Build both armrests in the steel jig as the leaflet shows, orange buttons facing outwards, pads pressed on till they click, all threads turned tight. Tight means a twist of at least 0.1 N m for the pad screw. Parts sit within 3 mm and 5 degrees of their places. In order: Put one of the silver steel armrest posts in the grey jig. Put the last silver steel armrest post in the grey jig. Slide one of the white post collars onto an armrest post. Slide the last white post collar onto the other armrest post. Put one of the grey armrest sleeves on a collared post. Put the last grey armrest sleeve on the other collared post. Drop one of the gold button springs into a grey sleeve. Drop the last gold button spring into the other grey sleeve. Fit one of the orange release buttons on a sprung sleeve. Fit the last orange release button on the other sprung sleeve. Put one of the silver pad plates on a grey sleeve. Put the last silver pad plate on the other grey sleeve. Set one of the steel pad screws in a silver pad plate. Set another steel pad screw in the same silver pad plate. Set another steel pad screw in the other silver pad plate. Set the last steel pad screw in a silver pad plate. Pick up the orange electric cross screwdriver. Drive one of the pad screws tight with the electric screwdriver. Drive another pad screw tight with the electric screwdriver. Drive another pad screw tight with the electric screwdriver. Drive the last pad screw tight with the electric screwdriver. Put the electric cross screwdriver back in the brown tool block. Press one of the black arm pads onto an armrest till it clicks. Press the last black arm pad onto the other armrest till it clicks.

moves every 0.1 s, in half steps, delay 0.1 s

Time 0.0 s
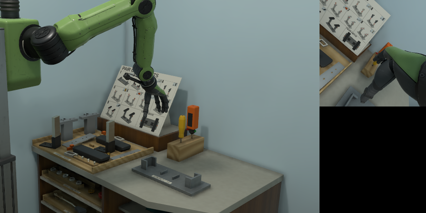C514 R497620695500600500554500584096t515488623i521606624m504606625r487607622e483507643

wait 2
Ri501500500r500489501
Ri502500500m501500500r500458494
Rm502500500r502436467
Rm502500500r503448447
Ri501500500r502476456
Rr501496478
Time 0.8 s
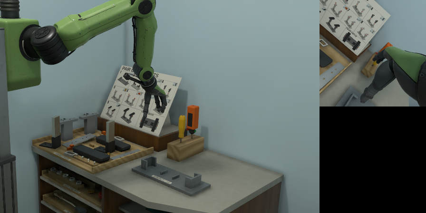C514 R497620695500600500554500584096t515488623i523606624m506606625r489543592e483507643

Rr500499493
Rr500501495
R500496500
R500484500r500501498e500486500
R500470500e500470503
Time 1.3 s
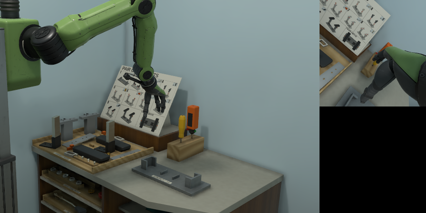C514 R497620695500600500554500584096t515488623i524605624m506606625r490540567e483506642

R498456499e501458498
R498446499e502450491
R500444500e500450490
R500448500e499452494
R500452500e500454497
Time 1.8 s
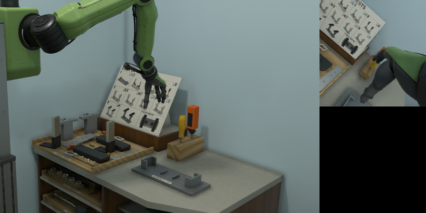C514 R497609695500600501554499584096t515488623i524605624m506606625r490540566e483495642

R500452500e500454497
R498452499e500454497
R498452499e500454500
R498452499e500454500
R500458500e499456504
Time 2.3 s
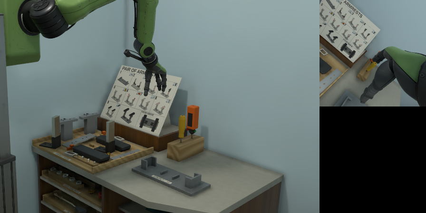C514 R497596695500600501554499584096t515488623i524605624m506606625r490540566e483483641

R500470500e498464512
R499486502
hold
hold
hold
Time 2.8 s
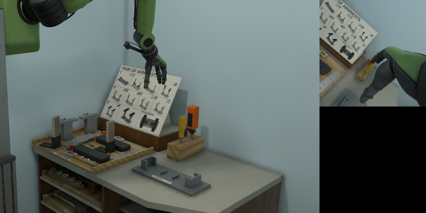C514 R497590695500600500554500584096t515488623i524605624m506606625r490540566e483476643

hold
R548470500515512491500t500506501i500490501m500493500
R597440501528526484500t500512501i500485501m500488500
R617424495533530478500t500512501i500486500m500488500
R613422491532528477500t500513500i500489500m500488500
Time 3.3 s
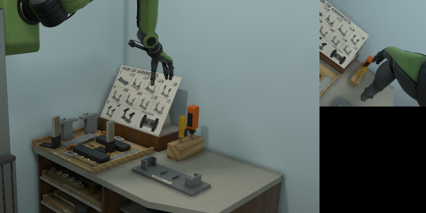C514 R507583696506599510561488578089t515494624i524596626m506600625r490540566e485476634

R608420484529528477500t500512500i500488500m500488500
R604418479527530476500t500513500i500487500m500488500
R600420468527530476500t500513500i500488500m500488500
R599420457528532479500t500511500i500495500m500488500
R596424444528534479500t500503500i500496500m500495500
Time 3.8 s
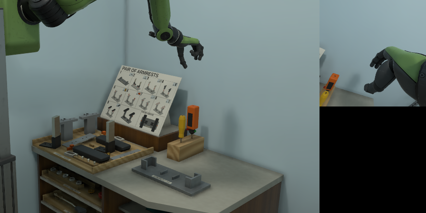C514 R537562692532590531573456553051t515513624i524577625m506581625r490540566e488478615

R592428433526536480500t500502500m500496500
R587432424528536481500t500499500i500499500m500499500
R583438416527538483500t500507499i500497499m500495499r500500499
R577446405525540484500t500503500i500499500m500499500r501500500
R571456396524542486500t500507499i500497499m500497499r500500499
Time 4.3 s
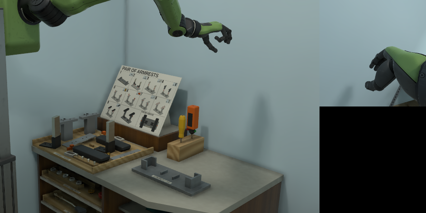C514 R563543674557573537575435514039t515519624i524573625m506573625r490540566e489486596

R565468388526544487500t500499500i500501500m500501500r500500501
R559480383526546490500
R549494378525548492500i500502501
R541508376524550496500
R528528376524550499500
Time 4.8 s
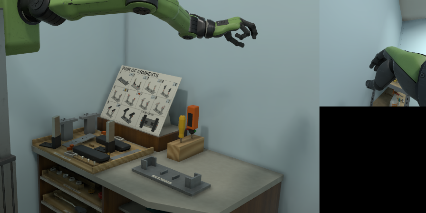C514 R581536643576559525565430469036t515521624i524572625m506573625r490540566e487502581

R518548376525550504500
R506566384524550509500e488590486
R495582398524550512500e487598494
R481598415523548516500
R470606432522546520500
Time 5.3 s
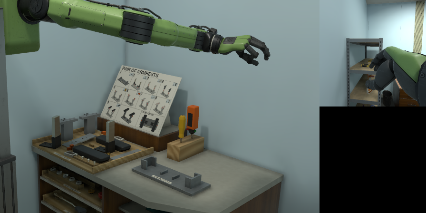C514 R585550611579561502545445429037t515521624i524573626m506573625r490540566e484525576

R460616455521544525500
R452620474520540526500
R444620493517536529500
R440616511516532531500
R436610531516528531500
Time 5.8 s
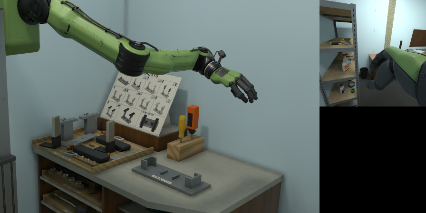C514 R574582600561578488523468408037t515521624i524573626m506573625r490540566e480549584

R432604546516524534500
R428596560514520534500
R426588569514516534500
R424578578514514534500
R424568585512512536500
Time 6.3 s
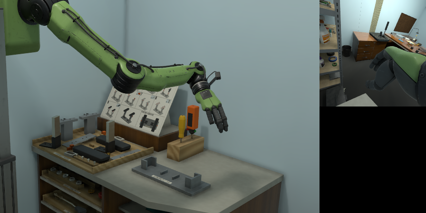C514 R554609613532594490509486401037t515521624i524573626m506573625r490540566e476565600

R422558594512508536500
R427548590511506532500
R452528559506504521500
hold
hold
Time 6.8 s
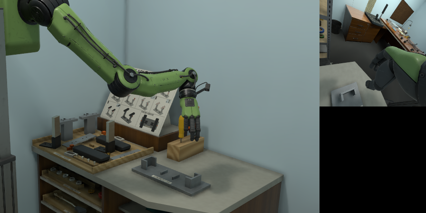C514 R535623634505600497504497400037t515521624i524573626m506573625r490540566e472572617

hold
hold
hold
hold
R499500502
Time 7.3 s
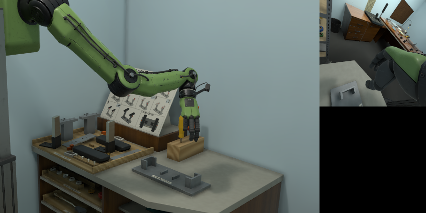C514 R535624634504600497504497400037t515521624i524573626m506573625r490540566e472572618

R500500500
hold
hold
hold
B499500502
B497500509
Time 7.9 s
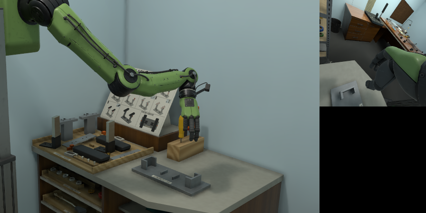C514 R535624634504600497504497400037t515521624i524573626m506573625r490540566e472572618

B494500519
B491500530
R497498503 B487500539
B484499548
B481499557
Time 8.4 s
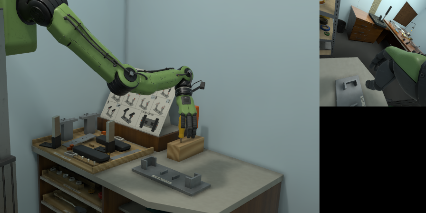C514 R532624645504600498512497401037t515521624i524573626m506573625r490540566e470572623

R497498500500498500500 B480499563
B478499569
B476498575
B474498579
B473498581
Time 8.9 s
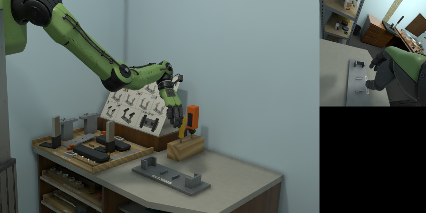C514 R517623674504600499536497407037t515521624i524573626m506573625r490540566e463572638

B473498581
R500500500 B473498583
B473498581
B474498579
B476498574
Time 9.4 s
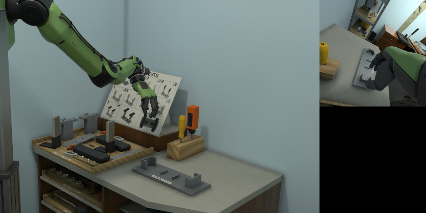C514 R490623704505600500562497422037t515521624i524573626m506573625r490540566e449572654

B477498570
B479498564
B481499556
B484499548
R502500501 B487499539
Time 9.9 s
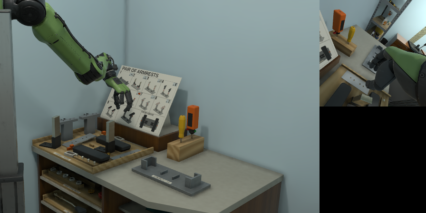C514 R461623722504600501580497440037t515521624i524573626m506573625r490540566e434572663

B490499531
R502502501 B493499521
B497499511
R503500500500502500500
hold
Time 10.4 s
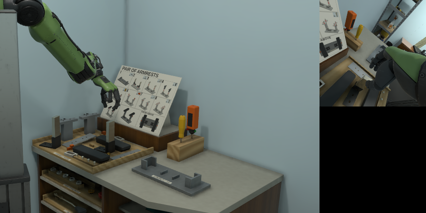C514 R449624727504600502585497448037t515521624i524573626m506573625r490540566e427572665

hold
hold
R499504494500500500500 B500500500
R502532478497500497500
R505562463494502498500
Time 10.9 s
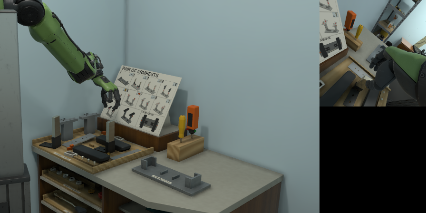C514 R449624727505600502585497447037t515521624i524573626m506573625r490540566e427572665

R504574470497504500500
R503568487499504504500
R501552498501502506500
R499536502499502504500
R497520500500502503500
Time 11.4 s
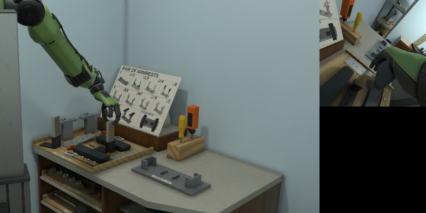C514 R450640721503600499584497445037t515521624i524573626m506573625r490540566e424575664

hold
R501500498
hold
hold
hold
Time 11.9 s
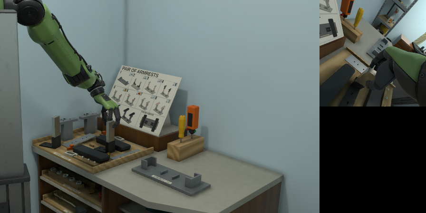C514 R450643721502600499583498445037t515521624i524573626m506573625r490540566e423575664

hold
hold
R501500498
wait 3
Rt500504501i500494500m500496501
hold
Rt500505500i500494500m500495500
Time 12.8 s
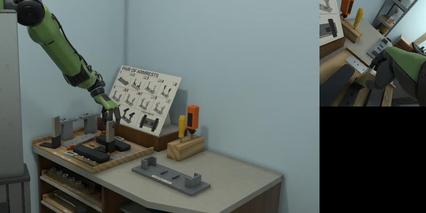C514 R450643721502600499583498445033t515522624i524570626m506571625r490540566e423575664

Rt500506500i500494500m500494500
Rt500506500i500494500m500494500
Ri500494500m500495500
Rt500505500i500494500m500494500
Rt500505500i500494500m500494500
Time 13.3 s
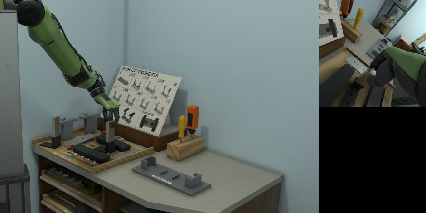C514 R450643721502600499583498445017t515530625i524561626m506563626r490540566e423575664

Rt500503500i500494500m500494500
Rt500500499i500499499
Rt500509497i499495498m500497498r500500499
Rt501516495i498493497m500495497r500500497
Rt502521494i498490497m500493496
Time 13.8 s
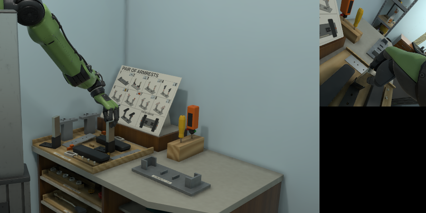C514 R450643721502600499583498445012t515531625i524558626m506558626r490540566e423575664

Rr500500497
Rt502518494i498490496m499492496r500500497
Rm499492496r500500497
Rr500500497
hold
Rr500501497
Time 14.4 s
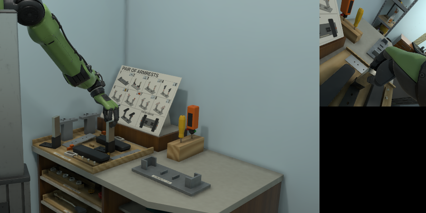C514 R450643721502600499583498445011t515532624i524558626m506558625r490540560e423575664

hold
R500492500500498500500
R508460506500494497500r500501498
R520426514498488496500
R549412529498472496500
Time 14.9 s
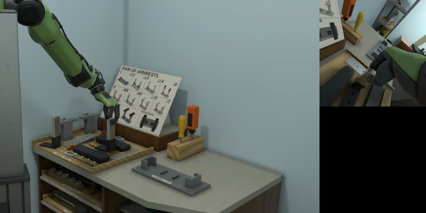C514 R451638722504600499585496447011t515532625i524558626m506558625r490542557e425575664

R575418540497458497500
R588422547495450496500
R580428544494452495500
R548452526497470495500
R517480508
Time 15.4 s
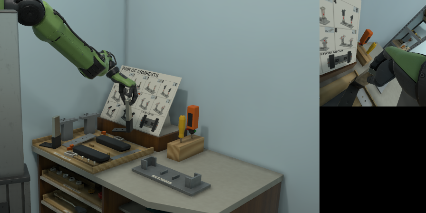C514 R471618732509600496598491482011t515532625i524558626m506558625r490542556e437566664

hold
hold
hold
hold
hold
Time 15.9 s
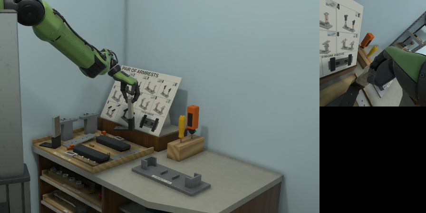C514 R471617733509599497598490484011t515532625i524558626m506558625r490542556e438565664

R497496497
hold
hold
hold
B500500499
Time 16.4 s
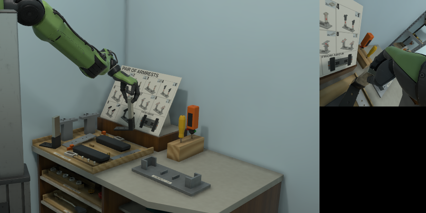C514 R471617732510599496598490484011t515532625i524558626m506558625r490542556e439566664

B500500493
B500500481
R501498498 B500500467
B500500454
B500500443
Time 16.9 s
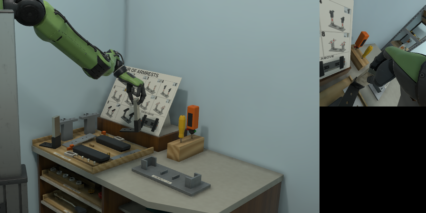C514 R481618725509599496597490477011t515532625i524558626m506558625r490542556e442566660

R503496497 B500500434
R500496497500500500500 B500500428
R500496497 B500500425
B500500423
B500500423
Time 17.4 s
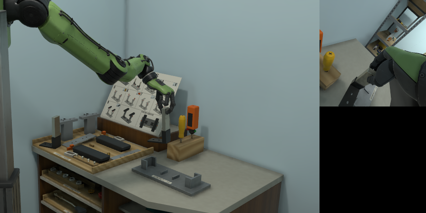C514 R514618690508599493588490453011t515532625i524558626m506558625r490542556e459566638

B500500427
B500500434
B500500442
R496496502 B500500453
B500500466
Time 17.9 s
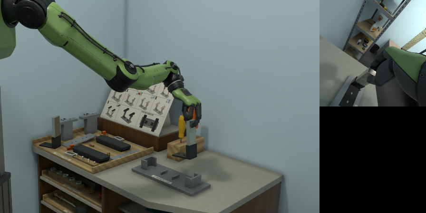C514 R536618649506599492574490433011t515532625i524558626m506558625r490542556e470565611

B499500478
R497496503
R495496503
hold
hold
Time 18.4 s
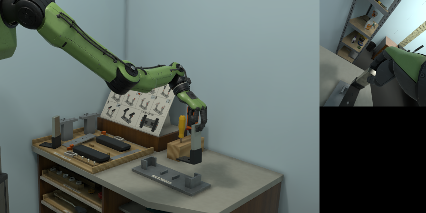C514 R539617640506600492570490429011t515532625i524558626m506558625r490542556e472566603

R500496500
hold
hold
hold
R496500502
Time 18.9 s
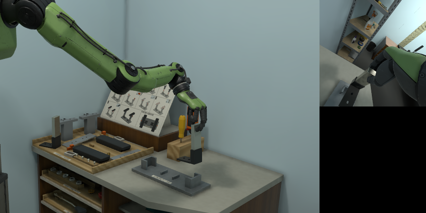C514 R539617640506599492570490430011t515532625i524558626m506558625r490542556e472566603

R492522507503498503500
R488544511505494504500
R491548511505494504500
R496540505503496503500
R499530502504496501500
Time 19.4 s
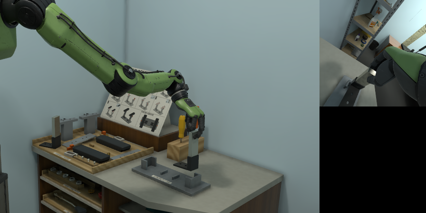C514 R537626642503600495573494432011t515532625i524558626m506558625r490542556e470568604

R499522502
R498510499
hold
R499496502500500500500
hold
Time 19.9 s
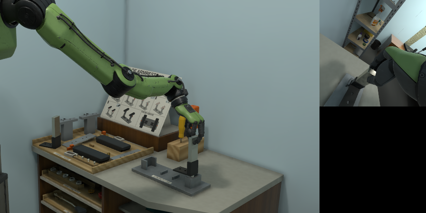C514 R537631642503600496574495433011t515532625i524558626m506558625r490542556e469569605

hold
R500498500
R499500502501500498500
hold
hold
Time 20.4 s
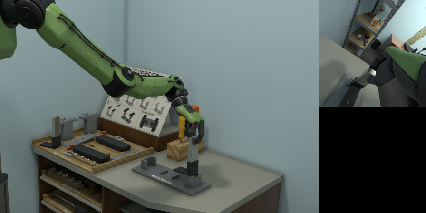C514 R537631642503600497574495433011t515532625i524558626m506558625r490542556e469569605

hold
hold
R500496500t501519494i499491497r500501500
hold
R500496503
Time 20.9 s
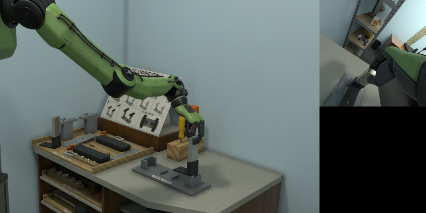C514 R537631642503600497574495433011t515532625i524558626m506558625r490543556e469569605

hold
R499496502
R497496500500500500500
hold
R500496500500502500500
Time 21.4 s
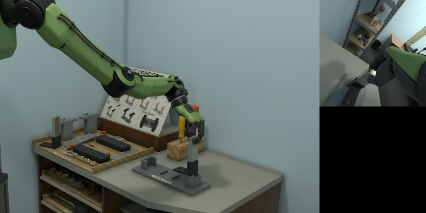C514 R537630642503600497574495433011t515532625i524558626m506558625r490543556e469569605

R500496500500504503500
hold
R499498502500502500500
hold
R498496499
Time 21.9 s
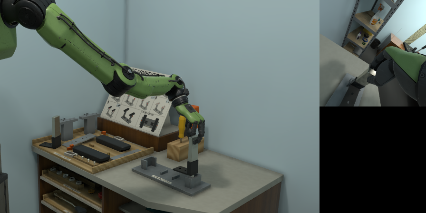C514 R537630642502600497572496431011t515532625i524558626m506558625r490543556e469568606

hold
R500498500
R499500502
R499502502e502506501
R499504502e500508500
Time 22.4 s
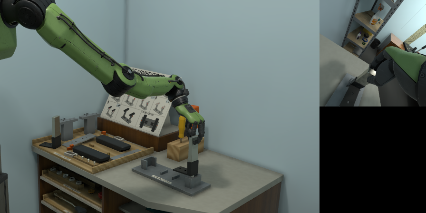C514 R537631642503600497572496431011t515532625i524558626m506558625r490543556e469568606

R500506500e502508501
R500504500e500506503
R497504500e499506502
R497506500t503519494e499506502
hold
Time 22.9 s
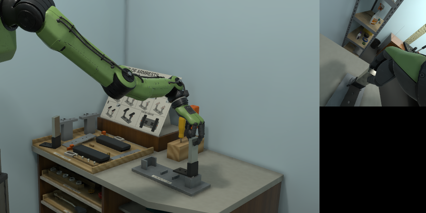C514 R537632642503600497572496431011t515532625i524558626m506558625r490543556e469570606

R500498500
hold
hold
hold
hold
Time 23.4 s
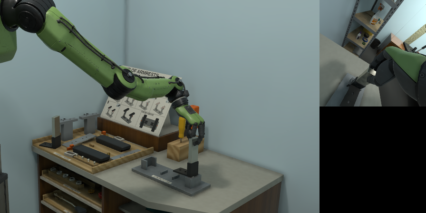C514 R537632642503600497572496431011t516532625i524558626m506558625r490543556e469571606

hold
R500496500
R500490500e500490500
Re500488500
hold
hold
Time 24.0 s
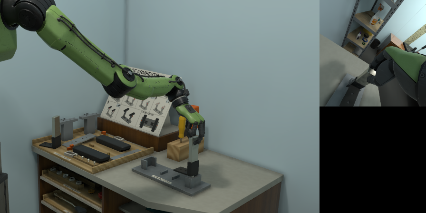C514 R537631642503600497572496431011t516532625i524558626m506558625r490543556e469569606

R499496502
hold
hold
R497494500501498498500
R496492502
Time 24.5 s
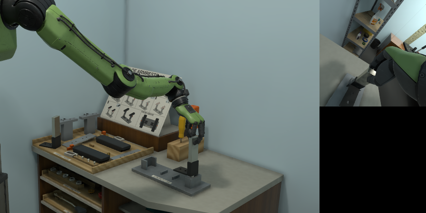C514 R537631642503600497572496431011t516532625i525558626m506558625r490543556e469569606

R494494501501498498500
hold
hold
hold
R500498500
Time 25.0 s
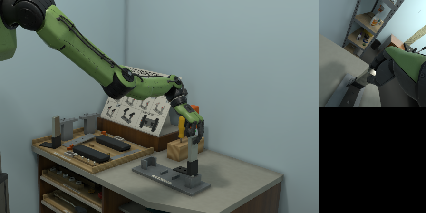C514 R537630642504600497573495432011t516532625i525558626m506558625r490543556e469570605

R500500500
R499502502
R499502502e500506500
R499504502e500510500
R498504499e501514498
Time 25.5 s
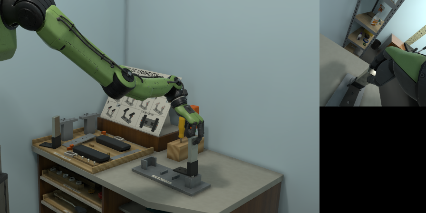C514 R537631643504600497573495432011t516532625i525558626m506558625r490543556e469570605

R498504499e500512500
R500508500e500508500
R500498500500500500500
hold
hold
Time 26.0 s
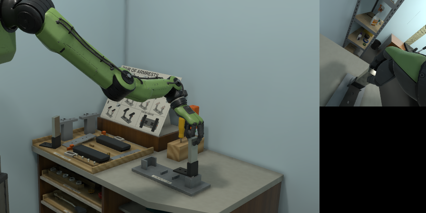C514 R537632642504600497573495432011t515532625i524558626m506558625r490543556e469572605

hold
hold
hold
R500494500e499492502
R500490500e499488502
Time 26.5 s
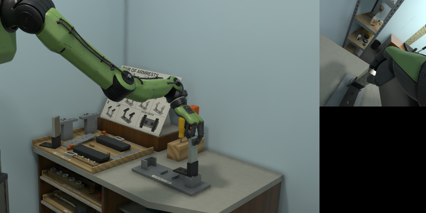C514 R537632642504600497573495432011t515532625i524558626m506558625r490543556e469572604

R500490500
hold
hold
R499496502
Rt502519493i497490496m500493497
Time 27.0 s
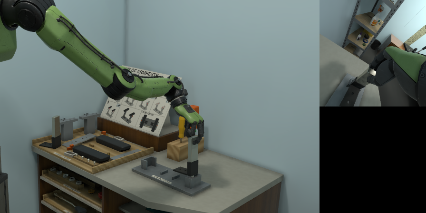C514 R537631642504600497573495432011t516532625i524558626m506558625r490543556e469571604

hold
hold
R499500502
R499502502
R500504500e500506500
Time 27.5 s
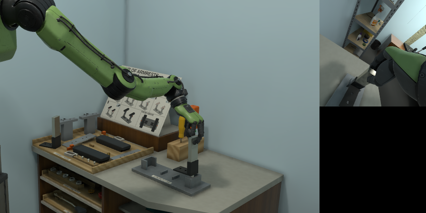C514 R537631642504600497573495432011t515533624i523558626m506559625r490543556e469571605

R500504500e500510500
R500504500e500510500
R499504502e500508500
R499506502
R500498500
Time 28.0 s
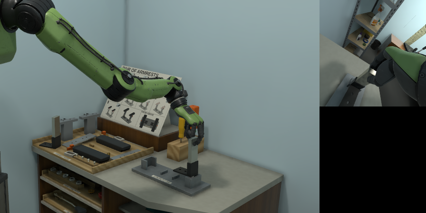C514 R537632642504600497573495432011t515533624i523558626m506559625r490543556e469572605

hold
hold
hold
hold
R500498500
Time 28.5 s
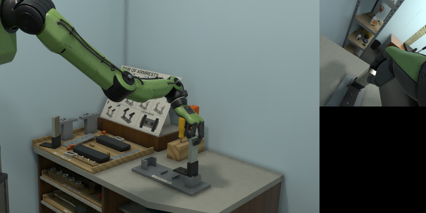C514 R537632642504600497573494432011t515533624i523558626m506559625r490543556e469572604

R500492500e500490500
R500490500
hold
R497496500
hold
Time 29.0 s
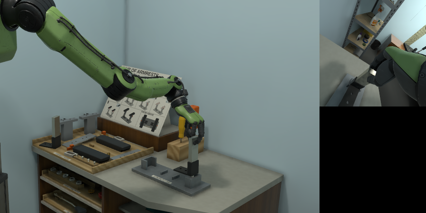C514 R537631642504600497573495432011t515533624i523558626m506559625r490543556e469571604

hold
R500496500
hold
R500496500
R501496498499500502500
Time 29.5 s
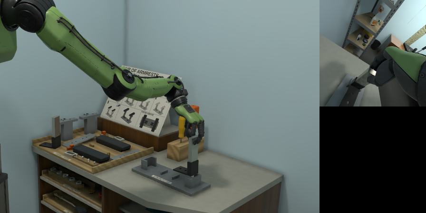C514 R537631642504600497573495432011t515533624i523558626m506559625r490543556e469571604

hold
R500496500
hold
hold
hold
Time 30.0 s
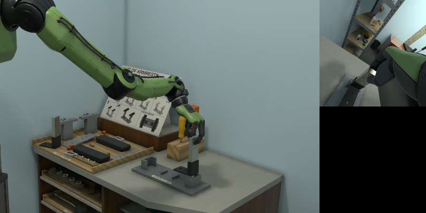C514 R537631642504600496573495432011t515533624i523558626m506559625r490543556e469571605

R499498502i499490497
R499502502
R499504502
R499506502e500508500
R499504502e501512498
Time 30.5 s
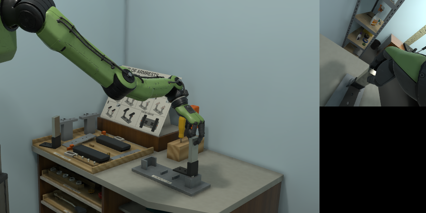C514 R537631642503600496573495432011t515533624i524558626m507559626r490543556e469571605

R500504500
R500500500
hold
hold
R499498502
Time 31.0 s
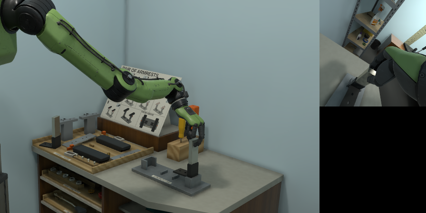C514 R537633642503600496573495432011t515533624i524558626m507559626r490543556e469573605

hold
hold
hold
R500502497501502498500
R501504496
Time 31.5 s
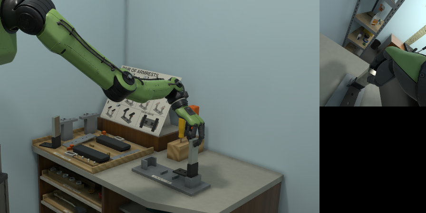C514 R537633642504600496573495432011t515533624i524558626m507559626r490543556e469573605

R501504496
hold
hold
hold
R497500500e501508498
R497514500e501520498
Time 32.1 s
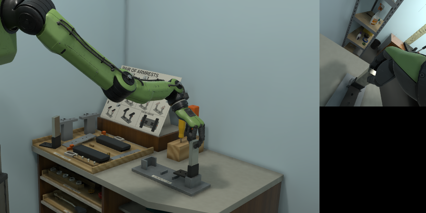C514 R538634641504600497572495431011t515533624i524558626m507559626r490543556e469573605

R500528500t503518494m499492496e502532501
R502534501e502538501
R500526503e502532501
R499510502
hold
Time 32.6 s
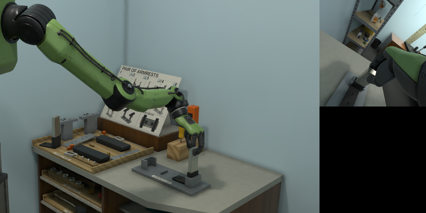C514 R538641641504600496572495431011t516533624i524558626m506559625r490543556e469580605

hold
hold
hold
R500500500t501509497i499495498m500496498
Rt500499500i500499500m500499500
R499500502t500498500i500502500m500501500
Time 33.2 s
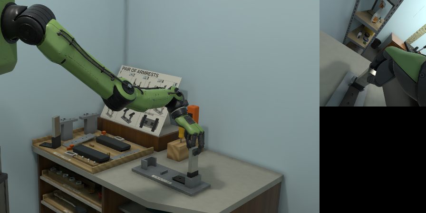C514 R538641641504600497572495431011t516532624i524558626m506559625r490543556e469580605

Rt500497500i500503500m500503500
Rt500497500i500504500m500504500
Rt500493500i500509499m500508499r500499502
Rt500491500i500514499m500513499r500499505
Ri499511499m500510499r500499505
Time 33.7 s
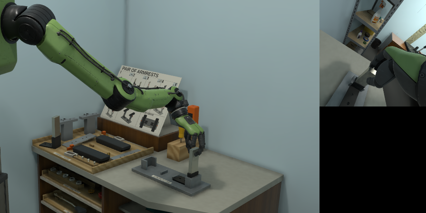C514 R538641641504600497572495431022t515528624i525564626m506564626r490543556e469580605

Ri499505500m500505500r500499506
R498500499i499499500r500499505
Rm500499500r500499504
Ri500499500m500499500
hold
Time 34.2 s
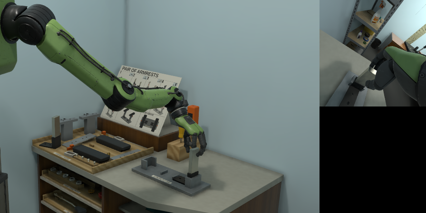C514 R538641641504600497572495431038t515520624i523573625m506574625r490541565e469580605

hold
R500494500
R500482500e500484500
R500464500e500466500
R498454499e500454500
R498452499e500454500
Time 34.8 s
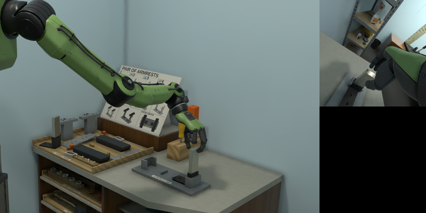C514 R538636642504600497572495431038t515520624i524573625m506573625r490541566e469577605

R498460499e500460500
R500476500e500474500
hold
hold
hold
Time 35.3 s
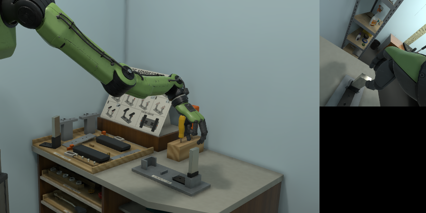C514 R538630641504600497572495431038t515520624i524573625m506573625r490541566e469568605

hold
R537500473499480489500
R574502447495458478500
R583500438492448475500
R574494447491446480500
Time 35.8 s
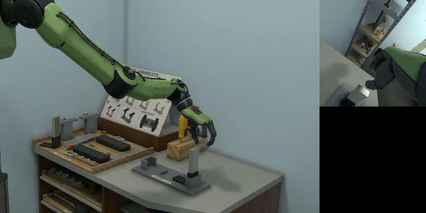C514 R548630635514599496583486446038t515520624i524573625m506573625r490541566e471568598

R561488459489446481500
R549484471488446483500
R538480479487444484500
R528480484486446486500
R519482489486446489500
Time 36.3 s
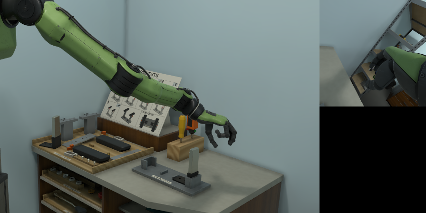C514 R562626626532595497595468494038t515520624i524573625m506573625r490541566e476562580

R509484495486444492500
R500486500485444493500
R492488504484446495500
R482494506484446497500
R474498507484446500500
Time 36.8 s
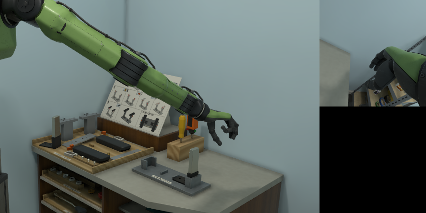C514 R564622626538592502582465545038t515520624i524573625m506573625r490541566e480552568

R464500507485446503500
R457502506485444503500
R451506504485444506500
R442508502484446507500
R434508499484446510500
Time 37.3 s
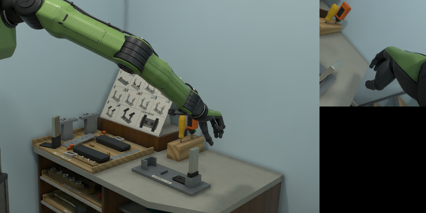C514 R553623628534594507549476584038t515520624i524573625m506573625r490541566e483541563

R430510495484446513500
R425512488486446514500
R420510484486446517500
R415508478486448520500
R409508473487448523500
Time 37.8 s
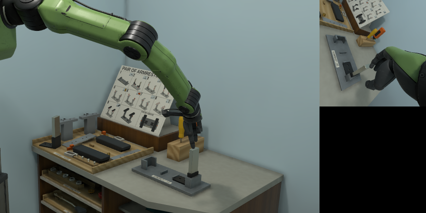C514 R532627625519598507504492600038t515520624i524573625m506573625r490541566e486531564

R407506466488450524500
R412502465488454524500
R443498475492472517500
R479496491497490507500
hold
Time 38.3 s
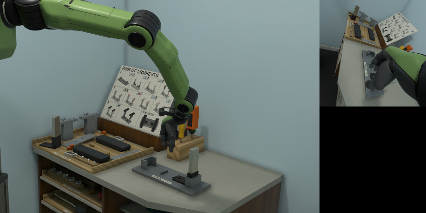C514 R512628617500600502469498595038t515520624i524573625m506573625r490541566e488524568

R500500500
hold
B500500504
B500500512
B500500522
B500500531
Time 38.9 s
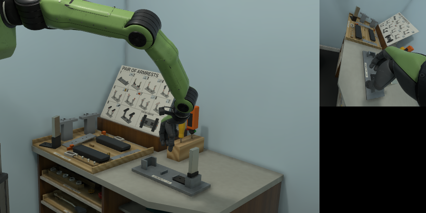C514 R512628619499600502468498595038t515520624i524573625m506573625r490541566e489523570

R499500504 B500500539
B500500547
B500500554
B500500561
R499500502 B500500567
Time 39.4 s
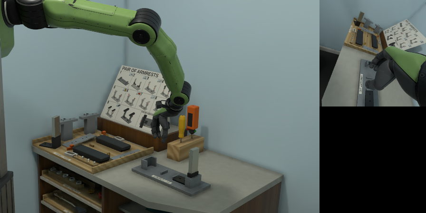C514 R504628642499600502454498589038t515520624i524573625m506573625r490541566e489523589

B500500572
R497498503 B500500576
B500500579
B500500581
B500500584
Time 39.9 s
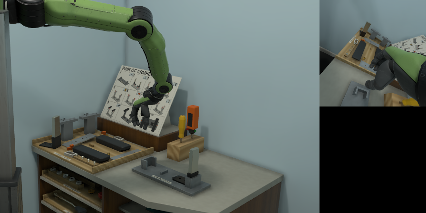C514 R483628678498600501432498573038t515520624i524573625m506573625r490541566e482523623

B500500586
B500500584
B500500583
B500500581
B500500577
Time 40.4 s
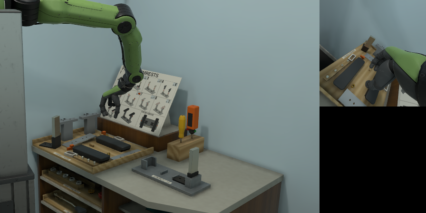C514 R447628710498600500413498549038t515520624i524573625m506573625r490541566e464523658

B500500573
B500500569
B500500563
R501500498 B500500556
B500500549
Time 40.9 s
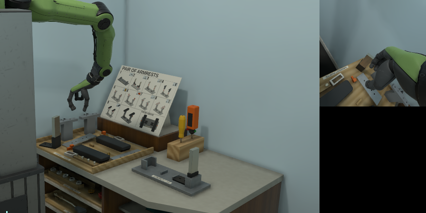C514 R410628728498600500403498524038t515520624i524573625m506573625r490541566e440523682

B500500541
R503500500 B500500533
B500500524
B501500516
R503500500
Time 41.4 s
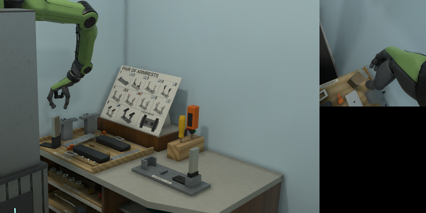C514 R389628734498600500401498510038t515520624i524573625m506573625r490541566e425523692

hold
hold
hold
hold
hold
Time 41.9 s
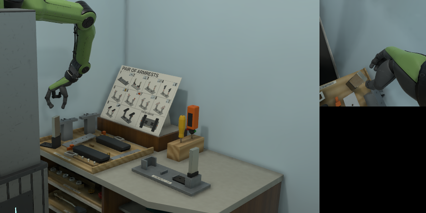C514 R388628734498600500400498509038t515520624i524573625m506573625r490541566e424523693

hold
R494528488510512498500
R488556477521524496500
R490560477524530496500
R494548488522530495500
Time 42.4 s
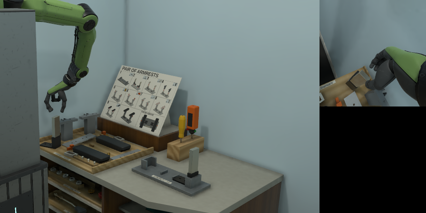C514 R387634732500600507402499517038t515520624i524573625m506573625r490541566e427527689

R497538495518528494500
R497532497515524494500
R498518499508514496500
R498506499
hold
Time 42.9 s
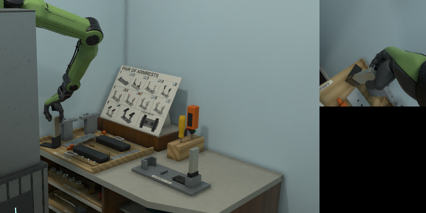C514 R386643731507598521408499539038t515520624i524573625m506573625r490541566e433538679

hold
Rt500505500i500495500m500495500
hold
Rt500505500i500495500
Rt500504500i500495500m500495500
Rt500504500i500495500
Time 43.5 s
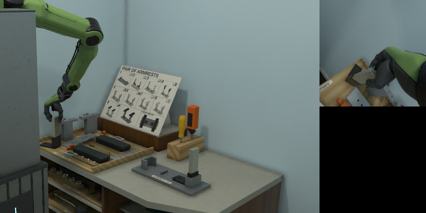C514 R386643731507598521408499539029t515525624i524568625m506568625r490541566e433538679

Rt500504500i500495500m500495500
Rt500504500i500495500m500495500
Rt500504500i500495500m500495500
Rt499504500i500495500m500495500
Rt499505500i500494500m500495500
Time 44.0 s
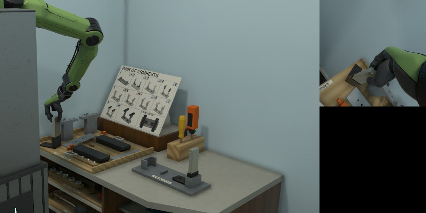C514 R386643731507598521408499539016t516530624i524561626m506561625r490541566e433538679

Rt500503499i500498499m500499499
Rt501510497i499496498m500497498r500500499
Rt502516494i498494497m500494497r500500497
Rt502517494i498492497m499493497
Ri498490497m499491497r500500497
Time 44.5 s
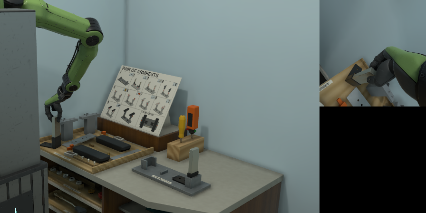C514 R386643731507598521408499539012t515533624i524559625m506560625r490541564e433538679

Ri499490497m499491496r500500497
hold
Rt501516495r500500497
hold
R499486504496494499500m500493497r500501497
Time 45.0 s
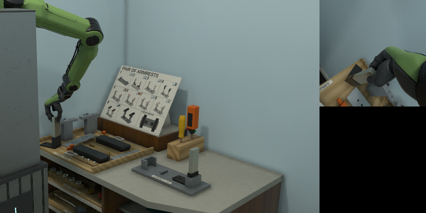C514 R386643731507598521408499539011t516533624i524559626m506559625r490541560e433538679

R496464512485484496500
R492450517480474499500
R493448515481468505500r500501498
R500448513481468511500
R505444509482468513500
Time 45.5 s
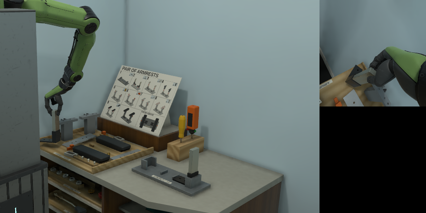C514 R385635733504599510403502523011t515533624i524558626m506559625r490542557e427527689

R505454507484476513500
R502476501
R498492499
hold
hold
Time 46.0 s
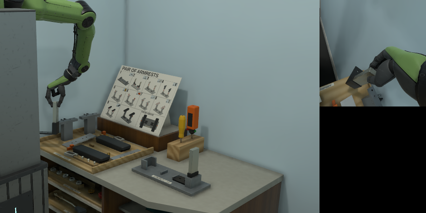C514 R386626735496600500400496506011t515533624i524558626m506559625r490543556e423523693

B500500498
B500500491
B500500480
R503498500 B500500468
R504498498 B500500458
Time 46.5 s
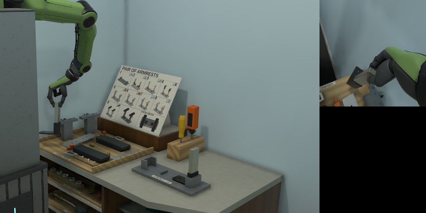C514 R389626734496600500400496509011t515533624i524558626m506559625r490543556e426523691

B500500449
R501498498 B500500441
R501498498 B500500434
Rt503517495r500501500 B500500427
R501498498 B500500423
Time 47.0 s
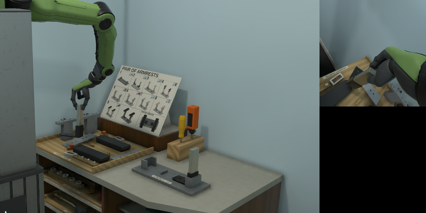C514 R419626725496600501404496528011t515533624i524558626m506559625r490543556e446523677

B500500421
B500500419
R498498499 B500500418
B500500419
B500500422
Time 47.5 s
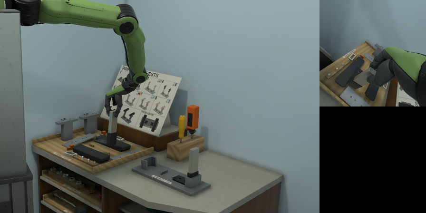C514 R459626702496600502416496555011t516533624i524559626m506559625r490543556e470523648

B500500426
B500500432
B500500439
R496498502 B500500447
B500500456
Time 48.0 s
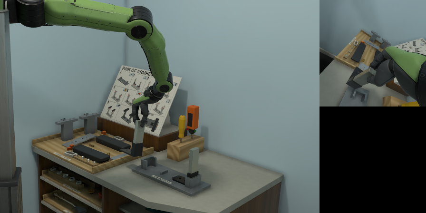C514 R487626673497600503434496575011t516533624i524559626m506559625r490543556e484523617

B500500466
R497496503 B500500477
B500500488
hold
R497498503
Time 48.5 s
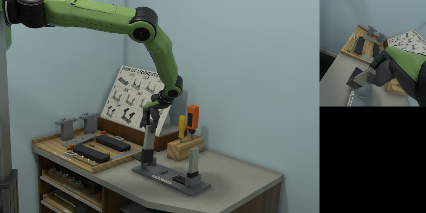C514 R496626658497600503442496582011t516533624i524559626m506559625r490543556e487523603

hold
hold
hold
R532496524508520491500
R564496549512540482500
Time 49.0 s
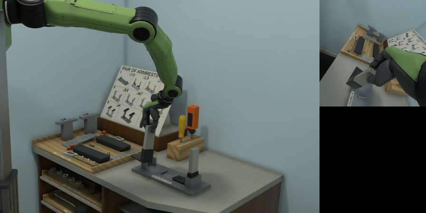C514 R496626659497600503442496582011t516533624i524559626m506559625r490543556e487523603

R579496556515550479500
R579494551516550480500
R579492543518552481500
R576490536518554484500
R571490529517554485500
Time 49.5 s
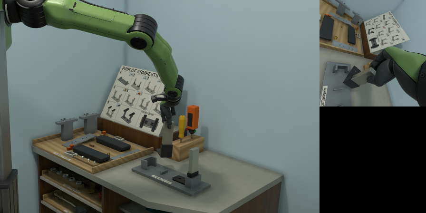C514 R516625672518598513480491597011t516533624i524559626m506559625r490543556e486529599

R568490524516554490500
R566490520515556491500
R561490516516556493500t501516494i498490496
R554492510515556494500
R547494502517556495500
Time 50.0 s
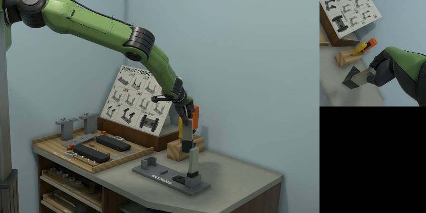C514 R534623677533594513527477594011t516533624i524559626m506559625r490543556e484539597

R538498497515556497500
R531500497514556498500
R524502496514556501500
R517504495512556504500
R505506494511556506500
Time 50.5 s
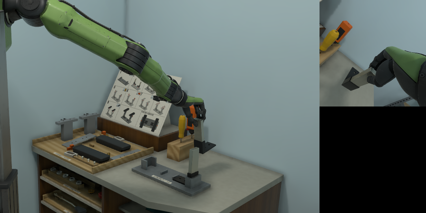C514 R544623676539592507569467564011t516533624i524558625m506559625r490543556e479550599

R493506492509556508500
R483508492508556509500
R472510493508556512500
R460512496507554513500
R449510500506554515500
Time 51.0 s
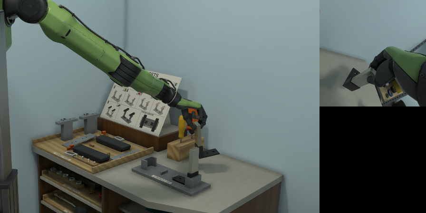C514 R541627674532595496593469518011t515533624i524558625m506559625r490543556e472561609

R437508505503554515500
R426506509501554518500
R411500515499552520500
R397494522498552522500
R387482529494550523500
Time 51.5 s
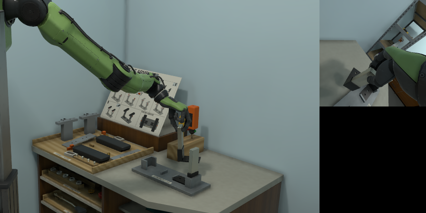C514 R523630675513598487594484470011t515533624i524558625m506559625r490543556e463568623

R384474532491548524500
R399470529492538519500
R427474521493524515500
R461484510495512509500
hold
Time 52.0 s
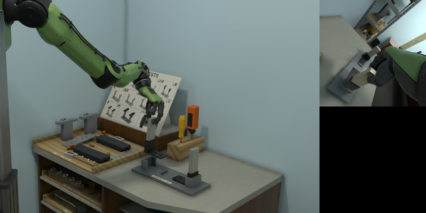C514 R496625683490597480578496438011t515533624i524558625m506559625r490543556e454570639

hold
hold
hold
hold
R528486481499508492500
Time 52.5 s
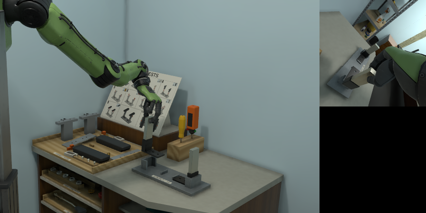C514 R494625683488597479577497437011t516533624i524558625m506559625r490543556e453569640

R553478463498512486500
R544482468499510489500
R516492487
hold
hold
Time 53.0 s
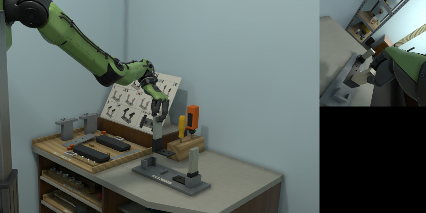C514 R503622678493598479573491432011t516532624i524558625m506559625r490543556e457567638

hold
hold
R501498496500500500500
R501498496
hold
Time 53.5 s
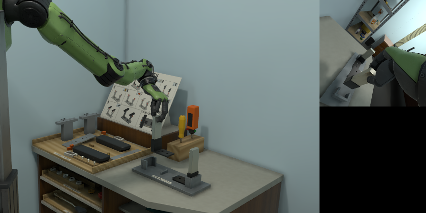C514 R502622678493598479573490432011t516532624i524558625m506559625r490543556e457567638

hold
hold
B500500507
B500500517
B500500520
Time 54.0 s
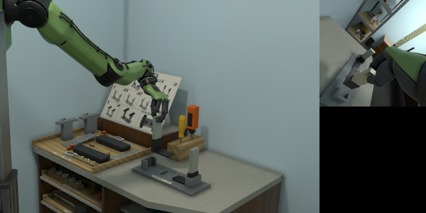C514 R502622678493597479573490432011t516532624i524558625m506559625r490543556e457567638

B500500512
hold
hold
hold
hold
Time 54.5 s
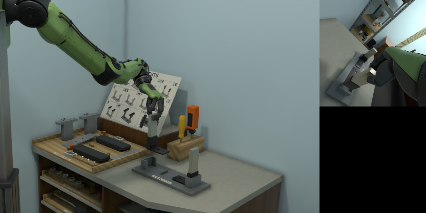C514 R498622684494597478576490435011t516532624i524558625m506559625r490543556e454567642

hold
hold
R491518485497502500500t503517495m500492496
R486538473494506501500
R488540477496506502500
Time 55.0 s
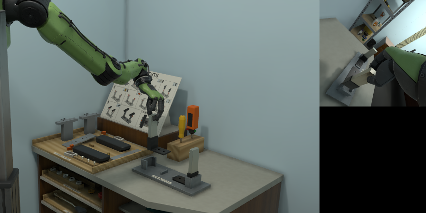C514 R498623682494597478575490435011t516532624i524558625m506559625r490543556e454568641

R495526493499504502500
R497512500500502503500
hold
R500498500
hold
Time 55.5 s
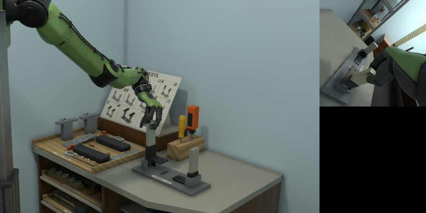C514 R496630680491597476573490433011t517532624i524558625m507558625r490543556e452569642

hold
hold
hold
R499496502
R499494502
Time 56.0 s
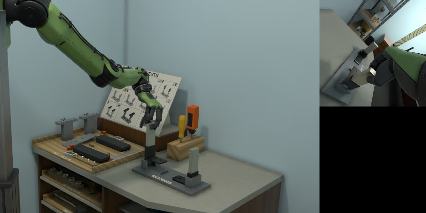C514 R496630680491597476573490433011t517532624i524558625m507558625r490543556e452569642

R499496502
hold
hold
hold
R499498502500498500500
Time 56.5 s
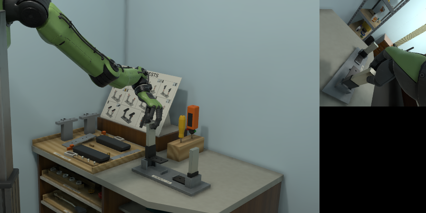C514 R496630680491597476573490433011t517532624i524558625m507558625r490543556e452569642

R499498502499496502500
R498498499499496502500
hold
hold
hold
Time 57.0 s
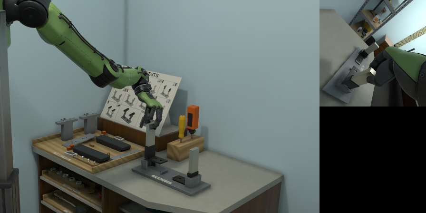C514 R496630680491597476575491434011t517532624i524558625m507558625r490543556e452569642

hold
R499498502
R499502502
R498504499e500508500
R498504499e501512498
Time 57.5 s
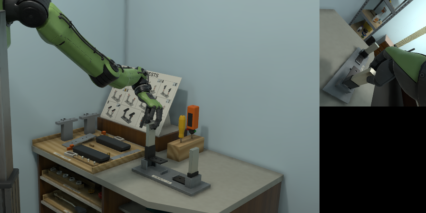C514 R496631680491597476575491434011t517532624i524558625m507558625r490543556e452569642

R500504500e501510498
R500504500e500508500
R500506500
R499508502
R502498501
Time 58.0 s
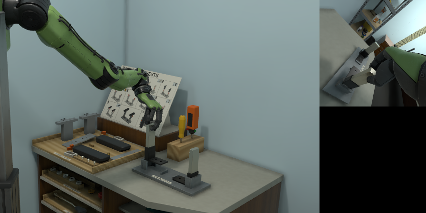C514 R496632680491597476575490434011t516532624i524558625m507558625r490543556e452571642

R500498500
hold
hold
hold
hold
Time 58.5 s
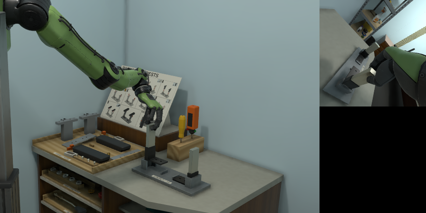C514 R496632680491597476575490434011t516532624i524558625m507558625r490543556e452571642

R500494500t502518494i498492497m499494497
R500490500e500490500
hold
hold
hold
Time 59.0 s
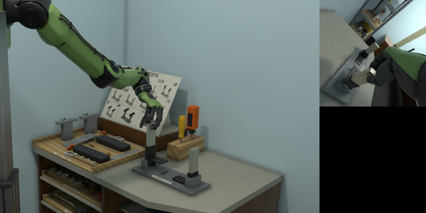C514 R496631680491597476575491434011t516532624i524559625m507559625r490543556e452570642

hold
hold
R498496499
R498494499500498500500
hold
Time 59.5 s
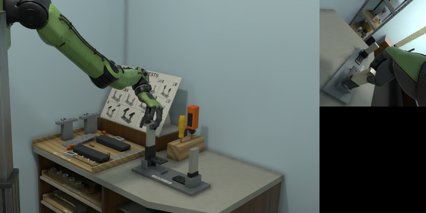C514 R496631680491597475575490434011t516533624i524559625m507559625r490543556e452570642

hold
hold
hold
R498498499500498500500
hold
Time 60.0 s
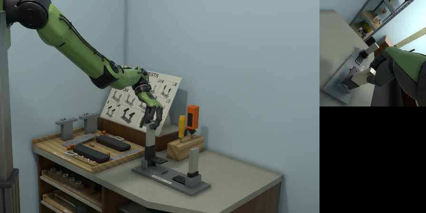C514 R496631680491597475575490435011t516533624i524559625m507559625r490543556e452570641

hold
hold
hold
hold
Rt501517494
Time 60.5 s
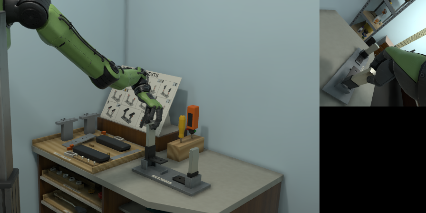C514 R496631680491596475576490436011t516533624i524559625m507559625r490543556e452571641

R497500500
R497502500e500506500
R498504499e501510498
R500504500e501510498
R500504500e500508500
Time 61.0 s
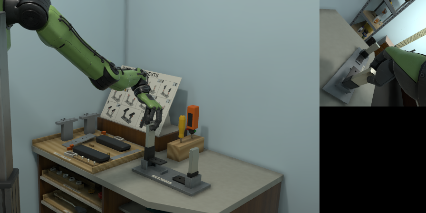C514 R496632680491596475576490436011t516533624i524559625m507559625r490543556e452572641

R498506499e500508500
R500498500
hold
hold
hold
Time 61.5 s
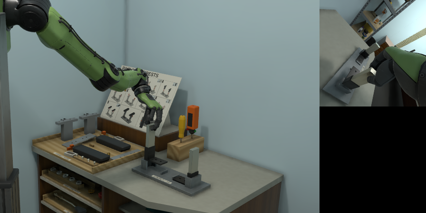C514 R496632680491596475576490436011t515533624i524559625m507559625r490543556e453573641

hold
hold
R500496500
R500492500e500490500
R500490500e499488502
hold
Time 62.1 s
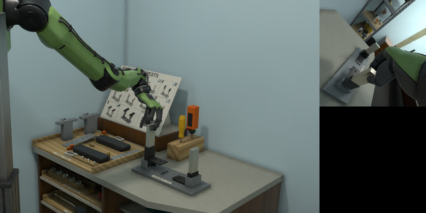C514 R496631680491596475576490436011t516533624i524559625m507559625r490543556e453572641

hold
hold
R498496499501504498500
R500496497500506497500
hold
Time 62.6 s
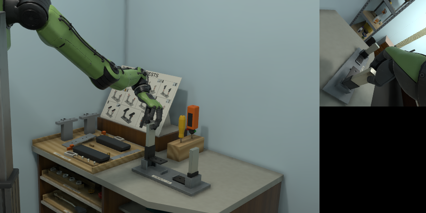C514 R496631680491597475575490435011t516533624i524559625m507559625r490543556e452571641

hold
hold
hold
R500498500
R500502500
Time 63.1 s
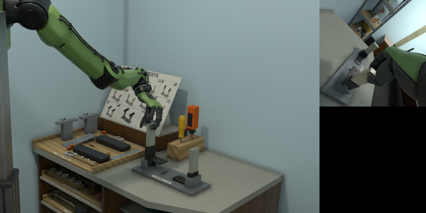C514 R496631680492597475574490434011t516533624i524559625m507559625r490543556e452571641

R498504499e500508500
R497504500e500510500
R499504502e500510500
R500506500
R500498500
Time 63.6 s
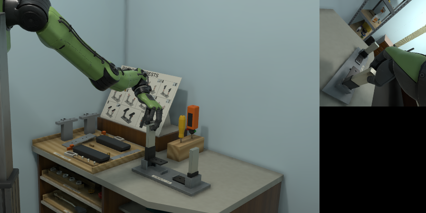C514 R496632680492597476574490434011t515533624i524559625m507559625r490543556e453573642

hold
hold
hold
hold
hold
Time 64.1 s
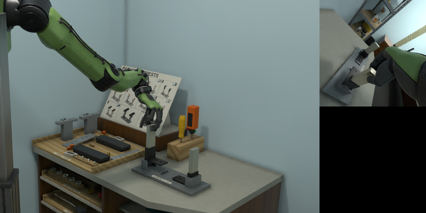C514 R497632680492597475574489434011t516533624i524559625m507559625r490543556e453573641

R499494502
R500490500e500490500
R500488500e500486500
hold
hold
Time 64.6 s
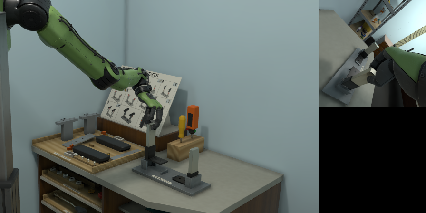C514 R497631680492597475574490434011t516533624i524559625m507559625r490543556e453571642

hold
hold
hold
hold
R498500499
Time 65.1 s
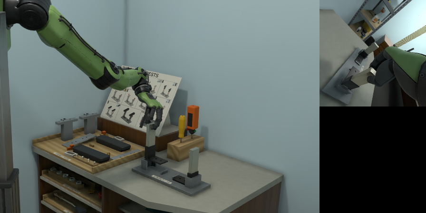C514 R496631680492597475574490434011t516533624i524559625m507559625r490543556e452571642

R498502499e500506500
R497504500e500510500
R499504502e500510500
R500504500
R498506499
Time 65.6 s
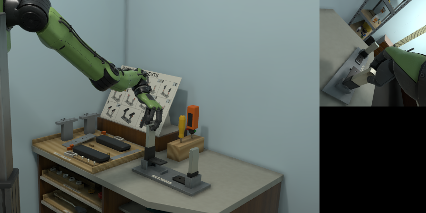C514 R496632680492597475574490434011t516533624i524559625m507559625r490543556e453573641

R500498500
hold
R500498500
hold
hold
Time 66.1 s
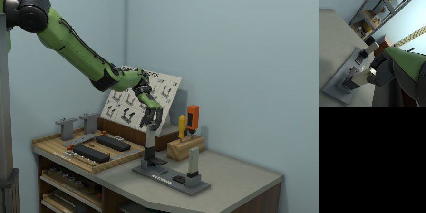C514 R497632680492597475574490434011t516533624i524559625m507559625r490543556e453573642

hold
R500494500
R500490500e500492500
R500490500e500490500
hold
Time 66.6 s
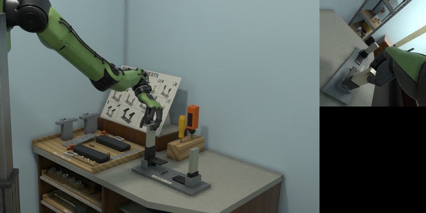C514 R497631680492597475574489434011t516533624i524559625m507559625r490543556e453572641

R497496500
hold
hold
hold
R498496499
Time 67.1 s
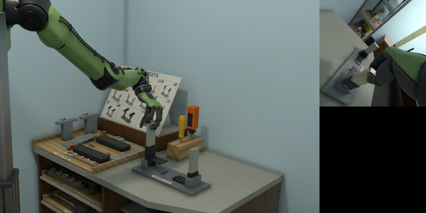C514 R496631680492597475574490434011t516533624i524559625m507559625r490543556e453572642

hold
R497496497501500498500
R498498499
hold
hold
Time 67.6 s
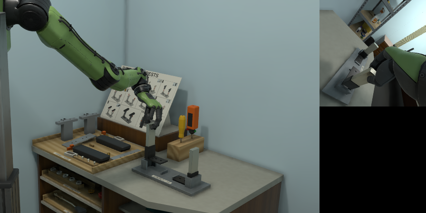C514 R496631680492597476574489434011t516533624i524559625m507559625r490543556e453572641

R498496499500500500500
hold
Rt503517495
hold
hold
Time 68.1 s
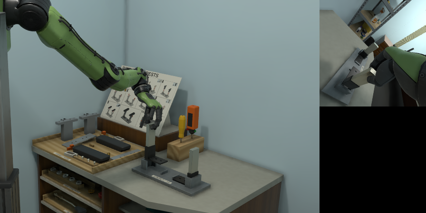C514 R496631680492597476574489434011t516533624i524559625m507559625r490543556e453572641

hold
hold
R498496499
hold
hold
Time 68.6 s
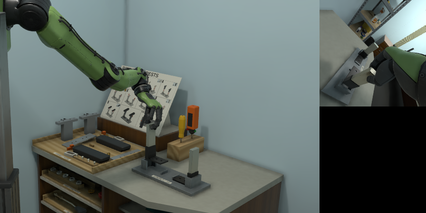C514 R496631680492597475574489434011t516533624i524559625m507559625r490543556e453572641

R498496499499498502500
hold
hold
hold
hold
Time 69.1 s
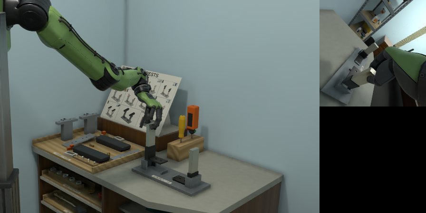C514 R496630680492596475575489434011t516533624i524559625m507559625r490543556e453572641

R499500502
R499502502
R498504499e501508498
R498504499e501512498
R500504500e501510498
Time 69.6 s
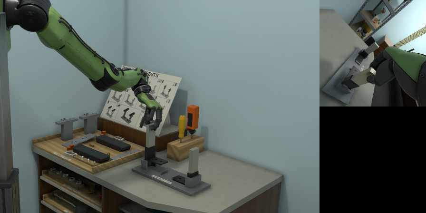C514 R496632680492596475575489434011t516533624i524559625m507559625r490543556e453573641

R500506500e500508500
R500498500
hold
hold
hold
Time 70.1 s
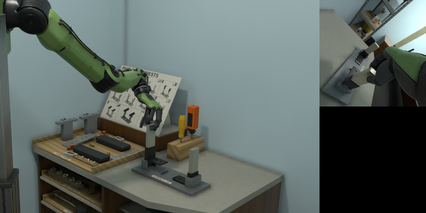C514 R496632680492596475575489434011t516533624i524559625m507559625r490543556e453574641

hold
Rt501517494m499493498
R498494499e500494500
R500490500e499488502
R500488500e500488500
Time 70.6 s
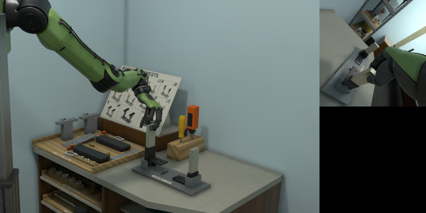C514 R496631680492596475575489434011t516533624i524559625m506559626r490543556e453574641

hold
hold
hold
hold
R502498501499500502500
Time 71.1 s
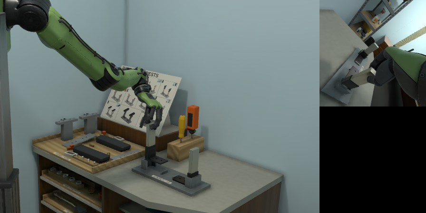C514 R496631680492596475575489434011t516533624i524559625m506559626r490543556e453572641

hold
hold
R500496500500500500500
hold
hold
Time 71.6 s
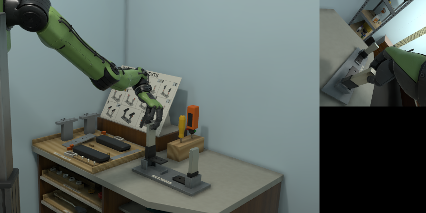C514 R497631680491596474575490434011t516533624i524559625m506559626r490543556e453572642

R498496499499500502500
R500496497497500503500
hold
hold
hold
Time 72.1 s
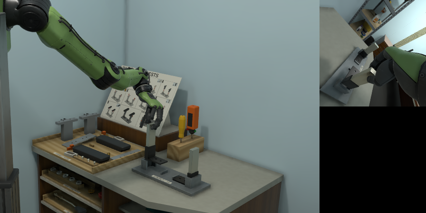C514 R497630680489596473575490435011t516533624i524559625m506559626r490543556e453571642

Rm500492496
R497498500501498498500
hold
hold
hold
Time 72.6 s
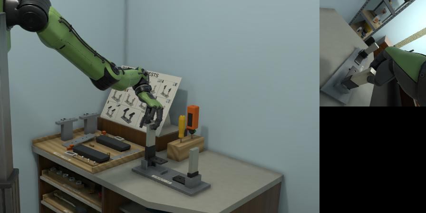C514 R497631680490596474575490435011t516533624i524559625m507559625r490543556e453572642

hold
R498498499
R498500499
R498504499e500506500
R500504500e500510500
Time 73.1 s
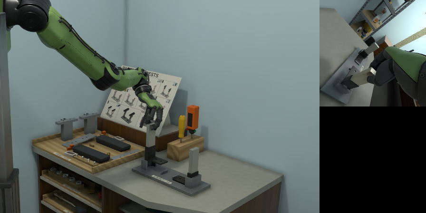C514 R497631680490596474575490435011t516533624i524559625m507559625r490543556e453572642

R499504502e502510501
R500504500e500508500
R498506499e500508500
R500498500
hold
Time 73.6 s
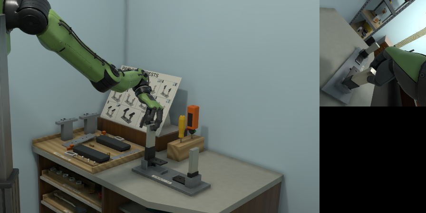C514 R497632680490596474575490435011t516533624i524559625m507559625r490543556e453574642

R500498500
hold
hold
hold
R498494499e500492500
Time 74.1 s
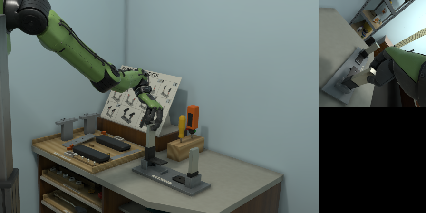C514 R497632680490596474575490435011t516533624i524559625m507559625r490543556e453574642

R498490499e498488499
R500490500
hold
hold
R498498499
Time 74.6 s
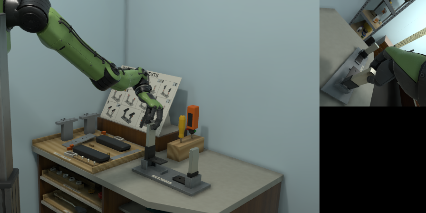C514 R497631680490596474575490435011t516533624i524559625m507559625r490543556e453572642

R498500496
hold
hold
R498496499500500500500
hold
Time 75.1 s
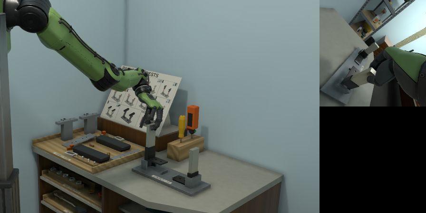C514 R497631679490596474575490435011t516533624i524559625m507559625r490543556e453573642

hold
hold
R498498499
R498502499
R498504499e500506500
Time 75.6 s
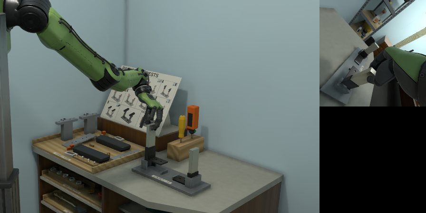C514 R497631679490596473575490435011t516533624i524559625m507559625r490543556e453573641

R499504502e500510500
R500506500e500510500
R500508500e500508500
R498508499
R500498500
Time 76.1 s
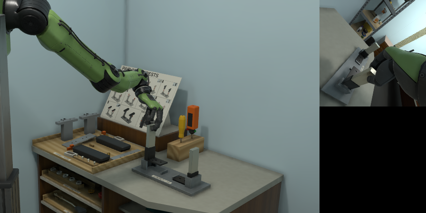C514 R497632680490596474575490435011t516533624i524559625m507559625r490543556e453574642

hold
hold
hold
hold
R501498498
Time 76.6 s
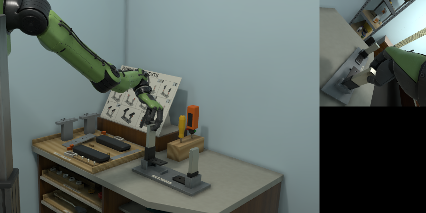C514 R497632680490596473575490435011t516533624i524559625m507559625r490543556e453574642

R504498501500500503500
R506498502
R506498502
R503498503502500501500
R503496503
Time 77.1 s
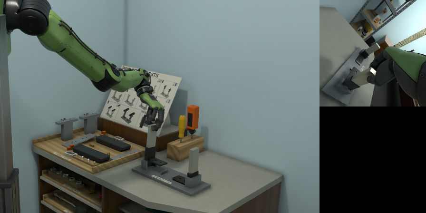C514 R498632680489596473576491435011t516533624i524559625m507559625r490543556e453573643

R502496501
hold
hold
R498498499
R498500499
R498502499
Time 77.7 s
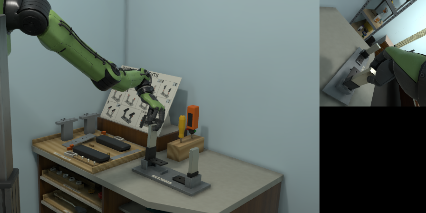C514 R498632680488596474576491435011t516533624i524559625m507559625r490543556e453573643

R500502500
R500504500e500506500
hold
hold
hold
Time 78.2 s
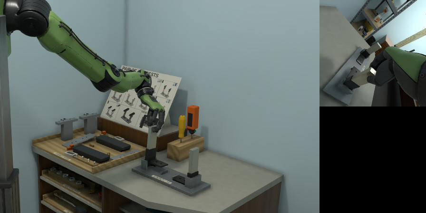C514 R498633680488596474576491435011t516533624i524559625m507559625r490543556e453574643

hold
R488502498503500493500
R481504495504502488500
R484502495503502490500
hold
R497498500
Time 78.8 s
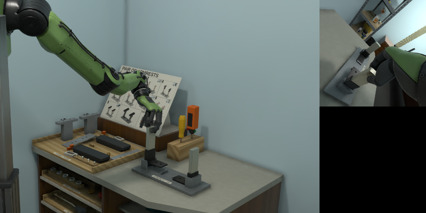C514 R496634680494597476574489434011t516533624i524559625m507559625r490543556e453577640

hold
hold
hold
R498500499
R500504500499500502500
hold
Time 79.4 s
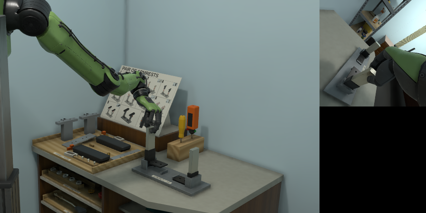C514 R496635680494597476574488434011t516533624i524559625m507559625r490543556e453577640

R499500502500500500500
R497498500
hold
hold
hold
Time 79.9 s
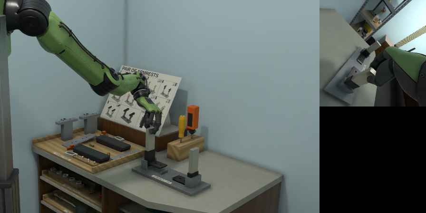C514 R496635680493597476574489434011t516533624i524559625m507559625r490543556e453577640

R500498500
R500508500e501512498
R500520500e501526498
R498530499e501534498
R500524500e501528498
R500512500
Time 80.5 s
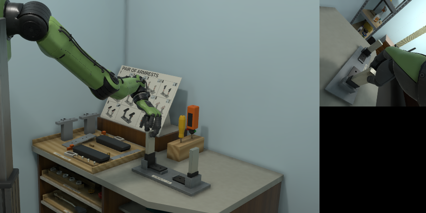C514 R496640680493597476574489434011t516533624i524559625m507559625r490543556e453581640

Rt501517494i499493498
hold
hold
hold
hold
R500492500e500492500
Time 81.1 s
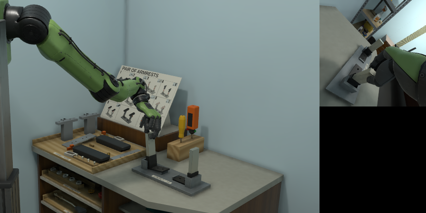C514 R496641680494597476574489434011t516532624i524558625m507558624r490543556e453583640

R500482500e500480500
R500474500e500474500
R499480502e500482500
Re500494500
R499498502
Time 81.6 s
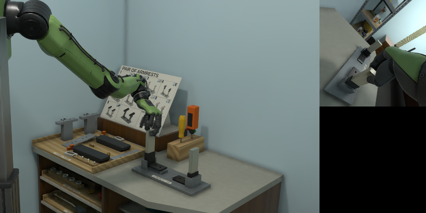C514 R496637680493597476574489434011t516533624i524559626m507559625r490543556e453579640

hold
hold
R498494499500498500500
R498492499500496500500
hold
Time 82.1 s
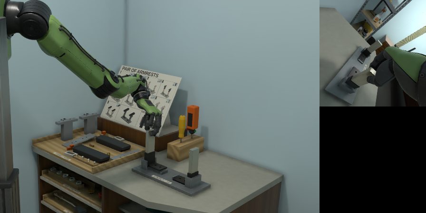C514 R496637680493597476575489435011t516533624i524559626m507559625r490543556e453579640

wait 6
R500498500
hold
hold
R498496499
R498498499
R498506499e500506500
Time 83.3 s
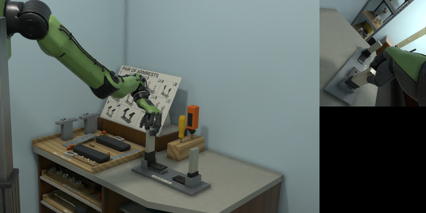C514 R496637680494597476576489436011t516533624i524559626m507559625r490543556e453579640

R498516499e500518500
R500522500e500524500
R500514500e500518500
Re500508500
hold
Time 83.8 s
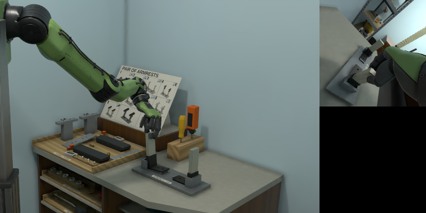C514 R496641680494597476576489435011t516532624i524558625m507558624r490543556e453583640

hold
hold
hold
R500492500e499492502
R500480500e499480502
R500474500e500474503
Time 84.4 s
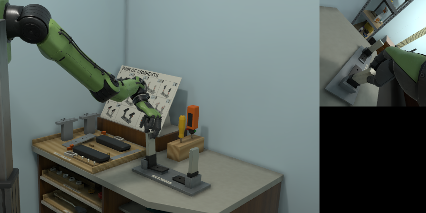C514 R496640680494597476576489436011t516532624i524559625m507558625r490543556e453583640

hold
hold
hold
hold
hold
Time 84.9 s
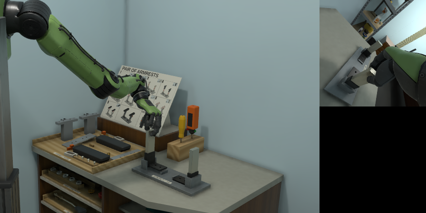C514 R496638680494597476576489435011t516533624i524559626m507559625r490543556e453579640

R498494499500500500500
hold
hold
R500496500499500502500
hold
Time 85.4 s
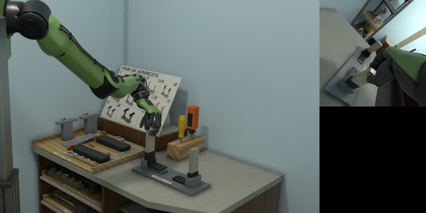C514 R496637680493597476576489436011t516533624i524559626m507559625r490543556e453579640

hold
hold
hold
hold
hold
hold
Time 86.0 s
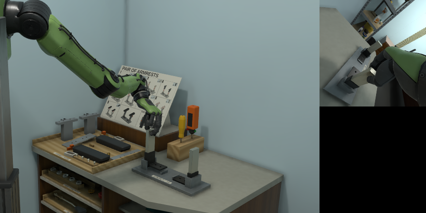C514 R496637680493597475576489436011t516533624i524559626m507559625r490543556e453579640

hold
R497502500
R497512500e500516500
R497522500e501526498
R500520500e501526498
hold
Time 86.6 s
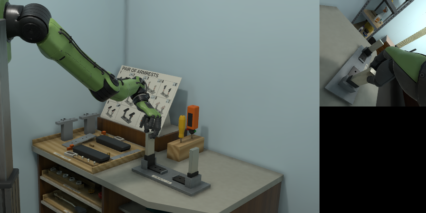C514 R496641680493597475576489436011t516533624i524559626m507559625r490543556e453582640

hold
hold
hold
hold
R500500500t500512497i499494498m499495498
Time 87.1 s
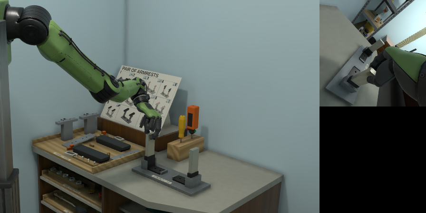C514 R496641680493597475576489436011t516533624i524559626m507559625r490543556e453583640

Rt500503499i500498499m500499499
Rt500499500i500501500m500501500
R498498499t500498500i500502500m500502500
Rt500497500i500503500m500503500
Rt500496500i500505500m500505500
Rt500489500i500512500m500512500r500498505
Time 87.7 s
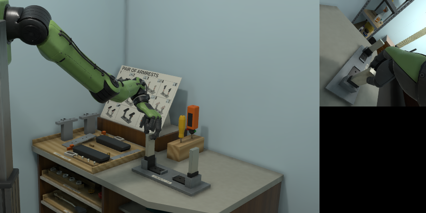C514 R496641680493597475576489436016t516530624i524561626m506561625r490543556e453583640

Rt499492500r500499505
Rr500499505
Rr500499505
Rr500499505
Ri499500500r500499504
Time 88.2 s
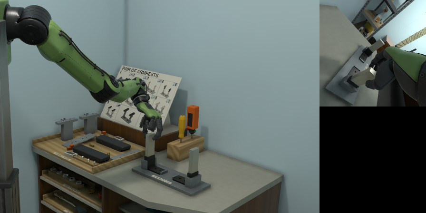C514 R496641680493597475576489436037t515521624i524573626m506573625r490542562e453583640

Rr500499502
hold
R500498500
hold
R501490506501498498500
R508464525509492495500
R517440539515486491500
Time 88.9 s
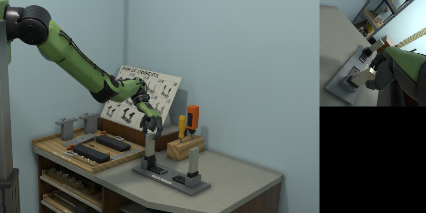C514 R496641680493597476576489436037t515521624i523573626m506573625r490540566e453583640

R517442537513488493500
R510460526509492495500
R504480514
hold
hold
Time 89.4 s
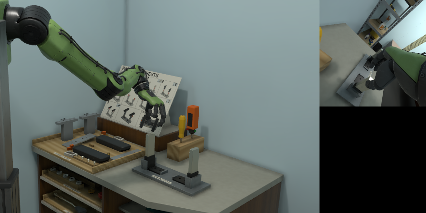C514 R499629688500599485581491442037t515521624i523573626m506573625r490540566e456581639

R499500502500498500500
hold
R500500500500500500500
Rt500496501i500506501m499495497
Rt500486502i497517502m499480485
Rt500475500i495526500m499474468
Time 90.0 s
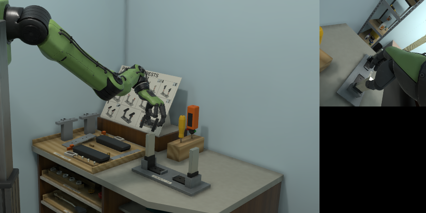C514 R500629688500599485581491442038t515520625i523574626m506572625r490540566e456581639

Rt500473498i494526497m500477456
Rt500480497i494516496m501489469
Rm501497485
Rm501499494
Rm500501495
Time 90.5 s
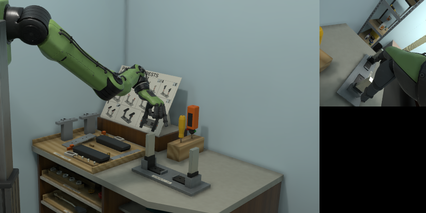C514 R500629688500599485581491442070t515489623i516605624m506543579r490540566e456581639

Rt500504501i500495501
hold
Rt500506501i500495501
Rt500507501i500493501
Rt500506500i500493500
Rt500505500
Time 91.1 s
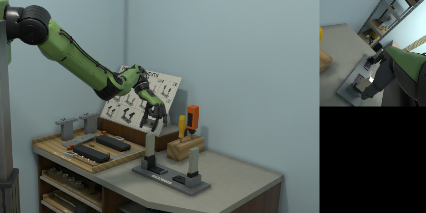C514 R500629688500599485581491442062t515495624i515599625m506544574r490540566e456581639

Rt500504500i500496500
Rt500505500i500494500
Rt500505500i500494500
Rt500504500i500495500
Rt500504500i500494500
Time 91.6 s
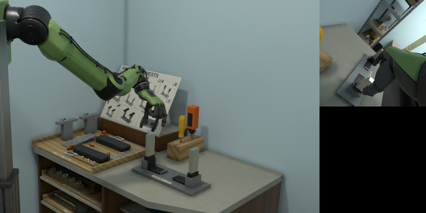C514 R500629688500599485581491442047t515503624i515588625m506544574r490540566e456581639

Rt500504500i500494500
Rt500504500i500495500
Rt500504500i500495500
Rt500504500i500495500
Rt500504500i500495500
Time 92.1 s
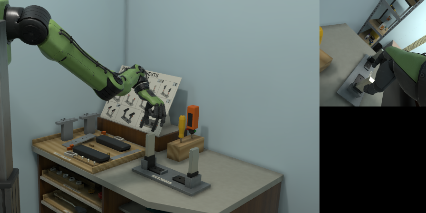C514 R500629688500599485581491442038t515509625i515580625m506544574r490540566e456581639

Rt500504500i500495500
Rt500504500i500495500
Rt500504500i500495500
Rt500504500i500496500
Rt500505500i500496500
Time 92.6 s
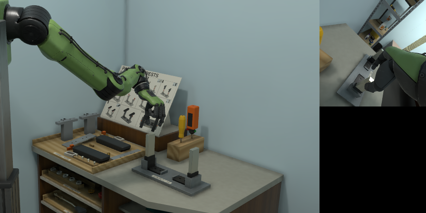C514 R500629688500599485581491442028t515515624i515572625m506544574r490540566e456581639

Rt500505500i500496500
Rt500505500i500496500
Rt500505500i500496500
Rt500505500i500496500
Rt500505500i500495500
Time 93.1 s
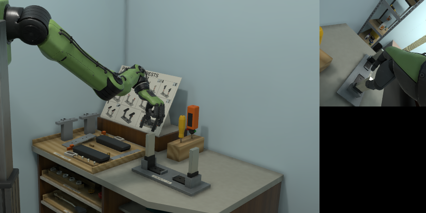C514 R500629688500599485581491442019t515522625i516567625m506544574r490540566e456581639

Rt500505500i500495500
Rt500505500i500495500
Rt500505500i500495500
Rt500505500i500495500
Rt499505500i500495500
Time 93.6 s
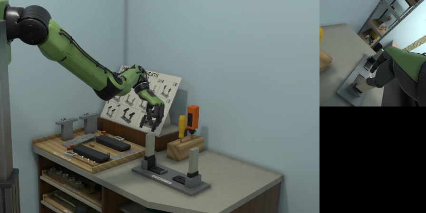C514 R500629688500599485581491442008t515529625i516560626m506544574r490540566e456581639

Rt499505500
Rt500505500
Rt500506500
Rt501505498i501495498
Rt500501500i500499500
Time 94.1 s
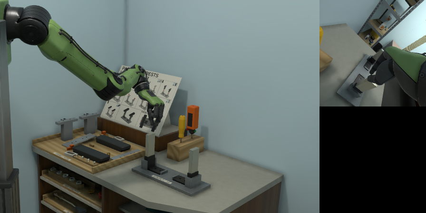C514 R500629688500599485581491442000t515537625i516555626m506544574r490540566e456581639

Rt500501500i500501500
hold
hold
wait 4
R500502500
hold
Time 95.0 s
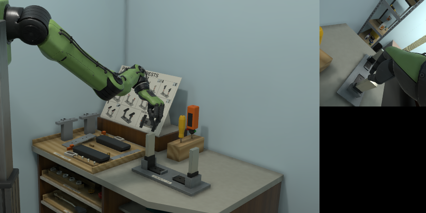C514 R500629688500599485581491442000t515539624i516555625m506544574r490540566e456581639

hold
R493502502
R463522511504496501500
R429544518510494503500
R402558519512494504500
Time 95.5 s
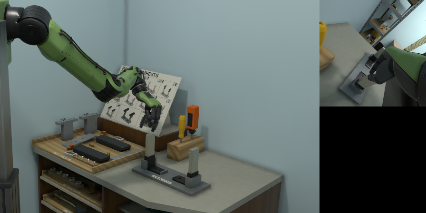C514 R495633690500599487582493443000t515539624i516555625m506544574r490540566e455582639

R391560515515494507500
R384560510515494510500
R381556504517496511500
R379550500517498514500
R377546496517500514500
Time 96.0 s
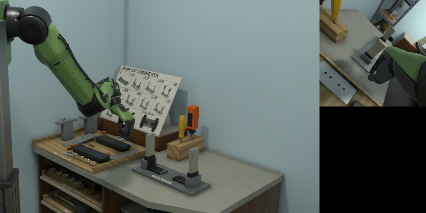C514 R465648692493600501585507447000t515539624i516555625m506544574r490540566e443595632

R375540492517504517500
R381532489517504517500
R422518491
R470508496503502505500
hold
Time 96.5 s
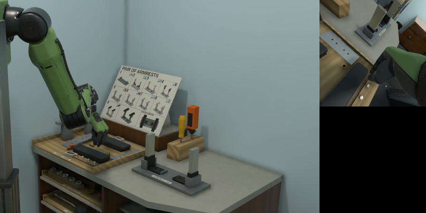C514 R439655690482597514582523447000t515539624i516555625m506544574r490540566e429604623

hold
hold
hold
hold
hold
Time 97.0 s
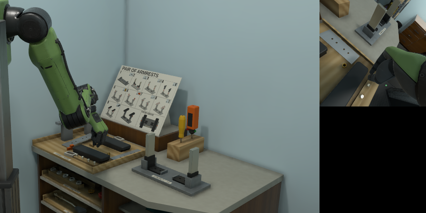C514 R439656690481597514581523447000t515539624i516555625m506544574r490540566e429605623

R500500500
hold
hold
B500500505
B500500518
R499500502 B500500536
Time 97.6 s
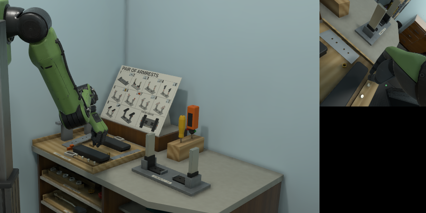C514 R438656690481597514582523447000t515539624i516555625m506544574r490540566e429605623

B500500552
R496500502 B500500561
R497500500500498500500 B500500563
B500500557
B500500545
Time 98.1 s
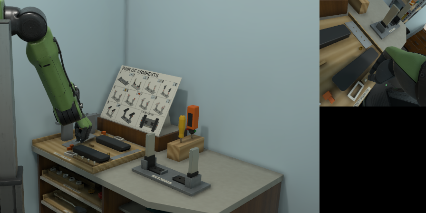C514 R417656703478597510590524463000t515539624i516555625m506544574r490540566e420605635

B500500527
hold
R503500500500502500500
hold
R500500500500500500500
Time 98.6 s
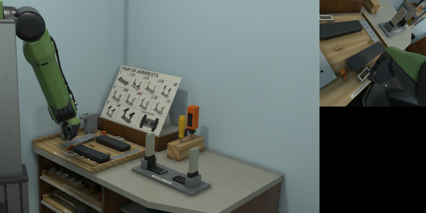C514 R406656707478597508593523471000t515539624i516555625m506544574r490540566e415605640

hold
hold
R502532501499502502500
R503564503500502503500
R500566503500502503500
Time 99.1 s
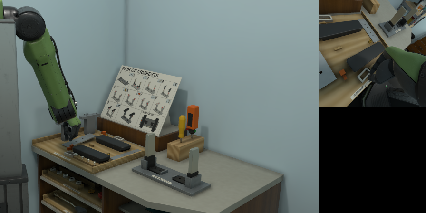C514 R406658707478597508593524471000t515539624i516555625m506544574r490540566e414605640

R499550502500502503500
R500534500
R500522500502500501500
R500510500
R500504500500500500500
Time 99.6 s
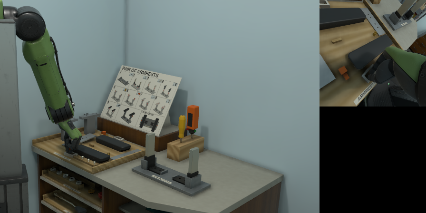C514 R406671708475597508592526469000t515539624i516555625m506544574r490540566e412605640

hold
hold
hold
hold
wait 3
R492500507500506500500
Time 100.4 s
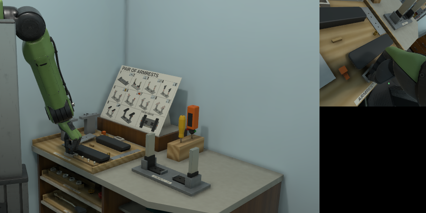C514 R406671708475597508592526469000t515539624i516555625m506544574r490540566e412605640

R482500513500512503500
R473500517500514503500
R477500515499514502500
R487498510
R495498503500504500500
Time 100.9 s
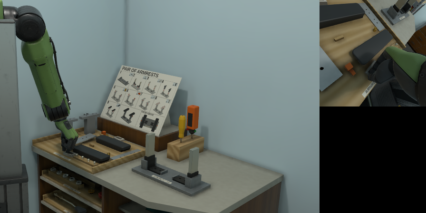C514 R402671711475596510588527460000t515539624i516555625m506544574r490540566e407604645

hold
hold
R498466499501498498500
R497438500
R500452500500498497500
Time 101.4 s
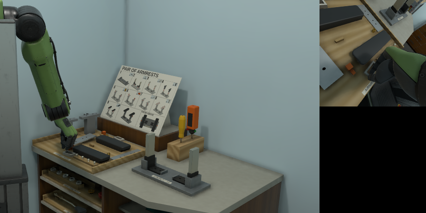C514 R401667711475596511588527460000t515539624i516555625m506544574r490540566e407604645

R501482498498500499500
hold
hold
R499500502
hold
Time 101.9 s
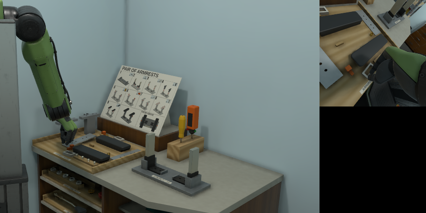C514 R401663711476597511588526460000t515539624i516555625m506544574r490540566e409604645

R509500495501494498500
R529504483500482497500
R533506481500480497500
R517504488
hold
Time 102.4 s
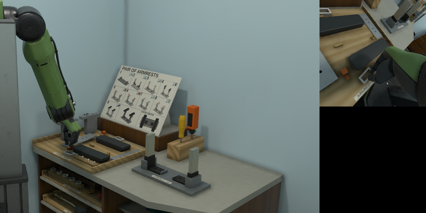C514 R406663708477597508592525469000t515539624i516555625m506544574r490540566e413605641

hold
R500498500500500500500
hold
B500500502
R500500500 B500500506
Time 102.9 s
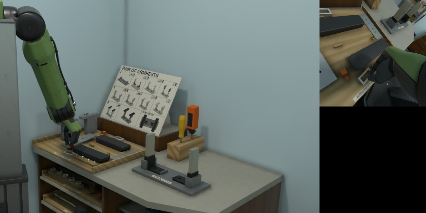C514 R406663708477597508592525470000t515539624i516555625m506544574r490540566e413605641

B500500508
hold
hold
hold
R503522500
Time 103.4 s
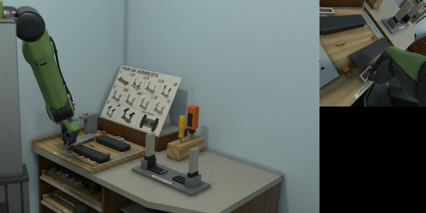C514 R404663709477597508593525471000t515539624i516555625m506544574r490540566e412605641

R503542500500500503500
R501542498
R500526500
R500512500
hold
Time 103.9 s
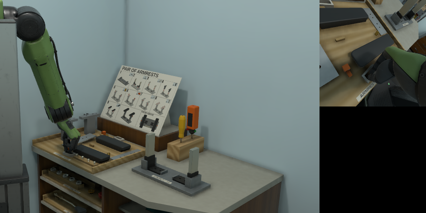C514 R405671709475597508592526471000t515539624i516555625m506544574r490540566e411605642

hold
R487500500499508502500
R475502503499516502500
R469500503500518503500
R472500503500516503500
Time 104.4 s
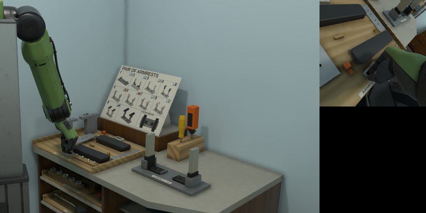C514 R401671709475596509589527464000t515539624i516555625m506544574r490540566e409605643

R482500501
R493500499500504500500
hold
hold
R499466502
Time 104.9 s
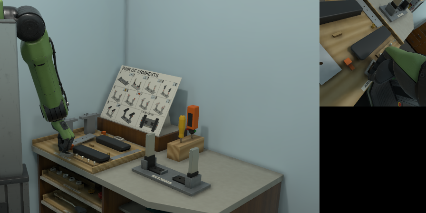C514 R398671709475596511587528459000t515539624i516555625m506544574r490540566e406605644

R497438500500498497500
R500450500
hold
hold
R500500500
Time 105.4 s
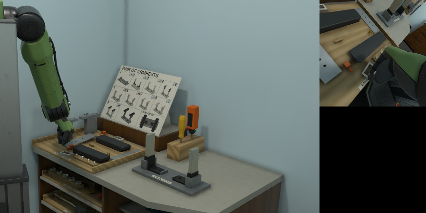C514 R398663710476596511588526460000t515539624i516555625m506544574r490540566e407605644

R499492502t500495500i499505500
R501456508507500498500t500487500i499513500
R510428513514502496500t500479500i499521500
R548460485510514488500t500474500i499525500
R587512452505528478500t500479500i500521500
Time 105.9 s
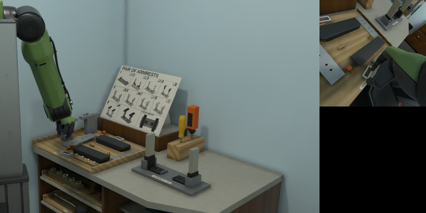C514 R400653711478596517588527460019t515523625i515571625m506544574r490540566e410605644

R609536431501536473500i500512500
R613534427503536471500
R613526424502534468500t500498500
R613518424502532468500
R613510424506530467500
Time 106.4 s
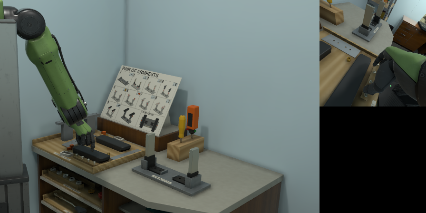C514 R430661694509597522575507435044t515506625i515587625m506544574r490540566e425604632

R605504430507528469500
R568500454504518480500
hold
R501498498
hold
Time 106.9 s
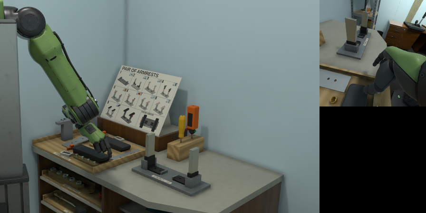C514 R448662682530593522564497424044t515506625i515587625m506544574r490540566e436600624

R500500500500500500500 B500500501
B500500509
B500500524
B500500541
R496498502 B500500555
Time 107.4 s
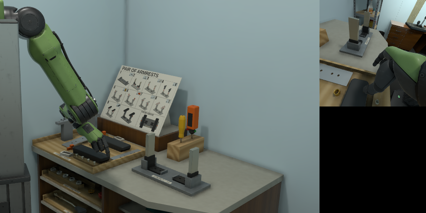C514 R444662686529593523568497426044t515506625i515587625m506544574r490540566e435600626

B500500564
B500500570
B500500570
B500500566
B500500557
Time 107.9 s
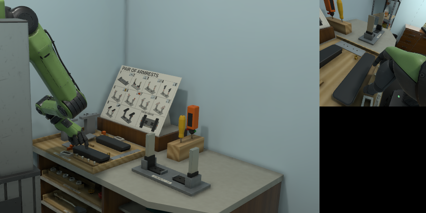C514 R416661702523593530583497445044t515506625i515587625m506544574r490540566e423600642

B500500545
B500500529
B500500513
R503500500
hold
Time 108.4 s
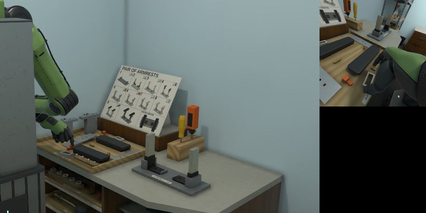C514 R401661708519593532589497455044t515506625i515587625m506544574r490540566e413600650

hold
hold
R498500499
hold
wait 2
R507524498499502502500
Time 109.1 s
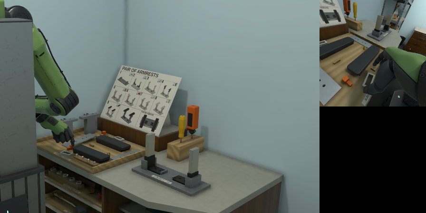C514 R402661708519593532589497455044t515506625i515587625m506544574r490540566e414600650

R511546496497504503500
R508548496499504504500
R503536500
R500528500500502503500
R497522500499502502500
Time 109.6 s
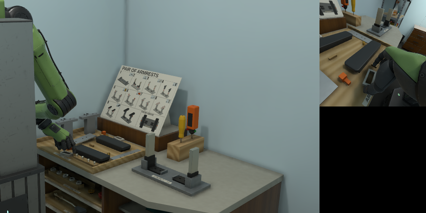C514 R403670707518593531588499453044t515506625i515587625m506544574r490540566e411601649

R498514499499502502500
hold
hold
hold
Rt499503500i499497500
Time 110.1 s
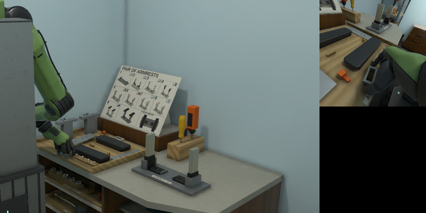C514 R403674707517594530588500452044t516506625i515586626m506544574r490540566e409602649

Rt499504500i499496500
Ri500496500
Rt499504500i500496500
Ri500495500
Rt499504500i500495500
Ri500495500
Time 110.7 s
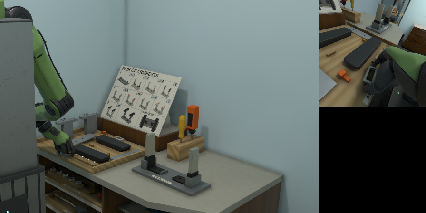C514 R403674707517594530588500452040t516508625i515581626m506544574r490540566e409602649

Rt499504500i500495500
Rt499504500i500494500
Rt499504500i500494500
R502500501t499500500i500499500
R502500501t500505500i501494499
Rt500511499i501489498m500500497r500500497
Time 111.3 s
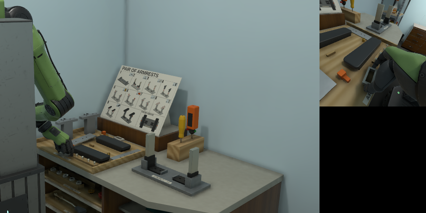C514 R403674707517594530588500452035t515510625i515576626m506544574r490540566e409602649

Rt501516498i502485497
Rm500500497r500500497
Rt501517498i502485497m500500497r500500497
Ri501485497m500500497
Rt500516499m500500497r500500497
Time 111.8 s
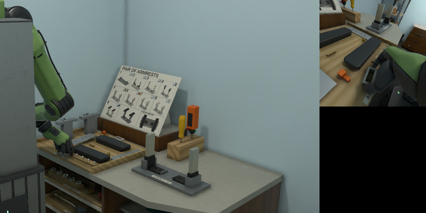C514 R403674707517594530588500452033t516511624i516574625m506544570r490540562e409602649

Rm500500497r500501497
hold
R502490501t501516498m500500497r500501498e500490500
R502476501e500476500
R502466501m500500497r500501498e500466500
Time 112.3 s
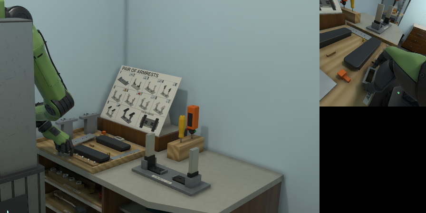C514 R403673707517594530588500452033t515511625i515574625m506544566r490541558e409601649

R501470498e500470500
R500484500
hold
hold
R495442503504494495500
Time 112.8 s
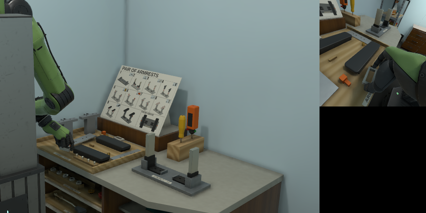C514 R403667707517594530588499452033t516511624i515574625m506544563r490542556e409595650

R488390508509488495500
R477386528517478501500
R476420552521470509500
R512484574518460509500
R557542582510452503500
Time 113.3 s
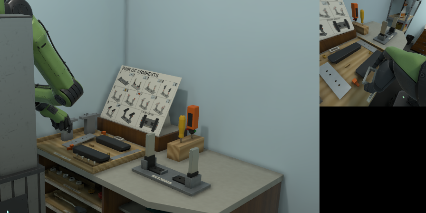C514 R399647714511590542594505466033t516511624i515574625m506544563r490542556e419590651

R588566579506446499500
R596560572504442498500
R599546562503440497500
R600530555503442497500
R597516545501442496500
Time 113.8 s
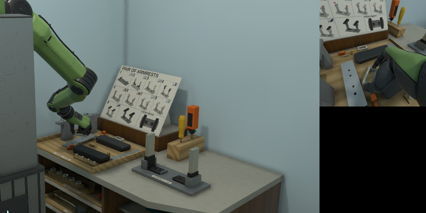C514 R418660734488588547599506514033t516511624i515574625m506544563r490542556e432580654

R598504538499442494500
R594490530498442493500
R589476523498442493500
R583464515498442493500
R578456509498444493500
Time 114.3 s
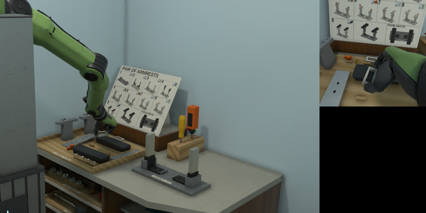C514 R442660743470589535579502562033t516511624i515574625m506544563r490542556e441567658

R572446504498444493500
R565438499498444493500
R557428490497444495500
R549418483495444496500
R543408478495442496500
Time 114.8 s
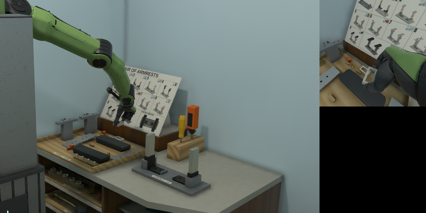C514 R460645743463592514537501593033t516511624i515574625m506544563r490542556e446555663

R533408475497446497500
R518438481497466500500
R505478491497488500500
R497498497
hold
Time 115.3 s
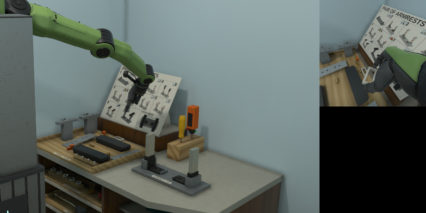C514 R467628738463593498502503600033t516511624i515574625m506544563r490542556e447547668

hold
hold
B500500497
B500500488
B500500475
R503500497 B500500462
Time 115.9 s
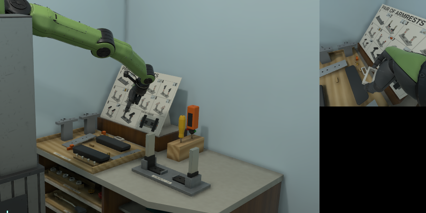C514 R469628737463593498504504600033t516511624i515574625m506544563r490542556e448547667

R504500495 B500500450
R504500495 B500500440
B500500433
B500500427
B500500423
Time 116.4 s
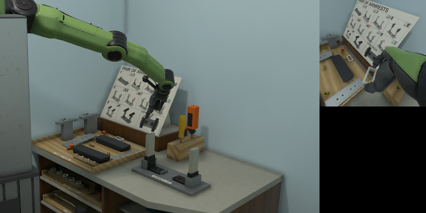C514 R497628713463593505522504597033t516511624i515574625m506544563r490542556e462547649

R501500498 B500500422
B500500423
B500500427
B500500433
R499498502 B500500441
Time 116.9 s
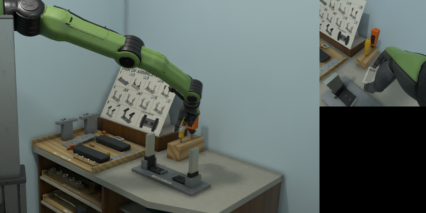C514 R528628670466593515549503587033t516511624i515574625m506544563r490542556e477547618

B500500451
B500500463
R497500503 B500500476
B500500488
R498500506
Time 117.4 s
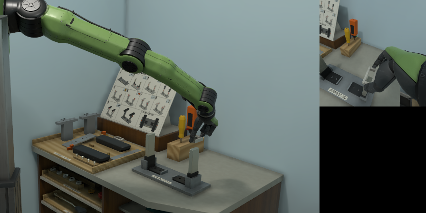C514 R541628641469593521562503578033t516511624i515574625m506544563r490542556e481547598

hold
hold
hold
R496516499501502498500
R492532501503506497500
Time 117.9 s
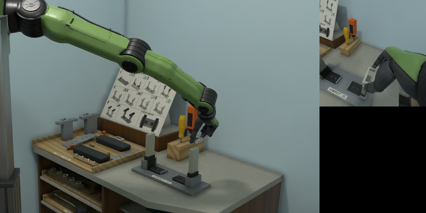C514 R541628641469593521563503578033t516511624i515574625m506544563r490542556e482547598

R492534501503508497500
R497524500503506497500
Rt500516498m500501500r500501500
hold
hold
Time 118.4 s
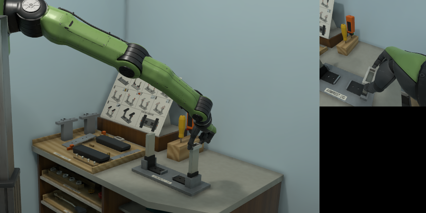C514 R539635641472593524566500575033t516511624i515574625m506544563r490542556e480551596

hold
R500500500
hold
R501500498500500500500
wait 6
R499500502499502502500
hold
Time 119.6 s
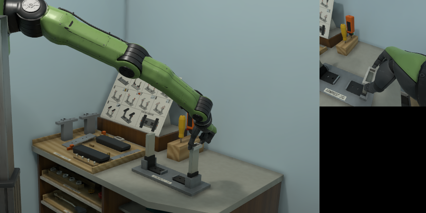C514 R540635641473593524567500575033t515511624i515574625m506545563r490543556e480551596

R499498502
hold
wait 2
R498500499
R498502499
R498504499
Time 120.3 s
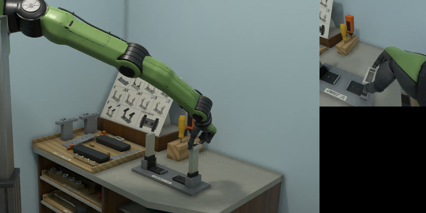C514 R539635641472593524567501574033t515511624i515574625m506545563r490543556e480550596

R500506500e500506500
R500506500e502510501
R500506500e502510501
R499506502e502508501
R499506502e500506500
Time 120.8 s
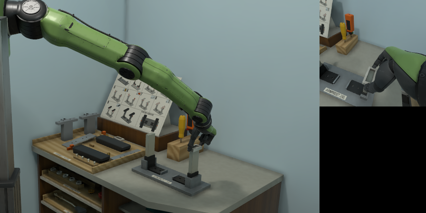C514 R539636641472593524567501574033t515511624i515574625m506545563r490543556e480552596

hold
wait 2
R500502500
R500512500e500514500
R498528499e500530500
R500544500e498542499
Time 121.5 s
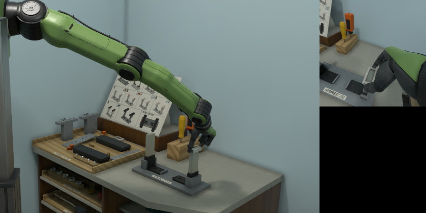C514 R539638641473593524567501574033t515511624i515574625m506545563r490543556e480554596

R502554501e498550499
R502554501e498550499
R503548500e500546500
R503546500e500544500
R500544500e500544500
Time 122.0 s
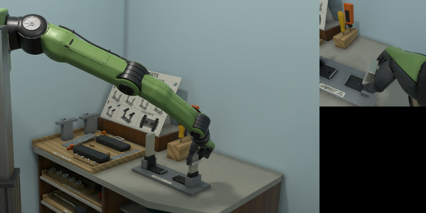C514 R539651641473593524568500574033t515511624i515574625m506545563r490543556e480566596

R502534501e503540503
R502518501e503524503
R500504500
hold
hold
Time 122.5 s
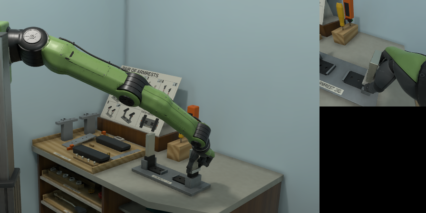C514 R540658641472593524567501574033t515511624i515574625m506545563r490543556e480574596

hold
Rt501514499i502487498
Rt501506500i501494499
Rt500499500i500501500
Rt500498500i500502500
Rt500497500i500503500
Rt500496500i500503500
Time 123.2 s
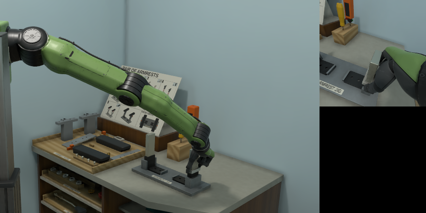C514 R539658641472593524567501574036t515509624i515576625m506545563r490543556e480574596

Rt500493500i500511500m500499504r500499503
Rt500497500m500498507r500499505
Rt499500500m500498508r500499505
Rt500502500m500500506r500499505
Rm500501504r500499505
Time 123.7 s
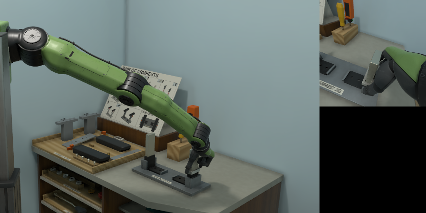C514 R539658641472593524567501574046t515504624i515587625m506543569r490542560e480574596

Rm500501503r500499504
hold
hold
R500498500
R500488500e500490500
R500472500e500472500
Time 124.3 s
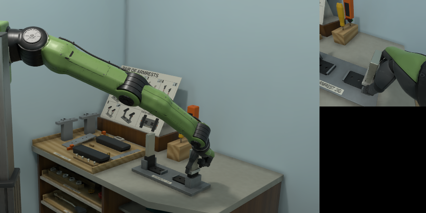C514 R539658641472593524567501574045t515506624i515587625m506544574r490541565e480574596

R497456500e500458500
R497446500e502450501
R497442500e502448501
R498448499e502452501
R497452497e500454500
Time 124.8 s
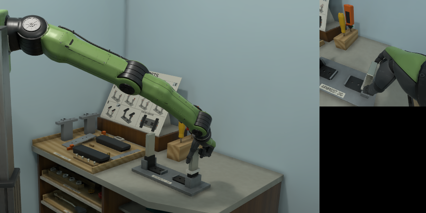C514 R540647641472593524567501574045t515506624i515587625m506544574r490541565e480563597

R496456499e500456500
R496464499e497460497
R496480499
hold
hold
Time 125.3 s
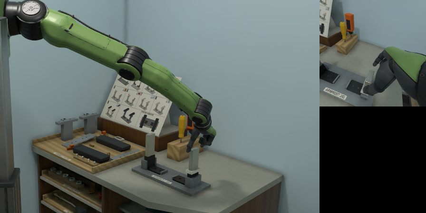C514 R539637641472593524567501574045t515506624i515587625m506544574r490541565e480552596

hold
hold
R504454501501490506500
R512416504501482508500
R528420523506492502500
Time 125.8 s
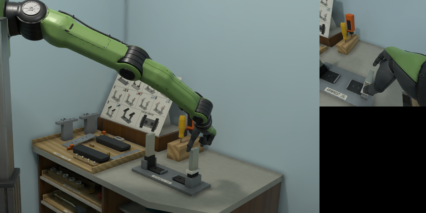C514 R540634641470592523565502576045t515506624i515587625m506544574r490541565e481551597

R543452540511512493500
R554488551515532484500
R560516553516544480500
R557528551515550481500
R554526548515554484500
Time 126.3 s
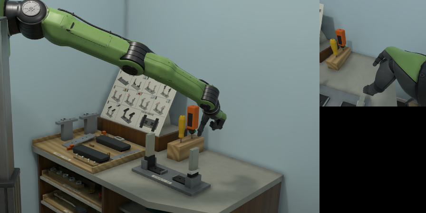C514 R552624652481592536575490565045t515506624i515587625m506544574r490541565e481551603

R548522546514554486500
R540522543513556487500
R531518538513556490500
R522516536511556493500
R512516533511556496500
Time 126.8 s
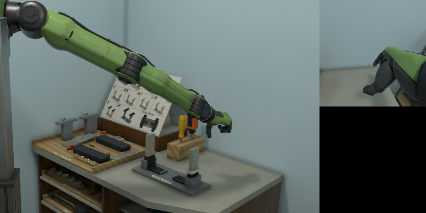C514 R564629664513587548595474520045t515506624i515587625m506544574r490541565e478559608

R503514531508556499500
R491514531509556502500
R479508532506556505500
R468506530505556509500
R456502532503556513500
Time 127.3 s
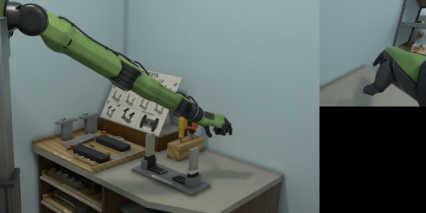C514 R565633672536583542592475469045t515506624i515587625m506544574r490541565e472566619

R441498535503556515500
R427492536501554518500
R415484539498552522500
R403476540497550523500
R392464544496548527500
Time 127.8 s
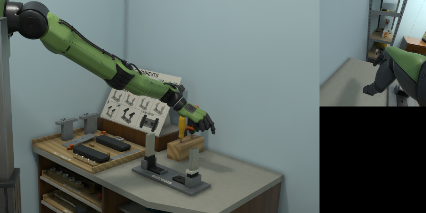C514 R549632680541588524568488428045t515506624i515587625m506544574r490541565e466569634

R387454545495546529500
R385444544492540529500
R394442536491534527500
R434460521495520516500
R475486506497508507500
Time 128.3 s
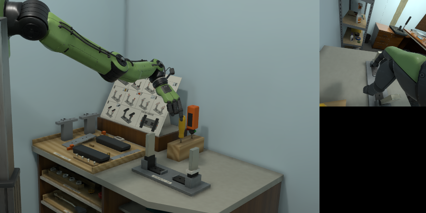C514 R519620691524597506537497407045t515506624i515587625m506544574r490541565e459565650

hold
R505502497
R503500500500500500500
hold
B503500508
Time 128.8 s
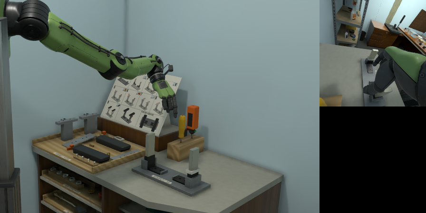C514 R517618692521598504534497406045t515506624i515587625m506544574r490541565e458564652

B508500523
R497502503 B514501541
R494502508 B519501555
B522501564
R495498503 B524501569
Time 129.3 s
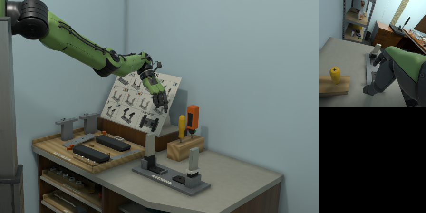C514 R503618713520598507544497410045t515506624i515587625m506544574r490541565e449564667

R498498499500498500500 B525502571
B523501567
B520501557
B515501544
B510501529
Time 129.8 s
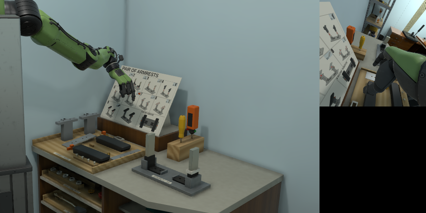C514 R463619755518598511565497424045t515506624i515587625m506544574r490541565e423564697

R505498494 B504500512
R508498493500502500500
hold
R502500501
hold
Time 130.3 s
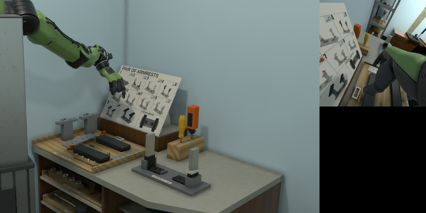C514 R455618762518598512568497427045t515506624i515587625m506544574r490541565e416564703

hold
hold
hold
hold
R500506500e500506500
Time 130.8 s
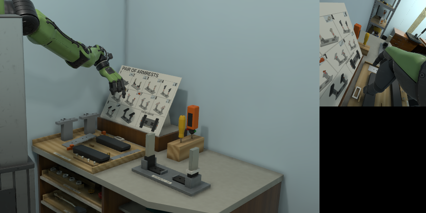C514 R454618762517598512568497427045t515506624i515587625m506544574r490541565e416564703

R500518500e500518500
R500530500e500530500
R500540500e500540500
R500550500e497544500
R499556502e497546500
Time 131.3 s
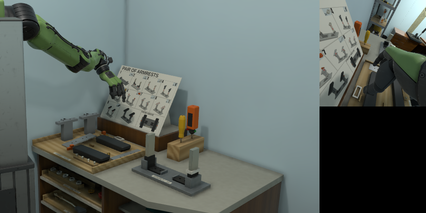C514 R454624762518598512568497427045t515506624i515587625m506544574r490541565e416570703

R499552502e497546500
R499544502e500546500
R500544500e500546500
R500544500e500544500
R500548500e500546500
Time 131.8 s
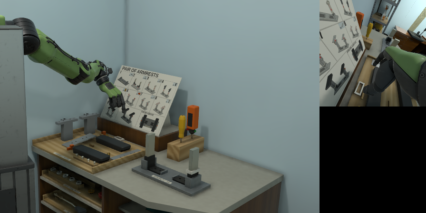C514 R454638762517598512568497427045t515506624i515587625m506544574r490541565e416583703

R500546500e500544500
R500546500e500544500
R499544502e500544500
R499544502e500544500
R499546502e500544500
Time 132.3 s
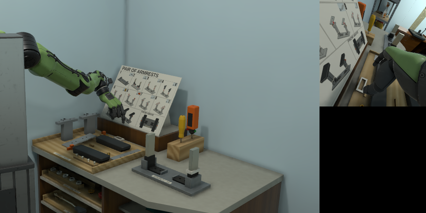C514 R454651762517598512568497427045t515506624i515587625m506544574r490541565e416595703

R500544500e500544500
R500536500e503542500
R500524500e503532500
Re502516501
R500502500
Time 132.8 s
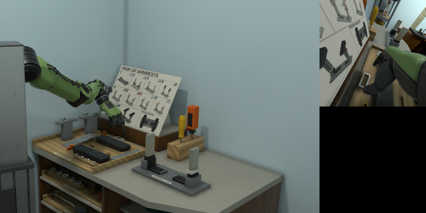C514 R454661762517598512568497427045t515506624i515587625m506544574r490541565e416606703

hold
hold
hold
R501528498502498501500
R503550497503498503500
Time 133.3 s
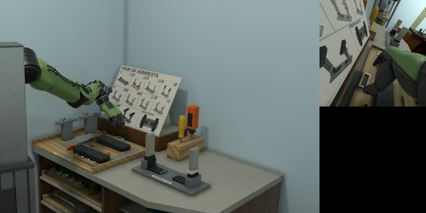C514 R455661762518598512568497427045t515506624i515587625m506544574r490541565e416607703

R503552497503498503500
R501538498
R500528500502498501500
R500522500502498501500
R500512500
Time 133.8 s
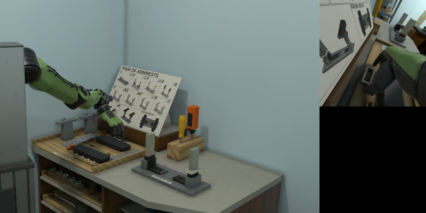C514 R455672762515598515570500428045t515506624i515587625m506544574r490541565e414608703

hold
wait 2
Rt500504500i500495500
hold
Rt500504500i500495500
Rt500504500i500495500
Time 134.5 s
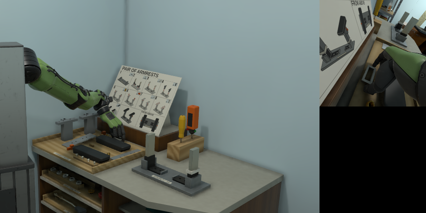C514 R455673762515598515570500428040t515509624i515583625m506544574r490541565e413609703

Rt500504500i500495500
Rt500504500i500495500
Rt500503500i500495500
Rt500501500i500498500
Rt500507499i501493499m500500499r500500499
Rt501513499i502488498m500500497r500500497
Rt501515499i502486498
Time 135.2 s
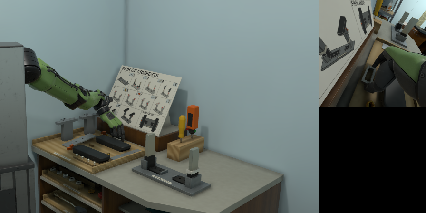C514 R455673762515598515570500428033t515512624i515578625m506544574r490541565e413609703

Rt501516498i501485498m500500497r500500497
Rm500500497r500500497
Rm500500497
Rm500500497r500500497
hold
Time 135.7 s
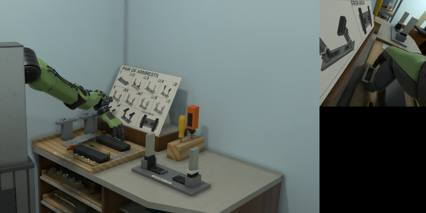C514 R455673762515598515570500428031t515514624i515577625m506544569r490541561e413609703

Ri502484497m500500497r500501497
R497500500
Rm500500497r500501498
hold
Rm500501498r499501499
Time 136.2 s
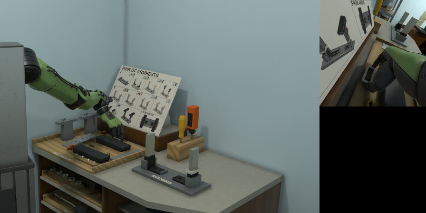C514 R455673762515598515570500428031t515514624i515577625m506544564r490542557e413609703

hold
R500496500
R500468503498502499500
R500440503497504497500
R500452503
R498480499
R498498499
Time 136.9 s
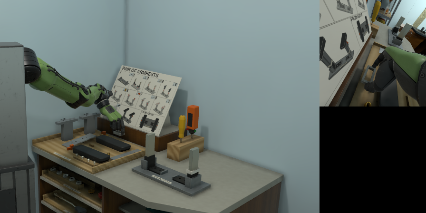C514 R455665762517598513569498427032t515514624i515577625m506545563r489543556e415607703

hold
hold
hold
R498496499
R500490500e500490500
R501480498e500478500
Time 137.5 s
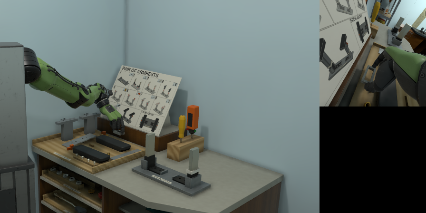C514 R455665762517598513568498427032t515514624i515577625m506545563r489543556e415607703

R500468497e500466500
R498458499e500460500
R498450499e502456501
R500442500e503452500
R500444500e503452500
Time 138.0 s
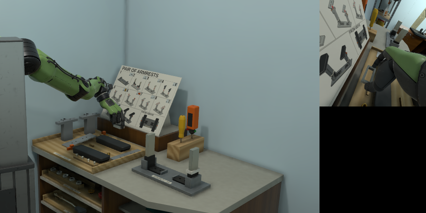C514 R455656762517598513568498427032t515514624i515577625m506545563r489543556e415598703

R500448497e502454501
R500454497e500454500
R500456497e500454500
R498452499e500454500
R498450499e500454500
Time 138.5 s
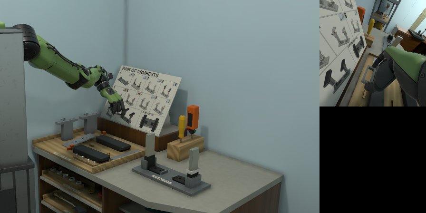C514 R455642762517598513568498427032t515514624i515577625m506545563r489543556e416585703

R501452498e500454500
R501452498e500454500
R498454499e500454500
R498454499e500454500
R498454499e500454500
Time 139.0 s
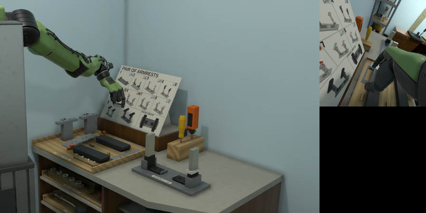C514 R455629762517598513568498427032t515514624i515577625m506545563r489543556e416573703

R500452497e500454500
R500452497e500454500
R500454497e500454500
R500460500e499456502
R498470499e497460500
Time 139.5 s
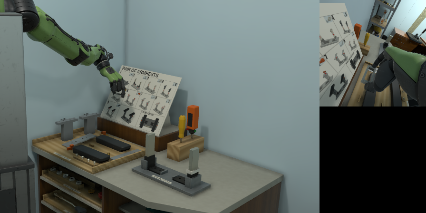C514 R455617762517598512568498427032t515514624i515577625m506545563r489543556e416560703

R498480499e497476500
hold
Rt502515498
hold
R500496500
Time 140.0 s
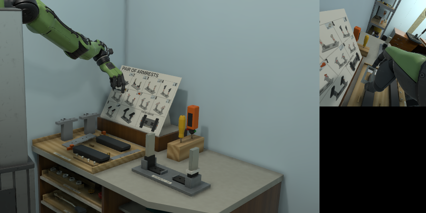C514 R455613762517598513568498427032t515514624i515577625m506545563r489543556e415555703

hold
hold
B500500493
B500500481
R501500498500502500500 B500500465
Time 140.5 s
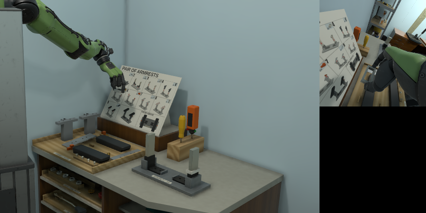C514 R455612762517598513568498427032t516514624i515576625m506545563r489543556e416555703

R505500497 B500500451
B500500440
R504498498 B500500432
B500500427
B500500424
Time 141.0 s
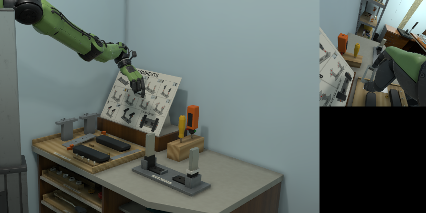C514 R484612740519598509553498415032t516514624i515576625m506545563r489543556e434554690

B500500426
B500500432
B500500439
B500500450
B500500463
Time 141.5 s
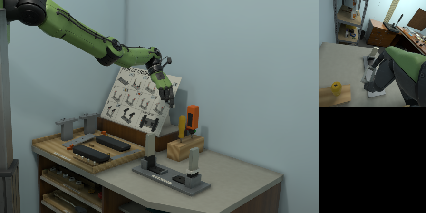C514 R516612702520598504529498404032t516514624i515576625m506545563r489543556e454554667

R496500502 B500500478
hold
R496498505
R497498503
hold
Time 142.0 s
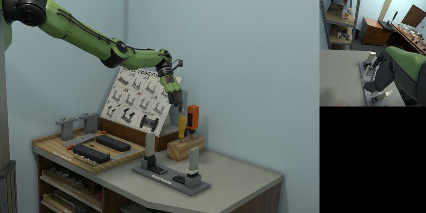C514 R523612690521598503522498402032t516514624i515576625m506545563r489543556e459554659

hold
R546502475500484484500
R589504456499466469500
R603498452498456465500t500515498i501485498
R593490462496454466500
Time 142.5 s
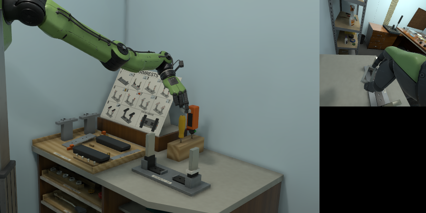C514 R532613687531595505533494406032t516514624i515576625m506545563r489543556e461557652

R576484476494452469500
R560480489493450474500
R546480501490448477500
R532480508491448480500
R516486515490446484500
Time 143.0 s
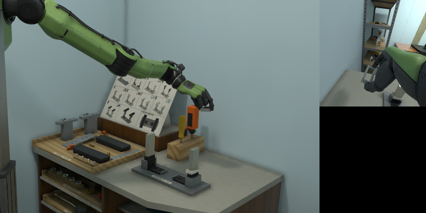C514 R552609682549585518567477429032t516514624i515577626m506545563r489543556e469557632

R502490520487446487500
R488498524486446492500
R476504527487446494500
R461514525486446499500
R451520525483446502500
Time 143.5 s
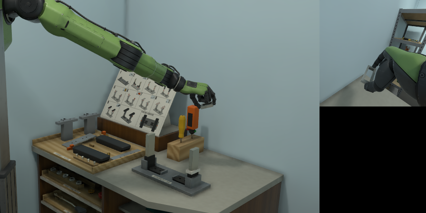C514 R551607688545583533589463472032t516514624i515577626m506545563r489543556e474549618

R440528521482446506500
R431534516482448509500
R418542506480448512500
R410548500480450515500
R402552488479450516500
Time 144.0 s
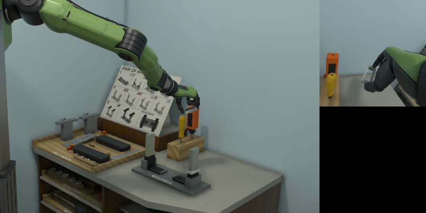C514 R534615692523591535592468523032t516514624i515577626m506545563r489543556e478539612

R397552478478452521500
R391550469478454524500
R392548462478456524500
R412538463481464521500
R435526469487476516500
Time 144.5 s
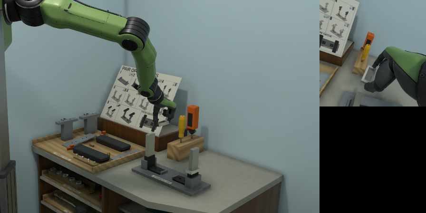C514 R505629686494598520576491565032t516514624i515577626m506545563r489543556e480531610

R465512482492488509500t499515498i502485497
hold
hold
hold
hold
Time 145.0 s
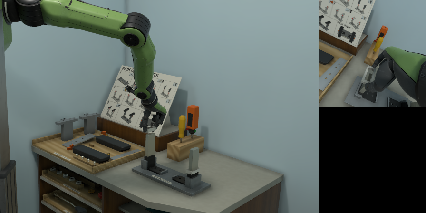C514 R496632681484598513568501573032t514514624i516577625m506545563r489543556e481528611

hold
hold
Rt502515498
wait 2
R502502494499500502500
R507504488499502502500
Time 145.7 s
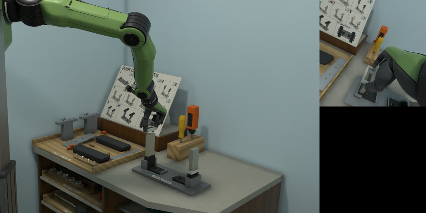C514 R496632681484598513568501573032t515514624i516577625m506545563r489543556e481528611

R507508488
R502510491504502501500
R498508496
hold
hold
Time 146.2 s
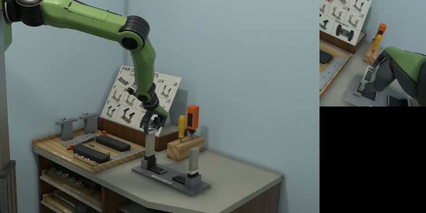C514 R497634679483598514569501572032t515514624i516577625m506545563r489543556e480531609

hold
R500500500500498500500
hold
R498500499500498500500
hold
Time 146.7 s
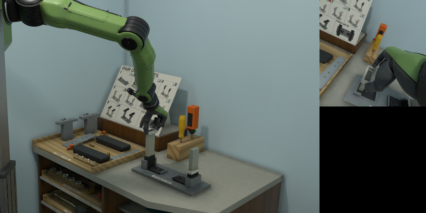C514 R497634679483598514569501573032t515514624i516577625m506545563r489543556e480531608

hold
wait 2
R500502500
R500504500
R500506500t503515498e500504503
R500506500e502504504
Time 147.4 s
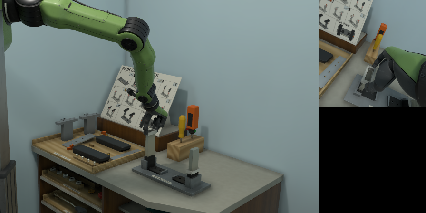C514 R497635679483598514568501573032t515514624i516577625m506545563r489543556e480531608

R500508500e500506503
R500506500e502506501
Re500504500
hold
R497500500
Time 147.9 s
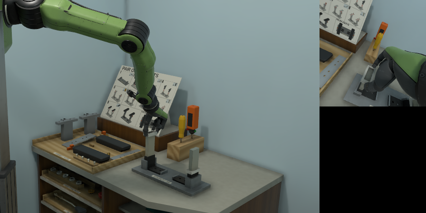C514 R497636679483598514568502573032t517514624i516576625m506545563r489543556e480533608

Rt500516498i501485498
hold
R500500500
hold
R500508500e502506504
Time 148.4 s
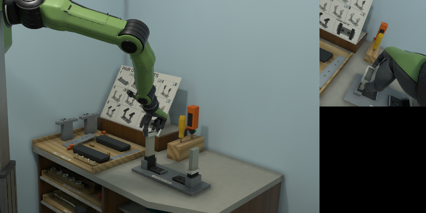C514 R497637679483598514568501573032t516514624i515577626m506545563r489543556e480533608

R500522500e502520504
R499540502e500540497
R500552500e496556489
R500556500e494562488
R499552502e496556492
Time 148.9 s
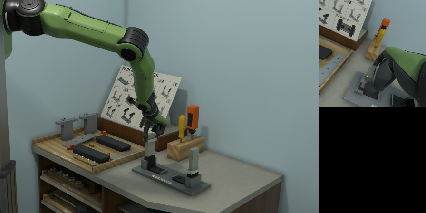C514 R497644679483598514568501573032t516514624i515577626m506545563r489543556e479541607

R499550502e497552495
R500548503e498546499
R500540503e504532511
R500524503e507512516
hold
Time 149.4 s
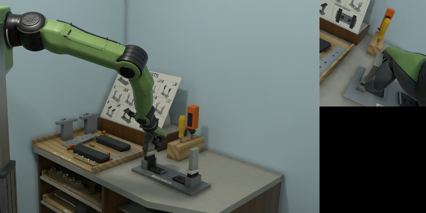C514 R497657679483597515568501573032t516514624i515577626m506545563r489543556e479554607

hold
hold
hold
hold
Rt500507499i500492499
Rt500501500i500500501
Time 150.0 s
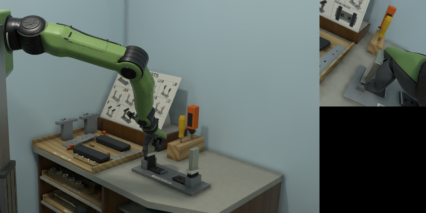C514 R497658679483598514568501573032t516514624i515577626m506545563r489543556e480554608

Rt500499500i500502500
Rt500497500i500503500
Rt500496500i500503499
Rt500492500i500508500m500499503r500499502
Rt500492500i500508500m500499506r500499505
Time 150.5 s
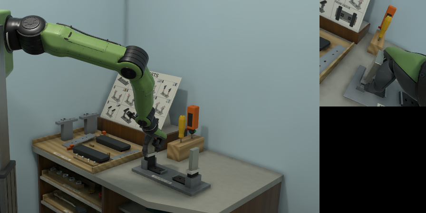C514 R497658679483598514568501573037t515511624i515580626m506545563r489543556e480554608

Rt500493500i500505500
Rt500495500m500500506r501499506
Rm500500505r501499505
Rt499499500m500500505
Rt499501500r500499502
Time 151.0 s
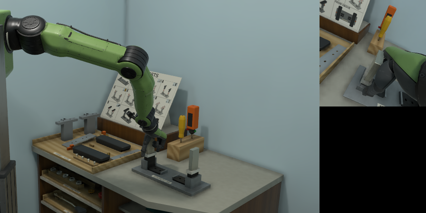C514 R497658679483598514568501573050t515501624i515587626m506544571r490541563e480554608

Rt500503500r500500501
Rr500500501
Rt500503500
Rt500502500
Rt500502500
Rt501502500
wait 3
R500496500
R500484500e500482503
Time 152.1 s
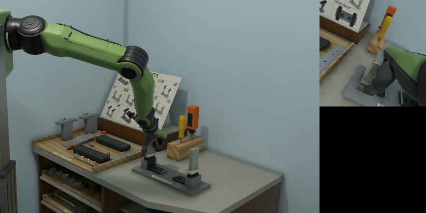C514 R497658679483598514568501573045t515505624i515587626m506544574r490540566e480554608

R498466499e502464504
R498452499e502448507
R498442499t500501500e504438514
R498442499e505436517
R498448496e502446510
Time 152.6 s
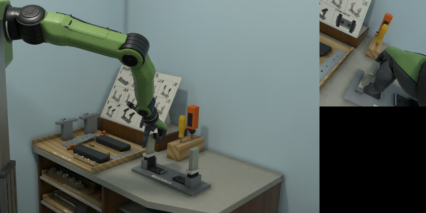C514 R497647679483598513568502573045t515506624i515587626m506544574r490540566e480544610

R498452496e502454501
R499456494e498462493
R498466496e496476486
hold
hold
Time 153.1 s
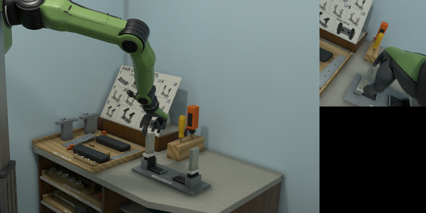C514 R497636679483598514568502573044t515506624i515587626m506544574r490540566e480533609

hold
hold
hold
R491488511
R482480522
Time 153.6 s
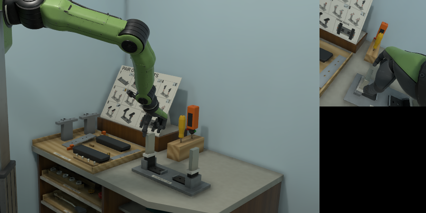C514 R497636679483598514568502573044t515506624i515587626m506544574r490540566e480533608

R477484525500498500500
R472492521502496501500
R471494517503494503500
R472492516505494504500
R482494509
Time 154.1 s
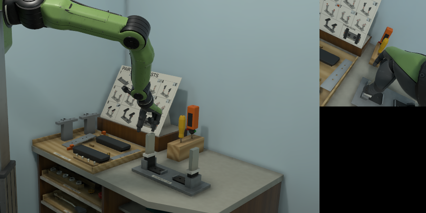C514 R490633685482597515566501575044t515506624i515587626m506544574r490540566e481530612

hold
hold
hold
R500500500t500499500i501501500m500500501
Rt500496500i502506500m499501511
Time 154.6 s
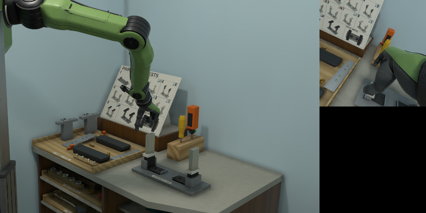C514 R489633686481597515565501576044t515506624i515587626m506544574r490540566e480531612

Rt500489500i505512500m499511532
Rt500485499i506512500m499541547
Rt500486499i506512499m501554539
Ri504507498m501550518
Rm501528502
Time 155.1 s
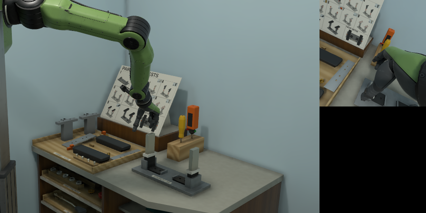C514 R489633686481597516565501576091t515490623i522604625m505587626r490540566e480531611

Rm501512499
hold
Rm500502500
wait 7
R553506473492496501500t500509501i501498500m500495500
R602506446485488503500t500516501i501491500m500488500
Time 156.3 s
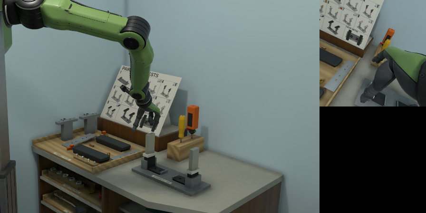C514 R489633686481597516565501576096t515488623i523602626m506606625r490540566e480531611

R607496437489474507500t500515501m500488500
R580482442497462510500t500512500m500488500
R563470438503458513500t500506500i500493499m500488500
R554456430506456512500t500505500i500501500m500498500
R544444420510456510500t500509500i500497500m500498500r500500499
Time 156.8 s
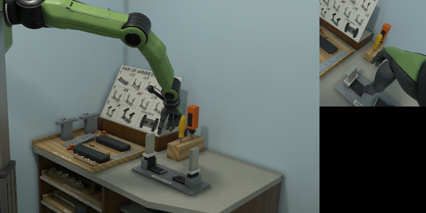C514 R511630670472596504544509589068t515507624i524591626m506590625r490540566e481528613

R536434414511458509500t500501500i500497500m500497500r500499500
R526424408512458510500i500497500r500500501
R514420409514462508500i500497500r500500501
R502446440509476508500t500502500i500501500
R496478476t500508500i500498500m500498500r500500498
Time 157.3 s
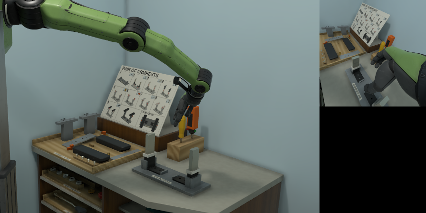C514 R521613648464593501507501600061t515510624i524587626m506585625r490540566e480531609

Rt500501500i500501500m500499500r500500499
Rt500497500i500498500m500501500
Rm500501500r500500501
B500500505
B500500514
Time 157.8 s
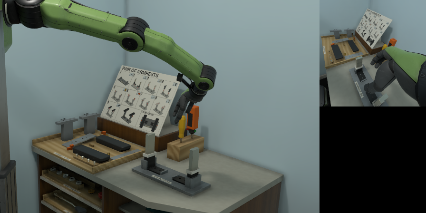C514 R520610645462593501503500600060t515510624i524586626m506584625r490540565e480531608

B500500525
R499500504500498500500 B500500535
B500500544
R499500504 B500500553
B500500560
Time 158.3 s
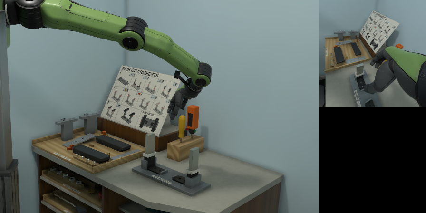C514 R515610661462592497492500600060t515510624i524585626m506584625r490540566e479532621

B500500567
B500500573
R497500503 B500500577
B500500580
B500500583
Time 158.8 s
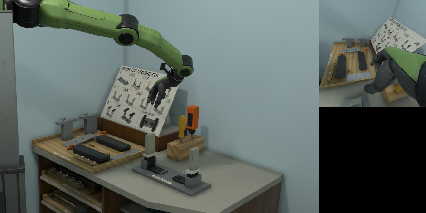C514 R495610699464592488468500595060t515510624i524585626m506584625r490540566e469532651

B500500583
B500500581
R498498499 B500500580
B500500577
B500500571
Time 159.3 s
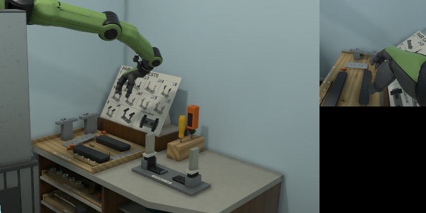C514 R459610737469592477441500581060t515510624i524585626m506584625r490540566e449532683

B500500566
R501500498 B500500558
B500500551
B500500541
B500500532
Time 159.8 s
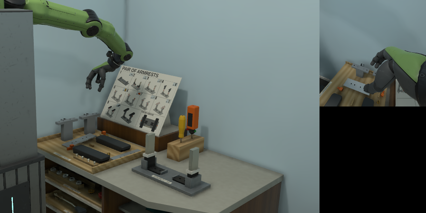C514 R424610757475592471424500565060t515510624i524585626m506584625r490540566e427532703

R503498497 B500500522
R504498498 B500500512
R504500498
hold
hold
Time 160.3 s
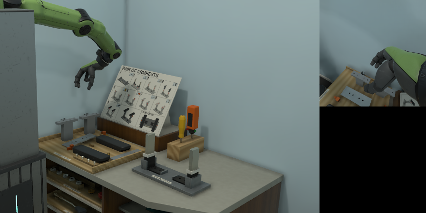C514 R413610761478592469419500559060t515510624i524585626m506584625r490540566e419532708

hold
hold
R483542499514500501500
R466584498529500503500
R451602497534502502500
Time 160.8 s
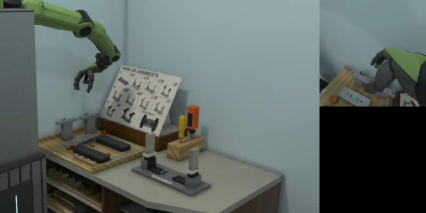C514 R411616761477594476420496559060t515509624i524585626m506584625r490540566e420533707

R446596497536502500500
R436588497534502499500
R430578495531504497500
R440558495524502496500
R457538496515502497500
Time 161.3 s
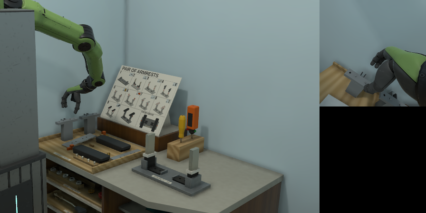C514 R395639761477597504421479557060t515509624i524585626m506584625r490540566e423546698

R478518498
R493506499503500500500
hold
hold
hold
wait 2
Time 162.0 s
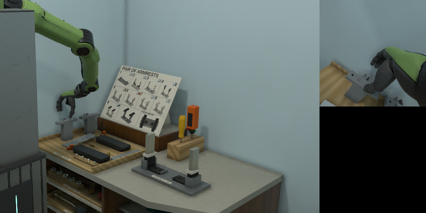C514 R391643761478597510421476556060t515509624i524585626m506584625r490540566e423550695

R498500499
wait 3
R503530497506512499500
R502556494508520499500
R501558493508520499500
R500540497505514497500
R498522499503508497500
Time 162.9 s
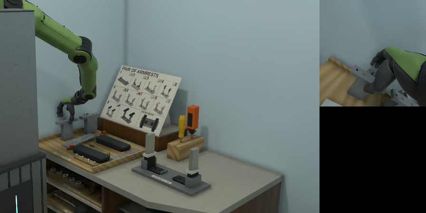C514 R391651760480597516427474563060t515509624i524585626m506584625r490540566e422559690

hold
hold
R500500500
Rt500504500i500497500m500496500
Rt500505500m500495500
Ri500496500m500495500
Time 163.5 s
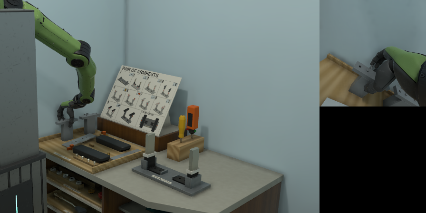C514 R391654760481597518429474565057t515511624i524584626m506583625r490540566e421561689

Rt500504500i500496500m500495500
Rt500504500i500496500m500495500
Ri500495500m500495500
Rt500499500i500495500m501500500
Ri500494500m500501500
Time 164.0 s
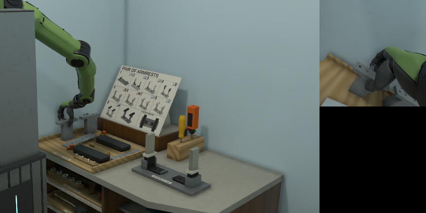C514 R391654760481597518429474565047t515515625i524578626m506577626r490540566e421561689

Rt500501500i500498500m500499500
Rt500510499i500497499m500495499r500500499
Rt501517498i499495499m500492498r500500497
Rt501519497i499492499m500491498
Ri499492499r500500497
Rt501518497i499490499m499490498r500500497
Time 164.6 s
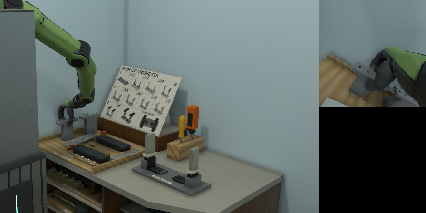C514 R391654760482597518429474566044t515516624i524576626m507576625r490540564e421561689

Ri499490498
Rr500500497
hold
R502494501500498500500r500501497
R505464504496488502500
R506432505492476504500
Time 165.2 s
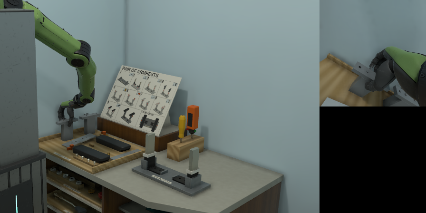C514 R392654760482597518429475565044t515516625i524574625m506575625r490541559e421561689

R513410500488464506500i499492499m500492498r500501498
R521400494485458509500
R522392498486458512500
R523390500488458511500t501519496r499501499
R540396491495458506500
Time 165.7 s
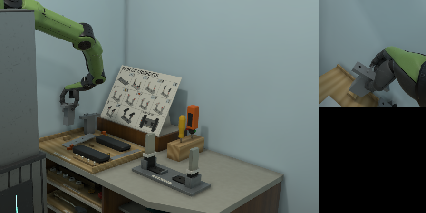C514 R395631760473596500413475543044t515516625i523575626m506575625r490542556e423543700

R559404481500456503500
R568406473503456505500
R562412471503458505500
R536444480503474503500
R512478492
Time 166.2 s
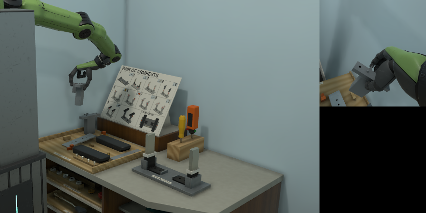C514 R409606755471595489404471507044t515516624i523575626m506575626r489543555e420534707

hold
R500498497
hold
B500500495
R498500499500500500500 B500500485
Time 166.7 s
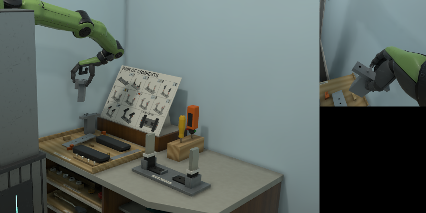C514 R411603754471595488404471503044t515516624i523575626m506575626r489543555e420533707

B500500473
R504498498 B500500462
B500500453
B500500444
R501500498 B500500436
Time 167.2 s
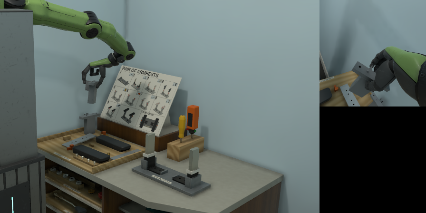C514 R427603748470595491405471513044t515516624i523575626m506575626r489543555e431533699

Rt500519496i500491498 B500500429
B500500425
R503498497 B500500422
B500500419
B500500418
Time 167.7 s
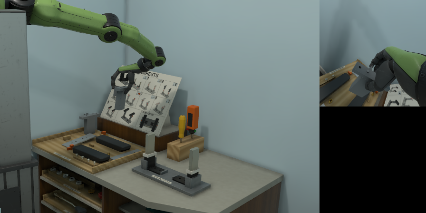C514 R463603724469595500412471537044t514516624i524574625m506575625r489543555e454533676

B500500420
B500500422
B500500426
B500500431
B500500439
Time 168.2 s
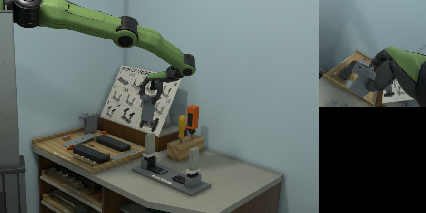C514 R494603687470595509426471561044t514516624i524574625m506575625r489543555e472533644

R497500503 B500500448
B500500456
R497498503 B500500466
Rt502519497i499492499 B500500477
B500500489
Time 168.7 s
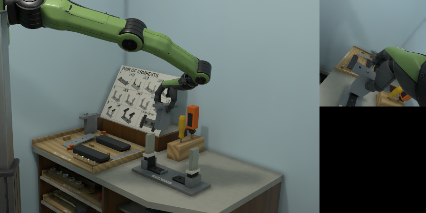C514 R508603660472595514439471573044t514516624i524574625m506575625r489543555e478533622

R499498504
hold
hold
R498500499
hold
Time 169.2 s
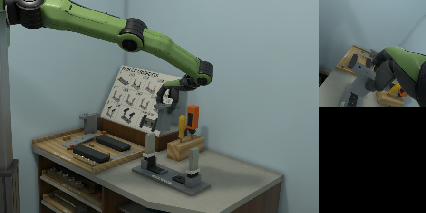C514 R509603658472595515440471575044t515516624i524575625m506575626r489543555e478533620

hold
hold
R480510543501492496500
R459520585502484491500
R444520604504480488500
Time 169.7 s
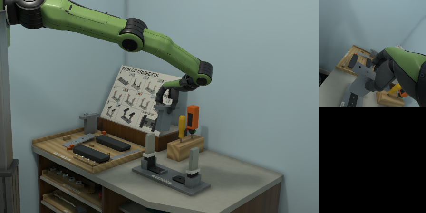C514 R508604660473595514438471573044t515516624i524575625m506575626r489543555e479532621

R442518594506482489500
R449512569505486491500
R463506542502490494500
R482502519503496497500
hold
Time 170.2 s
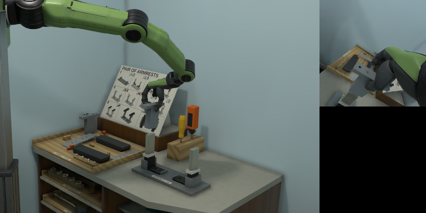C514 R494609681478597513426475562044t515516624i524575626m506575626r489543555e479526629

R500500500
hold
R498502499
R497514497500504497500
R498528496499506494500
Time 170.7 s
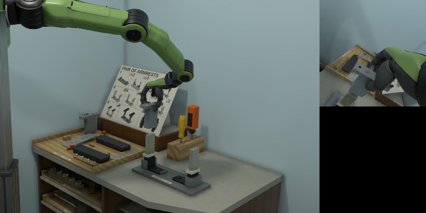C514 R494609682479597514426474562044t515516624i524575626m506575626r489543555e479526629

R498528496501508493500
R498522499499506494500
hold
R500502500
hold
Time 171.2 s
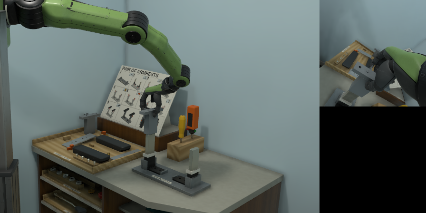C514 R494615681483597515428478566044t515516624i524575626m506575626r489543555e479527627

hold
R500500500501500498500
hold
hold
hold
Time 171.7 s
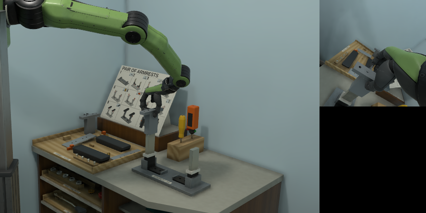C514 R494615681484598515428478566044t515516624i524575626m506575626r489543555e479528627

hold
hold
R498500499
Rt503519497m500491497
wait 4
Rt500519497m500492498
hold
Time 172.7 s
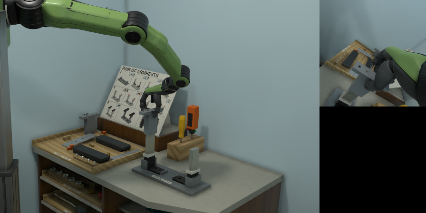C514 R494615681484598515428478566044t517516624i524575626m506574625r489543555e479528627

hold
R497498500501498498500
R496498502500496497500
R496498502500496497500
R499498502
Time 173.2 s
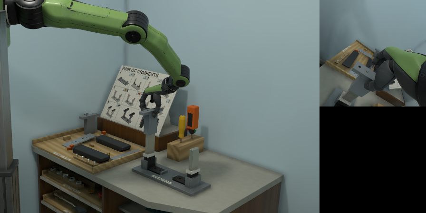C514 R493615682485598515426479564044t516516624i524575626m507574625r489543555e479527627

hold
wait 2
R500500500t499519497
R500502500
R500506500e500506500
R500508500e500510503
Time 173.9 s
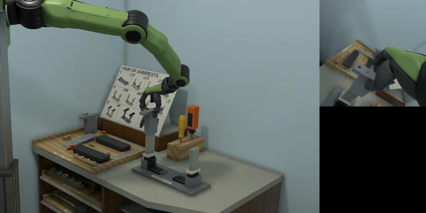C514 R494615682485598515426479564044t515516625i524574625m507574625r489543555e479527627

R500508500e500510503
Re500506500
R498502499
R498502499
hold
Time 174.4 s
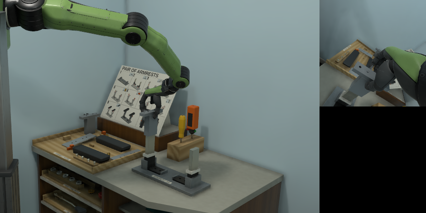C514 R494617682485598515426479564044t515516625i524575626m507575625r489543555e479529628

hold
R500504500t502519497
R500514500e500514500
R499528502e500530503
R499542502e500542500
R500552500e500546500
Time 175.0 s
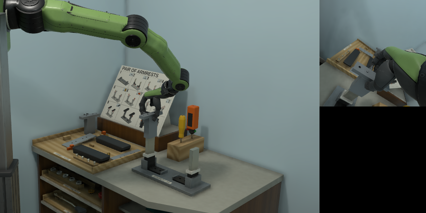C514 R493620681485598515426479564044t516516625i524575626m507575625r489543555e479532627

R500556500e500548497
R502550501e500546500
R502546501e500544500
R500538503e500542503
R500526503e501534506
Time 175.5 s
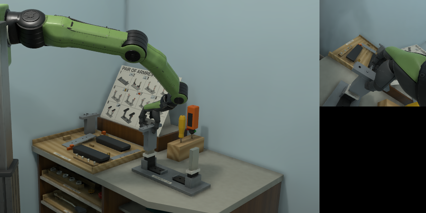C514 R493634681486598515426479564044t516516625i524575626m507575625r489543555e479544627

hold
hold
hold
R498502499
hold
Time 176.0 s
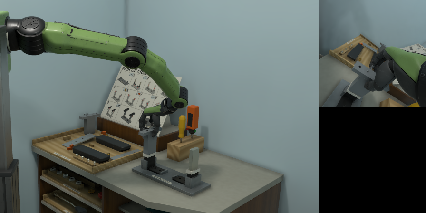C514 R494637682485598515426479564044t516516625i524575626m507575625r489543555e479549628

R500500500
hold
hold
hold
R500500500t500519497
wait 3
Rt499515497i499493499m499493498
Rt500506499i500497499m500497499
R498502499t500499500i500501500m500501500
Rt500498500i500502500m500502500
Rt500497500i500503500m500503500
Rt500496500i500504500m500504500
Rt500493500i500508500m500508500r500498504
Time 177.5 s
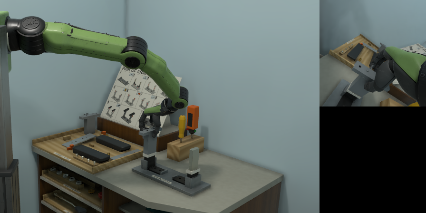C514 R494637682485598515426479564049t516514624i524577626m506577625r489543555e479549628

Rt499496500m500506500r501497506
Ri500504500r501497507
Rr501499506
Rt500501500r500500504
Rr500501503
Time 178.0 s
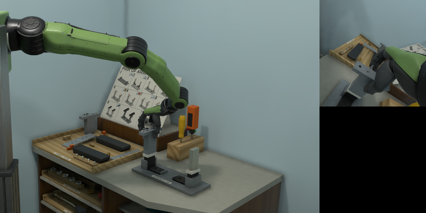C514 R494637682485598515426479564061t515508624i524584626m507584625r490540563e479549627

hold
hold
R499494502499500502500
R503468513496496505500
R507438529495494509500
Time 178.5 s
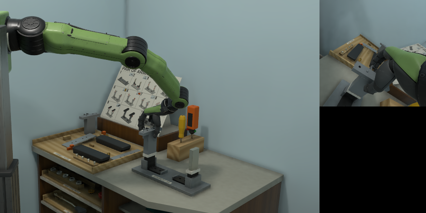C514 R494636682484598514426478564060t515509624i524584626m507584625r490541566e479549628

R510418554494502511500
R508412573491512511500
R506408582490518510500
R506404579491520511500
R505400573491520511500
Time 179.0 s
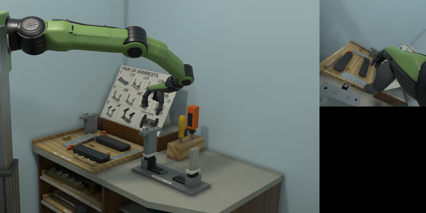C514 R496614698476597509433477570060t515509624i524584626m507584625r490541566e479541638

R503402567491520511500
R499436543
R497476516500506503500
R500498500
R501500498500500500500
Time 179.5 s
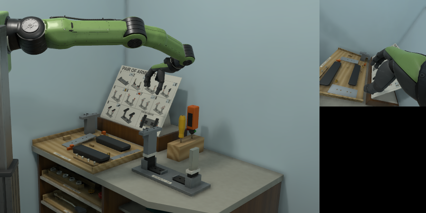C514 R496597710471595507443476579060t515509624i524584626m507584625r490541566e477533644

hold
hold
hold
hold
R500502497
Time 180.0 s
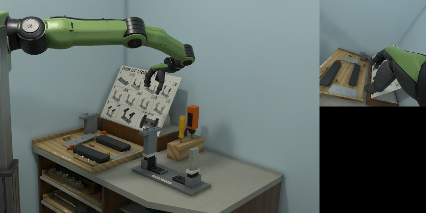C514 R496597710471595507443477579060t515509624i524584626m507584625r490541566e477533644

hold
hold
R499500502
hold
hold
B500500503
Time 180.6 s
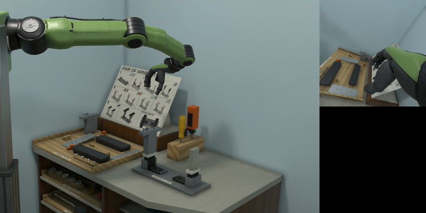C514 R496598710471595507443477579060t515509624i524584626m507584625r490541566e477533644

B502500513
B504500528
R496500505 B507500544
B508500557
R495500506 B510501566
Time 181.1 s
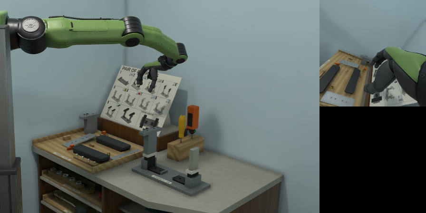C514 R485598724470595505436476573060t515509624i524584626m507584625r490541566e474533654

B510501572
R497498500 B511501573
B510501570
B509501564
B508500554
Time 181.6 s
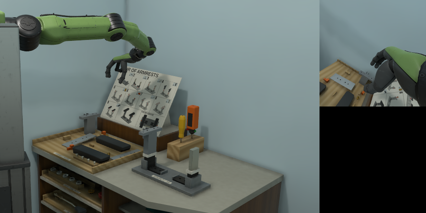C514 R446598759470595496419477554060t515509624i524584626m507584625r490541566e455533688

B507500541
R504498495 B504500527
B501500512
R505500497
hold
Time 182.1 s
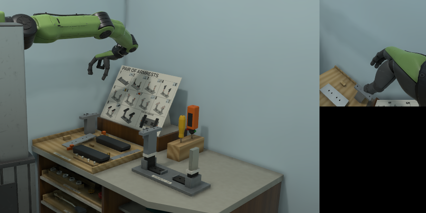C514 R428598771471595493414477545060t515509624i524584626m507584625r490541566e441533703

hold
hold
hold
R489458520496508502500
R479418539492516507500
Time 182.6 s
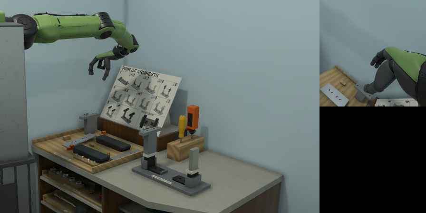C514 R429597770471595493414477546060t515509624i524584626m507584625r490541566e442533703

R471396546491518505500
R470398540489518507500
R474398536491518508500
R478398531491518508500
R479396526491518508500
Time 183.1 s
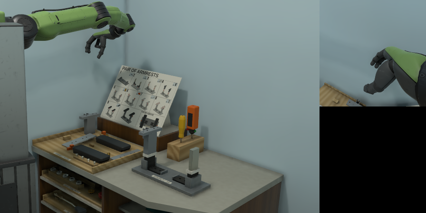C514 R422570781464593491424477561060t515509624i524584626m507584625r490541566e437523706

R478402521492518509500
R483438512
R495476503499504502500
hold
hold
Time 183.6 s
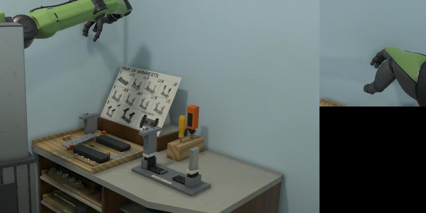C514 R418553785459591490432477569060t515509624i524584626m507584625r490541566e434516707

R498502499
hold
R498502499
R500508500e500508500
R500516500e500516500
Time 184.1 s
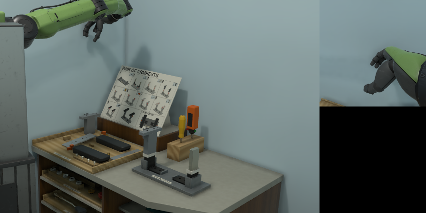C514 R418554785459591490432476569060t515509624i524584626m507584625r490541566e434516707

R500522500e500524500
R498528499e500530500
R498536499e500538500
R498544499e500544500
R500552500e503548500
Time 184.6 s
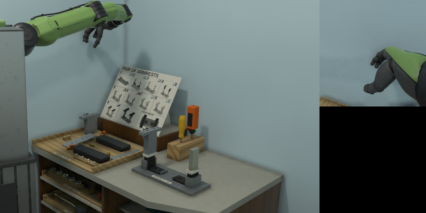C514 R418562785459590490432476569060t515509624i524584626m507584625r490541566e434523707

R500554500e503548500
R500552500e503546500
R498542499e500542500
R498540499e500542500
R498542499e500544500
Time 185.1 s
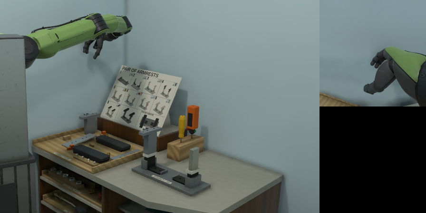C514 R418575785459590490432476569060t515509624i524584626m507584625r490541566e434535707

R500544500e500544500
R500542500e500542500
R500538500e500540500
R498540499e500542500
R498540499e500542500
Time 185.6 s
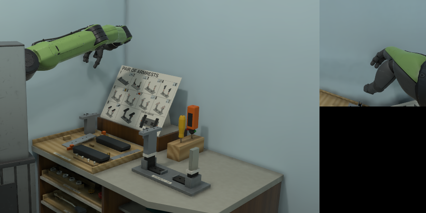C514 R418587785459591490432476569060t515509624i524584626m507584625r490541566e434546707

R498540499e500542500
R500542500e500542500
R500542500e500542500
R500540500e500542500
R498542499e500544500
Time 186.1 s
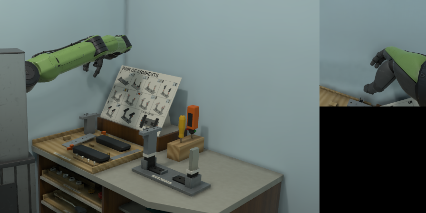C514 R418598785459591490432476569060t515509624i524584626m507584625r490541566e434557707

R498544499e500544500
R498544499e500544500
R501542498e500544500
R501542498e500544500
R500542500e500544500
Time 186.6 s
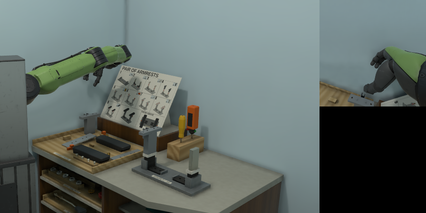C514 R418609785459590490432476569060t515509624i524584626m507584625r490541566e434569707

R498544499e500544500
R498542499e500544500
R498546499e500544500
R500544500e500542500
R500540500e500542500
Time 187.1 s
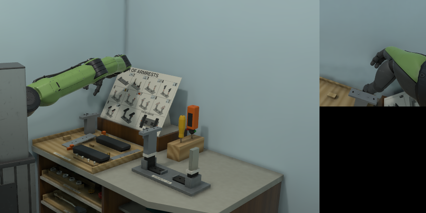C514 R418621785459590490432476569060t515509624i524584626m507584625r490541566e434581707

R500542500e500544500
R498542499e500544500
R498538499e500542500
R498530499e497538500
R500524500e500530500
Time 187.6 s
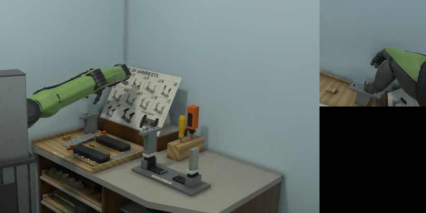C514 R418632785459590490432476569060t515509624i524584626m507584625r490541566e434592707

R500514500e500518500
R498506499
hold
hold
R500502500
hold
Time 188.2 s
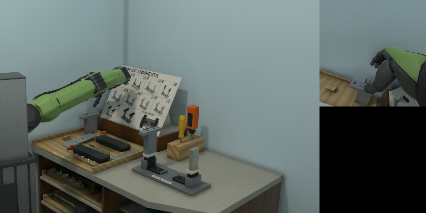C514 R418634785459590490432476569060t515509624i524584626m507584625r490541566e434596707

R500504500
R492530504500502500500
R482566509502504501500
R485580509503504500500
R493570505501504498500
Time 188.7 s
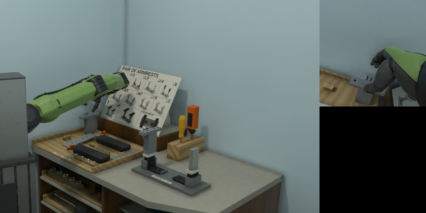C514 R416643786458590491433476570060t515509624i524584626m507584625r490541566e435599707

R499552502501504498500
R498538499
R500524500500502500500
R500510500500502500500
hold
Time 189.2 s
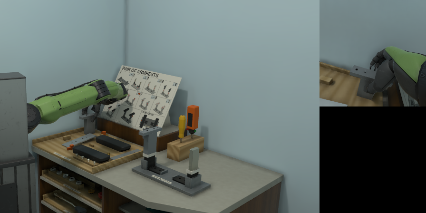C514 R415654786459591493435476572060t515509624i524584626m507584625r490541566e437603706

hold
R500498500t500502500i500498500m500498500
Rt500505500i500495500m500495500
hold
Rt500505500i500495500m500495500
Rt500504500i500495500m500495500
Rt500504500i500495500m500495500
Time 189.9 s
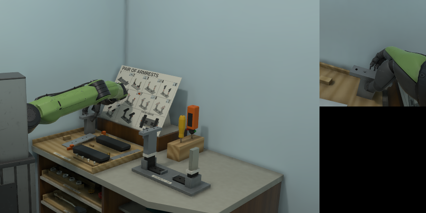C514 R415654786459591493435476572051t515514624i524580626m507579625r490541566e437603706

Rt500499500i500495500m499500500
Rt500503500i500499500m500499500
Rt500510499i499497499m500496499r500500498
Rt501518497i499494499m500492498r500500497
Rt501518497i499492499m500492498
Rt501518497i499490499m500491498r500500497
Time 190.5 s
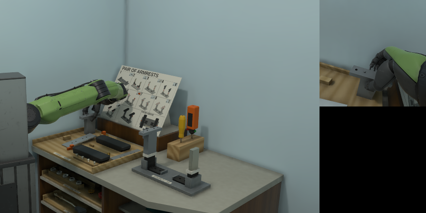C514 R415654786459591493435476572045t515516624i524576625m506576625r490541564e437603706

Rm500490498r500500497
hold
Rr500500497
R500496500
R503460500500496500500
R508412496499494502500r500501498
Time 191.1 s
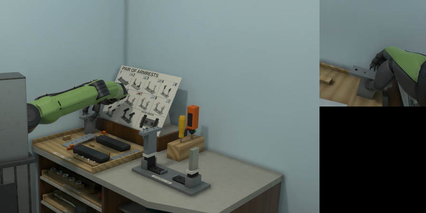C514 R416654786459591493435476572044t515516625i523575626m507575625r490541559e437603706

R512376492499492502500
R514368486
R510364488500500500500r500501499
R502364491500506500500
R498362493501510498500
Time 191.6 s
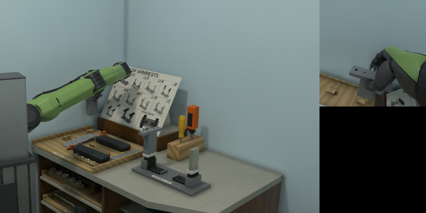C514 R419625785458590491433476570044t515516625i523575626m507575625r490542557e432593707

R496362492504514498500
R496362492506518499500
R496366492507522498500
R498408493504516498500
R497462497
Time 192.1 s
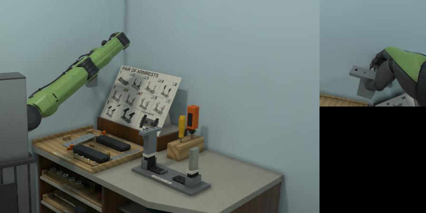C514 R418588783459591501443474578044t515516625i523575626m507575625r490542556e424579707

hold
hold
hold
R497498497502500501500
Re498504499
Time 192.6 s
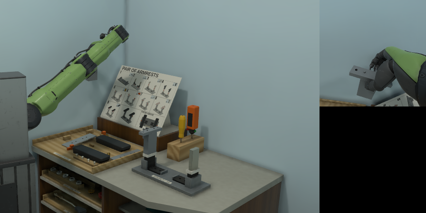C514 R418584783459591502445473579044t515516625i523575626m507575625r490542556e423576707

R501494498
R501484498
R498474499e497476500
R498468499e499472502
R498460499e499462502
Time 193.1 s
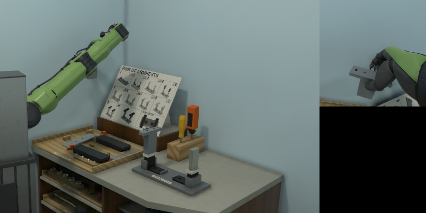C514 R418581783459591503445473579044t515516625i523575626m507575625r490542556e423574706

R500454500e497456500
R500446500e497452500
R500440500e494450501
R500444500e497452500
R500450500e497454500
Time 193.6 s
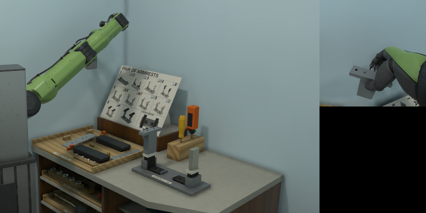C514 R418568783459591504446472579044t515516625i523575626m507575625r490542556e423562706

R500452500e499454502
R500452503e499454502
R499452502e499454502
R500452500e499456502
R500452500e499456502
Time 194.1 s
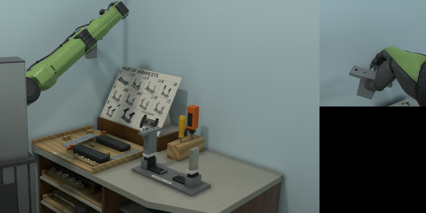C514 R418555783459591504446472579044t515516625i523575626m507575625r490542556e422550706

R502452501e499454502
R502452501e499454502
R500452500e499454502
R499452502e499454502
R499452502e499454502
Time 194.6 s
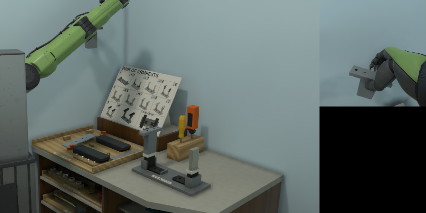C514 R418543783459591504446472579044t515516625i523575626m507575625r490542556e422537706

R500450500e499454502
R500452500e499454502
R500450500e499454502
R502450501e499454502
R502450501e499454502
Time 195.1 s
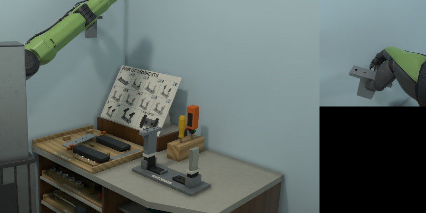C514 R418530783459591504446472579044t515516625i523575626m507575625r490542556e422525706

R500452500e499454502
R500454500e499454502
R499452502e499454502
R499452502t502519497i500492499m499491498r499501499e499454502
R500454500e499456502
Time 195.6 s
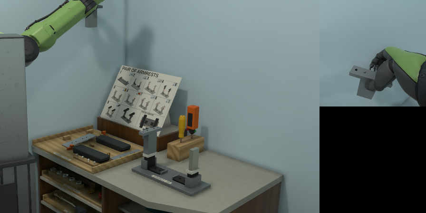C514 R418518783459591504446472579044t515516625i523575626m507575625r490542556e422512706

R500460500e502458501
R500470500e502466501
R500480500e499478502
R500488500
hold
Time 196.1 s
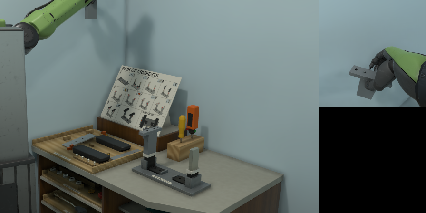C514 R418509783459591503445473579044t516517625i524575626m506575625r489543556e423502706

hold
hold
hold
B500500496
B500500488
B500500478
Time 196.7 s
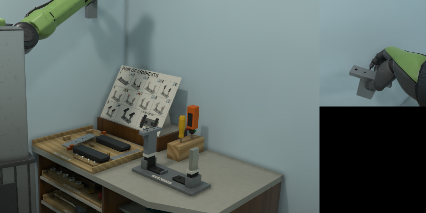C514 R419509783459591504446472579044t516517625i524575626m506575625r489543556e423502706

R503498497 B500500468
R505498497 B500500459
B500500451
B500500444
R500500497500502500500 B500500437
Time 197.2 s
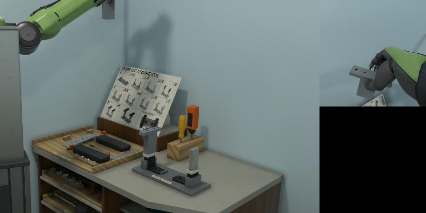C514 R443508771460591509457473586044t516517625i524575626m506575625r489543556e435501697

B500500431
R501498496 B500500426
B500500422
B500500419
B500500416
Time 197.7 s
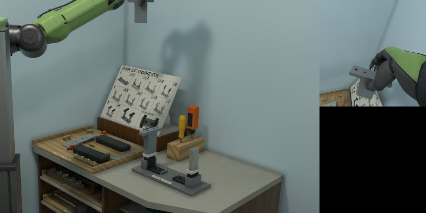C514 R483509741464591520482473595044t516517625i524575626m506575625r489543556e454502673

Rt500518496 B500500416
B500500417
B500500419
B500500421
B500500424
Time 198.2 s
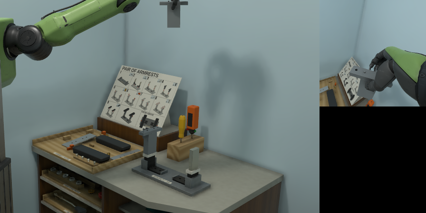C514 R517509695471591530512473595044t515516624i524575626m506575626r489543556e469502639

B500500429
B500500435
B500500442
R497498503 B500500450
B500500458
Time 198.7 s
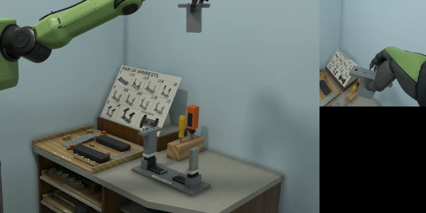C514 R533509652479591536535472590044t515516624i524575626m506575626r489543556e472502608

B500500466
R497498503 B500500476
B500500485
R498500506t502518497
R498500506
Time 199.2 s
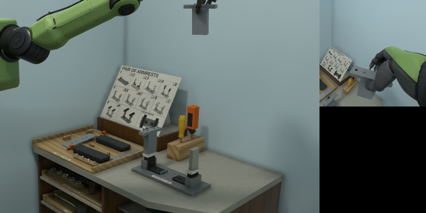C514 R536508635483591538543472586044t515516624i524575626m506575626r489543556e472502595

hold
hold
hold
R507502498501502498500
R548524495513516493500
R590548490527530486500
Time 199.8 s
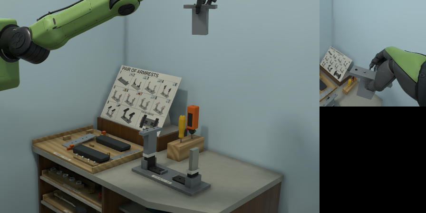C514 R536509636484591538543472586044t516516624i524575626m506575626r489543556e472502594

R613564481533538481500
R615570475533542481500
R608572474529546483500
R600574478528548484500
R590580478527550486500
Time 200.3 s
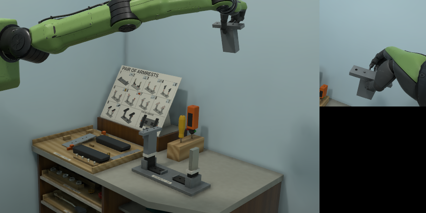C514 R564524632512578561562446557044t516516624i524575626m506575625r489543556e475515582

R581588476524552489500
R571594475522554492500
R556598478521554496500
R539602483518556499500
R522604489515556504500
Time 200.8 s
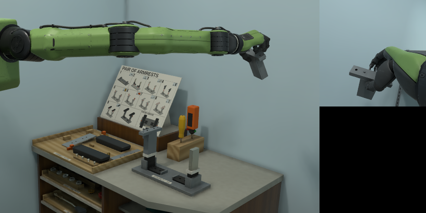C514 R585547626547562562573433512044t516516624i524575626m506575625r489543556e476534572

R502608494512556510500
R484612497512554514500
R465612505509554518500
R447608514508552522500
R430600523504548527500
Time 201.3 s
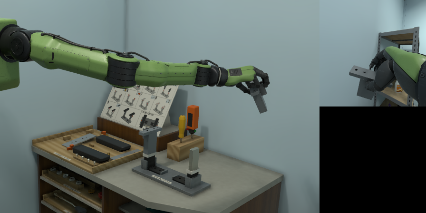C514 R586576624568562540574441467044t516516624i524575626m506575625r489543556e474557571

R415592529502544532500
R401582536501540534500
R393570540501534537500
R387558538500530536500
R387546538500526536500
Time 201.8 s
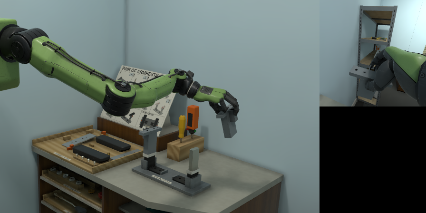C514 R562600631558580517569463437044t516516624i524575626m506575625r489543556e471579580

R404530530498518532500
R430518523498512524500
R463508511
R487504503499502504500
hold
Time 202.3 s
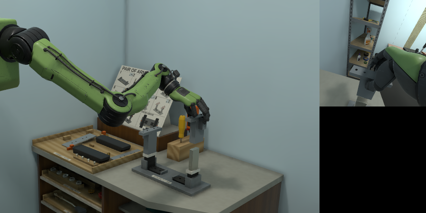C514 R540608637540591508565478427044t516516624i524575626m506575625r489543556e467589589

hold
hold
hold
R499514507502498501500
R500530510503496503500
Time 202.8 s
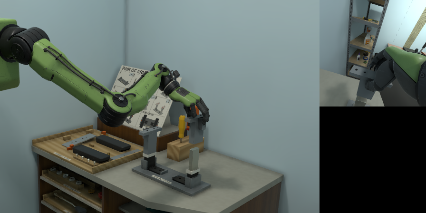C514 R540609637540591508565478427044t516516624i524575626m506575625r489543556e467589589

R500532510503496503500
R499524504
hold
hold
hold
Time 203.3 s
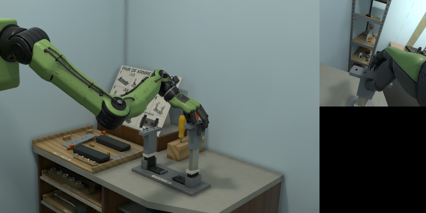C514 R540615639538592511567480429044t516516624i524575626m506575625r489543556e466592590

hold
hold
R502498501
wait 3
R497500500
R497502500
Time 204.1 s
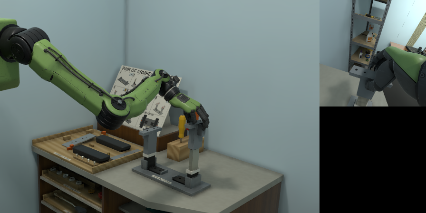C514 R540615639538592511567481429044t516516624i524575626m506575625r489543556e466591590

hold
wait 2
R500500500t500518497i499491498m500492498
R500502500
R500504500
R499506502e501508498
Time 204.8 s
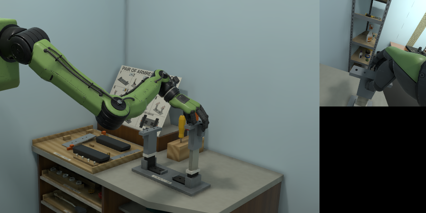C514 R540616639538592511567481429044t515516624i524575625m506575625r489543556e466592589

R499506502
R499506502
R500504500e500506497
R500504500
hold
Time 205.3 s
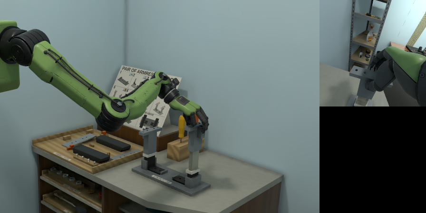C514 R540618639538592511567481429044t515516624i524575625m506575625r489543556e466593589

R499500502
hold
hold
R500498500
Rt502519497
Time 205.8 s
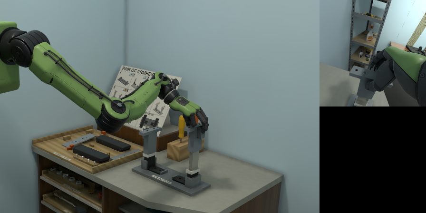C514 R540618639538592511567481429044t515516624i524575625m506575625r489543556e466594590

R500504500e500506497
R500518500e500520497
R500536500e500536497
R500548500e498546499
R499556502e497548497
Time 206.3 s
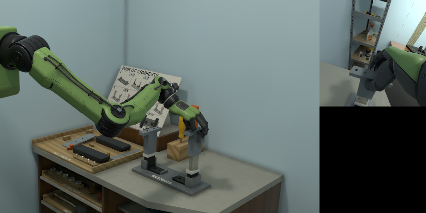C514 R540623639538592511567481429044t515516624i524575625m506575625r489543556e466598589

R499554502e497548497
R499548502e500546497
R500538500500500497500e501542498
R500524500e503532500
R500508500500500500500
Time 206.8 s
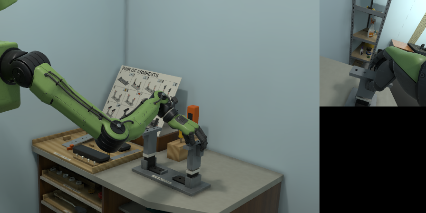C514 R540636639539592511567480429044t515516624i524575625m506575625r489543556e465611589

R499500502
hold
hold
hold
Rt501511498i500495499m500495498
Rt500502500i500499500m500499500
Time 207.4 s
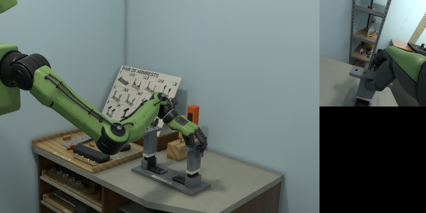C514 R540637639538592511567480429044t515516624i524575625m506575625r489543556e466613589

Rt500499500i500501500m500501500
R500498500t500498500i500503500m500503500
Rt500497500i500504500m500504500
Rt500495500i500507500m500507500r500499502
Rt500494500i500507500m500507500r500499505
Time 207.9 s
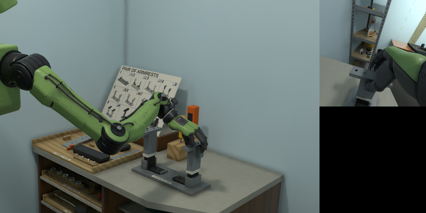C514 R540636639538592511567480429050t515513624i524578625m506578625r489543556e466613589

Rt500497500
Rm500502500r500499505
Rr501499505
hold
Rr500499503
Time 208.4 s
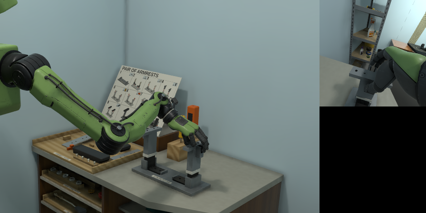C514 R540636639538592511567480429061t515509624i524584625m506585625r490542562e466613589

Rr500499502
hold
R500488500
R499462502498502499500
R499444502498504499500
R499448502
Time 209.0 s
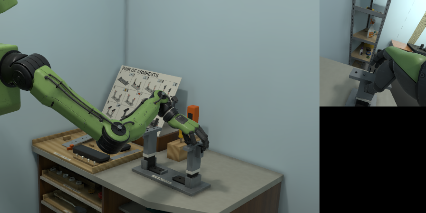C514 R540633639539591511567480428061t515509624i524584625m506585625r490540566e467612590

R500466500
R500484500
R500496500500500500500
R498500499
hold
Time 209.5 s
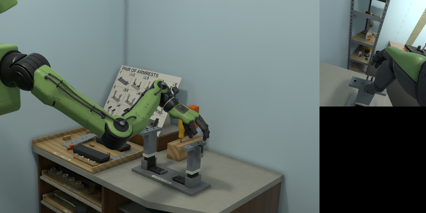C514 R540625639539591509566479428061t515509624i524584625m506585625r490540566e469609592

Ri499501500
Rt500497501i498505501m499491497
Rt500489501i495513501m499471483
R500500500t500483499i494517499m499463465
Rt500483497i493515497m500472459
Rm501486470
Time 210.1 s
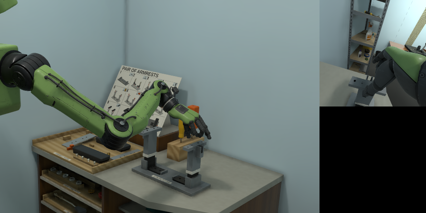C514 R540625639540591509566479427065t515496625i519600626m505551600r490540566e468609591

Rm501496486
Rm501498493
Rm500500495
hold
hold
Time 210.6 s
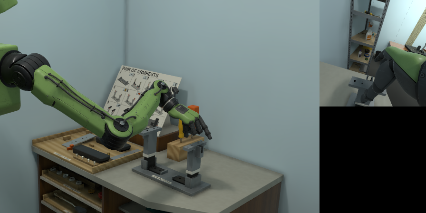C514 R540625639540591509566479427072t515488622i515606624m506544575r490540566e468609591

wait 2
B500500502
B500500508
B500500519
B500500531
B500500542
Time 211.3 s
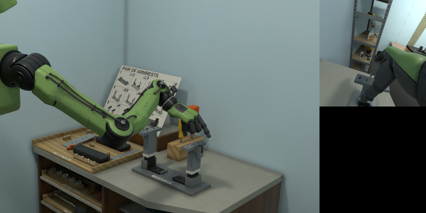C514 R539625646539591511568479430072t515488622i515606623m506544574r490540566e469609594

R497500503 B500500552
B500500560
B500500567
R499498502 B500500573
B500500577
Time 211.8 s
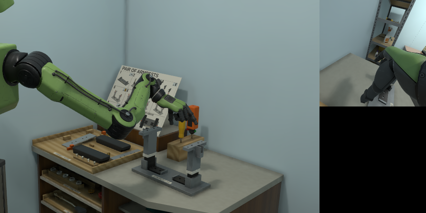C514 R527625684536591519581479446072t515488622i515606623m506544574r490540566e469609618

B500500580
B500500581
B500500581
B500500579
B500500577
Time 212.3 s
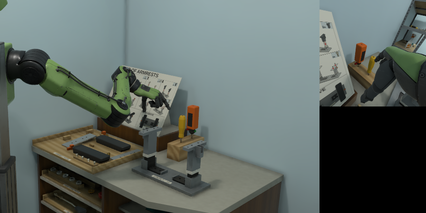C514 R497625732529591528594479472072t515488622i515606623m506544574r490540566e462609651

B500500572
B500500564
B500500557
R500500500 B500500548
B500500539
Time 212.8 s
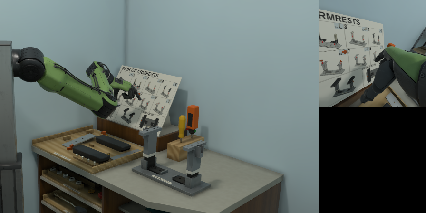C514 R463625764521591534598479495072t515488622i515606623m506544574r490540566e448609678

B500500529
R501500498 B500500517
R504500498 B500500507
hold
R500500500
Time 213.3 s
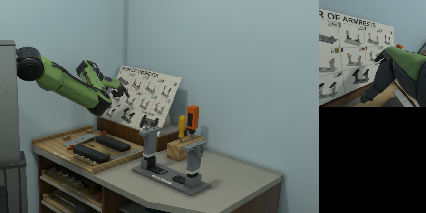C514 R452625771519591536598479502072t515488622i515606623m506544574r490540566e441609686

hold
hold
hold
hold
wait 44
R489554504482492506500t500514502i500487502
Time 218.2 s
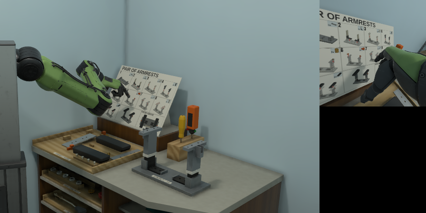C514 R452625771519591536598479502072t515488622i515606623m506544574r490540566e441609686

R477608510463482511500t500519502i500482502
R465632508456478513500i500484501
R459624503459476513500t500513500i500488500
R461600497467478512500t500513500i500488500
R468570495477484510500t500514500i500488500
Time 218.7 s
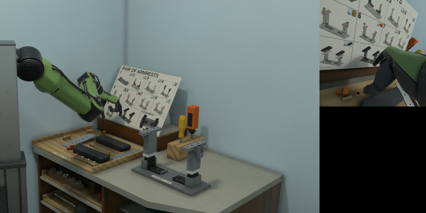C514 R445651772507599510597491521043t515507624i515587625m506544574r490540566e430618689

R481536498488492506500t500512500i500488500
R493512499t500509500i500490500
Rt501503500i500495500
R500500500t501502500i500496500
hold
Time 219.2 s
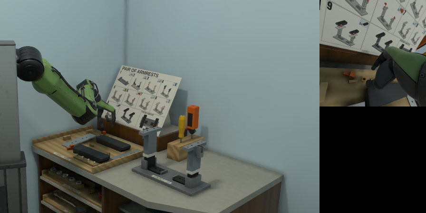C514 R440660770502600499596498529019t515523625i515570626m506543574r490540566e426621690

R500504500t500502500
R500532500502498501500t500506499i500494499m500500499
R500558500502498504500t500502500i500499500m501500500
R500558500502498504500m500500501
R500542500m500500501
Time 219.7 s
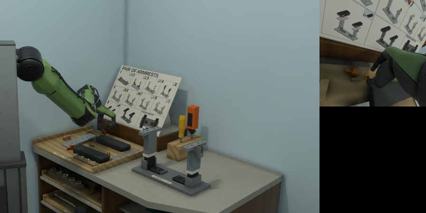C514 R441668771500600500595500530013t515527624i515566625m507543574r490540566e425622689

R500522500
R500508500500500500500
hold
hold
Rt500505500i500496500
Rt500506500i500495500
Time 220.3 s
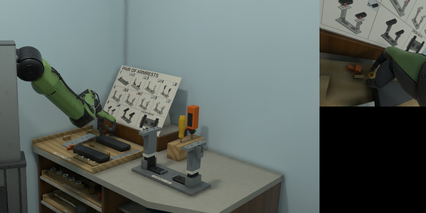C514 R441672771499600500595501531015t515526624i515568626m506543575r490540566e424624688

Ri500495500
Rt500505500i500494500
Rt500504500i500494500
Rt500504500i501494500
Rt499501499i500498499
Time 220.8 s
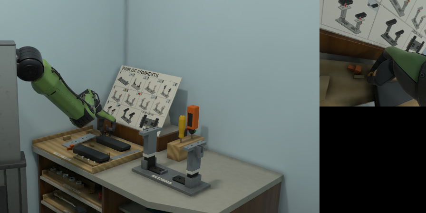C514 R441672771499600500595501531004t515533625i515560626m506543575r490540566e424624688

Rt500505498i501494498m500500499r500500499
Rt501510497i501491497m500500497r500500497
hold
Rm500500497r500500497
Rm500500497r500500497
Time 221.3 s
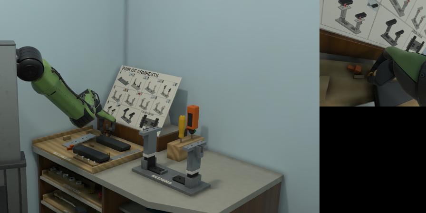C514 R441672771499600500595501531002t515534624i516559626m506543572r490540563e424624688

Rt501508498m500500497
Rm500500497r500500497
hold
Rm500500497r500501497
hold
R498500499500500500500
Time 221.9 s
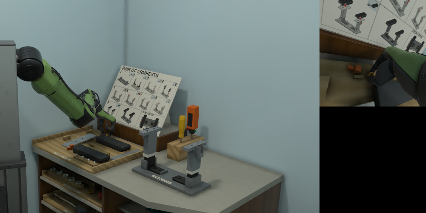C514 R441672771499600500595501531003t515534624i516559626m506544567r490541558e424624688

Rm500500497r500501498
hold
R499500502
Rm500501498r500501499
hold
R499480502
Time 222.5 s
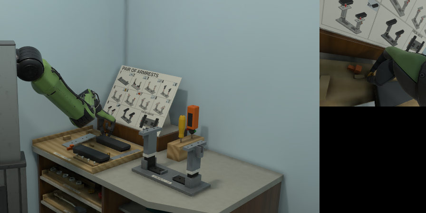C514 R440672771499600500595501531003t515534624i516559626m507544564r490542556e424624688

R498444506500502497500
R495412516500500497500
R489398530498496499500
R485390537500492500500
R487388536502490501500
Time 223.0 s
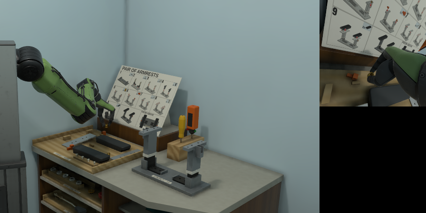C514 R439657774500600500595500531003t515534624i516559626m507545563r490543555e424619693

R489388530502490501500
R490386525500490503500
R489384520500490503500
R492384514500488503500
R495408506
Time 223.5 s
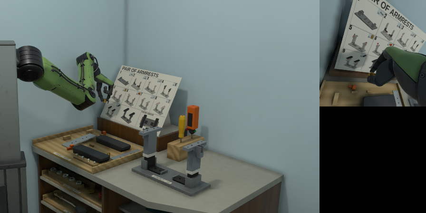C514 R436627782499600501592501540003t515534624i516559626m507545563r490543555e422608704

R499456502
R500492500500498500500
hold
R499500502500500500500
hold
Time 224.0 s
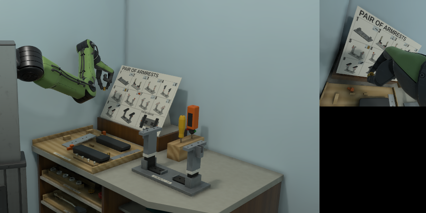C514 R435615783498600501590502544003t515534624i516559626m507545563r490543555e422603707

hold
B500500498
R500502500 B500500491
B500500481
B500500470
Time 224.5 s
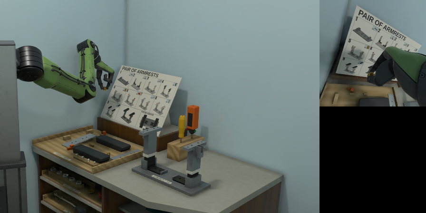C514 R437615782498600501590502543003t515534624i516559626m507545563r490543555e423603706

R504498498 B500500460
B500500451
B500500443
B500500437
B500500430
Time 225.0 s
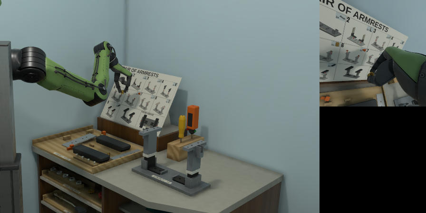C514 R463615767498600501596502529003t515534624i516559626m507545563r490543555e437603694

R501500498 B500500425
Rt502509497 B500500421
B500500418
B500500418
R498498499 B500500418
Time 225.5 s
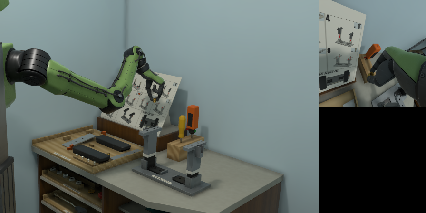C514 R502615730498600502600502501003t516534624i516559626m507545563r490543555e457602668

B500500420
B500500422
B500500426
B500500431
B500500438
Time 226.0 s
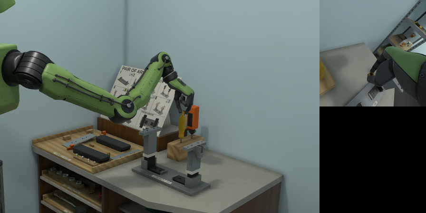C514 R531615682499600502596502472003t516534624i516559626m507545563r490543555e470602635

B500500446
R499500502 B500500454
B500500463
B500500473
R497500503t500508498 B500500483
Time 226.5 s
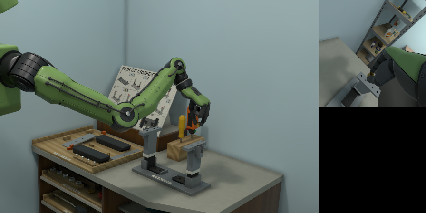C514 R541615646499600503589502454003t516534624i516559626m507545563r490543555e472602612

hold
hold
hold
R500524487498508499500 B500500500
R500548477500514497500
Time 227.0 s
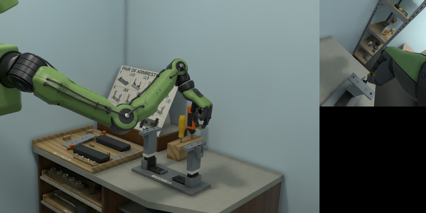C514 R542615641499600503588502452003t516534624i516559626m507545563r490543555e472603608

R499556482500514497500
R499548492503510497500
R498538499503508497500
R497526500
R500514500500502500500
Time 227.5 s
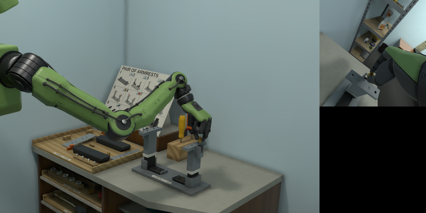C514 R542627637502600503582500443003t516534624i516559626m507545563r490543555e470608604

hold
hold
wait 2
R499500502
R499502502
R500506500e500506500
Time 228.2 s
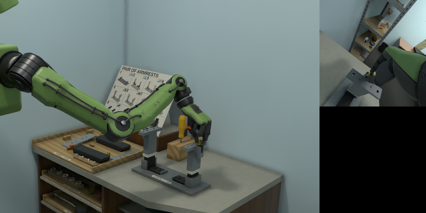C514 R542629637502600503581500442003t516534624i516559626m507545563r490543555e469609604

R500508500e500510500
R500506500e500510500
R500504500
R500506500
hold
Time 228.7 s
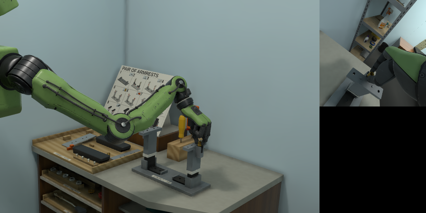C514 R542630637502600503581500442003t516534624i516559626m507545563r490543555e469610604

hold
hold
R499500502
R499496502e500494500
R499494502
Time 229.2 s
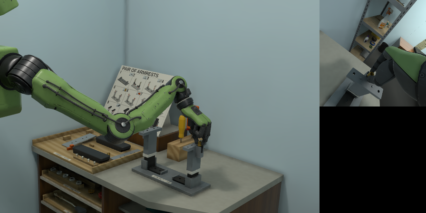C514 R542630637502600503581500442003t516534624i516559626m507545563r490543555e469610604

hold
hold
R500498500
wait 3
R500502500
R500504500
R500506500
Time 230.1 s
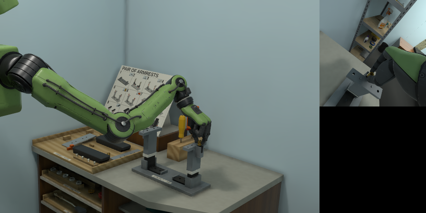C514 R542629637502600503581500442003t516534624i516559626m507545563r490543555e469609604

R499506502e500508500
R499506502
hold
Rt501507498i502490497
hold
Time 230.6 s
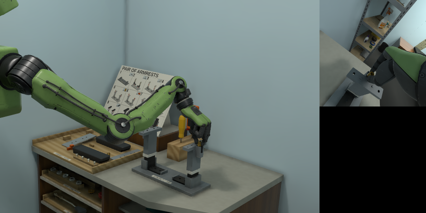C514 R542630637502600503581500442003t516534624i516559626m507545563r490543555e469610604

hold
R500502500
R500498500
R500492500e500492500
R499492502e498490499
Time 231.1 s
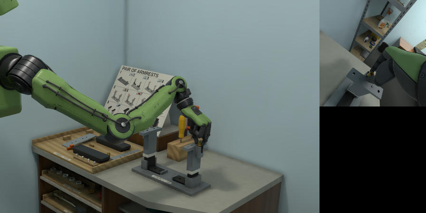C514 R542630637502600503581500442003t516534624i516559626m507545563r490543555e469610604

hold
hold
hold
hold
R501498498501500496500
R500496497500500490500
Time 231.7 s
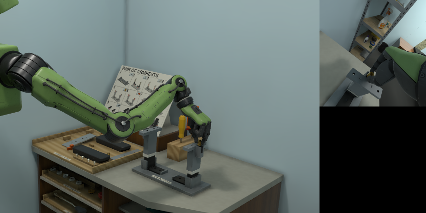C514 R542629638502600503581500442003t516534624i516558626m507545563r490543555e469609604

hold
hold
hold
R500500500500500500500
R500502500
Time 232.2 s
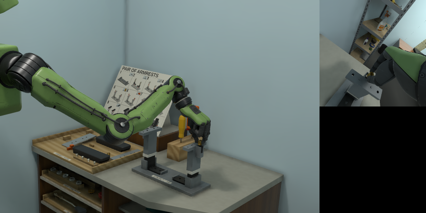C514 R542629637506600504582497442003t516534624i516558626m507545563r490543555e469610602

R500504500
R499506502e500508500
R499506502e500510500
R500506500e500510500
R500504500e500506500
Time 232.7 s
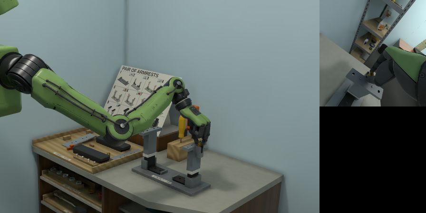C514 R542630637506600504582497442003t516534624i516558626m507545563r490543555e469611602

R500504500e500506500
R500504500
hold
hold
R499502502500502503500
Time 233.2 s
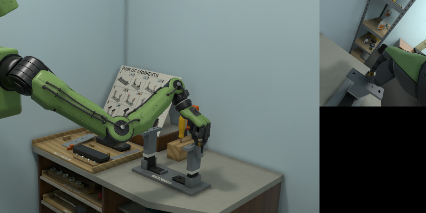C514 R542631637507600504582497442003t516534624i516558626m507545563r490543555e469612602

hold
R497502500500502503500
R498502499
hold
hold
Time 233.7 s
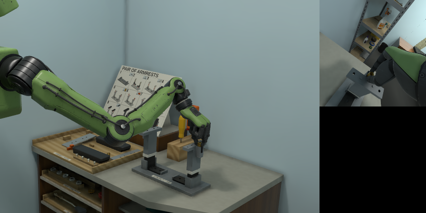C514 R542631637505600504581499441003t516534624i516558626m507545563r490543555e469612603

Rt501506499i501493498
Rt500502499i500498499
R500500500t500499500i500501500
Rt500498500i500502500
Rt500496500i500503500
Rt500495500i500504500
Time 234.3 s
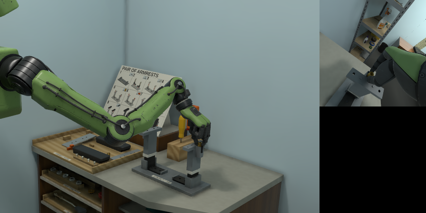C514 R542631637505600504581499441005t516533624i516561626m507545563r490543555e469612603

Rt499490500i499508499m500499505r500498505
Rt499491500m500499504r500499506
Rt499492500i499504500m500499509r500500507
Rm500499507r500499506
Rm500500503
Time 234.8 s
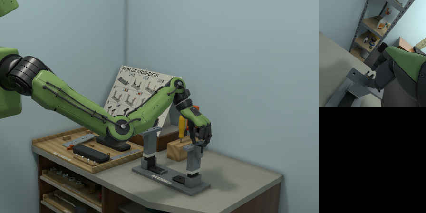C514 R542631637505600504581499441018t515523624i515569625m507544568r490542561e469612603

Rm500500502r500499503
Rm500500502
Rt500500501r500500501
R500496500t500501501
R500478500
R500462500t500503500
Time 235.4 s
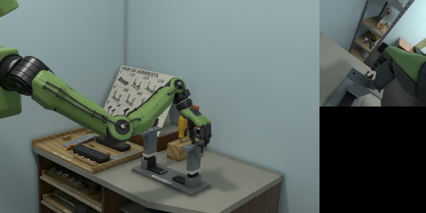C514 R542631637505600504581499441020t515521625i515569626m507543574r490541566e469611603

R498458499t500504500
R498466499
R500480500
R499494502500500500500
hold
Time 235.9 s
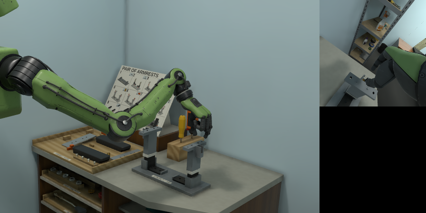C514 R542622637505600505581499441016t515525625i515569626m507543574r490540566e471608604

hold
hold
hold
R500502500
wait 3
B499500502
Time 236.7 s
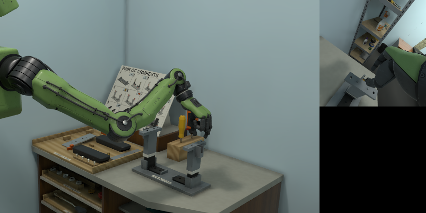C514 R542623637505600505581499441015t515525625i515569626m507543574r490540566e471608604

B496500509
B492500521
B488500533
B484499543
R499498502 B480499552
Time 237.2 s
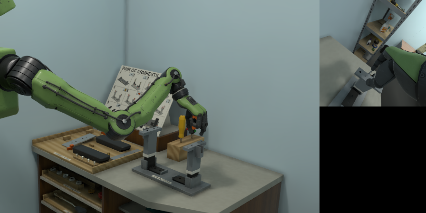C514 R538623647504600505585499447015t515525625i515569626m507543574r490540566e470608608

R499498502500498500500 B477499560
B475498566
B472498574
R499500502 B470498577
R497500500 B469498579
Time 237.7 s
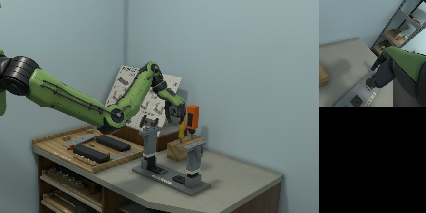C514 R517622679503600506595499469015t515525625i515569626m507543574r490540566e461608624

B469498581
B469498581
B470498579
B471498576
B473498571
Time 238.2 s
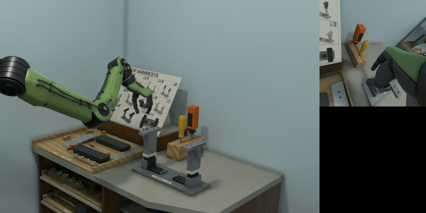C514 R482623709501600506600499499015t515525625i515569626m507543574r490540566e445608640

B475498564
R502500501 B478498556
B482499546
R502500501 B486499536
R502500501 B490499527
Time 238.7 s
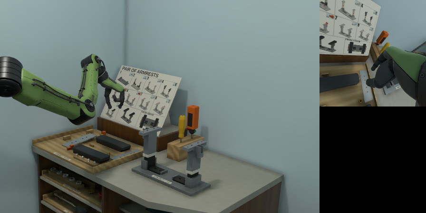C514 R453622724500600507598499520015t515525625i515569626m507543574r490540566e430608649

B494499517
R503500500500502500500
hold
R500500500500500500500
hold
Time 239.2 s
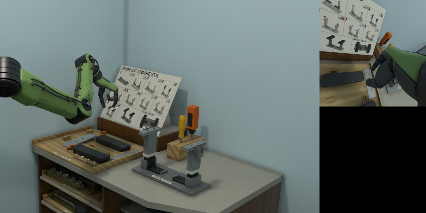C514 R447622726500600507597499523015t515525625i515569626m507543574r490540566e426608651

hold
hold
R500500500
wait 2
R500544484497508500500 B500500500
R501590470496516499500
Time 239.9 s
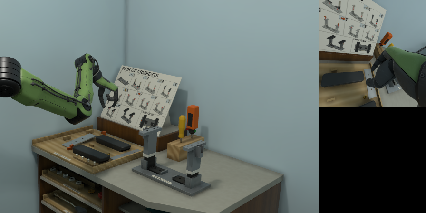C514 R447622726500600507597499523015t515525625i515569626m507543574r490540566e426608651

R503612458494518498500
R505608453494518498500
R507604447493518497500
R507596444493518497500
R506574454494514498500
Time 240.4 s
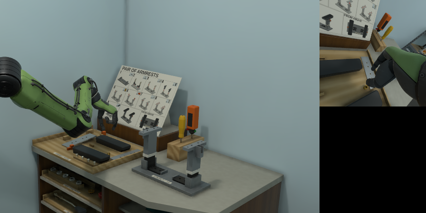C514 R448649716502600501600498508015t515525625i515569626m507543574r490540566e427619641

R505548468497510497500
R503522484
R499506494
hold
hold
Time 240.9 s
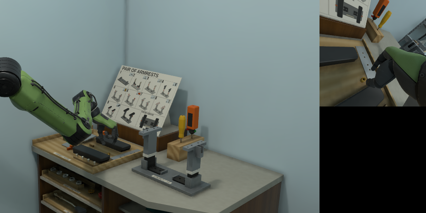C514 R450660708504600498600496500015t515525625i515569626m507543574r490540566e428623635

R502526501500498503500
R502548501500496503500
R500550500500496503500
R500536500502496501500
R499528502502498501500
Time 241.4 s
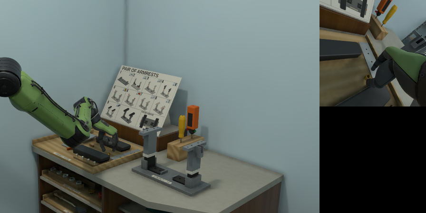C514 R450669708502600498600498503015t515525625i515569626m507543574r490540566e427625634

R500522500502498501500
R500512500
hold
hold
Rt500506500i500495500
Ri500494500
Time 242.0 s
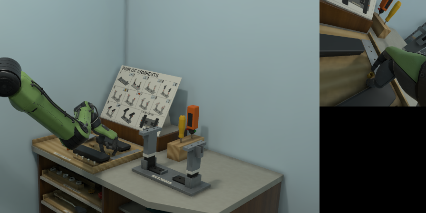C514 R450672708501600499600499504015t515526625i515569626m507543574r490540566e426626633

Rt500506500i500494500
Rt500506500i500493500
Rt500506500i501493500
Rt500506500i501493500
Rt500504498i501495498
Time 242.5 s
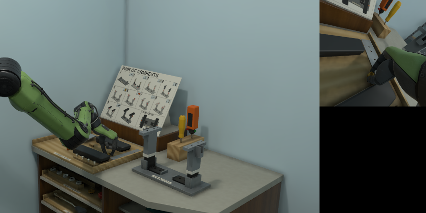C514 R450672708501600499600499504003t515534625i515560627m507543574r490540566e426626633

Rt500508497i501491497m500501498r500500498
Rt501510496i501490496m500500497r500500497
Rt502512497m500500497
Rt502511497m500500497r500500497
Rm500500497r500500497
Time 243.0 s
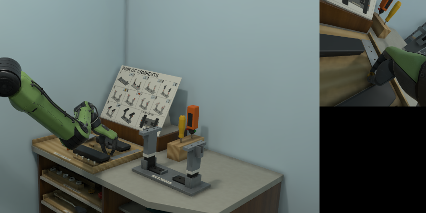C514 R450672708501600499600499504002t515534625i516559626m507543571r490541563e426626633

hold
R499494502m500500497r500500497
R495456509498498499500
R492414519498496499500m500500497r500501497
R484390539500486500500
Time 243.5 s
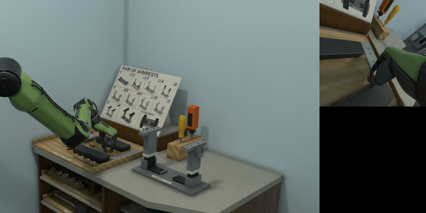C514 R449666710502600499600498505002t515534625i516559626m507544567r490541559e426626633

R476386555500476503500m500500497r500501498
R474382558500470503500
R476378555500470503500
R478374546502468501500m500501498r500501499
R481380536503470500500
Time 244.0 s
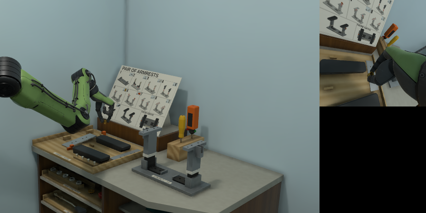C514 R443635723500600499596500528002t515534625i516559626m507544564r490542557e425616646

R489424520503482500500
R497474507500494500500
hold
hold
hold
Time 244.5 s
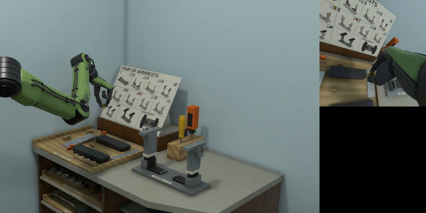C514 R442622727501600500592499538003t515534625i516559626m507545562r490543556e424609652

hold
B500500496
B500500483
B500500466
R504500498 B500500449
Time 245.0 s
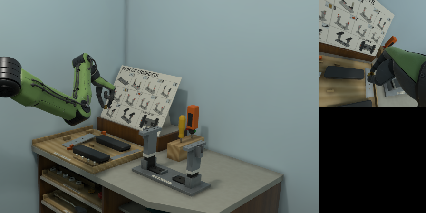C514 R446622724501600500593499536003t515534625i516559626m507545562r490543556e425609650

B500500439
R501498498 B500500433
R500498500 B500500433
B500500440
B500500451
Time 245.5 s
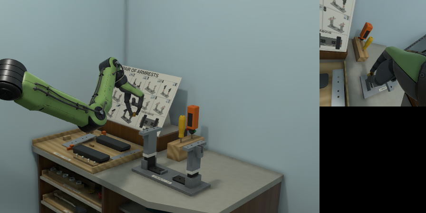C514 R480622696501600500599499513003t515534625i516559626m507545562r490543556e442609631

R497500500 B500500468
B500500485
R495500503t503510497
R496500502
hold
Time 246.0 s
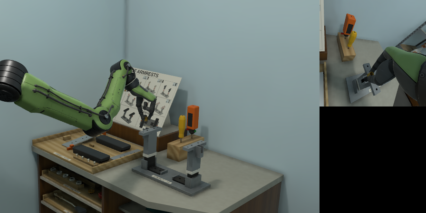C514 R490622685501600500600499505003t516534625i516559626m507545562r490543556e448609620

hold
hold
hold
R503516493501506498500
R507530485501512498500
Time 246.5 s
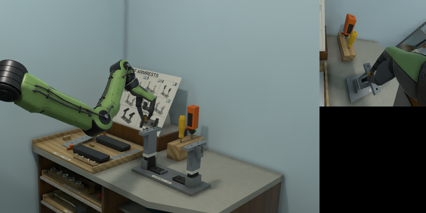C514 R490622685501600500600499505003t516535625i516559626m507545562r490543556e448609620

R507532488501512498500
R504524495503508500500
R498514499
hold
hold
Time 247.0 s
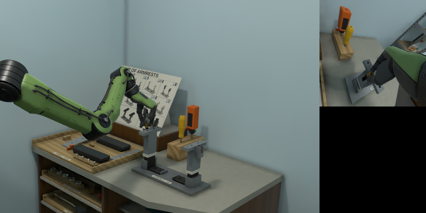C514 R491629683502600502600498498003t516535625i516559626m507545562r490543556e448612617

R500500500
Rt500510497
R500500500498498499500
R500500500498496499500
hold
hold
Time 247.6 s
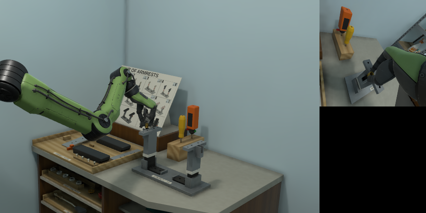C514 R491629683502600501600498499002t515535625i516559626m507545562r490543556e448612617

hold
R500502500
hold
R500506500e499506502
R500508500e499508502
R500508500e499508502
R500504500e500506500
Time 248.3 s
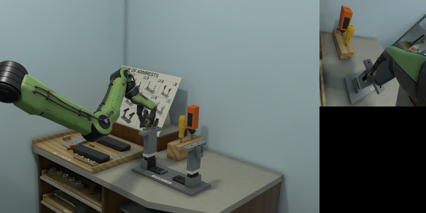C514 R491630683502600501600498500002t515535625i516559626m507545562r490543556e448613617

R498504499e500506500
hold
hold
hold
Rt501505499i501494499
Rt500501500i500499500
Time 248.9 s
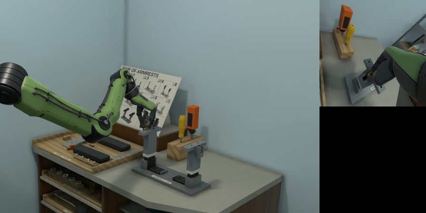C514 R491631683502600501600498499002t515535625i516559626m507545562r490543556e449614617

Rt500499500i500501500
Rt500498500i500503500
Rt500497500i499504500
Rt500493499i499508499m500500502r500499502
Rt500493499i499510499m500500504r500499505
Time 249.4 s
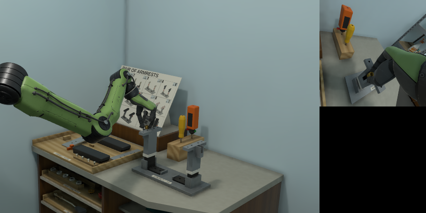C514 R491631683502600501600498499007t515531625i515561626m507545562r490543556e449614617

Ri500510499m499499508r500499505
Rm499499505r500499506
Rm499500506r500499505
Rm500500502r500499504
Ri500500501m500500502
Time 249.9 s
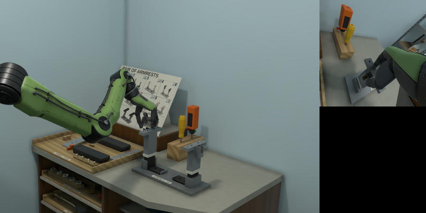C514 R491631683502600501600498499018t515525624i515572624m506544571r490541564e448614617

Rm500500502r500500501
R500498500i499499501r500500501
R500490500m500500502
R500470500500498500500i499498500m500500502
R500458500i500497500
R500460500
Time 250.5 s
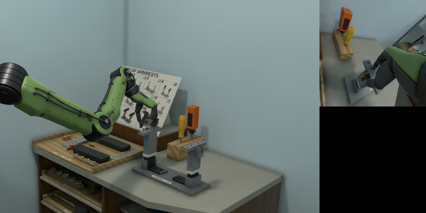C514 R491627683502600501600498500017t515525624i515571626m506543574r490540566e449613618

R500472500
hold
R500498500499500502500
hold
R499500502500500500500
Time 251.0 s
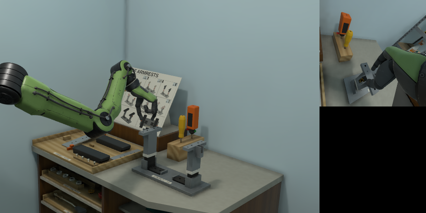C514 R491622683501600501600499501016t515525624i515569626m506543574r490540566e450611619

hold
R497502503
R487516528506492502500
R473536563513484503500
R458550587517480504500
R448554597521478506500
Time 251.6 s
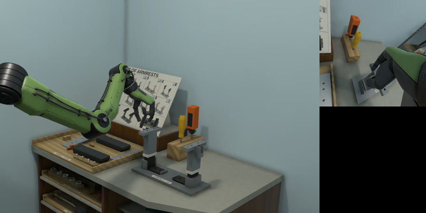C514 R488628692500600507600500508016t515525624i515569626m506543574r490540566e447613622

R438552599523476506500
R429550597523476506500
R423548595523478506500
R420544592525480507500
R413542589525480507500
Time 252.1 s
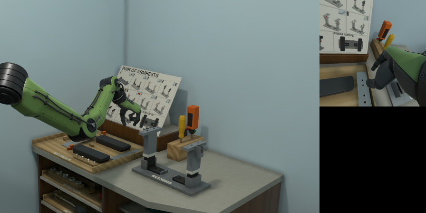C514 R470641718490596525596502529016t515525624i515569626m506543574r490540566e434619630

R407538584524480509500
R402532580524480509500
R399528578525482510500
R394524571525482510500
R389520567525482510500
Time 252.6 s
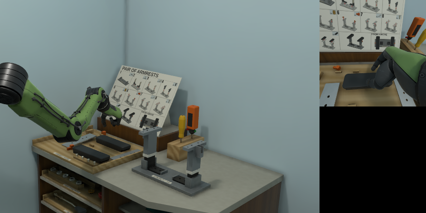C514 R444649739477588542589502545016t515525624i515569626m506543574r490540566e419623636

R387516563525482510500
R391510556524484512500
R426506535515490507500
R470502512
R496500502502500501500
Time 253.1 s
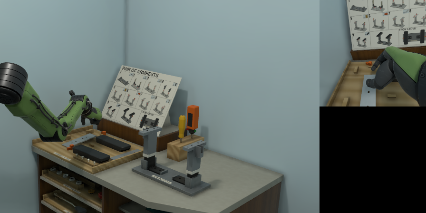C514 R420652753464577553583500556016t515525624i515569626m506543574r490540566e406625640

hold
hold
B508500498
B522500494
B538500489
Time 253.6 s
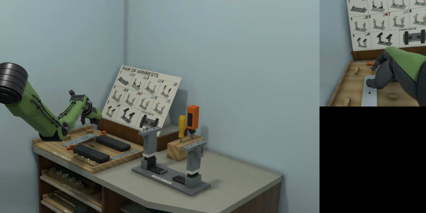C514 R420651754464577554583500556016t515525624i515569626m506543574r490540566e406625641

B549499487
B554499485
R500500500 B553499486
B544500489
B529500493
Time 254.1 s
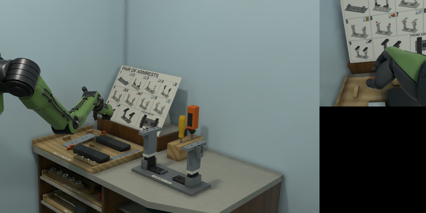C514 R433652776467577555586500552016t515525624i515569626m506543574r490540566e412625662

B513500496
hold
hold
hold
hold
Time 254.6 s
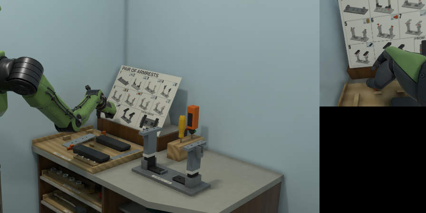C514 R435652780467577555586500551016t515525624i515569626m506543574r490540566e413625669

hold
hold
hold
R504538495
R508576493
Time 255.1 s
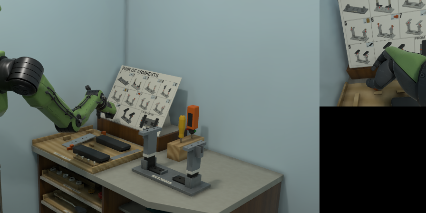C514 R435652780467577555586500551016t515525624i515569626m506543574r490540566e413625669

R508584493
R504564498
R500548500
R498534499
R501518498
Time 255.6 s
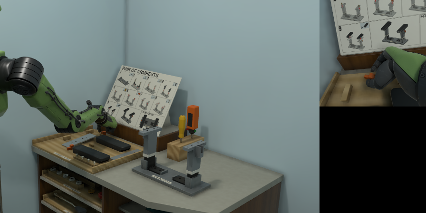C514 R436671779467577555586500551016t515525624i515569626m506543574r490540566e413626668

R501506498500500500500
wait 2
Rt499503501i500494500
hold
Rt500504500i501493500
Rt500506500i501493500
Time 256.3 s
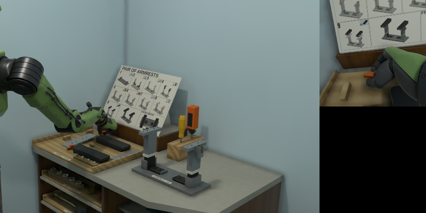C514 R436672779467577555586500551013t515526625i515565626m506544574r490540566e413625669

Rt500502500i501494500
Rt500502499i501493499
Ri501493500
Rt500504499i500496500
Rt500509499i500495498m500500499r500500499
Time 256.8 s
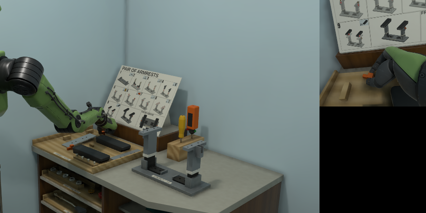C514 R436672779467577555586500551009t515526625i516556626m506544574r490540566e413625669

Rt500513498i501492496m500500497r500500497
Rt501516496i501491495
Ri502491495m500500497r500500497
Rm500500497r500500497
Rt502515496i502491497m500500497
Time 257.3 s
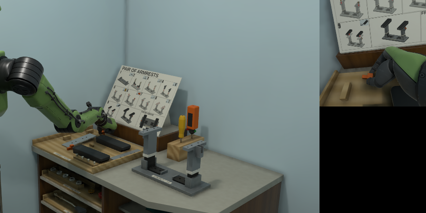C514 R436672779467577555586500551006t515528625i516554625m506544571r490540563e413625669

Rm500500497r500500497
hold
R503496500m500500497r500501497
R503486500e500486500
R503474503m500500497r500501498e502470501
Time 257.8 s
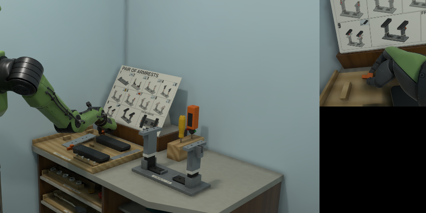C514 R435672779467577555586500551006t515528625i517554625m506544567r490541559e413626668

R502460501e500460503
R498456499i501490496m500501497r500501499e500460500
R500448500e500460497
R500450500e501460498
R500456500e500460500
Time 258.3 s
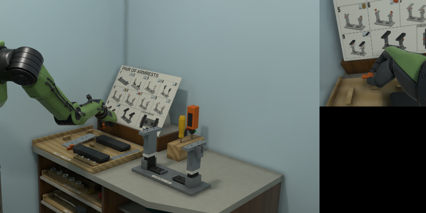C514 R436661779467577555586500551005t515530624i517556626m506545563r490542557e413616668

R500458500e500460500
R500460500e500460500
R500460500e500460500
R500462500e500460500
R500462500e500460500
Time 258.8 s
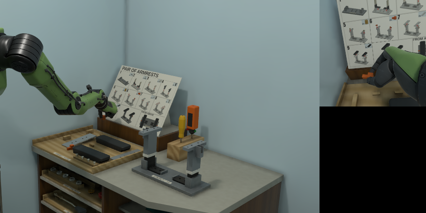C514 R436650779467577555586500551005t515530624i517556626m506545563r490542557e413606668

R500458500e500460500
R500458500e500460500
R498460499t503512497r500501499e500460500
R498460499e500458500
R499458502e500456500
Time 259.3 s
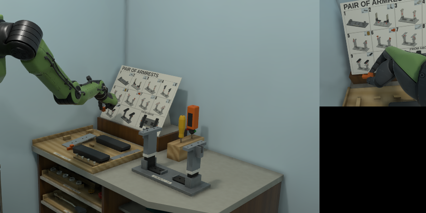C514 R436639779467577555586500551005t515530624i517556626m506545563r490543556e413595668

R499458502e500458500
R500458500e500460500
R500458500e500460500
R500462500e500460500
R500462500e500460500
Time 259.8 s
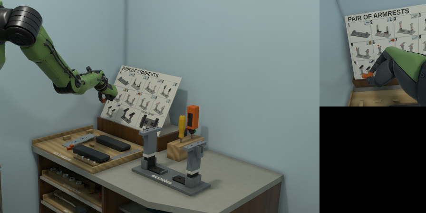C514 R436628779467577555586500551005t517530625i517556626m506545563r490543556e413584668

R500462500e500460500
R500458500e500460500
R500462500e500460500
R500470500e499458502
R500482500t500512496i501490496e499468502
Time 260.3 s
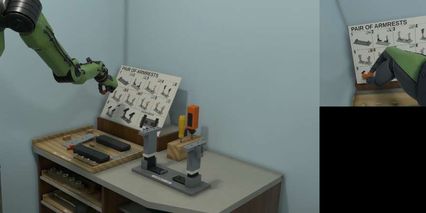C514 R436618779467577555586500551005t517530625i517556626m506545563r490543556e413573668

Re500486500
hold
hold
hold
hold
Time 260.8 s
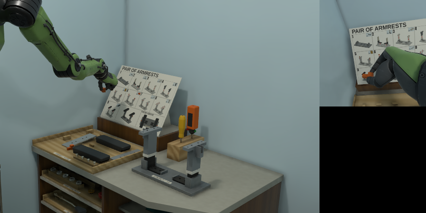C514 R436616779467577555586500551005t516531624i516557625m506545563r490543556e413569669

R539518470501508498500
R580538442501516498500
R603546424501520498500
R602538421504520498500
R598534417504518495500
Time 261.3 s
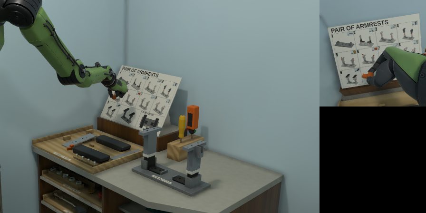C514 R453623768474576559591499541005t516531624i516557625m506545563r490543556e419574661

R596530413502516494500
R594524412502516494500t500511497
R595518407503516493500
R593510403503512493500
R589502399505512491500
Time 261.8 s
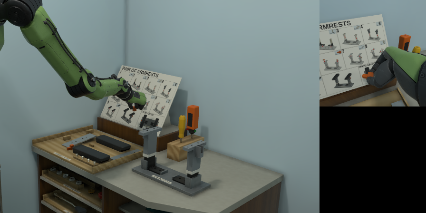C514 R478630745487576564596493528005t516531624i516557625m506545563r490543556e431581642

R584494396505510491500
R580486395505506491500
R574474393506502489500
R565466391505498491500
R550458384503488493500
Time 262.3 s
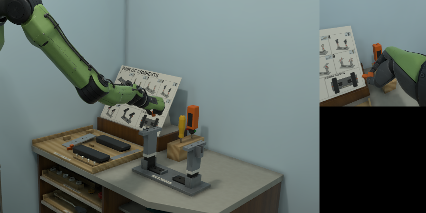C514 R500626717497573568596484522005t516531624i516557625m506545563r490543556e446578617

R533460383501478496500
R524486381496470502500
R521516378492464507500
R516524374490462512500t499511497
R512516371487462516500
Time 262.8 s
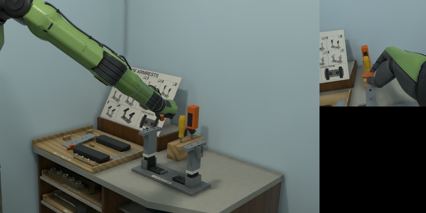C514 R508623685481575564588485545005t516531624i516557625m506545563r490543556e463557591

R502500370485462521500
R494490380484464523500
R493488423487476516500
R497494472
hold
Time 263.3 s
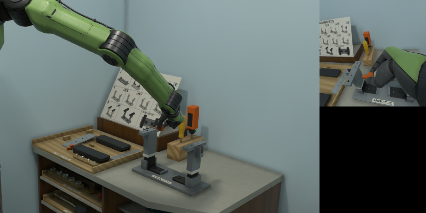C514 R507623657453576546573504568005t514531624i516557625m506545563r490543556e469540585

hold
hold
hold
B500500505
B500500519
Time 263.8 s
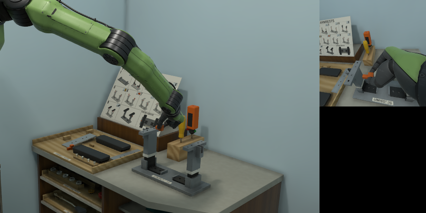C514 R507623658453576546573504568005t514531624i516557625m506545563r490543556e469539585

B500500538
R498500506 B500500550
B500500551
B500500541
B500500522
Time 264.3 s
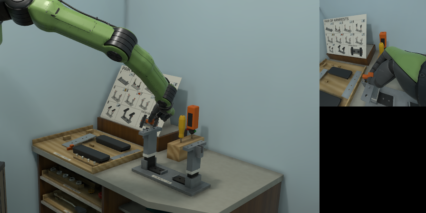C514 R496623681447576538562504578005t514531624i516557625m506545563r490543556e470539601

hold
R502500494t502511497
R503500497
hold
hold
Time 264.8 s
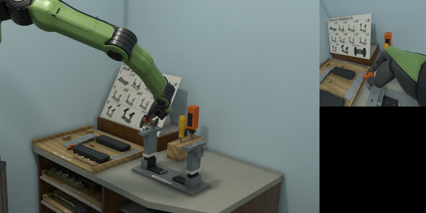C514 R495623683446576537561504579005t515531624i516557625m506545563r490543556e470539606

hold
hold
R484488520499496502500
R471478539497494500500
R476480532497494500500
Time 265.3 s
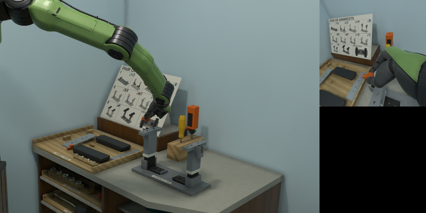C514 R493621686445576536559505580005t515531624i516557625m506545563r490543556e470538607

hold
hold
hold
hold
hold
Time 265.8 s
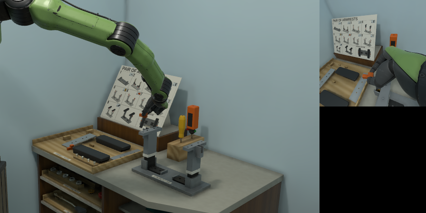C514 R491619689445576534558506581005t515531624i516557625m506545563r490543556e471535609

B500500497
B500500489
B500500484
B500500487
hold
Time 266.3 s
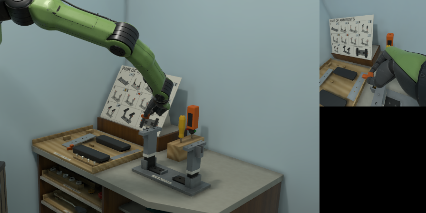C514 R493619684446576536560506579005t515531624i516557625m506545563r490543556e471535605

hold
hold
R494524501498512496500 B500500500
R488546498496522492500
R490546497496522492500
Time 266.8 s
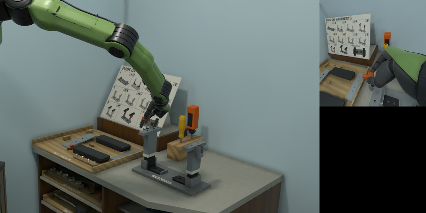C514 R493623684449577538565505576005t515531624i516557625m506545563r490543556e471536604

R496530499498516493500
R500516500500508497500
hold
R500500500500500500500
hold
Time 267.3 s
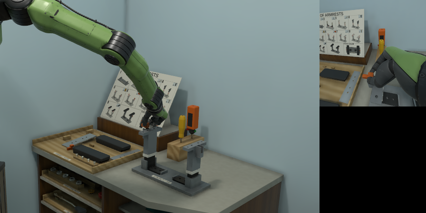C514 R493629684456579542573503569005t515531624i516557625m506545563r490543556e469542600

hold
R500502500500500497500
R500502500501498496500
hold
hold
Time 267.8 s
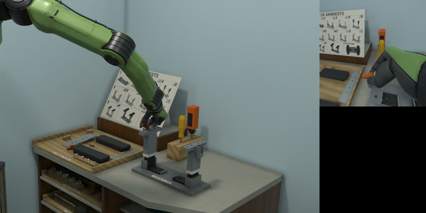C514 R493629684457580542572502570005t515531624i516557625m506545563r490543556e468542600

R500498500502500501500
hold
R501500498
hold
R500500500
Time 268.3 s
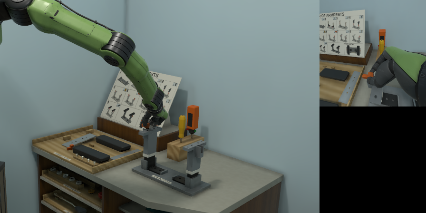C514 R493629683457580542572502570005t515531624i516557625m506545563r490543556e468543600

hold
R500500500500498500500
hold
R500502500
R497504500
R497506500
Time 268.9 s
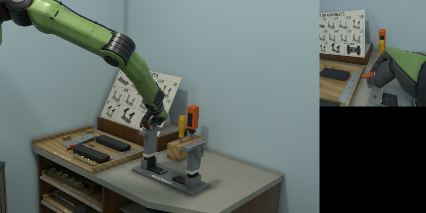C514 R493629683457580542571502570005t515531624i516557625m506545563r490543556e468543600

R500508500
R501510498
R501510498i502491497
R502506501
R499504502i502489496
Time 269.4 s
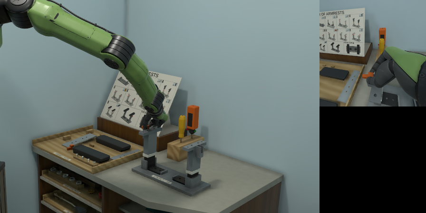C514 R493631683456580542571502570005t515531624i516557625m506545563r490543556e468545600

hold
hold
hold
Rt500506498i501494498
Rt500501500i500499500
Rt500499500i500501500
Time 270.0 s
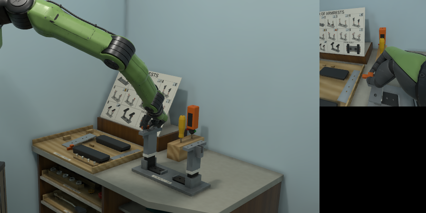C514 R493632683456580542571502570005t515531624i516557625m506545563r490543556e468545600

Rt500498500i500503500
Rt500497500i500504500
Rt500493500i499511500m500500502r500499502
Rt500494500m500499505r500498506
Rt500498500m500497506r500497507
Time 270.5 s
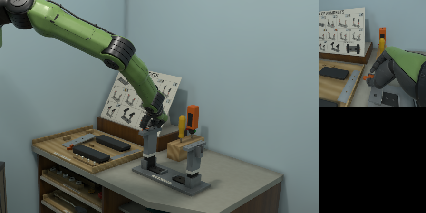C514 R493632683456580542571502570012t515526624i516562626m506545563r490543556e468545600

Rm500499506r500498506
Rm500501504r500499505
Rm500501504
Rm500500502
R500498500m500500502
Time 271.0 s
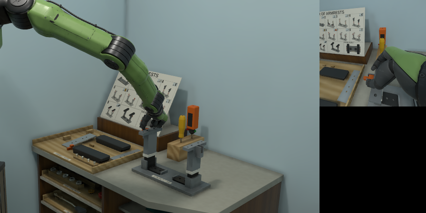C514 R493632683456580542571502570017t515524624i515569626m506544572r490540565e468545600

Rm500500502
R502486501499496502500
R503462505498484506500
R507438508498474509500
R508426509498468512500
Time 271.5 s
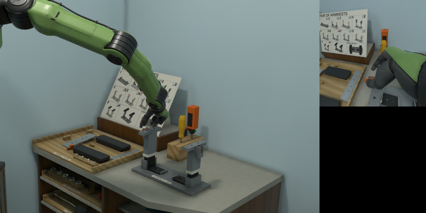C514 R494626684451579538566504575017t515524624i515569626m506543574r490540566e470542602

R508436506500472510500
R503464503
hold
hold
R498500499500500500500
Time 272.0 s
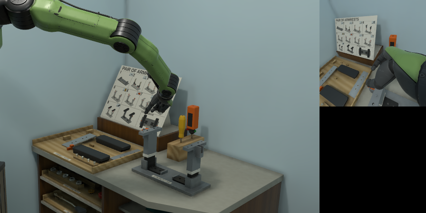C514 R494616685442576529553508584017t515524624i515569626m506543574r490540566e473533608

B500500503
B500500512
B500500526
R497498503 B500500540
B500500553
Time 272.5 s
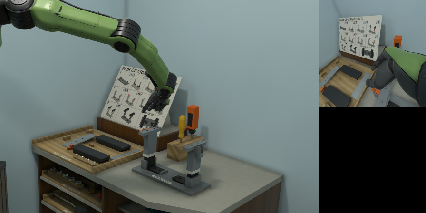C514 R490616692440576527549508587017t515524624i515569626m506543574r490540566e473533613

R496498505 B500500563
B500500571
B500500574
B500500576
B500500574
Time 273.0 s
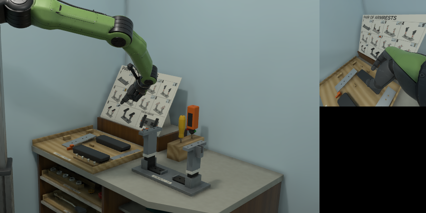C514 R462616724436576511526508596017t515524624i515569626m506543574r490540566e466533641

B500500570
R498500499 B500500562
B500500552
B500500540
R503500497 B500500526
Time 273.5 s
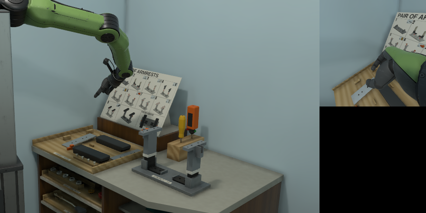C514 R430616747435576496503508600017t515524624i515569626m506543574r490540566e451533668

B500500511
R505500497
hold
hold
hold
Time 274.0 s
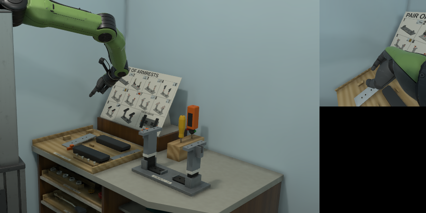C514 R426616749435576494500508600017t515524624i515569626m506543574r490540566e448533673

hold
R522510523505522497500i500497499
R546522545511544493500t500505499i500493498m500500499r500500499
R558528549512554494500t500503500i500497500m500500501r500500501
R557530544511556493500i500499500m500500501r500500501
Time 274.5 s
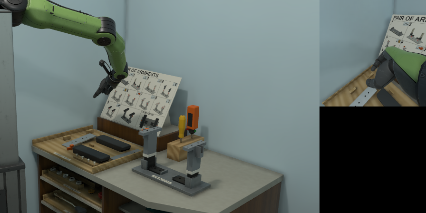C514 R432619756438577510520503598013t515526624i516565624m506543573r490540565e448536671

R557532538509556495500t500505499i500496499m500500499r500500499
R555532531508558496500t500499500i500499500m500501500r499500500
R552536521504558498500t500503499i500496499m500500499r500500499
R548540513503558500500t500499501i500502501m500500501r500500501
R545544505503558500500t500505499i500497499m500500499r500500499
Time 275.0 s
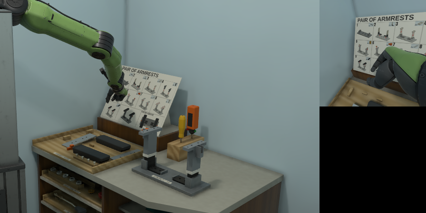C514 R447627765454578543565497576009t515529623i516563624m506544573r490540565e446548666

R538546500500556500500t500497501i500503501m500500501r500500501
R528548491497556500500t499498501i499502501
R518552484495556503500r500500501
R507554475492556504500t500499500
R499556469489556504500
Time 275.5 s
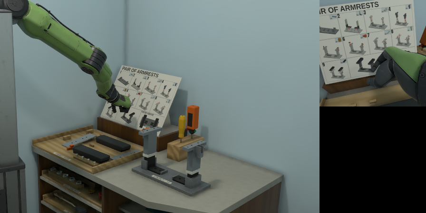C514 R456641763479578559594500534012t515528625i515566626m507543574r490540566e438563665

R485554465486554504500
R470556458485554506500
R454554452482554506500
R441552449479552506500
R423546446477550507500
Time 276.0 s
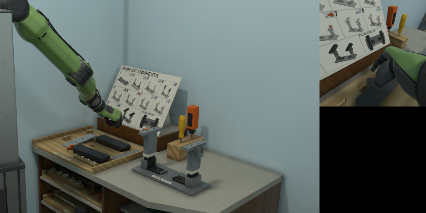C514 R450656752503586552599506484012t515528624i515566626m507543574r490540566e425576667

R409540444474548507500
R394528443469544506500
R384518443467542506500
R379506446467538506500
R380496452468532505500
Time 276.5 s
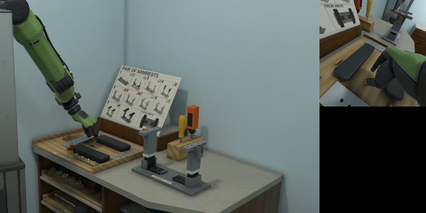C514 R424664736514596524583502445012t515528624i515566626m507543574r490540566e405585672

R404488463473522504500
R430488475480516502500
R464492487
hold
hold
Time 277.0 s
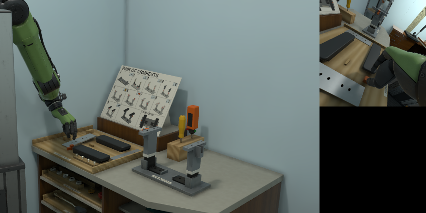C514 R404662728514599505574493433012t515528624i515566626m507543574r490540566e391587676

R500502500
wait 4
R499500502
hold
hold
hold
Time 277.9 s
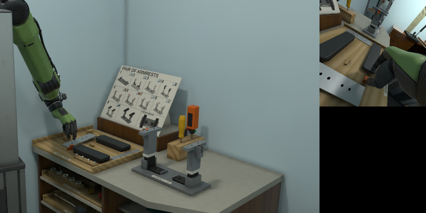C514 R404662728514599505574493433012t515528624i515566626m507543574r490540566e391587677

R501524498500502503500
R503548497499506504500
R501548496501506506500
R498534499
R500518500
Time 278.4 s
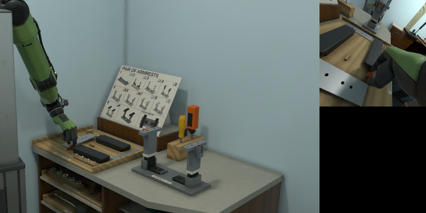C514 R405670727511599504572495430012t515528624i515566626m507543574r490540566e387586680

hold
R500500500500500500500
hold
Rt500504500i501494499
Ri501493500
Rt500504500
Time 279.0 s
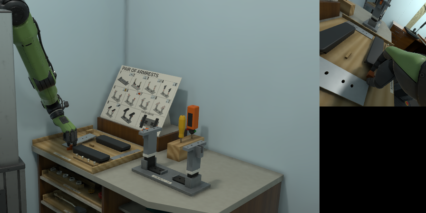C514 R405672727510599505572496430011t515528624i515565626m507543574r490540566e386585681

Rt500504500i500495500
Rt500499500i500498499
Rt500504499i501494498m500500499r500500499
Rt501509497i502491496m500500497r500500497
Rt501512496i502489496
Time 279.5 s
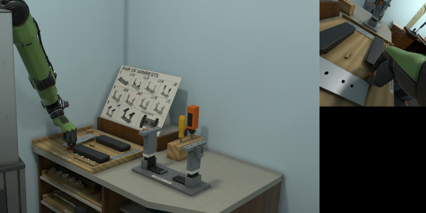C514 R405672727510599505572496430006t515530624i516558625m507544574r490540566e386585681

Ri501490497m500500497r500500497
Rt501511497i501490497m500500497r500500497
Rm500500497
Rm500500497r500500497
hold
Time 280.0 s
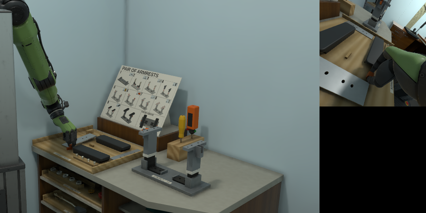C514 R405672727510599505572496430004t515532624i516558625m507544569r490540561e386585681

R500494500m500500497r500501497
R499462502499498494500
R497424503499494492500
R493398515506488492500m500500497r500501498
R489388532515482497500
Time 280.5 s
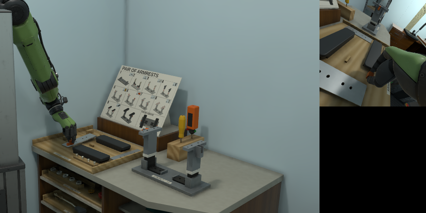C514 R404664728513599505573494432004t515532624i516558625m507544566r490541558e390587677

R505410548524478499500
R527448555527474501500m500501499r500501499
R567496544522470498500
R604532527516468493500
R625548511510466490500
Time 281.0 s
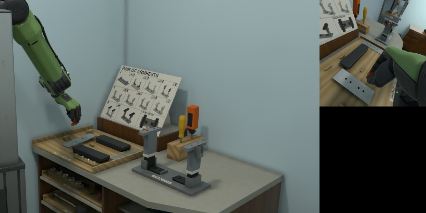C514 R410646740512596526586503448004t515532624i516558625m507545563r490543556e404586672

R633544504509462489500
R635532501507458488500
R638522501506456487500
R639510496503450487500
R639498494501446486500
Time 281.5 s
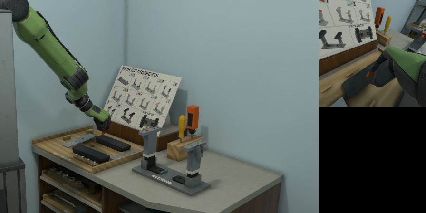C514 R444656742510592537598497481004t515532624i516558625m507545563r490543556e422579664

R631486490498444486500
R620474489497444487500
R602464488494444488500
R590454488493444489500
R577448487490444490500
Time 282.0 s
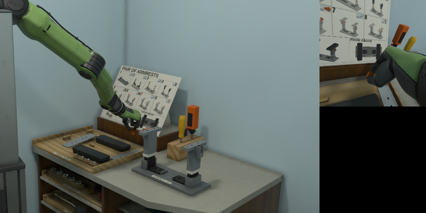C514 R476652740501593538594486531004t515532624i516558625m507545563r490543556e439565659

R565446486489446491500
R552444483485446493500
R542440483484446495500
R531438481483446496500
R522436479481446498500
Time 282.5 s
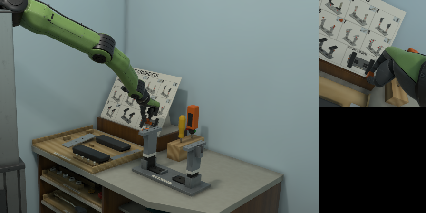C514 R492638736492597525566486574004t515532624i516558625m507545563r490543556e448549660

R513434477480446499500
R506434477482448501500
R499454482486464502500
R496480492
hold
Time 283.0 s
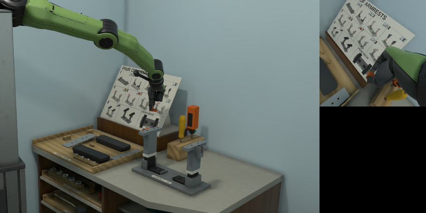C514 R495623730487599504527499596004t515532624i516558625m507545563r490543556e451537664

hold
R500500500500500500500
B498500494
B494500481
R501498496 B489500464
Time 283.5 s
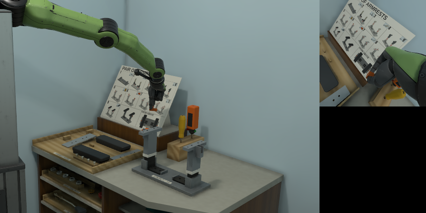C514 R497622728487599503527500596004t515532624i516558625m507545563r490543556e451537664

B485501449
R505500491 B481501437
R503500493 B479501431
B478501428
B478501429
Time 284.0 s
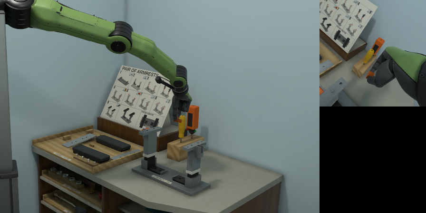C514 R525622685487599506546500589004t515532624i516558625m507545563r490543556e466537635

B480501435
B483501444
B486501456
B491500472
R498498506 B496500488
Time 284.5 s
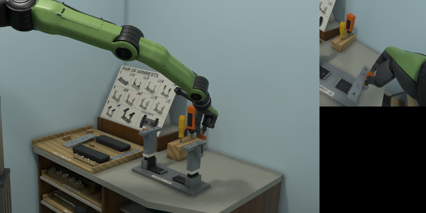C514 R544622637489599509564500577004t515532624i516558625m507545563r490543556e476537599

R497498510
hold
hold
hold
hold
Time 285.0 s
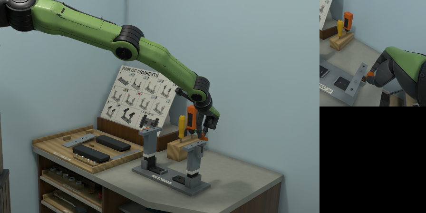C514 R544622636489599509564500576004t515532624i516558625m507545563r490543556e476537596

R495514503500502497500
R489526507501504496500
R491528505501506496500
R496522502501506496500
R498512499500504497500
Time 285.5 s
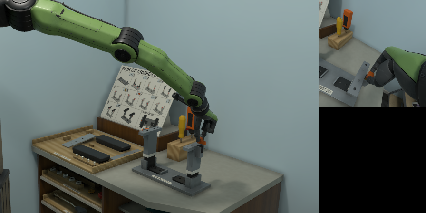C514 R543627637492599510567498574004t515532624i516558625m507545563r490543556e476538595

hold
hold
hold
hold
hold
R501498498
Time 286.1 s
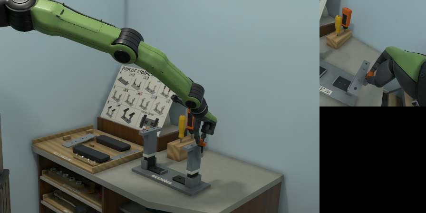C514 R543628637493599510568498574004t515532624i516558625m507545563r490543556e476539594

hold
hold
hold
R499502502501498498500
R499504502503496497500
hold
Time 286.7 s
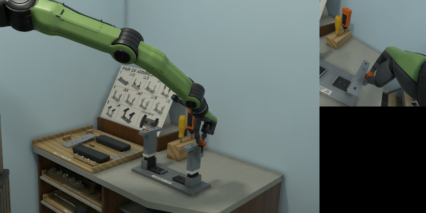C514 R543628637493599510567497574004t515532624i516558625m507545563r490543556e476539594

R500500500
hold
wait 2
R500500500500498500500
hold
hold
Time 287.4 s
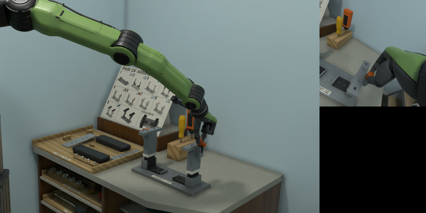C514 R543628637494599511566496575004t515532624i516558625m507545563r490543556e475540594

R499500502500500500500
hold
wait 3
R500502500
R500504500
R500506500
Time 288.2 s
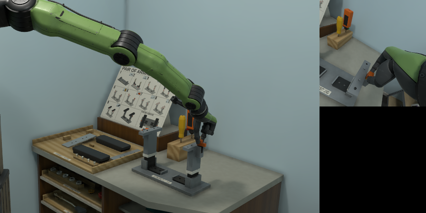C514 R543629637494599511566496575004t515532624i516558625m507545563r490543556e475541594

R500506500
R500508500
R500508500
R500506500
R500504500
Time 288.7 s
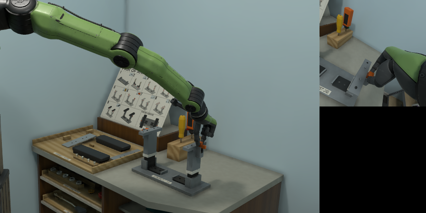C514 R543630637494599511566496575004t515532624i516558625m507545563r490543556e475543594

hold
hold
hold
Rt501507498i501493498
Rt500502500i500498500
Rt500499500i500501500
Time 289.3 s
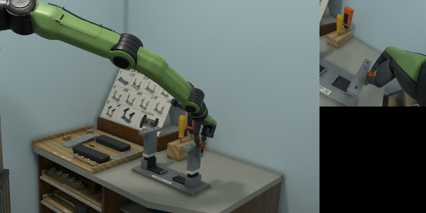C514 R543631637494599511566496575004t515532624i516558625m507545563r490543556e475543594

Rt500497500i500502500
Rt500496500i500503500
Ri499504500
Ri499505500m500500502r500499502
Rt500500501m500500504r500499505
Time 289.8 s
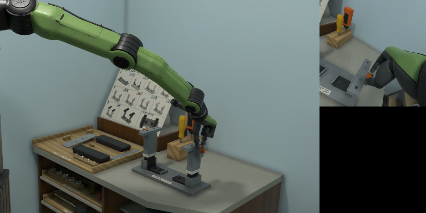C514 R543631637494599511566496575011t515528624i515562626m507545563r490543556e475543594

Rt500501500m500499504r500499506
Rt500501500m499499507r500499506
Rt500500499m499500504r500499505
Rt500499500m499501504r500499504
Rm500500502
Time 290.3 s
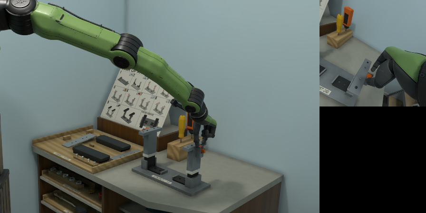C514 R543631637494599511566496575012t515528624i515566626m506544570r490541564e475543594

Rm500500502
R502492501499498502500m500500502
R503472503499494504500m500500502
R506456502498490509500
R504456501499488507500
R503468500501492506500m500500501
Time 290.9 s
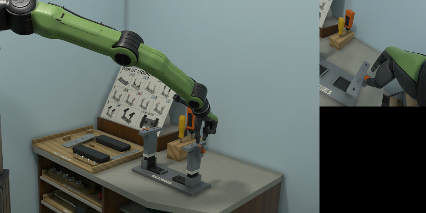C514 R544626638491599510563498578012t515527624i515566626m506544573r490540566e476540596

R503484500500496503500
R500494500
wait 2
Ri500501500
Rt500494501i500508501
Rt500481502i499522501
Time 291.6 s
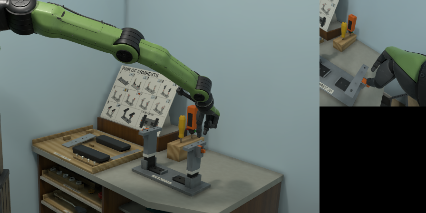C514 R544622638488599509560500580012t515527624i515566626m506544574r490540566e477539597

Rt500469501i500532500
Rt500467498i500530497
Rt500477496i501519496
Rt500489497
hold
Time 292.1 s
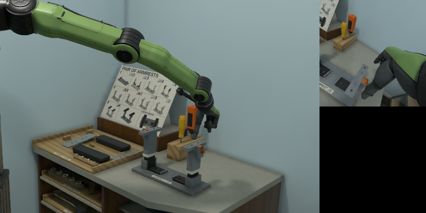C514 R544622638488599509560500580065t515492624i515601625m506544574r490540566e476539597

hold
hold
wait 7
R475500516497482503500t500510501i500495500
R449500531495464506500t500516501i500489501
R436498538497454507500t500515498i500490500
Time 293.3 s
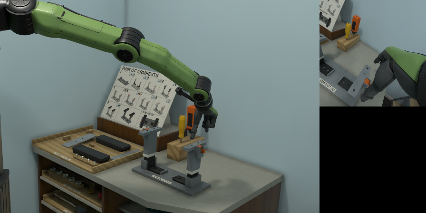C514 R541622640486599507553501585062t515493624i515598626m506544574r490540566e477539597

R433496536498452509500t500512493
R429496530497452510500t501512485i500494491
R427494526497452510500i500490484
R426492522498452512500t500504498i500495496m500500499
R425492519501452511500t500504500i501492493m500500497r500500498
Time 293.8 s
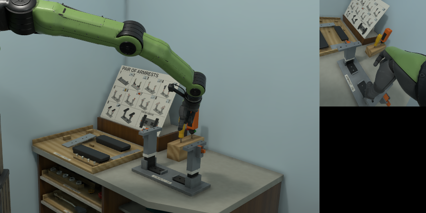C514 R522621647478597496511506599033t516514610i515581615m506544574r490540566e478534602

R425492514503452513500t499500497i500498494m500499500r500500501
R430490510503456513500t500500495m500500501r500500501
R455492505501472508500t500498497
R483496502
Ri500501500
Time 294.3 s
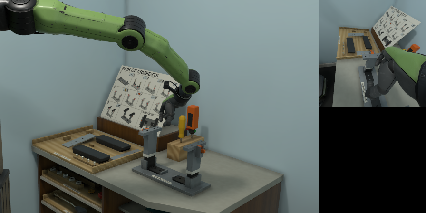C514 R507619650472595489476505597032t515515609i516579609m506544574r490540566e478530606

hold
hold
B501500506
B503500517
B506500530
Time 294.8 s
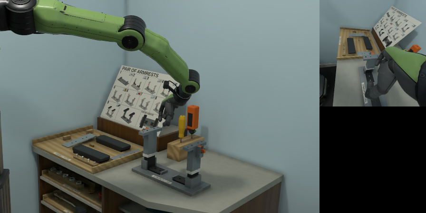C514 R506619651472595489476504597032t516514609i516579609m506544574r490540566e478530607

R498500506 B508500541
R497500507 B510500552
B511501562
R496498502 B513501570
B514501574
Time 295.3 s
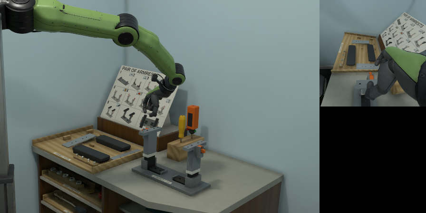C514 R489619683474595484459504591032t516514609i516579609m506544574r490540566e471530630

B515501577
R497500500500500500500 B515501580
B515501580
B514501578
B514501574
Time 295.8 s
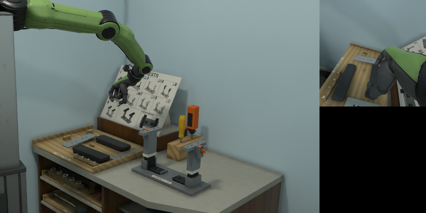C514 R452619725480595477435505576032t516514609i516579609m506544574r490540566e450530669

R501498498 B513501567
B511501559
B509501549
R503500497 B507501538
B505500526
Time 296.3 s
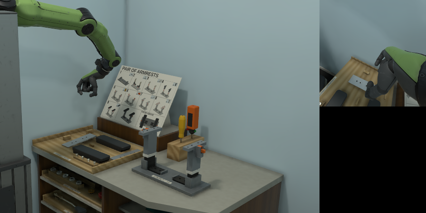C514 R416619748486595473420505559032t516514609i516579609m506544574r490540566e425530695

R505500497 B503500514
hold
hold
hold
hold
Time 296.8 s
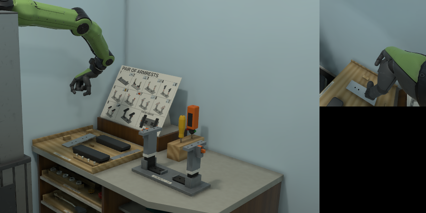C514 R410619751487595473418505556032t516514609i516579609m506544574r490540566e418530700

hold
hold
R500506500
R500516500e500516500
R500528500e500528500
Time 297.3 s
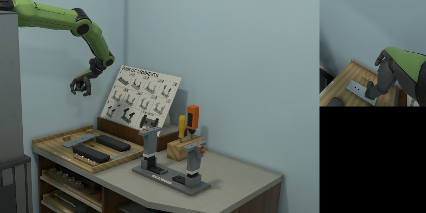C514 R410620751486595473418504556032t516514609i516579609m506544574r490540566e419531699

R500538500e500538500
R500548500e501544498
R500556500e503548497
R500558500e503548497
R500552500e501546498
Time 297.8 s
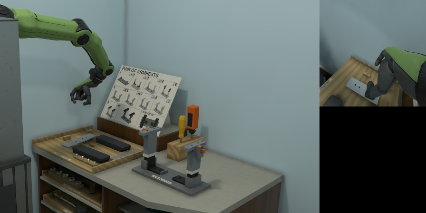C514 R410632751487595473418505557032t516514609i516579609m506544574r490540566e419541699

R500548503e500546500
R500546503e500544500
R500546503e500544500
R500548503e500546500
R500546503e500544500
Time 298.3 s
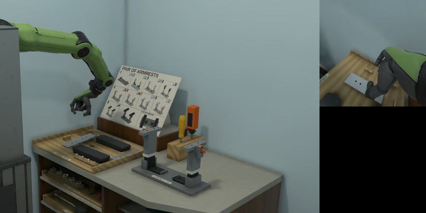C514 R410645751487596473418505557032t516514609i516579609m506544574r490540566e419554699

R500548503e500546500
R502548501e500546500
R502548501e501546498
R502548501e500546500
R500548503e500546500
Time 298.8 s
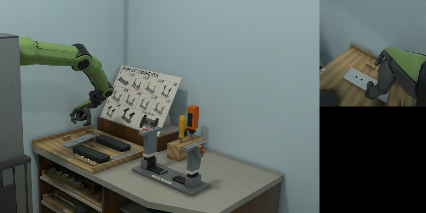C514 R410657751487596473418505557032t516514609i516579609m506544574r490540566e419566699

R499542502e499544502
R499534502e497542503
R502522501e499528502
R500510500
hold
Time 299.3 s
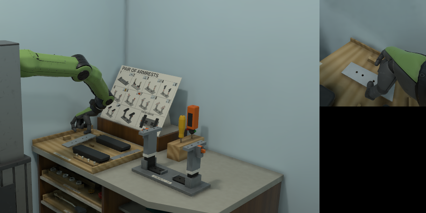C514 R410666751486595473418505556032t516514609i516579609m506544574r490540566e419577700

hold
hold
hold
R502522494504506498500
R503542490505512497500
R503540490505514497500
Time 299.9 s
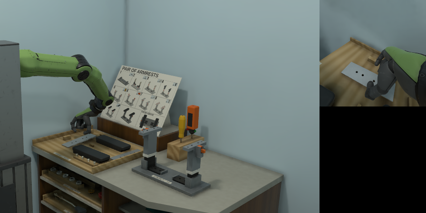C514 R410668751487596474418504558032t516514609i516579609m506544574r490540566e419578699

R501530496505510497500
R498522499505508497500
R498518499504508498500
R498510499
hold
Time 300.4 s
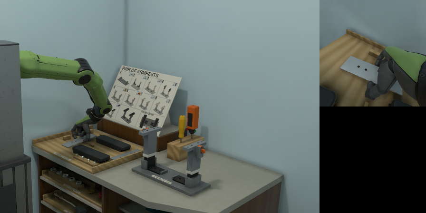C514 R410676750487597479425504566032t516514609i516580609m506544574r490540566e422581695

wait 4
R499500502
hold
hold
hold
Rt501505498i501495499
hold
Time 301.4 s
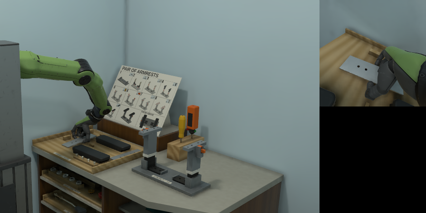C514 R410676750487597480425503566033t516514609i516580609m506544574r490540566e422581695

Rt500502499
Rt500503500m500500499r500500499
Rt500508500i501492498m500500497r500500497
Rt501513498i502488496
Rm500500497r500500497
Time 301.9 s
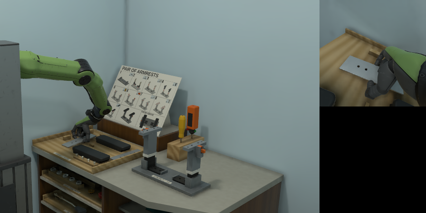C514 R410676750487597480425503566029t516516608i516577608m506544573r490540565e422581695

Rt501513496i502487496m500500497r500500497
Rt501513496m500500497
Rm500500497r500500497
Rm500500497r500501497
hold
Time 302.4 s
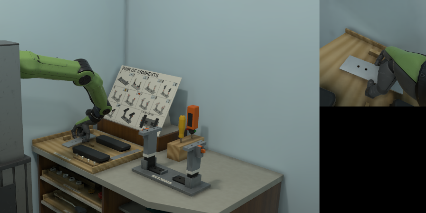C514 R410676750487597480425503566027t516518607i517576608m506544568r490540561e422581695

Rm500500497r500501497
hold
Rm500500497r500501498
R502486501497496500500
R502460504493488505500
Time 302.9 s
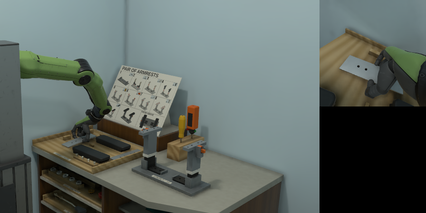C514 R410676750487597480425504566027t516518607i517576608m506544564r490542557e422581695

R501448506492484507500
R501452506492488507500
R502468501495492503500
R500486500
hold
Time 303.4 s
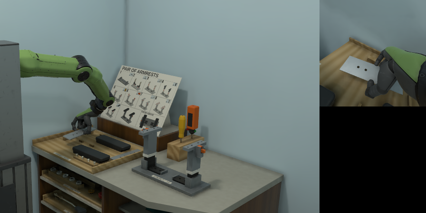C514 R411666751485595473419504558027t516517608i517576607m506544563r490542556e419578699

hold
hold
R498496499
R498488499e500490500
R500476500e500476500
R500464497e500464500
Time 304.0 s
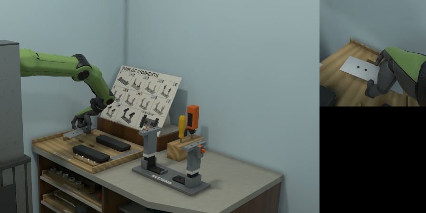C514 R410664751485595472418504558027t516517608i517576607m506544563r490542556e419577699

R500454497e500458500
R500444497e499452502
R498440499e497452503
R498444499e497454503
R500450497e500454500
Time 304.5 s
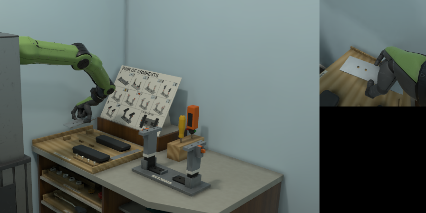C514 R411651751485595472418504557027t516517608i517576607m506544563r490542556e419565699

R500450497e500454500
R500452497e500454500
R498452496e500454500
R498452496e500454500
R497450497e499454502
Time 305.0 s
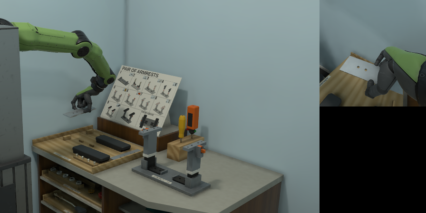C514 R411639751485595472418504557027t516517608i517576607m506544563r490542556e419553699

R498450499e500454500
R500450497e500454500
R500450497e500456500
R498452496e500454500
R497458497e501456498
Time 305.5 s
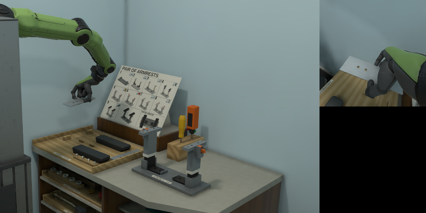C514 R411626751485595472418504557027t516517608i517576607m506544563r490542556e419540699

R498470496e503462497
R500482497
hold
hold
Rt502513496i501489497m500501499r500501499
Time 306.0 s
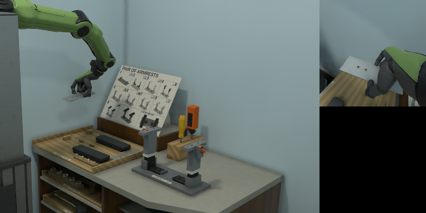C514 R411621751485595472418504558027t516517608i517576607m506544563r490542556e419533699

hold
hold
B500500499
B500500493
B500500484
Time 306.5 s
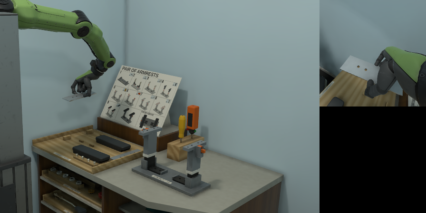C514 R411621751485595472418504558028t517517608i516576607m506545562r490543555e419533699

B500500474
B500500465
R503498497 B500500456
B500500448
B500500442
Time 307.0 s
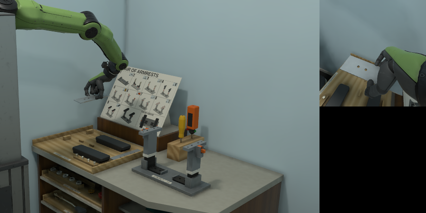C514 R429621742482595474426504567028t517517608i516576607m506545562r490543555e429533691

R501498498 B500500435
R501498498500502500500 B500500430
B500500425
B500500421
R500498497 B500500418
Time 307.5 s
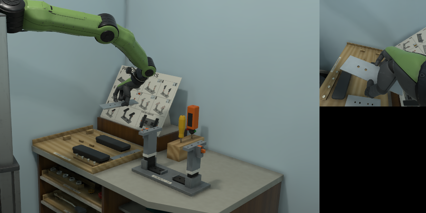C514 R463621716476595480446504584028t517517608i516576607m506545562r490543555e450533668

B500500417
B500500416
B500500416
B500500417
B500500420
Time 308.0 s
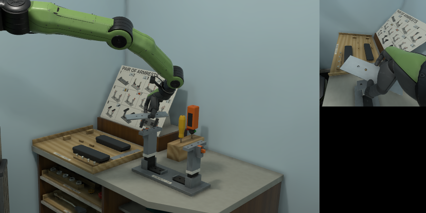C514 R494621674470595488474504596028t517517608i516576607m506545562r490543555e466533633

B500500423
B500500428
R499498502 B500500433
B500500439
Rt500513495 B500500445
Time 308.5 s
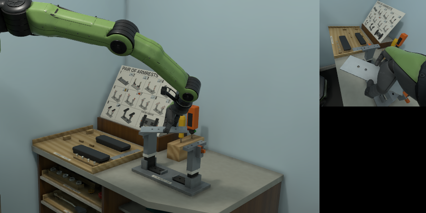C514 R510621631468595496500504600028t517517608i516576607m506545562r490543555e472533598

B500500453
R497498503 B500500461
B500500471
B500500479
B500500489
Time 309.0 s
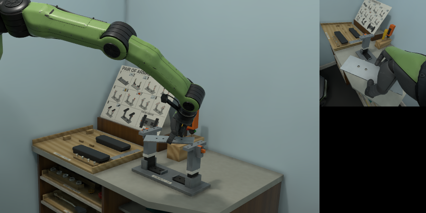C514 R513621607468595501515504599027t517518608i516576607m506545562r490543555e471533577

R499498504
hold
hold
hold
hold
R512524536497522495500
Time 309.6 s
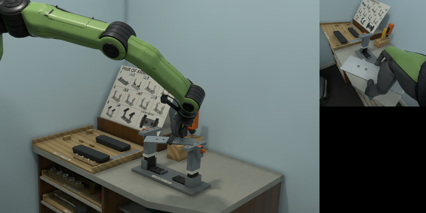C514 R513621605468595501516504599027t517518608i516576607m506545562r490543555e470533575

R523544573496546489500
R528546589497556487500
R528536587500558487500
R525522584503560487500
R520512578506560489500
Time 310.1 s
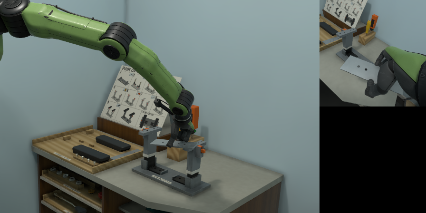C514 R518630622477597509550504586027t517518608i516576608m506545562r490543555e470533576

R517502575509558489500
R513492570513556487500
R510480564514556486500
R504472555517556488500
R506466543520554488500
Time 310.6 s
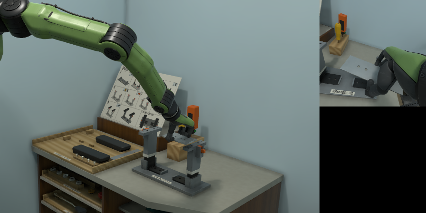C514 R523630641496597525587491549027t517518608i516576608m506545562r490543555e471534577

R510466529521552486500
R518474512523552485500
R522488502520554488500
R512504504519556492500
R496512517517556501500
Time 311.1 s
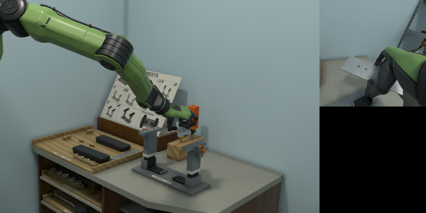C514 R527622648523590538597476499027t517518608i516576608m506545562r490543555e467544574

R474518536515554510500
R455520549513552516500
R430520567511548524500
R414516585512540530500t499512495
R403506594509530533500
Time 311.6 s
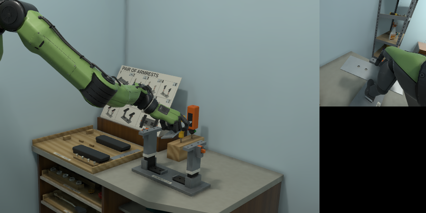C514 R519628658532588536586489451027t517518608i516576608m506545562r490543555e454575586

R403498594508522532500
R422492578504514527500
R445490556502506520500
R469494529
hold
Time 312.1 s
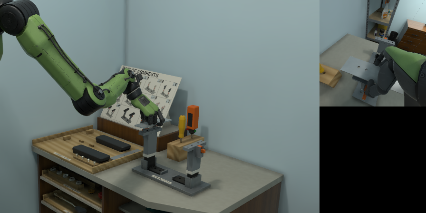C514 R497628679516592536576512436027t516518608i516577608m506545562r490543555e444587609

hold
hold
hold
R499498502500502500500
R499506502502502501500
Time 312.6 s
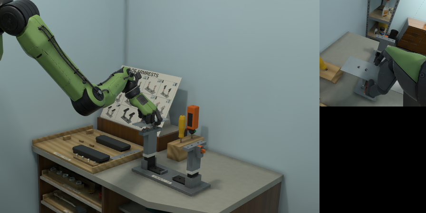C514 R495628680514592536576514436027t516518608i516577608m506545562r490543555e443587610

R500522500504502501500
R498530499504502501500
R498526499504504501500
R500514500
R498506499
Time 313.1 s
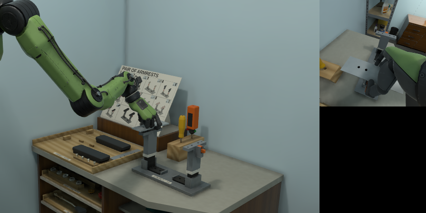C514 R495633680514591539574517435027t516518608i516577608m506545562r490543555e442588610

R497502500500500500500
hold
R500498500
hold
hold
R500498500
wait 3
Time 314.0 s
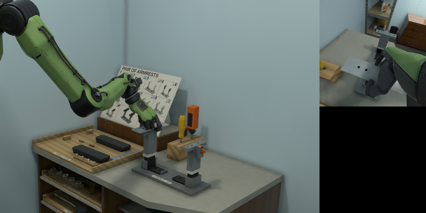C514 R495633680514591539573517434027t516518608i516577608m506545562r490543555e441588610

hold
R500500500
R500504500
R498506499e501508498
R498506499e501510498
R500506500e500510500
R500504500e500506500
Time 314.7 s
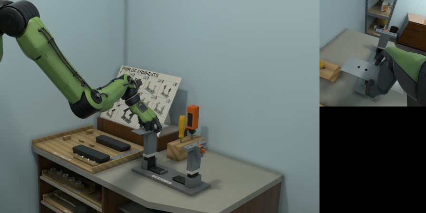C514 R495635680514591539573517434027t516518608i516577608m506545562r490543555e442589609

Re500504500
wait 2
Rt500508497i501492498
R499500502t500502500i500498500
Rt500499500i500501500
Rt500498501i500502501
Rt499496502i499504503
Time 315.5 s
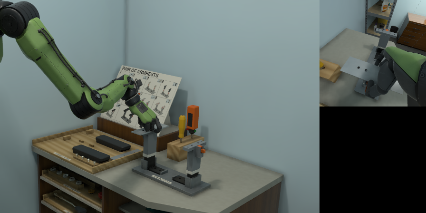C514 R495635680514591539573517434029t515517608i516577608m506545562r490543555e442590609

R500496500t499495505i499505507m500500501r500499501
R500478500498502499500t499494506i499505507m500499506r500498505
R499460502498502496500t500496505m500498507r500498507
R499460502m500498508r500498508
R500468500498502499500m500500506
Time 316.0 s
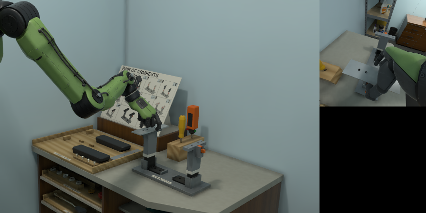C514 R495630680516591539573516434039t514510615i515584616m506543568r490541561e442589610

R500482500498502499500m500501505r500499504
Rr500500502
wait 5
R497500500
hold
hold
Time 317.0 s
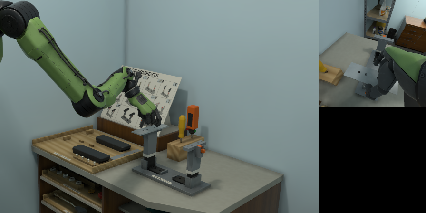C514 R495627680516591538573515433039t515510615i515584616m506544574r490540566e443589610

R500500500
hold
Rt501498502i500503503
Rt503491506i500510507
Rt501485508i500517508
Rt499482505i501517504
Rt500488502i501510501
Rt501493500
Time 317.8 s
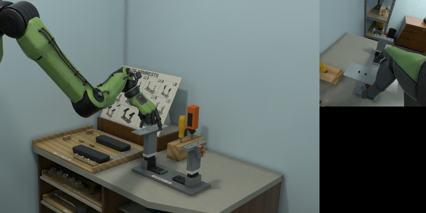C514 R495627680516591538573515433066t516493623i515604624m506544574r490540566e443589610

Rt500497500i500501500
hold
Rt499509501i500496501
Rt499506501
Rt500505501i500496501
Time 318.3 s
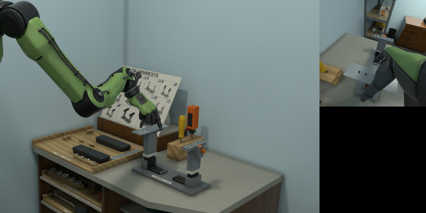C514 R495627680516591538573515433066t516493624i515603624m506544574r490540566e443589610

Rt500505500i500492501
Rt500505500
Ri500494500
Rt500505500i500496500
Rt500505500i500496500
Rt500506500i500495500
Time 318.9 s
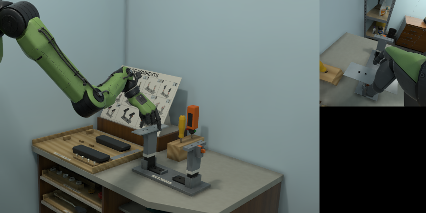C514 R495627680517591538573515433054t515500624i515593625m506544574r490540566e443589610

Rt500505500i500496500
Rt500505500i500496500
Rt500505500i500495500
Rt500504500
Rt500504500i500495500
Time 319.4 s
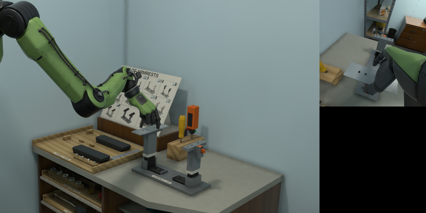C514 R495627680516591538573515433042t515508624i515586626m506544574r490540566e443589610

Rt500504500i500495500
Rt500504500i500495500
Ri500495500
Rt500503500i500495500
Rt500503500i500495500
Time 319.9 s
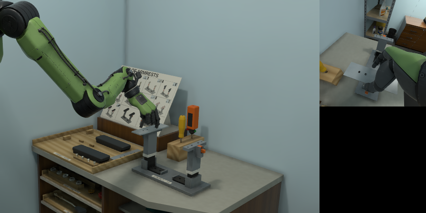C514 R495627680516591538573515433033t515514624i516579626m506544574r490540566e443589610

Rt500504500i500495500
Rt500504500i500495500
Rt500504500i500495500
Rt500504500i500495500
Rt499504500i499495500
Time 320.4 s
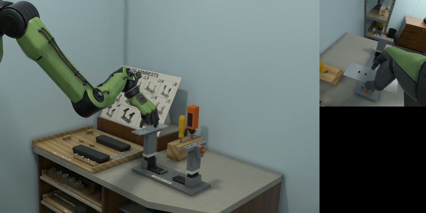C514 R495627680516591538573515433024t515519624i516571626m506544574r490540566e443589610

Rt499504500i499495500
Rt500504500i500494500
Rt500505500i500494500
Rt500505500i500494500
Rt500505500i501494500
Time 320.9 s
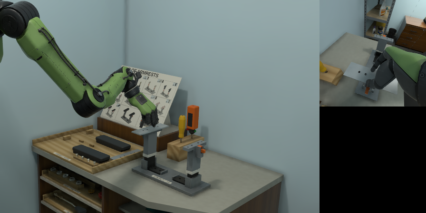C514 R495627680516591538573515433014t515524624i515563626m506544574r490540566e443589610

Rt500505500i501494500
Rt500505500
Rt500505500
Rt500505500
Rt500505500
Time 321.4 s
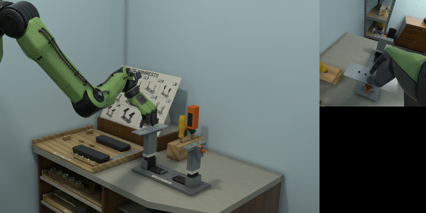C514 R495627680516591538573515433003t515532624i516556626m506544574r490540566e443589610

Rt500501500i500499500
Rt501505498i501494498m500500499r500500499
Rt500502500i500500499m500499500r500500501
Rt500502500i500501500r500500501
Rm500500501r500500501
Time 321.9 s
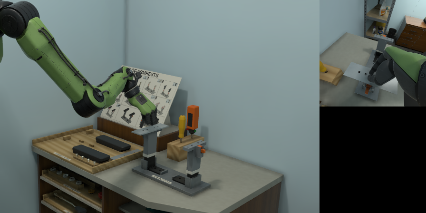C514 R495627680516591538573515433000t516538624i517552625m506544574r490540566e443589610

hold
hold
R486502514489484507500
R475506528477470515500
R470506535473462517500
R468504533475460518500
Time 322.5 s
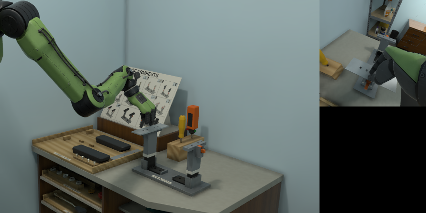C514 R492628683508594532579514440000t515538624i516555626m506544575r490540567e442589614

R466500532476460517500
R465498531478460518500
R465496531478458518500
R466494529481460518500
R477496520488474511500
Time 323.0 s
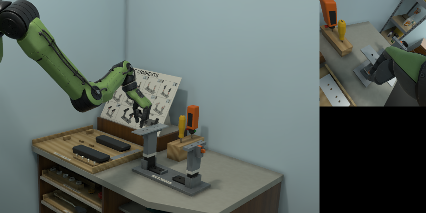C514 R483628690485598509593517469000t515538624i516555626m506544575r490540567e439588625

hold
hold
hold
B500500505
B500500519
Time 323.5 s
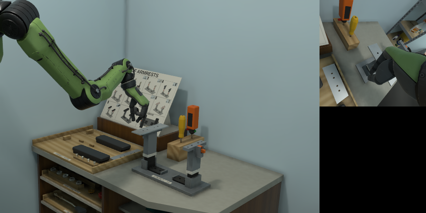C514 R480627692479598501596520479000t515538624i516555626m506544575r490540567e438588628

R499498502 B500500536
R497498503 B500500545
B500500542
B500500529
hold
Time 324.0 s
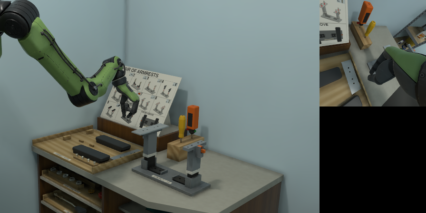C514 R467627708479598499597520490000t515538624i516555626m506544575r490540567e433588639

R504500495
hold
hold
hold
hold
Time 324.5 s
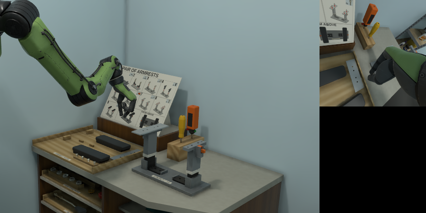C514 R465627710480598499598520492000t515538624i516555626m506544575r490540567e433588641

hold
R500500500
hold
hold
R500504500
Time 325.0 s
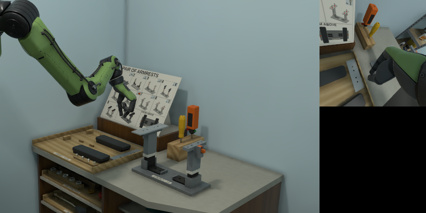C514 R465627710479598499598520492000t515538624i516555626m506544575r490540567e433588641

R500516500e500516500
R498532499e500534500
R500546500e500544500
R500548500e500544500
R500544500e500542500
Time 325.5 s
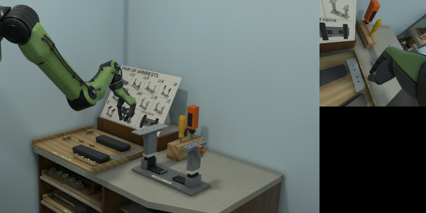C514 R465634710479598499598520492000t515538624i516555626m506544575r490540567e432594641

R500530500e502538501
R500512500
hold
hold
hold
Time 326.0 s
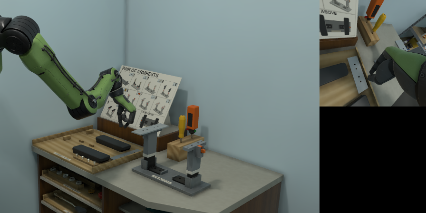C514 R465640710479598499598520492000t515538624i516555626m506544575r490540567e433601641

hold
R501536498
R501572496500498503500
R500590497502498504500
R500588500503498503500
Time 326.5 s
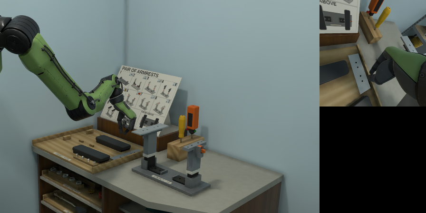C514 R466650709478598499597522493000t515538624i516555626m506544575r490540567e431602640

R501584498505498504500
R500578497503498503500
R500560500503498503500
R500540500
R500526500502500501500
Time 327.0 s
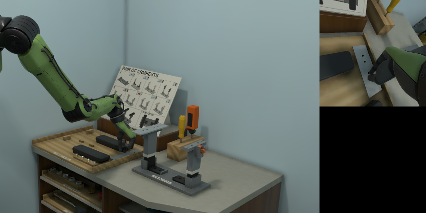C514 R466669709475597501597525495000t515538624i516555626m506544575r490540567e428604641

R500522497
R500512500
hold
Ri499503501
hold
R497506500499498502500
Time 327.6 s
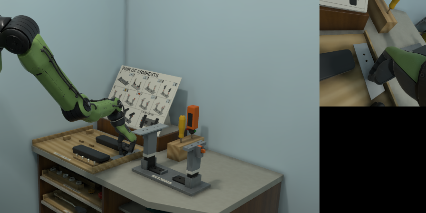C514 R466672709474597502596526495000t515538624i516553625m506544575r490540567e427603642

R489508507499492502500i499504501
R480510515500486503500
R475510521500484503500i499505501
R472510521500484503500
R472510521500484503500i499506502
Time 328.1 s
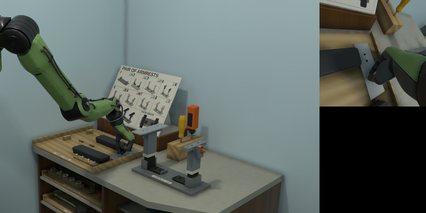C514 R462672712473596499596527505000t515538624i517553625m506544575r490540567e426604643

R475510521500484503500i499506502
R482510513500488503500i499507502
hold
hold
R494512501499500502500i499506502
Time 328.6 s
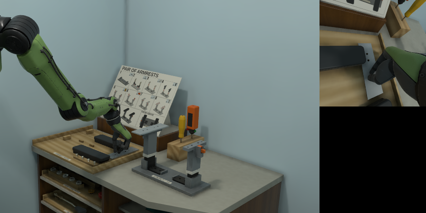C514 R459672716472596498595528514000t515538624i516555625m506544575r490540567e424604645

hold
R494506501i499507502
R494478501498500499500
R496450502497502497500
R499454502i500499499
Ri501495499
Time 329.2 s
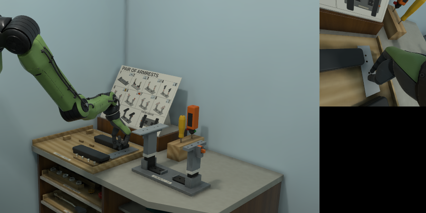C514 R459666716473596497595527513000t515538624i515561627m506544575r490540567e425604643

Ri501495499
R499500502
hold
Rt499495501i499507501
Rt499480503i498524502
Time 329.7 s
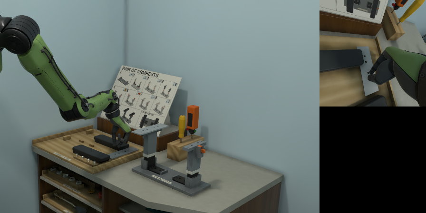C514 R458665716473596496595527512000t515538624i516556626m506544575r490540567e425604643

Rt500464502i499536501
Rt501460499i499536498
Rt501469497i501528496
Rt500482496
R500500500
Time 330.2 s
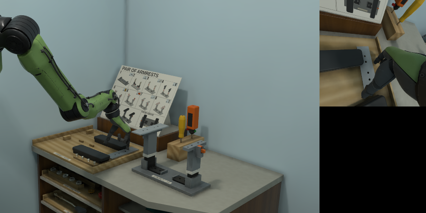C514 R458665716473596496595527512064t515494625i515601625m506544575r490540567e425604643

Rt500496499
Ri500501500
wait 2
R500452500500500497500t500504501i500497501
R500410500498502496500t500512501i500489501
R500428500t500512501i500488501
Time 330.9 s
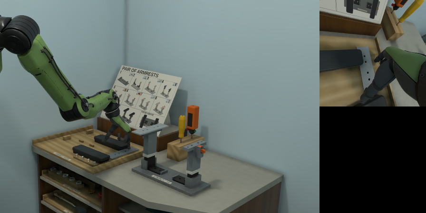C514 R458662716474596496596527512070t515488623i516604624m506544575r490540567e425604643

R500474500t500512499i500488498
R500498500500500500500t500510494i500489490
Rt500512487i500488484
R500500500t501511491i500494495m500500499r500500499
Rt500509498i500495500m500500498r500500498
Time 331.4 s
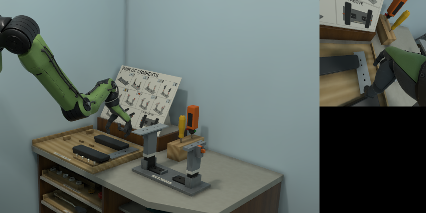C514 R458653716475597496596525511039t516509619i516582617m506544575r490540567e427603642

Rt500502495i500499496m500500499r500500499
Rt499503496i500497497 B500500504
Rt500508494i501493497m500500498r500500498 B500500515
Rt499498500i499502500m500500501r500500501 B500500532
R496500502t500502500i500497498m500500499r500500499 B500500549
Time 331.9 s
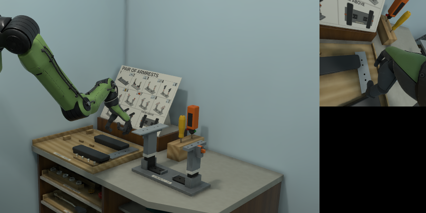C514 R457652717475597496596525513027t515518610i516576612m506544573r490540565e426603644

Rt500494499i499505497m500500502r500500502 B500500561
R496498502t500501499i500499499m499500500r501500500 B500500568
Rt500496499i499504500m500500501r500500501 B500500571
Rt500498499i500502499 B500500567
R500500500 B500500560
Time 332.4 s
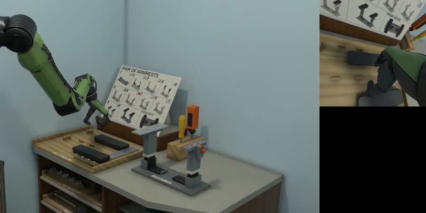C514 R427652739476597491591525534029t515517610i516577610m506544574r490540565e413603660

B500500549
B500500535
R501500498 B500500517
R504500498
hold
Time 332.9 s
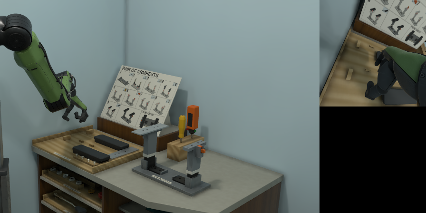C514 R403652750478597487584525548032t515515609i516579609m506544574r490540566e402603670

hold
hold
hold
R529516483501522498500
R560532464503544497500
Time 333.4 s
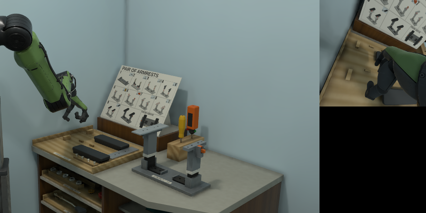C514 R404652750479597487584525547032t515515609i516579609m506544574r490540566e403603670

R576538453503554493500
R579534453505554491500
R579530450506552489500
R579526450507552488500
R580522449511552486500
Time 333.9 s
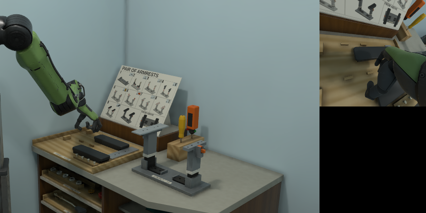C514 R422661740482598500598518506032t515515609i516579609m506544574r490540566e411604663

R582520446513552484500
R582514446511550483500
R581510444512548482500
R581506444514548480500
R579502443515546479500
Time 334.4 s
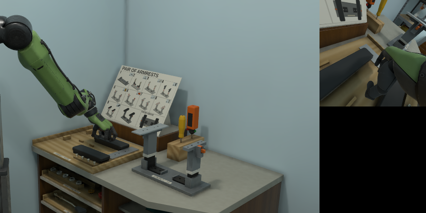C514 R444666727500599516592506462032t515515609i516579609m506544574r490540566e421604656

R569498450514540480500
R555496460511530483500
R530498478508516491500
R510498490503506497500
hold
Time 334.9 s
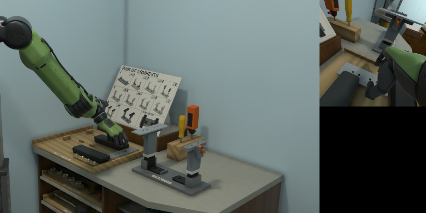C514 R461666716521595524577499436032t515515609i516579609m506544574r490540566e427602650

hold
hold
hold
R499500502
hold
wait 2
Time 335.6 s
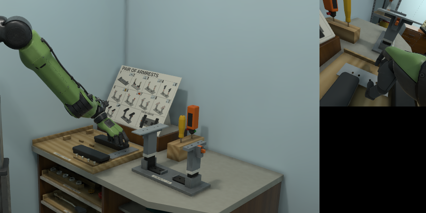C514 R461666716521595523576499436032t515515609i516579609m506544574r490540566e427602650

R498528499502500504500
R497554497504500508500
R497552500
R499534502503498505500
R500524500
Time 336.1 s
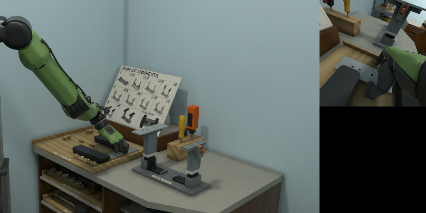C514 R460675716517595525576503436032t515515609i516579609m506544574r490540566e425603652

R500520497503500503500
R500512500
hold
hold
R499504502i499501502
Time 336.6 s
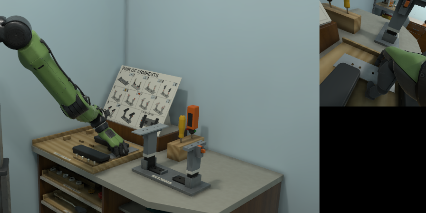C514 R461678716516595527576505436032t515515609i516579608m506544574r490540566e423603652

hold
hold
Ri499501502
hold
hold
hold
R499504502i499502502
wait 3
Rt501505498i501496499
Ri501495499
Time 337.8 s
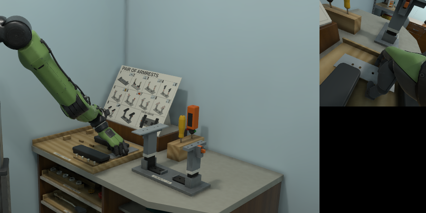C514 R460677716516595526577505436032t515515608i515579609m506544574r490540566e424603652

hold
Rt499500500i499500500
Rt500505500i500495499m500500498r500500498
Rt500510498i501490497m500500497r500500497
Rt501512498i502488497m500500497
Rt501513497i502486496m500500497r500500497
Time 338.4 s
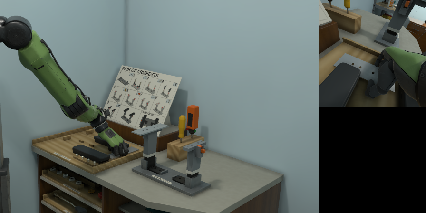C514 R460678716516595527577505436028t516518607i516577608m506544572r490540564e424603652

Rt501514496m500500497r500500497
Rm500500497
Rm500500497r500501497
hold
Rm500500497r500501497
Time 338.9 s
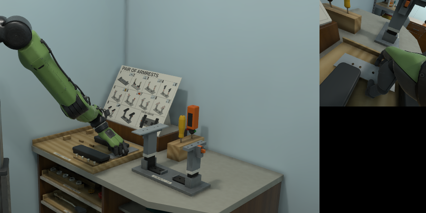C514 R460678716516595527577505436027t516518607i516577608m506544567r490541559e423603652

hold
Rm500500497r500501498
R505498494498500499500
R515490484499500494500
R518474484499500492500i502486495m500501499r500501499
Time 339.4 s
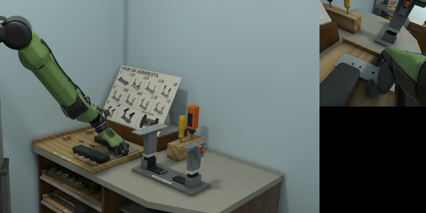C514 R461678715516595526577504436027t516518607i516577608m506544563r490542556e424603652

R510454490498500490500
R500442497496500492500
R497440500496500492500
R499454502498500493500
R500478500
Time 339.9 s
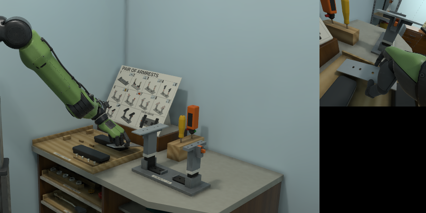C514 R463665714524594524577497436028t516518608i516577608m506545563r490543556e429601648

hold
R500498500
hold
R495490516502494501500
R484476546506484505500
R474460574508474506500
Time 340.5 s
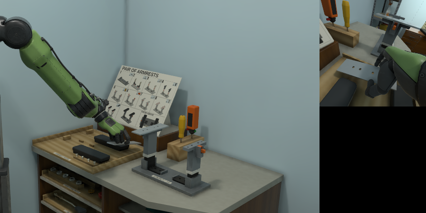C514 R463663715524594525578497437028t516518608i516577608m506545563r490543556e430601648

R468450587509466508500
R464440592512462504500
R463434591513462503500
R464430586512462502500
R465426585511462499500
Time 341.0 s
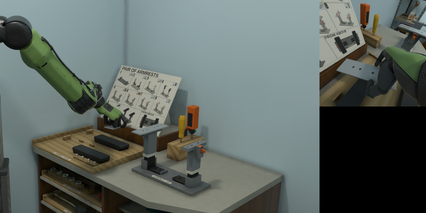C514 R454649737510592538593506463028t516518608i516577608m506545563r490543556e430598654

R463422581513462497500
R463416578514462496500
R462412572513464493500
R464408566515464491500
R473428550512472492500
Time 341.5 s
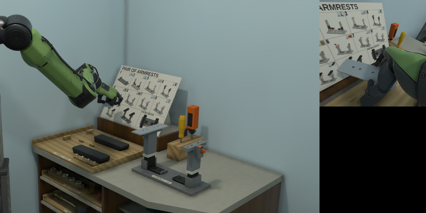C514 R444628759497587549600504497028t516518608i516577608m506545563r490543556e428595663

R486464524507486495500
hold
hold
hold
B500500498
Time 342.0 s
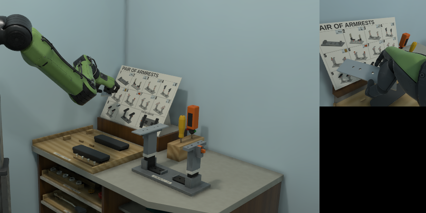C514 R440619766494585553599500510028t516518608i516577608m506545563r490543556e428593665

B500500491
R500498500 B500500479
B500500467
R503498497 B500500457
R503500497 B500500448
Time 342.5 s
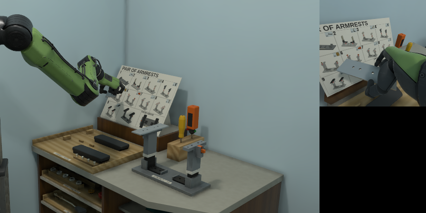C514 R449618760497585553600500505028t516518608i516577608m506545563r490543556e432593661

B500500440
B500500432
B500500426
R501498498 B500500422
B500500420
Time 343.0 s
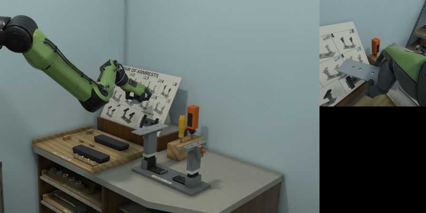C514 R484619732510585552598500482028t516518608i516577608m506545563r490543556e444593639

B500500419
R498498499 B500500419
B500500420
B500500425
B500500430
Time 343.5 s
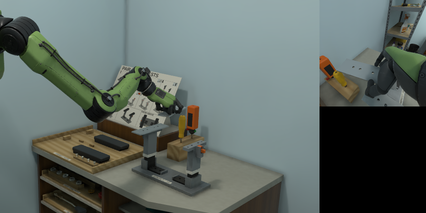C514 R518619685525585547589500454028t516518608i516577608m506545563r490543556e453593608

B500500436
R497498500 B500500444
B500500453
R499498502 B500500463
B500500474
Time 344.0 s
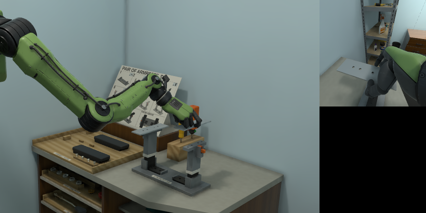C514 R533619645534585541576500435028t516518608i516577608m506545563r490543556e453593583

B500500485
R497498503
hold
hold
hold
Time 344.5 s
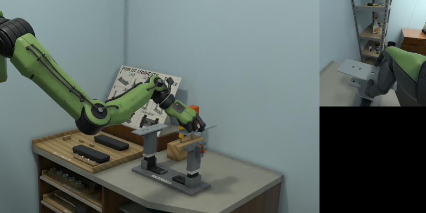C514 R536619635536585539573500431028t516518608i516577608m506545563r490543556e452593578

hold
R498526509502496501500
R496550517503490503500
R496558515502490504500
R499546504502494501500
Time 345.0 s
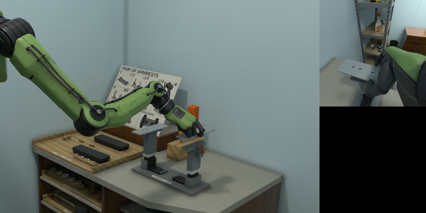C514 R535625638533585541576502435028t516518608i516577608m506545563r490543556e450595579

R500536500502496501500
R498524499
R497512500
hold
hold
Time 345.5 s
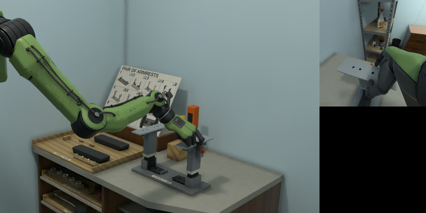C514 R535633638531585543577504437028t516518608i516577608m506545563r490543556e448597580

hold
hold
R500498500
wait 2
R500500500
hold
R500504500
R500506500e500508497
R499506502
R499504502
R500502500
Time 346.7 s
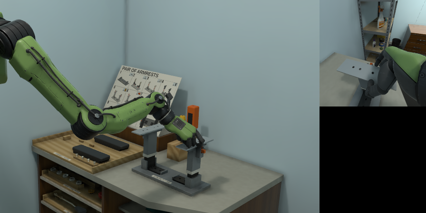C514 R535634637531585543577504437028t516518608i516577608m506545563r490543556e448598579

R498504499
hold
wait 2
Rt500510497i501490498
Rt500503499i500497499
Rt500499500i500501500
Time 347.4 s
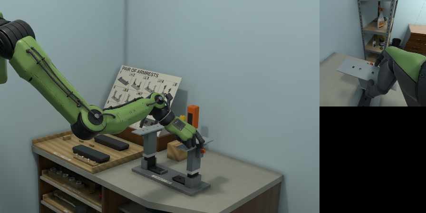C514 R535634637531585543577504437028t516518608i516577608m506545563r490543556e448598579

Rt500497501i500502501
Rt500497502i500503502
hold
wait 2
R499498502
hold
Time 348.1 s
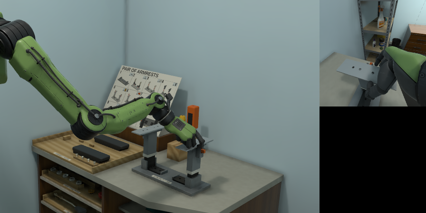C514 R535634637531585543577504437033t516515609i516580610m506545563r490543556e448598579

R502494501
R502478501498502499500i500500499m500499505r500498504
R499460502500504497500t500500499m500499506r500499505
R499460502500504497500m500500507r500499505
R499468502498502499500m500500506r500499506
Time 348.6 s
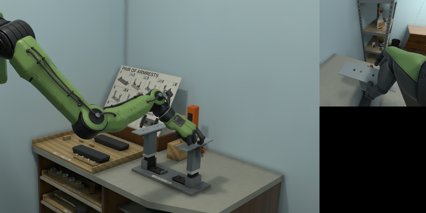C514 R535630638532585542576503436032t516515609i516580609m506544567r490542559e449597579

Rm500500505r500499505
R499494502r500499504
Rm500500502
hold
Rr500500501
R500500500t500498504i499503506
Rt501491511i498512513
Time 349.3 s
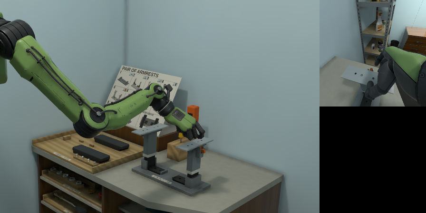C514 R535626638533585541576502435032t516515608i516580609m506544574r490540566e450596579

Rt502482514i499521514
Rt498477510i500520508
Rt499483504i501510502
Ri501504500
Rt500497500
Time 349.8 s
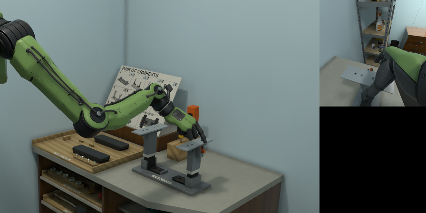C514 R535626638533585541576502435068t515491623i515604624m506544574r490540566e450596579

Rt499498500
hold
R492498507497498500500t500510501i500496501
R466494532489484504500t500513502i500489502
R436486557481468508500t500514501i500488501
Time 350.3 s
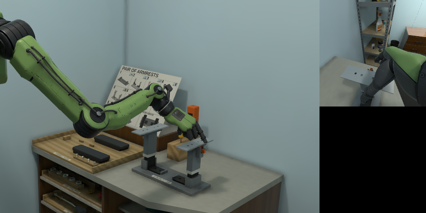C514 R534626638533585541576502435070t515489623i515604624m506544574r490540566e450596580

R416480569474458510500i500487500
R407474571471452510500t500505500i500489500
R404470569472450509500i500488500
R404468561474448507500t500502498i500488500
R403464553475448506500t500508499i500489500
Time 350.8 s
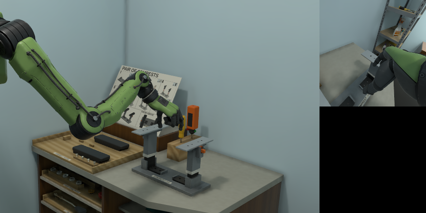C514 R512620654512595530595498468045t515504625i515584626m506544574r490540566e445601588

R404462546476448504500t500511500i500488500
R405460539476448504500t500511500i500488500
R406466534478446502500t500511500i500488500
R416494535479444501500t500510500i500494500
R426532535483444499500t500510500i500495500
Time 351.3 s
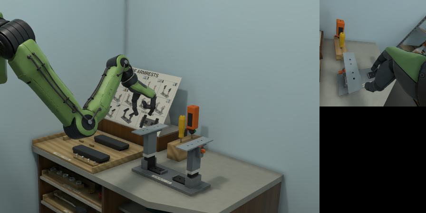C514 R487611663499599510599499517023t515517624i515566626m506544574r490540566e438606599

R433570538486444499500t500511500
R435594540487444497500t500502500
R430606539490444497500t500506499i501492498m500500499r500500499
R423608535491444495500t500504500i500499500m500500501r500499500
R414606531493444492500t500507498i501494498m500500499r500500499
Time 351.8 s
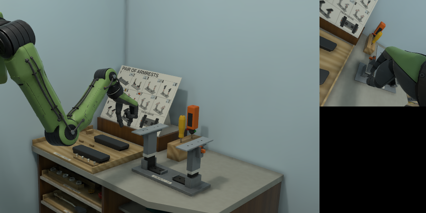C514 R469629672500600496577502563009t515528624i516560625m506544574r490540566e420615601

R407604526496444489500t501514496i502489496m500500497r500500497
R403602522499446489500t500502500i500500499m499500500r500501500
R401594518500450487500t500497502i499507502m500500501r500500501
R415574513502460488500m500500502
R436552510502472491500
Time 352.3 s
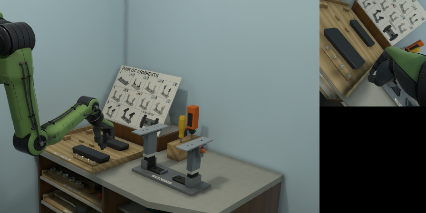C514 R446656678512599495538500593000t515536623i516556624m506544573r490541565e395621597

R465526505501486496500
R489508501
hold
hold
R497500500
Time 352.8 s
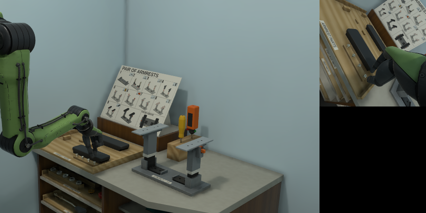C514 R438663679517598497525498597004t515533625i516560625m506544574r490540566e386621595

hold
hold
R499502502
hold
hold
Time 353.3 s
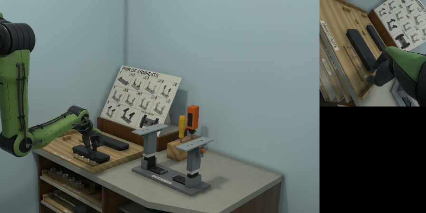C514 R437663679517599497525498597004t515533625i516560625m506544574r490540566e386621595

hold
R503514505
R507530511498498499500
R507534508
R503528503
R500520500
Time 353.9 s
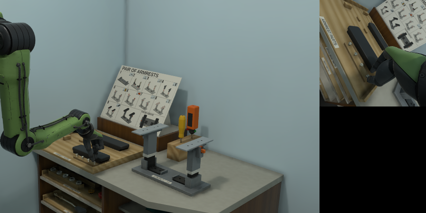C514 R438668681517598497525499597004t515533625i516560625m506544574r490540566e387621597

R498514499
hold
R500502500
hold
hold
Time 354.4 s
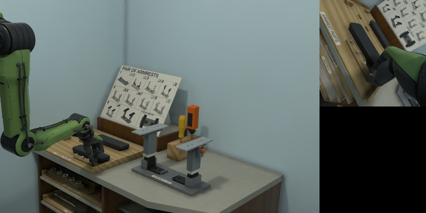C514 R438671681517598497525499597004t515533625i516560625m506544574r490540566e387621596

R500500500
hold
R503500500
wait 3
R500500500502502501500
hold
R498502499
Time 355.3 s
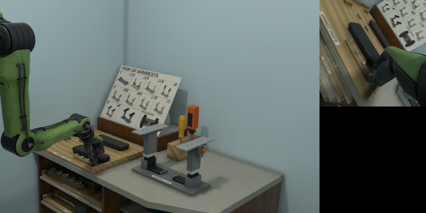C514 R438671681517598497526498597004t515533625i516560625m506544574r490540566e388621596

hold
hold
hold
Rt500507500i501495500
hold
Rt499507500i500495500
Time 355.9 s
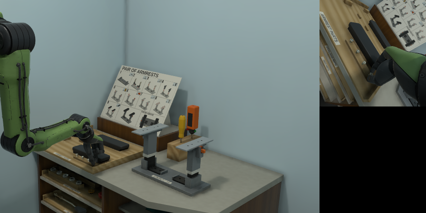C514 R438671680517598497526498597002t515534625i516559626m506544574r490540566e387621596

Rt500505498i500497499
Rt501508497i501494498m500500498r500500498
Rm500500497r500500497
Rt501510498i501491498m500500497
Rm500500497r500500497
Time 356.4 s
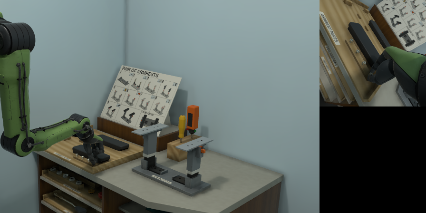C514 R438671680517598497526498597000t515536625i516558626m506544572r490540564e387621596

Rt500509498m500500497r500500497
hold
Rm500500497r500501498
R502498501
R502496501
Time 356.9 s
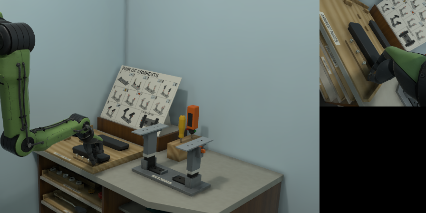C514 R438671680517598497526499597000t515537625i516558626m506544568r490541560e387621596

R502490501
R500486500
R500458500
R500416500
R519390502
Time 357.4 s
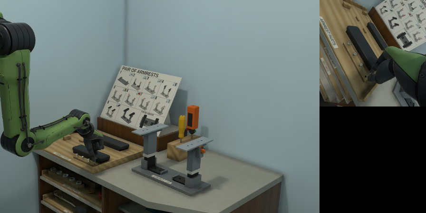C514 R438664680517599497526498597000t514537625i516558626m506544567r490541560e387621596

R550392505496506499500
R582406504490512500500
R601418502488518498500
R608424497487522497500
R606420490490524497500
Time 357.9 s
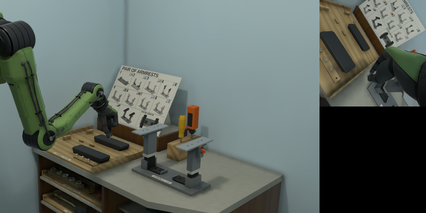C514 R456639681518598489535504594000t514537625i516558626m506544567r490541560e403619604

R602414485491526495500
R596410480493528497500
R593406474494530498500
R586404469495532496500
R584406465497534497500
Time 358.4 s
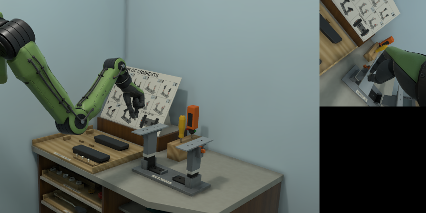C514 R481616676516596478558509581000t514537625i516558626m506544567r490541560e429608613

R585412458500536497500
R595444456500538497500t502508498m500500499r500501499
R608494456501540498500
R615530449504540498500
R616542442505540497500
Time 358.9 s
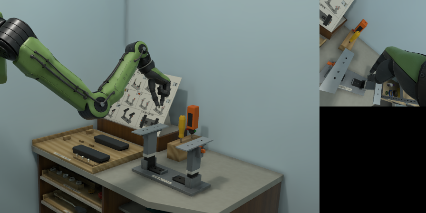C514 R506603666508596474582508556000t515536625i516557626m506544566r490542559e447593614

R611542433505540494500
R603538426506538492500
R599536418506538492500
R594534412506538492500
R588532404508538491500
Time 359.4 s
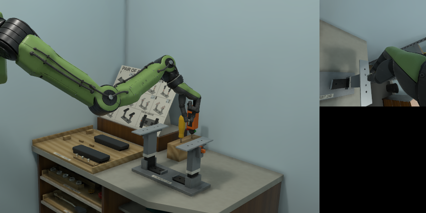C514 R535613647503597477597503523000t515536625i516557626m506544566r490542559e457586605

R582530399508536491500
R561522418506528492500
R528512459
R503504490
hold
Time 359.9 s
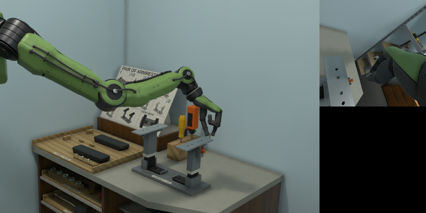C514 R550618629502598481600498500000t515536625i516557626m506544566r490542559e462580598

hold
hold
R500500500500500500500 B500500501
B500500511
B500500526
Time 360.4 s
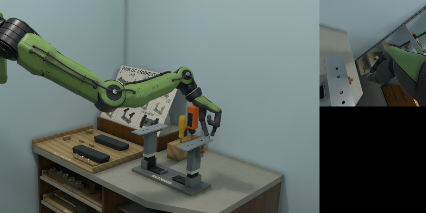C514 R550618629503598481600497501000t515536625i516557626m506544566r490542559e462580597

B500500537
R498500506 B500500536
B500500521
R501500496
hold
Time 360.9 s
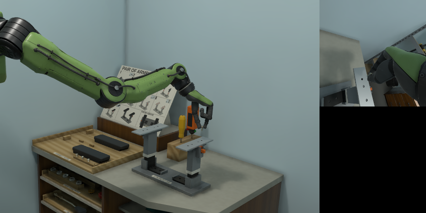C514 R545618651505598481599497511000t515536625i516557626m506544566r490542559e461580609

hold
hold
hold
hold
hold
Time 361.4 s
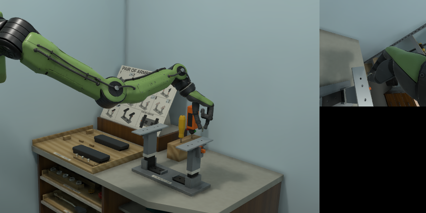C514 R545618649505598481599497510000t515536625i516557626m506544566r490542559e461580609

R500516497503502500500
R500532500504506501500
R497538500506508502500
R498534499507506501500
R498522499503504500500
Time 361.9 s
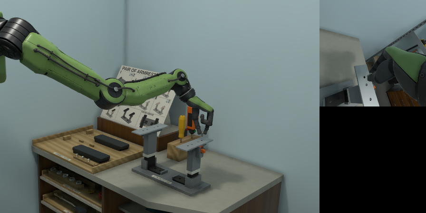C514 R545624649503599484600498506000t515536625i516557626m506544566r490542559e461581609

hold
R500500500
hold
hold
R499500502
R499500502501498498500
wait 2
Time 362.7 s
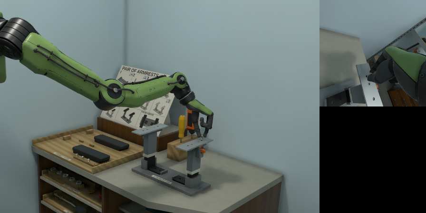C514 R545627649504599485600497505000t515536625i516557626m506544566r490542559e460582609

R500498500500500500500
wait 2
R499502502
R499504502500498500500
R499506502
R500508500500498500500
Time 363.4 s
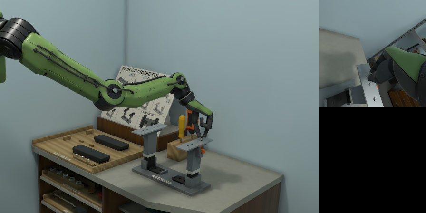C514 R545627649504599485600497506000t515536625i516557626m506544566r490542559e460583609

R500510500
R497510500500498500500
hold
hold
hold
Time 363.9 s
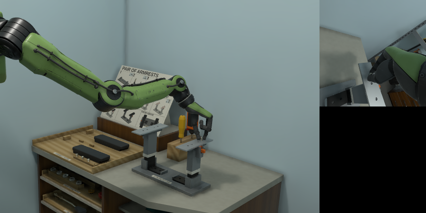C514 R545629649504599485600497508000t515536625i516557626m506544566r490542559e460583609

hold
Rt500504499i501496499
Rt499500500i500499500
Rt500498500i500502500
R500498500t500497500i499503500
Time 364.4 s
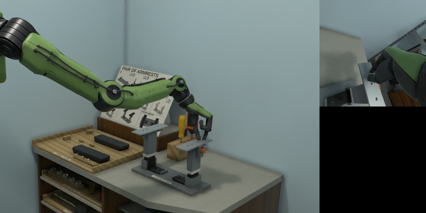C514 R545629649504599485600497508000t515536626i516558627m506544566r490542559e460583609

Rt501496500i500504500
Rt500496499i499505499m500500502r500499502
R500500500t500498499i500502499r500499504
Rt500500499i500500499m500500502r500499505
Rt500501500m500500502r500499505
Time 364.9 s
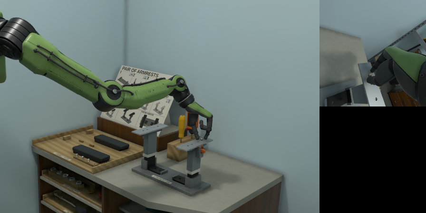C514 R545629649504599485600497508007t515531625i515562626m507544568r490541560e460583609

Rt500501500i500499500m500500502
Rt500501500m500500502
Rm500500502r500500501
Rm500500502
R500498500m500500502
R487488513497496500500m500500502
R464472538496486502500m500500502
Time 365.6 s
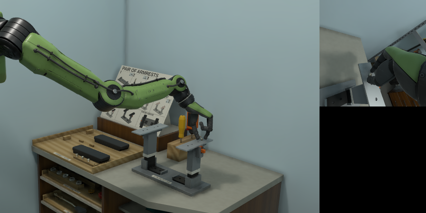C514 R545629649504599485600497508005t515532625i516561626m507544572r490541566e460583609

R437464565493476502500
R415466580491466505500m500500502
R397470584488460506500
R388470582491458505500
R381468571491458505500
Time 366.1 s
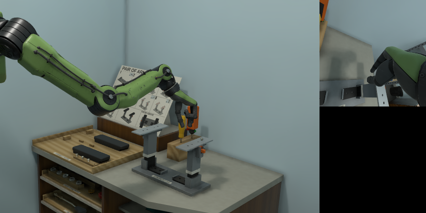C514 R528621665506598479595500531005t515532625i516561626m507544574r490541566e454589612

R379464561492458504500
R372464551492458504500
R368462543492456504500
R376492536495456503500
R393544534497458503500
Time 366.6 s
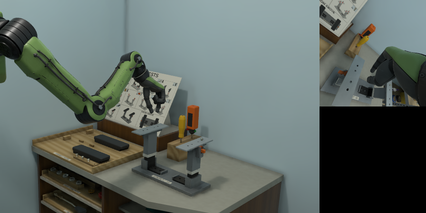C514 R495611679513596476576506565005t515532625i516561626m507544575r490541566e443599617

R404588533499460504500
R409602530501464506500
R407604523503466505500
R404602517505468504500
R399598511506470505500
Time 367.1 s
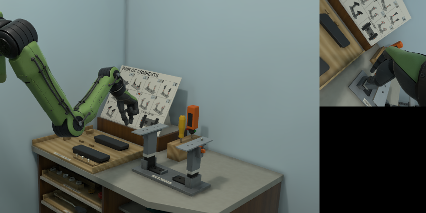C514 R470631686518597481549508587005t515532625i516561626m507544575r490541566e423612613

R395592506509472505500
R389588501509474505500
R387580494512476504500
R395568490510480503500
R416550489509486502500
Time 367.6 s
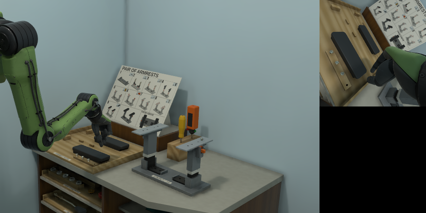C514 R443655687518598493525502597005t515532625i516561626m507544575r490541566e398620603

R447530493506492502500
R476514498
hold
R499500502
hold
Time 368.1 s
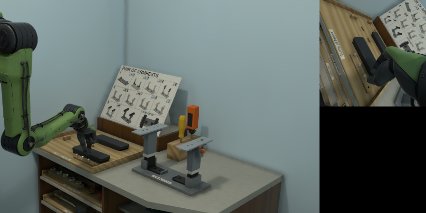C514 R430663686517598499518498598005t515532625i516561626m507544575r490541566e387621597

R499508504
R500524510
R501534511500498500500
R502532507
R502526501500500500500
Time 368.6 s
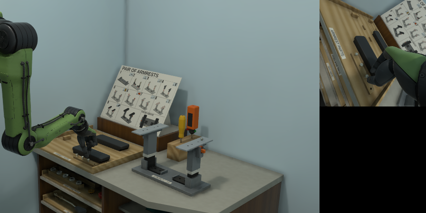C514 R430667687517599498518499598005t515532625i516561626m507544575r490541566e388621599

R500518500
R498512499
hold
hold
hold
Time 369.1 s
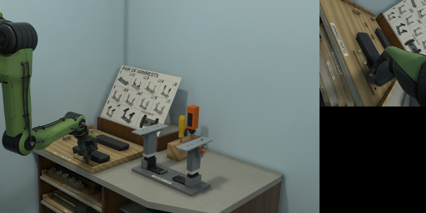C514 R430671687517598498518499598005t515532625i516561626m507544575r490541566e388621599

R500500500
hold
hold
R503500500
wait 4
R497500500503500500500
hold
R498500499500500500500
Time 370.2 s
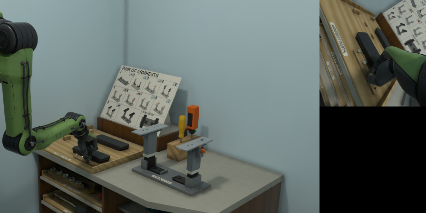C514 R431671687518598499518498598005t515532625i516561626m507544575r490541566e388621599

hold
R502500501
Rt500505500i500496500
Rt500506500i501495500
Rt500506500i501494500
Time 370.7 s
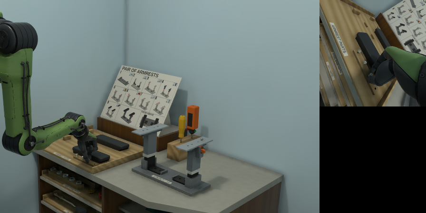C514 R431671687518598499518498598003t515533625i516559626m507544575r490541566e388621599

hold
Rt500506498i500495498m500500499r500500499
R500502500t501508497i501493497m500500497r500500497
Rt500510497i501492497
Ri501492498m500500497r500500497
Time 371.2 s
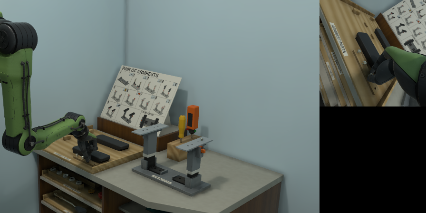C514 R431671687518598499518498598000t515535625i516557625m507544573r490541564e388621598

Rm500500497r500500497
hold
Rt501509498m500500497r500501498
hold
R500498500m500500497r500501498
R500494500
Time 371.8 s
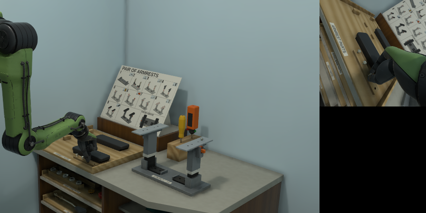C514 R431671687518598499518498598000t514536625i516557626m507544568r490541560e388621598

R499488502
R504478501
R527448499496506502500
R555420496493512502500
R582412491489520501500
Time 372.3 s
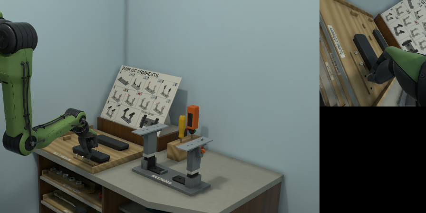C514 R433665687517599497520499598000t514536625i516557626m507544566r490542559e389621599

R598416487486526502500
R602416482486532502500
R600412475487534500500
R592408469488536498500t502509497
R587402465491538498500
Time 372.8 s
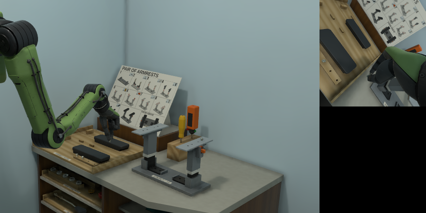C514 R456643683514598483543510590000t514536625i516557626m507544566r490542559e412617606

R581400460493540497500
R579400456493542497500
R575404452495546496500
R574420449497548497500
R588468448500552497500
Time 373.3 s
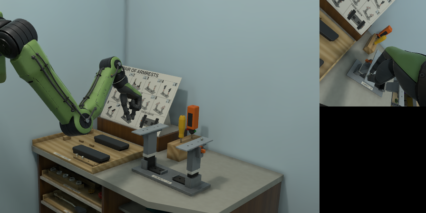C514 R477617672507596473573513567000t515536625i516557626m507544566r490542559e435607611

R602518446501554496500
R609542441502554494500
R611544435505552491500
R607540427506552489500
R602534421506550487500
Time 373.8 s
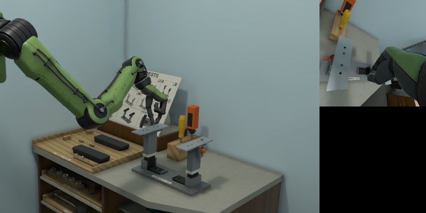C514 R503619658497596474597509524000t515536625i516557626m507544566r490542559e448598604

R599528413507548485500
R593524410507546485500
R573518422506536487500
R552512442504526488500
R525506466
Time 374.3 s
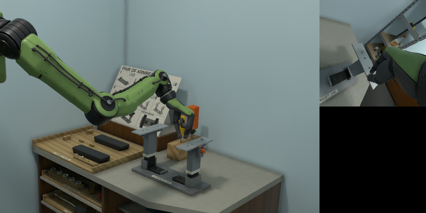C514 R528625637498598480598498482000t515536625i516557626m507544566r490542559e456590595

R507500488500504497500
R498500499
hold
hold
R498502499501500498500
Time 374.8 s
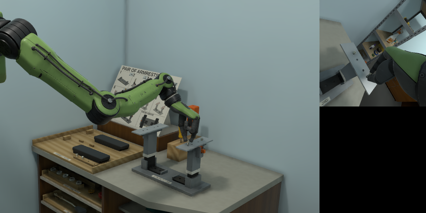C514 R531626633500598481597495476000t515536625i516557626m507544566r490542559e457589593

R497502497501500496500
hold
hold
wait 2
R499502502
R499504502500500500500
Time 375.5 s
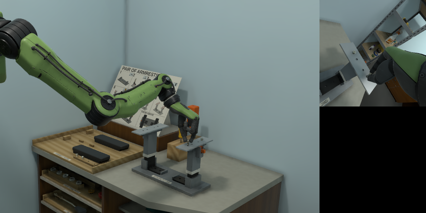C514 R531627633502598482597494476000t515536625i516557626m507544566r490542559e457590592

R500506500
R500508500500498500500
R499510502
R497512500500498500500
Rt500504499i501496499
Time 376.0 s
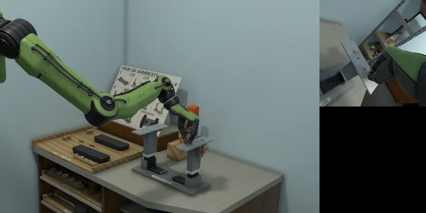C514 R531629633502598482597494477000t516541624i517553625m507544566r490542559e456590592

R500502500t500503499
Rt499500501i500499501m499499508r500498508
Rt499500500i500499500r500498507
Rt500505499i501494498m500500504r500499504
Rt500507498i501493498m500500498r500501498
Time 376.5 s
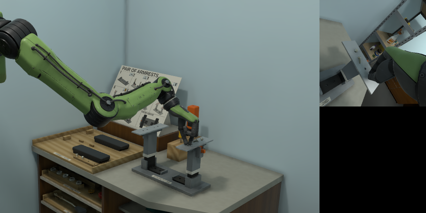C514 R531629633502598482597494478000t515540624i517553626m506543573r490540565e456591591

Rt500505499i500495499r500500497
Rm500500497r500500497
R500484500t501505498i501495498m500500498r500501498
R499464502498502499500t501506498i501495498m500501498
R499456502498502499500r500501499
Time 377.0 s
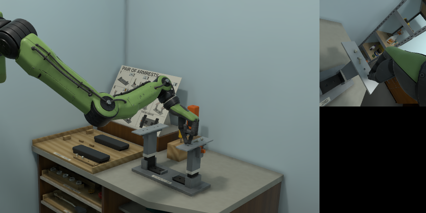C514 R531627633502598482597493477000t515541624i517552626m506543569r490541561e456590591

R500462500498502499500t500505499
R500476500
Ri501496499
hold
hold
hold
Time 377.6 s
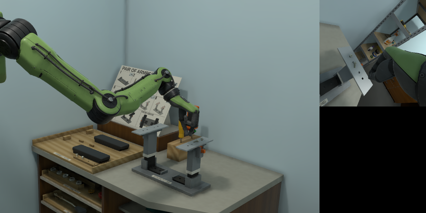C514 R531620633503598481597492476000t515541625i517553626m506544568r490541560e458588592

Rt500501499i500501500
R500500500t499486502i498517503m500500501r500500501
Rt499467503i498536502m500500503r500499502
Rt500456501i498546498m500499505r500499504
Rt502463497i500533496r500499505
Rt501474495m500500502
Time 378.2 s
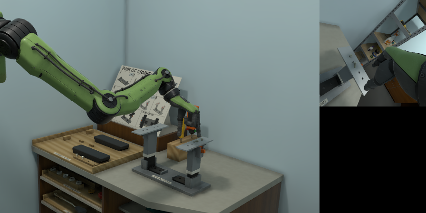C514 R531621633503598481597493476047t514506627i515592627m506543572r490540563e458588592

Ri500510497m500500502
hold
Rm500500501
Rt500502501i500498501
R508500481500516503500t500510502i500488502
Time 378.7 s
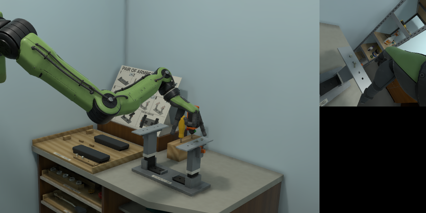C514 R531621633503598481597492476072t515487623i515606624m506543575r490540566e458588592

R519502454501536506500t500512502
R526502436501548508500t500514501i500488498
R522504428501552508500t500509500i500490491
R515502427499554507500i500488485
R507500428499554507500t500501497i501489485
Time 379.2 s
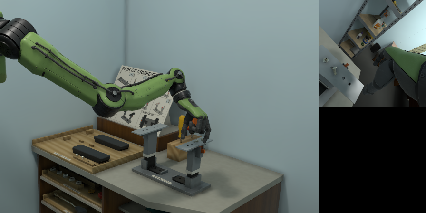C514 R536621620490598483582499443045t515504625i515586620m506543574r490540566e462583594

R500498430498552506500t500505493i501490490
R495498429498552506500t501511485i502490496
R490498433497552507500t500511484i501490499
R483496435497552507500t501510488i501495500
R476494437495552509500t501509494i501495500
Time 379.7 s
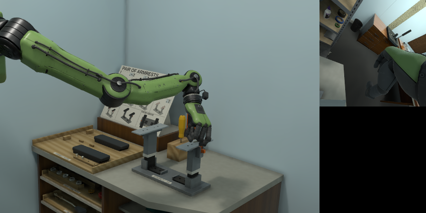C514 R535621602477597490546502411025t516516610i517569608m506543574r490540566e466575596

R471496441495552509500t501510498i500497500
R477496458495538506500t500501499i500498499
R488498483t500497500i500499500
Rt500502500
Rt501503500
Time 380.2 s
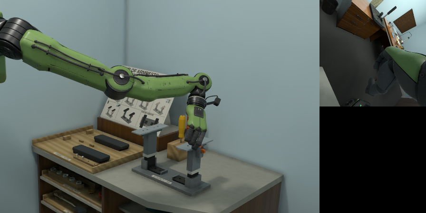C514 R530620592470595496516501401019t517521606i517566607m506543574r490540566e469569596

Rt501504500
Rt501503500
Ri500497499m500500499r500500499 B500500494
Rt500503500i499500500m500501500r500500499 B500500480
R500500497t500502499i500498499m500500499 B500500461
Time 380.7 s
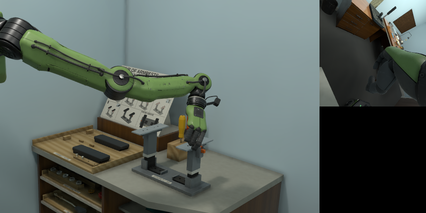C514 R530620590470595496515500401012t518527606i518565607m506543574r490540566e469569596

Rt500501500i500501500m500500501r500500501 B500500446
R501498493r500500501 B500500437
B500500433
R498498499 B500500435
R499500502500502500500 B500500443
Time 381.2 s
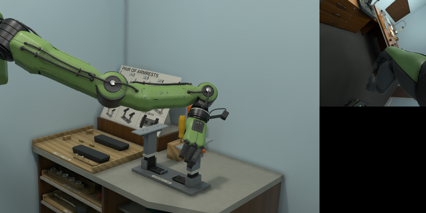C514 R524620550469595502494500400011t518528606i518565607m506543575r490540566e467569572

B500500457
R499500504500500500500 B500500474
R501500506 B503500491
R501498508 B514500501
R502498507 B529500502
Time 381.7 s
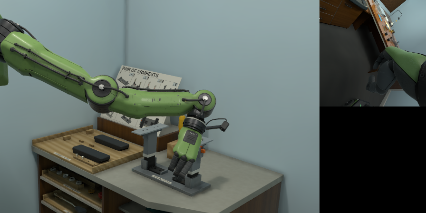C514 R518620531470595506483501402011t518528606i518565607m506543575r490540566e463569556

R505502507 B543500501
B548500501
B545500501
B533500501
B516500501
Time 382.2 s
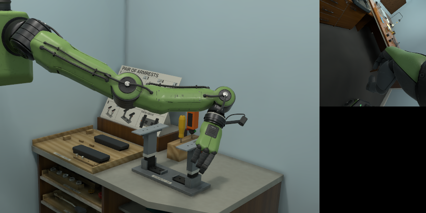C514 R536621548469595505483500401011t518528606i518565607m506543575r490540566e478569571

B503500507
B498500519
R497498500 B499500534
R504502508500498500500 B500500548
R504502511 B500500560
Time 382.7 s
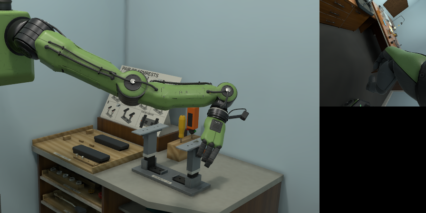C514 R540620560470595504490501401011t518528606i518565607m506543575r490540566e482569579

R501500506 B500500569
B500500573
B500500575
R499498502 B500500573
R500500503 B500500569
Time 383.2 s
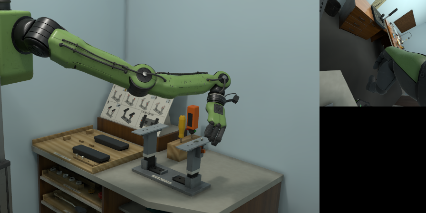C514 R547620609470595496517501401011t518528606i518565607m506543575r490540566e487569610

B500500561
B500500550
R498498496 B500500537
R501500496 B500500523
hold
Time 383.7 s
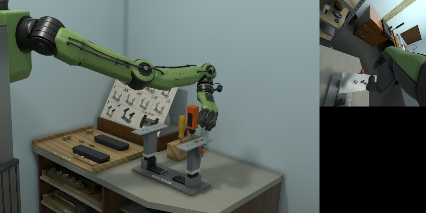C514 R545620644471595490535500406011t518528606i518565607m506543575r490540566e485569636

R503500497
hold
hold
hold
hold
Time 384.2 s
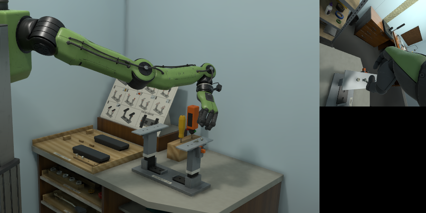C514 R545620644471595490536501407011t518528606i518565607m506543575r490540566e485569637

R497502500
R496506499499500502500
R493510499
R493510502497500500500
R493510502
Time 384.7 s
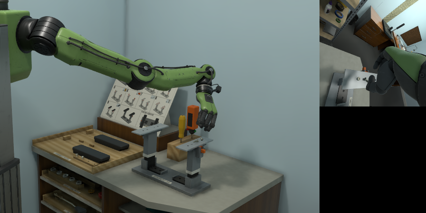C514 R544622644470595489535500406011t518528606i518565607m506543575r490540566e484570638

R494510501
R493510499499502502500
R493510499
R494510501
R493508499499500502500
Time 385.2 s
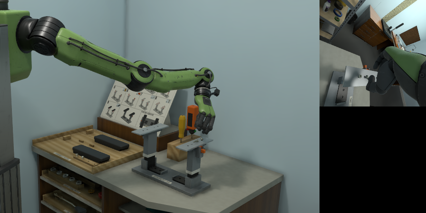C514 R543625644470595488535499406011t518528606i518565607m506543575r490540566e484571638

R493508499
R494510498499502502500
R493510497499502502500
R493508497499502504500
R493508497
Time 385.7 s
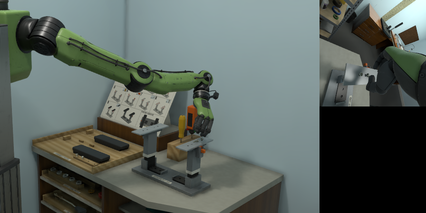C514 R541627644468594487534498406011t518528606i518565607m506543575r490540566e483572638

R494508498500500503500
R493510499500500503500
R494510498
R496510499
R498510499
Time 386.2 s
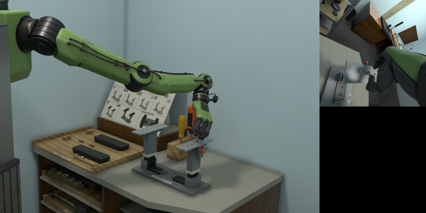C514 R539630643465593487533499406011t518528606i518565607m506543575r490540566e483572639

R498512499502498501500
R498512499
R500510500
R500510500
R500508500
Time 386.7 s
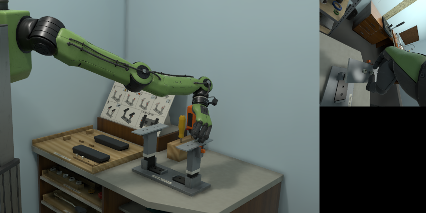C514 R539633643465593487534500406011t518528606i518565607m506543575r490540566e482572640

hold
hold
R499500502
hold
hold
Rt500504500i500496500
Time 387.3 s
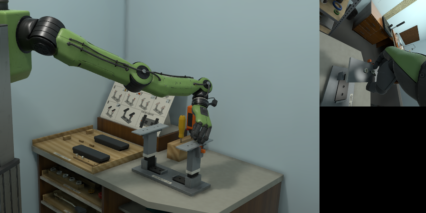C514 R539634643465593487534500406011t518528606i518565607m506543575r490540566e482573640

Rt500505500
Ri500496501
Ri501496501
Ri501495500
Rt500501500i501495500
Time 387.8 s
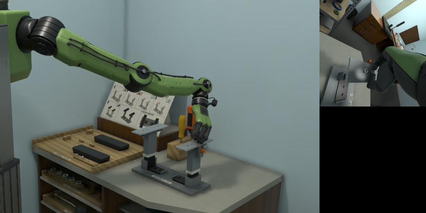C514 R539634643465593487534500406004t518533606i518561608m506543575r490540566e482573640

Rt500502500i500495500
Rt500503500i500495500
Rt500500499i500499499
Rt500502498i500498498m500500498r500500498
Rm500500497r500500497
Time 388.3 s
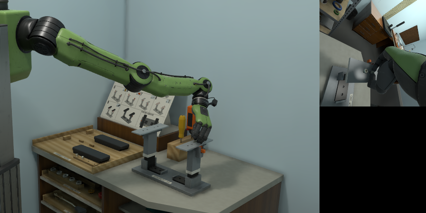C514 R539634643465593487534500406001t517534606i519556608m506543575r490540566e482573640

Rm500500497
Ri500498500m500500497r500500497
Rm500500497r500500497
Rt500501500m500500497r500501498
hold
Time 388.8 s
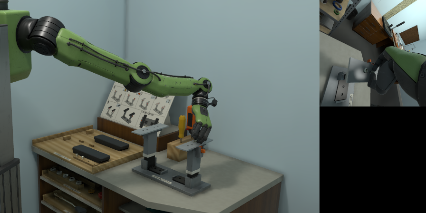C514 R539634643465593487534500406000t517535606i519556608m506543570r490540561e482573640

R500490500e500488500
R500474500e500474500
R500464500e500462500
R498464499e500462500
R498478499t500502499i500498499r500500499e500474500
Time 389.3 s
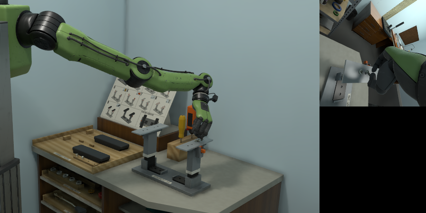C514 R539628643465593487534500406000t517535606i519555607m506543568r490541561e482568640

R500492500
R502502501t500504501i500497501m500500506r500499505
R502502501
Rt500503501
Rt500504500
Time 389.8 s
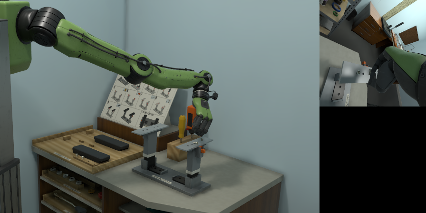C514 R539627643465593487534500406000t517539606i519552608m506543573r490540565e482565640

Rt500500499i500498499
Rt501502498i501496497m500500498r500500498
Ri501496498m500500497r500500497
Rm500500497r500500497
R500498500m500500497r500500497
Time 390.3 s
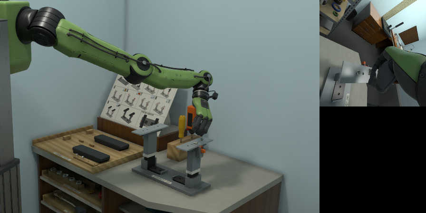C514 R539627643465593487534500406000t518540606i519551608m507543572r490540564e482565640

R500488500r500501498e500492500
R500470500t500502499m500501498r500501498e501474498
R500454500e501460498
R498446499e501454498
R497448500e501454498
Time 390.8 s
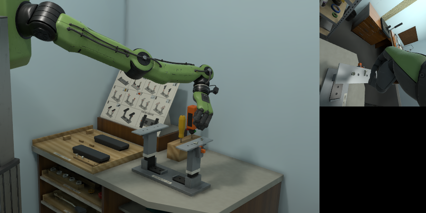C514 R539619643465593487534500406000t518539606i520551608m507544569r490541561e482560640

R498452499e500454500
R500456500i500498498e500454500
R500462500e499456502
R497474500e497466503
R497490500i500499499
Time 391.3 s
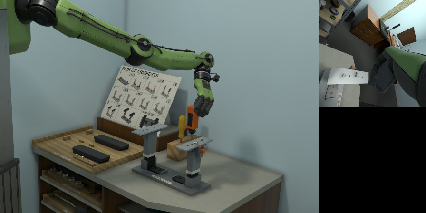C514 R539608643465593487534500406000t518539606i519551607m507544569r490541561e482548640

hold
hold
hold
hold
R534510464495492483500t500501499i500499499
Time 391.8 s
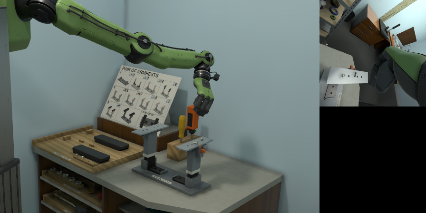C514 R539607643465593487534500406000t518540606i519551607m507544569r490541561e482546640

R572520427494484467500t500496500i500505500m500500502r500500502
R591518409491476460500t500492501i499511500r500499505
R593508413490472458500t500490503i498513501r500499505
R593496423490466458500t500493502m500500502
R588486435490462458500t500496500i499504500m500499504
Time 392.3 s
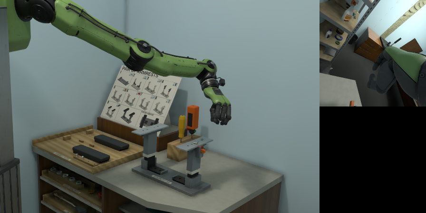C514 R560611624497597477548482414007t517531607i518563608m507544571r490540565e483550627

R581478450492458462500t500499499
R576474463491454467500t500500499
R566472479491452472500
R553472494493450477500
R542476511492448481500
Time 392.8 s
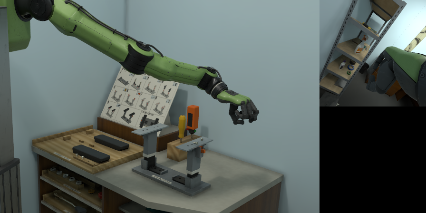C514 R581604614534591477569459441009t517530607i517565608m507543574r490540566e483550609

R530480524493446487500
R515488533493446492500
R501496540495446496500
R488508544495446503500
R475516550495446509500
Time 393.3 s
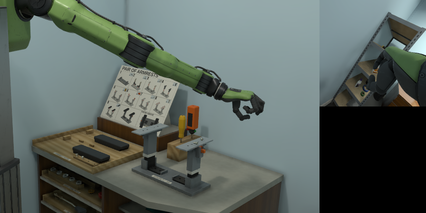C514 R586601622549587493585450482009t517530607i517565608m507543574r490540566e484542595

R460526550494448513500
R447534547495448519500
R433542541494450523500
R423548535494452526500
R411552528493456531500
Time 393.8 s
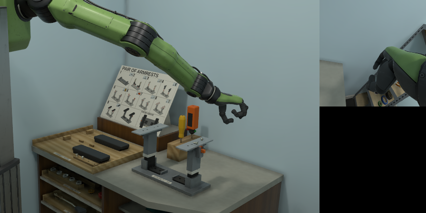C514 R572610635535593508590464527009t517530607i517565608m507543574r490540566e485532588

R401554521492458535500
R396552511492460535500
R398548502492464535500
R416536496493474531500
R443522495495484522500
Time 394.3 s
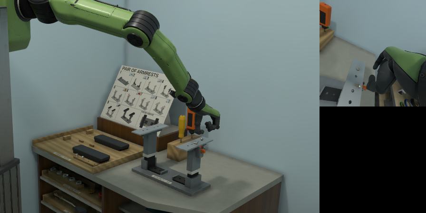C514 R545624639502600508580493559009t517530607i517565608m507543574r490540566e487525588

R471510497498492512500
R490502500
hold
hold
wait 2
R501500498498500499500
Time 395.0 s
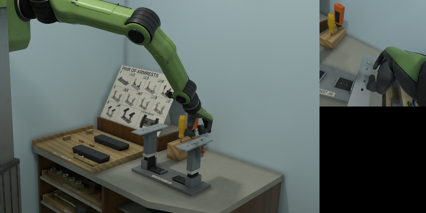C514 R539626638494600507577500563009t517530607i517565608m507543574r490540566e488523589

R503500497
hold
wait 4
R500502500
R500504500
R500504500
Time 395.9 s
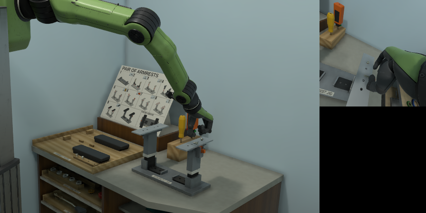C514 R540626638495600506577500563009t517530607i517565608m507543574r490540566e488523589

R499504502
R499506502
R500508500
R500510500
R500510500
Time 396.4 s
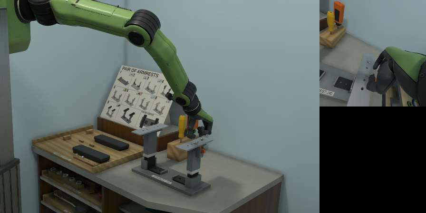C514 R540628638495600506577500563009t517530607i517565608m507543574r490540566e488525589

R500510500
R500508500
R499508502
R499510502
R498510499
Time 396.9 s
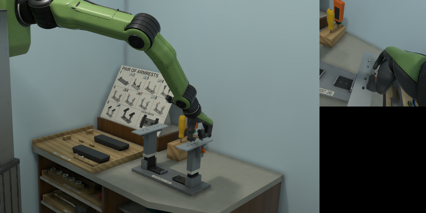C514 R540631638495600506577500563009t517530607i517565608m507543574r490540566e488527589

R498510499e500510500
R500508500e502508501
R500508500e500508503
R500506500e502506501
R500506500e500506500
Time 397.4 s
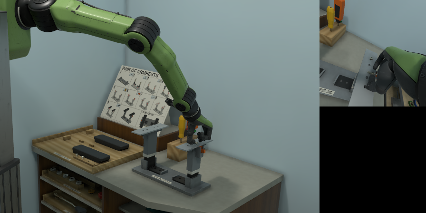C514 R540633638495600506577500563009t517530607i517565608m507543574r490540566e488530589

R499504502e500504500
R499502502e500504500
R500502500e500502500
hold
hold
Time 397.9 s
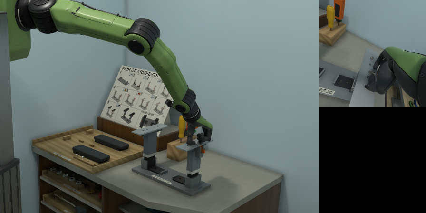C514 R540634638495600506577500563009t517530607i517565608m507543574r490540566e488531589

hold
R497498503
hold
hold
R497500500
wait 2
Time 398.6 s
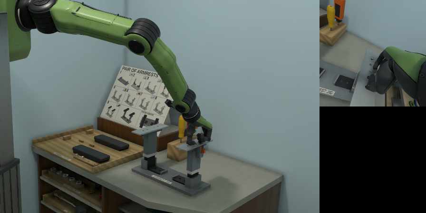C514 R539634638495600506577500563009t517530607i517565608m507543574r490540566e488531589

hold
hold
hold
R498500499
hold
hold
Ri500499500
hold
hold
R497500500
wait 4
R499502502
hold
hold
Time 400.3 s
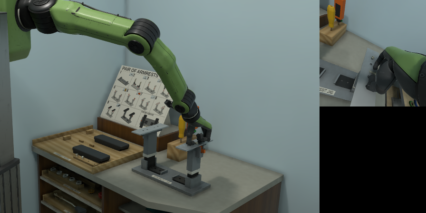C514 R539635638495600506577500563009t517530606i518564607m507543574r490540566e488531589

R498502499499498502500i500501501
hold
R500502500500500500500
hold
Rt500505500i500496500
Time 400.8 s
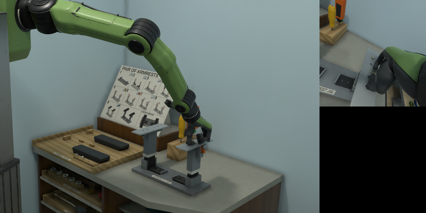C514 R539635638495600506577500564009t517530606i518564607m507543574r490540566e488531589

hold
Ri500495500
Ri500496500
Ri500496500
Rt500501500i500496500
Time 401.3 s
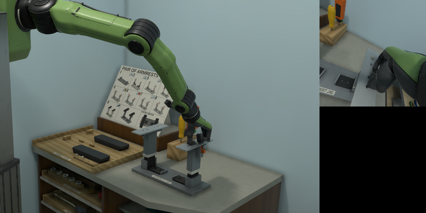C514 R539635638495600506577500564002t517535606i518559607m507543574r490540566e488531589

Rt500502501i500496501
Rt500503501i500496501
Ri500496501
Rt500503500i500496500
Rt500499499i500499499
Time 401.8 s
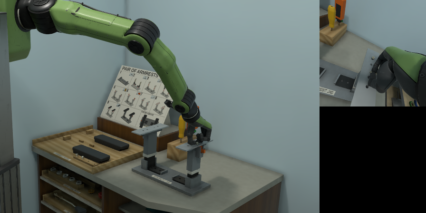C514 R539634638495600506577500564000t517537607i519554608m507543574r490540566e488531589

Rt501501498i501498498m500500498r500500498
R498504499t501502498m500500497r500500497
Rt501503499i501497499m500500497
Rt500503499m500500497r500500497
Rm500500497r500500497
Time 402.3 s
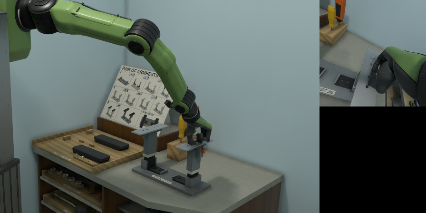C514 R539635638495600506577500564000t518538605i520553607m507543572r490540563e488531589

Rm500500497
Rm500500497r500500497
R500500500
R500498500m500500497r500501498
R500496500
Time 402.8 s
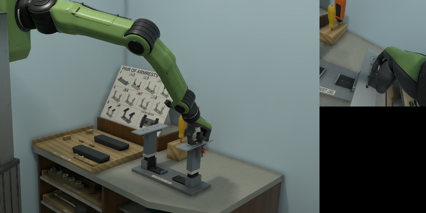C514 R539635638495600506577500564000t518538606i520552607m507543567r490540559e488531589

R500494500
R500492500i500497499m500501499r500501499
R500490500
R500490500
R497490500
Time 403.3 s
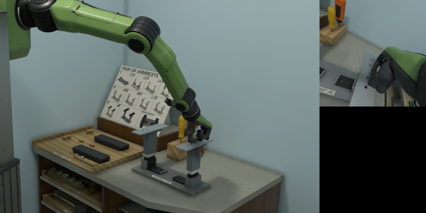C514 R539633638494600506577500564000t518538606i519552608m507544565r490542557e488529589

R497490500
R500490500
R500492500
R500494500
R500494500
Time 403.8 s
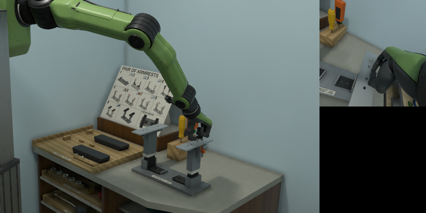C514 R539631638494600506577500564000t518538606i519552608m507544565r490542557e488527589

hold
hold
hold
hold
R499496502496484499500
R499492502493470497500
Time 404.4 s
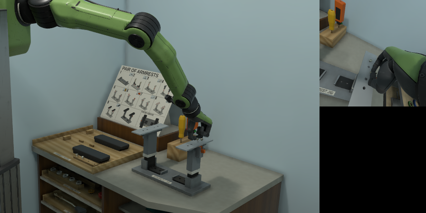C514 R539630638494600506577500564000t518538606i519552608m507544565r490542557e488526589

R499490502494464495500
R497490500497464495500
R497492500498464493500
R496494499499464492500
R497494500500464490500
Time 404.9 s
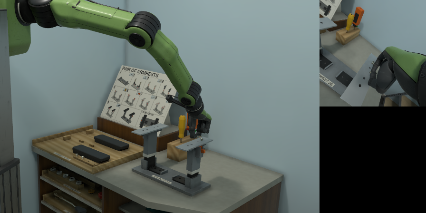C514 R539628638498600500554501584000t518538606i519552608m507544565r490542557e488526589

R496494499502464488500
R496494499502464488500
R494494501504466488500
R494496501506466487500t501503499i500496498
R494498498507466485500
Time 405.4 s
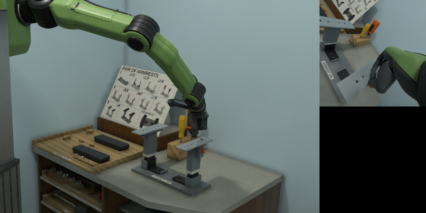C514 R538627638508600503524495597000t518538606i519552608m507544565r490542557e487528588

R494496498507466485500
R493498497508468483500
R494498498509468482500
R494498498509470482500
R494498498508470481500
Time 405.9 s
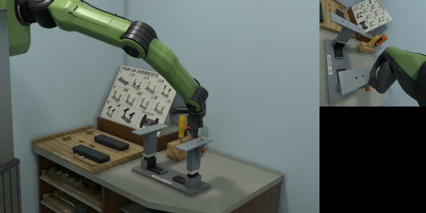C514 R537626638520597514492487599000t518537606i519552608m507544565r490542557e485533585

R493500497509470479500
R493500497512472479500
R493500497513474477500
R492502494513474477500
R491502495514476476500
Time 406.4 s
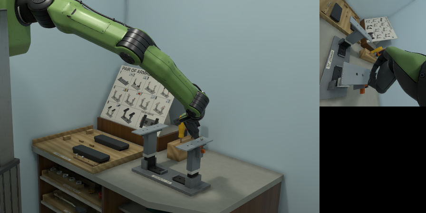C514 R536626638533589531463482591000t518537606i519552608m507544565r490542557e482538583

R493502497513478474500
R493504497514478473500
R492504494515480471500
R492506494515482471500
R492506494515482471500
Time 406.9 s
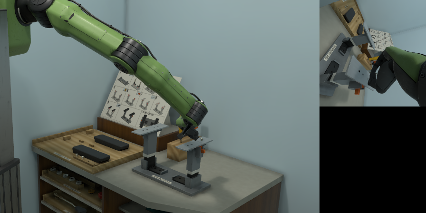C514 R535626637544575550441482579000t518537606i519552608m507544565r490542557e479545581

R491506495517484470500
R492508494515486469500
R492508494515488469500
R492510494514490467500
R491512495514492467500
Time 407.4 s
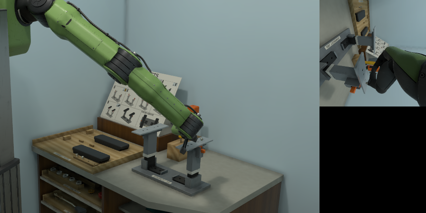C514 R533627636554552566427491567000t518537606i519552608m507544565r490542557e474554581

R491514495512494469500
R493514497510498472500
R497508497505500481500
hold
hold
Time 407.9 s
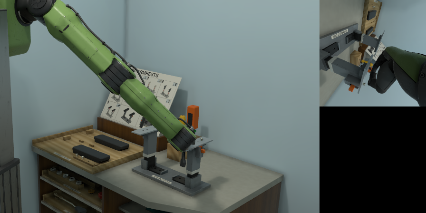C514 R532629635562531572423504564000t518537606i519552608m507544565r490542557e470561583

hold
R498500499504502501500
R498502499510504500500
R497504500511506499500
R497504500511506499500
R498504499510506500500
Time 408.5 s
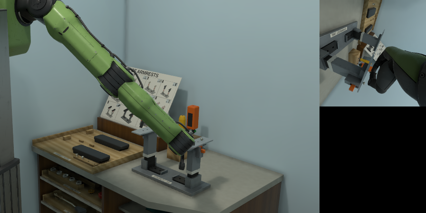C514 R532629635564526573425500566000t518537606i519552608m507544565r490542557e469565585

R498504499510506500500
hold
R497502500
Rt500504499i501496497
hold
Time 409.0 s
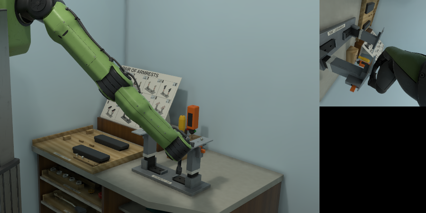C514 R532630635566522572427496568000t518537606i519552608m507544565r490542557e467568589

R500500500
R500502500
R500504500
R500504500
R502504501
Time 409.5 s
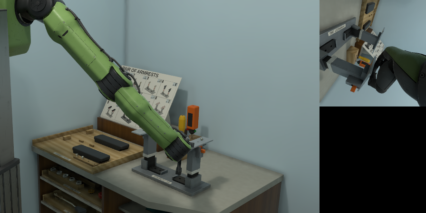C514 R531631635566522572427496568000t518538606i519552608m507544565r490542557e467569589

R502504501
hold
Rt501502499
Rt500501500i500497498m500500501r500500501
Rm500500502r500500502
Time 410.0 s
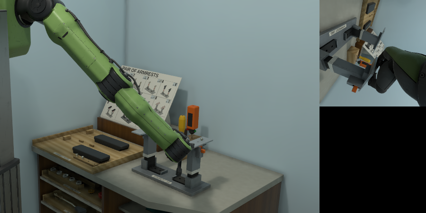C514 R532631635566522572427496568000t518538606i519552608m507544565r490542557e468569589

Rt500502499m500500503
Rr500499502
Ri500498499
Rt500501500i500499500m500500499r500500499
Rt500499500i500501500
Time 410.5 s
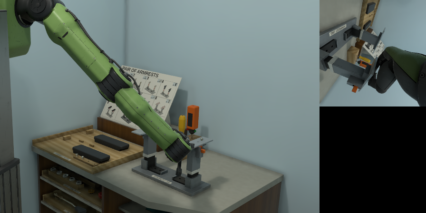C514 R532631635566522572427496568000t517538606i519552608m507544567r490541560e468569589

Rt500497500i500502500
Rt500496500i499504500
Rt500495501i499505500
Rt500490501i498513500m500500502r500499504
Rt500489501i498514499r500499505
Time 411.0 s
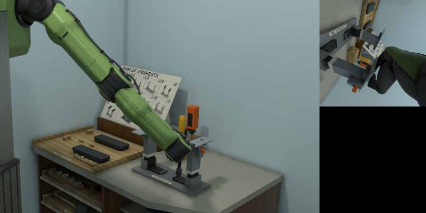C514 R532631635566522572427496568001t517534606i519556608m507544566r490542558e467569589

Rt500490500i499509499m499500506r500499506
Rt501494500i500501500m499500506
Rt501497499r500500503
hold
Rt500500499m500500501
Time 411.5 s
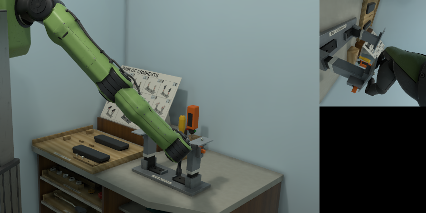C514 R532631635566522572427496568018t517522606i517566608m506544573r490540565e467569589

Rt500502499i500499500
hold
Rt501503499
hold
Rt501503500
hold
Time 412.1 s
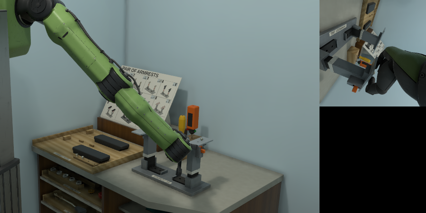C514 R532631635566522572427496568015t517525605i518565608m506544574r490541566e468569589

hold
Rt500501502
Rt500500502
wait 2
R502498507
R504496511
R507498513502502501500
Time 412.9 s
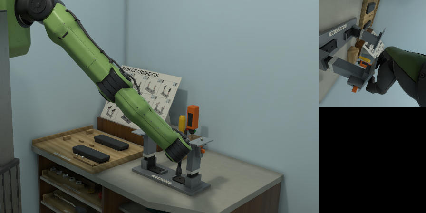C514 R532631635566522572427496568013t517527607i518565608m506544574r490541566e468569589

R510500513500504500500t500501500
R510500510500504500500t500502499
R512498507500504500500
R513500500500506500500
R511500496500506500500
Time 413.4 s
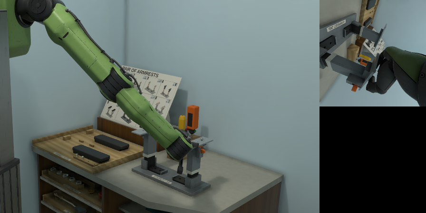C514 R534631638568522570429496570011t517528606i518565608m506544574r490541566e468569590

R505502497
hold
hold
hold
R500498497498500499500
R499498494
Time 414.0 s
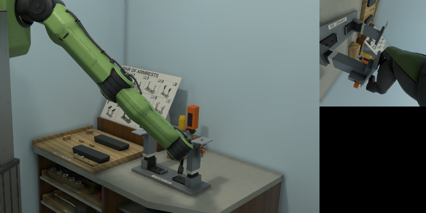C514 R536631637570522568431496572011t517529606i518565608m506544574r490541566e468570592

R501498493
R499498494
R499498494
R499498494
hold
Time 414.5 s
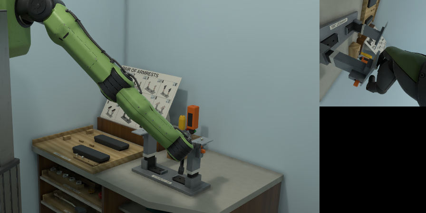C514 R536631636570522568431497572011t517529606i518566608m506544574r490541566e468570591

hold
hold
hold
R496500505500498500500
R492500509500496500500
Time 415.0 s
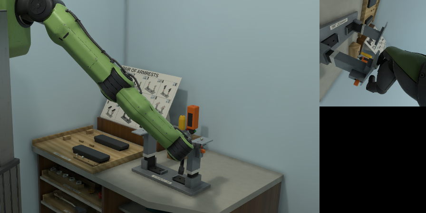C514 R536631635570522568431496572011t517529606i518566608m506544574r490541566e469570591

R489500507500494500500
R487498503500494500500
R486498499500494500500
R487500494500494500500
R488500490
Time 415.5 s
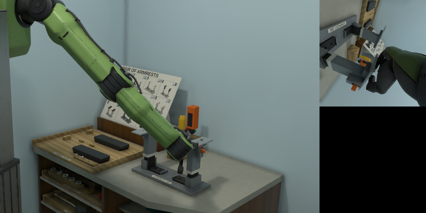C514 R533631636567522571427497569011t517529606i518566608m506544574r490541566e468569589

R489500488500496500500
hold
hold
hold
R501498498502500501500
R502498494502502501500
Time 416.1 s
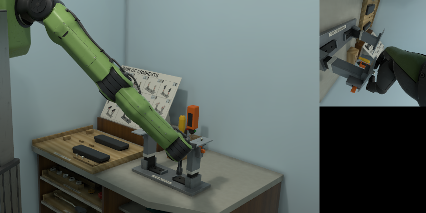C514 R531631635565522573426497567011t517529606i518566608m506544574r490541566e468569588

R502500494
R504500495500502500500
R504498495500502500500
R504498495500502500500
R505500497500502500500
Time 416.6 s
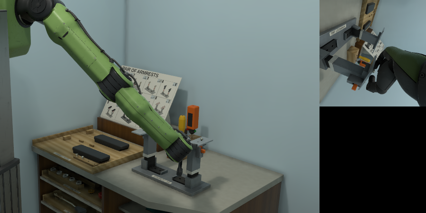C514 R532631633566522572427496568011t517529606i518566608m506544574r490541566e468569589

R505500497500502500500
hold
hold
hold
hold
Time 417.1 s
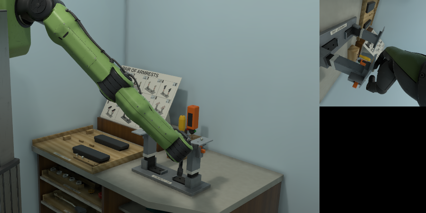C514 R533631632567522571428496569011t517529606i518566608m506544574r490541566e468569590

hold
hold
R496500505
R494500511501498498500
R496500515
R497498516500498500500
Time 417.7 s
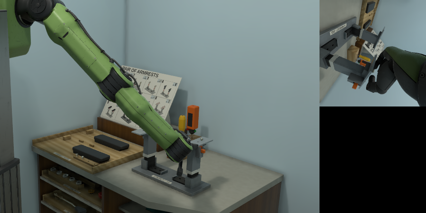C514 R533631633567522571428496569011t517529606i518566608m506544574r490541566e468569589

R503498515
R506500515498502499500
R507500516
R507500513500504500500
R508500512
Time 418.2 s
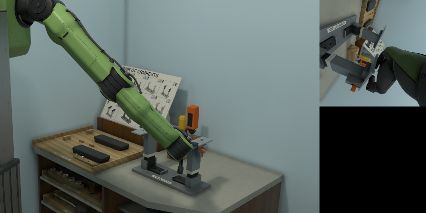C514 R534631637567522571428497569011t517529606i518566608m506544574r490541566e468569589

R508500512499504502500
R505500509
hold
hold
hold
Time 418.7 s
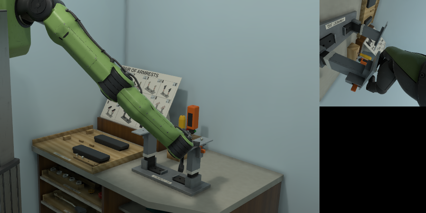C514 R535631640568522569429496571011t517529606i518566608m506544574r490541566e469569590

Rt500504500i500495500
hold
Ri500495500
Rt500502500i501495500
Rt500502500
Rt500502500
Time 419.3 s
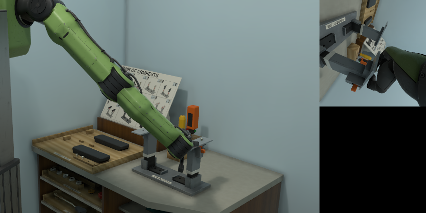C514 R535631640568522569429496571004t517533606i518559608m506544574r490541566e469569590

Rt500503500
Rt500502500
Rt500500499i500497498m500500499r500500499
Rt500501500i500499500m500500501r500499500
Rt500500499i500498499m501500500
Rt501503499i501497499m500500497r500500497
Rt500501500i500501500m500500501r500501500
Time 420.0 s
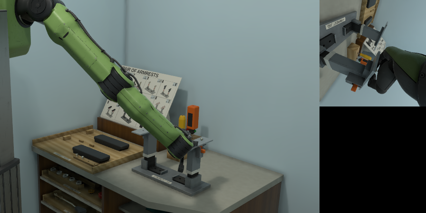C514 R535631640568522569429496571000t517536606i519556608m506543574r490540566e468569590

Rr500500501
Rm500500502r500500502
R498498499
R498498496501500498500
R498498493
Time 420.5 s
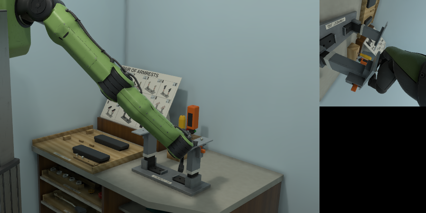C514 R535631640568522570429496571000t517537606i519557608m506544574r490540566e469569590

R498498493
R499498494
R499500494
R497500495
R497498495500498500500
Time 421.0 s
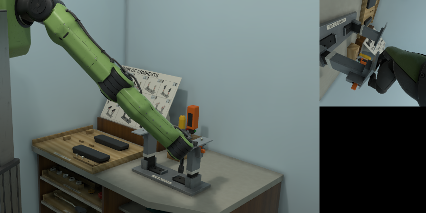C514 R535631638568521570429496571000t517537606i519557608m506544574r490540566e468569591

R498498493
R498498493
R499500494
R500500497
hold
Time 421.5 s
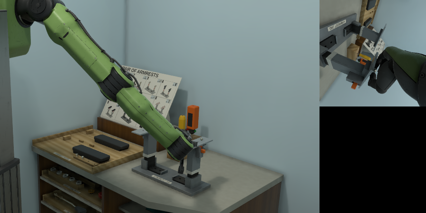C514 R535630636568521570429496570000t517537606i519557608m506544574r490540566e468569590

hold
hold
Rt500505500i500495500
hold
Ri500495500
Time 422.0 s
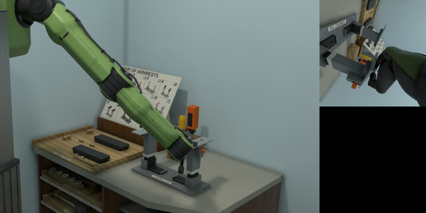C514 R535630636568521570429496570000t517538606i519557608m506544574r490540566e468569590

Rt500501500i500499500
Rt500500499i500498499m500500499r500500499
Rt500501499m500500498r500500498
Rm500500497r500500497
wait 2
R500498503m500500499
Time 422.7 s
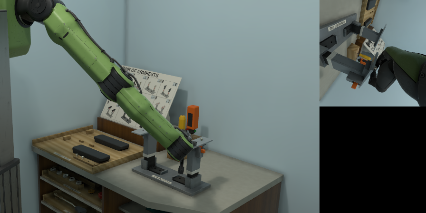C514 R535630636568521570429496570000t517541606i519553608m507543571r490540563e468569590

R502496504499500502500
R503494503499498502500
R502488501499496502500
R502480501497494513500r500501499
R502472501496492527500
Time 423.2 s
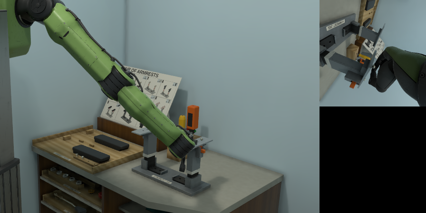C514 R535629637566523571427495569000t517541606i519553608m507544570r490540563e469568589

R500474500493494538500
R498480499489498542500
R498484499486502543500
R498484499486504543500
R500486500483506543500
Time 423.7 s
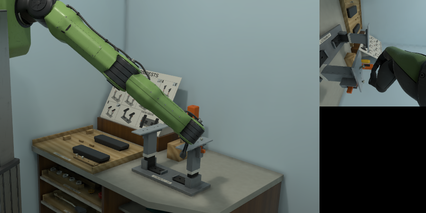C514 R535624637551551569431476568000t517541606i519553608m507544570r490541562e474559584

R499486502482508542500
R497488500481508539500
R498488499481510539500
R500490500480514538500
R500490500478516536500
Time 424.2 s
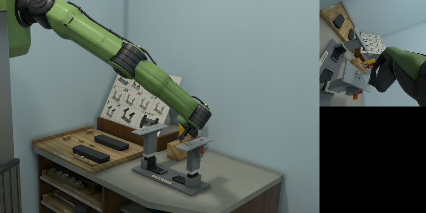C514 R534622636532577555448466579000t517541606i519553608m507544570r490541562e478549582

R498492499477516535500
R498492499478516534500
R500494500486512520500
hold
R498500499499500502500
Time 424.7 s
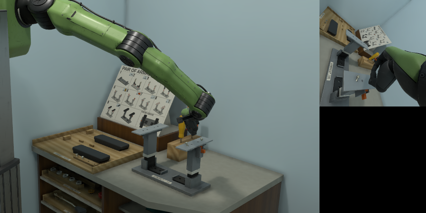C514 R533621635516591537467469589000t517541606i519553608m507544570r490541562e483540583

hold
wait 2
Rt501497504i499503505
Rt499484514i496520516m500500501r500499501
Rt498464519i494540517m500500502r500499502
Rt497458514i496544510r500499503
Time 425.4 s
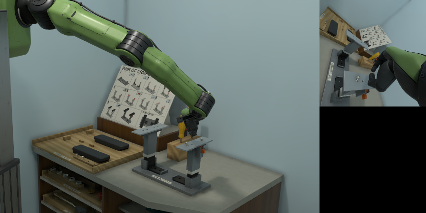C514 R533621635516592537467469589007t517532615i516564620m507543571r490541563e483539583

Rt498464504i500529501m500500503r500500503
Rt500480498
Rt500490497i502506498
Rt500496499
hold
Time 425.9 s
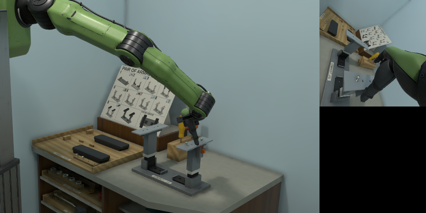C514 R533621635516592537467469589069t515489623i515602625m507543574r490540566e483539583

hold
hold
R509496546503502490500t500504501i499497500
R518492592505506478500t500511501i499489500
R518488625506508474500t500512501
R509488633505514471500t500513500i500494499
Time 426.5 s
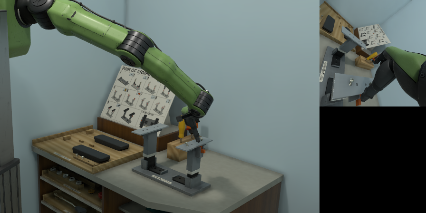C514 R535620644523589539467470589062t515492624i515596627m507543574r490540566e483539585

R496488633504518470500t500512500i501492499
R478490623503522471500t500513500i501489500
R461494602499526476500t500513500i500489500
R448500581496530479500t500511500i500488500
R437506552490532484500t500510500i500488500
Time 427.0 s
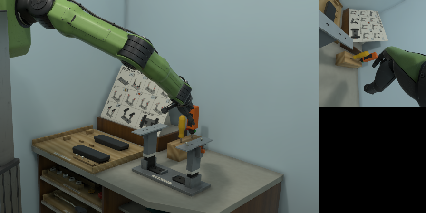C514 R533618676550580534476475594034t515512624i515580625m507543574r490540566e483544587

R429510528486534489500t500509500i500488500
R423514500479536494500t500509500i500488500
R424514480477534497500t500510500i500494500
R451508478483522499500t500507500i500497500
R480504489t500502499i500496499m500500499r500500499
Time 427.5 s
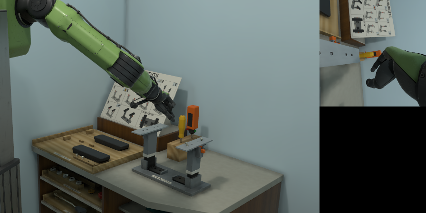C514 R515620680563577504504491600012t515527624i515563626m507543574r490540566e475558585

Rt500501500i500498500m499500500r500499500
Rt500501499i500497499r500499500
Rt500502500m500500499r500500499
Rt500499500i500499500m500500501r500501500
Rt500501500i500498500m500500499r500501499 B500500495
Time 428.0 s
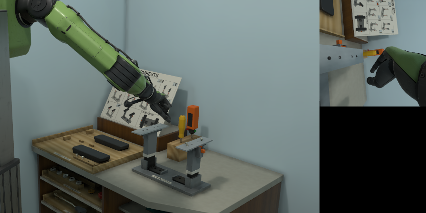C514 R513621678563577500508494600006t515531624i516560625m506543574r490540566e474559585

Rm500500498r500500499 B500500482
R501500498t500502500i500501500m500500501r500500501 B500500464
Ri500499500m500500501r500500501 B500500448
R501500496t500501500m500500499r500500499 B500500438
Ri500499500m500500501r500500501 B500500436
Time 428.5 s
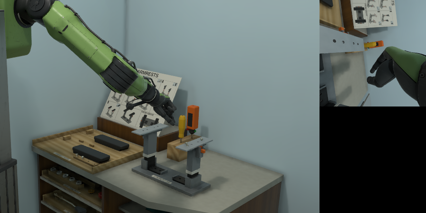C514 R518621664563577494517494598004t515532624i516559625m506543574r490540566e471559575

R500498500i500503500m500500501r500500501 B500500443
B500500457
B500500474
hold
R499500504
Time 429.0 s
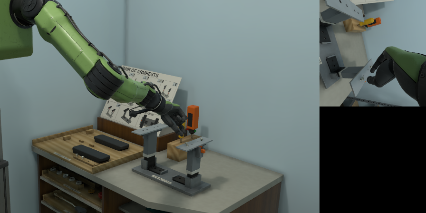C514 R525621635561577483534494594005t515532624i516561625m506543575r490541566e463559556

hold
hold
hold
hold
R504510498498502499500
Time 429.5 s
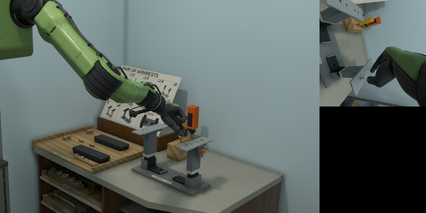C514 R525621635561577483534494594005t515532624i516561625m506543575r490541566e462559556

R508522496497504500500
R509528495497504500500
R508526496497502500500
R508522496
R508518496
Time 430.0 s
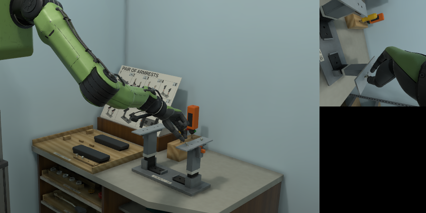C514 R527626634561577480536496593005t515532624i516561625m506543575r490541566e459565558

R507514498
R506510499
R504504501
hold
hold
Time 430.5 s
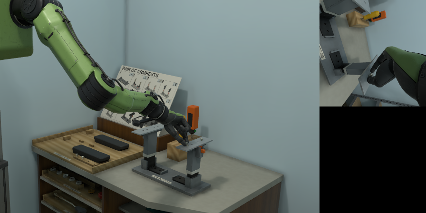C514 R528629634561577479536496593005t515532624i516561625m506543575r490541566e458568560

hold
Rt500504501i500497501
hold
Rt500504500i500496500
Rt500506500i501493500
Rt500504498i501494498m500500499r500500499
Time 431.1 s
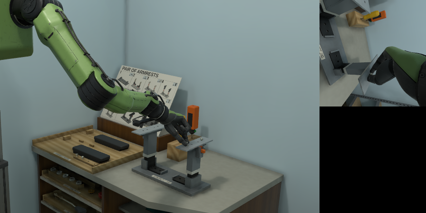C514 R528629634561577479536496593001t515535625i516559626m506543575r490541566e458568560

Rt500507498i501492497m500500497r500500497
hold
Rt501507498i501494498m500500497r500500497
Ri501495498m500500497r500500497
Rm500500497
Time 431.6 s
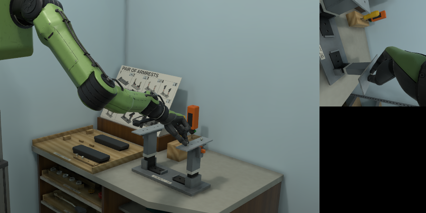C514 R528629634561577479536496593000t515536625i516557626m506544571r490541563e458568560

Rm500500497r500500497
R500500500502504501500
R500498500506510505500i501494498m500500497r500501498
R503496500511514506500
R503496500511516506500
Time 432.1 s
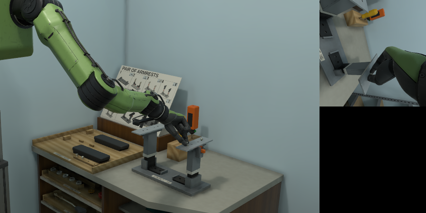C514 R528629634558579479541494591000t515536624i516557625m506544567r490541559e458568560

R503498500511516506500t501505499i501495499
R502498501511516506500m500500501r500500501
R503498500511516506500i500495499
R503496500511516506500
R503496500511518506500m500500501
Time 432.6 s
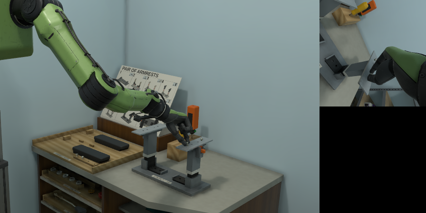C514 R529629633550584479554488583000t516536625i516558626m506544567r490542560e458568561

R503498500509518505500
R502498501509518505500
R502498501509518505500
R502498501509518505500
R503498500509518505500
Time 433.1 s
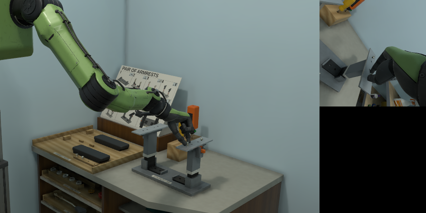C514 R529629633542588479568485572000t516536625i516558626m506544568r490542560e458569563

R503498500506518505500
R503498500506518505500
R503498500507518503500
R503498500507518503500
R503498500506518505500
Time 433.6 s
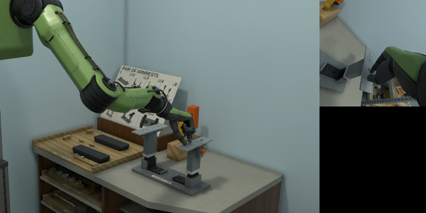C514 R530628633535591479580483558000t516536625i516558626m506544568r490542560e458571565

R503498500506520505500
R503498500506520505500
R503498500505518504500
R502498501505518504500
R502498501505520504500t499505498r500500501
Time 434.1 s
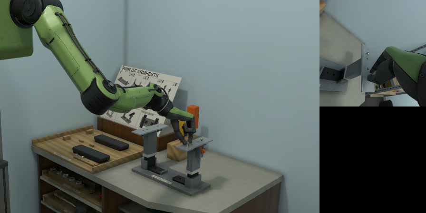C514 R530628633527594479589484543000t516536625i516558626m506544568r490542560e458573569

R501498498505520504500
R503498500505520504500
R503498500505520504500
R503498500505520504500
R501498498505520504500
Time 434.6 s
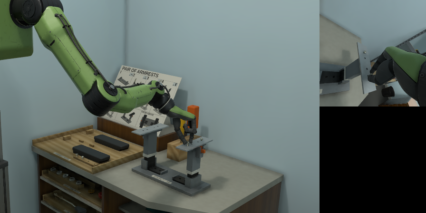C514 R530628633519596479596486525000t514536624i516558626m506544568r490542561e459576573

R501498498505518504500
R503498500502518504500
R503500500502520504500t501504499
R503500500503520505500
R503498500503520505500
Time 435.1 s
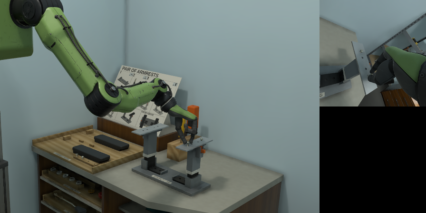C514 R531628633511597480599490507000t514536624i516558626m506544568r490542561e459578578

R501498498502520504500
R501498498502520504500
R501498498502520504500
R502498501502520504500
R502500501502516504500
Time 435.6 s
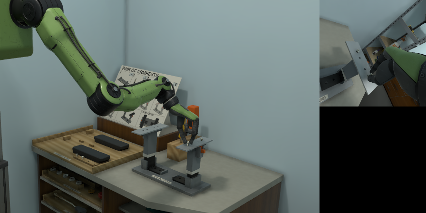C514 R531628633504598481599494488000t515536624i516558626m506544568r490542561e460579584

hold
hold
R498498499
hold
R500498500501498498500
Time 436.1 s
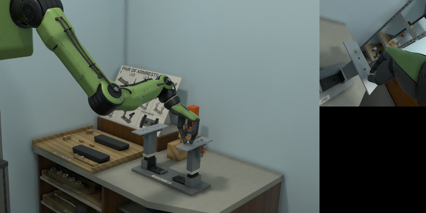C514 R531628633501598481598495483000t515536624i516558626m506544568r490542561e461579586

R499500502501494496500
R499500502501492496500
hold
R500500500500498500500
R500502500
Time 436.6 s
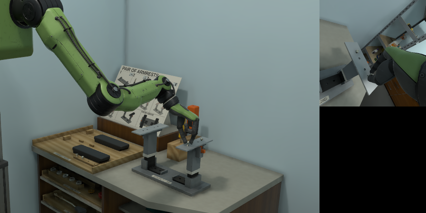C514 R531628633504598482599493487000t515536624i516558626m506544568r490542561e461579584

R499504502
R499504502500498500500
hold
Rt502504499
hold
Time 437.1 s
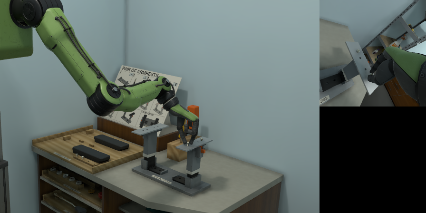C514 R531628633504598482599494488000t515536624i516558626m506544568r490542561e460579584

hold
R502500501
hold
R500500503
hold
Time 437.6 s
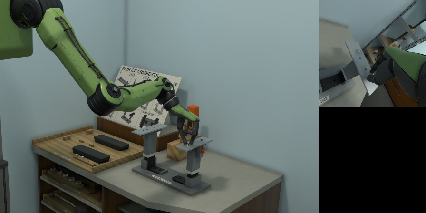C514 R531628633504598482599494488000t516536624i516557626m506544568r490542561e460579584

hold
hold
hold
R500502500
hold
Rt499505499
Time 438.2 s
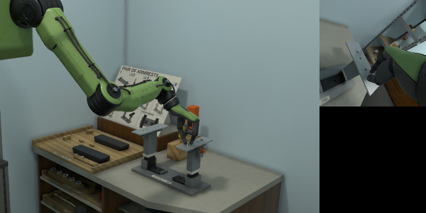C514 R531629633504598482599494488000t516536624i516557626m506544568r490542561e460579584

hold
hold
R500502500
R500504500e501506498
R499506502
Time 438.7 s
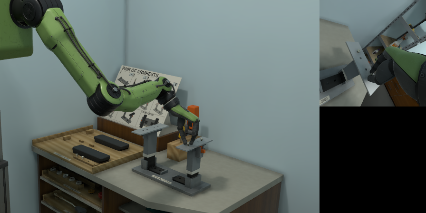C514 R531629633504598482599494488000t515536625i516557626m506544568r490542561e460579584

hold
hold
Rt502504499
Rt501502499i500498499
Rt500499500i500501500
Rt500498500i500502500
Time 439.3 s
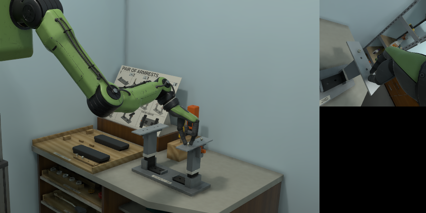C514 R531629634504598482599494488000t514536624i516557626m506544568r490542561e460580585

Rt500497500i500503500
Rt500496500i499503500
hold
Rt500496501
R498500499i500501500
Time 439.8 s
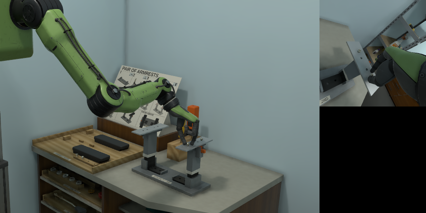C514 R531630634504598482599494488003t514534624i515561626m506544568r490542561e460580585

hold
Rt501497501
hold
R500500500
R489488517499494502500
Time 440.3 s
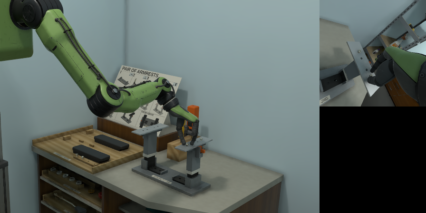C514 R531629633504598482599494488006t514532625i516561626m506544568r490542561e460580584

R469470542495486506500t501498500
R448456568494474511500t500501500m500500501
R428456589493464515500m500500502r500499503
R419454597493458515500t500502500m500500502r500499504
R416450594495454516500i500499500m500500502r500499504
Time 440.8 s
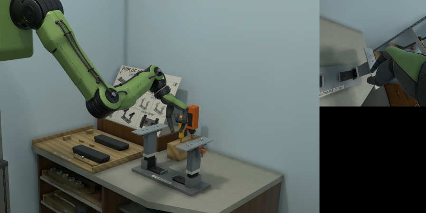C514 R518621648500598478600502510006t514532625i515562626m507544569r490541562e458583591

R416444589494452513500m500500502
R414438585496450512500m500500502
R421456582497448510500m500500502r500500501
R432494584498448509500m500500502
R445542581502450507500m500500502
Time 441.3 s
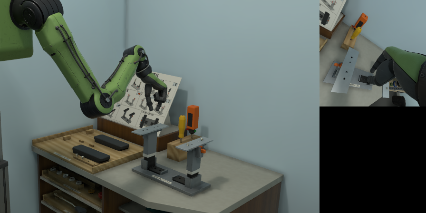C514 R497608670501597474584513552005t514532625i516561626m507544572r490540566e451590608

R452578582505452507500
R450596578506456505500m500500501
R443600577509458502500
R435596574510460500500
R427596572511460499500
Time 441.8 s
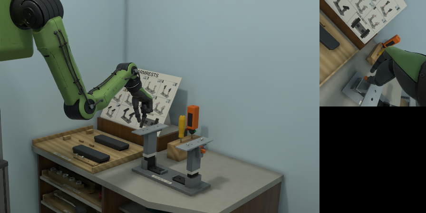C514 R484629691507598480555513583005t514532625i516561626m507544574r490540566e435596619

R420590567513462497500
R414586565514464496500
R407578561514466496500
R398574559515468494500
R421552544512478494500
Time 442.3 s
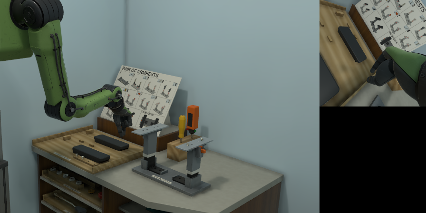C514 R462650709515599493525503597005t514532625i516561626m507544574r490540566e416598625

R458526520
R491506505503498500500
hold
hold
R497500500 B495500502
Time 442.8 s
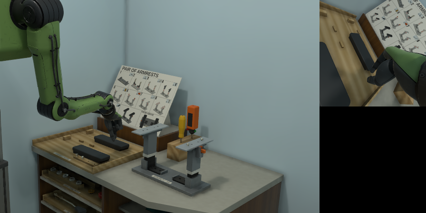C514 R455655713517598499518498598005t514532625i516561626m507544574r490540566e410598627

B483500508
B468500516
R495496493500500500500 B455499524
B446499528
B444499528
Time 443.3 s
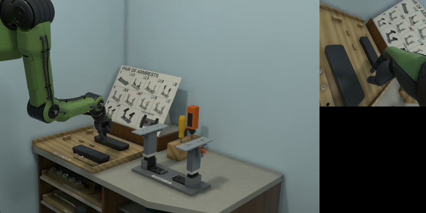C514 R442656706517599499512499599005t514532625i516561626m507544574r490540566e403598618

B448499526
B458499523
B472499515
B488500506
hold
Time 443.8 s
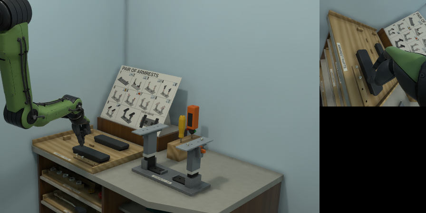C514 R423655692517598501505498600005t514532625i516561626m507544574r490540566e390598601

hold
hold
hold
hold
hold
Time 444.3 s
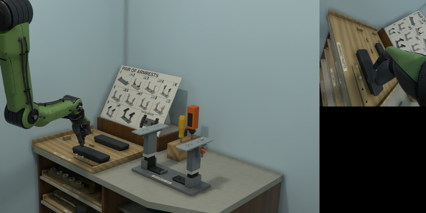C514 R423655692517599501505498600005t514532625i516561626m507544574r490540566e390598601

hold
R501520506
R498540506498498499500
R498548506
R499546507
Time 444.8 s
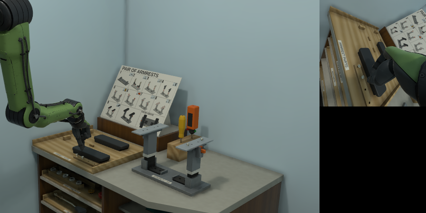C514 R423661693517598500504499600005t514532625i516561626m507544574r490540566e391598602

R501544506
R500538503500502500500
R500528500
R500518500
R500510500
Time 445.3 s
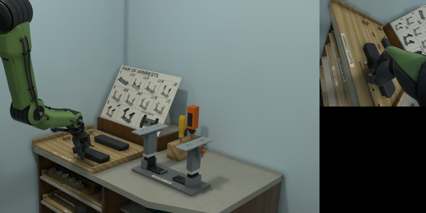C514 R423671694517598500505499600005t514532625i516561626m507544574r490540566e393597606

hold
Rt501501499
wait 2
R498500499503500500500
R498500499503502500500
hold
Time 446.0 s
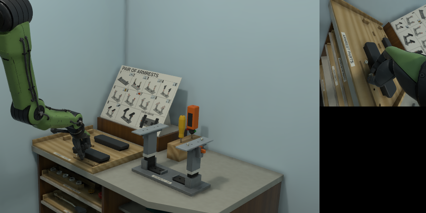C514 R423671694518598500505499600005t515532624i516561626m507544574r490540566e393597606

hold
R502498501
hold
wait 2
Rt500504501i501494500
hold
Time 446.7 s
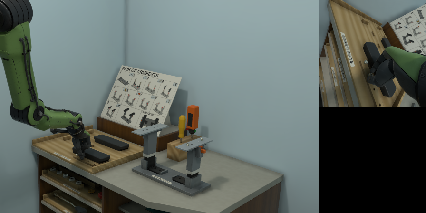C514 R423671694517598501506498600004t515533624i516561626m507544574r490540566e393597605

Rt500504500i501493499
Ri500496499
Rt500507498i501492498m500500499r500500499
Rt500509497i501492497m500500497r500500497
Rt500508498i501493498
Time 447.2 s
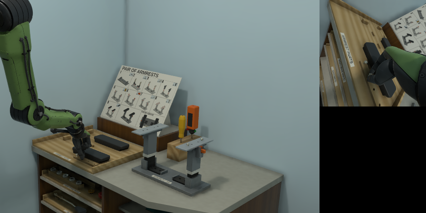C514 R423671694518598501506498600001t515534625i516557626m507544574r490540566e393597605

Rt501507498m500500497r500500497
Rt501506498i501494498m500500497r500500497
Rr500501498
hold
R499498502
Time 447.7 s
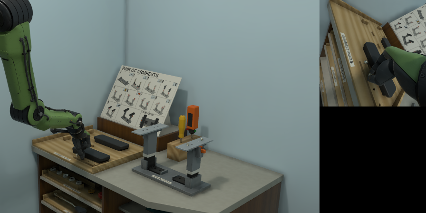C514 R423671694518598501506498600000t515535625i516556626m507544569r490541561e393597605

R499494502
R500490500
R500486500
R516464500500502500500m500500499r500500499
R541432500497506500500
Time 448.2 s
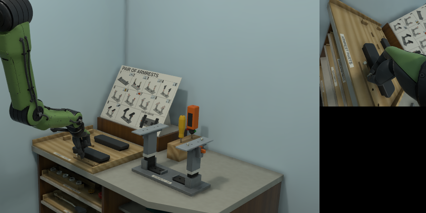C514 R423669694517598501506498600000t515535625i516556626m507544569r490541561e393597605

R571414498494514501500t501507498
R595416494493520499500i501493498m500500499
R607420491493524499500
R608418490493526499500t502507498m500500499r500500499
R604412486494528498500
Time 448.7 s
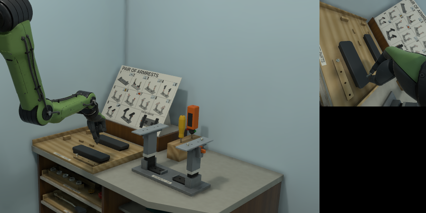C514 R442650693517598495519502598000t515535624i516556626m507544567r490541560e403596605

R598408481494528498500
R597410475497530497500
R601416471497534497500
R610438468497536497500
R622468467500540497500t500506499i501494499
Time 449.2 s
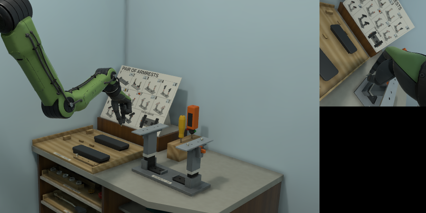C514 R468626687515598486545505589000t516535624i516556626m507544567r490541559e421591607

R628488462503542497500m500500501r500500501
R629490455503542497500i501494498
R627482448505542497500
R625478441507542495500
R596480451507532495500i501494498
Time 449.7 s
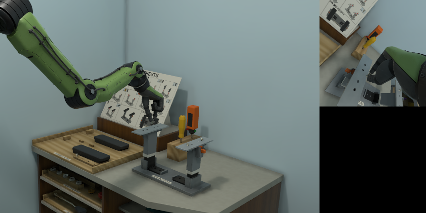C514 R501621677511598483575503566000t516535625i516556626m507544568r490541560e439581607

R549490475503516497500t501507498i501493498
Rt501508498m500500499
Rt501506498i501494498
R497498497t500506498
R500500497m500500501
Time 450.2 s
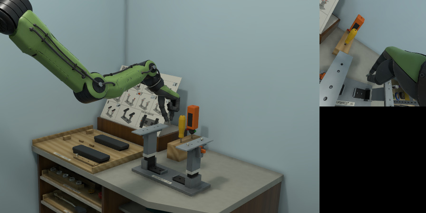C514 R514618671510598484584500555000t516536625i516556626m507544567r490541560e445576606

hold
B500500501
B500500511
B500500527
R497498503 B500500540
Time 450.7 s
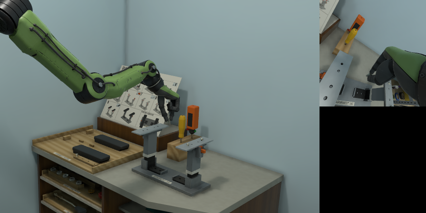C514 R513618672511598484583500556000t515535625i516556626m507544568r490541560e445576606

B500500538
B500500524
hold
R502500494
hold
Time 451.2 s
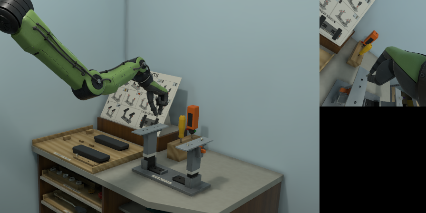C514 R502618690512598485577500564000t515535625i516556626m507544568r490541560e442576616

hold
hold
hold
hold
hold
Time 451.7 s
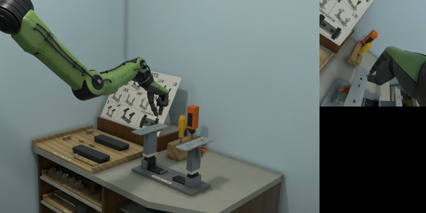C514 R503618689512598485577500563000t515535625i516556626m507544568r490541560e442576616

R501516498500496497500
R500530497500492497500
R498538496498492496500
R501534496500492497500
R501524496500494497500
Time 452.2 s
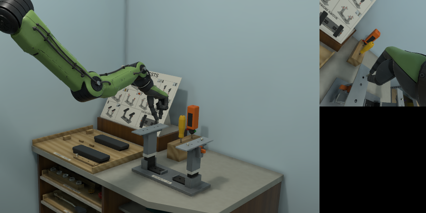C514 R503623688514598485575499567000t515535625i516556626m507544568r490541560e441578615

hold
hold
hold
hold
R499500502
R499500504
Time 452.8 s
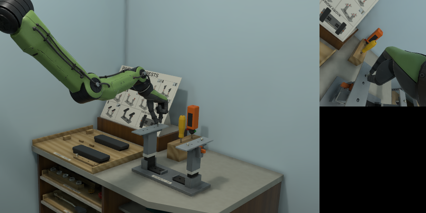C514 R503626688516598486573498569000t515535625i516556626m507544568r490541560e441578614

R499500504500498500500
R499500502
hold
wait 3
R500502500
R500504497501500498500
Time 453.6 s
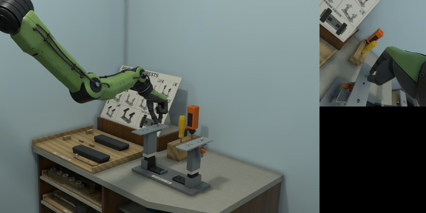C514 R503626688516598486572498569000t515535625i516556626m507544568r490541560e441578614

R500504497
R501504498
R500504500t502506498i501495498
hold
hold
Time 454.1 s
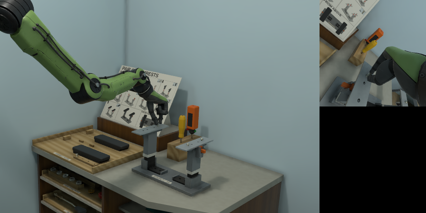C514 R503627688517598487572497569000t515535625i516556626m507544568r490541560e440579614

hold
hold
R498502499
hold
R500502500
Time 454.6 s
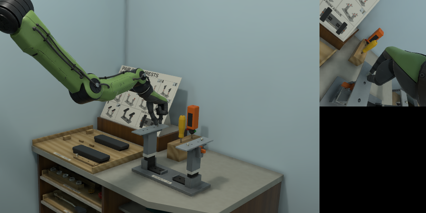C514 R503628688517598486572497569000t517536624i516557626m507544568r490541560e440579613

R500502500
R500502500500500500500t500505499
R500502500
hold
hold
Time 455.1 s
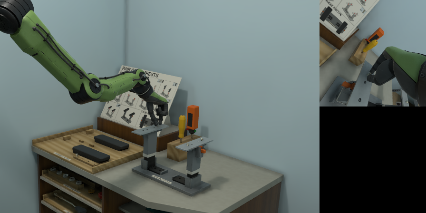C514 R503628688517598486572497569000t516535625i516556626m507544568r490541560e440579614

hold
R500502500
R500504500
hold
hold
hold
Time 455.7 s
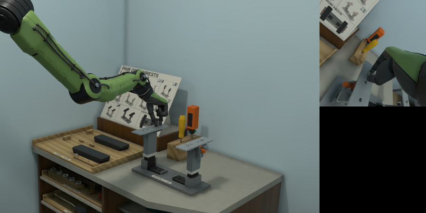C514 R503629688516598486572497569000t516535625i516556626m507544568r490541560e440579614

Rt499504499i500497499
Rt500501500i500499500
Rt500499500i500501500
Rt501497500i500502500
Rt501497500i500503500
hold
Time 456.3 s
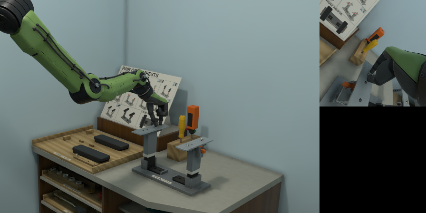C514 R503629688516598487572497569002t516534625i516558626m507544568r490541560e440579614

Rt499500500m500500502r500500502
Rm500499503r500499504
Rm500499504r500499504
Rr500499504
R498498499m499500502
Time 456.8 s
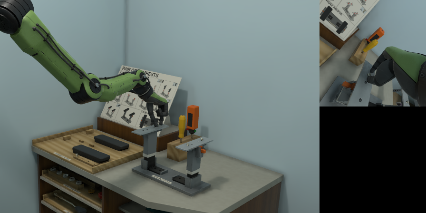C514 R503629688516598487572497569004t516533625i516560626m507543571r490540563e440579614

Rm499500502
R500484500500502500500
R499446502498504499500
R484432507497500497500
R451470519496486499500
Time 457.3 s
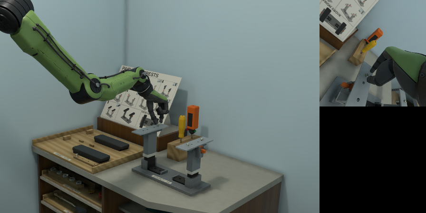C514 R503624688517598486573497568004t516533625i516560626m506543574r490540566e441579613

R419524527493474502500
R405560529493468502500
R399574529495466503500
R396578527496466505500
R393574521499468504500
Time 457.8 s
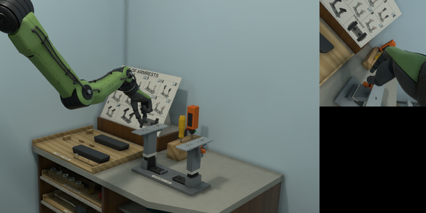C514 R484630694519597485556502583004t515533625i516560626m506543574r490540566e432585613

R390570519499468504500
R387566516500468503500
R383564514502470504500
R382560510502472504500
R378554507505472504500
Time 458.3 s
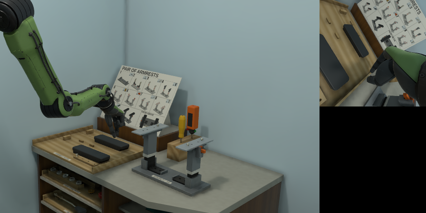C514 R455648698519598490529504596004t515533625i516560626m506543574r490540566e415593611

R375548505505472504500
R374544504506472502500
R385536502506476502500
R408528500506482502500
R439516499504488501500
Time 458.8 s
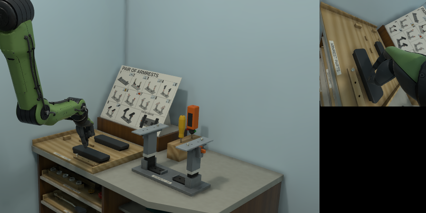C514 R424660699518598499504500600004t515533625i516560626m506543574r490540566e396598607

R469508501
hold
hold
hold
R501516506
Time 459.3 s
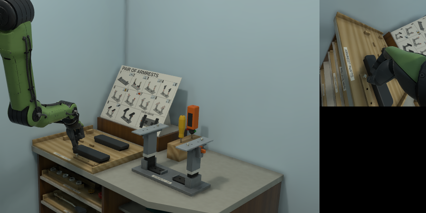C514 R416663699517598502499498600004t515533625i516560626m506543574r490540566e391598606

R501530511
R501534508
R501528506
R500524500
R500516500500500500500
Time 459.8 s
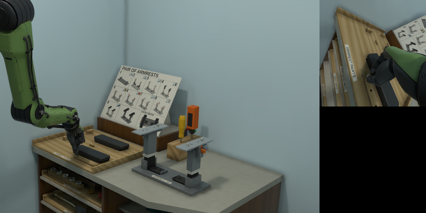C514 R416669701517598502499498600004t515533625i516560626m506543574r490540566e392597609

hold
hold
hold
hold
Rt499507500i500493500
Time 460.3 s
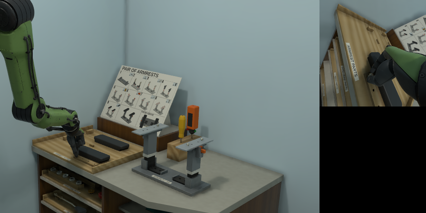C514 R416671701517598502499498600004t515533625i516560626m506543574r490540566e393597610

hold
Rt500507499i501492499
Ri501494498
Rt501508497i502491497m500500498r500501498
Rt501507497i501493497m501500497r500500497
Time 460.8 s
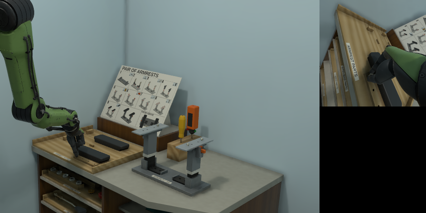C514 R416671701517598502499498600000t515535625i516557627m506543574r490540566e393597610

hold
Rt501506498m500500497r500500497
Ri501494498m500500497
Rr500501498
Rm500501498
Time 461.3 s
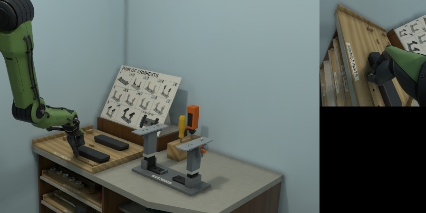C514 R416671701517598502499498600000t515535625i516556626m506543569r490541561e393597610

R500498500
R500494500
R500490500
R500486500
R515470497499504502500
R543448488496512502500
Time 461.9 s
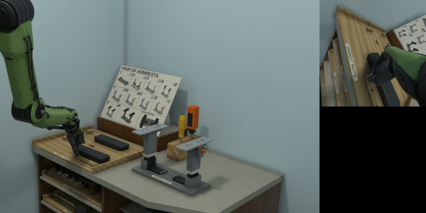C514 R416669701517598502499498600000t515535625i516556626m506544568r490541561e393597609

R575438481493520502500
R598446471493528502500
R614454466493534502500
R616454465493536502500
R614448464494538501500
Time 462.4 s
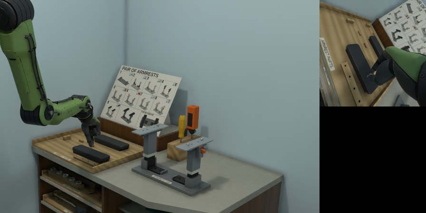C514 R436656695515599494519503598000t515535625i516556626m506544568r490541561e403598605

R610442463496538499500
R607436460497540497500
R604432458500540497500
R599428457501540496500
R596422457502542494500
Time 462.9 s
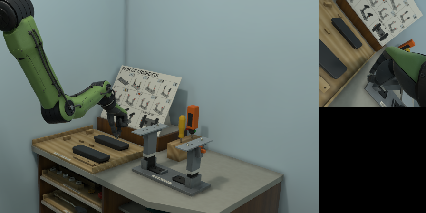C514 R464640685511598486553506585000t515535625i516556626m506544568r490541561e421594601

R592420456502542494500
R587420452505544494500
R568450460505534494500
R537502476
R512530489500502500500
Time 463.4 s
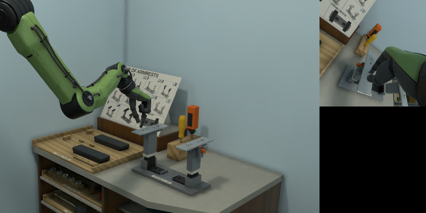C514 R486622674511598486580500560000t515535625i516556626m506544568r490541561e437587597

R501520498
hold
R500500500
hold
R500502500498496499500
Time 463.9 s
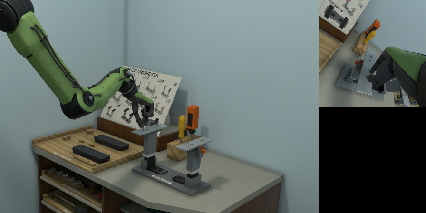C514 R488626673511599486580500559000t515535625i516556626m506544568r490541561e437587596

R499504502493490497500
R497506500490488497500
R499504502
R500502500497498500500
hold
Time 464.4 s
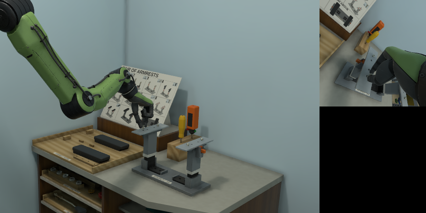C514 R488627673513598482576502565000t515535625i516556626m506544568r490541561e437587596

R500500500
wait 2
Rt502507499
R499500502
hold
R499502502
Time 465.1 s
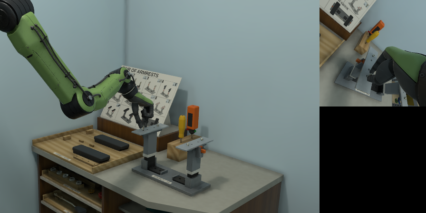C514 R488627673513598482576502565000t516535625i516556626m506544568r490541561e437587597

R500504500
R500504500
R500504500
R500504500500498500500
R498504499
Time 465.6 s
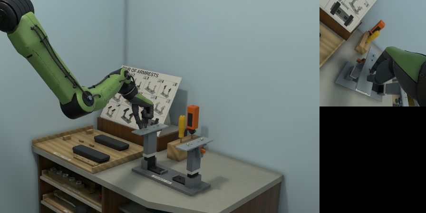C514 R488628673512598482576502565000t516535625i516557626m506544568r490541561e437587597

R498502499
hold
hold
Rt500507498
hold
hold
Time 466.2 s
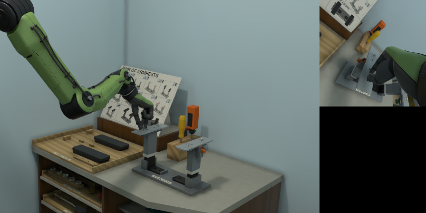C514 R488628673513598482576502565000t516535625i516557626m506544568r490541561e436587597

R498502499
hold
R500502500
R500502500
hold
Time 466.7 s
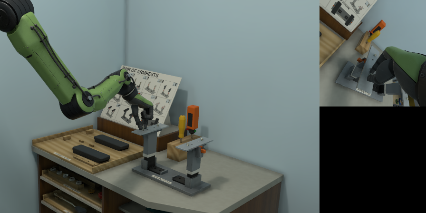C514 R488628673513598482576502565000t516535625i516557626m506544568r490541561e436587596

hold
hold
R500500500
R500502500e502506501
Re502506501
hold
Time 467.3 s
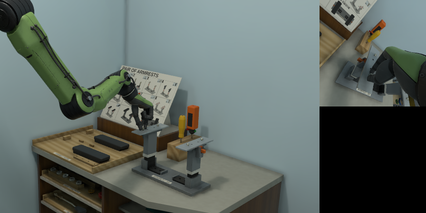C514 R488629673513598482576502565000t516535625i516557626m506544568r490541561e436587596

hold
hold
Rt500504499i501497499
Rt500501500i500499500
Rt500499500i500501500
Rt500497500i499502500
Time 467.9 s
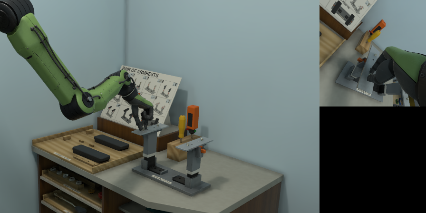C514 R488629673513598482576502565001t516535625i516558626m506544568r490541561e436588596

Rt500496500i499504500
Rt500496500
Rt500498500i500503500m500500502r500500502
Rt500501499i500501499m500499503r500499503
Ri500500499m500499504r500499504
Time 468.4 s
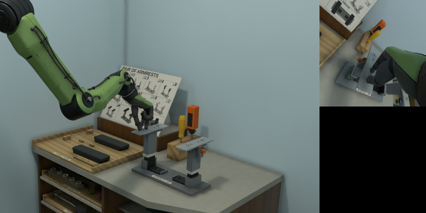C514 R488629673513598482576502565007t515530625i515561626m506544568r490541561e436588596

Rm500499503r500499503
Rm500500502r500500502
Rt499501500m500500502
R500498500r500500501
hold
R500490500498500499500
R500472500498502499500
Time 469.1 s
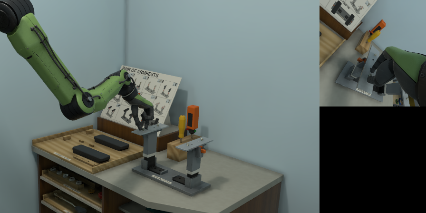C514 R488629673513598482576502565004t515533625i515561625m506543574r490540566e436588596

R499460502
R499462502500502497500
R500472500
hold
hold
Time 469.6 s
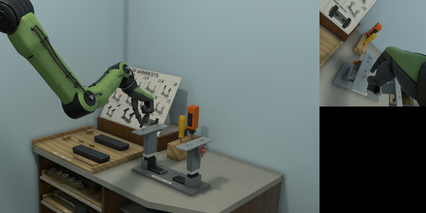C514 R488621673514597481577501564004t515533625i515561625m506543574r490540566e438587597

hold
Rt500499500i500501501m500500501
Rt500491502i500511503m499500509r500499504
Rt500475502i500525502m498512532r499501523
Rt500463500i503534500m497541548r498525549
Rt500464497i503532497m498554540r497552551
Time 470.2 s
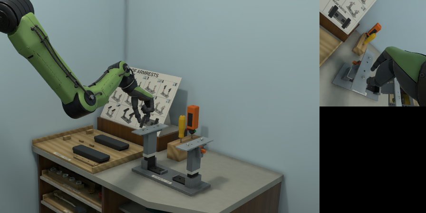C514 R488621673514597481577501564019t515524626i515572628m506543586r490538573e438586597

Ri505521496m499549519r498564531
Rm501528502r500541508
Rm501513499r500521498
Rr500508498
hold
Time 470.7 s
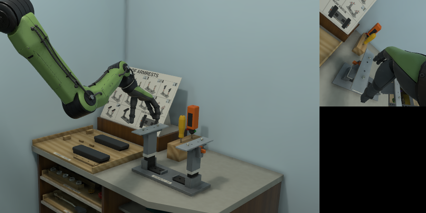C514 R488621673514597481577501564096t515489623i521606624m504604625r488602623e438586597

hold
hold
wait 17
B500500497
B500500489
B500500475
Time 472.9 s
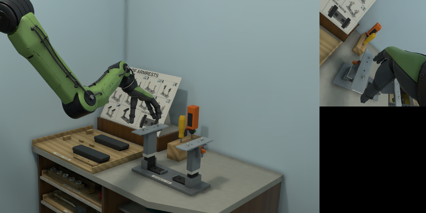C514 R489621672514597481577501564096t515488623i521606624m504606625r487607621e438586597

R500500497500502500500 B500500461
B500500449
B500500439
R501500498 B500500431
B500500426
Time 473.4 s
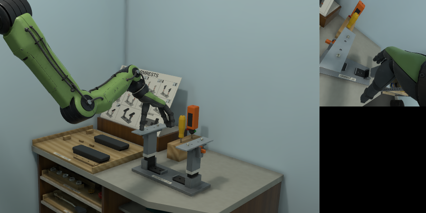C514 R502621646510597479587501549096t515488623i521606624m504606625r487607621e440586583

B500500424
R498498499 B500500424
B500500427
B500500433
B500500442
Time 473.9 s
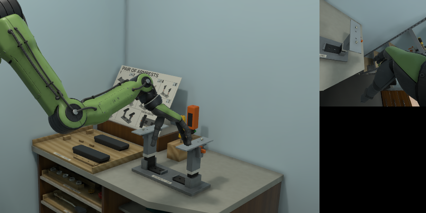C514 R514621600504597477597501523096t515488623i521606624m504606625r487607621e437586557

R500500503 B500500452
B500500464
B500500478
R500498503 B501500491
R499498504 B510500499
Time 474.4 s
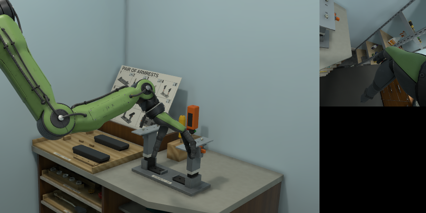C514 R515621577501597477600501510096t515488623i521606624m504606625r487607621e432586543

B525500502
B540500502
R511508506499500502500 B550500501
R509506505 B555500501
B554500501
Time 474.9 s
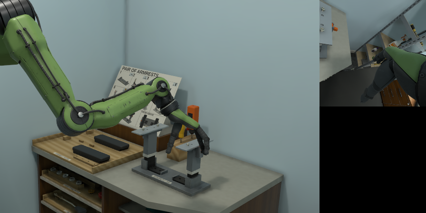C514 R529621589501597477599502510096t515488623i521606624m504606625r487607621e443586552

B546500501
B533500501
B517500501
B505500504
B500500514
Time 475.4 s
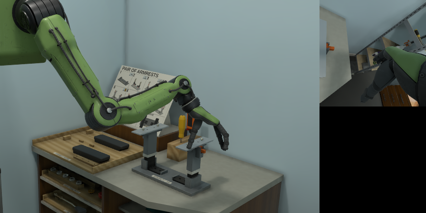C514 R544621601501597476599502511096t515488623i521606624m504606625r487607621e460586565

B499500528
R501500506 B499500542
B500500553
B500500562
B500500569
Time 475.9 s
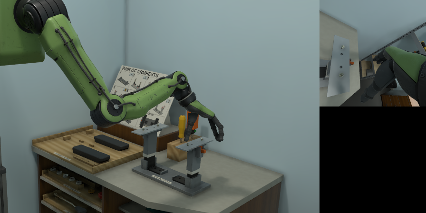C514 R542621624504597477597502524096t515488623i521606624m504606625r487607621e464586575

R497498500 B500500574
B500500577
B500500578
B500500575
B500500570
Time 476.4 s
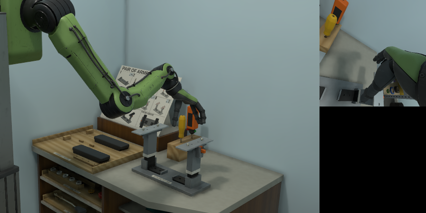C514 R530621669510597479587502550096t515488623i521606624m504606625r487607621e468586601

B500500563
B500500554
B500500542
R501500498 B500500530
B500500517
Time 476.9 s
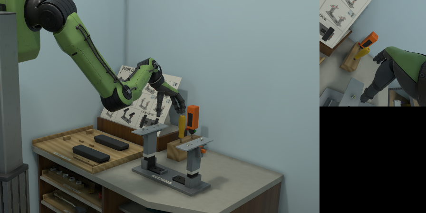C514 R513621699514597481575502566096t515488623i521606624m504606625r487607621e466586621

R501500496
hold
hold
hold
hold
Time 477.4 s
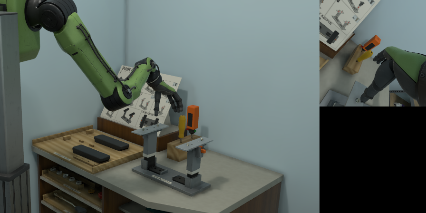C514 R512621701515597482574502567096t515488623i521606624m504606625r487607621e466586623

hold
hold
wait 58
R506496505t500502501i500497501m500498500r500498500
R537474537503504500500t500513501i500488501m500490500r500490500
R568448572507506501500t500515501i500486501m500487500r500487500
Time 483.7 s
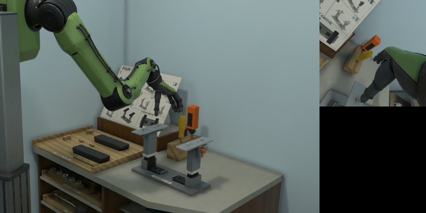C514 R512620701515597482574502567096t515488623i521605624m504606625r487606621e466586624

R579428590509508502500i500488500m500487500r500488500
R579420587509508505500i500496499m500495500r500494500
R572408579509508505500t501504499i500503501m500512501r500507501
R566398571512506504500t500506498i500513500m500513500r500514500
R557388566512504507500t500498500i500506501m500495500r500498500
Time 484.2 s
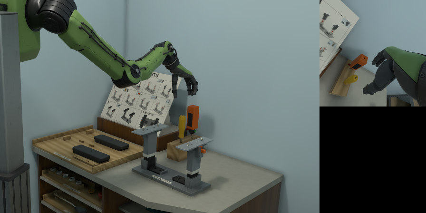C514 R531602723510599487578500562073t515505625i521591625m504595626r488594622e472569649

R549380563514504508500t500498499i500497499m500490499r500491499
R538374559515502510500t500497500i500489500m500489500
R525378546512500510500r500496500
R513420526508498506500t500504500i500502500r500498500
R504470508t500499500i500499500
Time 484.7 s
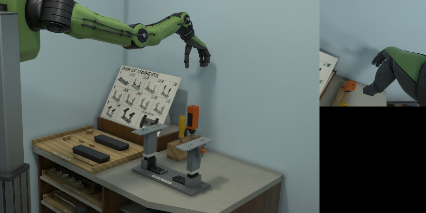C514 R542572739501600498580500560071t515505624i521590626m504591625r488591621e477536667

R500498500t500503500
Rt500504500i500496500m500498500
Rt500499500i500499500m500499500
Rt500497500
hold
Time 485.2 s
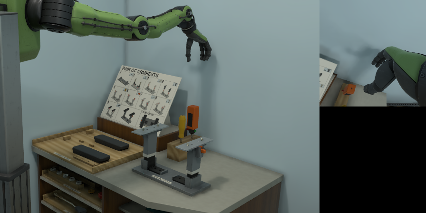C514 R542568740500600500579500561066t515508625i521589626m504589626r488590621e477532668

R499498502
hold
R499500502500500500500
hold
hold
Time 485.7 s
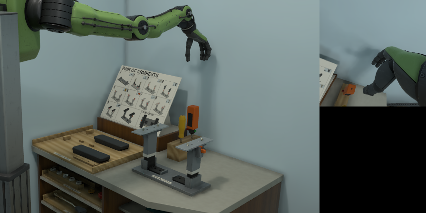C514 R542568740500600500579500561069t515505625i521589626m504589626r488590621e477531668

hold
R500502500
R500510500e500510500
R500520500e500522500
R500532500e500534500
R500542500e500542500
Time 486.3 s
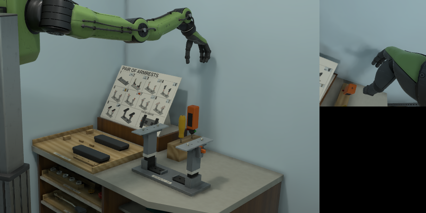C514 R542571740500600500579500561069t515505625i521589626m504589626r488590621e477534668

R500550500e500548500
R500556500e500550500
R499550502e500548500
R499548502e500548500
R500542500e500546500
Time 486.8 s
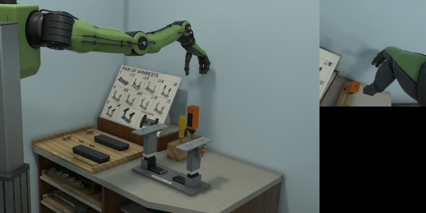C514 R542585740500600500579500561069t515505625i521589626m504589626r488590621e477546668

R498546499e500546500
R500542500e500544500
R500546500e500544500
R500544500e500544500
R500544500e500546500
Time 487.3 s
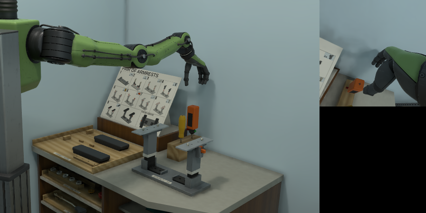C514 R542597740500600500579500561069t515505625i521589626m504589626r488590621e477558668

R500544500e500546500
R500544500e500546500
R498544499e500546500
R498542499e500544500
R500544500e500544500
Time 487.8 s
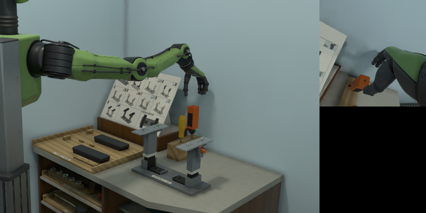C514 R542609740500600500579500561069t515505625i521589626m504589626r488590621e477570668

R500538500e500542500
R500528500e500538500
R500516500e500524500
hold
hold
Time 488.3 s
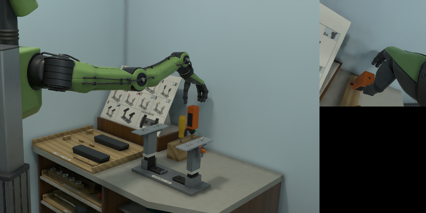C514 R542616740500600500579500561069t515505625i521589626m504589626r488590621e477580668

hold
hold
R500528500500502500500
R501554498500504500500
R500562500
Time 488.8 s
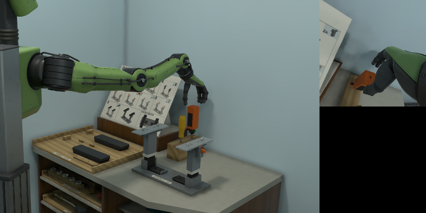C514 R542620740500600500580500560070t515505625i521589626m504589626r488590621e477581668

R502554501
R500542500
R498532499
hold
R499506502
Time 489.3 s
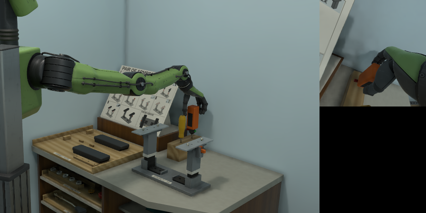C514 R542631740500600500580500559070t515505625i521589626m504589626r488590621e476585668

hold
hold
R500498500t500503500i500498500m500496500r500495500
Rt500504500i500497500m500495500
Rt500504500r500495500
Rt500504500i500497500m499495500r500495500
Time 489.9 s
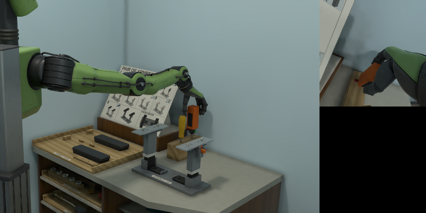C514 R542632740500600500580500559065t515507625i521588626m505586626r488587621e476585668

Rt500504500i500497500m499495500r500495500
Rt500504500i500497500m500495500r500495500
Rt500504500i500497500m500495500r500495500
Rt500504500i500496500m500494500r500495500
Rt500504500m500494500r500495500
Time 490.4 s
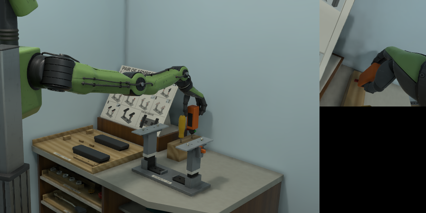C514 R542632740500600500580500559054t515512625i520583626m504579626r488579621e476585668

Rt500504500i501496500m500494500r500495500
Rt500504500i501495500m500499500r500495500
Rt500499500i500495500r500495500
Ri500494500r500495500
Ri500494500r500495500
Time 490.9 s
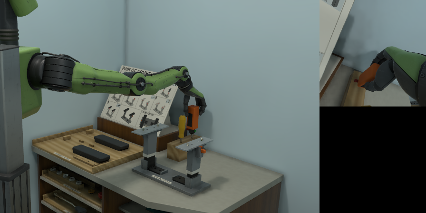C514 R542632740500600500580500559045t515515625i521577626m504575626r488572621e476585668

Ri500493500r500501500
Ri500493500
Ri500493500
Rt500509499i500494499m500497499r500499500
Rt502527494i499486495m500492497r500497499
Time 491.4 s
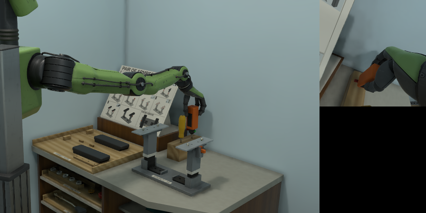C514 R542632740500600500580500559043t515514625i521568626m504574626r488572622e476585668

Rt504543486i499477491m501487496r500494499
Rt505546483i499474489m501487496r500494499
Rt504539487i499475491r500495499
Rt503533491i498478493m500489498
Rm500489497
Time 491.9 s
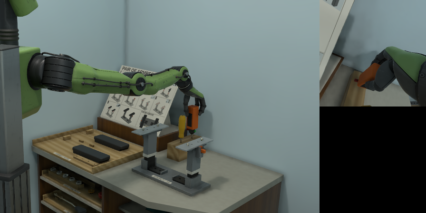C514 R542632740500600500580500559037t515518624i522568626m505572625r487567621e476585668

Rr501498500
hold
R500492500e500490500
R500480500e500478500
R500466500t502536489i500477492r501497499e500466500
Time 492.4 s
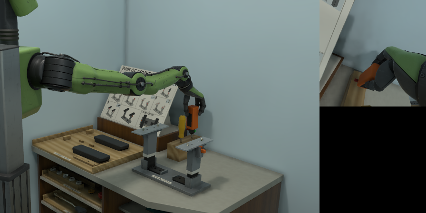C514 R542632740500600500580500559037t516517624i520568626m504572625r487567621e476584668

R498454499t502540486i500474490m500488496r501496499e500458500
R498440499t503544484i499472489m500487496r501495499e500452500
R498436499t503546482i498471488m500486495e500450500
R498442499e500452500
R498448499e500452500
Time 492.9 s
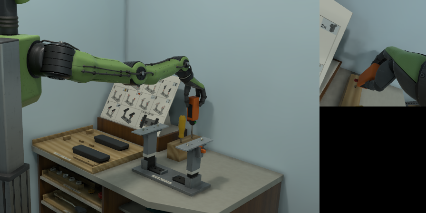C514 R542619740500600500580500559037t516518624i522568626m504571625r488566621e476573668

R498452499e500452500
R498450499e500452500
R497448500t506547481m499485495e500452500
R498452499e500452500
R498452499e500452500
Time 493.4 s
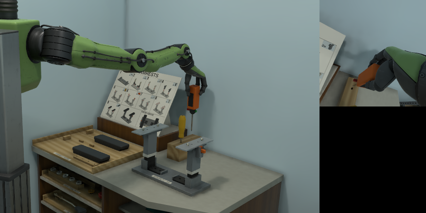C514 R542606740500600500580500559037t514517624i527566625m505572625r488564621e476561668

R498452499e500452500
R498450499e500452500
R498454499e500454500
R498462499e500454500
R498476499t507547481i493472488e499470502
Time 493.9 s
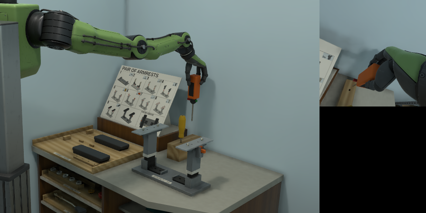C514 R542594740500600500580500559037t515517624i527566626m505572625r488564621e476548668

R497488500
hold
hold
hold
hold
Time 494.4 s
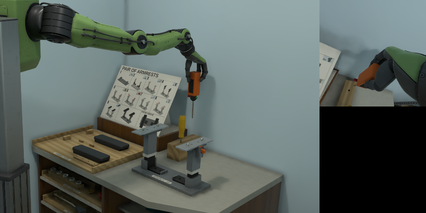C514 R542592740500600500580500559037t517517624i524567626m504572625r488563621e476545668

R482448513499496502500
R461406530499490502500
R433394548500482500500
R409414555499478502500
R398418559499474502500
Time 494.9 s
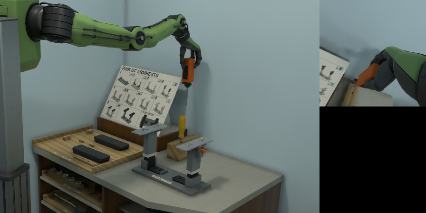C514 R532576747499600500575501567037t517517624i524567626m504571625r488563621e474541671

R399420552500474500500
R397424545500474500500
R389436542498474499500i496470487
R383478540498474499500
R380526537498474499500
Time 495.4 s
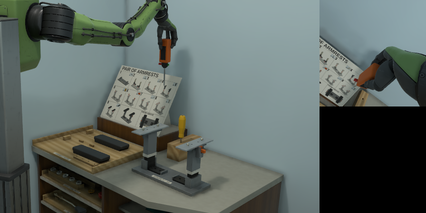C514 R505558760500600499557501582037t518518624i519568626m504571625r487562620e463539679

R378556533500476500500t502545482i503470489r502499501
R379558526502476501500
R377558516500478503500t499545482i502469488
R384550507502480504500i495468486r500501500
R423530503500488503500
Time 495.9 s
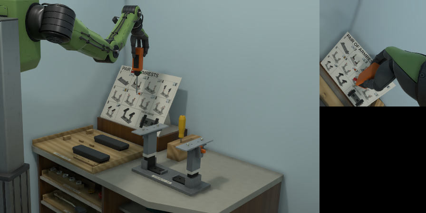C514 R473572766500600499538501593036t520519624i520569626m504571625r488562621e448556682

R472508500t499545482i500469487m501485494r501502501
R497496500500500500500t499545482i497468487r501499500
Ri495469486r501497499
R500498500500500500500
R497496500t505545482i497471487m500485494r500496498 B494500491
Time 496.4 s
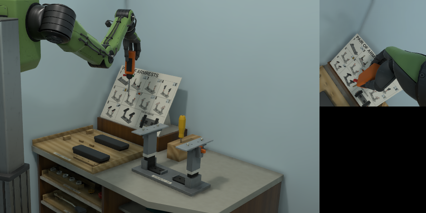C514 R467575766499600500534501594037t514518624i522568626m505572625r488563622e443561681

B483500476
R501494493t504545482i501471488r501497499 B471501459
R503490484i504471489r502500500 B462502445
R503490484 B456503435
Rt501545482r502502501 B453503431
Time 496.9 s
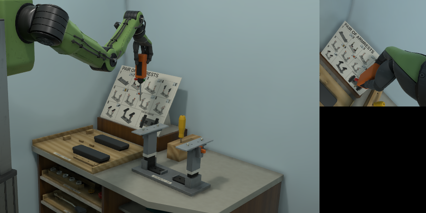C514 R484575740499600500546501589036t517518624i515569625m504571625r486561621e448561663

R496496499 B453503434
B457503439
Rt500545482r502503501 B464502449
R500498503 B474501463
B485501480
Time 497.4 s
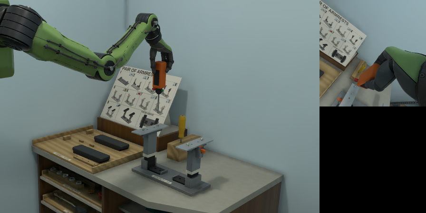C514 R502574691499600500565500576037t515518624i516569625m504571625r486562621e451561623

Rt501545482i504470488r502499500
R501502511
hold
hold
hold
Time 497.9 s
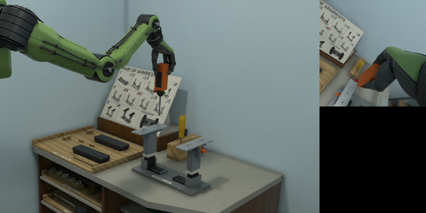C514 R504575688499600500566501575037t513518624i518568625m505572625r486563622e451561617

hold
hold
hold
hold
hold
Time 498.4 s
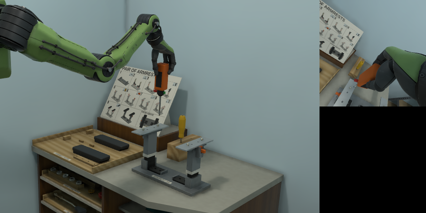C514 R504575687499600500566501575037t513518624i518568625m505572625r486563622e451561617

R495520503 B500500500
R492544509500498500500
R494546508t504544483m499485495r502497499
R497528503
R498510499
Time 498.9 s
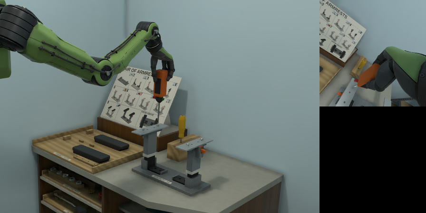C514 R503583689498600500565501576037t513518624i518568625m504572625r486563622e449564616

hold
hold
hold
hold
hold
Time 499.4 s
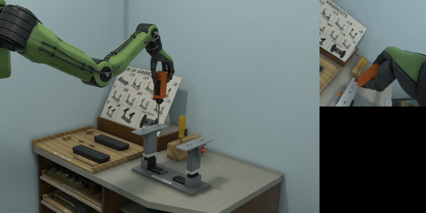C514 R503584689499600500565501576037t513518624i518568625m503572625r486563622e449565616

R500496497
hold
R500498497
hold
hold
hold
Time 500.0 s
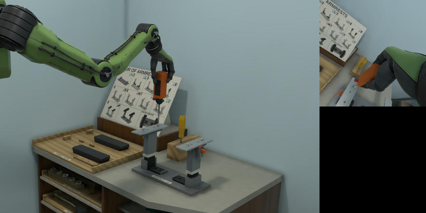C514 R503584688499600500565501576037t513518624i518568625m503572625r486563622e449565615

hold
R499498502
hold
hold
R500496500
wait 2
R498500499
R498502499
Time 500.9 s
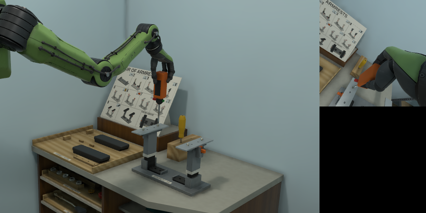C514 R503584689499600500565501576037t513518624i518568625m503572625r486563622e449565616

R498508499499500502500
R500512500
R500512500500500500500
R498516499t505544483r502496499
R500520497
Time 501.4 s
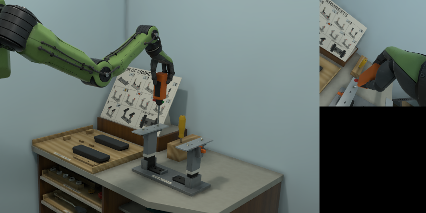C514 R503585689499600500566500576037t513518624i518568625m503572625r486563622e449565615

R501522498
R500522500
hold
hold
hold
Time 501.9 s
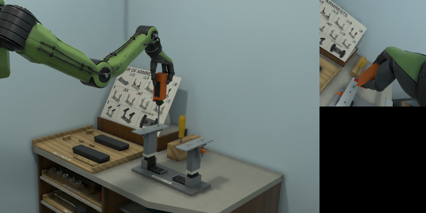C514 R503585688499600501566500576037t514518624i518568625m503572625r486562621e449565615

Rt502545482r502498499
hold
hold
Rr502495498
hold
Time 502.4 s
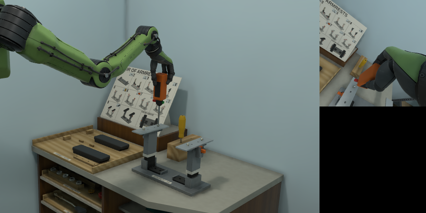C514 R503586689499600501566500576037t514518624i518568625m503572625r486563621e449566615

hold
hold
hold
hold
hold
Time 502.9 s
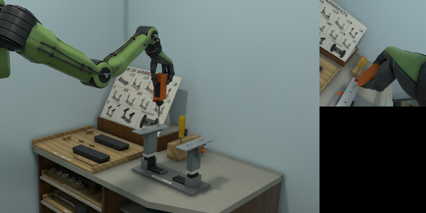C514 R503586689499600501566500576037t514518624i518568625m503572625r486563621e449566615

R501514498
R501512498
R500510500
hold
hold
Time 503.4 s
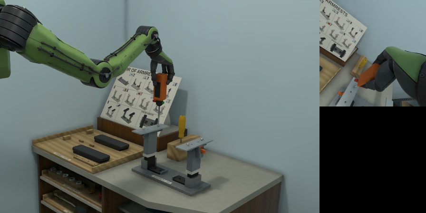C514 R503586689499600501565500576037t514518624i518568625m503572625r486563621e449566615

R500510497
hold
hold
hold
hold
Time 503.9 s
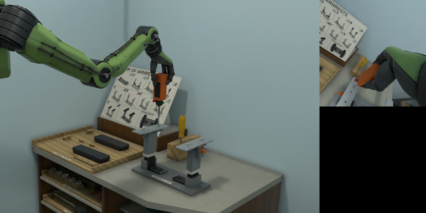C514 R503586689499600501566500576037t514518624i518568625m503572625r486563621e449566615

hold
hold
hold
hold
hold
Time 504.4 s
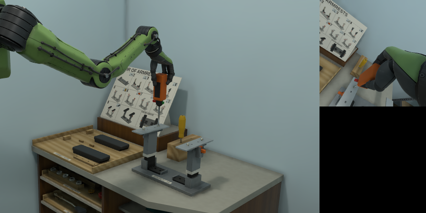C514 R503586689499600501566500576037t514518624i518568625m503572625r486563621e449566615

hold
hold
R501510498499502502500
hold
Rt502545482i502470488m500486495
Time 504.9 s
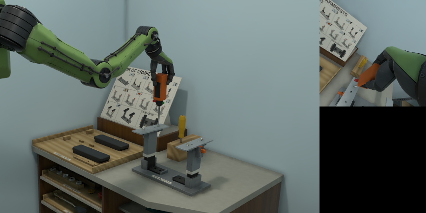C514 R503586689499600501566500575037t514518624i518568625m503572625r486563621e449566615

hold
hold
hold
hold
hold
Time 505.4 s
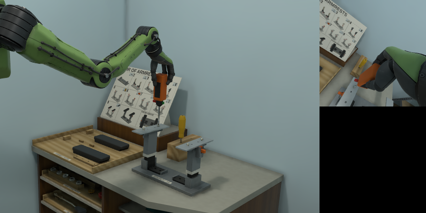C514 R503586689498600501566500575037t514518624i519568625m503572625r486563621e449566615

hold
hold
hold
hold
R500508497499502502500
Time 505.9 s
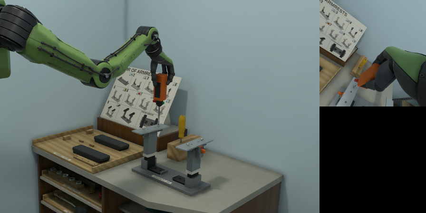C514 R503586689498600501566500575037t514518624i519568625m503572625r486563621e449566615

hold
hold
hold
hold
hold
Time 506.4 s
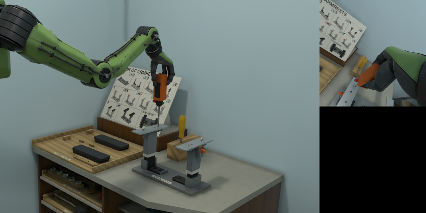C514 R503586688498600501567501575037t514518624i519568625m503572625r486563621e449566615

hold
hold
hold
R501508498
hold
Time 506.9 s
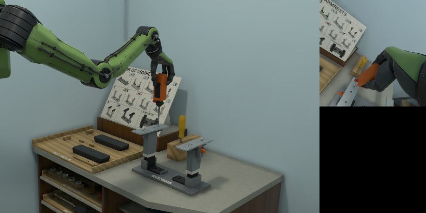C514 R503586688498600501567501575037t514518624i519568625m503572625r486563621e449566615

hold
R500508500499502502500
hold
Rt501545482r502495499
hold
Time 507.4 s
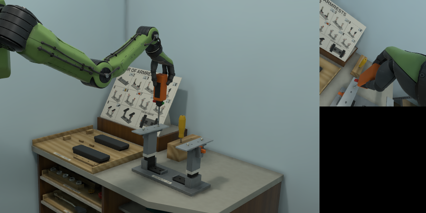C514 R503586688498600501567501574037t514518624i519568625m503572625r486563621e449566615

hold
hold
hold
hold
hold
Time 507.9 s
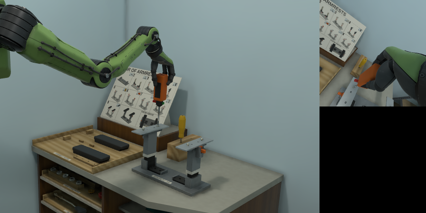C514 R503586688498600501567501574037t512518624i519568625m503572625r486563622e449566615

R500508497r502496499
hold
hold
hold
R500508500499502502500
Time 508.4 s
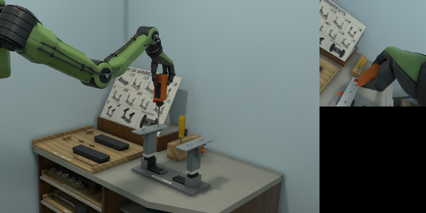C514 R503586688498600501567501574037t512518624i519568625m503572625r486563622e449566615

hold
Rt503544482
hold
hold
hold
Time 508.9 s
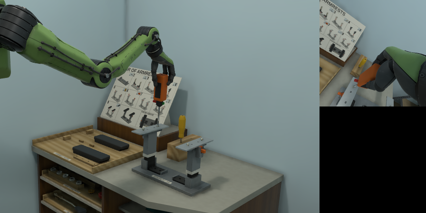C514 R503586688497600501568501574037t512518624i519568625m503572625r486563622e449566615

hold
hold
Rt504544482
hold
hold
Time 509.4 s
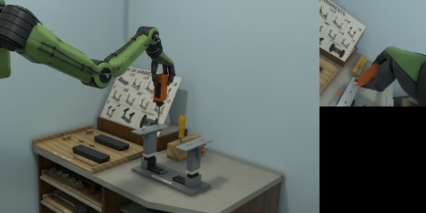C514 R503586688497600501568501574037t512518624i519568625m503572625r486563622e449566615

R498506499500502500500
hold
hold
R500506500499500502500
hold
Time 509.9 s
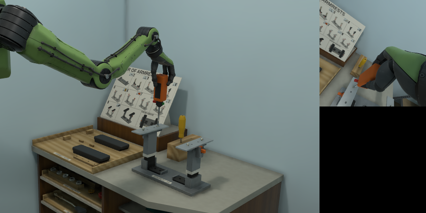C514 R503587688497600502568501573037t512518624i519568625m503572625r486563622e449566615

hold
hold
Rt505545483
hold
R500506500499502502500
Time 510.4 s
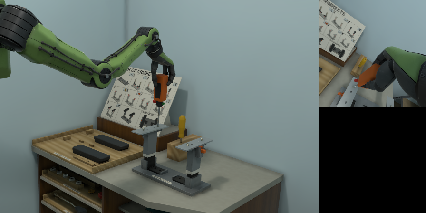C514 R503587688497600501568501573037t512518624i519568625m503572625r486563622e449566615

hold
hold
hold
hold
R500504497
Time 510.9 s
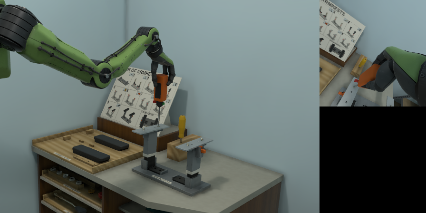C514 R503587688497600502568501573037t512518624i519568625m503572625r486563622e449566615

hold
R502498501500500500500t508546482i501472489m500486496r502494498
hold
Rt511546482i500474490
Rt511546482i499475490
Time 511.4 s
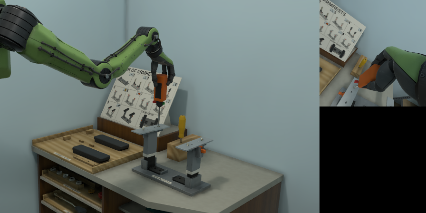C514 R503587688497600502567501574037t510517624i521566625m503572625r487564621e449566615

hold
hold
hold
R496498502497494497500
R491498508495488493500
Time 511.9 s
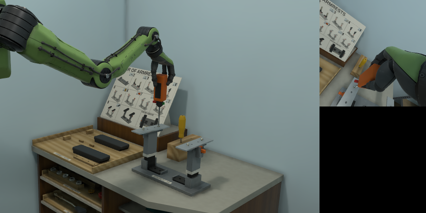C514 R503587688497600501567501574037t512517624i523567626m503572625r487563621e449566615

R488498508495484493500
R489496507494486495500t508547481r501496499
R493492505495492496500
R497490503498496499500r501499500
R500486500501500498500
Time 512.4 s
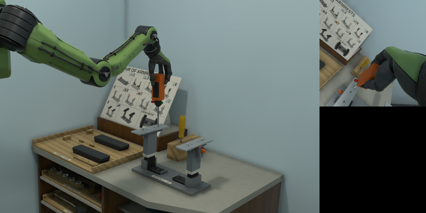C514 R501586690502600496558502581037t517518624i523567626m503571625r487561621e448565616

R500484500503502500500
Rt504546482i497473489r501500500
hold
R498494499
Rt504545482i500470488r501499500
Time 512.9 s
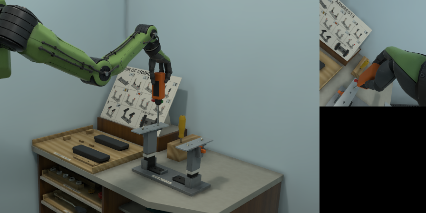C514 R501585690502600497559501581037t516518624i519569626m502572625r487562621e448564617

hold
R500494497502502501500
R503492497502504501500t504545482m501486495r501500500
hold
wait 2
R501492496502504501500t503542484i501473490m500487495
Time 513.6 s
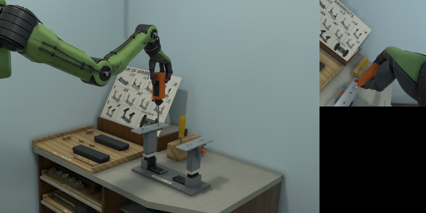C514 R501585690501600497560502580037t515518624i519568626m503572625r486562622e448564617

R502492494502506501500t502534489i502477492m500490496
Rt501528493i502481494m500492497
Rt500523495i501484496m500492498
Rt500521496i499487497m500492498
Rt500519496i499488497m500493498r501500500
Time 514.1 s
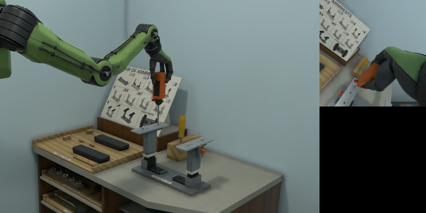C514 R502585690500600498561502579038t514517624i523568626m503572625r487563622e448564616

Rt501518497
Rt500517497m500494498
Rt500516497i499489497
hold
R498500499t501516497i499490497
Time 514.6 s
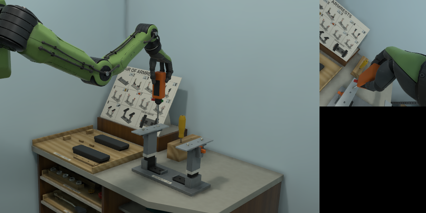C514 R502584690500600498562501579039t514517624i522568626m503572625r487563622e448564616

hold
Rt501515498m500495499
R498498499
hold
hold
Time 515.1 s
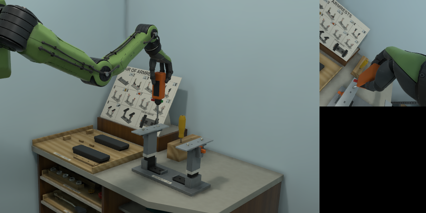C514 R502585690500600498562501579039t515516624i522568626m504572626r487563622e448564616

R500490500t502526494i499484495m500492497r501499500
R500486500t504541486i498476491m500487495r501498499
R498488499t505547482i498472489m500485494
Ri498471489m500484495r501494498
Rt504546482r501495499
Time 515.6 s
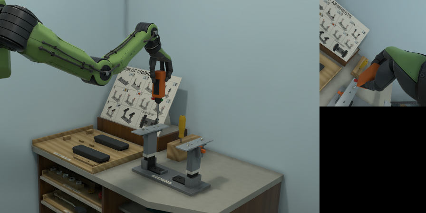C514 R502583690500600498562501579037t515518624i524567626m504572625r488563621e448564617

Rt505547481i494473489
Ri490477490
Rt507549480i491476490r500498500
Rt506547481i497471488m501484494r501500500
Ri497469487r501502500
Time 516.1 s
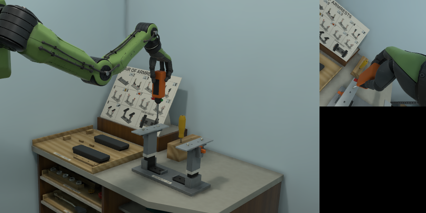C514 R502583689500600498562501579036t517519624i521569626m503572626r487560621e448564616

R500496500t502545482i500467487r502504501
R500494500r501502501
Ri494469487m500483493r501496499
hold
Rt503545482i498468487r501499499
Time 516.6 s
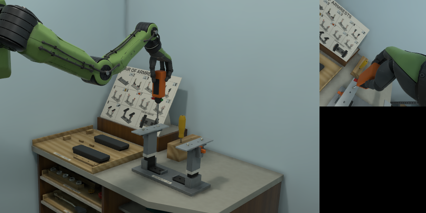C514 R502583690500600498562501579036t517519624i521569626m503572625r487561622e448564617

Rm501484494r502501500
R485494483503502500500
R464490453504504501500t501545482r501497499
R447492432504506501500m501483494r501495499
R441492424504506501500
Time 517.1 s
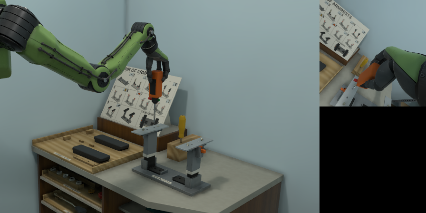C514 R497582684500600500563500577036t516519624i524568626m504572625r487561621e447569614

R451498437503506503500r501497499
R469506462r501500500
R487508484
Rt503545482r501497499
hold
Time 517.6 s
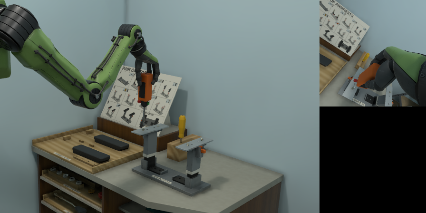C514 R488583672499600502566499575036t515519624i524568626m504572626r488562622e442581607

R498498499
hold
hold
R500500500
hold
Rt505545481m500482493r501496499
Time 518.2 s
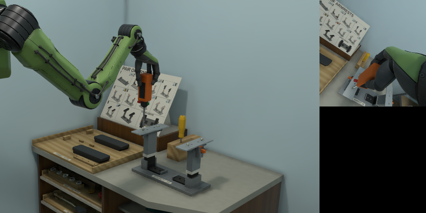C514 R488583672499600502566499575036t515519624i524568626m504572626r488562622e441582607

hold
hold
R498502499
R498506499i496468486r501498499
R498510499
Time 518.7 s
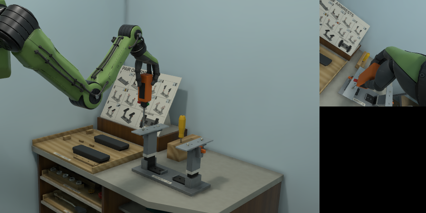C514 R488584672499600502566499575036t516519624i524568626m504572625r488561622e441582606

R498512499
R498514499
R500516500
R503520500
R503522500t501545482m501484494
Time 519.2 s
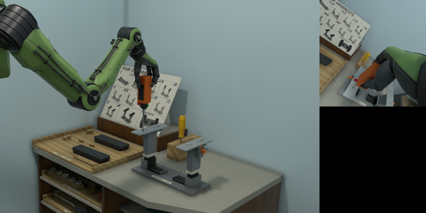C514 R488585672500600503566498575036t518519624i519569626m503571625r487560621e441583606

R503522500
hold
hold
Rt500545482
hold
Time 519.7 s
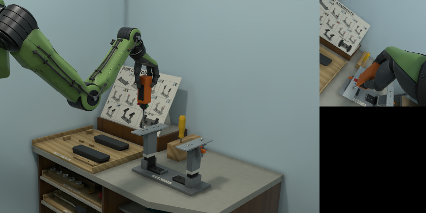C514 R488586672500600503566498575036t518519624i519569626m503571625r487560621e441583605

hold
Rt499545482r502499500
hold
hold
hold
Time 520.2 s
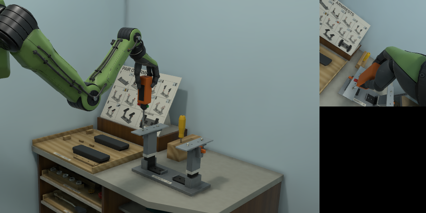C514 R488586672500600503566498575036t516519624i519569626m503571625r487561621e441583605

hold
hold
hold
hold
R500514500
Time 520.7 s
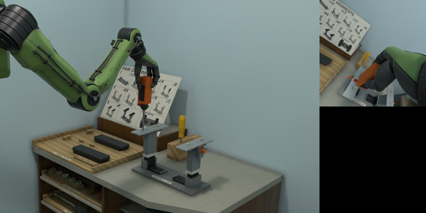C514 R488586672500600503566498575036t515519624i519569626m503571625r486561621e441583605

R500510500
hold
Rt500545482
hold
hold
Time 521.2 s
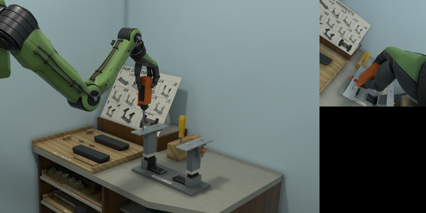C514 R488586672499600502566499575036t515519624i519569626m503572625r486561621e441583605

Ri500468487r503496499
hold
hold
Rt505546482i495471487m500482493r502493498
hold
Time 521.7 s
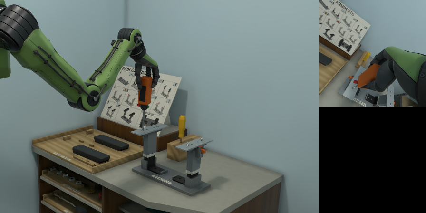C514 R488586672499600503566498575036t510517624i525565626m505572625r488563622e441583605

Rt508547482i494473488r501493498
hold
Rt510548481
hold
hold
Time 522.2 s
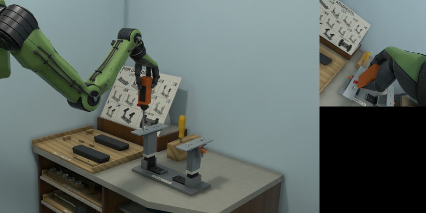C514 R488586672499600502566499575036t510517624i525565625m505572625r488562622e441583605

Rt509548482r501496499
hold
hold
Rt509548481i495472487m500484494r501498500
R503508500
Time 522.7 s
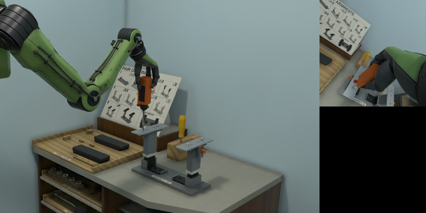C514 R488586672499600502566499575036t513516624i525565626m504571625r488561622e441583605

Ri495471487r501500500
Rm500485494r501503501
hold
Rt506548481i495470486r501501500
hold
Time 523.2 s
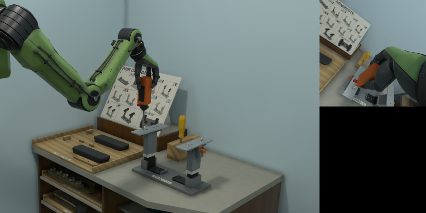C514 R488587672499600502566499575036t516517624i525566626m504571625r488561622e441583605

hold
Ri498470487r501499500
R501508498500502500500
Rr502498499
hold
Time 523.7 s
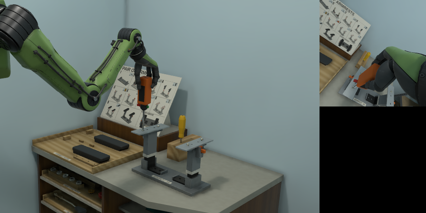C514 R488586672499600503566498575037t514517624i521567626m504571625r487561622e440583605

R504508498
Rt510548481i499471488r502494498
R502500501500500500500
Rt515548481m500483494
Rt518549481i493473487r501493498
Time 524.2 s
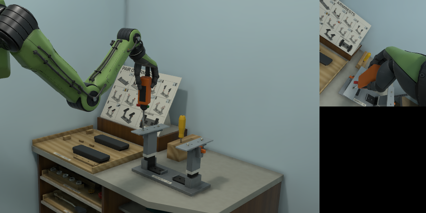C514 R488586673500600503565498576036t507517624i527563625m505572625r488564622e440583606

hold
hold
Rt513549480i499472488r502496499
Rr502500500
Rr502504501
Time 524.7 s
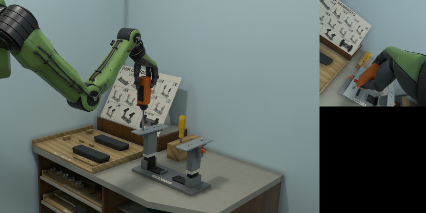C514 R488586673499600502565498576037t517517624i518567626m503570625r487559621e440583606

Rt507548481i504472490m501486495r502505502
R505504497
R505508497
Rt506548480i504471488
hold
Rt505547481i503470488m500485494r501504501
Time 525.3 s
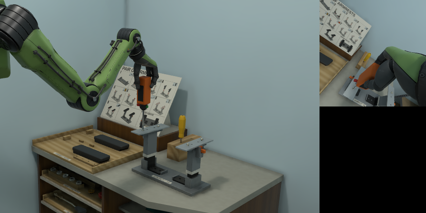C514 R488586673500600503565498576037t518518624i517568626m504570625r488560622e440583606

Rt504547481i501469487
hold
hold
Rt504547481i503470488r502502501
Rr502499500
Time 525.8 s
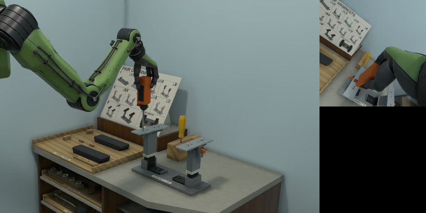C514 R488586673500600503565498576037t516518624i517568626m503571625r487561622e440583606

Ri499470487r501495498
R505508497t513548481i489472487m499481493
R502498501500500500500t518549481i490475488r501492497
Rt520549481i494475488r502491497
hold
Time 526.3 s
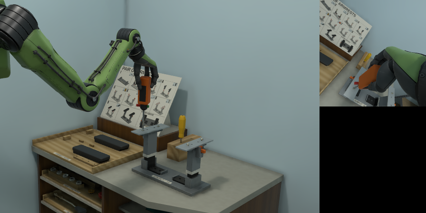C514 R487586673500600503564498577036t505517623i524563625m504572625r487564622e440583606

R507500495t522549480m500482493
Ri492473487r501494498
Ri491472486m500484494r500498500
Rt513550480r500502500
Rt510549480i497469487r501505501
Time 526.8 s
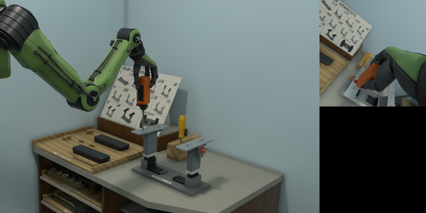C514 R487586673500600503564498577036t517517624i523566626m503570624r488559621e440583606

Rt507547481
Rt504546481i499467486
R503502497
R503508497t503545481i498466485r501505501
hold
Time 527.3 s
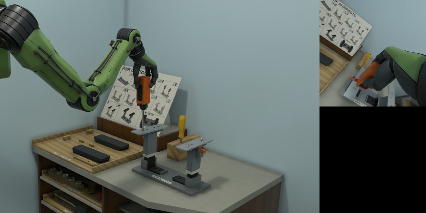C514 R487586673500600503564497577036t522519624i522569626m503570625r488559621e440583606

R504508498t502545481r501504501
hold
Rt501545481r501503501
hold
Rt505545482m501483494r502496499
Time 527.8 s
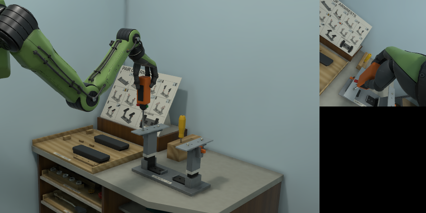C514 R487586674500600503564497577037t515519624i522568626m503572625r487562622e439584606

Rt510546482i498468486r502493498
R507508495
hold
Ri500469487r502495498
Ri500470488r502497499
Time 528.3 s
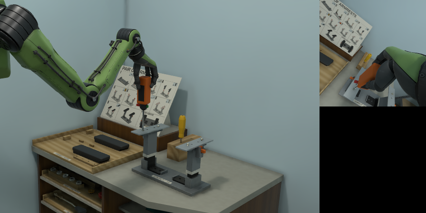C514 R487587674500600503564497577037t513518624i519567626m504572625r487562622e439584606

hold
Ri498469487r502496499
Rt512548481i494469486
hold
Rt515548480i496471487
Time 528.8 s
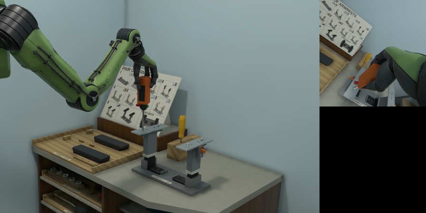C514 R487586674500600503564497577037t510517624i523565626m505572625r488563622e439584606

hold
Rt516548480i498471487r502497499
R507508495
hold
Rt516549480i495470486r501496498
R505508497500504503500
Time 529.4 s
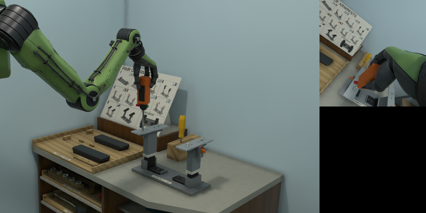C514 R487586673500600503563497577037t512517624i525565626m505572625r489563622e439584606

hold
Rt517549479i497471487r501494498
R507508495500504500500
hold
hold
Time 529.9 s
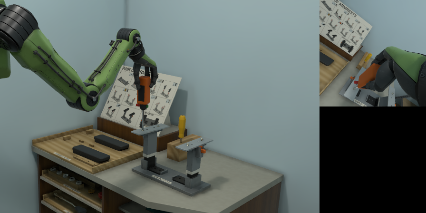C514 R487587674500600503564498577037t512517624i522566626m504572625r488562622e439583606

hold
Rt518549479
R502500501500500500500
hold
hold
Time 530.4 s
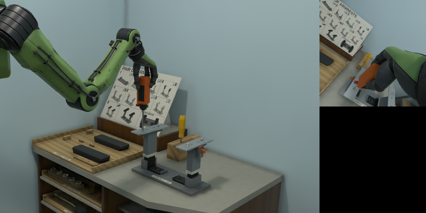C514 R486586674500600503563498578037t512517624i522566626m504572625r488562622e439583606

hold
hold
R499500502498496496500
R493498505495486493500
R488498508493482492500r501496499
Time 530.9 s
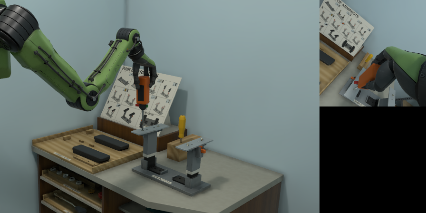C514 R486587675501600502560498580037t513517624i522566626m504572625r488562622e439583607

R488498508493480492500r501499499
R488498508493480489500t514549479r501501500
R488496508493480492500
R488496508493480492500
R488496508493482492500t509548480i499468487
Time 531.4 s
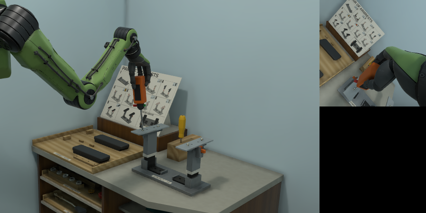C514 R482587677509600495542501591036t520518624i521568626m504570625r488559621e436582610

R492496504497488495500
R497494500t506547480r501504501
Rt505546481i501468487m501485494
hold
Rt503543483i500471489m501486495
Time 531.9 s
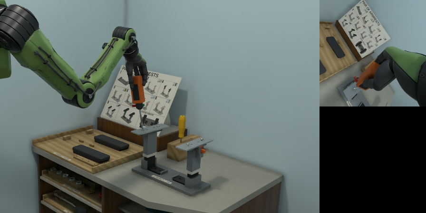C514 R480587678513599493532503595036t522519624i519569626m503570625r488558621e434582611

Rt501536488i496474490m500488495
Rt500529492i498478492m500490496r500502501
R501494498t500525494i501482495m501491497
Rt499522495i501483495m501492497
Rt498520496i499484496m501493498r500503501
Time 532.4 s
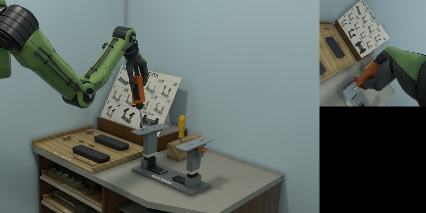C514 R480587678513599493533502594037t521518624i520569626m503570625r488560621e435582611

Rt498519497i500485496r500504501
Rt498518497i499486496m500494498
Rt498517497
Rt498517497r500502500
Rt498516497i500487497
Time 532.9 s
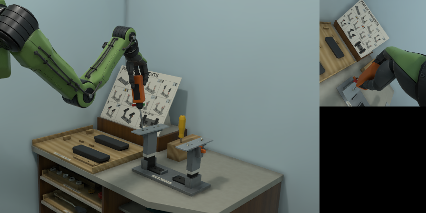C514 R480587678513599493533502594038t519517625i520569626m503571625r488561622e435582611

R500500500
Rt498516498r500501500
Rt498516497i499486496
Rt498516497
hold
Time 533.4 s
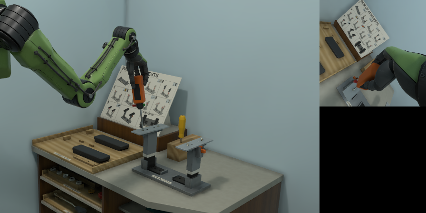C514 R480587678513599493533502594038t517516625i521568626m503571625r487561621e435582611

hold
hold
hold
R498496499
R498494499
R500492500
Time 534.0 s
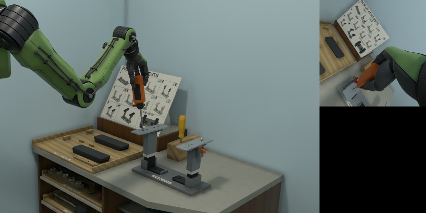C514 R480587678513599493533502594038t516516625i521567626m503571625r487561621e435582611

R500490500
R498490499t499516498i499488497m501494498
R498490499
R500492500
hold
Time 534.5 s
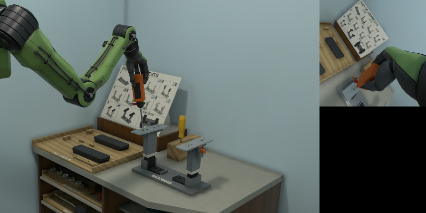C514 R480585678513599493533502594039t515515625i521567626m504571625r487561621e435581612

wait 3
R500496497
hold
hold
R500496500
hold
hold
R498492499t502529493i499483494m500491497r501499500
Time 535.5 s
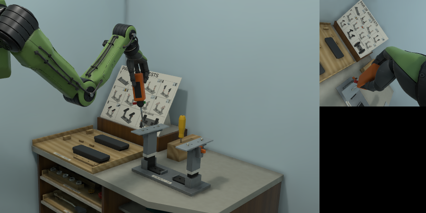C514 R480585678513599493533502594039t514515625i521567626m504571625r487561621e436581612

R498486499t504543485i499474490m500487495r501497500
Rt505549481i499471488m500485494r501496499
Rt505549480i499470487m500484494r501495499
Ri498469487r501497499
Rm500483494
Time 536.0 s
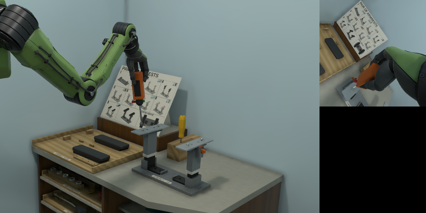C514 R480583678513599493533502594037t515517625i525566626m504571625r488560622e436580612

Rr501500500
hold
R505496494500504500500r500499499
R530492473500518503500
R557488451502536504500r500497499
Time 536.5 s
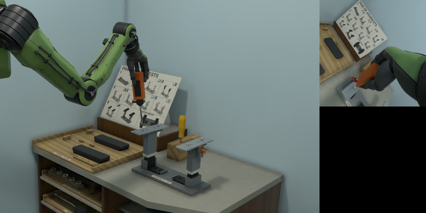C514 R481583677512599493536502593036t515517625i523567626m504571625r488561622e436580612

R576490435503546505500
R585496427503550505500
R584500424505552504500
R584498424505552504500
R583496426505552504500
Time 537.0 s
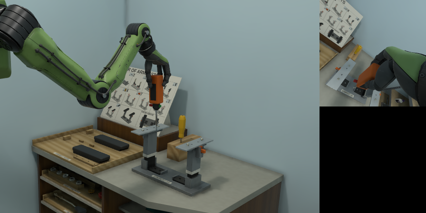C514 R501582660504600493572502570036t515517625i523567626m504571625r488560622e449580602

R584494424506550502500
R583494423507550501500
R581494422507548501500i497468486r501499500
R576492425506544499500
R567494433506540499500
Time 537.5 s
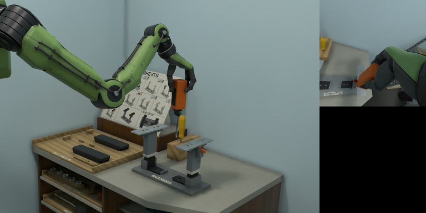C514 R523582641500600499595501531036t515518625i521567626m503571625r488560622e461577589

R546502452506530499500
R525508472504518498500i500468486r501501500
R510506488501508498500
R501500496
Rt503548480r501499500
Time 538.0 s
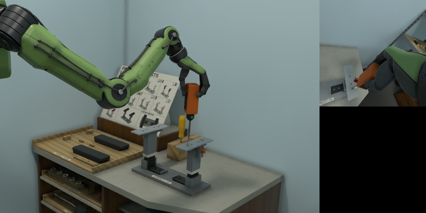C514 R532583633500600503599500512036t516518625i521567626m503571625r487560622e466574582

hold
hold
Rr501500500
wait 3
R497500503502502501500
R497502503
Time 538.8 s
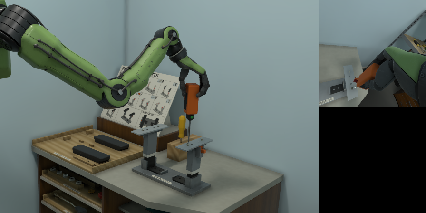C514 R532583632500600502599500512036t516518625i521567626m503571625r487560622e466574582

R497500503502502501500
hold
hold
R498498499
hold
R498502499t502548480m502483493
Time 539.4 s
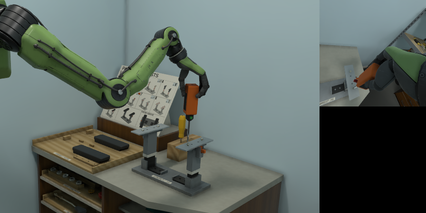C514 R532584633499600503599501511036t516518625i521567626m503571625r487560622e466574582

R498504499501502498500
R498510499
R498512499
R498514499r501498499
R500518500
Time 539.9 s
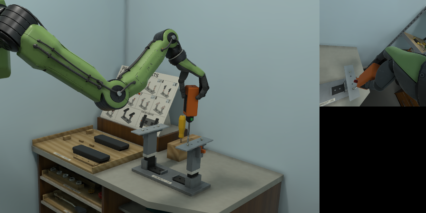C514 R532585633500600505599499510036t514518625i521567626m505571625r488561622e465576581

R502522501
R502524501i499469487m500483494r501496499
R500524500
hold
hold
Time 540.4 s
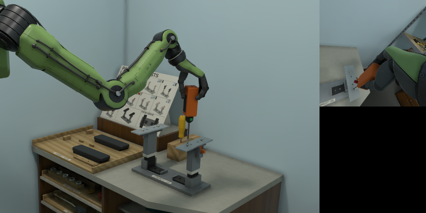C514 R532585633501600505599499510036t514517625i520567626m504571625r487561621e465576581

hold
hold
hold
hold
hold
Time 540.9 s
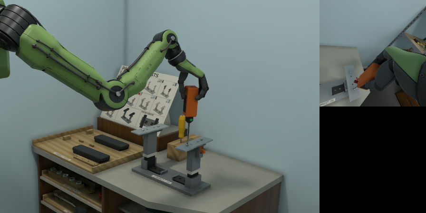C514 R532586633501600505599499510036t514517625i520567626m504571625r487561621e465576581

hold
hold
Rt505548480r501497499
hold
hold
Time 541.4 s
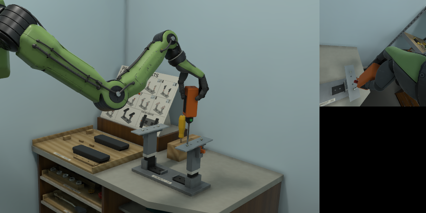C514 R532586633500600505599499510036t514517624i520567626m504571625r487561621e465576581

hold
R500516500
R500512500
hold
hold
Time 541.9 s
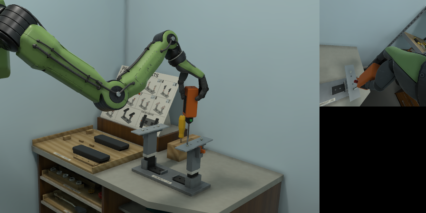C514 R532586633500600504599499510036t514517624i520567626m504571625r487561621e465576581

hold
hold
hold
hold
hold
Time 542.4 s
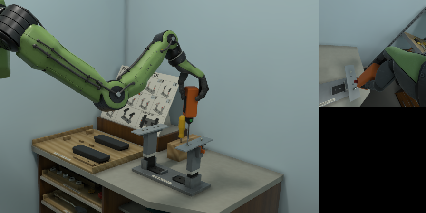C514 R532586633500600505599499510036t514517624i520567626m504571625r487561621e465576581

R501510498
hold
hold
hold
hold
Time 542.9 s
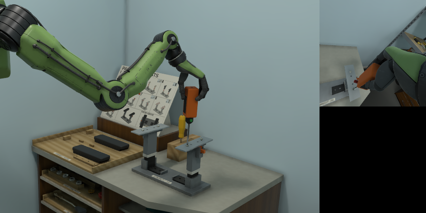C514 R532586633500600504599499510036t514517624i520567626m504571625r487561621e465576581

hold
hold
Rt506548480
hold
hold
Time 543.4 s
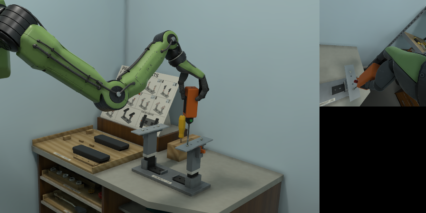C514 R532586633500600504600499510036t515517624i520567626m504571625r487560621e465576581

hold
Rm500484494r501499500
hold
hold
hold
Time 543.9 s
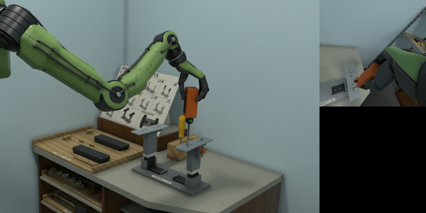C514 R532586633500600504599499510036t516518624i520567626m503570625r487560621e465576581

R500508500499502502500
hold
hold
R500506500t503548480i500468486r501500500
hold
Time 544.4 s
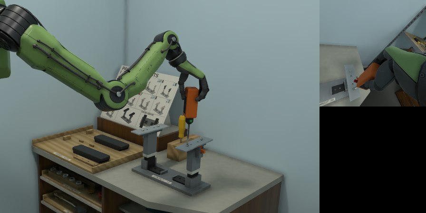C514 R532587633500600504600500509036t516518624i520567626m503570625r487560621e465576581

R498506499500502500500
hold
hold
hold
Rt504548481r501498500
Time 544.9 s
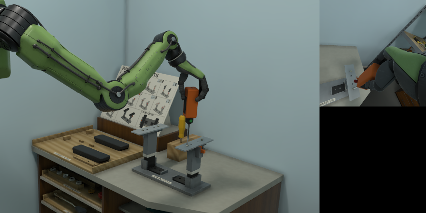C514 R532586633500600505600500509036t514518624i521567626m503571625r487561622e465576581

hold
hold
R501508498
Rt513549481i499472488
R502500501500500500500t516550481r502494498
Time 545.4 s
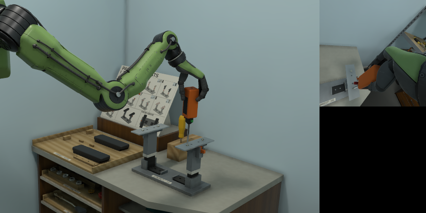C514 R532586633500600505600499510036t504516624i521564625m504571625r487564623e465576581

Rt519550481i498475489r502493498
R503500497t520550480r501492497
Rt522550480i494476489m498481493
Rt524551480i488477489
Rt524551479i489476487r501494498
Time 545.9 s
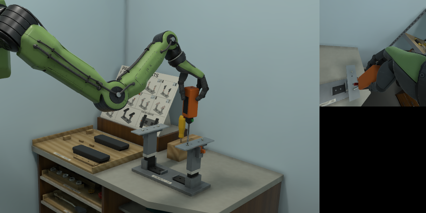C514 R532586634501600505599499511035t506516624i529560625m505572625r488562622e465576581

hold
Rm501484494r501499500
Rt512550479r501503501
Rt509549479i496467485r501505502
R497500500496492499500
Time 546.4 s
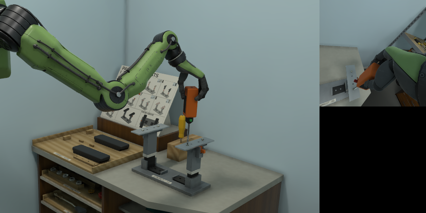C514 R532586634501600505599499511036t518518624i524567626m503571625r487559622e465576581

R494500508491482498500
R492500514490478497500
R492500517490478497500t507547480m501484494
R492500517490478497500
R489498517490478497500t502545481i498463484m502484494r501507501
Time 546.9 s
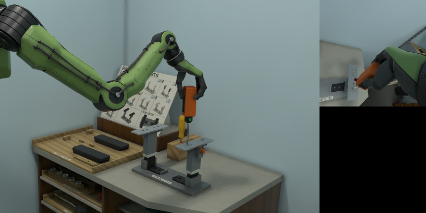C514 R530586637503600498596497527035t523520624i522570626m502570625r487557622e464577583

R487498516490476497500
R489498514490478497500t499544481
R492498509493486499500
Rt498544481
hold
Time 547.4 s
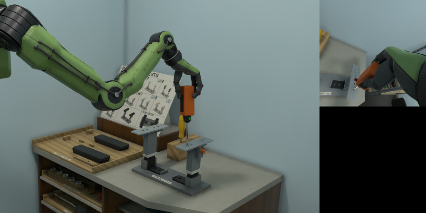C514 R528587640507599491590498543035t523520624i522570626m503570625r488558621e462577586

hold
Rt498544481m502483493r501504501
Rt497542483i498467487m502484494
Rt495534489i497471490m502487495
Rt494527492i498476492m501488496
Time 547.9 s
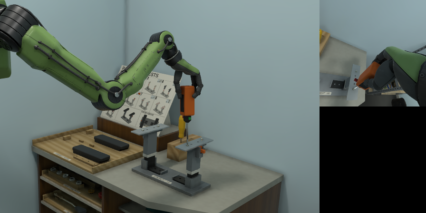C514 R528587640507599491590498543035t520520624i519570626m503571625r487559621e462577586

Rt493523494i502479495m501489497
Rt493521495i501481495m501490497
Rt493520495i500482495
Rt493518496i499483496m501491497
Rt497519496i499485496r501501500
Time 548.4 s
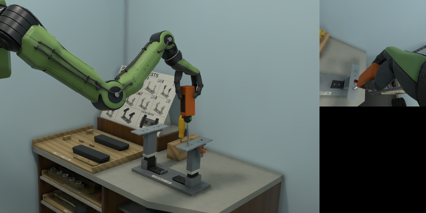C514 R528587640507599491590498543038t513517625i520568626m504572626r487561622e462577586

Rt501519496r501499500
Rt502518497i499487496m500491497
Rt503518497
R498496499i499488497m500492497r501501500
R498494499t502518497
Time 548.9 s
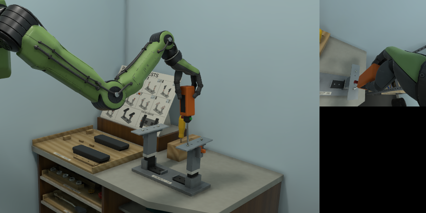C514 R528587640507599491590498543038t513516625i521567626m504571625r487561622e462577586

R498492499
R498490499
R498490499t502518497
R500488500
R500488500
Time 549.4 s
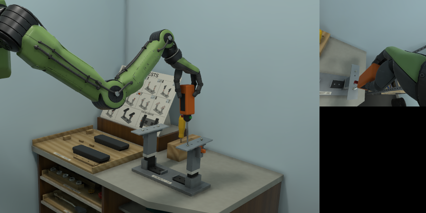C514 R528585640506599491590498543038t513516625i521567626m504571625r487561622e463577586

hold
hold
hold
R498492499t504529493i499481494m500489497r501500500
R498486499t506543485i499473489m500485494r501499500
Rt507549481i499469487m500483494
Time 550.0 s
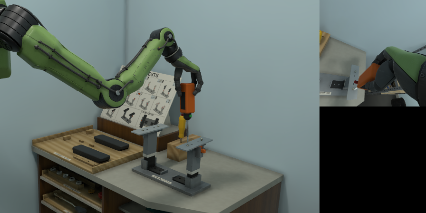C514 R528584640506599491590498543038t514517625i521567626m504571625r487561622e463576587

Rt506549480r501500500
Rr501502500
Ri498468486
Rm501483493r501500500
R498496499t504547480r501498499
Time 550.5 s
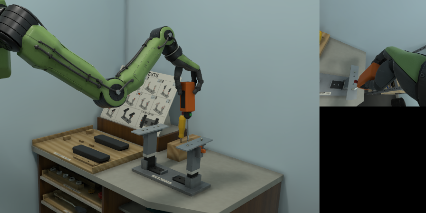C514 R528583640506599491590498543036t515518625i522567626m503571625r488560622e463575587

R503496503500502500500
R530492517509510502500r500499500
R559488532517518504500
R574488539522522505500
R574494536519520505500r500502500
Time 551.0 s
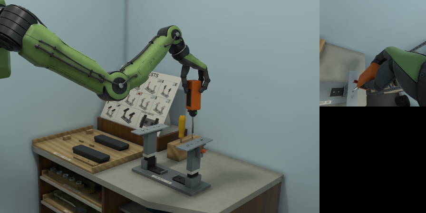C514 R536582645503600498594497535036t515518624i523567626m504571625r488560622e465570590

R552500521515516504500
R527504504510512500500
R508504496r501497499
R501500496
hold
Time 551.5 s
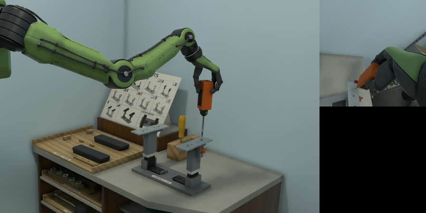C514 R546583649501600508597497525036t515518624i523567626m504571625r488560621e469561594

hold
R499498502500502500500t506548480r501499500
R497500500502502501500
hold
R498498499i497467485r500501500
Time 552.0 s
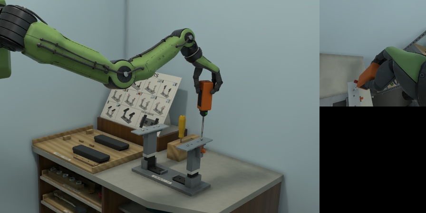C514 R546583649501600508597497524036t516518624i523567626m504571625r488560622e469562594

hold
hold
hold
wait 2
R498500499
R498504499
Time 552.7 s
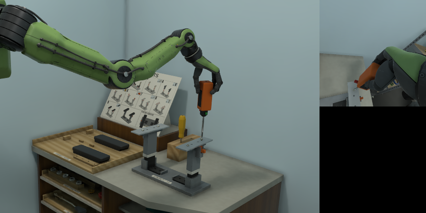C514 R546584649501600508597497524036t516518624i521567626m503571625r487560621e469562594

R498510499
R498512499
R498514499
R498518499499500502500
R500520500t504548481i499468486r501500500
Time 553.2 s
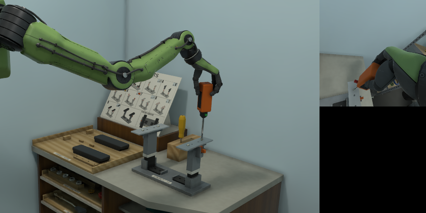C514 R546585649502600509597496524036t516518624i521567626m503571625r487560621e469562593

R500524500
hold
hold
hold
hold
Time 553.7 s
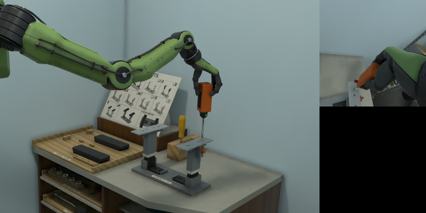C514 R546585649502600509597496524036t516518624i521567626m503571625r487560621e468563593

hold
hold
hold
Rt503548480m501484494
hold
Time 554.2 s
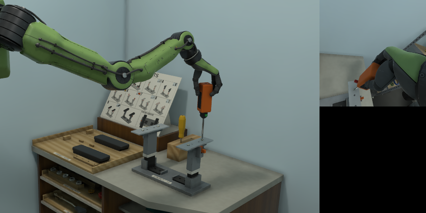C514 R546585649502600509597496524036t516518624i521567626m503571625r487560621e468563593

hold
hold
hold
hold
R500518500
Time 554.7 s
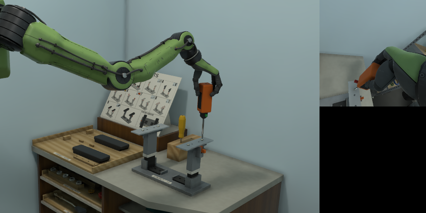C514 R546586649502600509597496524036t515518624i521567626m504571625r487560621e468563593

R500516500
R500512500
hold
hold
hold
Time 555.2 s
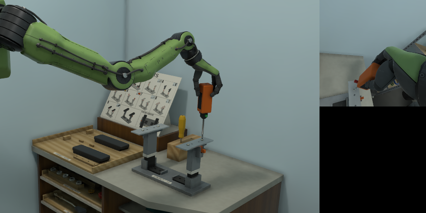C514 R546586649501600508597497524036t515518624i521567626m504571625r487560621e468563593

hold
hold
hold
hold
hold
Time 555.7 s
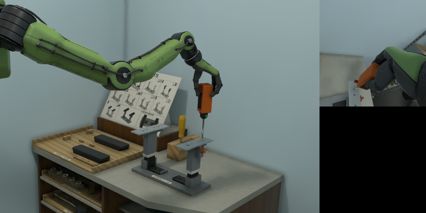C514 R546586649501600508597497524036t515518624i521567626m504571625r487560621e468563593

hold
hold
R498508499499502502500
hold
hold
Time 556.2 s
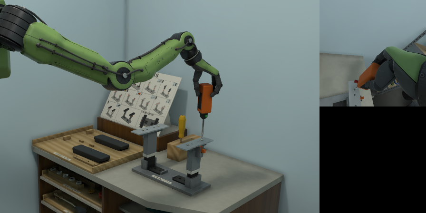C514 R546586649501600509597497523036t515518624i521567626m504571625r487560621e468563593

hold
hold
hold
hold
Ri499467485
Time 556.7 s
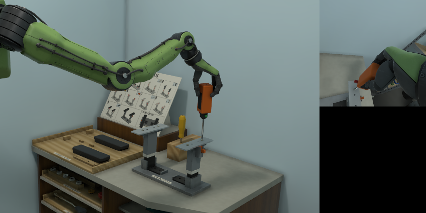C514 R546586649501600509597497523036t515518624i521567626m504571625r487560621e468563593

hold
R498508499499502502500
hold
hold
R500508500
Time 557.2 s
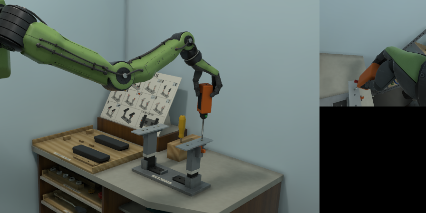C514 R546586649501600509597497523036t515518624i521567626m504571625r487560621e468563593

hold
hold
hold
hold
R498508499
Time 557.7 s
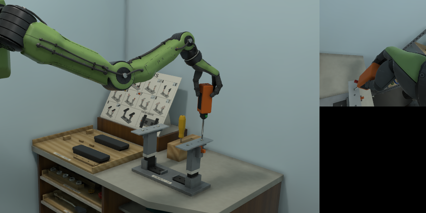C514 R546586649501600509597497523036t515518624i521567626m504571625r487560621e468563593

hold
R498508499499502502500
hold
hold
hold
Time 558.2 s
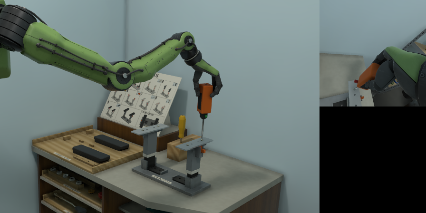C514 R546586648501600509598497522036t515518624i521567626m504571625r487560621e468563593

hold
hold
hold
hold
hold
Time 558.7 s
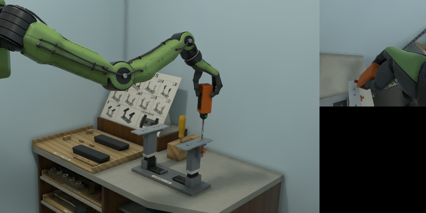C514 R546586648501600509598497522036t515518624i521567626m504571625r487560621e468563593

R500508500499502502500
hold
hold
R498508499
hold
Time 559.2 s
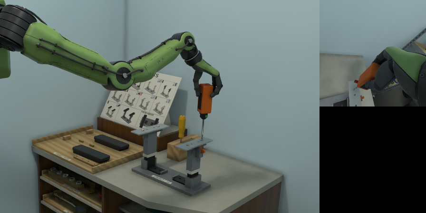C514 R546586648501600509598497521036t515518624i521567626m504571625r487560621e469563593

hold
hold
hold
hold
hold
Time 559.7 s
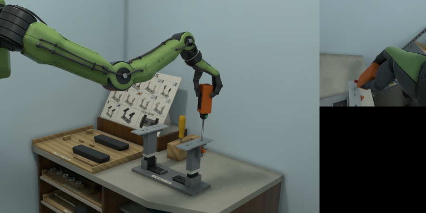C514 R546586648501600509598497521036t515518624i521567626m504571625r487560621e469563593

hold
hold
hold
R498506499500502500500
hold
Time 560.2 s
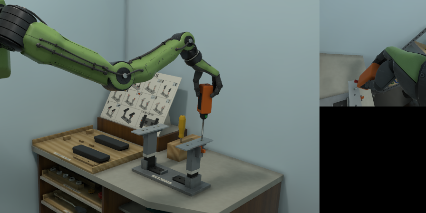C514 R546586648501600509598497521036t515518624i521567626m504571625r487560621e468563593

hold
R500506500499500502500
hold
hold
hold
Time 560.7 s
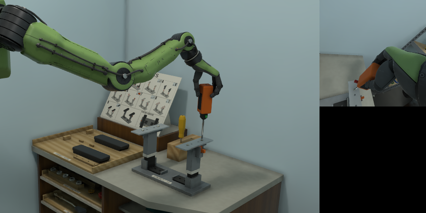C514 R546586648501600510598497521036t515518624i521567626m504571625r487560621e468563593

R498506499
hold
hold
hold
R500506500499502502500
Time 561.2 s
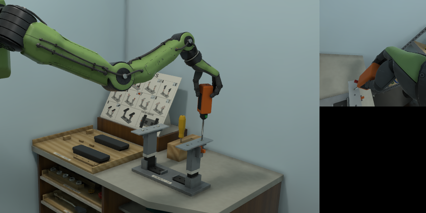C514 R546586648501600510598497521036t515518624i521567626m504571625r487560621e468563593

hold
R498506499
hold
hold
hold
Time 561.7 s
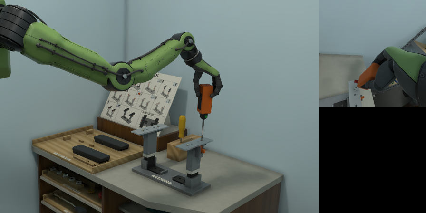C514 R546586648501600510598497520036t514518624i521567626m504571625r487560621e468563593

hold
hold
Rm500484495r502498500
R500498500500500500500
Rr502496499
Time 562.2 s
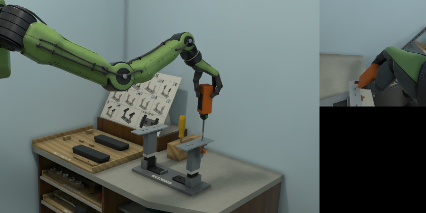C514 R546586648501600509598497521037t509517624i521566626m504572625r487562622e468563593

hold
R500500500t512548481
hold
hold
hold
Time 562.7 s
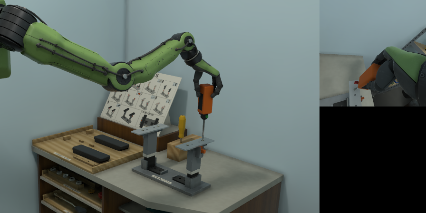C514 R546586648501600509598497521037t511517624i521566626m504572625r487562622e468563593

Rt511549480r501497500
hold
R496500505497494500500t512549480r501498500
R494498513493488499500r501502500
R493498518491484498500r501504501
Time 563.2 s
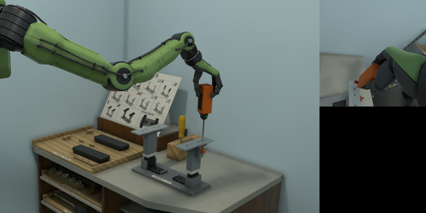C514 R546586649501600508597497524037t513517624i521566626m503571625r487561622e468563593

R493496515493486497500
R495494509496490499500r501500500
R498490506497496500500
R499486502500500500500r501502501
R498484499503502500500
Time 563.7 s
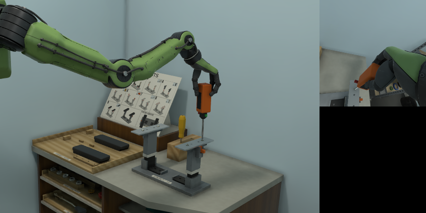C514 R545586651502600503594498534037t516517625i521567626m503570625r487560622e468561595

hold
R498488499r501504501
hold
hold
hold
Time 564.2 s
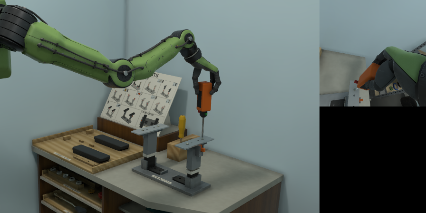C514 R545585651502600503594497533037t516517625i521567626m503570625r488560622e468561595

R498494496502506501500
R499492492504508501500
hold
Rr501502501
R498494499502502501500
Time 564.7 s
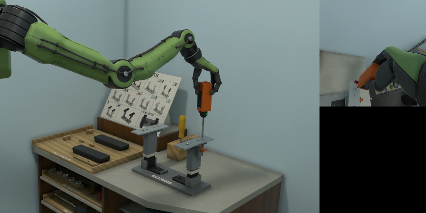C514 R545585650502600505595497530037t515517625i521567626m503571625r488561622e468561595

hold
hold
R497492500t507546482i499470487m501486495r501503501
R496492499500500500500t506539487i499474490m501488496
Rt506532491i498478492m500490497
Rt505528493i498480493m500491497
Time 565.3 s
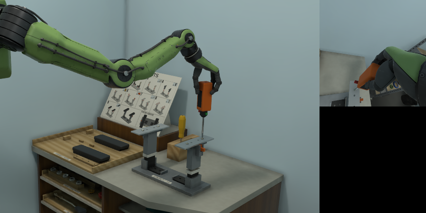C514 R545584650501600505595497530037t515517625i521567626m504571625r488561622e468561595

Rt505525494i499483494m500492497
Rt505523495i500484495
Rt504521496i499485496m500493498
Rt504520496i499485496
Rt504519497i499486496
R498492499502502501500r500502500
R500492497502504501500t504518497m500493498
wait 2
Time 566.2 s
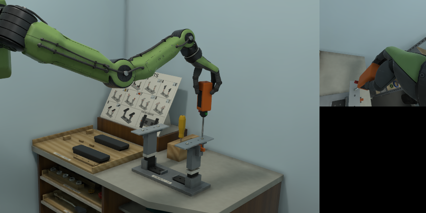C514 R546584650501600505596498529038t515516625i521567626m504571625r488561622e469561595

hold
R498492496t504518497
R498490496503504500500
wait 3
R495490496500500500500
hold
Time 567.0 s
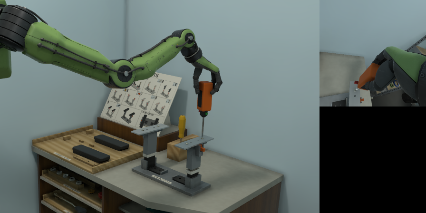C514 R546584650501600506596497528038t514516625i521567626m504571625r488561622e469561595

hold
hold
hold
R499492494502504501500
R499492492504508501500
R499492492
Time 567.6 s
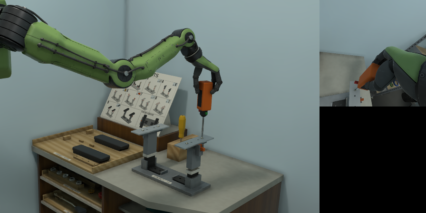C514 R546584650501600507596498526038t514516625i521567626m504571625r488561622e469561595

hold
Rt507518497i499487496r500501500
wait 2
R498492493502504501500
R499492492503508503500
hold
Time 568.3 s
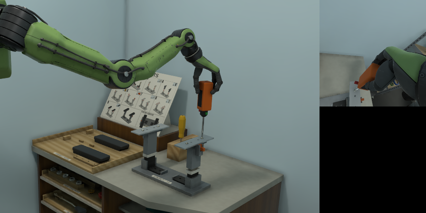C514 R546584649500600508597498524038t514516625i521567626m504571626r487561622e469561594

R498492493
hold
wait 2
R497490497500500500500
R496490499498498499500
hold
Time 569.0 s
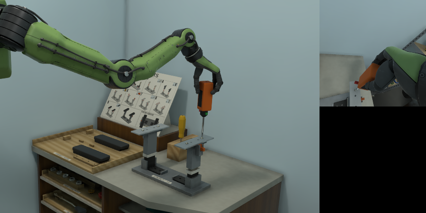C514 R546583649500600509597498522038t514516625i521567626m504571626r487561622e469561594

hold
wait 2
R497490495503504500500
Rt508518497
hold
hold
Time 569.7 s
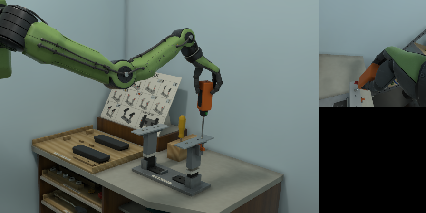C514 R546583649500600509597498522038t514516625i521567626m504571626r487561622e469562594

R495494496
R495496496
R496500499500500500500
R496502499497498500500
R493502502496494499500
R493502505496492499500
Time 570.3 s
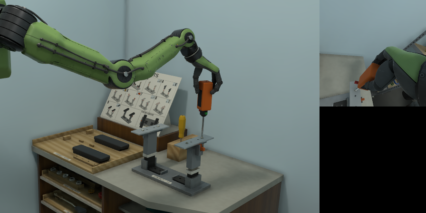C514 R546583649501600508597497524038t515516625i521567626m504571625r487561621e469562594

R495502506496492499500
R495498506496492499500
R495496506496492499500
R495496506496494499500
R496496505496494499500t504518497r500502501
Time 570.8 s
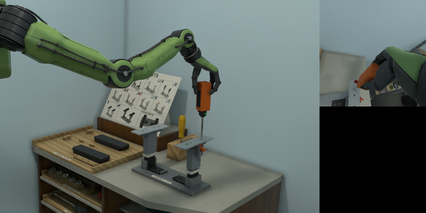C514 R545584651501600504595497532038t517516625i521567626m503570625r487560621e468561595

R495496503496494499500
hold
Rt501518497i499488497
hold
hold
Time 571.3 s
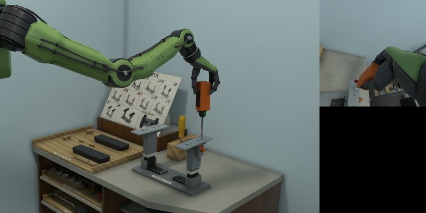C514 R544585652502600502593498536038t518516625i521568626m503570625r487560622e468561596

R496494499501500498500t501518497i499486496
R493494499503500497500
R490492500501498496500
R487490500498496496500
R490492502497496497500t500518497i499487497
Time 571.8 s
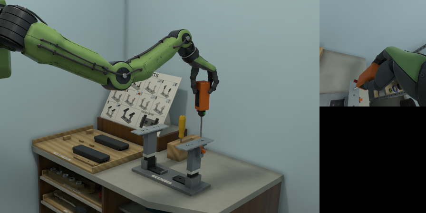C514 R543584652505600503593495536038t517516625i521568626m503570625r487561622e467563595

R495496503498496499500
R498496506498496499500
R496496505497494500500
Rt499518497i500486496
hold
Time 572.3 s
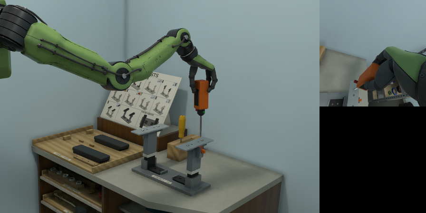C514 R542583653505600501591495541038t517516625i521568626m503570625r487561622e467563596

hold
R498490499501500498500t500523495i499484495m501493498
R498486499t502537489i498477491m501489496r501499500
R498488499500500500500t504549480i498470487m501485494r501498499
Rt505549480i499469487
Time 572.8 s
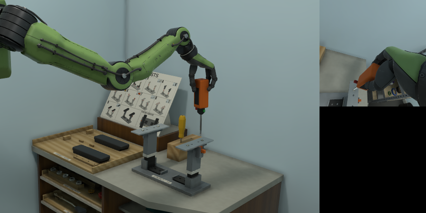C514 R542582653506600501591494541037t515517625i521567626m504570625r487561622e467563596

Ri498469486m500484494r501496499
Rt505549480i497469486r501495499
hold
Ri498468486r500498499
R505496497r501502500
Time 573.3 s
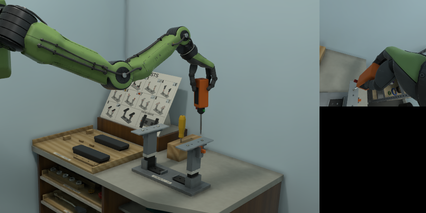C514 R542582653506600501591495541036t517517625i519567626m503570625r487559622e467563596

R537490483502508501500
R570482464503516503500r501499500
R591484445505522504500t503549479r501496499
R592490430508524506500
R562494445506518505500r501499500
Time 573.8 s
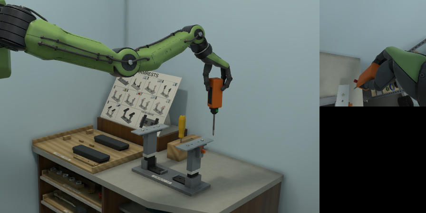C514 R557580645503600503596496529036t516517625i521567626m503570625r488560622e473552595

R523494475
hold
Rt502549479r500501500
hold
B500500509
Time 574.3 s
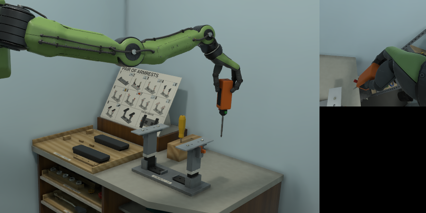C514 R563579640502600505597497524036t516518625i521567626m503570625r487561622e476543593

Rr501497499 B500500525
R495496503 B500500543
R492496509 B500500553
B500500552
B500500539
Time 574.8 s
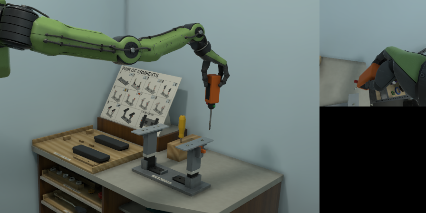C514 R552579666501600505593497536036t514518625i521567626m503570625r487561622e473544606

B500500520
R503496490500500500500 B506500505
R505496491 B520500499
B535500499
B548500501
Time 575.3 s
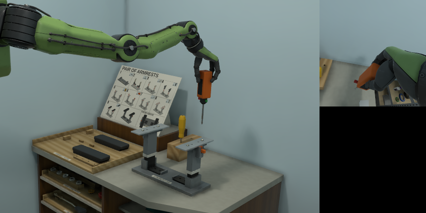C514 R549578678501600506591497541036t514518625i521567626m503570625r487561622e471544617

B555500502
B557500502
B552500501
B543500501
B530500501
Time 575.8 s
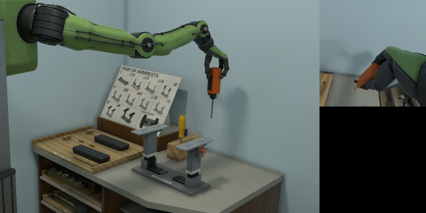C514 R561580706500600505591498542036t514518625i521567626m503570625r487561622e483544642

B514500501
B503500510
B499500526
R493490497 B499500543
R494498508 B500500552
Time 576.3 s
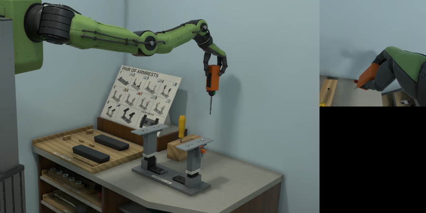C514 R558579719500600505589497546036t514518625i521567626m503570625r487561622e485544653

B500500549
B500500536
B500500516
R506490487
R505494491
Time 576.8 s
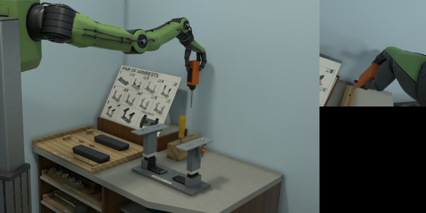C514 R541580743500600505582497557036t514518625i521567626m503570625r487561622e477544668

hold
R496500505
hold
hold
hold
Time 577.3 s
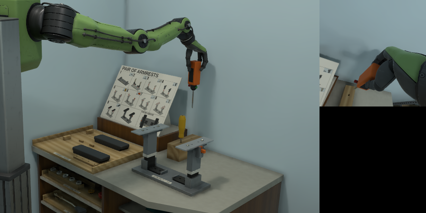C514 R542580742500600505582497557036t514518625i521567626m503570625r487561622e477544668

hold
hold
hold
R497500500
R498510499e500514500
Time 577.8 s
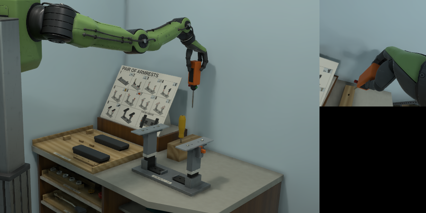C514 R542580742500600505582497557036t514518625i521567626m503570625r487561622e477544668

R498528499e500532500
R498542499e500546500
R500550500e500548500
R498556499e498550499
R498546499e500544500
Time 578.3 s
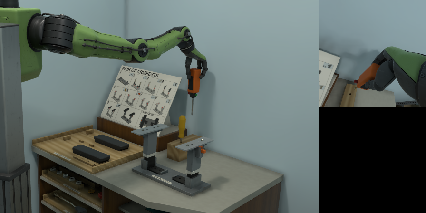C514 R542590742500600505582498557036t514518625i521567626m503570625r487561622e477552668

R498538499e500544500
R498536499e500544500
R498540499e500546500
R498538499e500544500
R498524499e502534501
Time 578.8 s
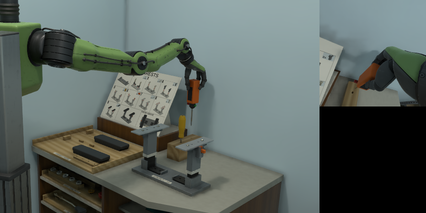C514 R542602742500600505582497557036t514518625i521567626m503570625r487561622e477565668

hold
hold
hold
hold
hold
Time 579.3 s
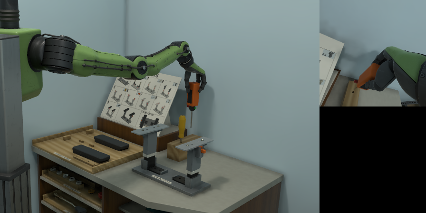C514 R542604742500600505582497557036t514518625i521567626m503570625r487561622e477569668

R504522495
R506544489498502499500
R507544488
R506526492500502500500
R502510494500502500500
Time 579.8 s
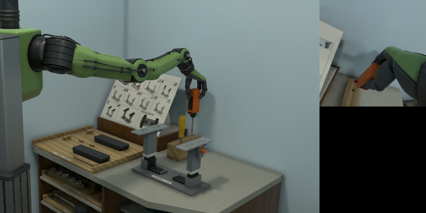C514 R544612740500600504583498556036t514518625i521567626m503570625r487561622e477572667

R498502496
hold
hold
R499502502
R497504500502502501500
R497504500
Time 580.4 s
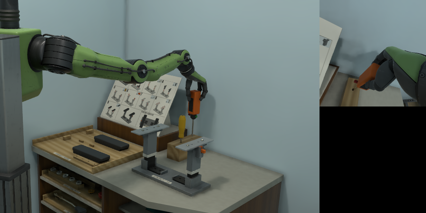C514 R544614740500600504583498555036t514518625i521567626m503570625r487561622e477572667

R498504499
R498510499
R498514499
R498510499
hold
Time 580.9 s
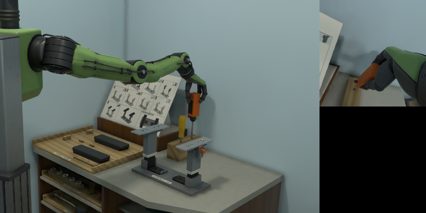C514 R544617740500600505584498554036t514518625i521567626m503570625r487561622e477573666

hold
hold
R498522499500498500500
R497548500
R497556500500496500500
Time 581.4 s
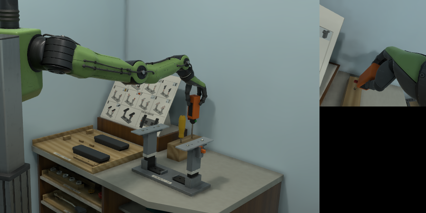C514 R543621740500600504584498555036t514518625i521567626m503570625r487561622e477573667

R500546500501496498500
R500532500501494498500
R498520499500494500500
R498506499
hold
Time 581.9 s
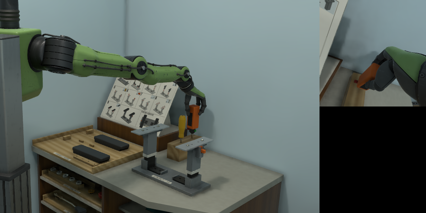C514 R543631740500600504581498558036t514518625i521567626m503570625r487561622e477569668

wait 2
R500498500t503538489i499475491m501488496
Rt501514498i499491498m501496499r500499500
Rt500499500i500501500m500501500r500501500
Rt500498500i500502500m500502500r500503500
Rt500498500i500503500m499503500r500504500
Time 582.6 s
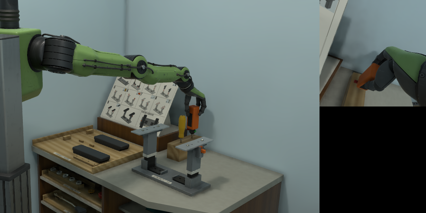C514 R544631740500600505581497558040t515515625i521569626m503572626r487561622e477568668

Rt500497499i500504500m499504500r500505500
Rt500493499i500513499m500512500r500520499
Rt500489499i500518499m501518500r501526499
Rt500489500i500517499m501516500r501522500
Rt500493500m501507499r500512500
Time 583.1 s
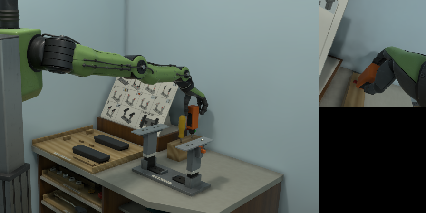C514 R543631740500600505581497558065t515506624i521585626m503587626r487584622e477568668

Rt500498501r500504500
hold
Rt500501500
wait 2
R500498500
R500492500
R503460503498502499500
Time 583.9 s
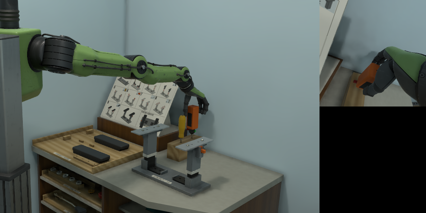C514 R543631740500600504581497558073t515503624i521591625m504591625r488591622e477568668

R501426498498506499500
R500434474497514500500
R501464447497520500500
R501490429496524499500
R488500416496526499500
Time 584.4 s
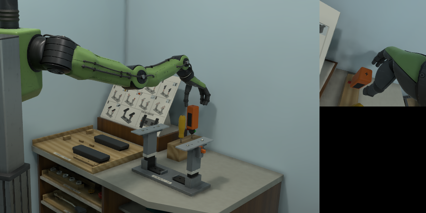C514 R544619735501600503586498551073t515503624i521591625m504591625r488591622e478580663

R474506407497528497500
R455506402495528496500
R443504402495524496500
R431504401497522495500
R419504399497520495500
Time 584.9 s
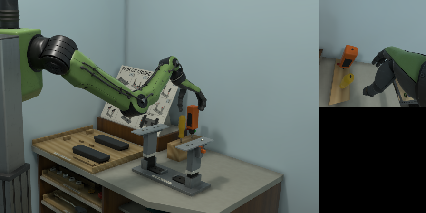C514 R536619711505600499596496529073t515503624i521591625m504591625r488591622e480600642

R411502397497518495500
R408500400497514495500
R430500428497510497500
R467502468
R494502495
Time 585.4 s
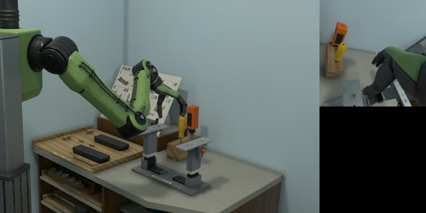C514 R515619686511599497598490515073t515503624i521591625m504591625r488591622e479610619

hold
hold
R500500500500500500500
B500500501
B500500508
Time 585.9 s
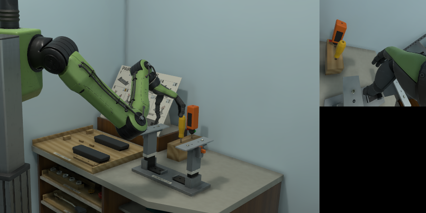C514 R514619685510599496598490515073t515503624i521591625m504591625r488591622e479610619

B500500521
B500500535
B500500548
R497498503 B500500559
B500500567
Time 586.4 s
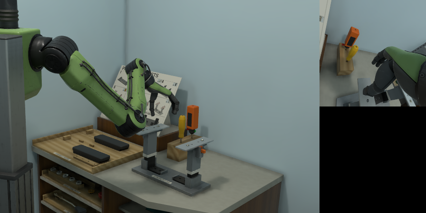C514 R506619698511599497597490524073t515503624i521591625m504591625r488591622e477610629

B500500573
B500500577
R497500500500498500500 B500500577
B500500574
R498500499500500500500 B500500569
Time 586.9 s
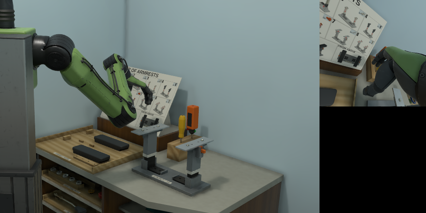C514 R476619729511599500587491549073t515503624i521591625m504591625r488591622e467610655

B500500562
B500500551
B500500540
R503500500 B500500527
B500500512
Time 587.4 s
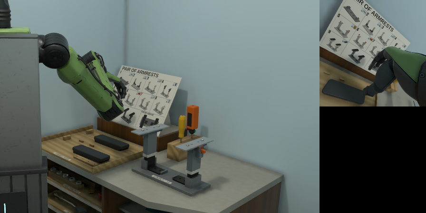C514 R447619748511599502574491566073t515503624i521591625m504591625r488591622e454611673

hold
R501500498
hold
hold
hold
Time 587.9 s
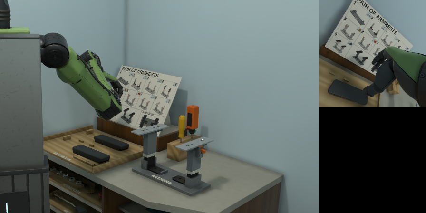C514 R445619749511599502573490568073t515503624i521591625m504591625r488591622e453610675

R508536491500500500500
R515572484498500499500
R517590483500498500500
R512590489500496503500
R504592495499494504500
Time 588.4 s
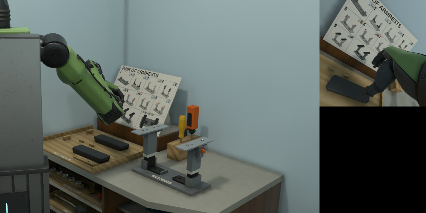C514 R447631747511599502573490568073t515503624i521591625m504591625r488591622e455613667

R501592498498494506500
R500592500499492507500
R500592500499492507500
R501584498499494507500
R501576498499496507500
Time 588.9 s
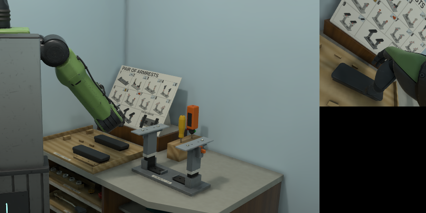C514 R448656746506600501569495572073t515503624i521591625m504591625r488591622e454618658

R500556500501496506500
R500538500
R500528500500498503500
R500526500499498502500
R500516500
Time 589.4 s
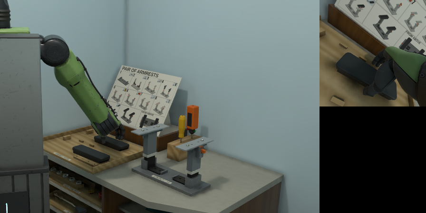C514 R448670746501600501567499575073t515503624i521591625m504591625r488591622e451621655

hold
R498500499
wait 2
R500500500
hold
R500500503
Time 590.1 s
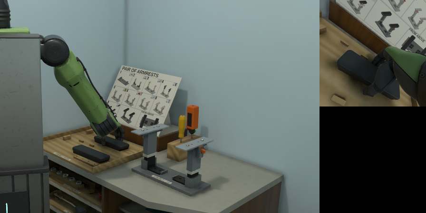C514 R448672746501600500566500575073t515503624i521591625m504591625r488591622e451621655

hold
hold
hold
Rt500505500i500495500m500495500r500495500
hold
Rt500505500i500495500m500495500r500495500
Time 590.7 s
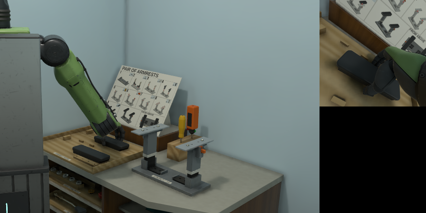C514 R448672746501600500566500575069t515505624i521589625m504588625r488589622e451621655

Rt500505500i500495500m500495500r500495500
Rt500505500i500495500m500495500r500495500
Rt500505500i500495500m500495500r500495500
Rt500505500i500495500m500495500r500495500
Rt500499500i500495500m500500501r500495500
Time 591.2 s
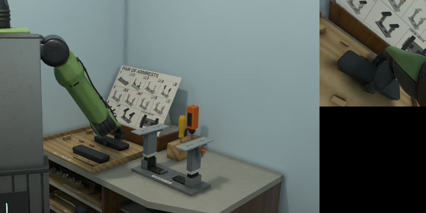C514 R448672746501600500566500575056t515511624i521582625m504582625r488582622e451621655

Rt501512499i500494500m500498500
Rt502526496i500488499m500495499
Rt503538492i500483497m500491498r500496499
Rt502535492m500491498r500495499
Rt502536491i499479496m500488498
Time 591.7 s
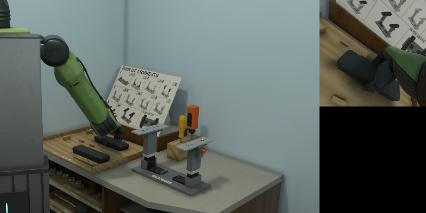C514 R448672746501600500566500575052t516513624i521580626m504580625r487580622e451621655

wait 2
Ri500479496
hold
R500498500
R500488500e501488498
R500474500e501474498
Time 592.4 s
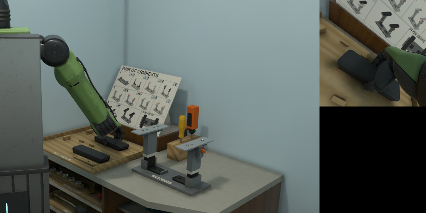C514 R448672746501600500566500575052t516513625i520580626m504580626r487580622e451621655

R501460498t500536491e501462498
R501450498500500500500e503456500
R500446500e503454500
R500448500e502454501
R500452500e500454500
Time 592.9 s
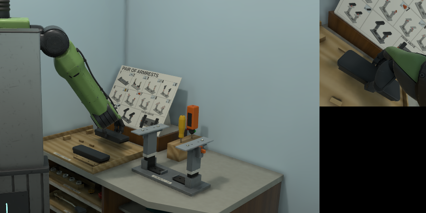C514 R448662746501600500566499575052t515513625i520580626m504580626r487580622e451612655

R500452500e500454500
R500454500e500456500
R500452500e500454500
R500452500e500454500
R500454500e500456500
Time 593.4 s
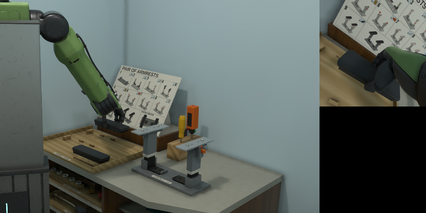C514 R448649746501600500566499575052t515513625i521580626m504580626r487580622e451599655

R500452500e500456500
R500452500e500454500
R500458500e500456500
R498468499e498460499
R498482499e498476499
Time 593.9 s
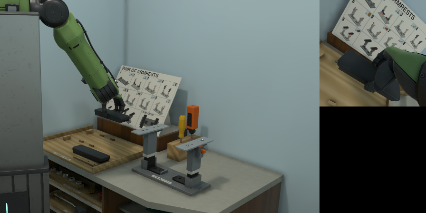C514 R448637746501600500566499575052t515513625i521580626m504580626r487580622e451587655

Rt499536491
hold
hold
hold
R524480502499524502500
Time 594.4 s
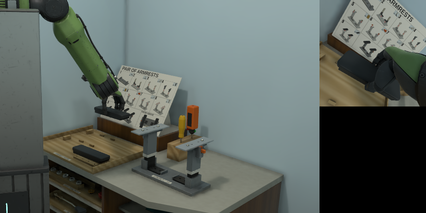C514 R448635746501600500566500575052t514513624i521580625m504580626r487580622e451584655

R548460500497546500500
R558450501497556500500
R557450497498558499500
R553446491500558497500
R551444487501556496500
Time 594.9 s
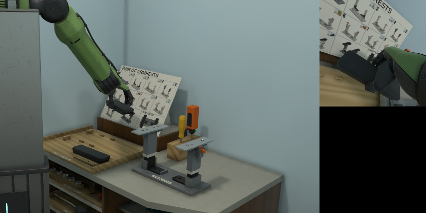C514 R459626746500600499589501545052t514513624i521580625m504580626r487580622e453580662

R548440485501556496500
R542444483501552496500
R527464489501534496500
hold
R503496497
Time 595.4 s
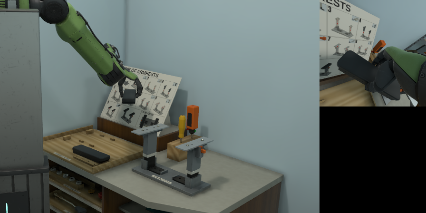C514 R470614743503600499600497501052t514513624i521580625m504580626r487580622e455574670

Rt502536491
hold
hold
B500500498
B500500490
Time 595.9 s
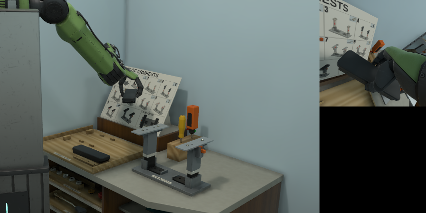C514 R470613743504600499600496501052t514513624i521580625m504580626r487580622e456574670

B500500477
B500500464
B500500453
R501500498 B500500444
R501498498500502500500 B500500435
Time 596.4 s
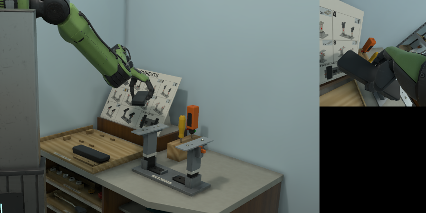C514 R486613731504600498599496489052t514513624i521580625m504580626r487580622e462574662

R501498498 B500500429
B500500424
B500500422
B500500420
B500500421
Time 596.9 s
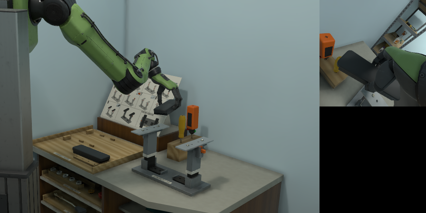C514 R516613696503600497592496462052t514513624i521580625m504580626r487580622e474574637

B500500423
B500500428
B500500435
B500500444
B500500453
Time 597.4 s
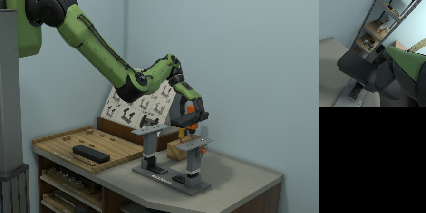C514 R536613656502600497579496439052t514513624i521580625m504580626r487580622e480574609

B500500465
R499498502 B500500476
R497498503 B500500488
R497498503500498500500
hold
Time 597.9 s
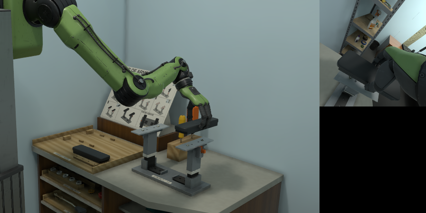C514 R540613640502600497573497432052t514513624i521580625m504580626r487580622e479574597

hold
hold
R499526504503500503500
R497552510505498504500
R497558510505498504500
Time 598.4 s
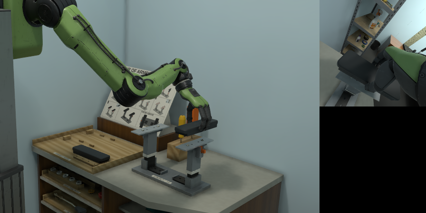C514 R540617641501600498574498432052t514513624i521580625m504580626r487580622e479574597

R499546504503500503500
R500532500503500503500
R498524499
hold
hold
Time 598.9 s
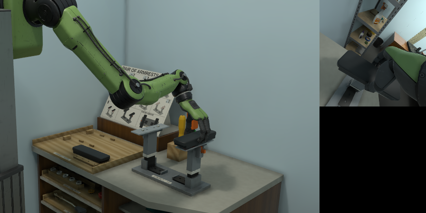C514 R539627642498600501574502433052t514513624i521580625m504580626r487580622e476577599

hold
R500500500
hold
R500502500500502500500
R500504500
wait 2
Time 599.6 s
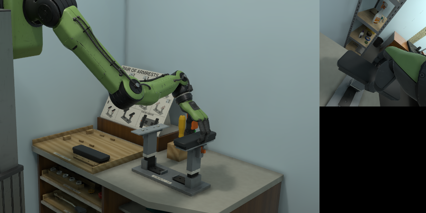C514 R539628642498600501574502432052t514513624i521580625m504580626r487580622e476577599

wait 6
R500500500
R500502500
R500504500e500506500
R499506502e500508500
R500506500e500510500
R500506500e500508500
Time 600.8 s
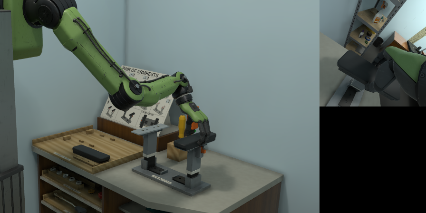C514 R539629642498600501574502432052t514513624i521580625m504580626r487580622e476578599

R500510500e500508500
R500512500e498510499
R500516500t503536491r501495500e497510500
R500518500e497510500
R500520500e497510500
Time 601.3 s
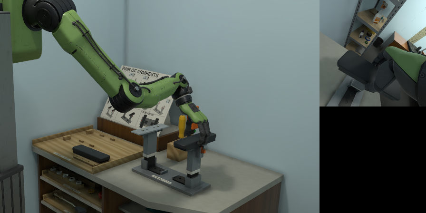C514 R539629642499600501574501433052t514513624i521580625m504580625r487580621e476580599

R500522500
R500524500
hold
hold
hold
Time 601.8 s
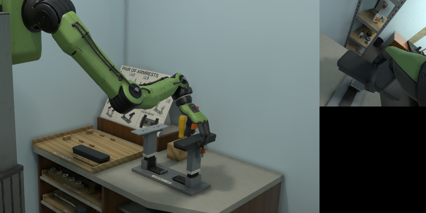C514 R539630642499600501574501433052t514513624i520579625m504580625r488580622e477581599

R506504502
hold
hold
hold
hold
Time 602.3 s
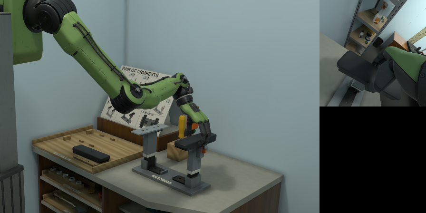C514 R540629642499600501574501433052t514513624i521579625m504580625r488580622e477581599

R502500501500500500500
hold
hold
hold
hold
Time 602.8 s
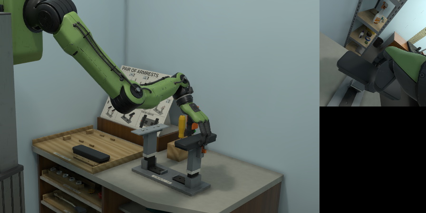C514 R540629642499600500574501433052t514513624i521579625m504580625r488580622e477581599

R500500500
Rt504536491r500495499
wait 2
R500502500t503526495i500486498m500492498r500496500
R497514497t501508500i500496500m500498500r500499500
R495524496t500499500i500501500m500501500r500501500
R495524496502502501500t500498500i500503500m500503500r500503500
Rt500498500i500504500m500504500r500504500
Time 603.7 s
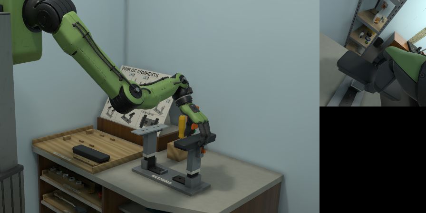C514 R539630642499600501574501433054t514511625i521580625m504580625r487580622e476581599

Rt500496500i500504500m500505501r500505500
Rt501490499i500510500m500513501r500510500
Rt501492500i500508500m500515501r500507500
Rt501496500i500505500
Rm501500500
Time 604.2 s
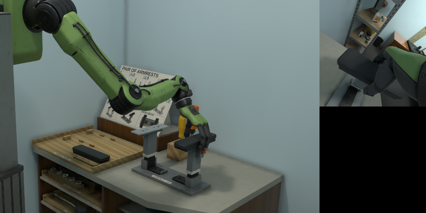C514 R539632641499600501573502432074t515502624i521590626m504592625r487591622e476582598

Rm500496500
R499498502m500495500
hold
hold
R500490500
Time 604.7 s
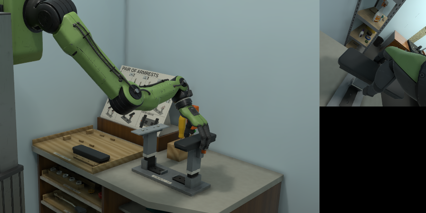C514 R539633641499600501573502432074t515502624i521591626m504591625r487591622e476582599

R499456502497500497500
R498422506495500496500
R490414515495490496500
R479432526500478497500
R466474539504464495500
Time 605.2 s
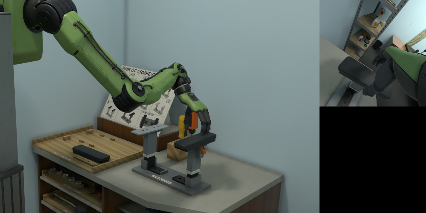C514 R538618644501600499577498436074t515502624i521591626m504591625r487591622e478579598

R455508546508454496500
R445522549510452498500
R440520549511450496500
R433516548514450496500
R428510548514450496500
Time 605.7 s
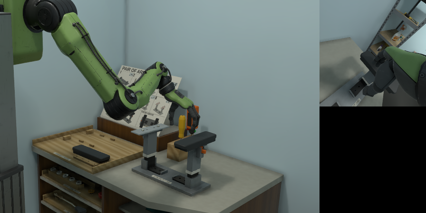C514 R525619656504600508596498473074t515502624i521591626m504591625r487591622e472584591

R422504545514452496500
R425500539514456496500
R453500524510474498500
R482502509
R497502503502498501500
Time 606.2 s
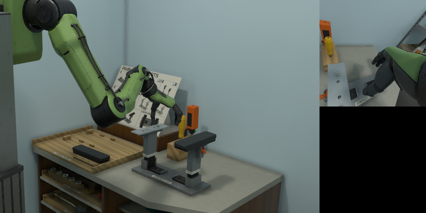C514 R509619664503598519600495506074t515502624i521591626m504591625r487591622e464589583

hold
R500500500500500500500
R498500499 B500500501
B498500507
B495500518
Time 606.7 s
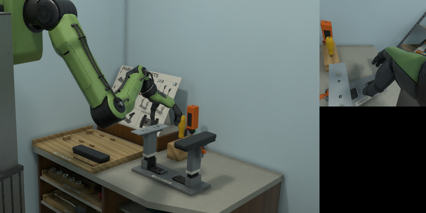C514 R509620665503598519600496507074t515502624i521591626m504591625r487591622e463589583

B491500530
R499498502 B487500541
R497498503 B484499552
B482499562
B480499568
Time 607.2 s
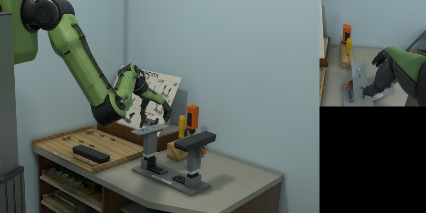C514 R497619678500598520598496521074t515502624i521591626m504591625r487591622e463589589

R500500500500500500500 B478498573
R498500499 B476498578
B476498579
B476498579
B477498577
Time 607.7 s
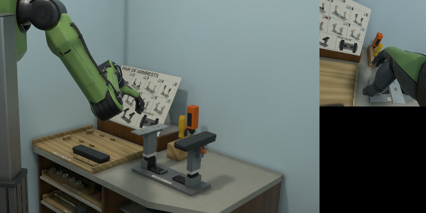C514 R467619697495598519588496547074t515502624i521591626m504591625r487591622e460589602

B478498573
B479499568
B481499561
B484499553
B487499544
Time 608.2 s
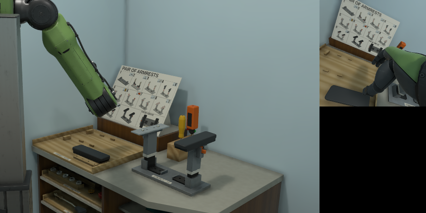C514 R437619707490598517573496568074t515502624i521591626m504591625r487591622e453589614

B490499532
R502502501 B494500520
hold
R503500500
hold
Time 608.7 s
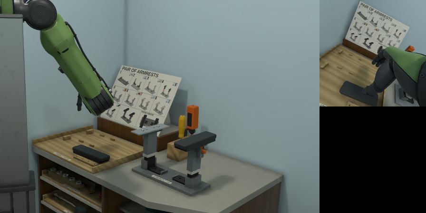C514 R427620709489598516568496574074t515502624i521591626m504591625r487591622e450589618

hold
hold
hold
R500508500e500508500
R500520500e500520500
R500534500e500534500
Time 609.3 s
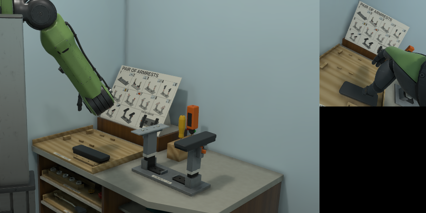C514 R427620709489598516568496574074t515502624i521591626m504591625r487591622e450589618

R500546500e498542499
R500552500e497546497
R498550499e498546499
R497548500e498546499
R497544500e500544500
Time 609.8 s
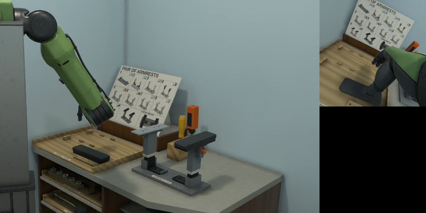C514 R428632709489598516567496574074t515502624i521591626m504591625r487591622e450600617

R500544500e500544500
R500544500e500544500
R500544500e500544500
R500544500e500544500
R498542499e500544500
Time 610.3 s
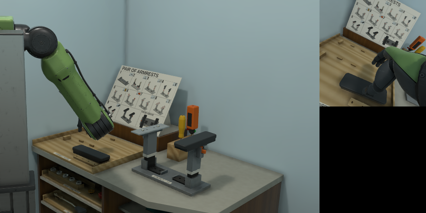C514 R427644709488598516567496574074t515502624i521591626m504591625r487591622e450612617

R498538499e500544503
R500528500e502538504
R499514502e500522503
hold
hold
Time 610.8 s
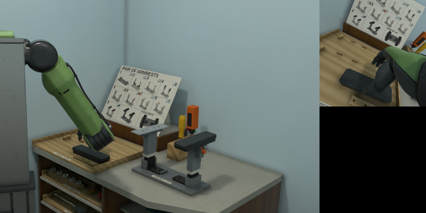C514 R427653709489598516568496574074t515502624i521591626m504591625r487591622e450622618

hold
hold
R509538495499498502500t500502500r500496500
R518574491497498503500t500509500i500496500m500497500
R515580491498496506500t500503500i500497500r500498500
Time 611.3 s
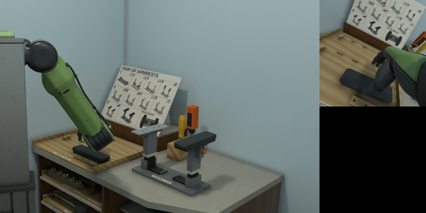C514 R428655708488598516567496574074t515502624i521591626m504591625r487591622e451622617

R505566497499496504500t500509500i500495500m500497500r500499500
R501550498499496504500t501520498i500488499m500493499
R500536500t500499500i500499500m500499500
R500518500t500493500
Rt499490500i500503500
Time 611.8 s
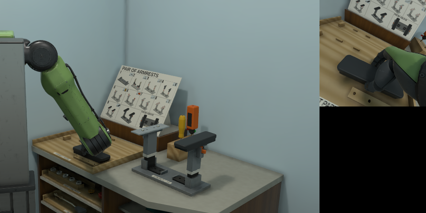C514 R429671707484598514565500576055t516515624i521584625m504585625r487588622e449623612

R502502501500500500500t500495500
R500500500t500499500
Rt500504500i500495500m500496500r500496500
Rt500505500i500494500m500495500r500495500
Rm500495500
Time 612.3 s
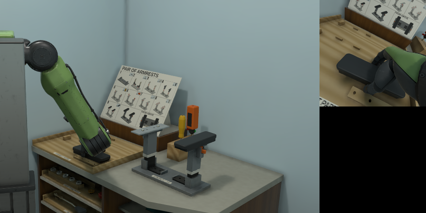C514 R430672707484598514565500576064t515508624i521586625m504587625r487587622e449624612

Rt500504500i501500500m500495500r500495500
Rt500499500i500501500m500495500r500495500
Rt500505500i500497500m500499500r500495500
Rt501520498i499489499m500496499r500498500
Rt502533493i500482497m500494498r500497499
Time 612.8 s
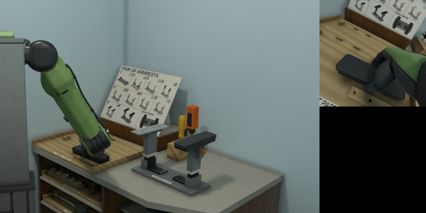C514 R430672707484598514565500576056t515510625i521581625m504581625r487580622e449624612

Rt502536492i500482497m500491498r500495499
Rt502536491i500479497m501489498
Rt501535491m501488498
hold
Ri499479496r501495499
hold
R500492500e499494502
R500480500e499482502
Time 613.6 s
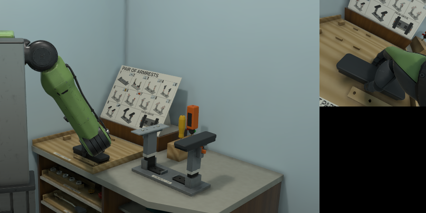C514 R430672707484598514565500576052t516513625i521580625m504580625r488580621e449624612

R500466500e499468502
R498456499e500458500
R498446499e502454501
R500444500e503454503
R502446501e502454501
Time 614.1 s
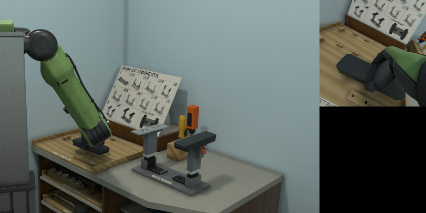C514 R429661707484598514565500576052t516513625i521580625m504580625r488580621e449615612

R500454500e500454500
R500454500e500456500
R501452498e500454500
R501450498t500535490e502454501
R500454500e500456500
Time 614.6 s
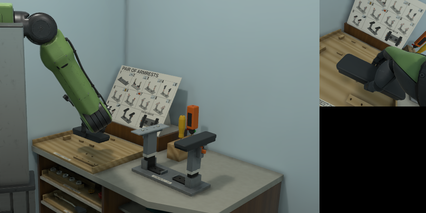C514 R430648707485598514565499576052t516513625i521580625m504580625r488580621e449602612

R500454500e499456502
R500454500e499456502
R500456500e500456500
R500464500e497458500
R498478499e497470500
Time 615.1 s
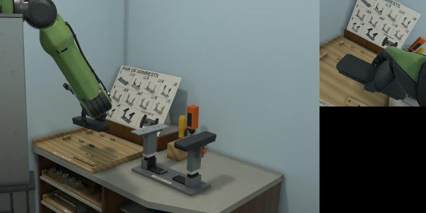C514 R430637707484598514565500576052t516513624i521580625m504580625r488580621e449590612

R498490499
hold
R500498500
hold
hold
R525498504496522502500
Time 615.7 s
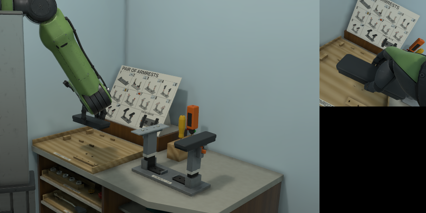C514 R430635707484598514565500576052t515513624i521580625m504580625r488580621e449586612

R549498509492544504500
R560496512492554504500
R559492509493554502500
R560488505494556501500
R558484501497556500500
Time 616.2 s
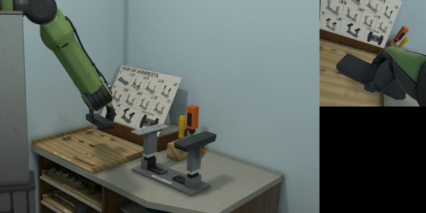C514 R441634709486598514587506549052t515513624i521580625m504580625r488580621e449585619

R557480500498556499500
R557478497498554496500
R555476493498554496500
R552472490499554494500
R548470488501554493500
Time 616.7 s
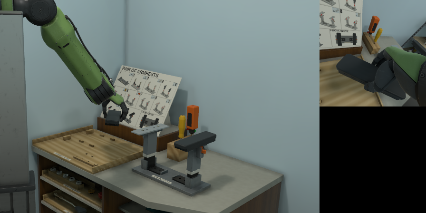C514 R456630709495598517600505499052t515513624i521580625m504580625r488580621e450581628

R545468485502554491500
R545466482502554491500
R539466483503550490500
R524478489501532493500
hold
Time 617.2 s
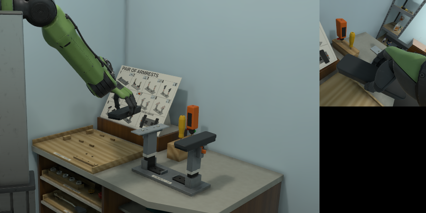C514 R468622706511598518588499452052t515513624i521580625m504580625r488580621e451577636

hold
R500498497
B500500499
R498498499500500500500 B500500489
B500500471
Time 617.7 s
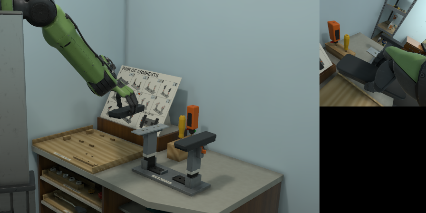C514 R470621705513598517585498448052t515513624i521580625m504580625r488580621e451576637

R501500498 B500500454
B500500445
B500500445
R500498500 B500500454
B500500472
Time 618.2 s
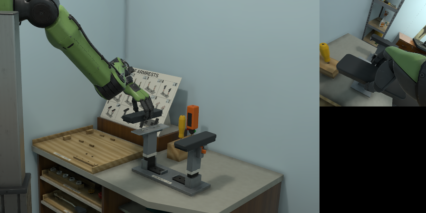C514 R490621688515598514576498435052t515513624i521580625m504580625r488580621e460576624

R496498502
R496498502
hold
hold
hold
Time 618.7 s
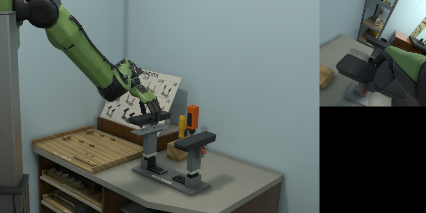C514 R495621682516598514573498431052t515513624i521580625m504580625r488580621e463576619

R503514493501502498500
R506528487t500535491i500480496m500489497r500495500
R504532488501502498500
R501524496503502500500
hold
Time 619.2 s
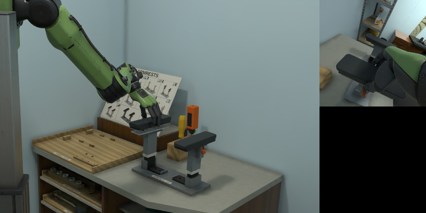C514 R496625680517598514572498431052t515513624i521580625m504580625r487581622e462577618

R497502500
hold
hold
R500502500499502502500
R502504501499504502500
hold
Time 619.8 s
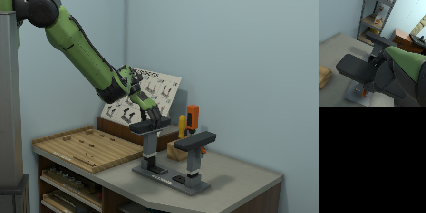C514 R496627680516598515571499430052t515513624i521580625m504580625r487581622e462578618

R500500500
hold
hold
R500500500499500502500
hold
R499502502500500500500
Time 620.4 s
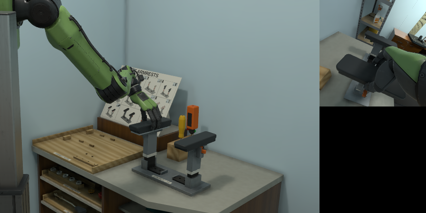C514 R496628680516598514570498429052t515513624i521580625m504580625r487581622e461578619

R498504499e501506498
R498506499e501510498
R500506500e500510500
R500506500e499508502
R500508500e500508500
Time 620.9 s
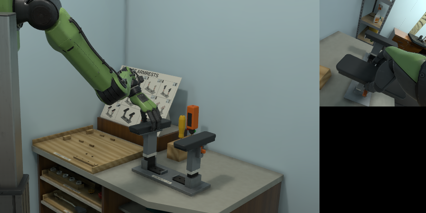C514 R496629680516598514570499429052t515513624i521580625m504580625r487581622e461579619

R500512500e500510500
R500516500t502535491m500489498e498512499
R500518500e498512499
R501520498e497512497
R501522498t503535491e497510497
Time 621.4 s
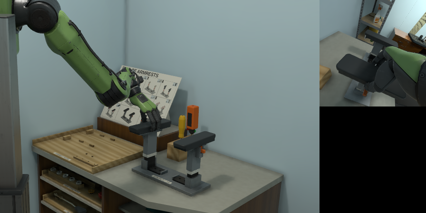C514 R496630680517598514570498429052t515513624i521580625m504581625r487581622e462581619

R501524498e497510497
hold
hold
hold
R503504505500500500500
hold
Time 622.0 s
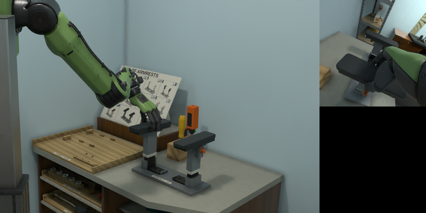C514 R496630680517598514570498429052t516514624i521580625m504581625r487581622e462582619

hold
R500506500
hold
R500500503
hold
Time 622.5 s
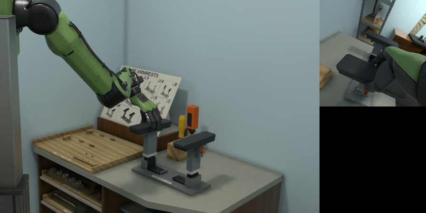C514 R496629681517598514571498429052t515514624i521580625m504581625r487581622e462582619

hold
hold
R500500500500500500500
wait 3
Rt503532493i499481497m501490498r500495499
R498510499t501515498i500492499m500495499r500498500
R499520494499502502500t500499500i500501500m500501500r500501500
R499524494t500498500i500502500m500502500r500502500
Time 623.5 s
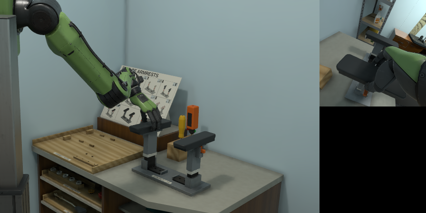C514 R496630681517598514571498429052t515513624i521580625m504581625r487581622e462582619

Rt500497500i500503500m500503500r500503500
Rt500497500i500504500m500504500r500504500
Rt500491500i500509500m500509500r500509500
Rt500483499i500517500m500516500r500515500
Rt500476497i500517500m500520500r500518500
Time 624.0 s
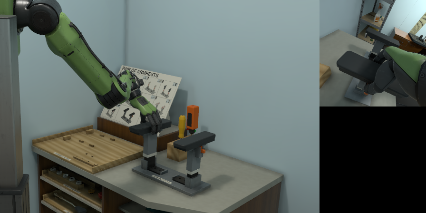C514 R496633681516598514570499429065t515507624i521586625m504587625r487587622e461583619

Rt500485498
Rt500494499i500506499r500508499
hold
Rt500501501
hold
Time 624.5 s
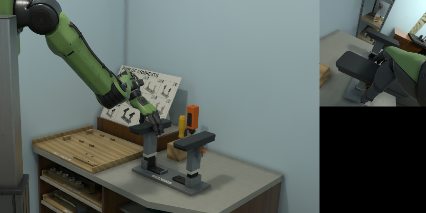C514 R496633680516598514570498429096t515487622i521605625m504606625r487606621e461583619

hold
hold
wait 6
R500498500
R501470511503498497500
R501430527508494493500
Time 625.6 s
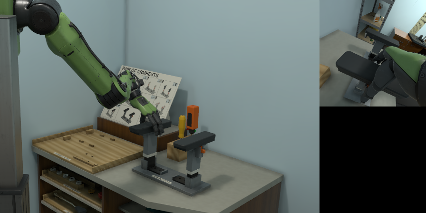C514 R496633680516598513570498429096t515488623i521605624m504606625r487606621e461583619

R503400541516488490500
R505388548523482485500
R505406522522480482500
R503432484519482477500
R500464472512488482500
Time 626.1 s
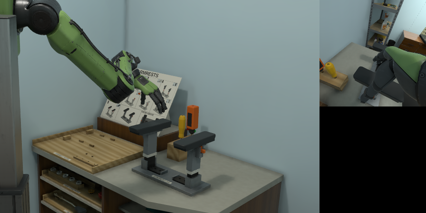C514 R498609690524592530578500438096t515488623i521605624m504606625r487606621e468577618

R498486483505494491500
hold
hold
hold
hold
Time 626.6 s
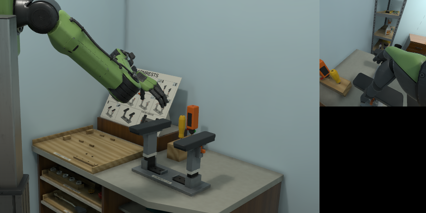C514 R498604686530588536581497442096t515488623i521605624m504606625r487606621e473575611

hold
hold
hold
hold
hold
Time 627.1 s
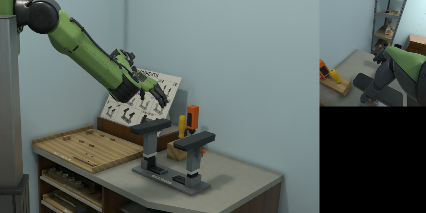C514 R498604686529588536581497442096t515488623i521605624m504606625r487606621e473575611

hold
hold
hold
hold
hold
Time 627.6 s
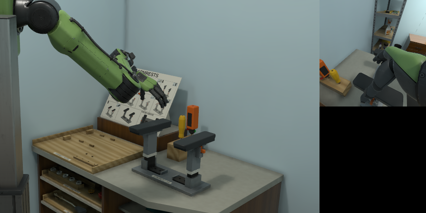C514 R498604686529588536581497442096t515488623i521605624m504606625r487606621e473575611

hold
hold
hold
hold
hold
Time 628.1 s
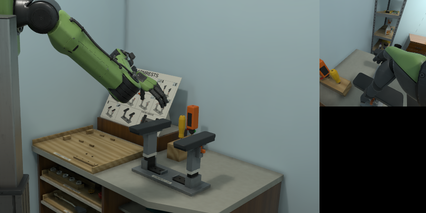C514 R498604686529588536581497442096t515488623i521605624m504606625r487606621e473575611

done
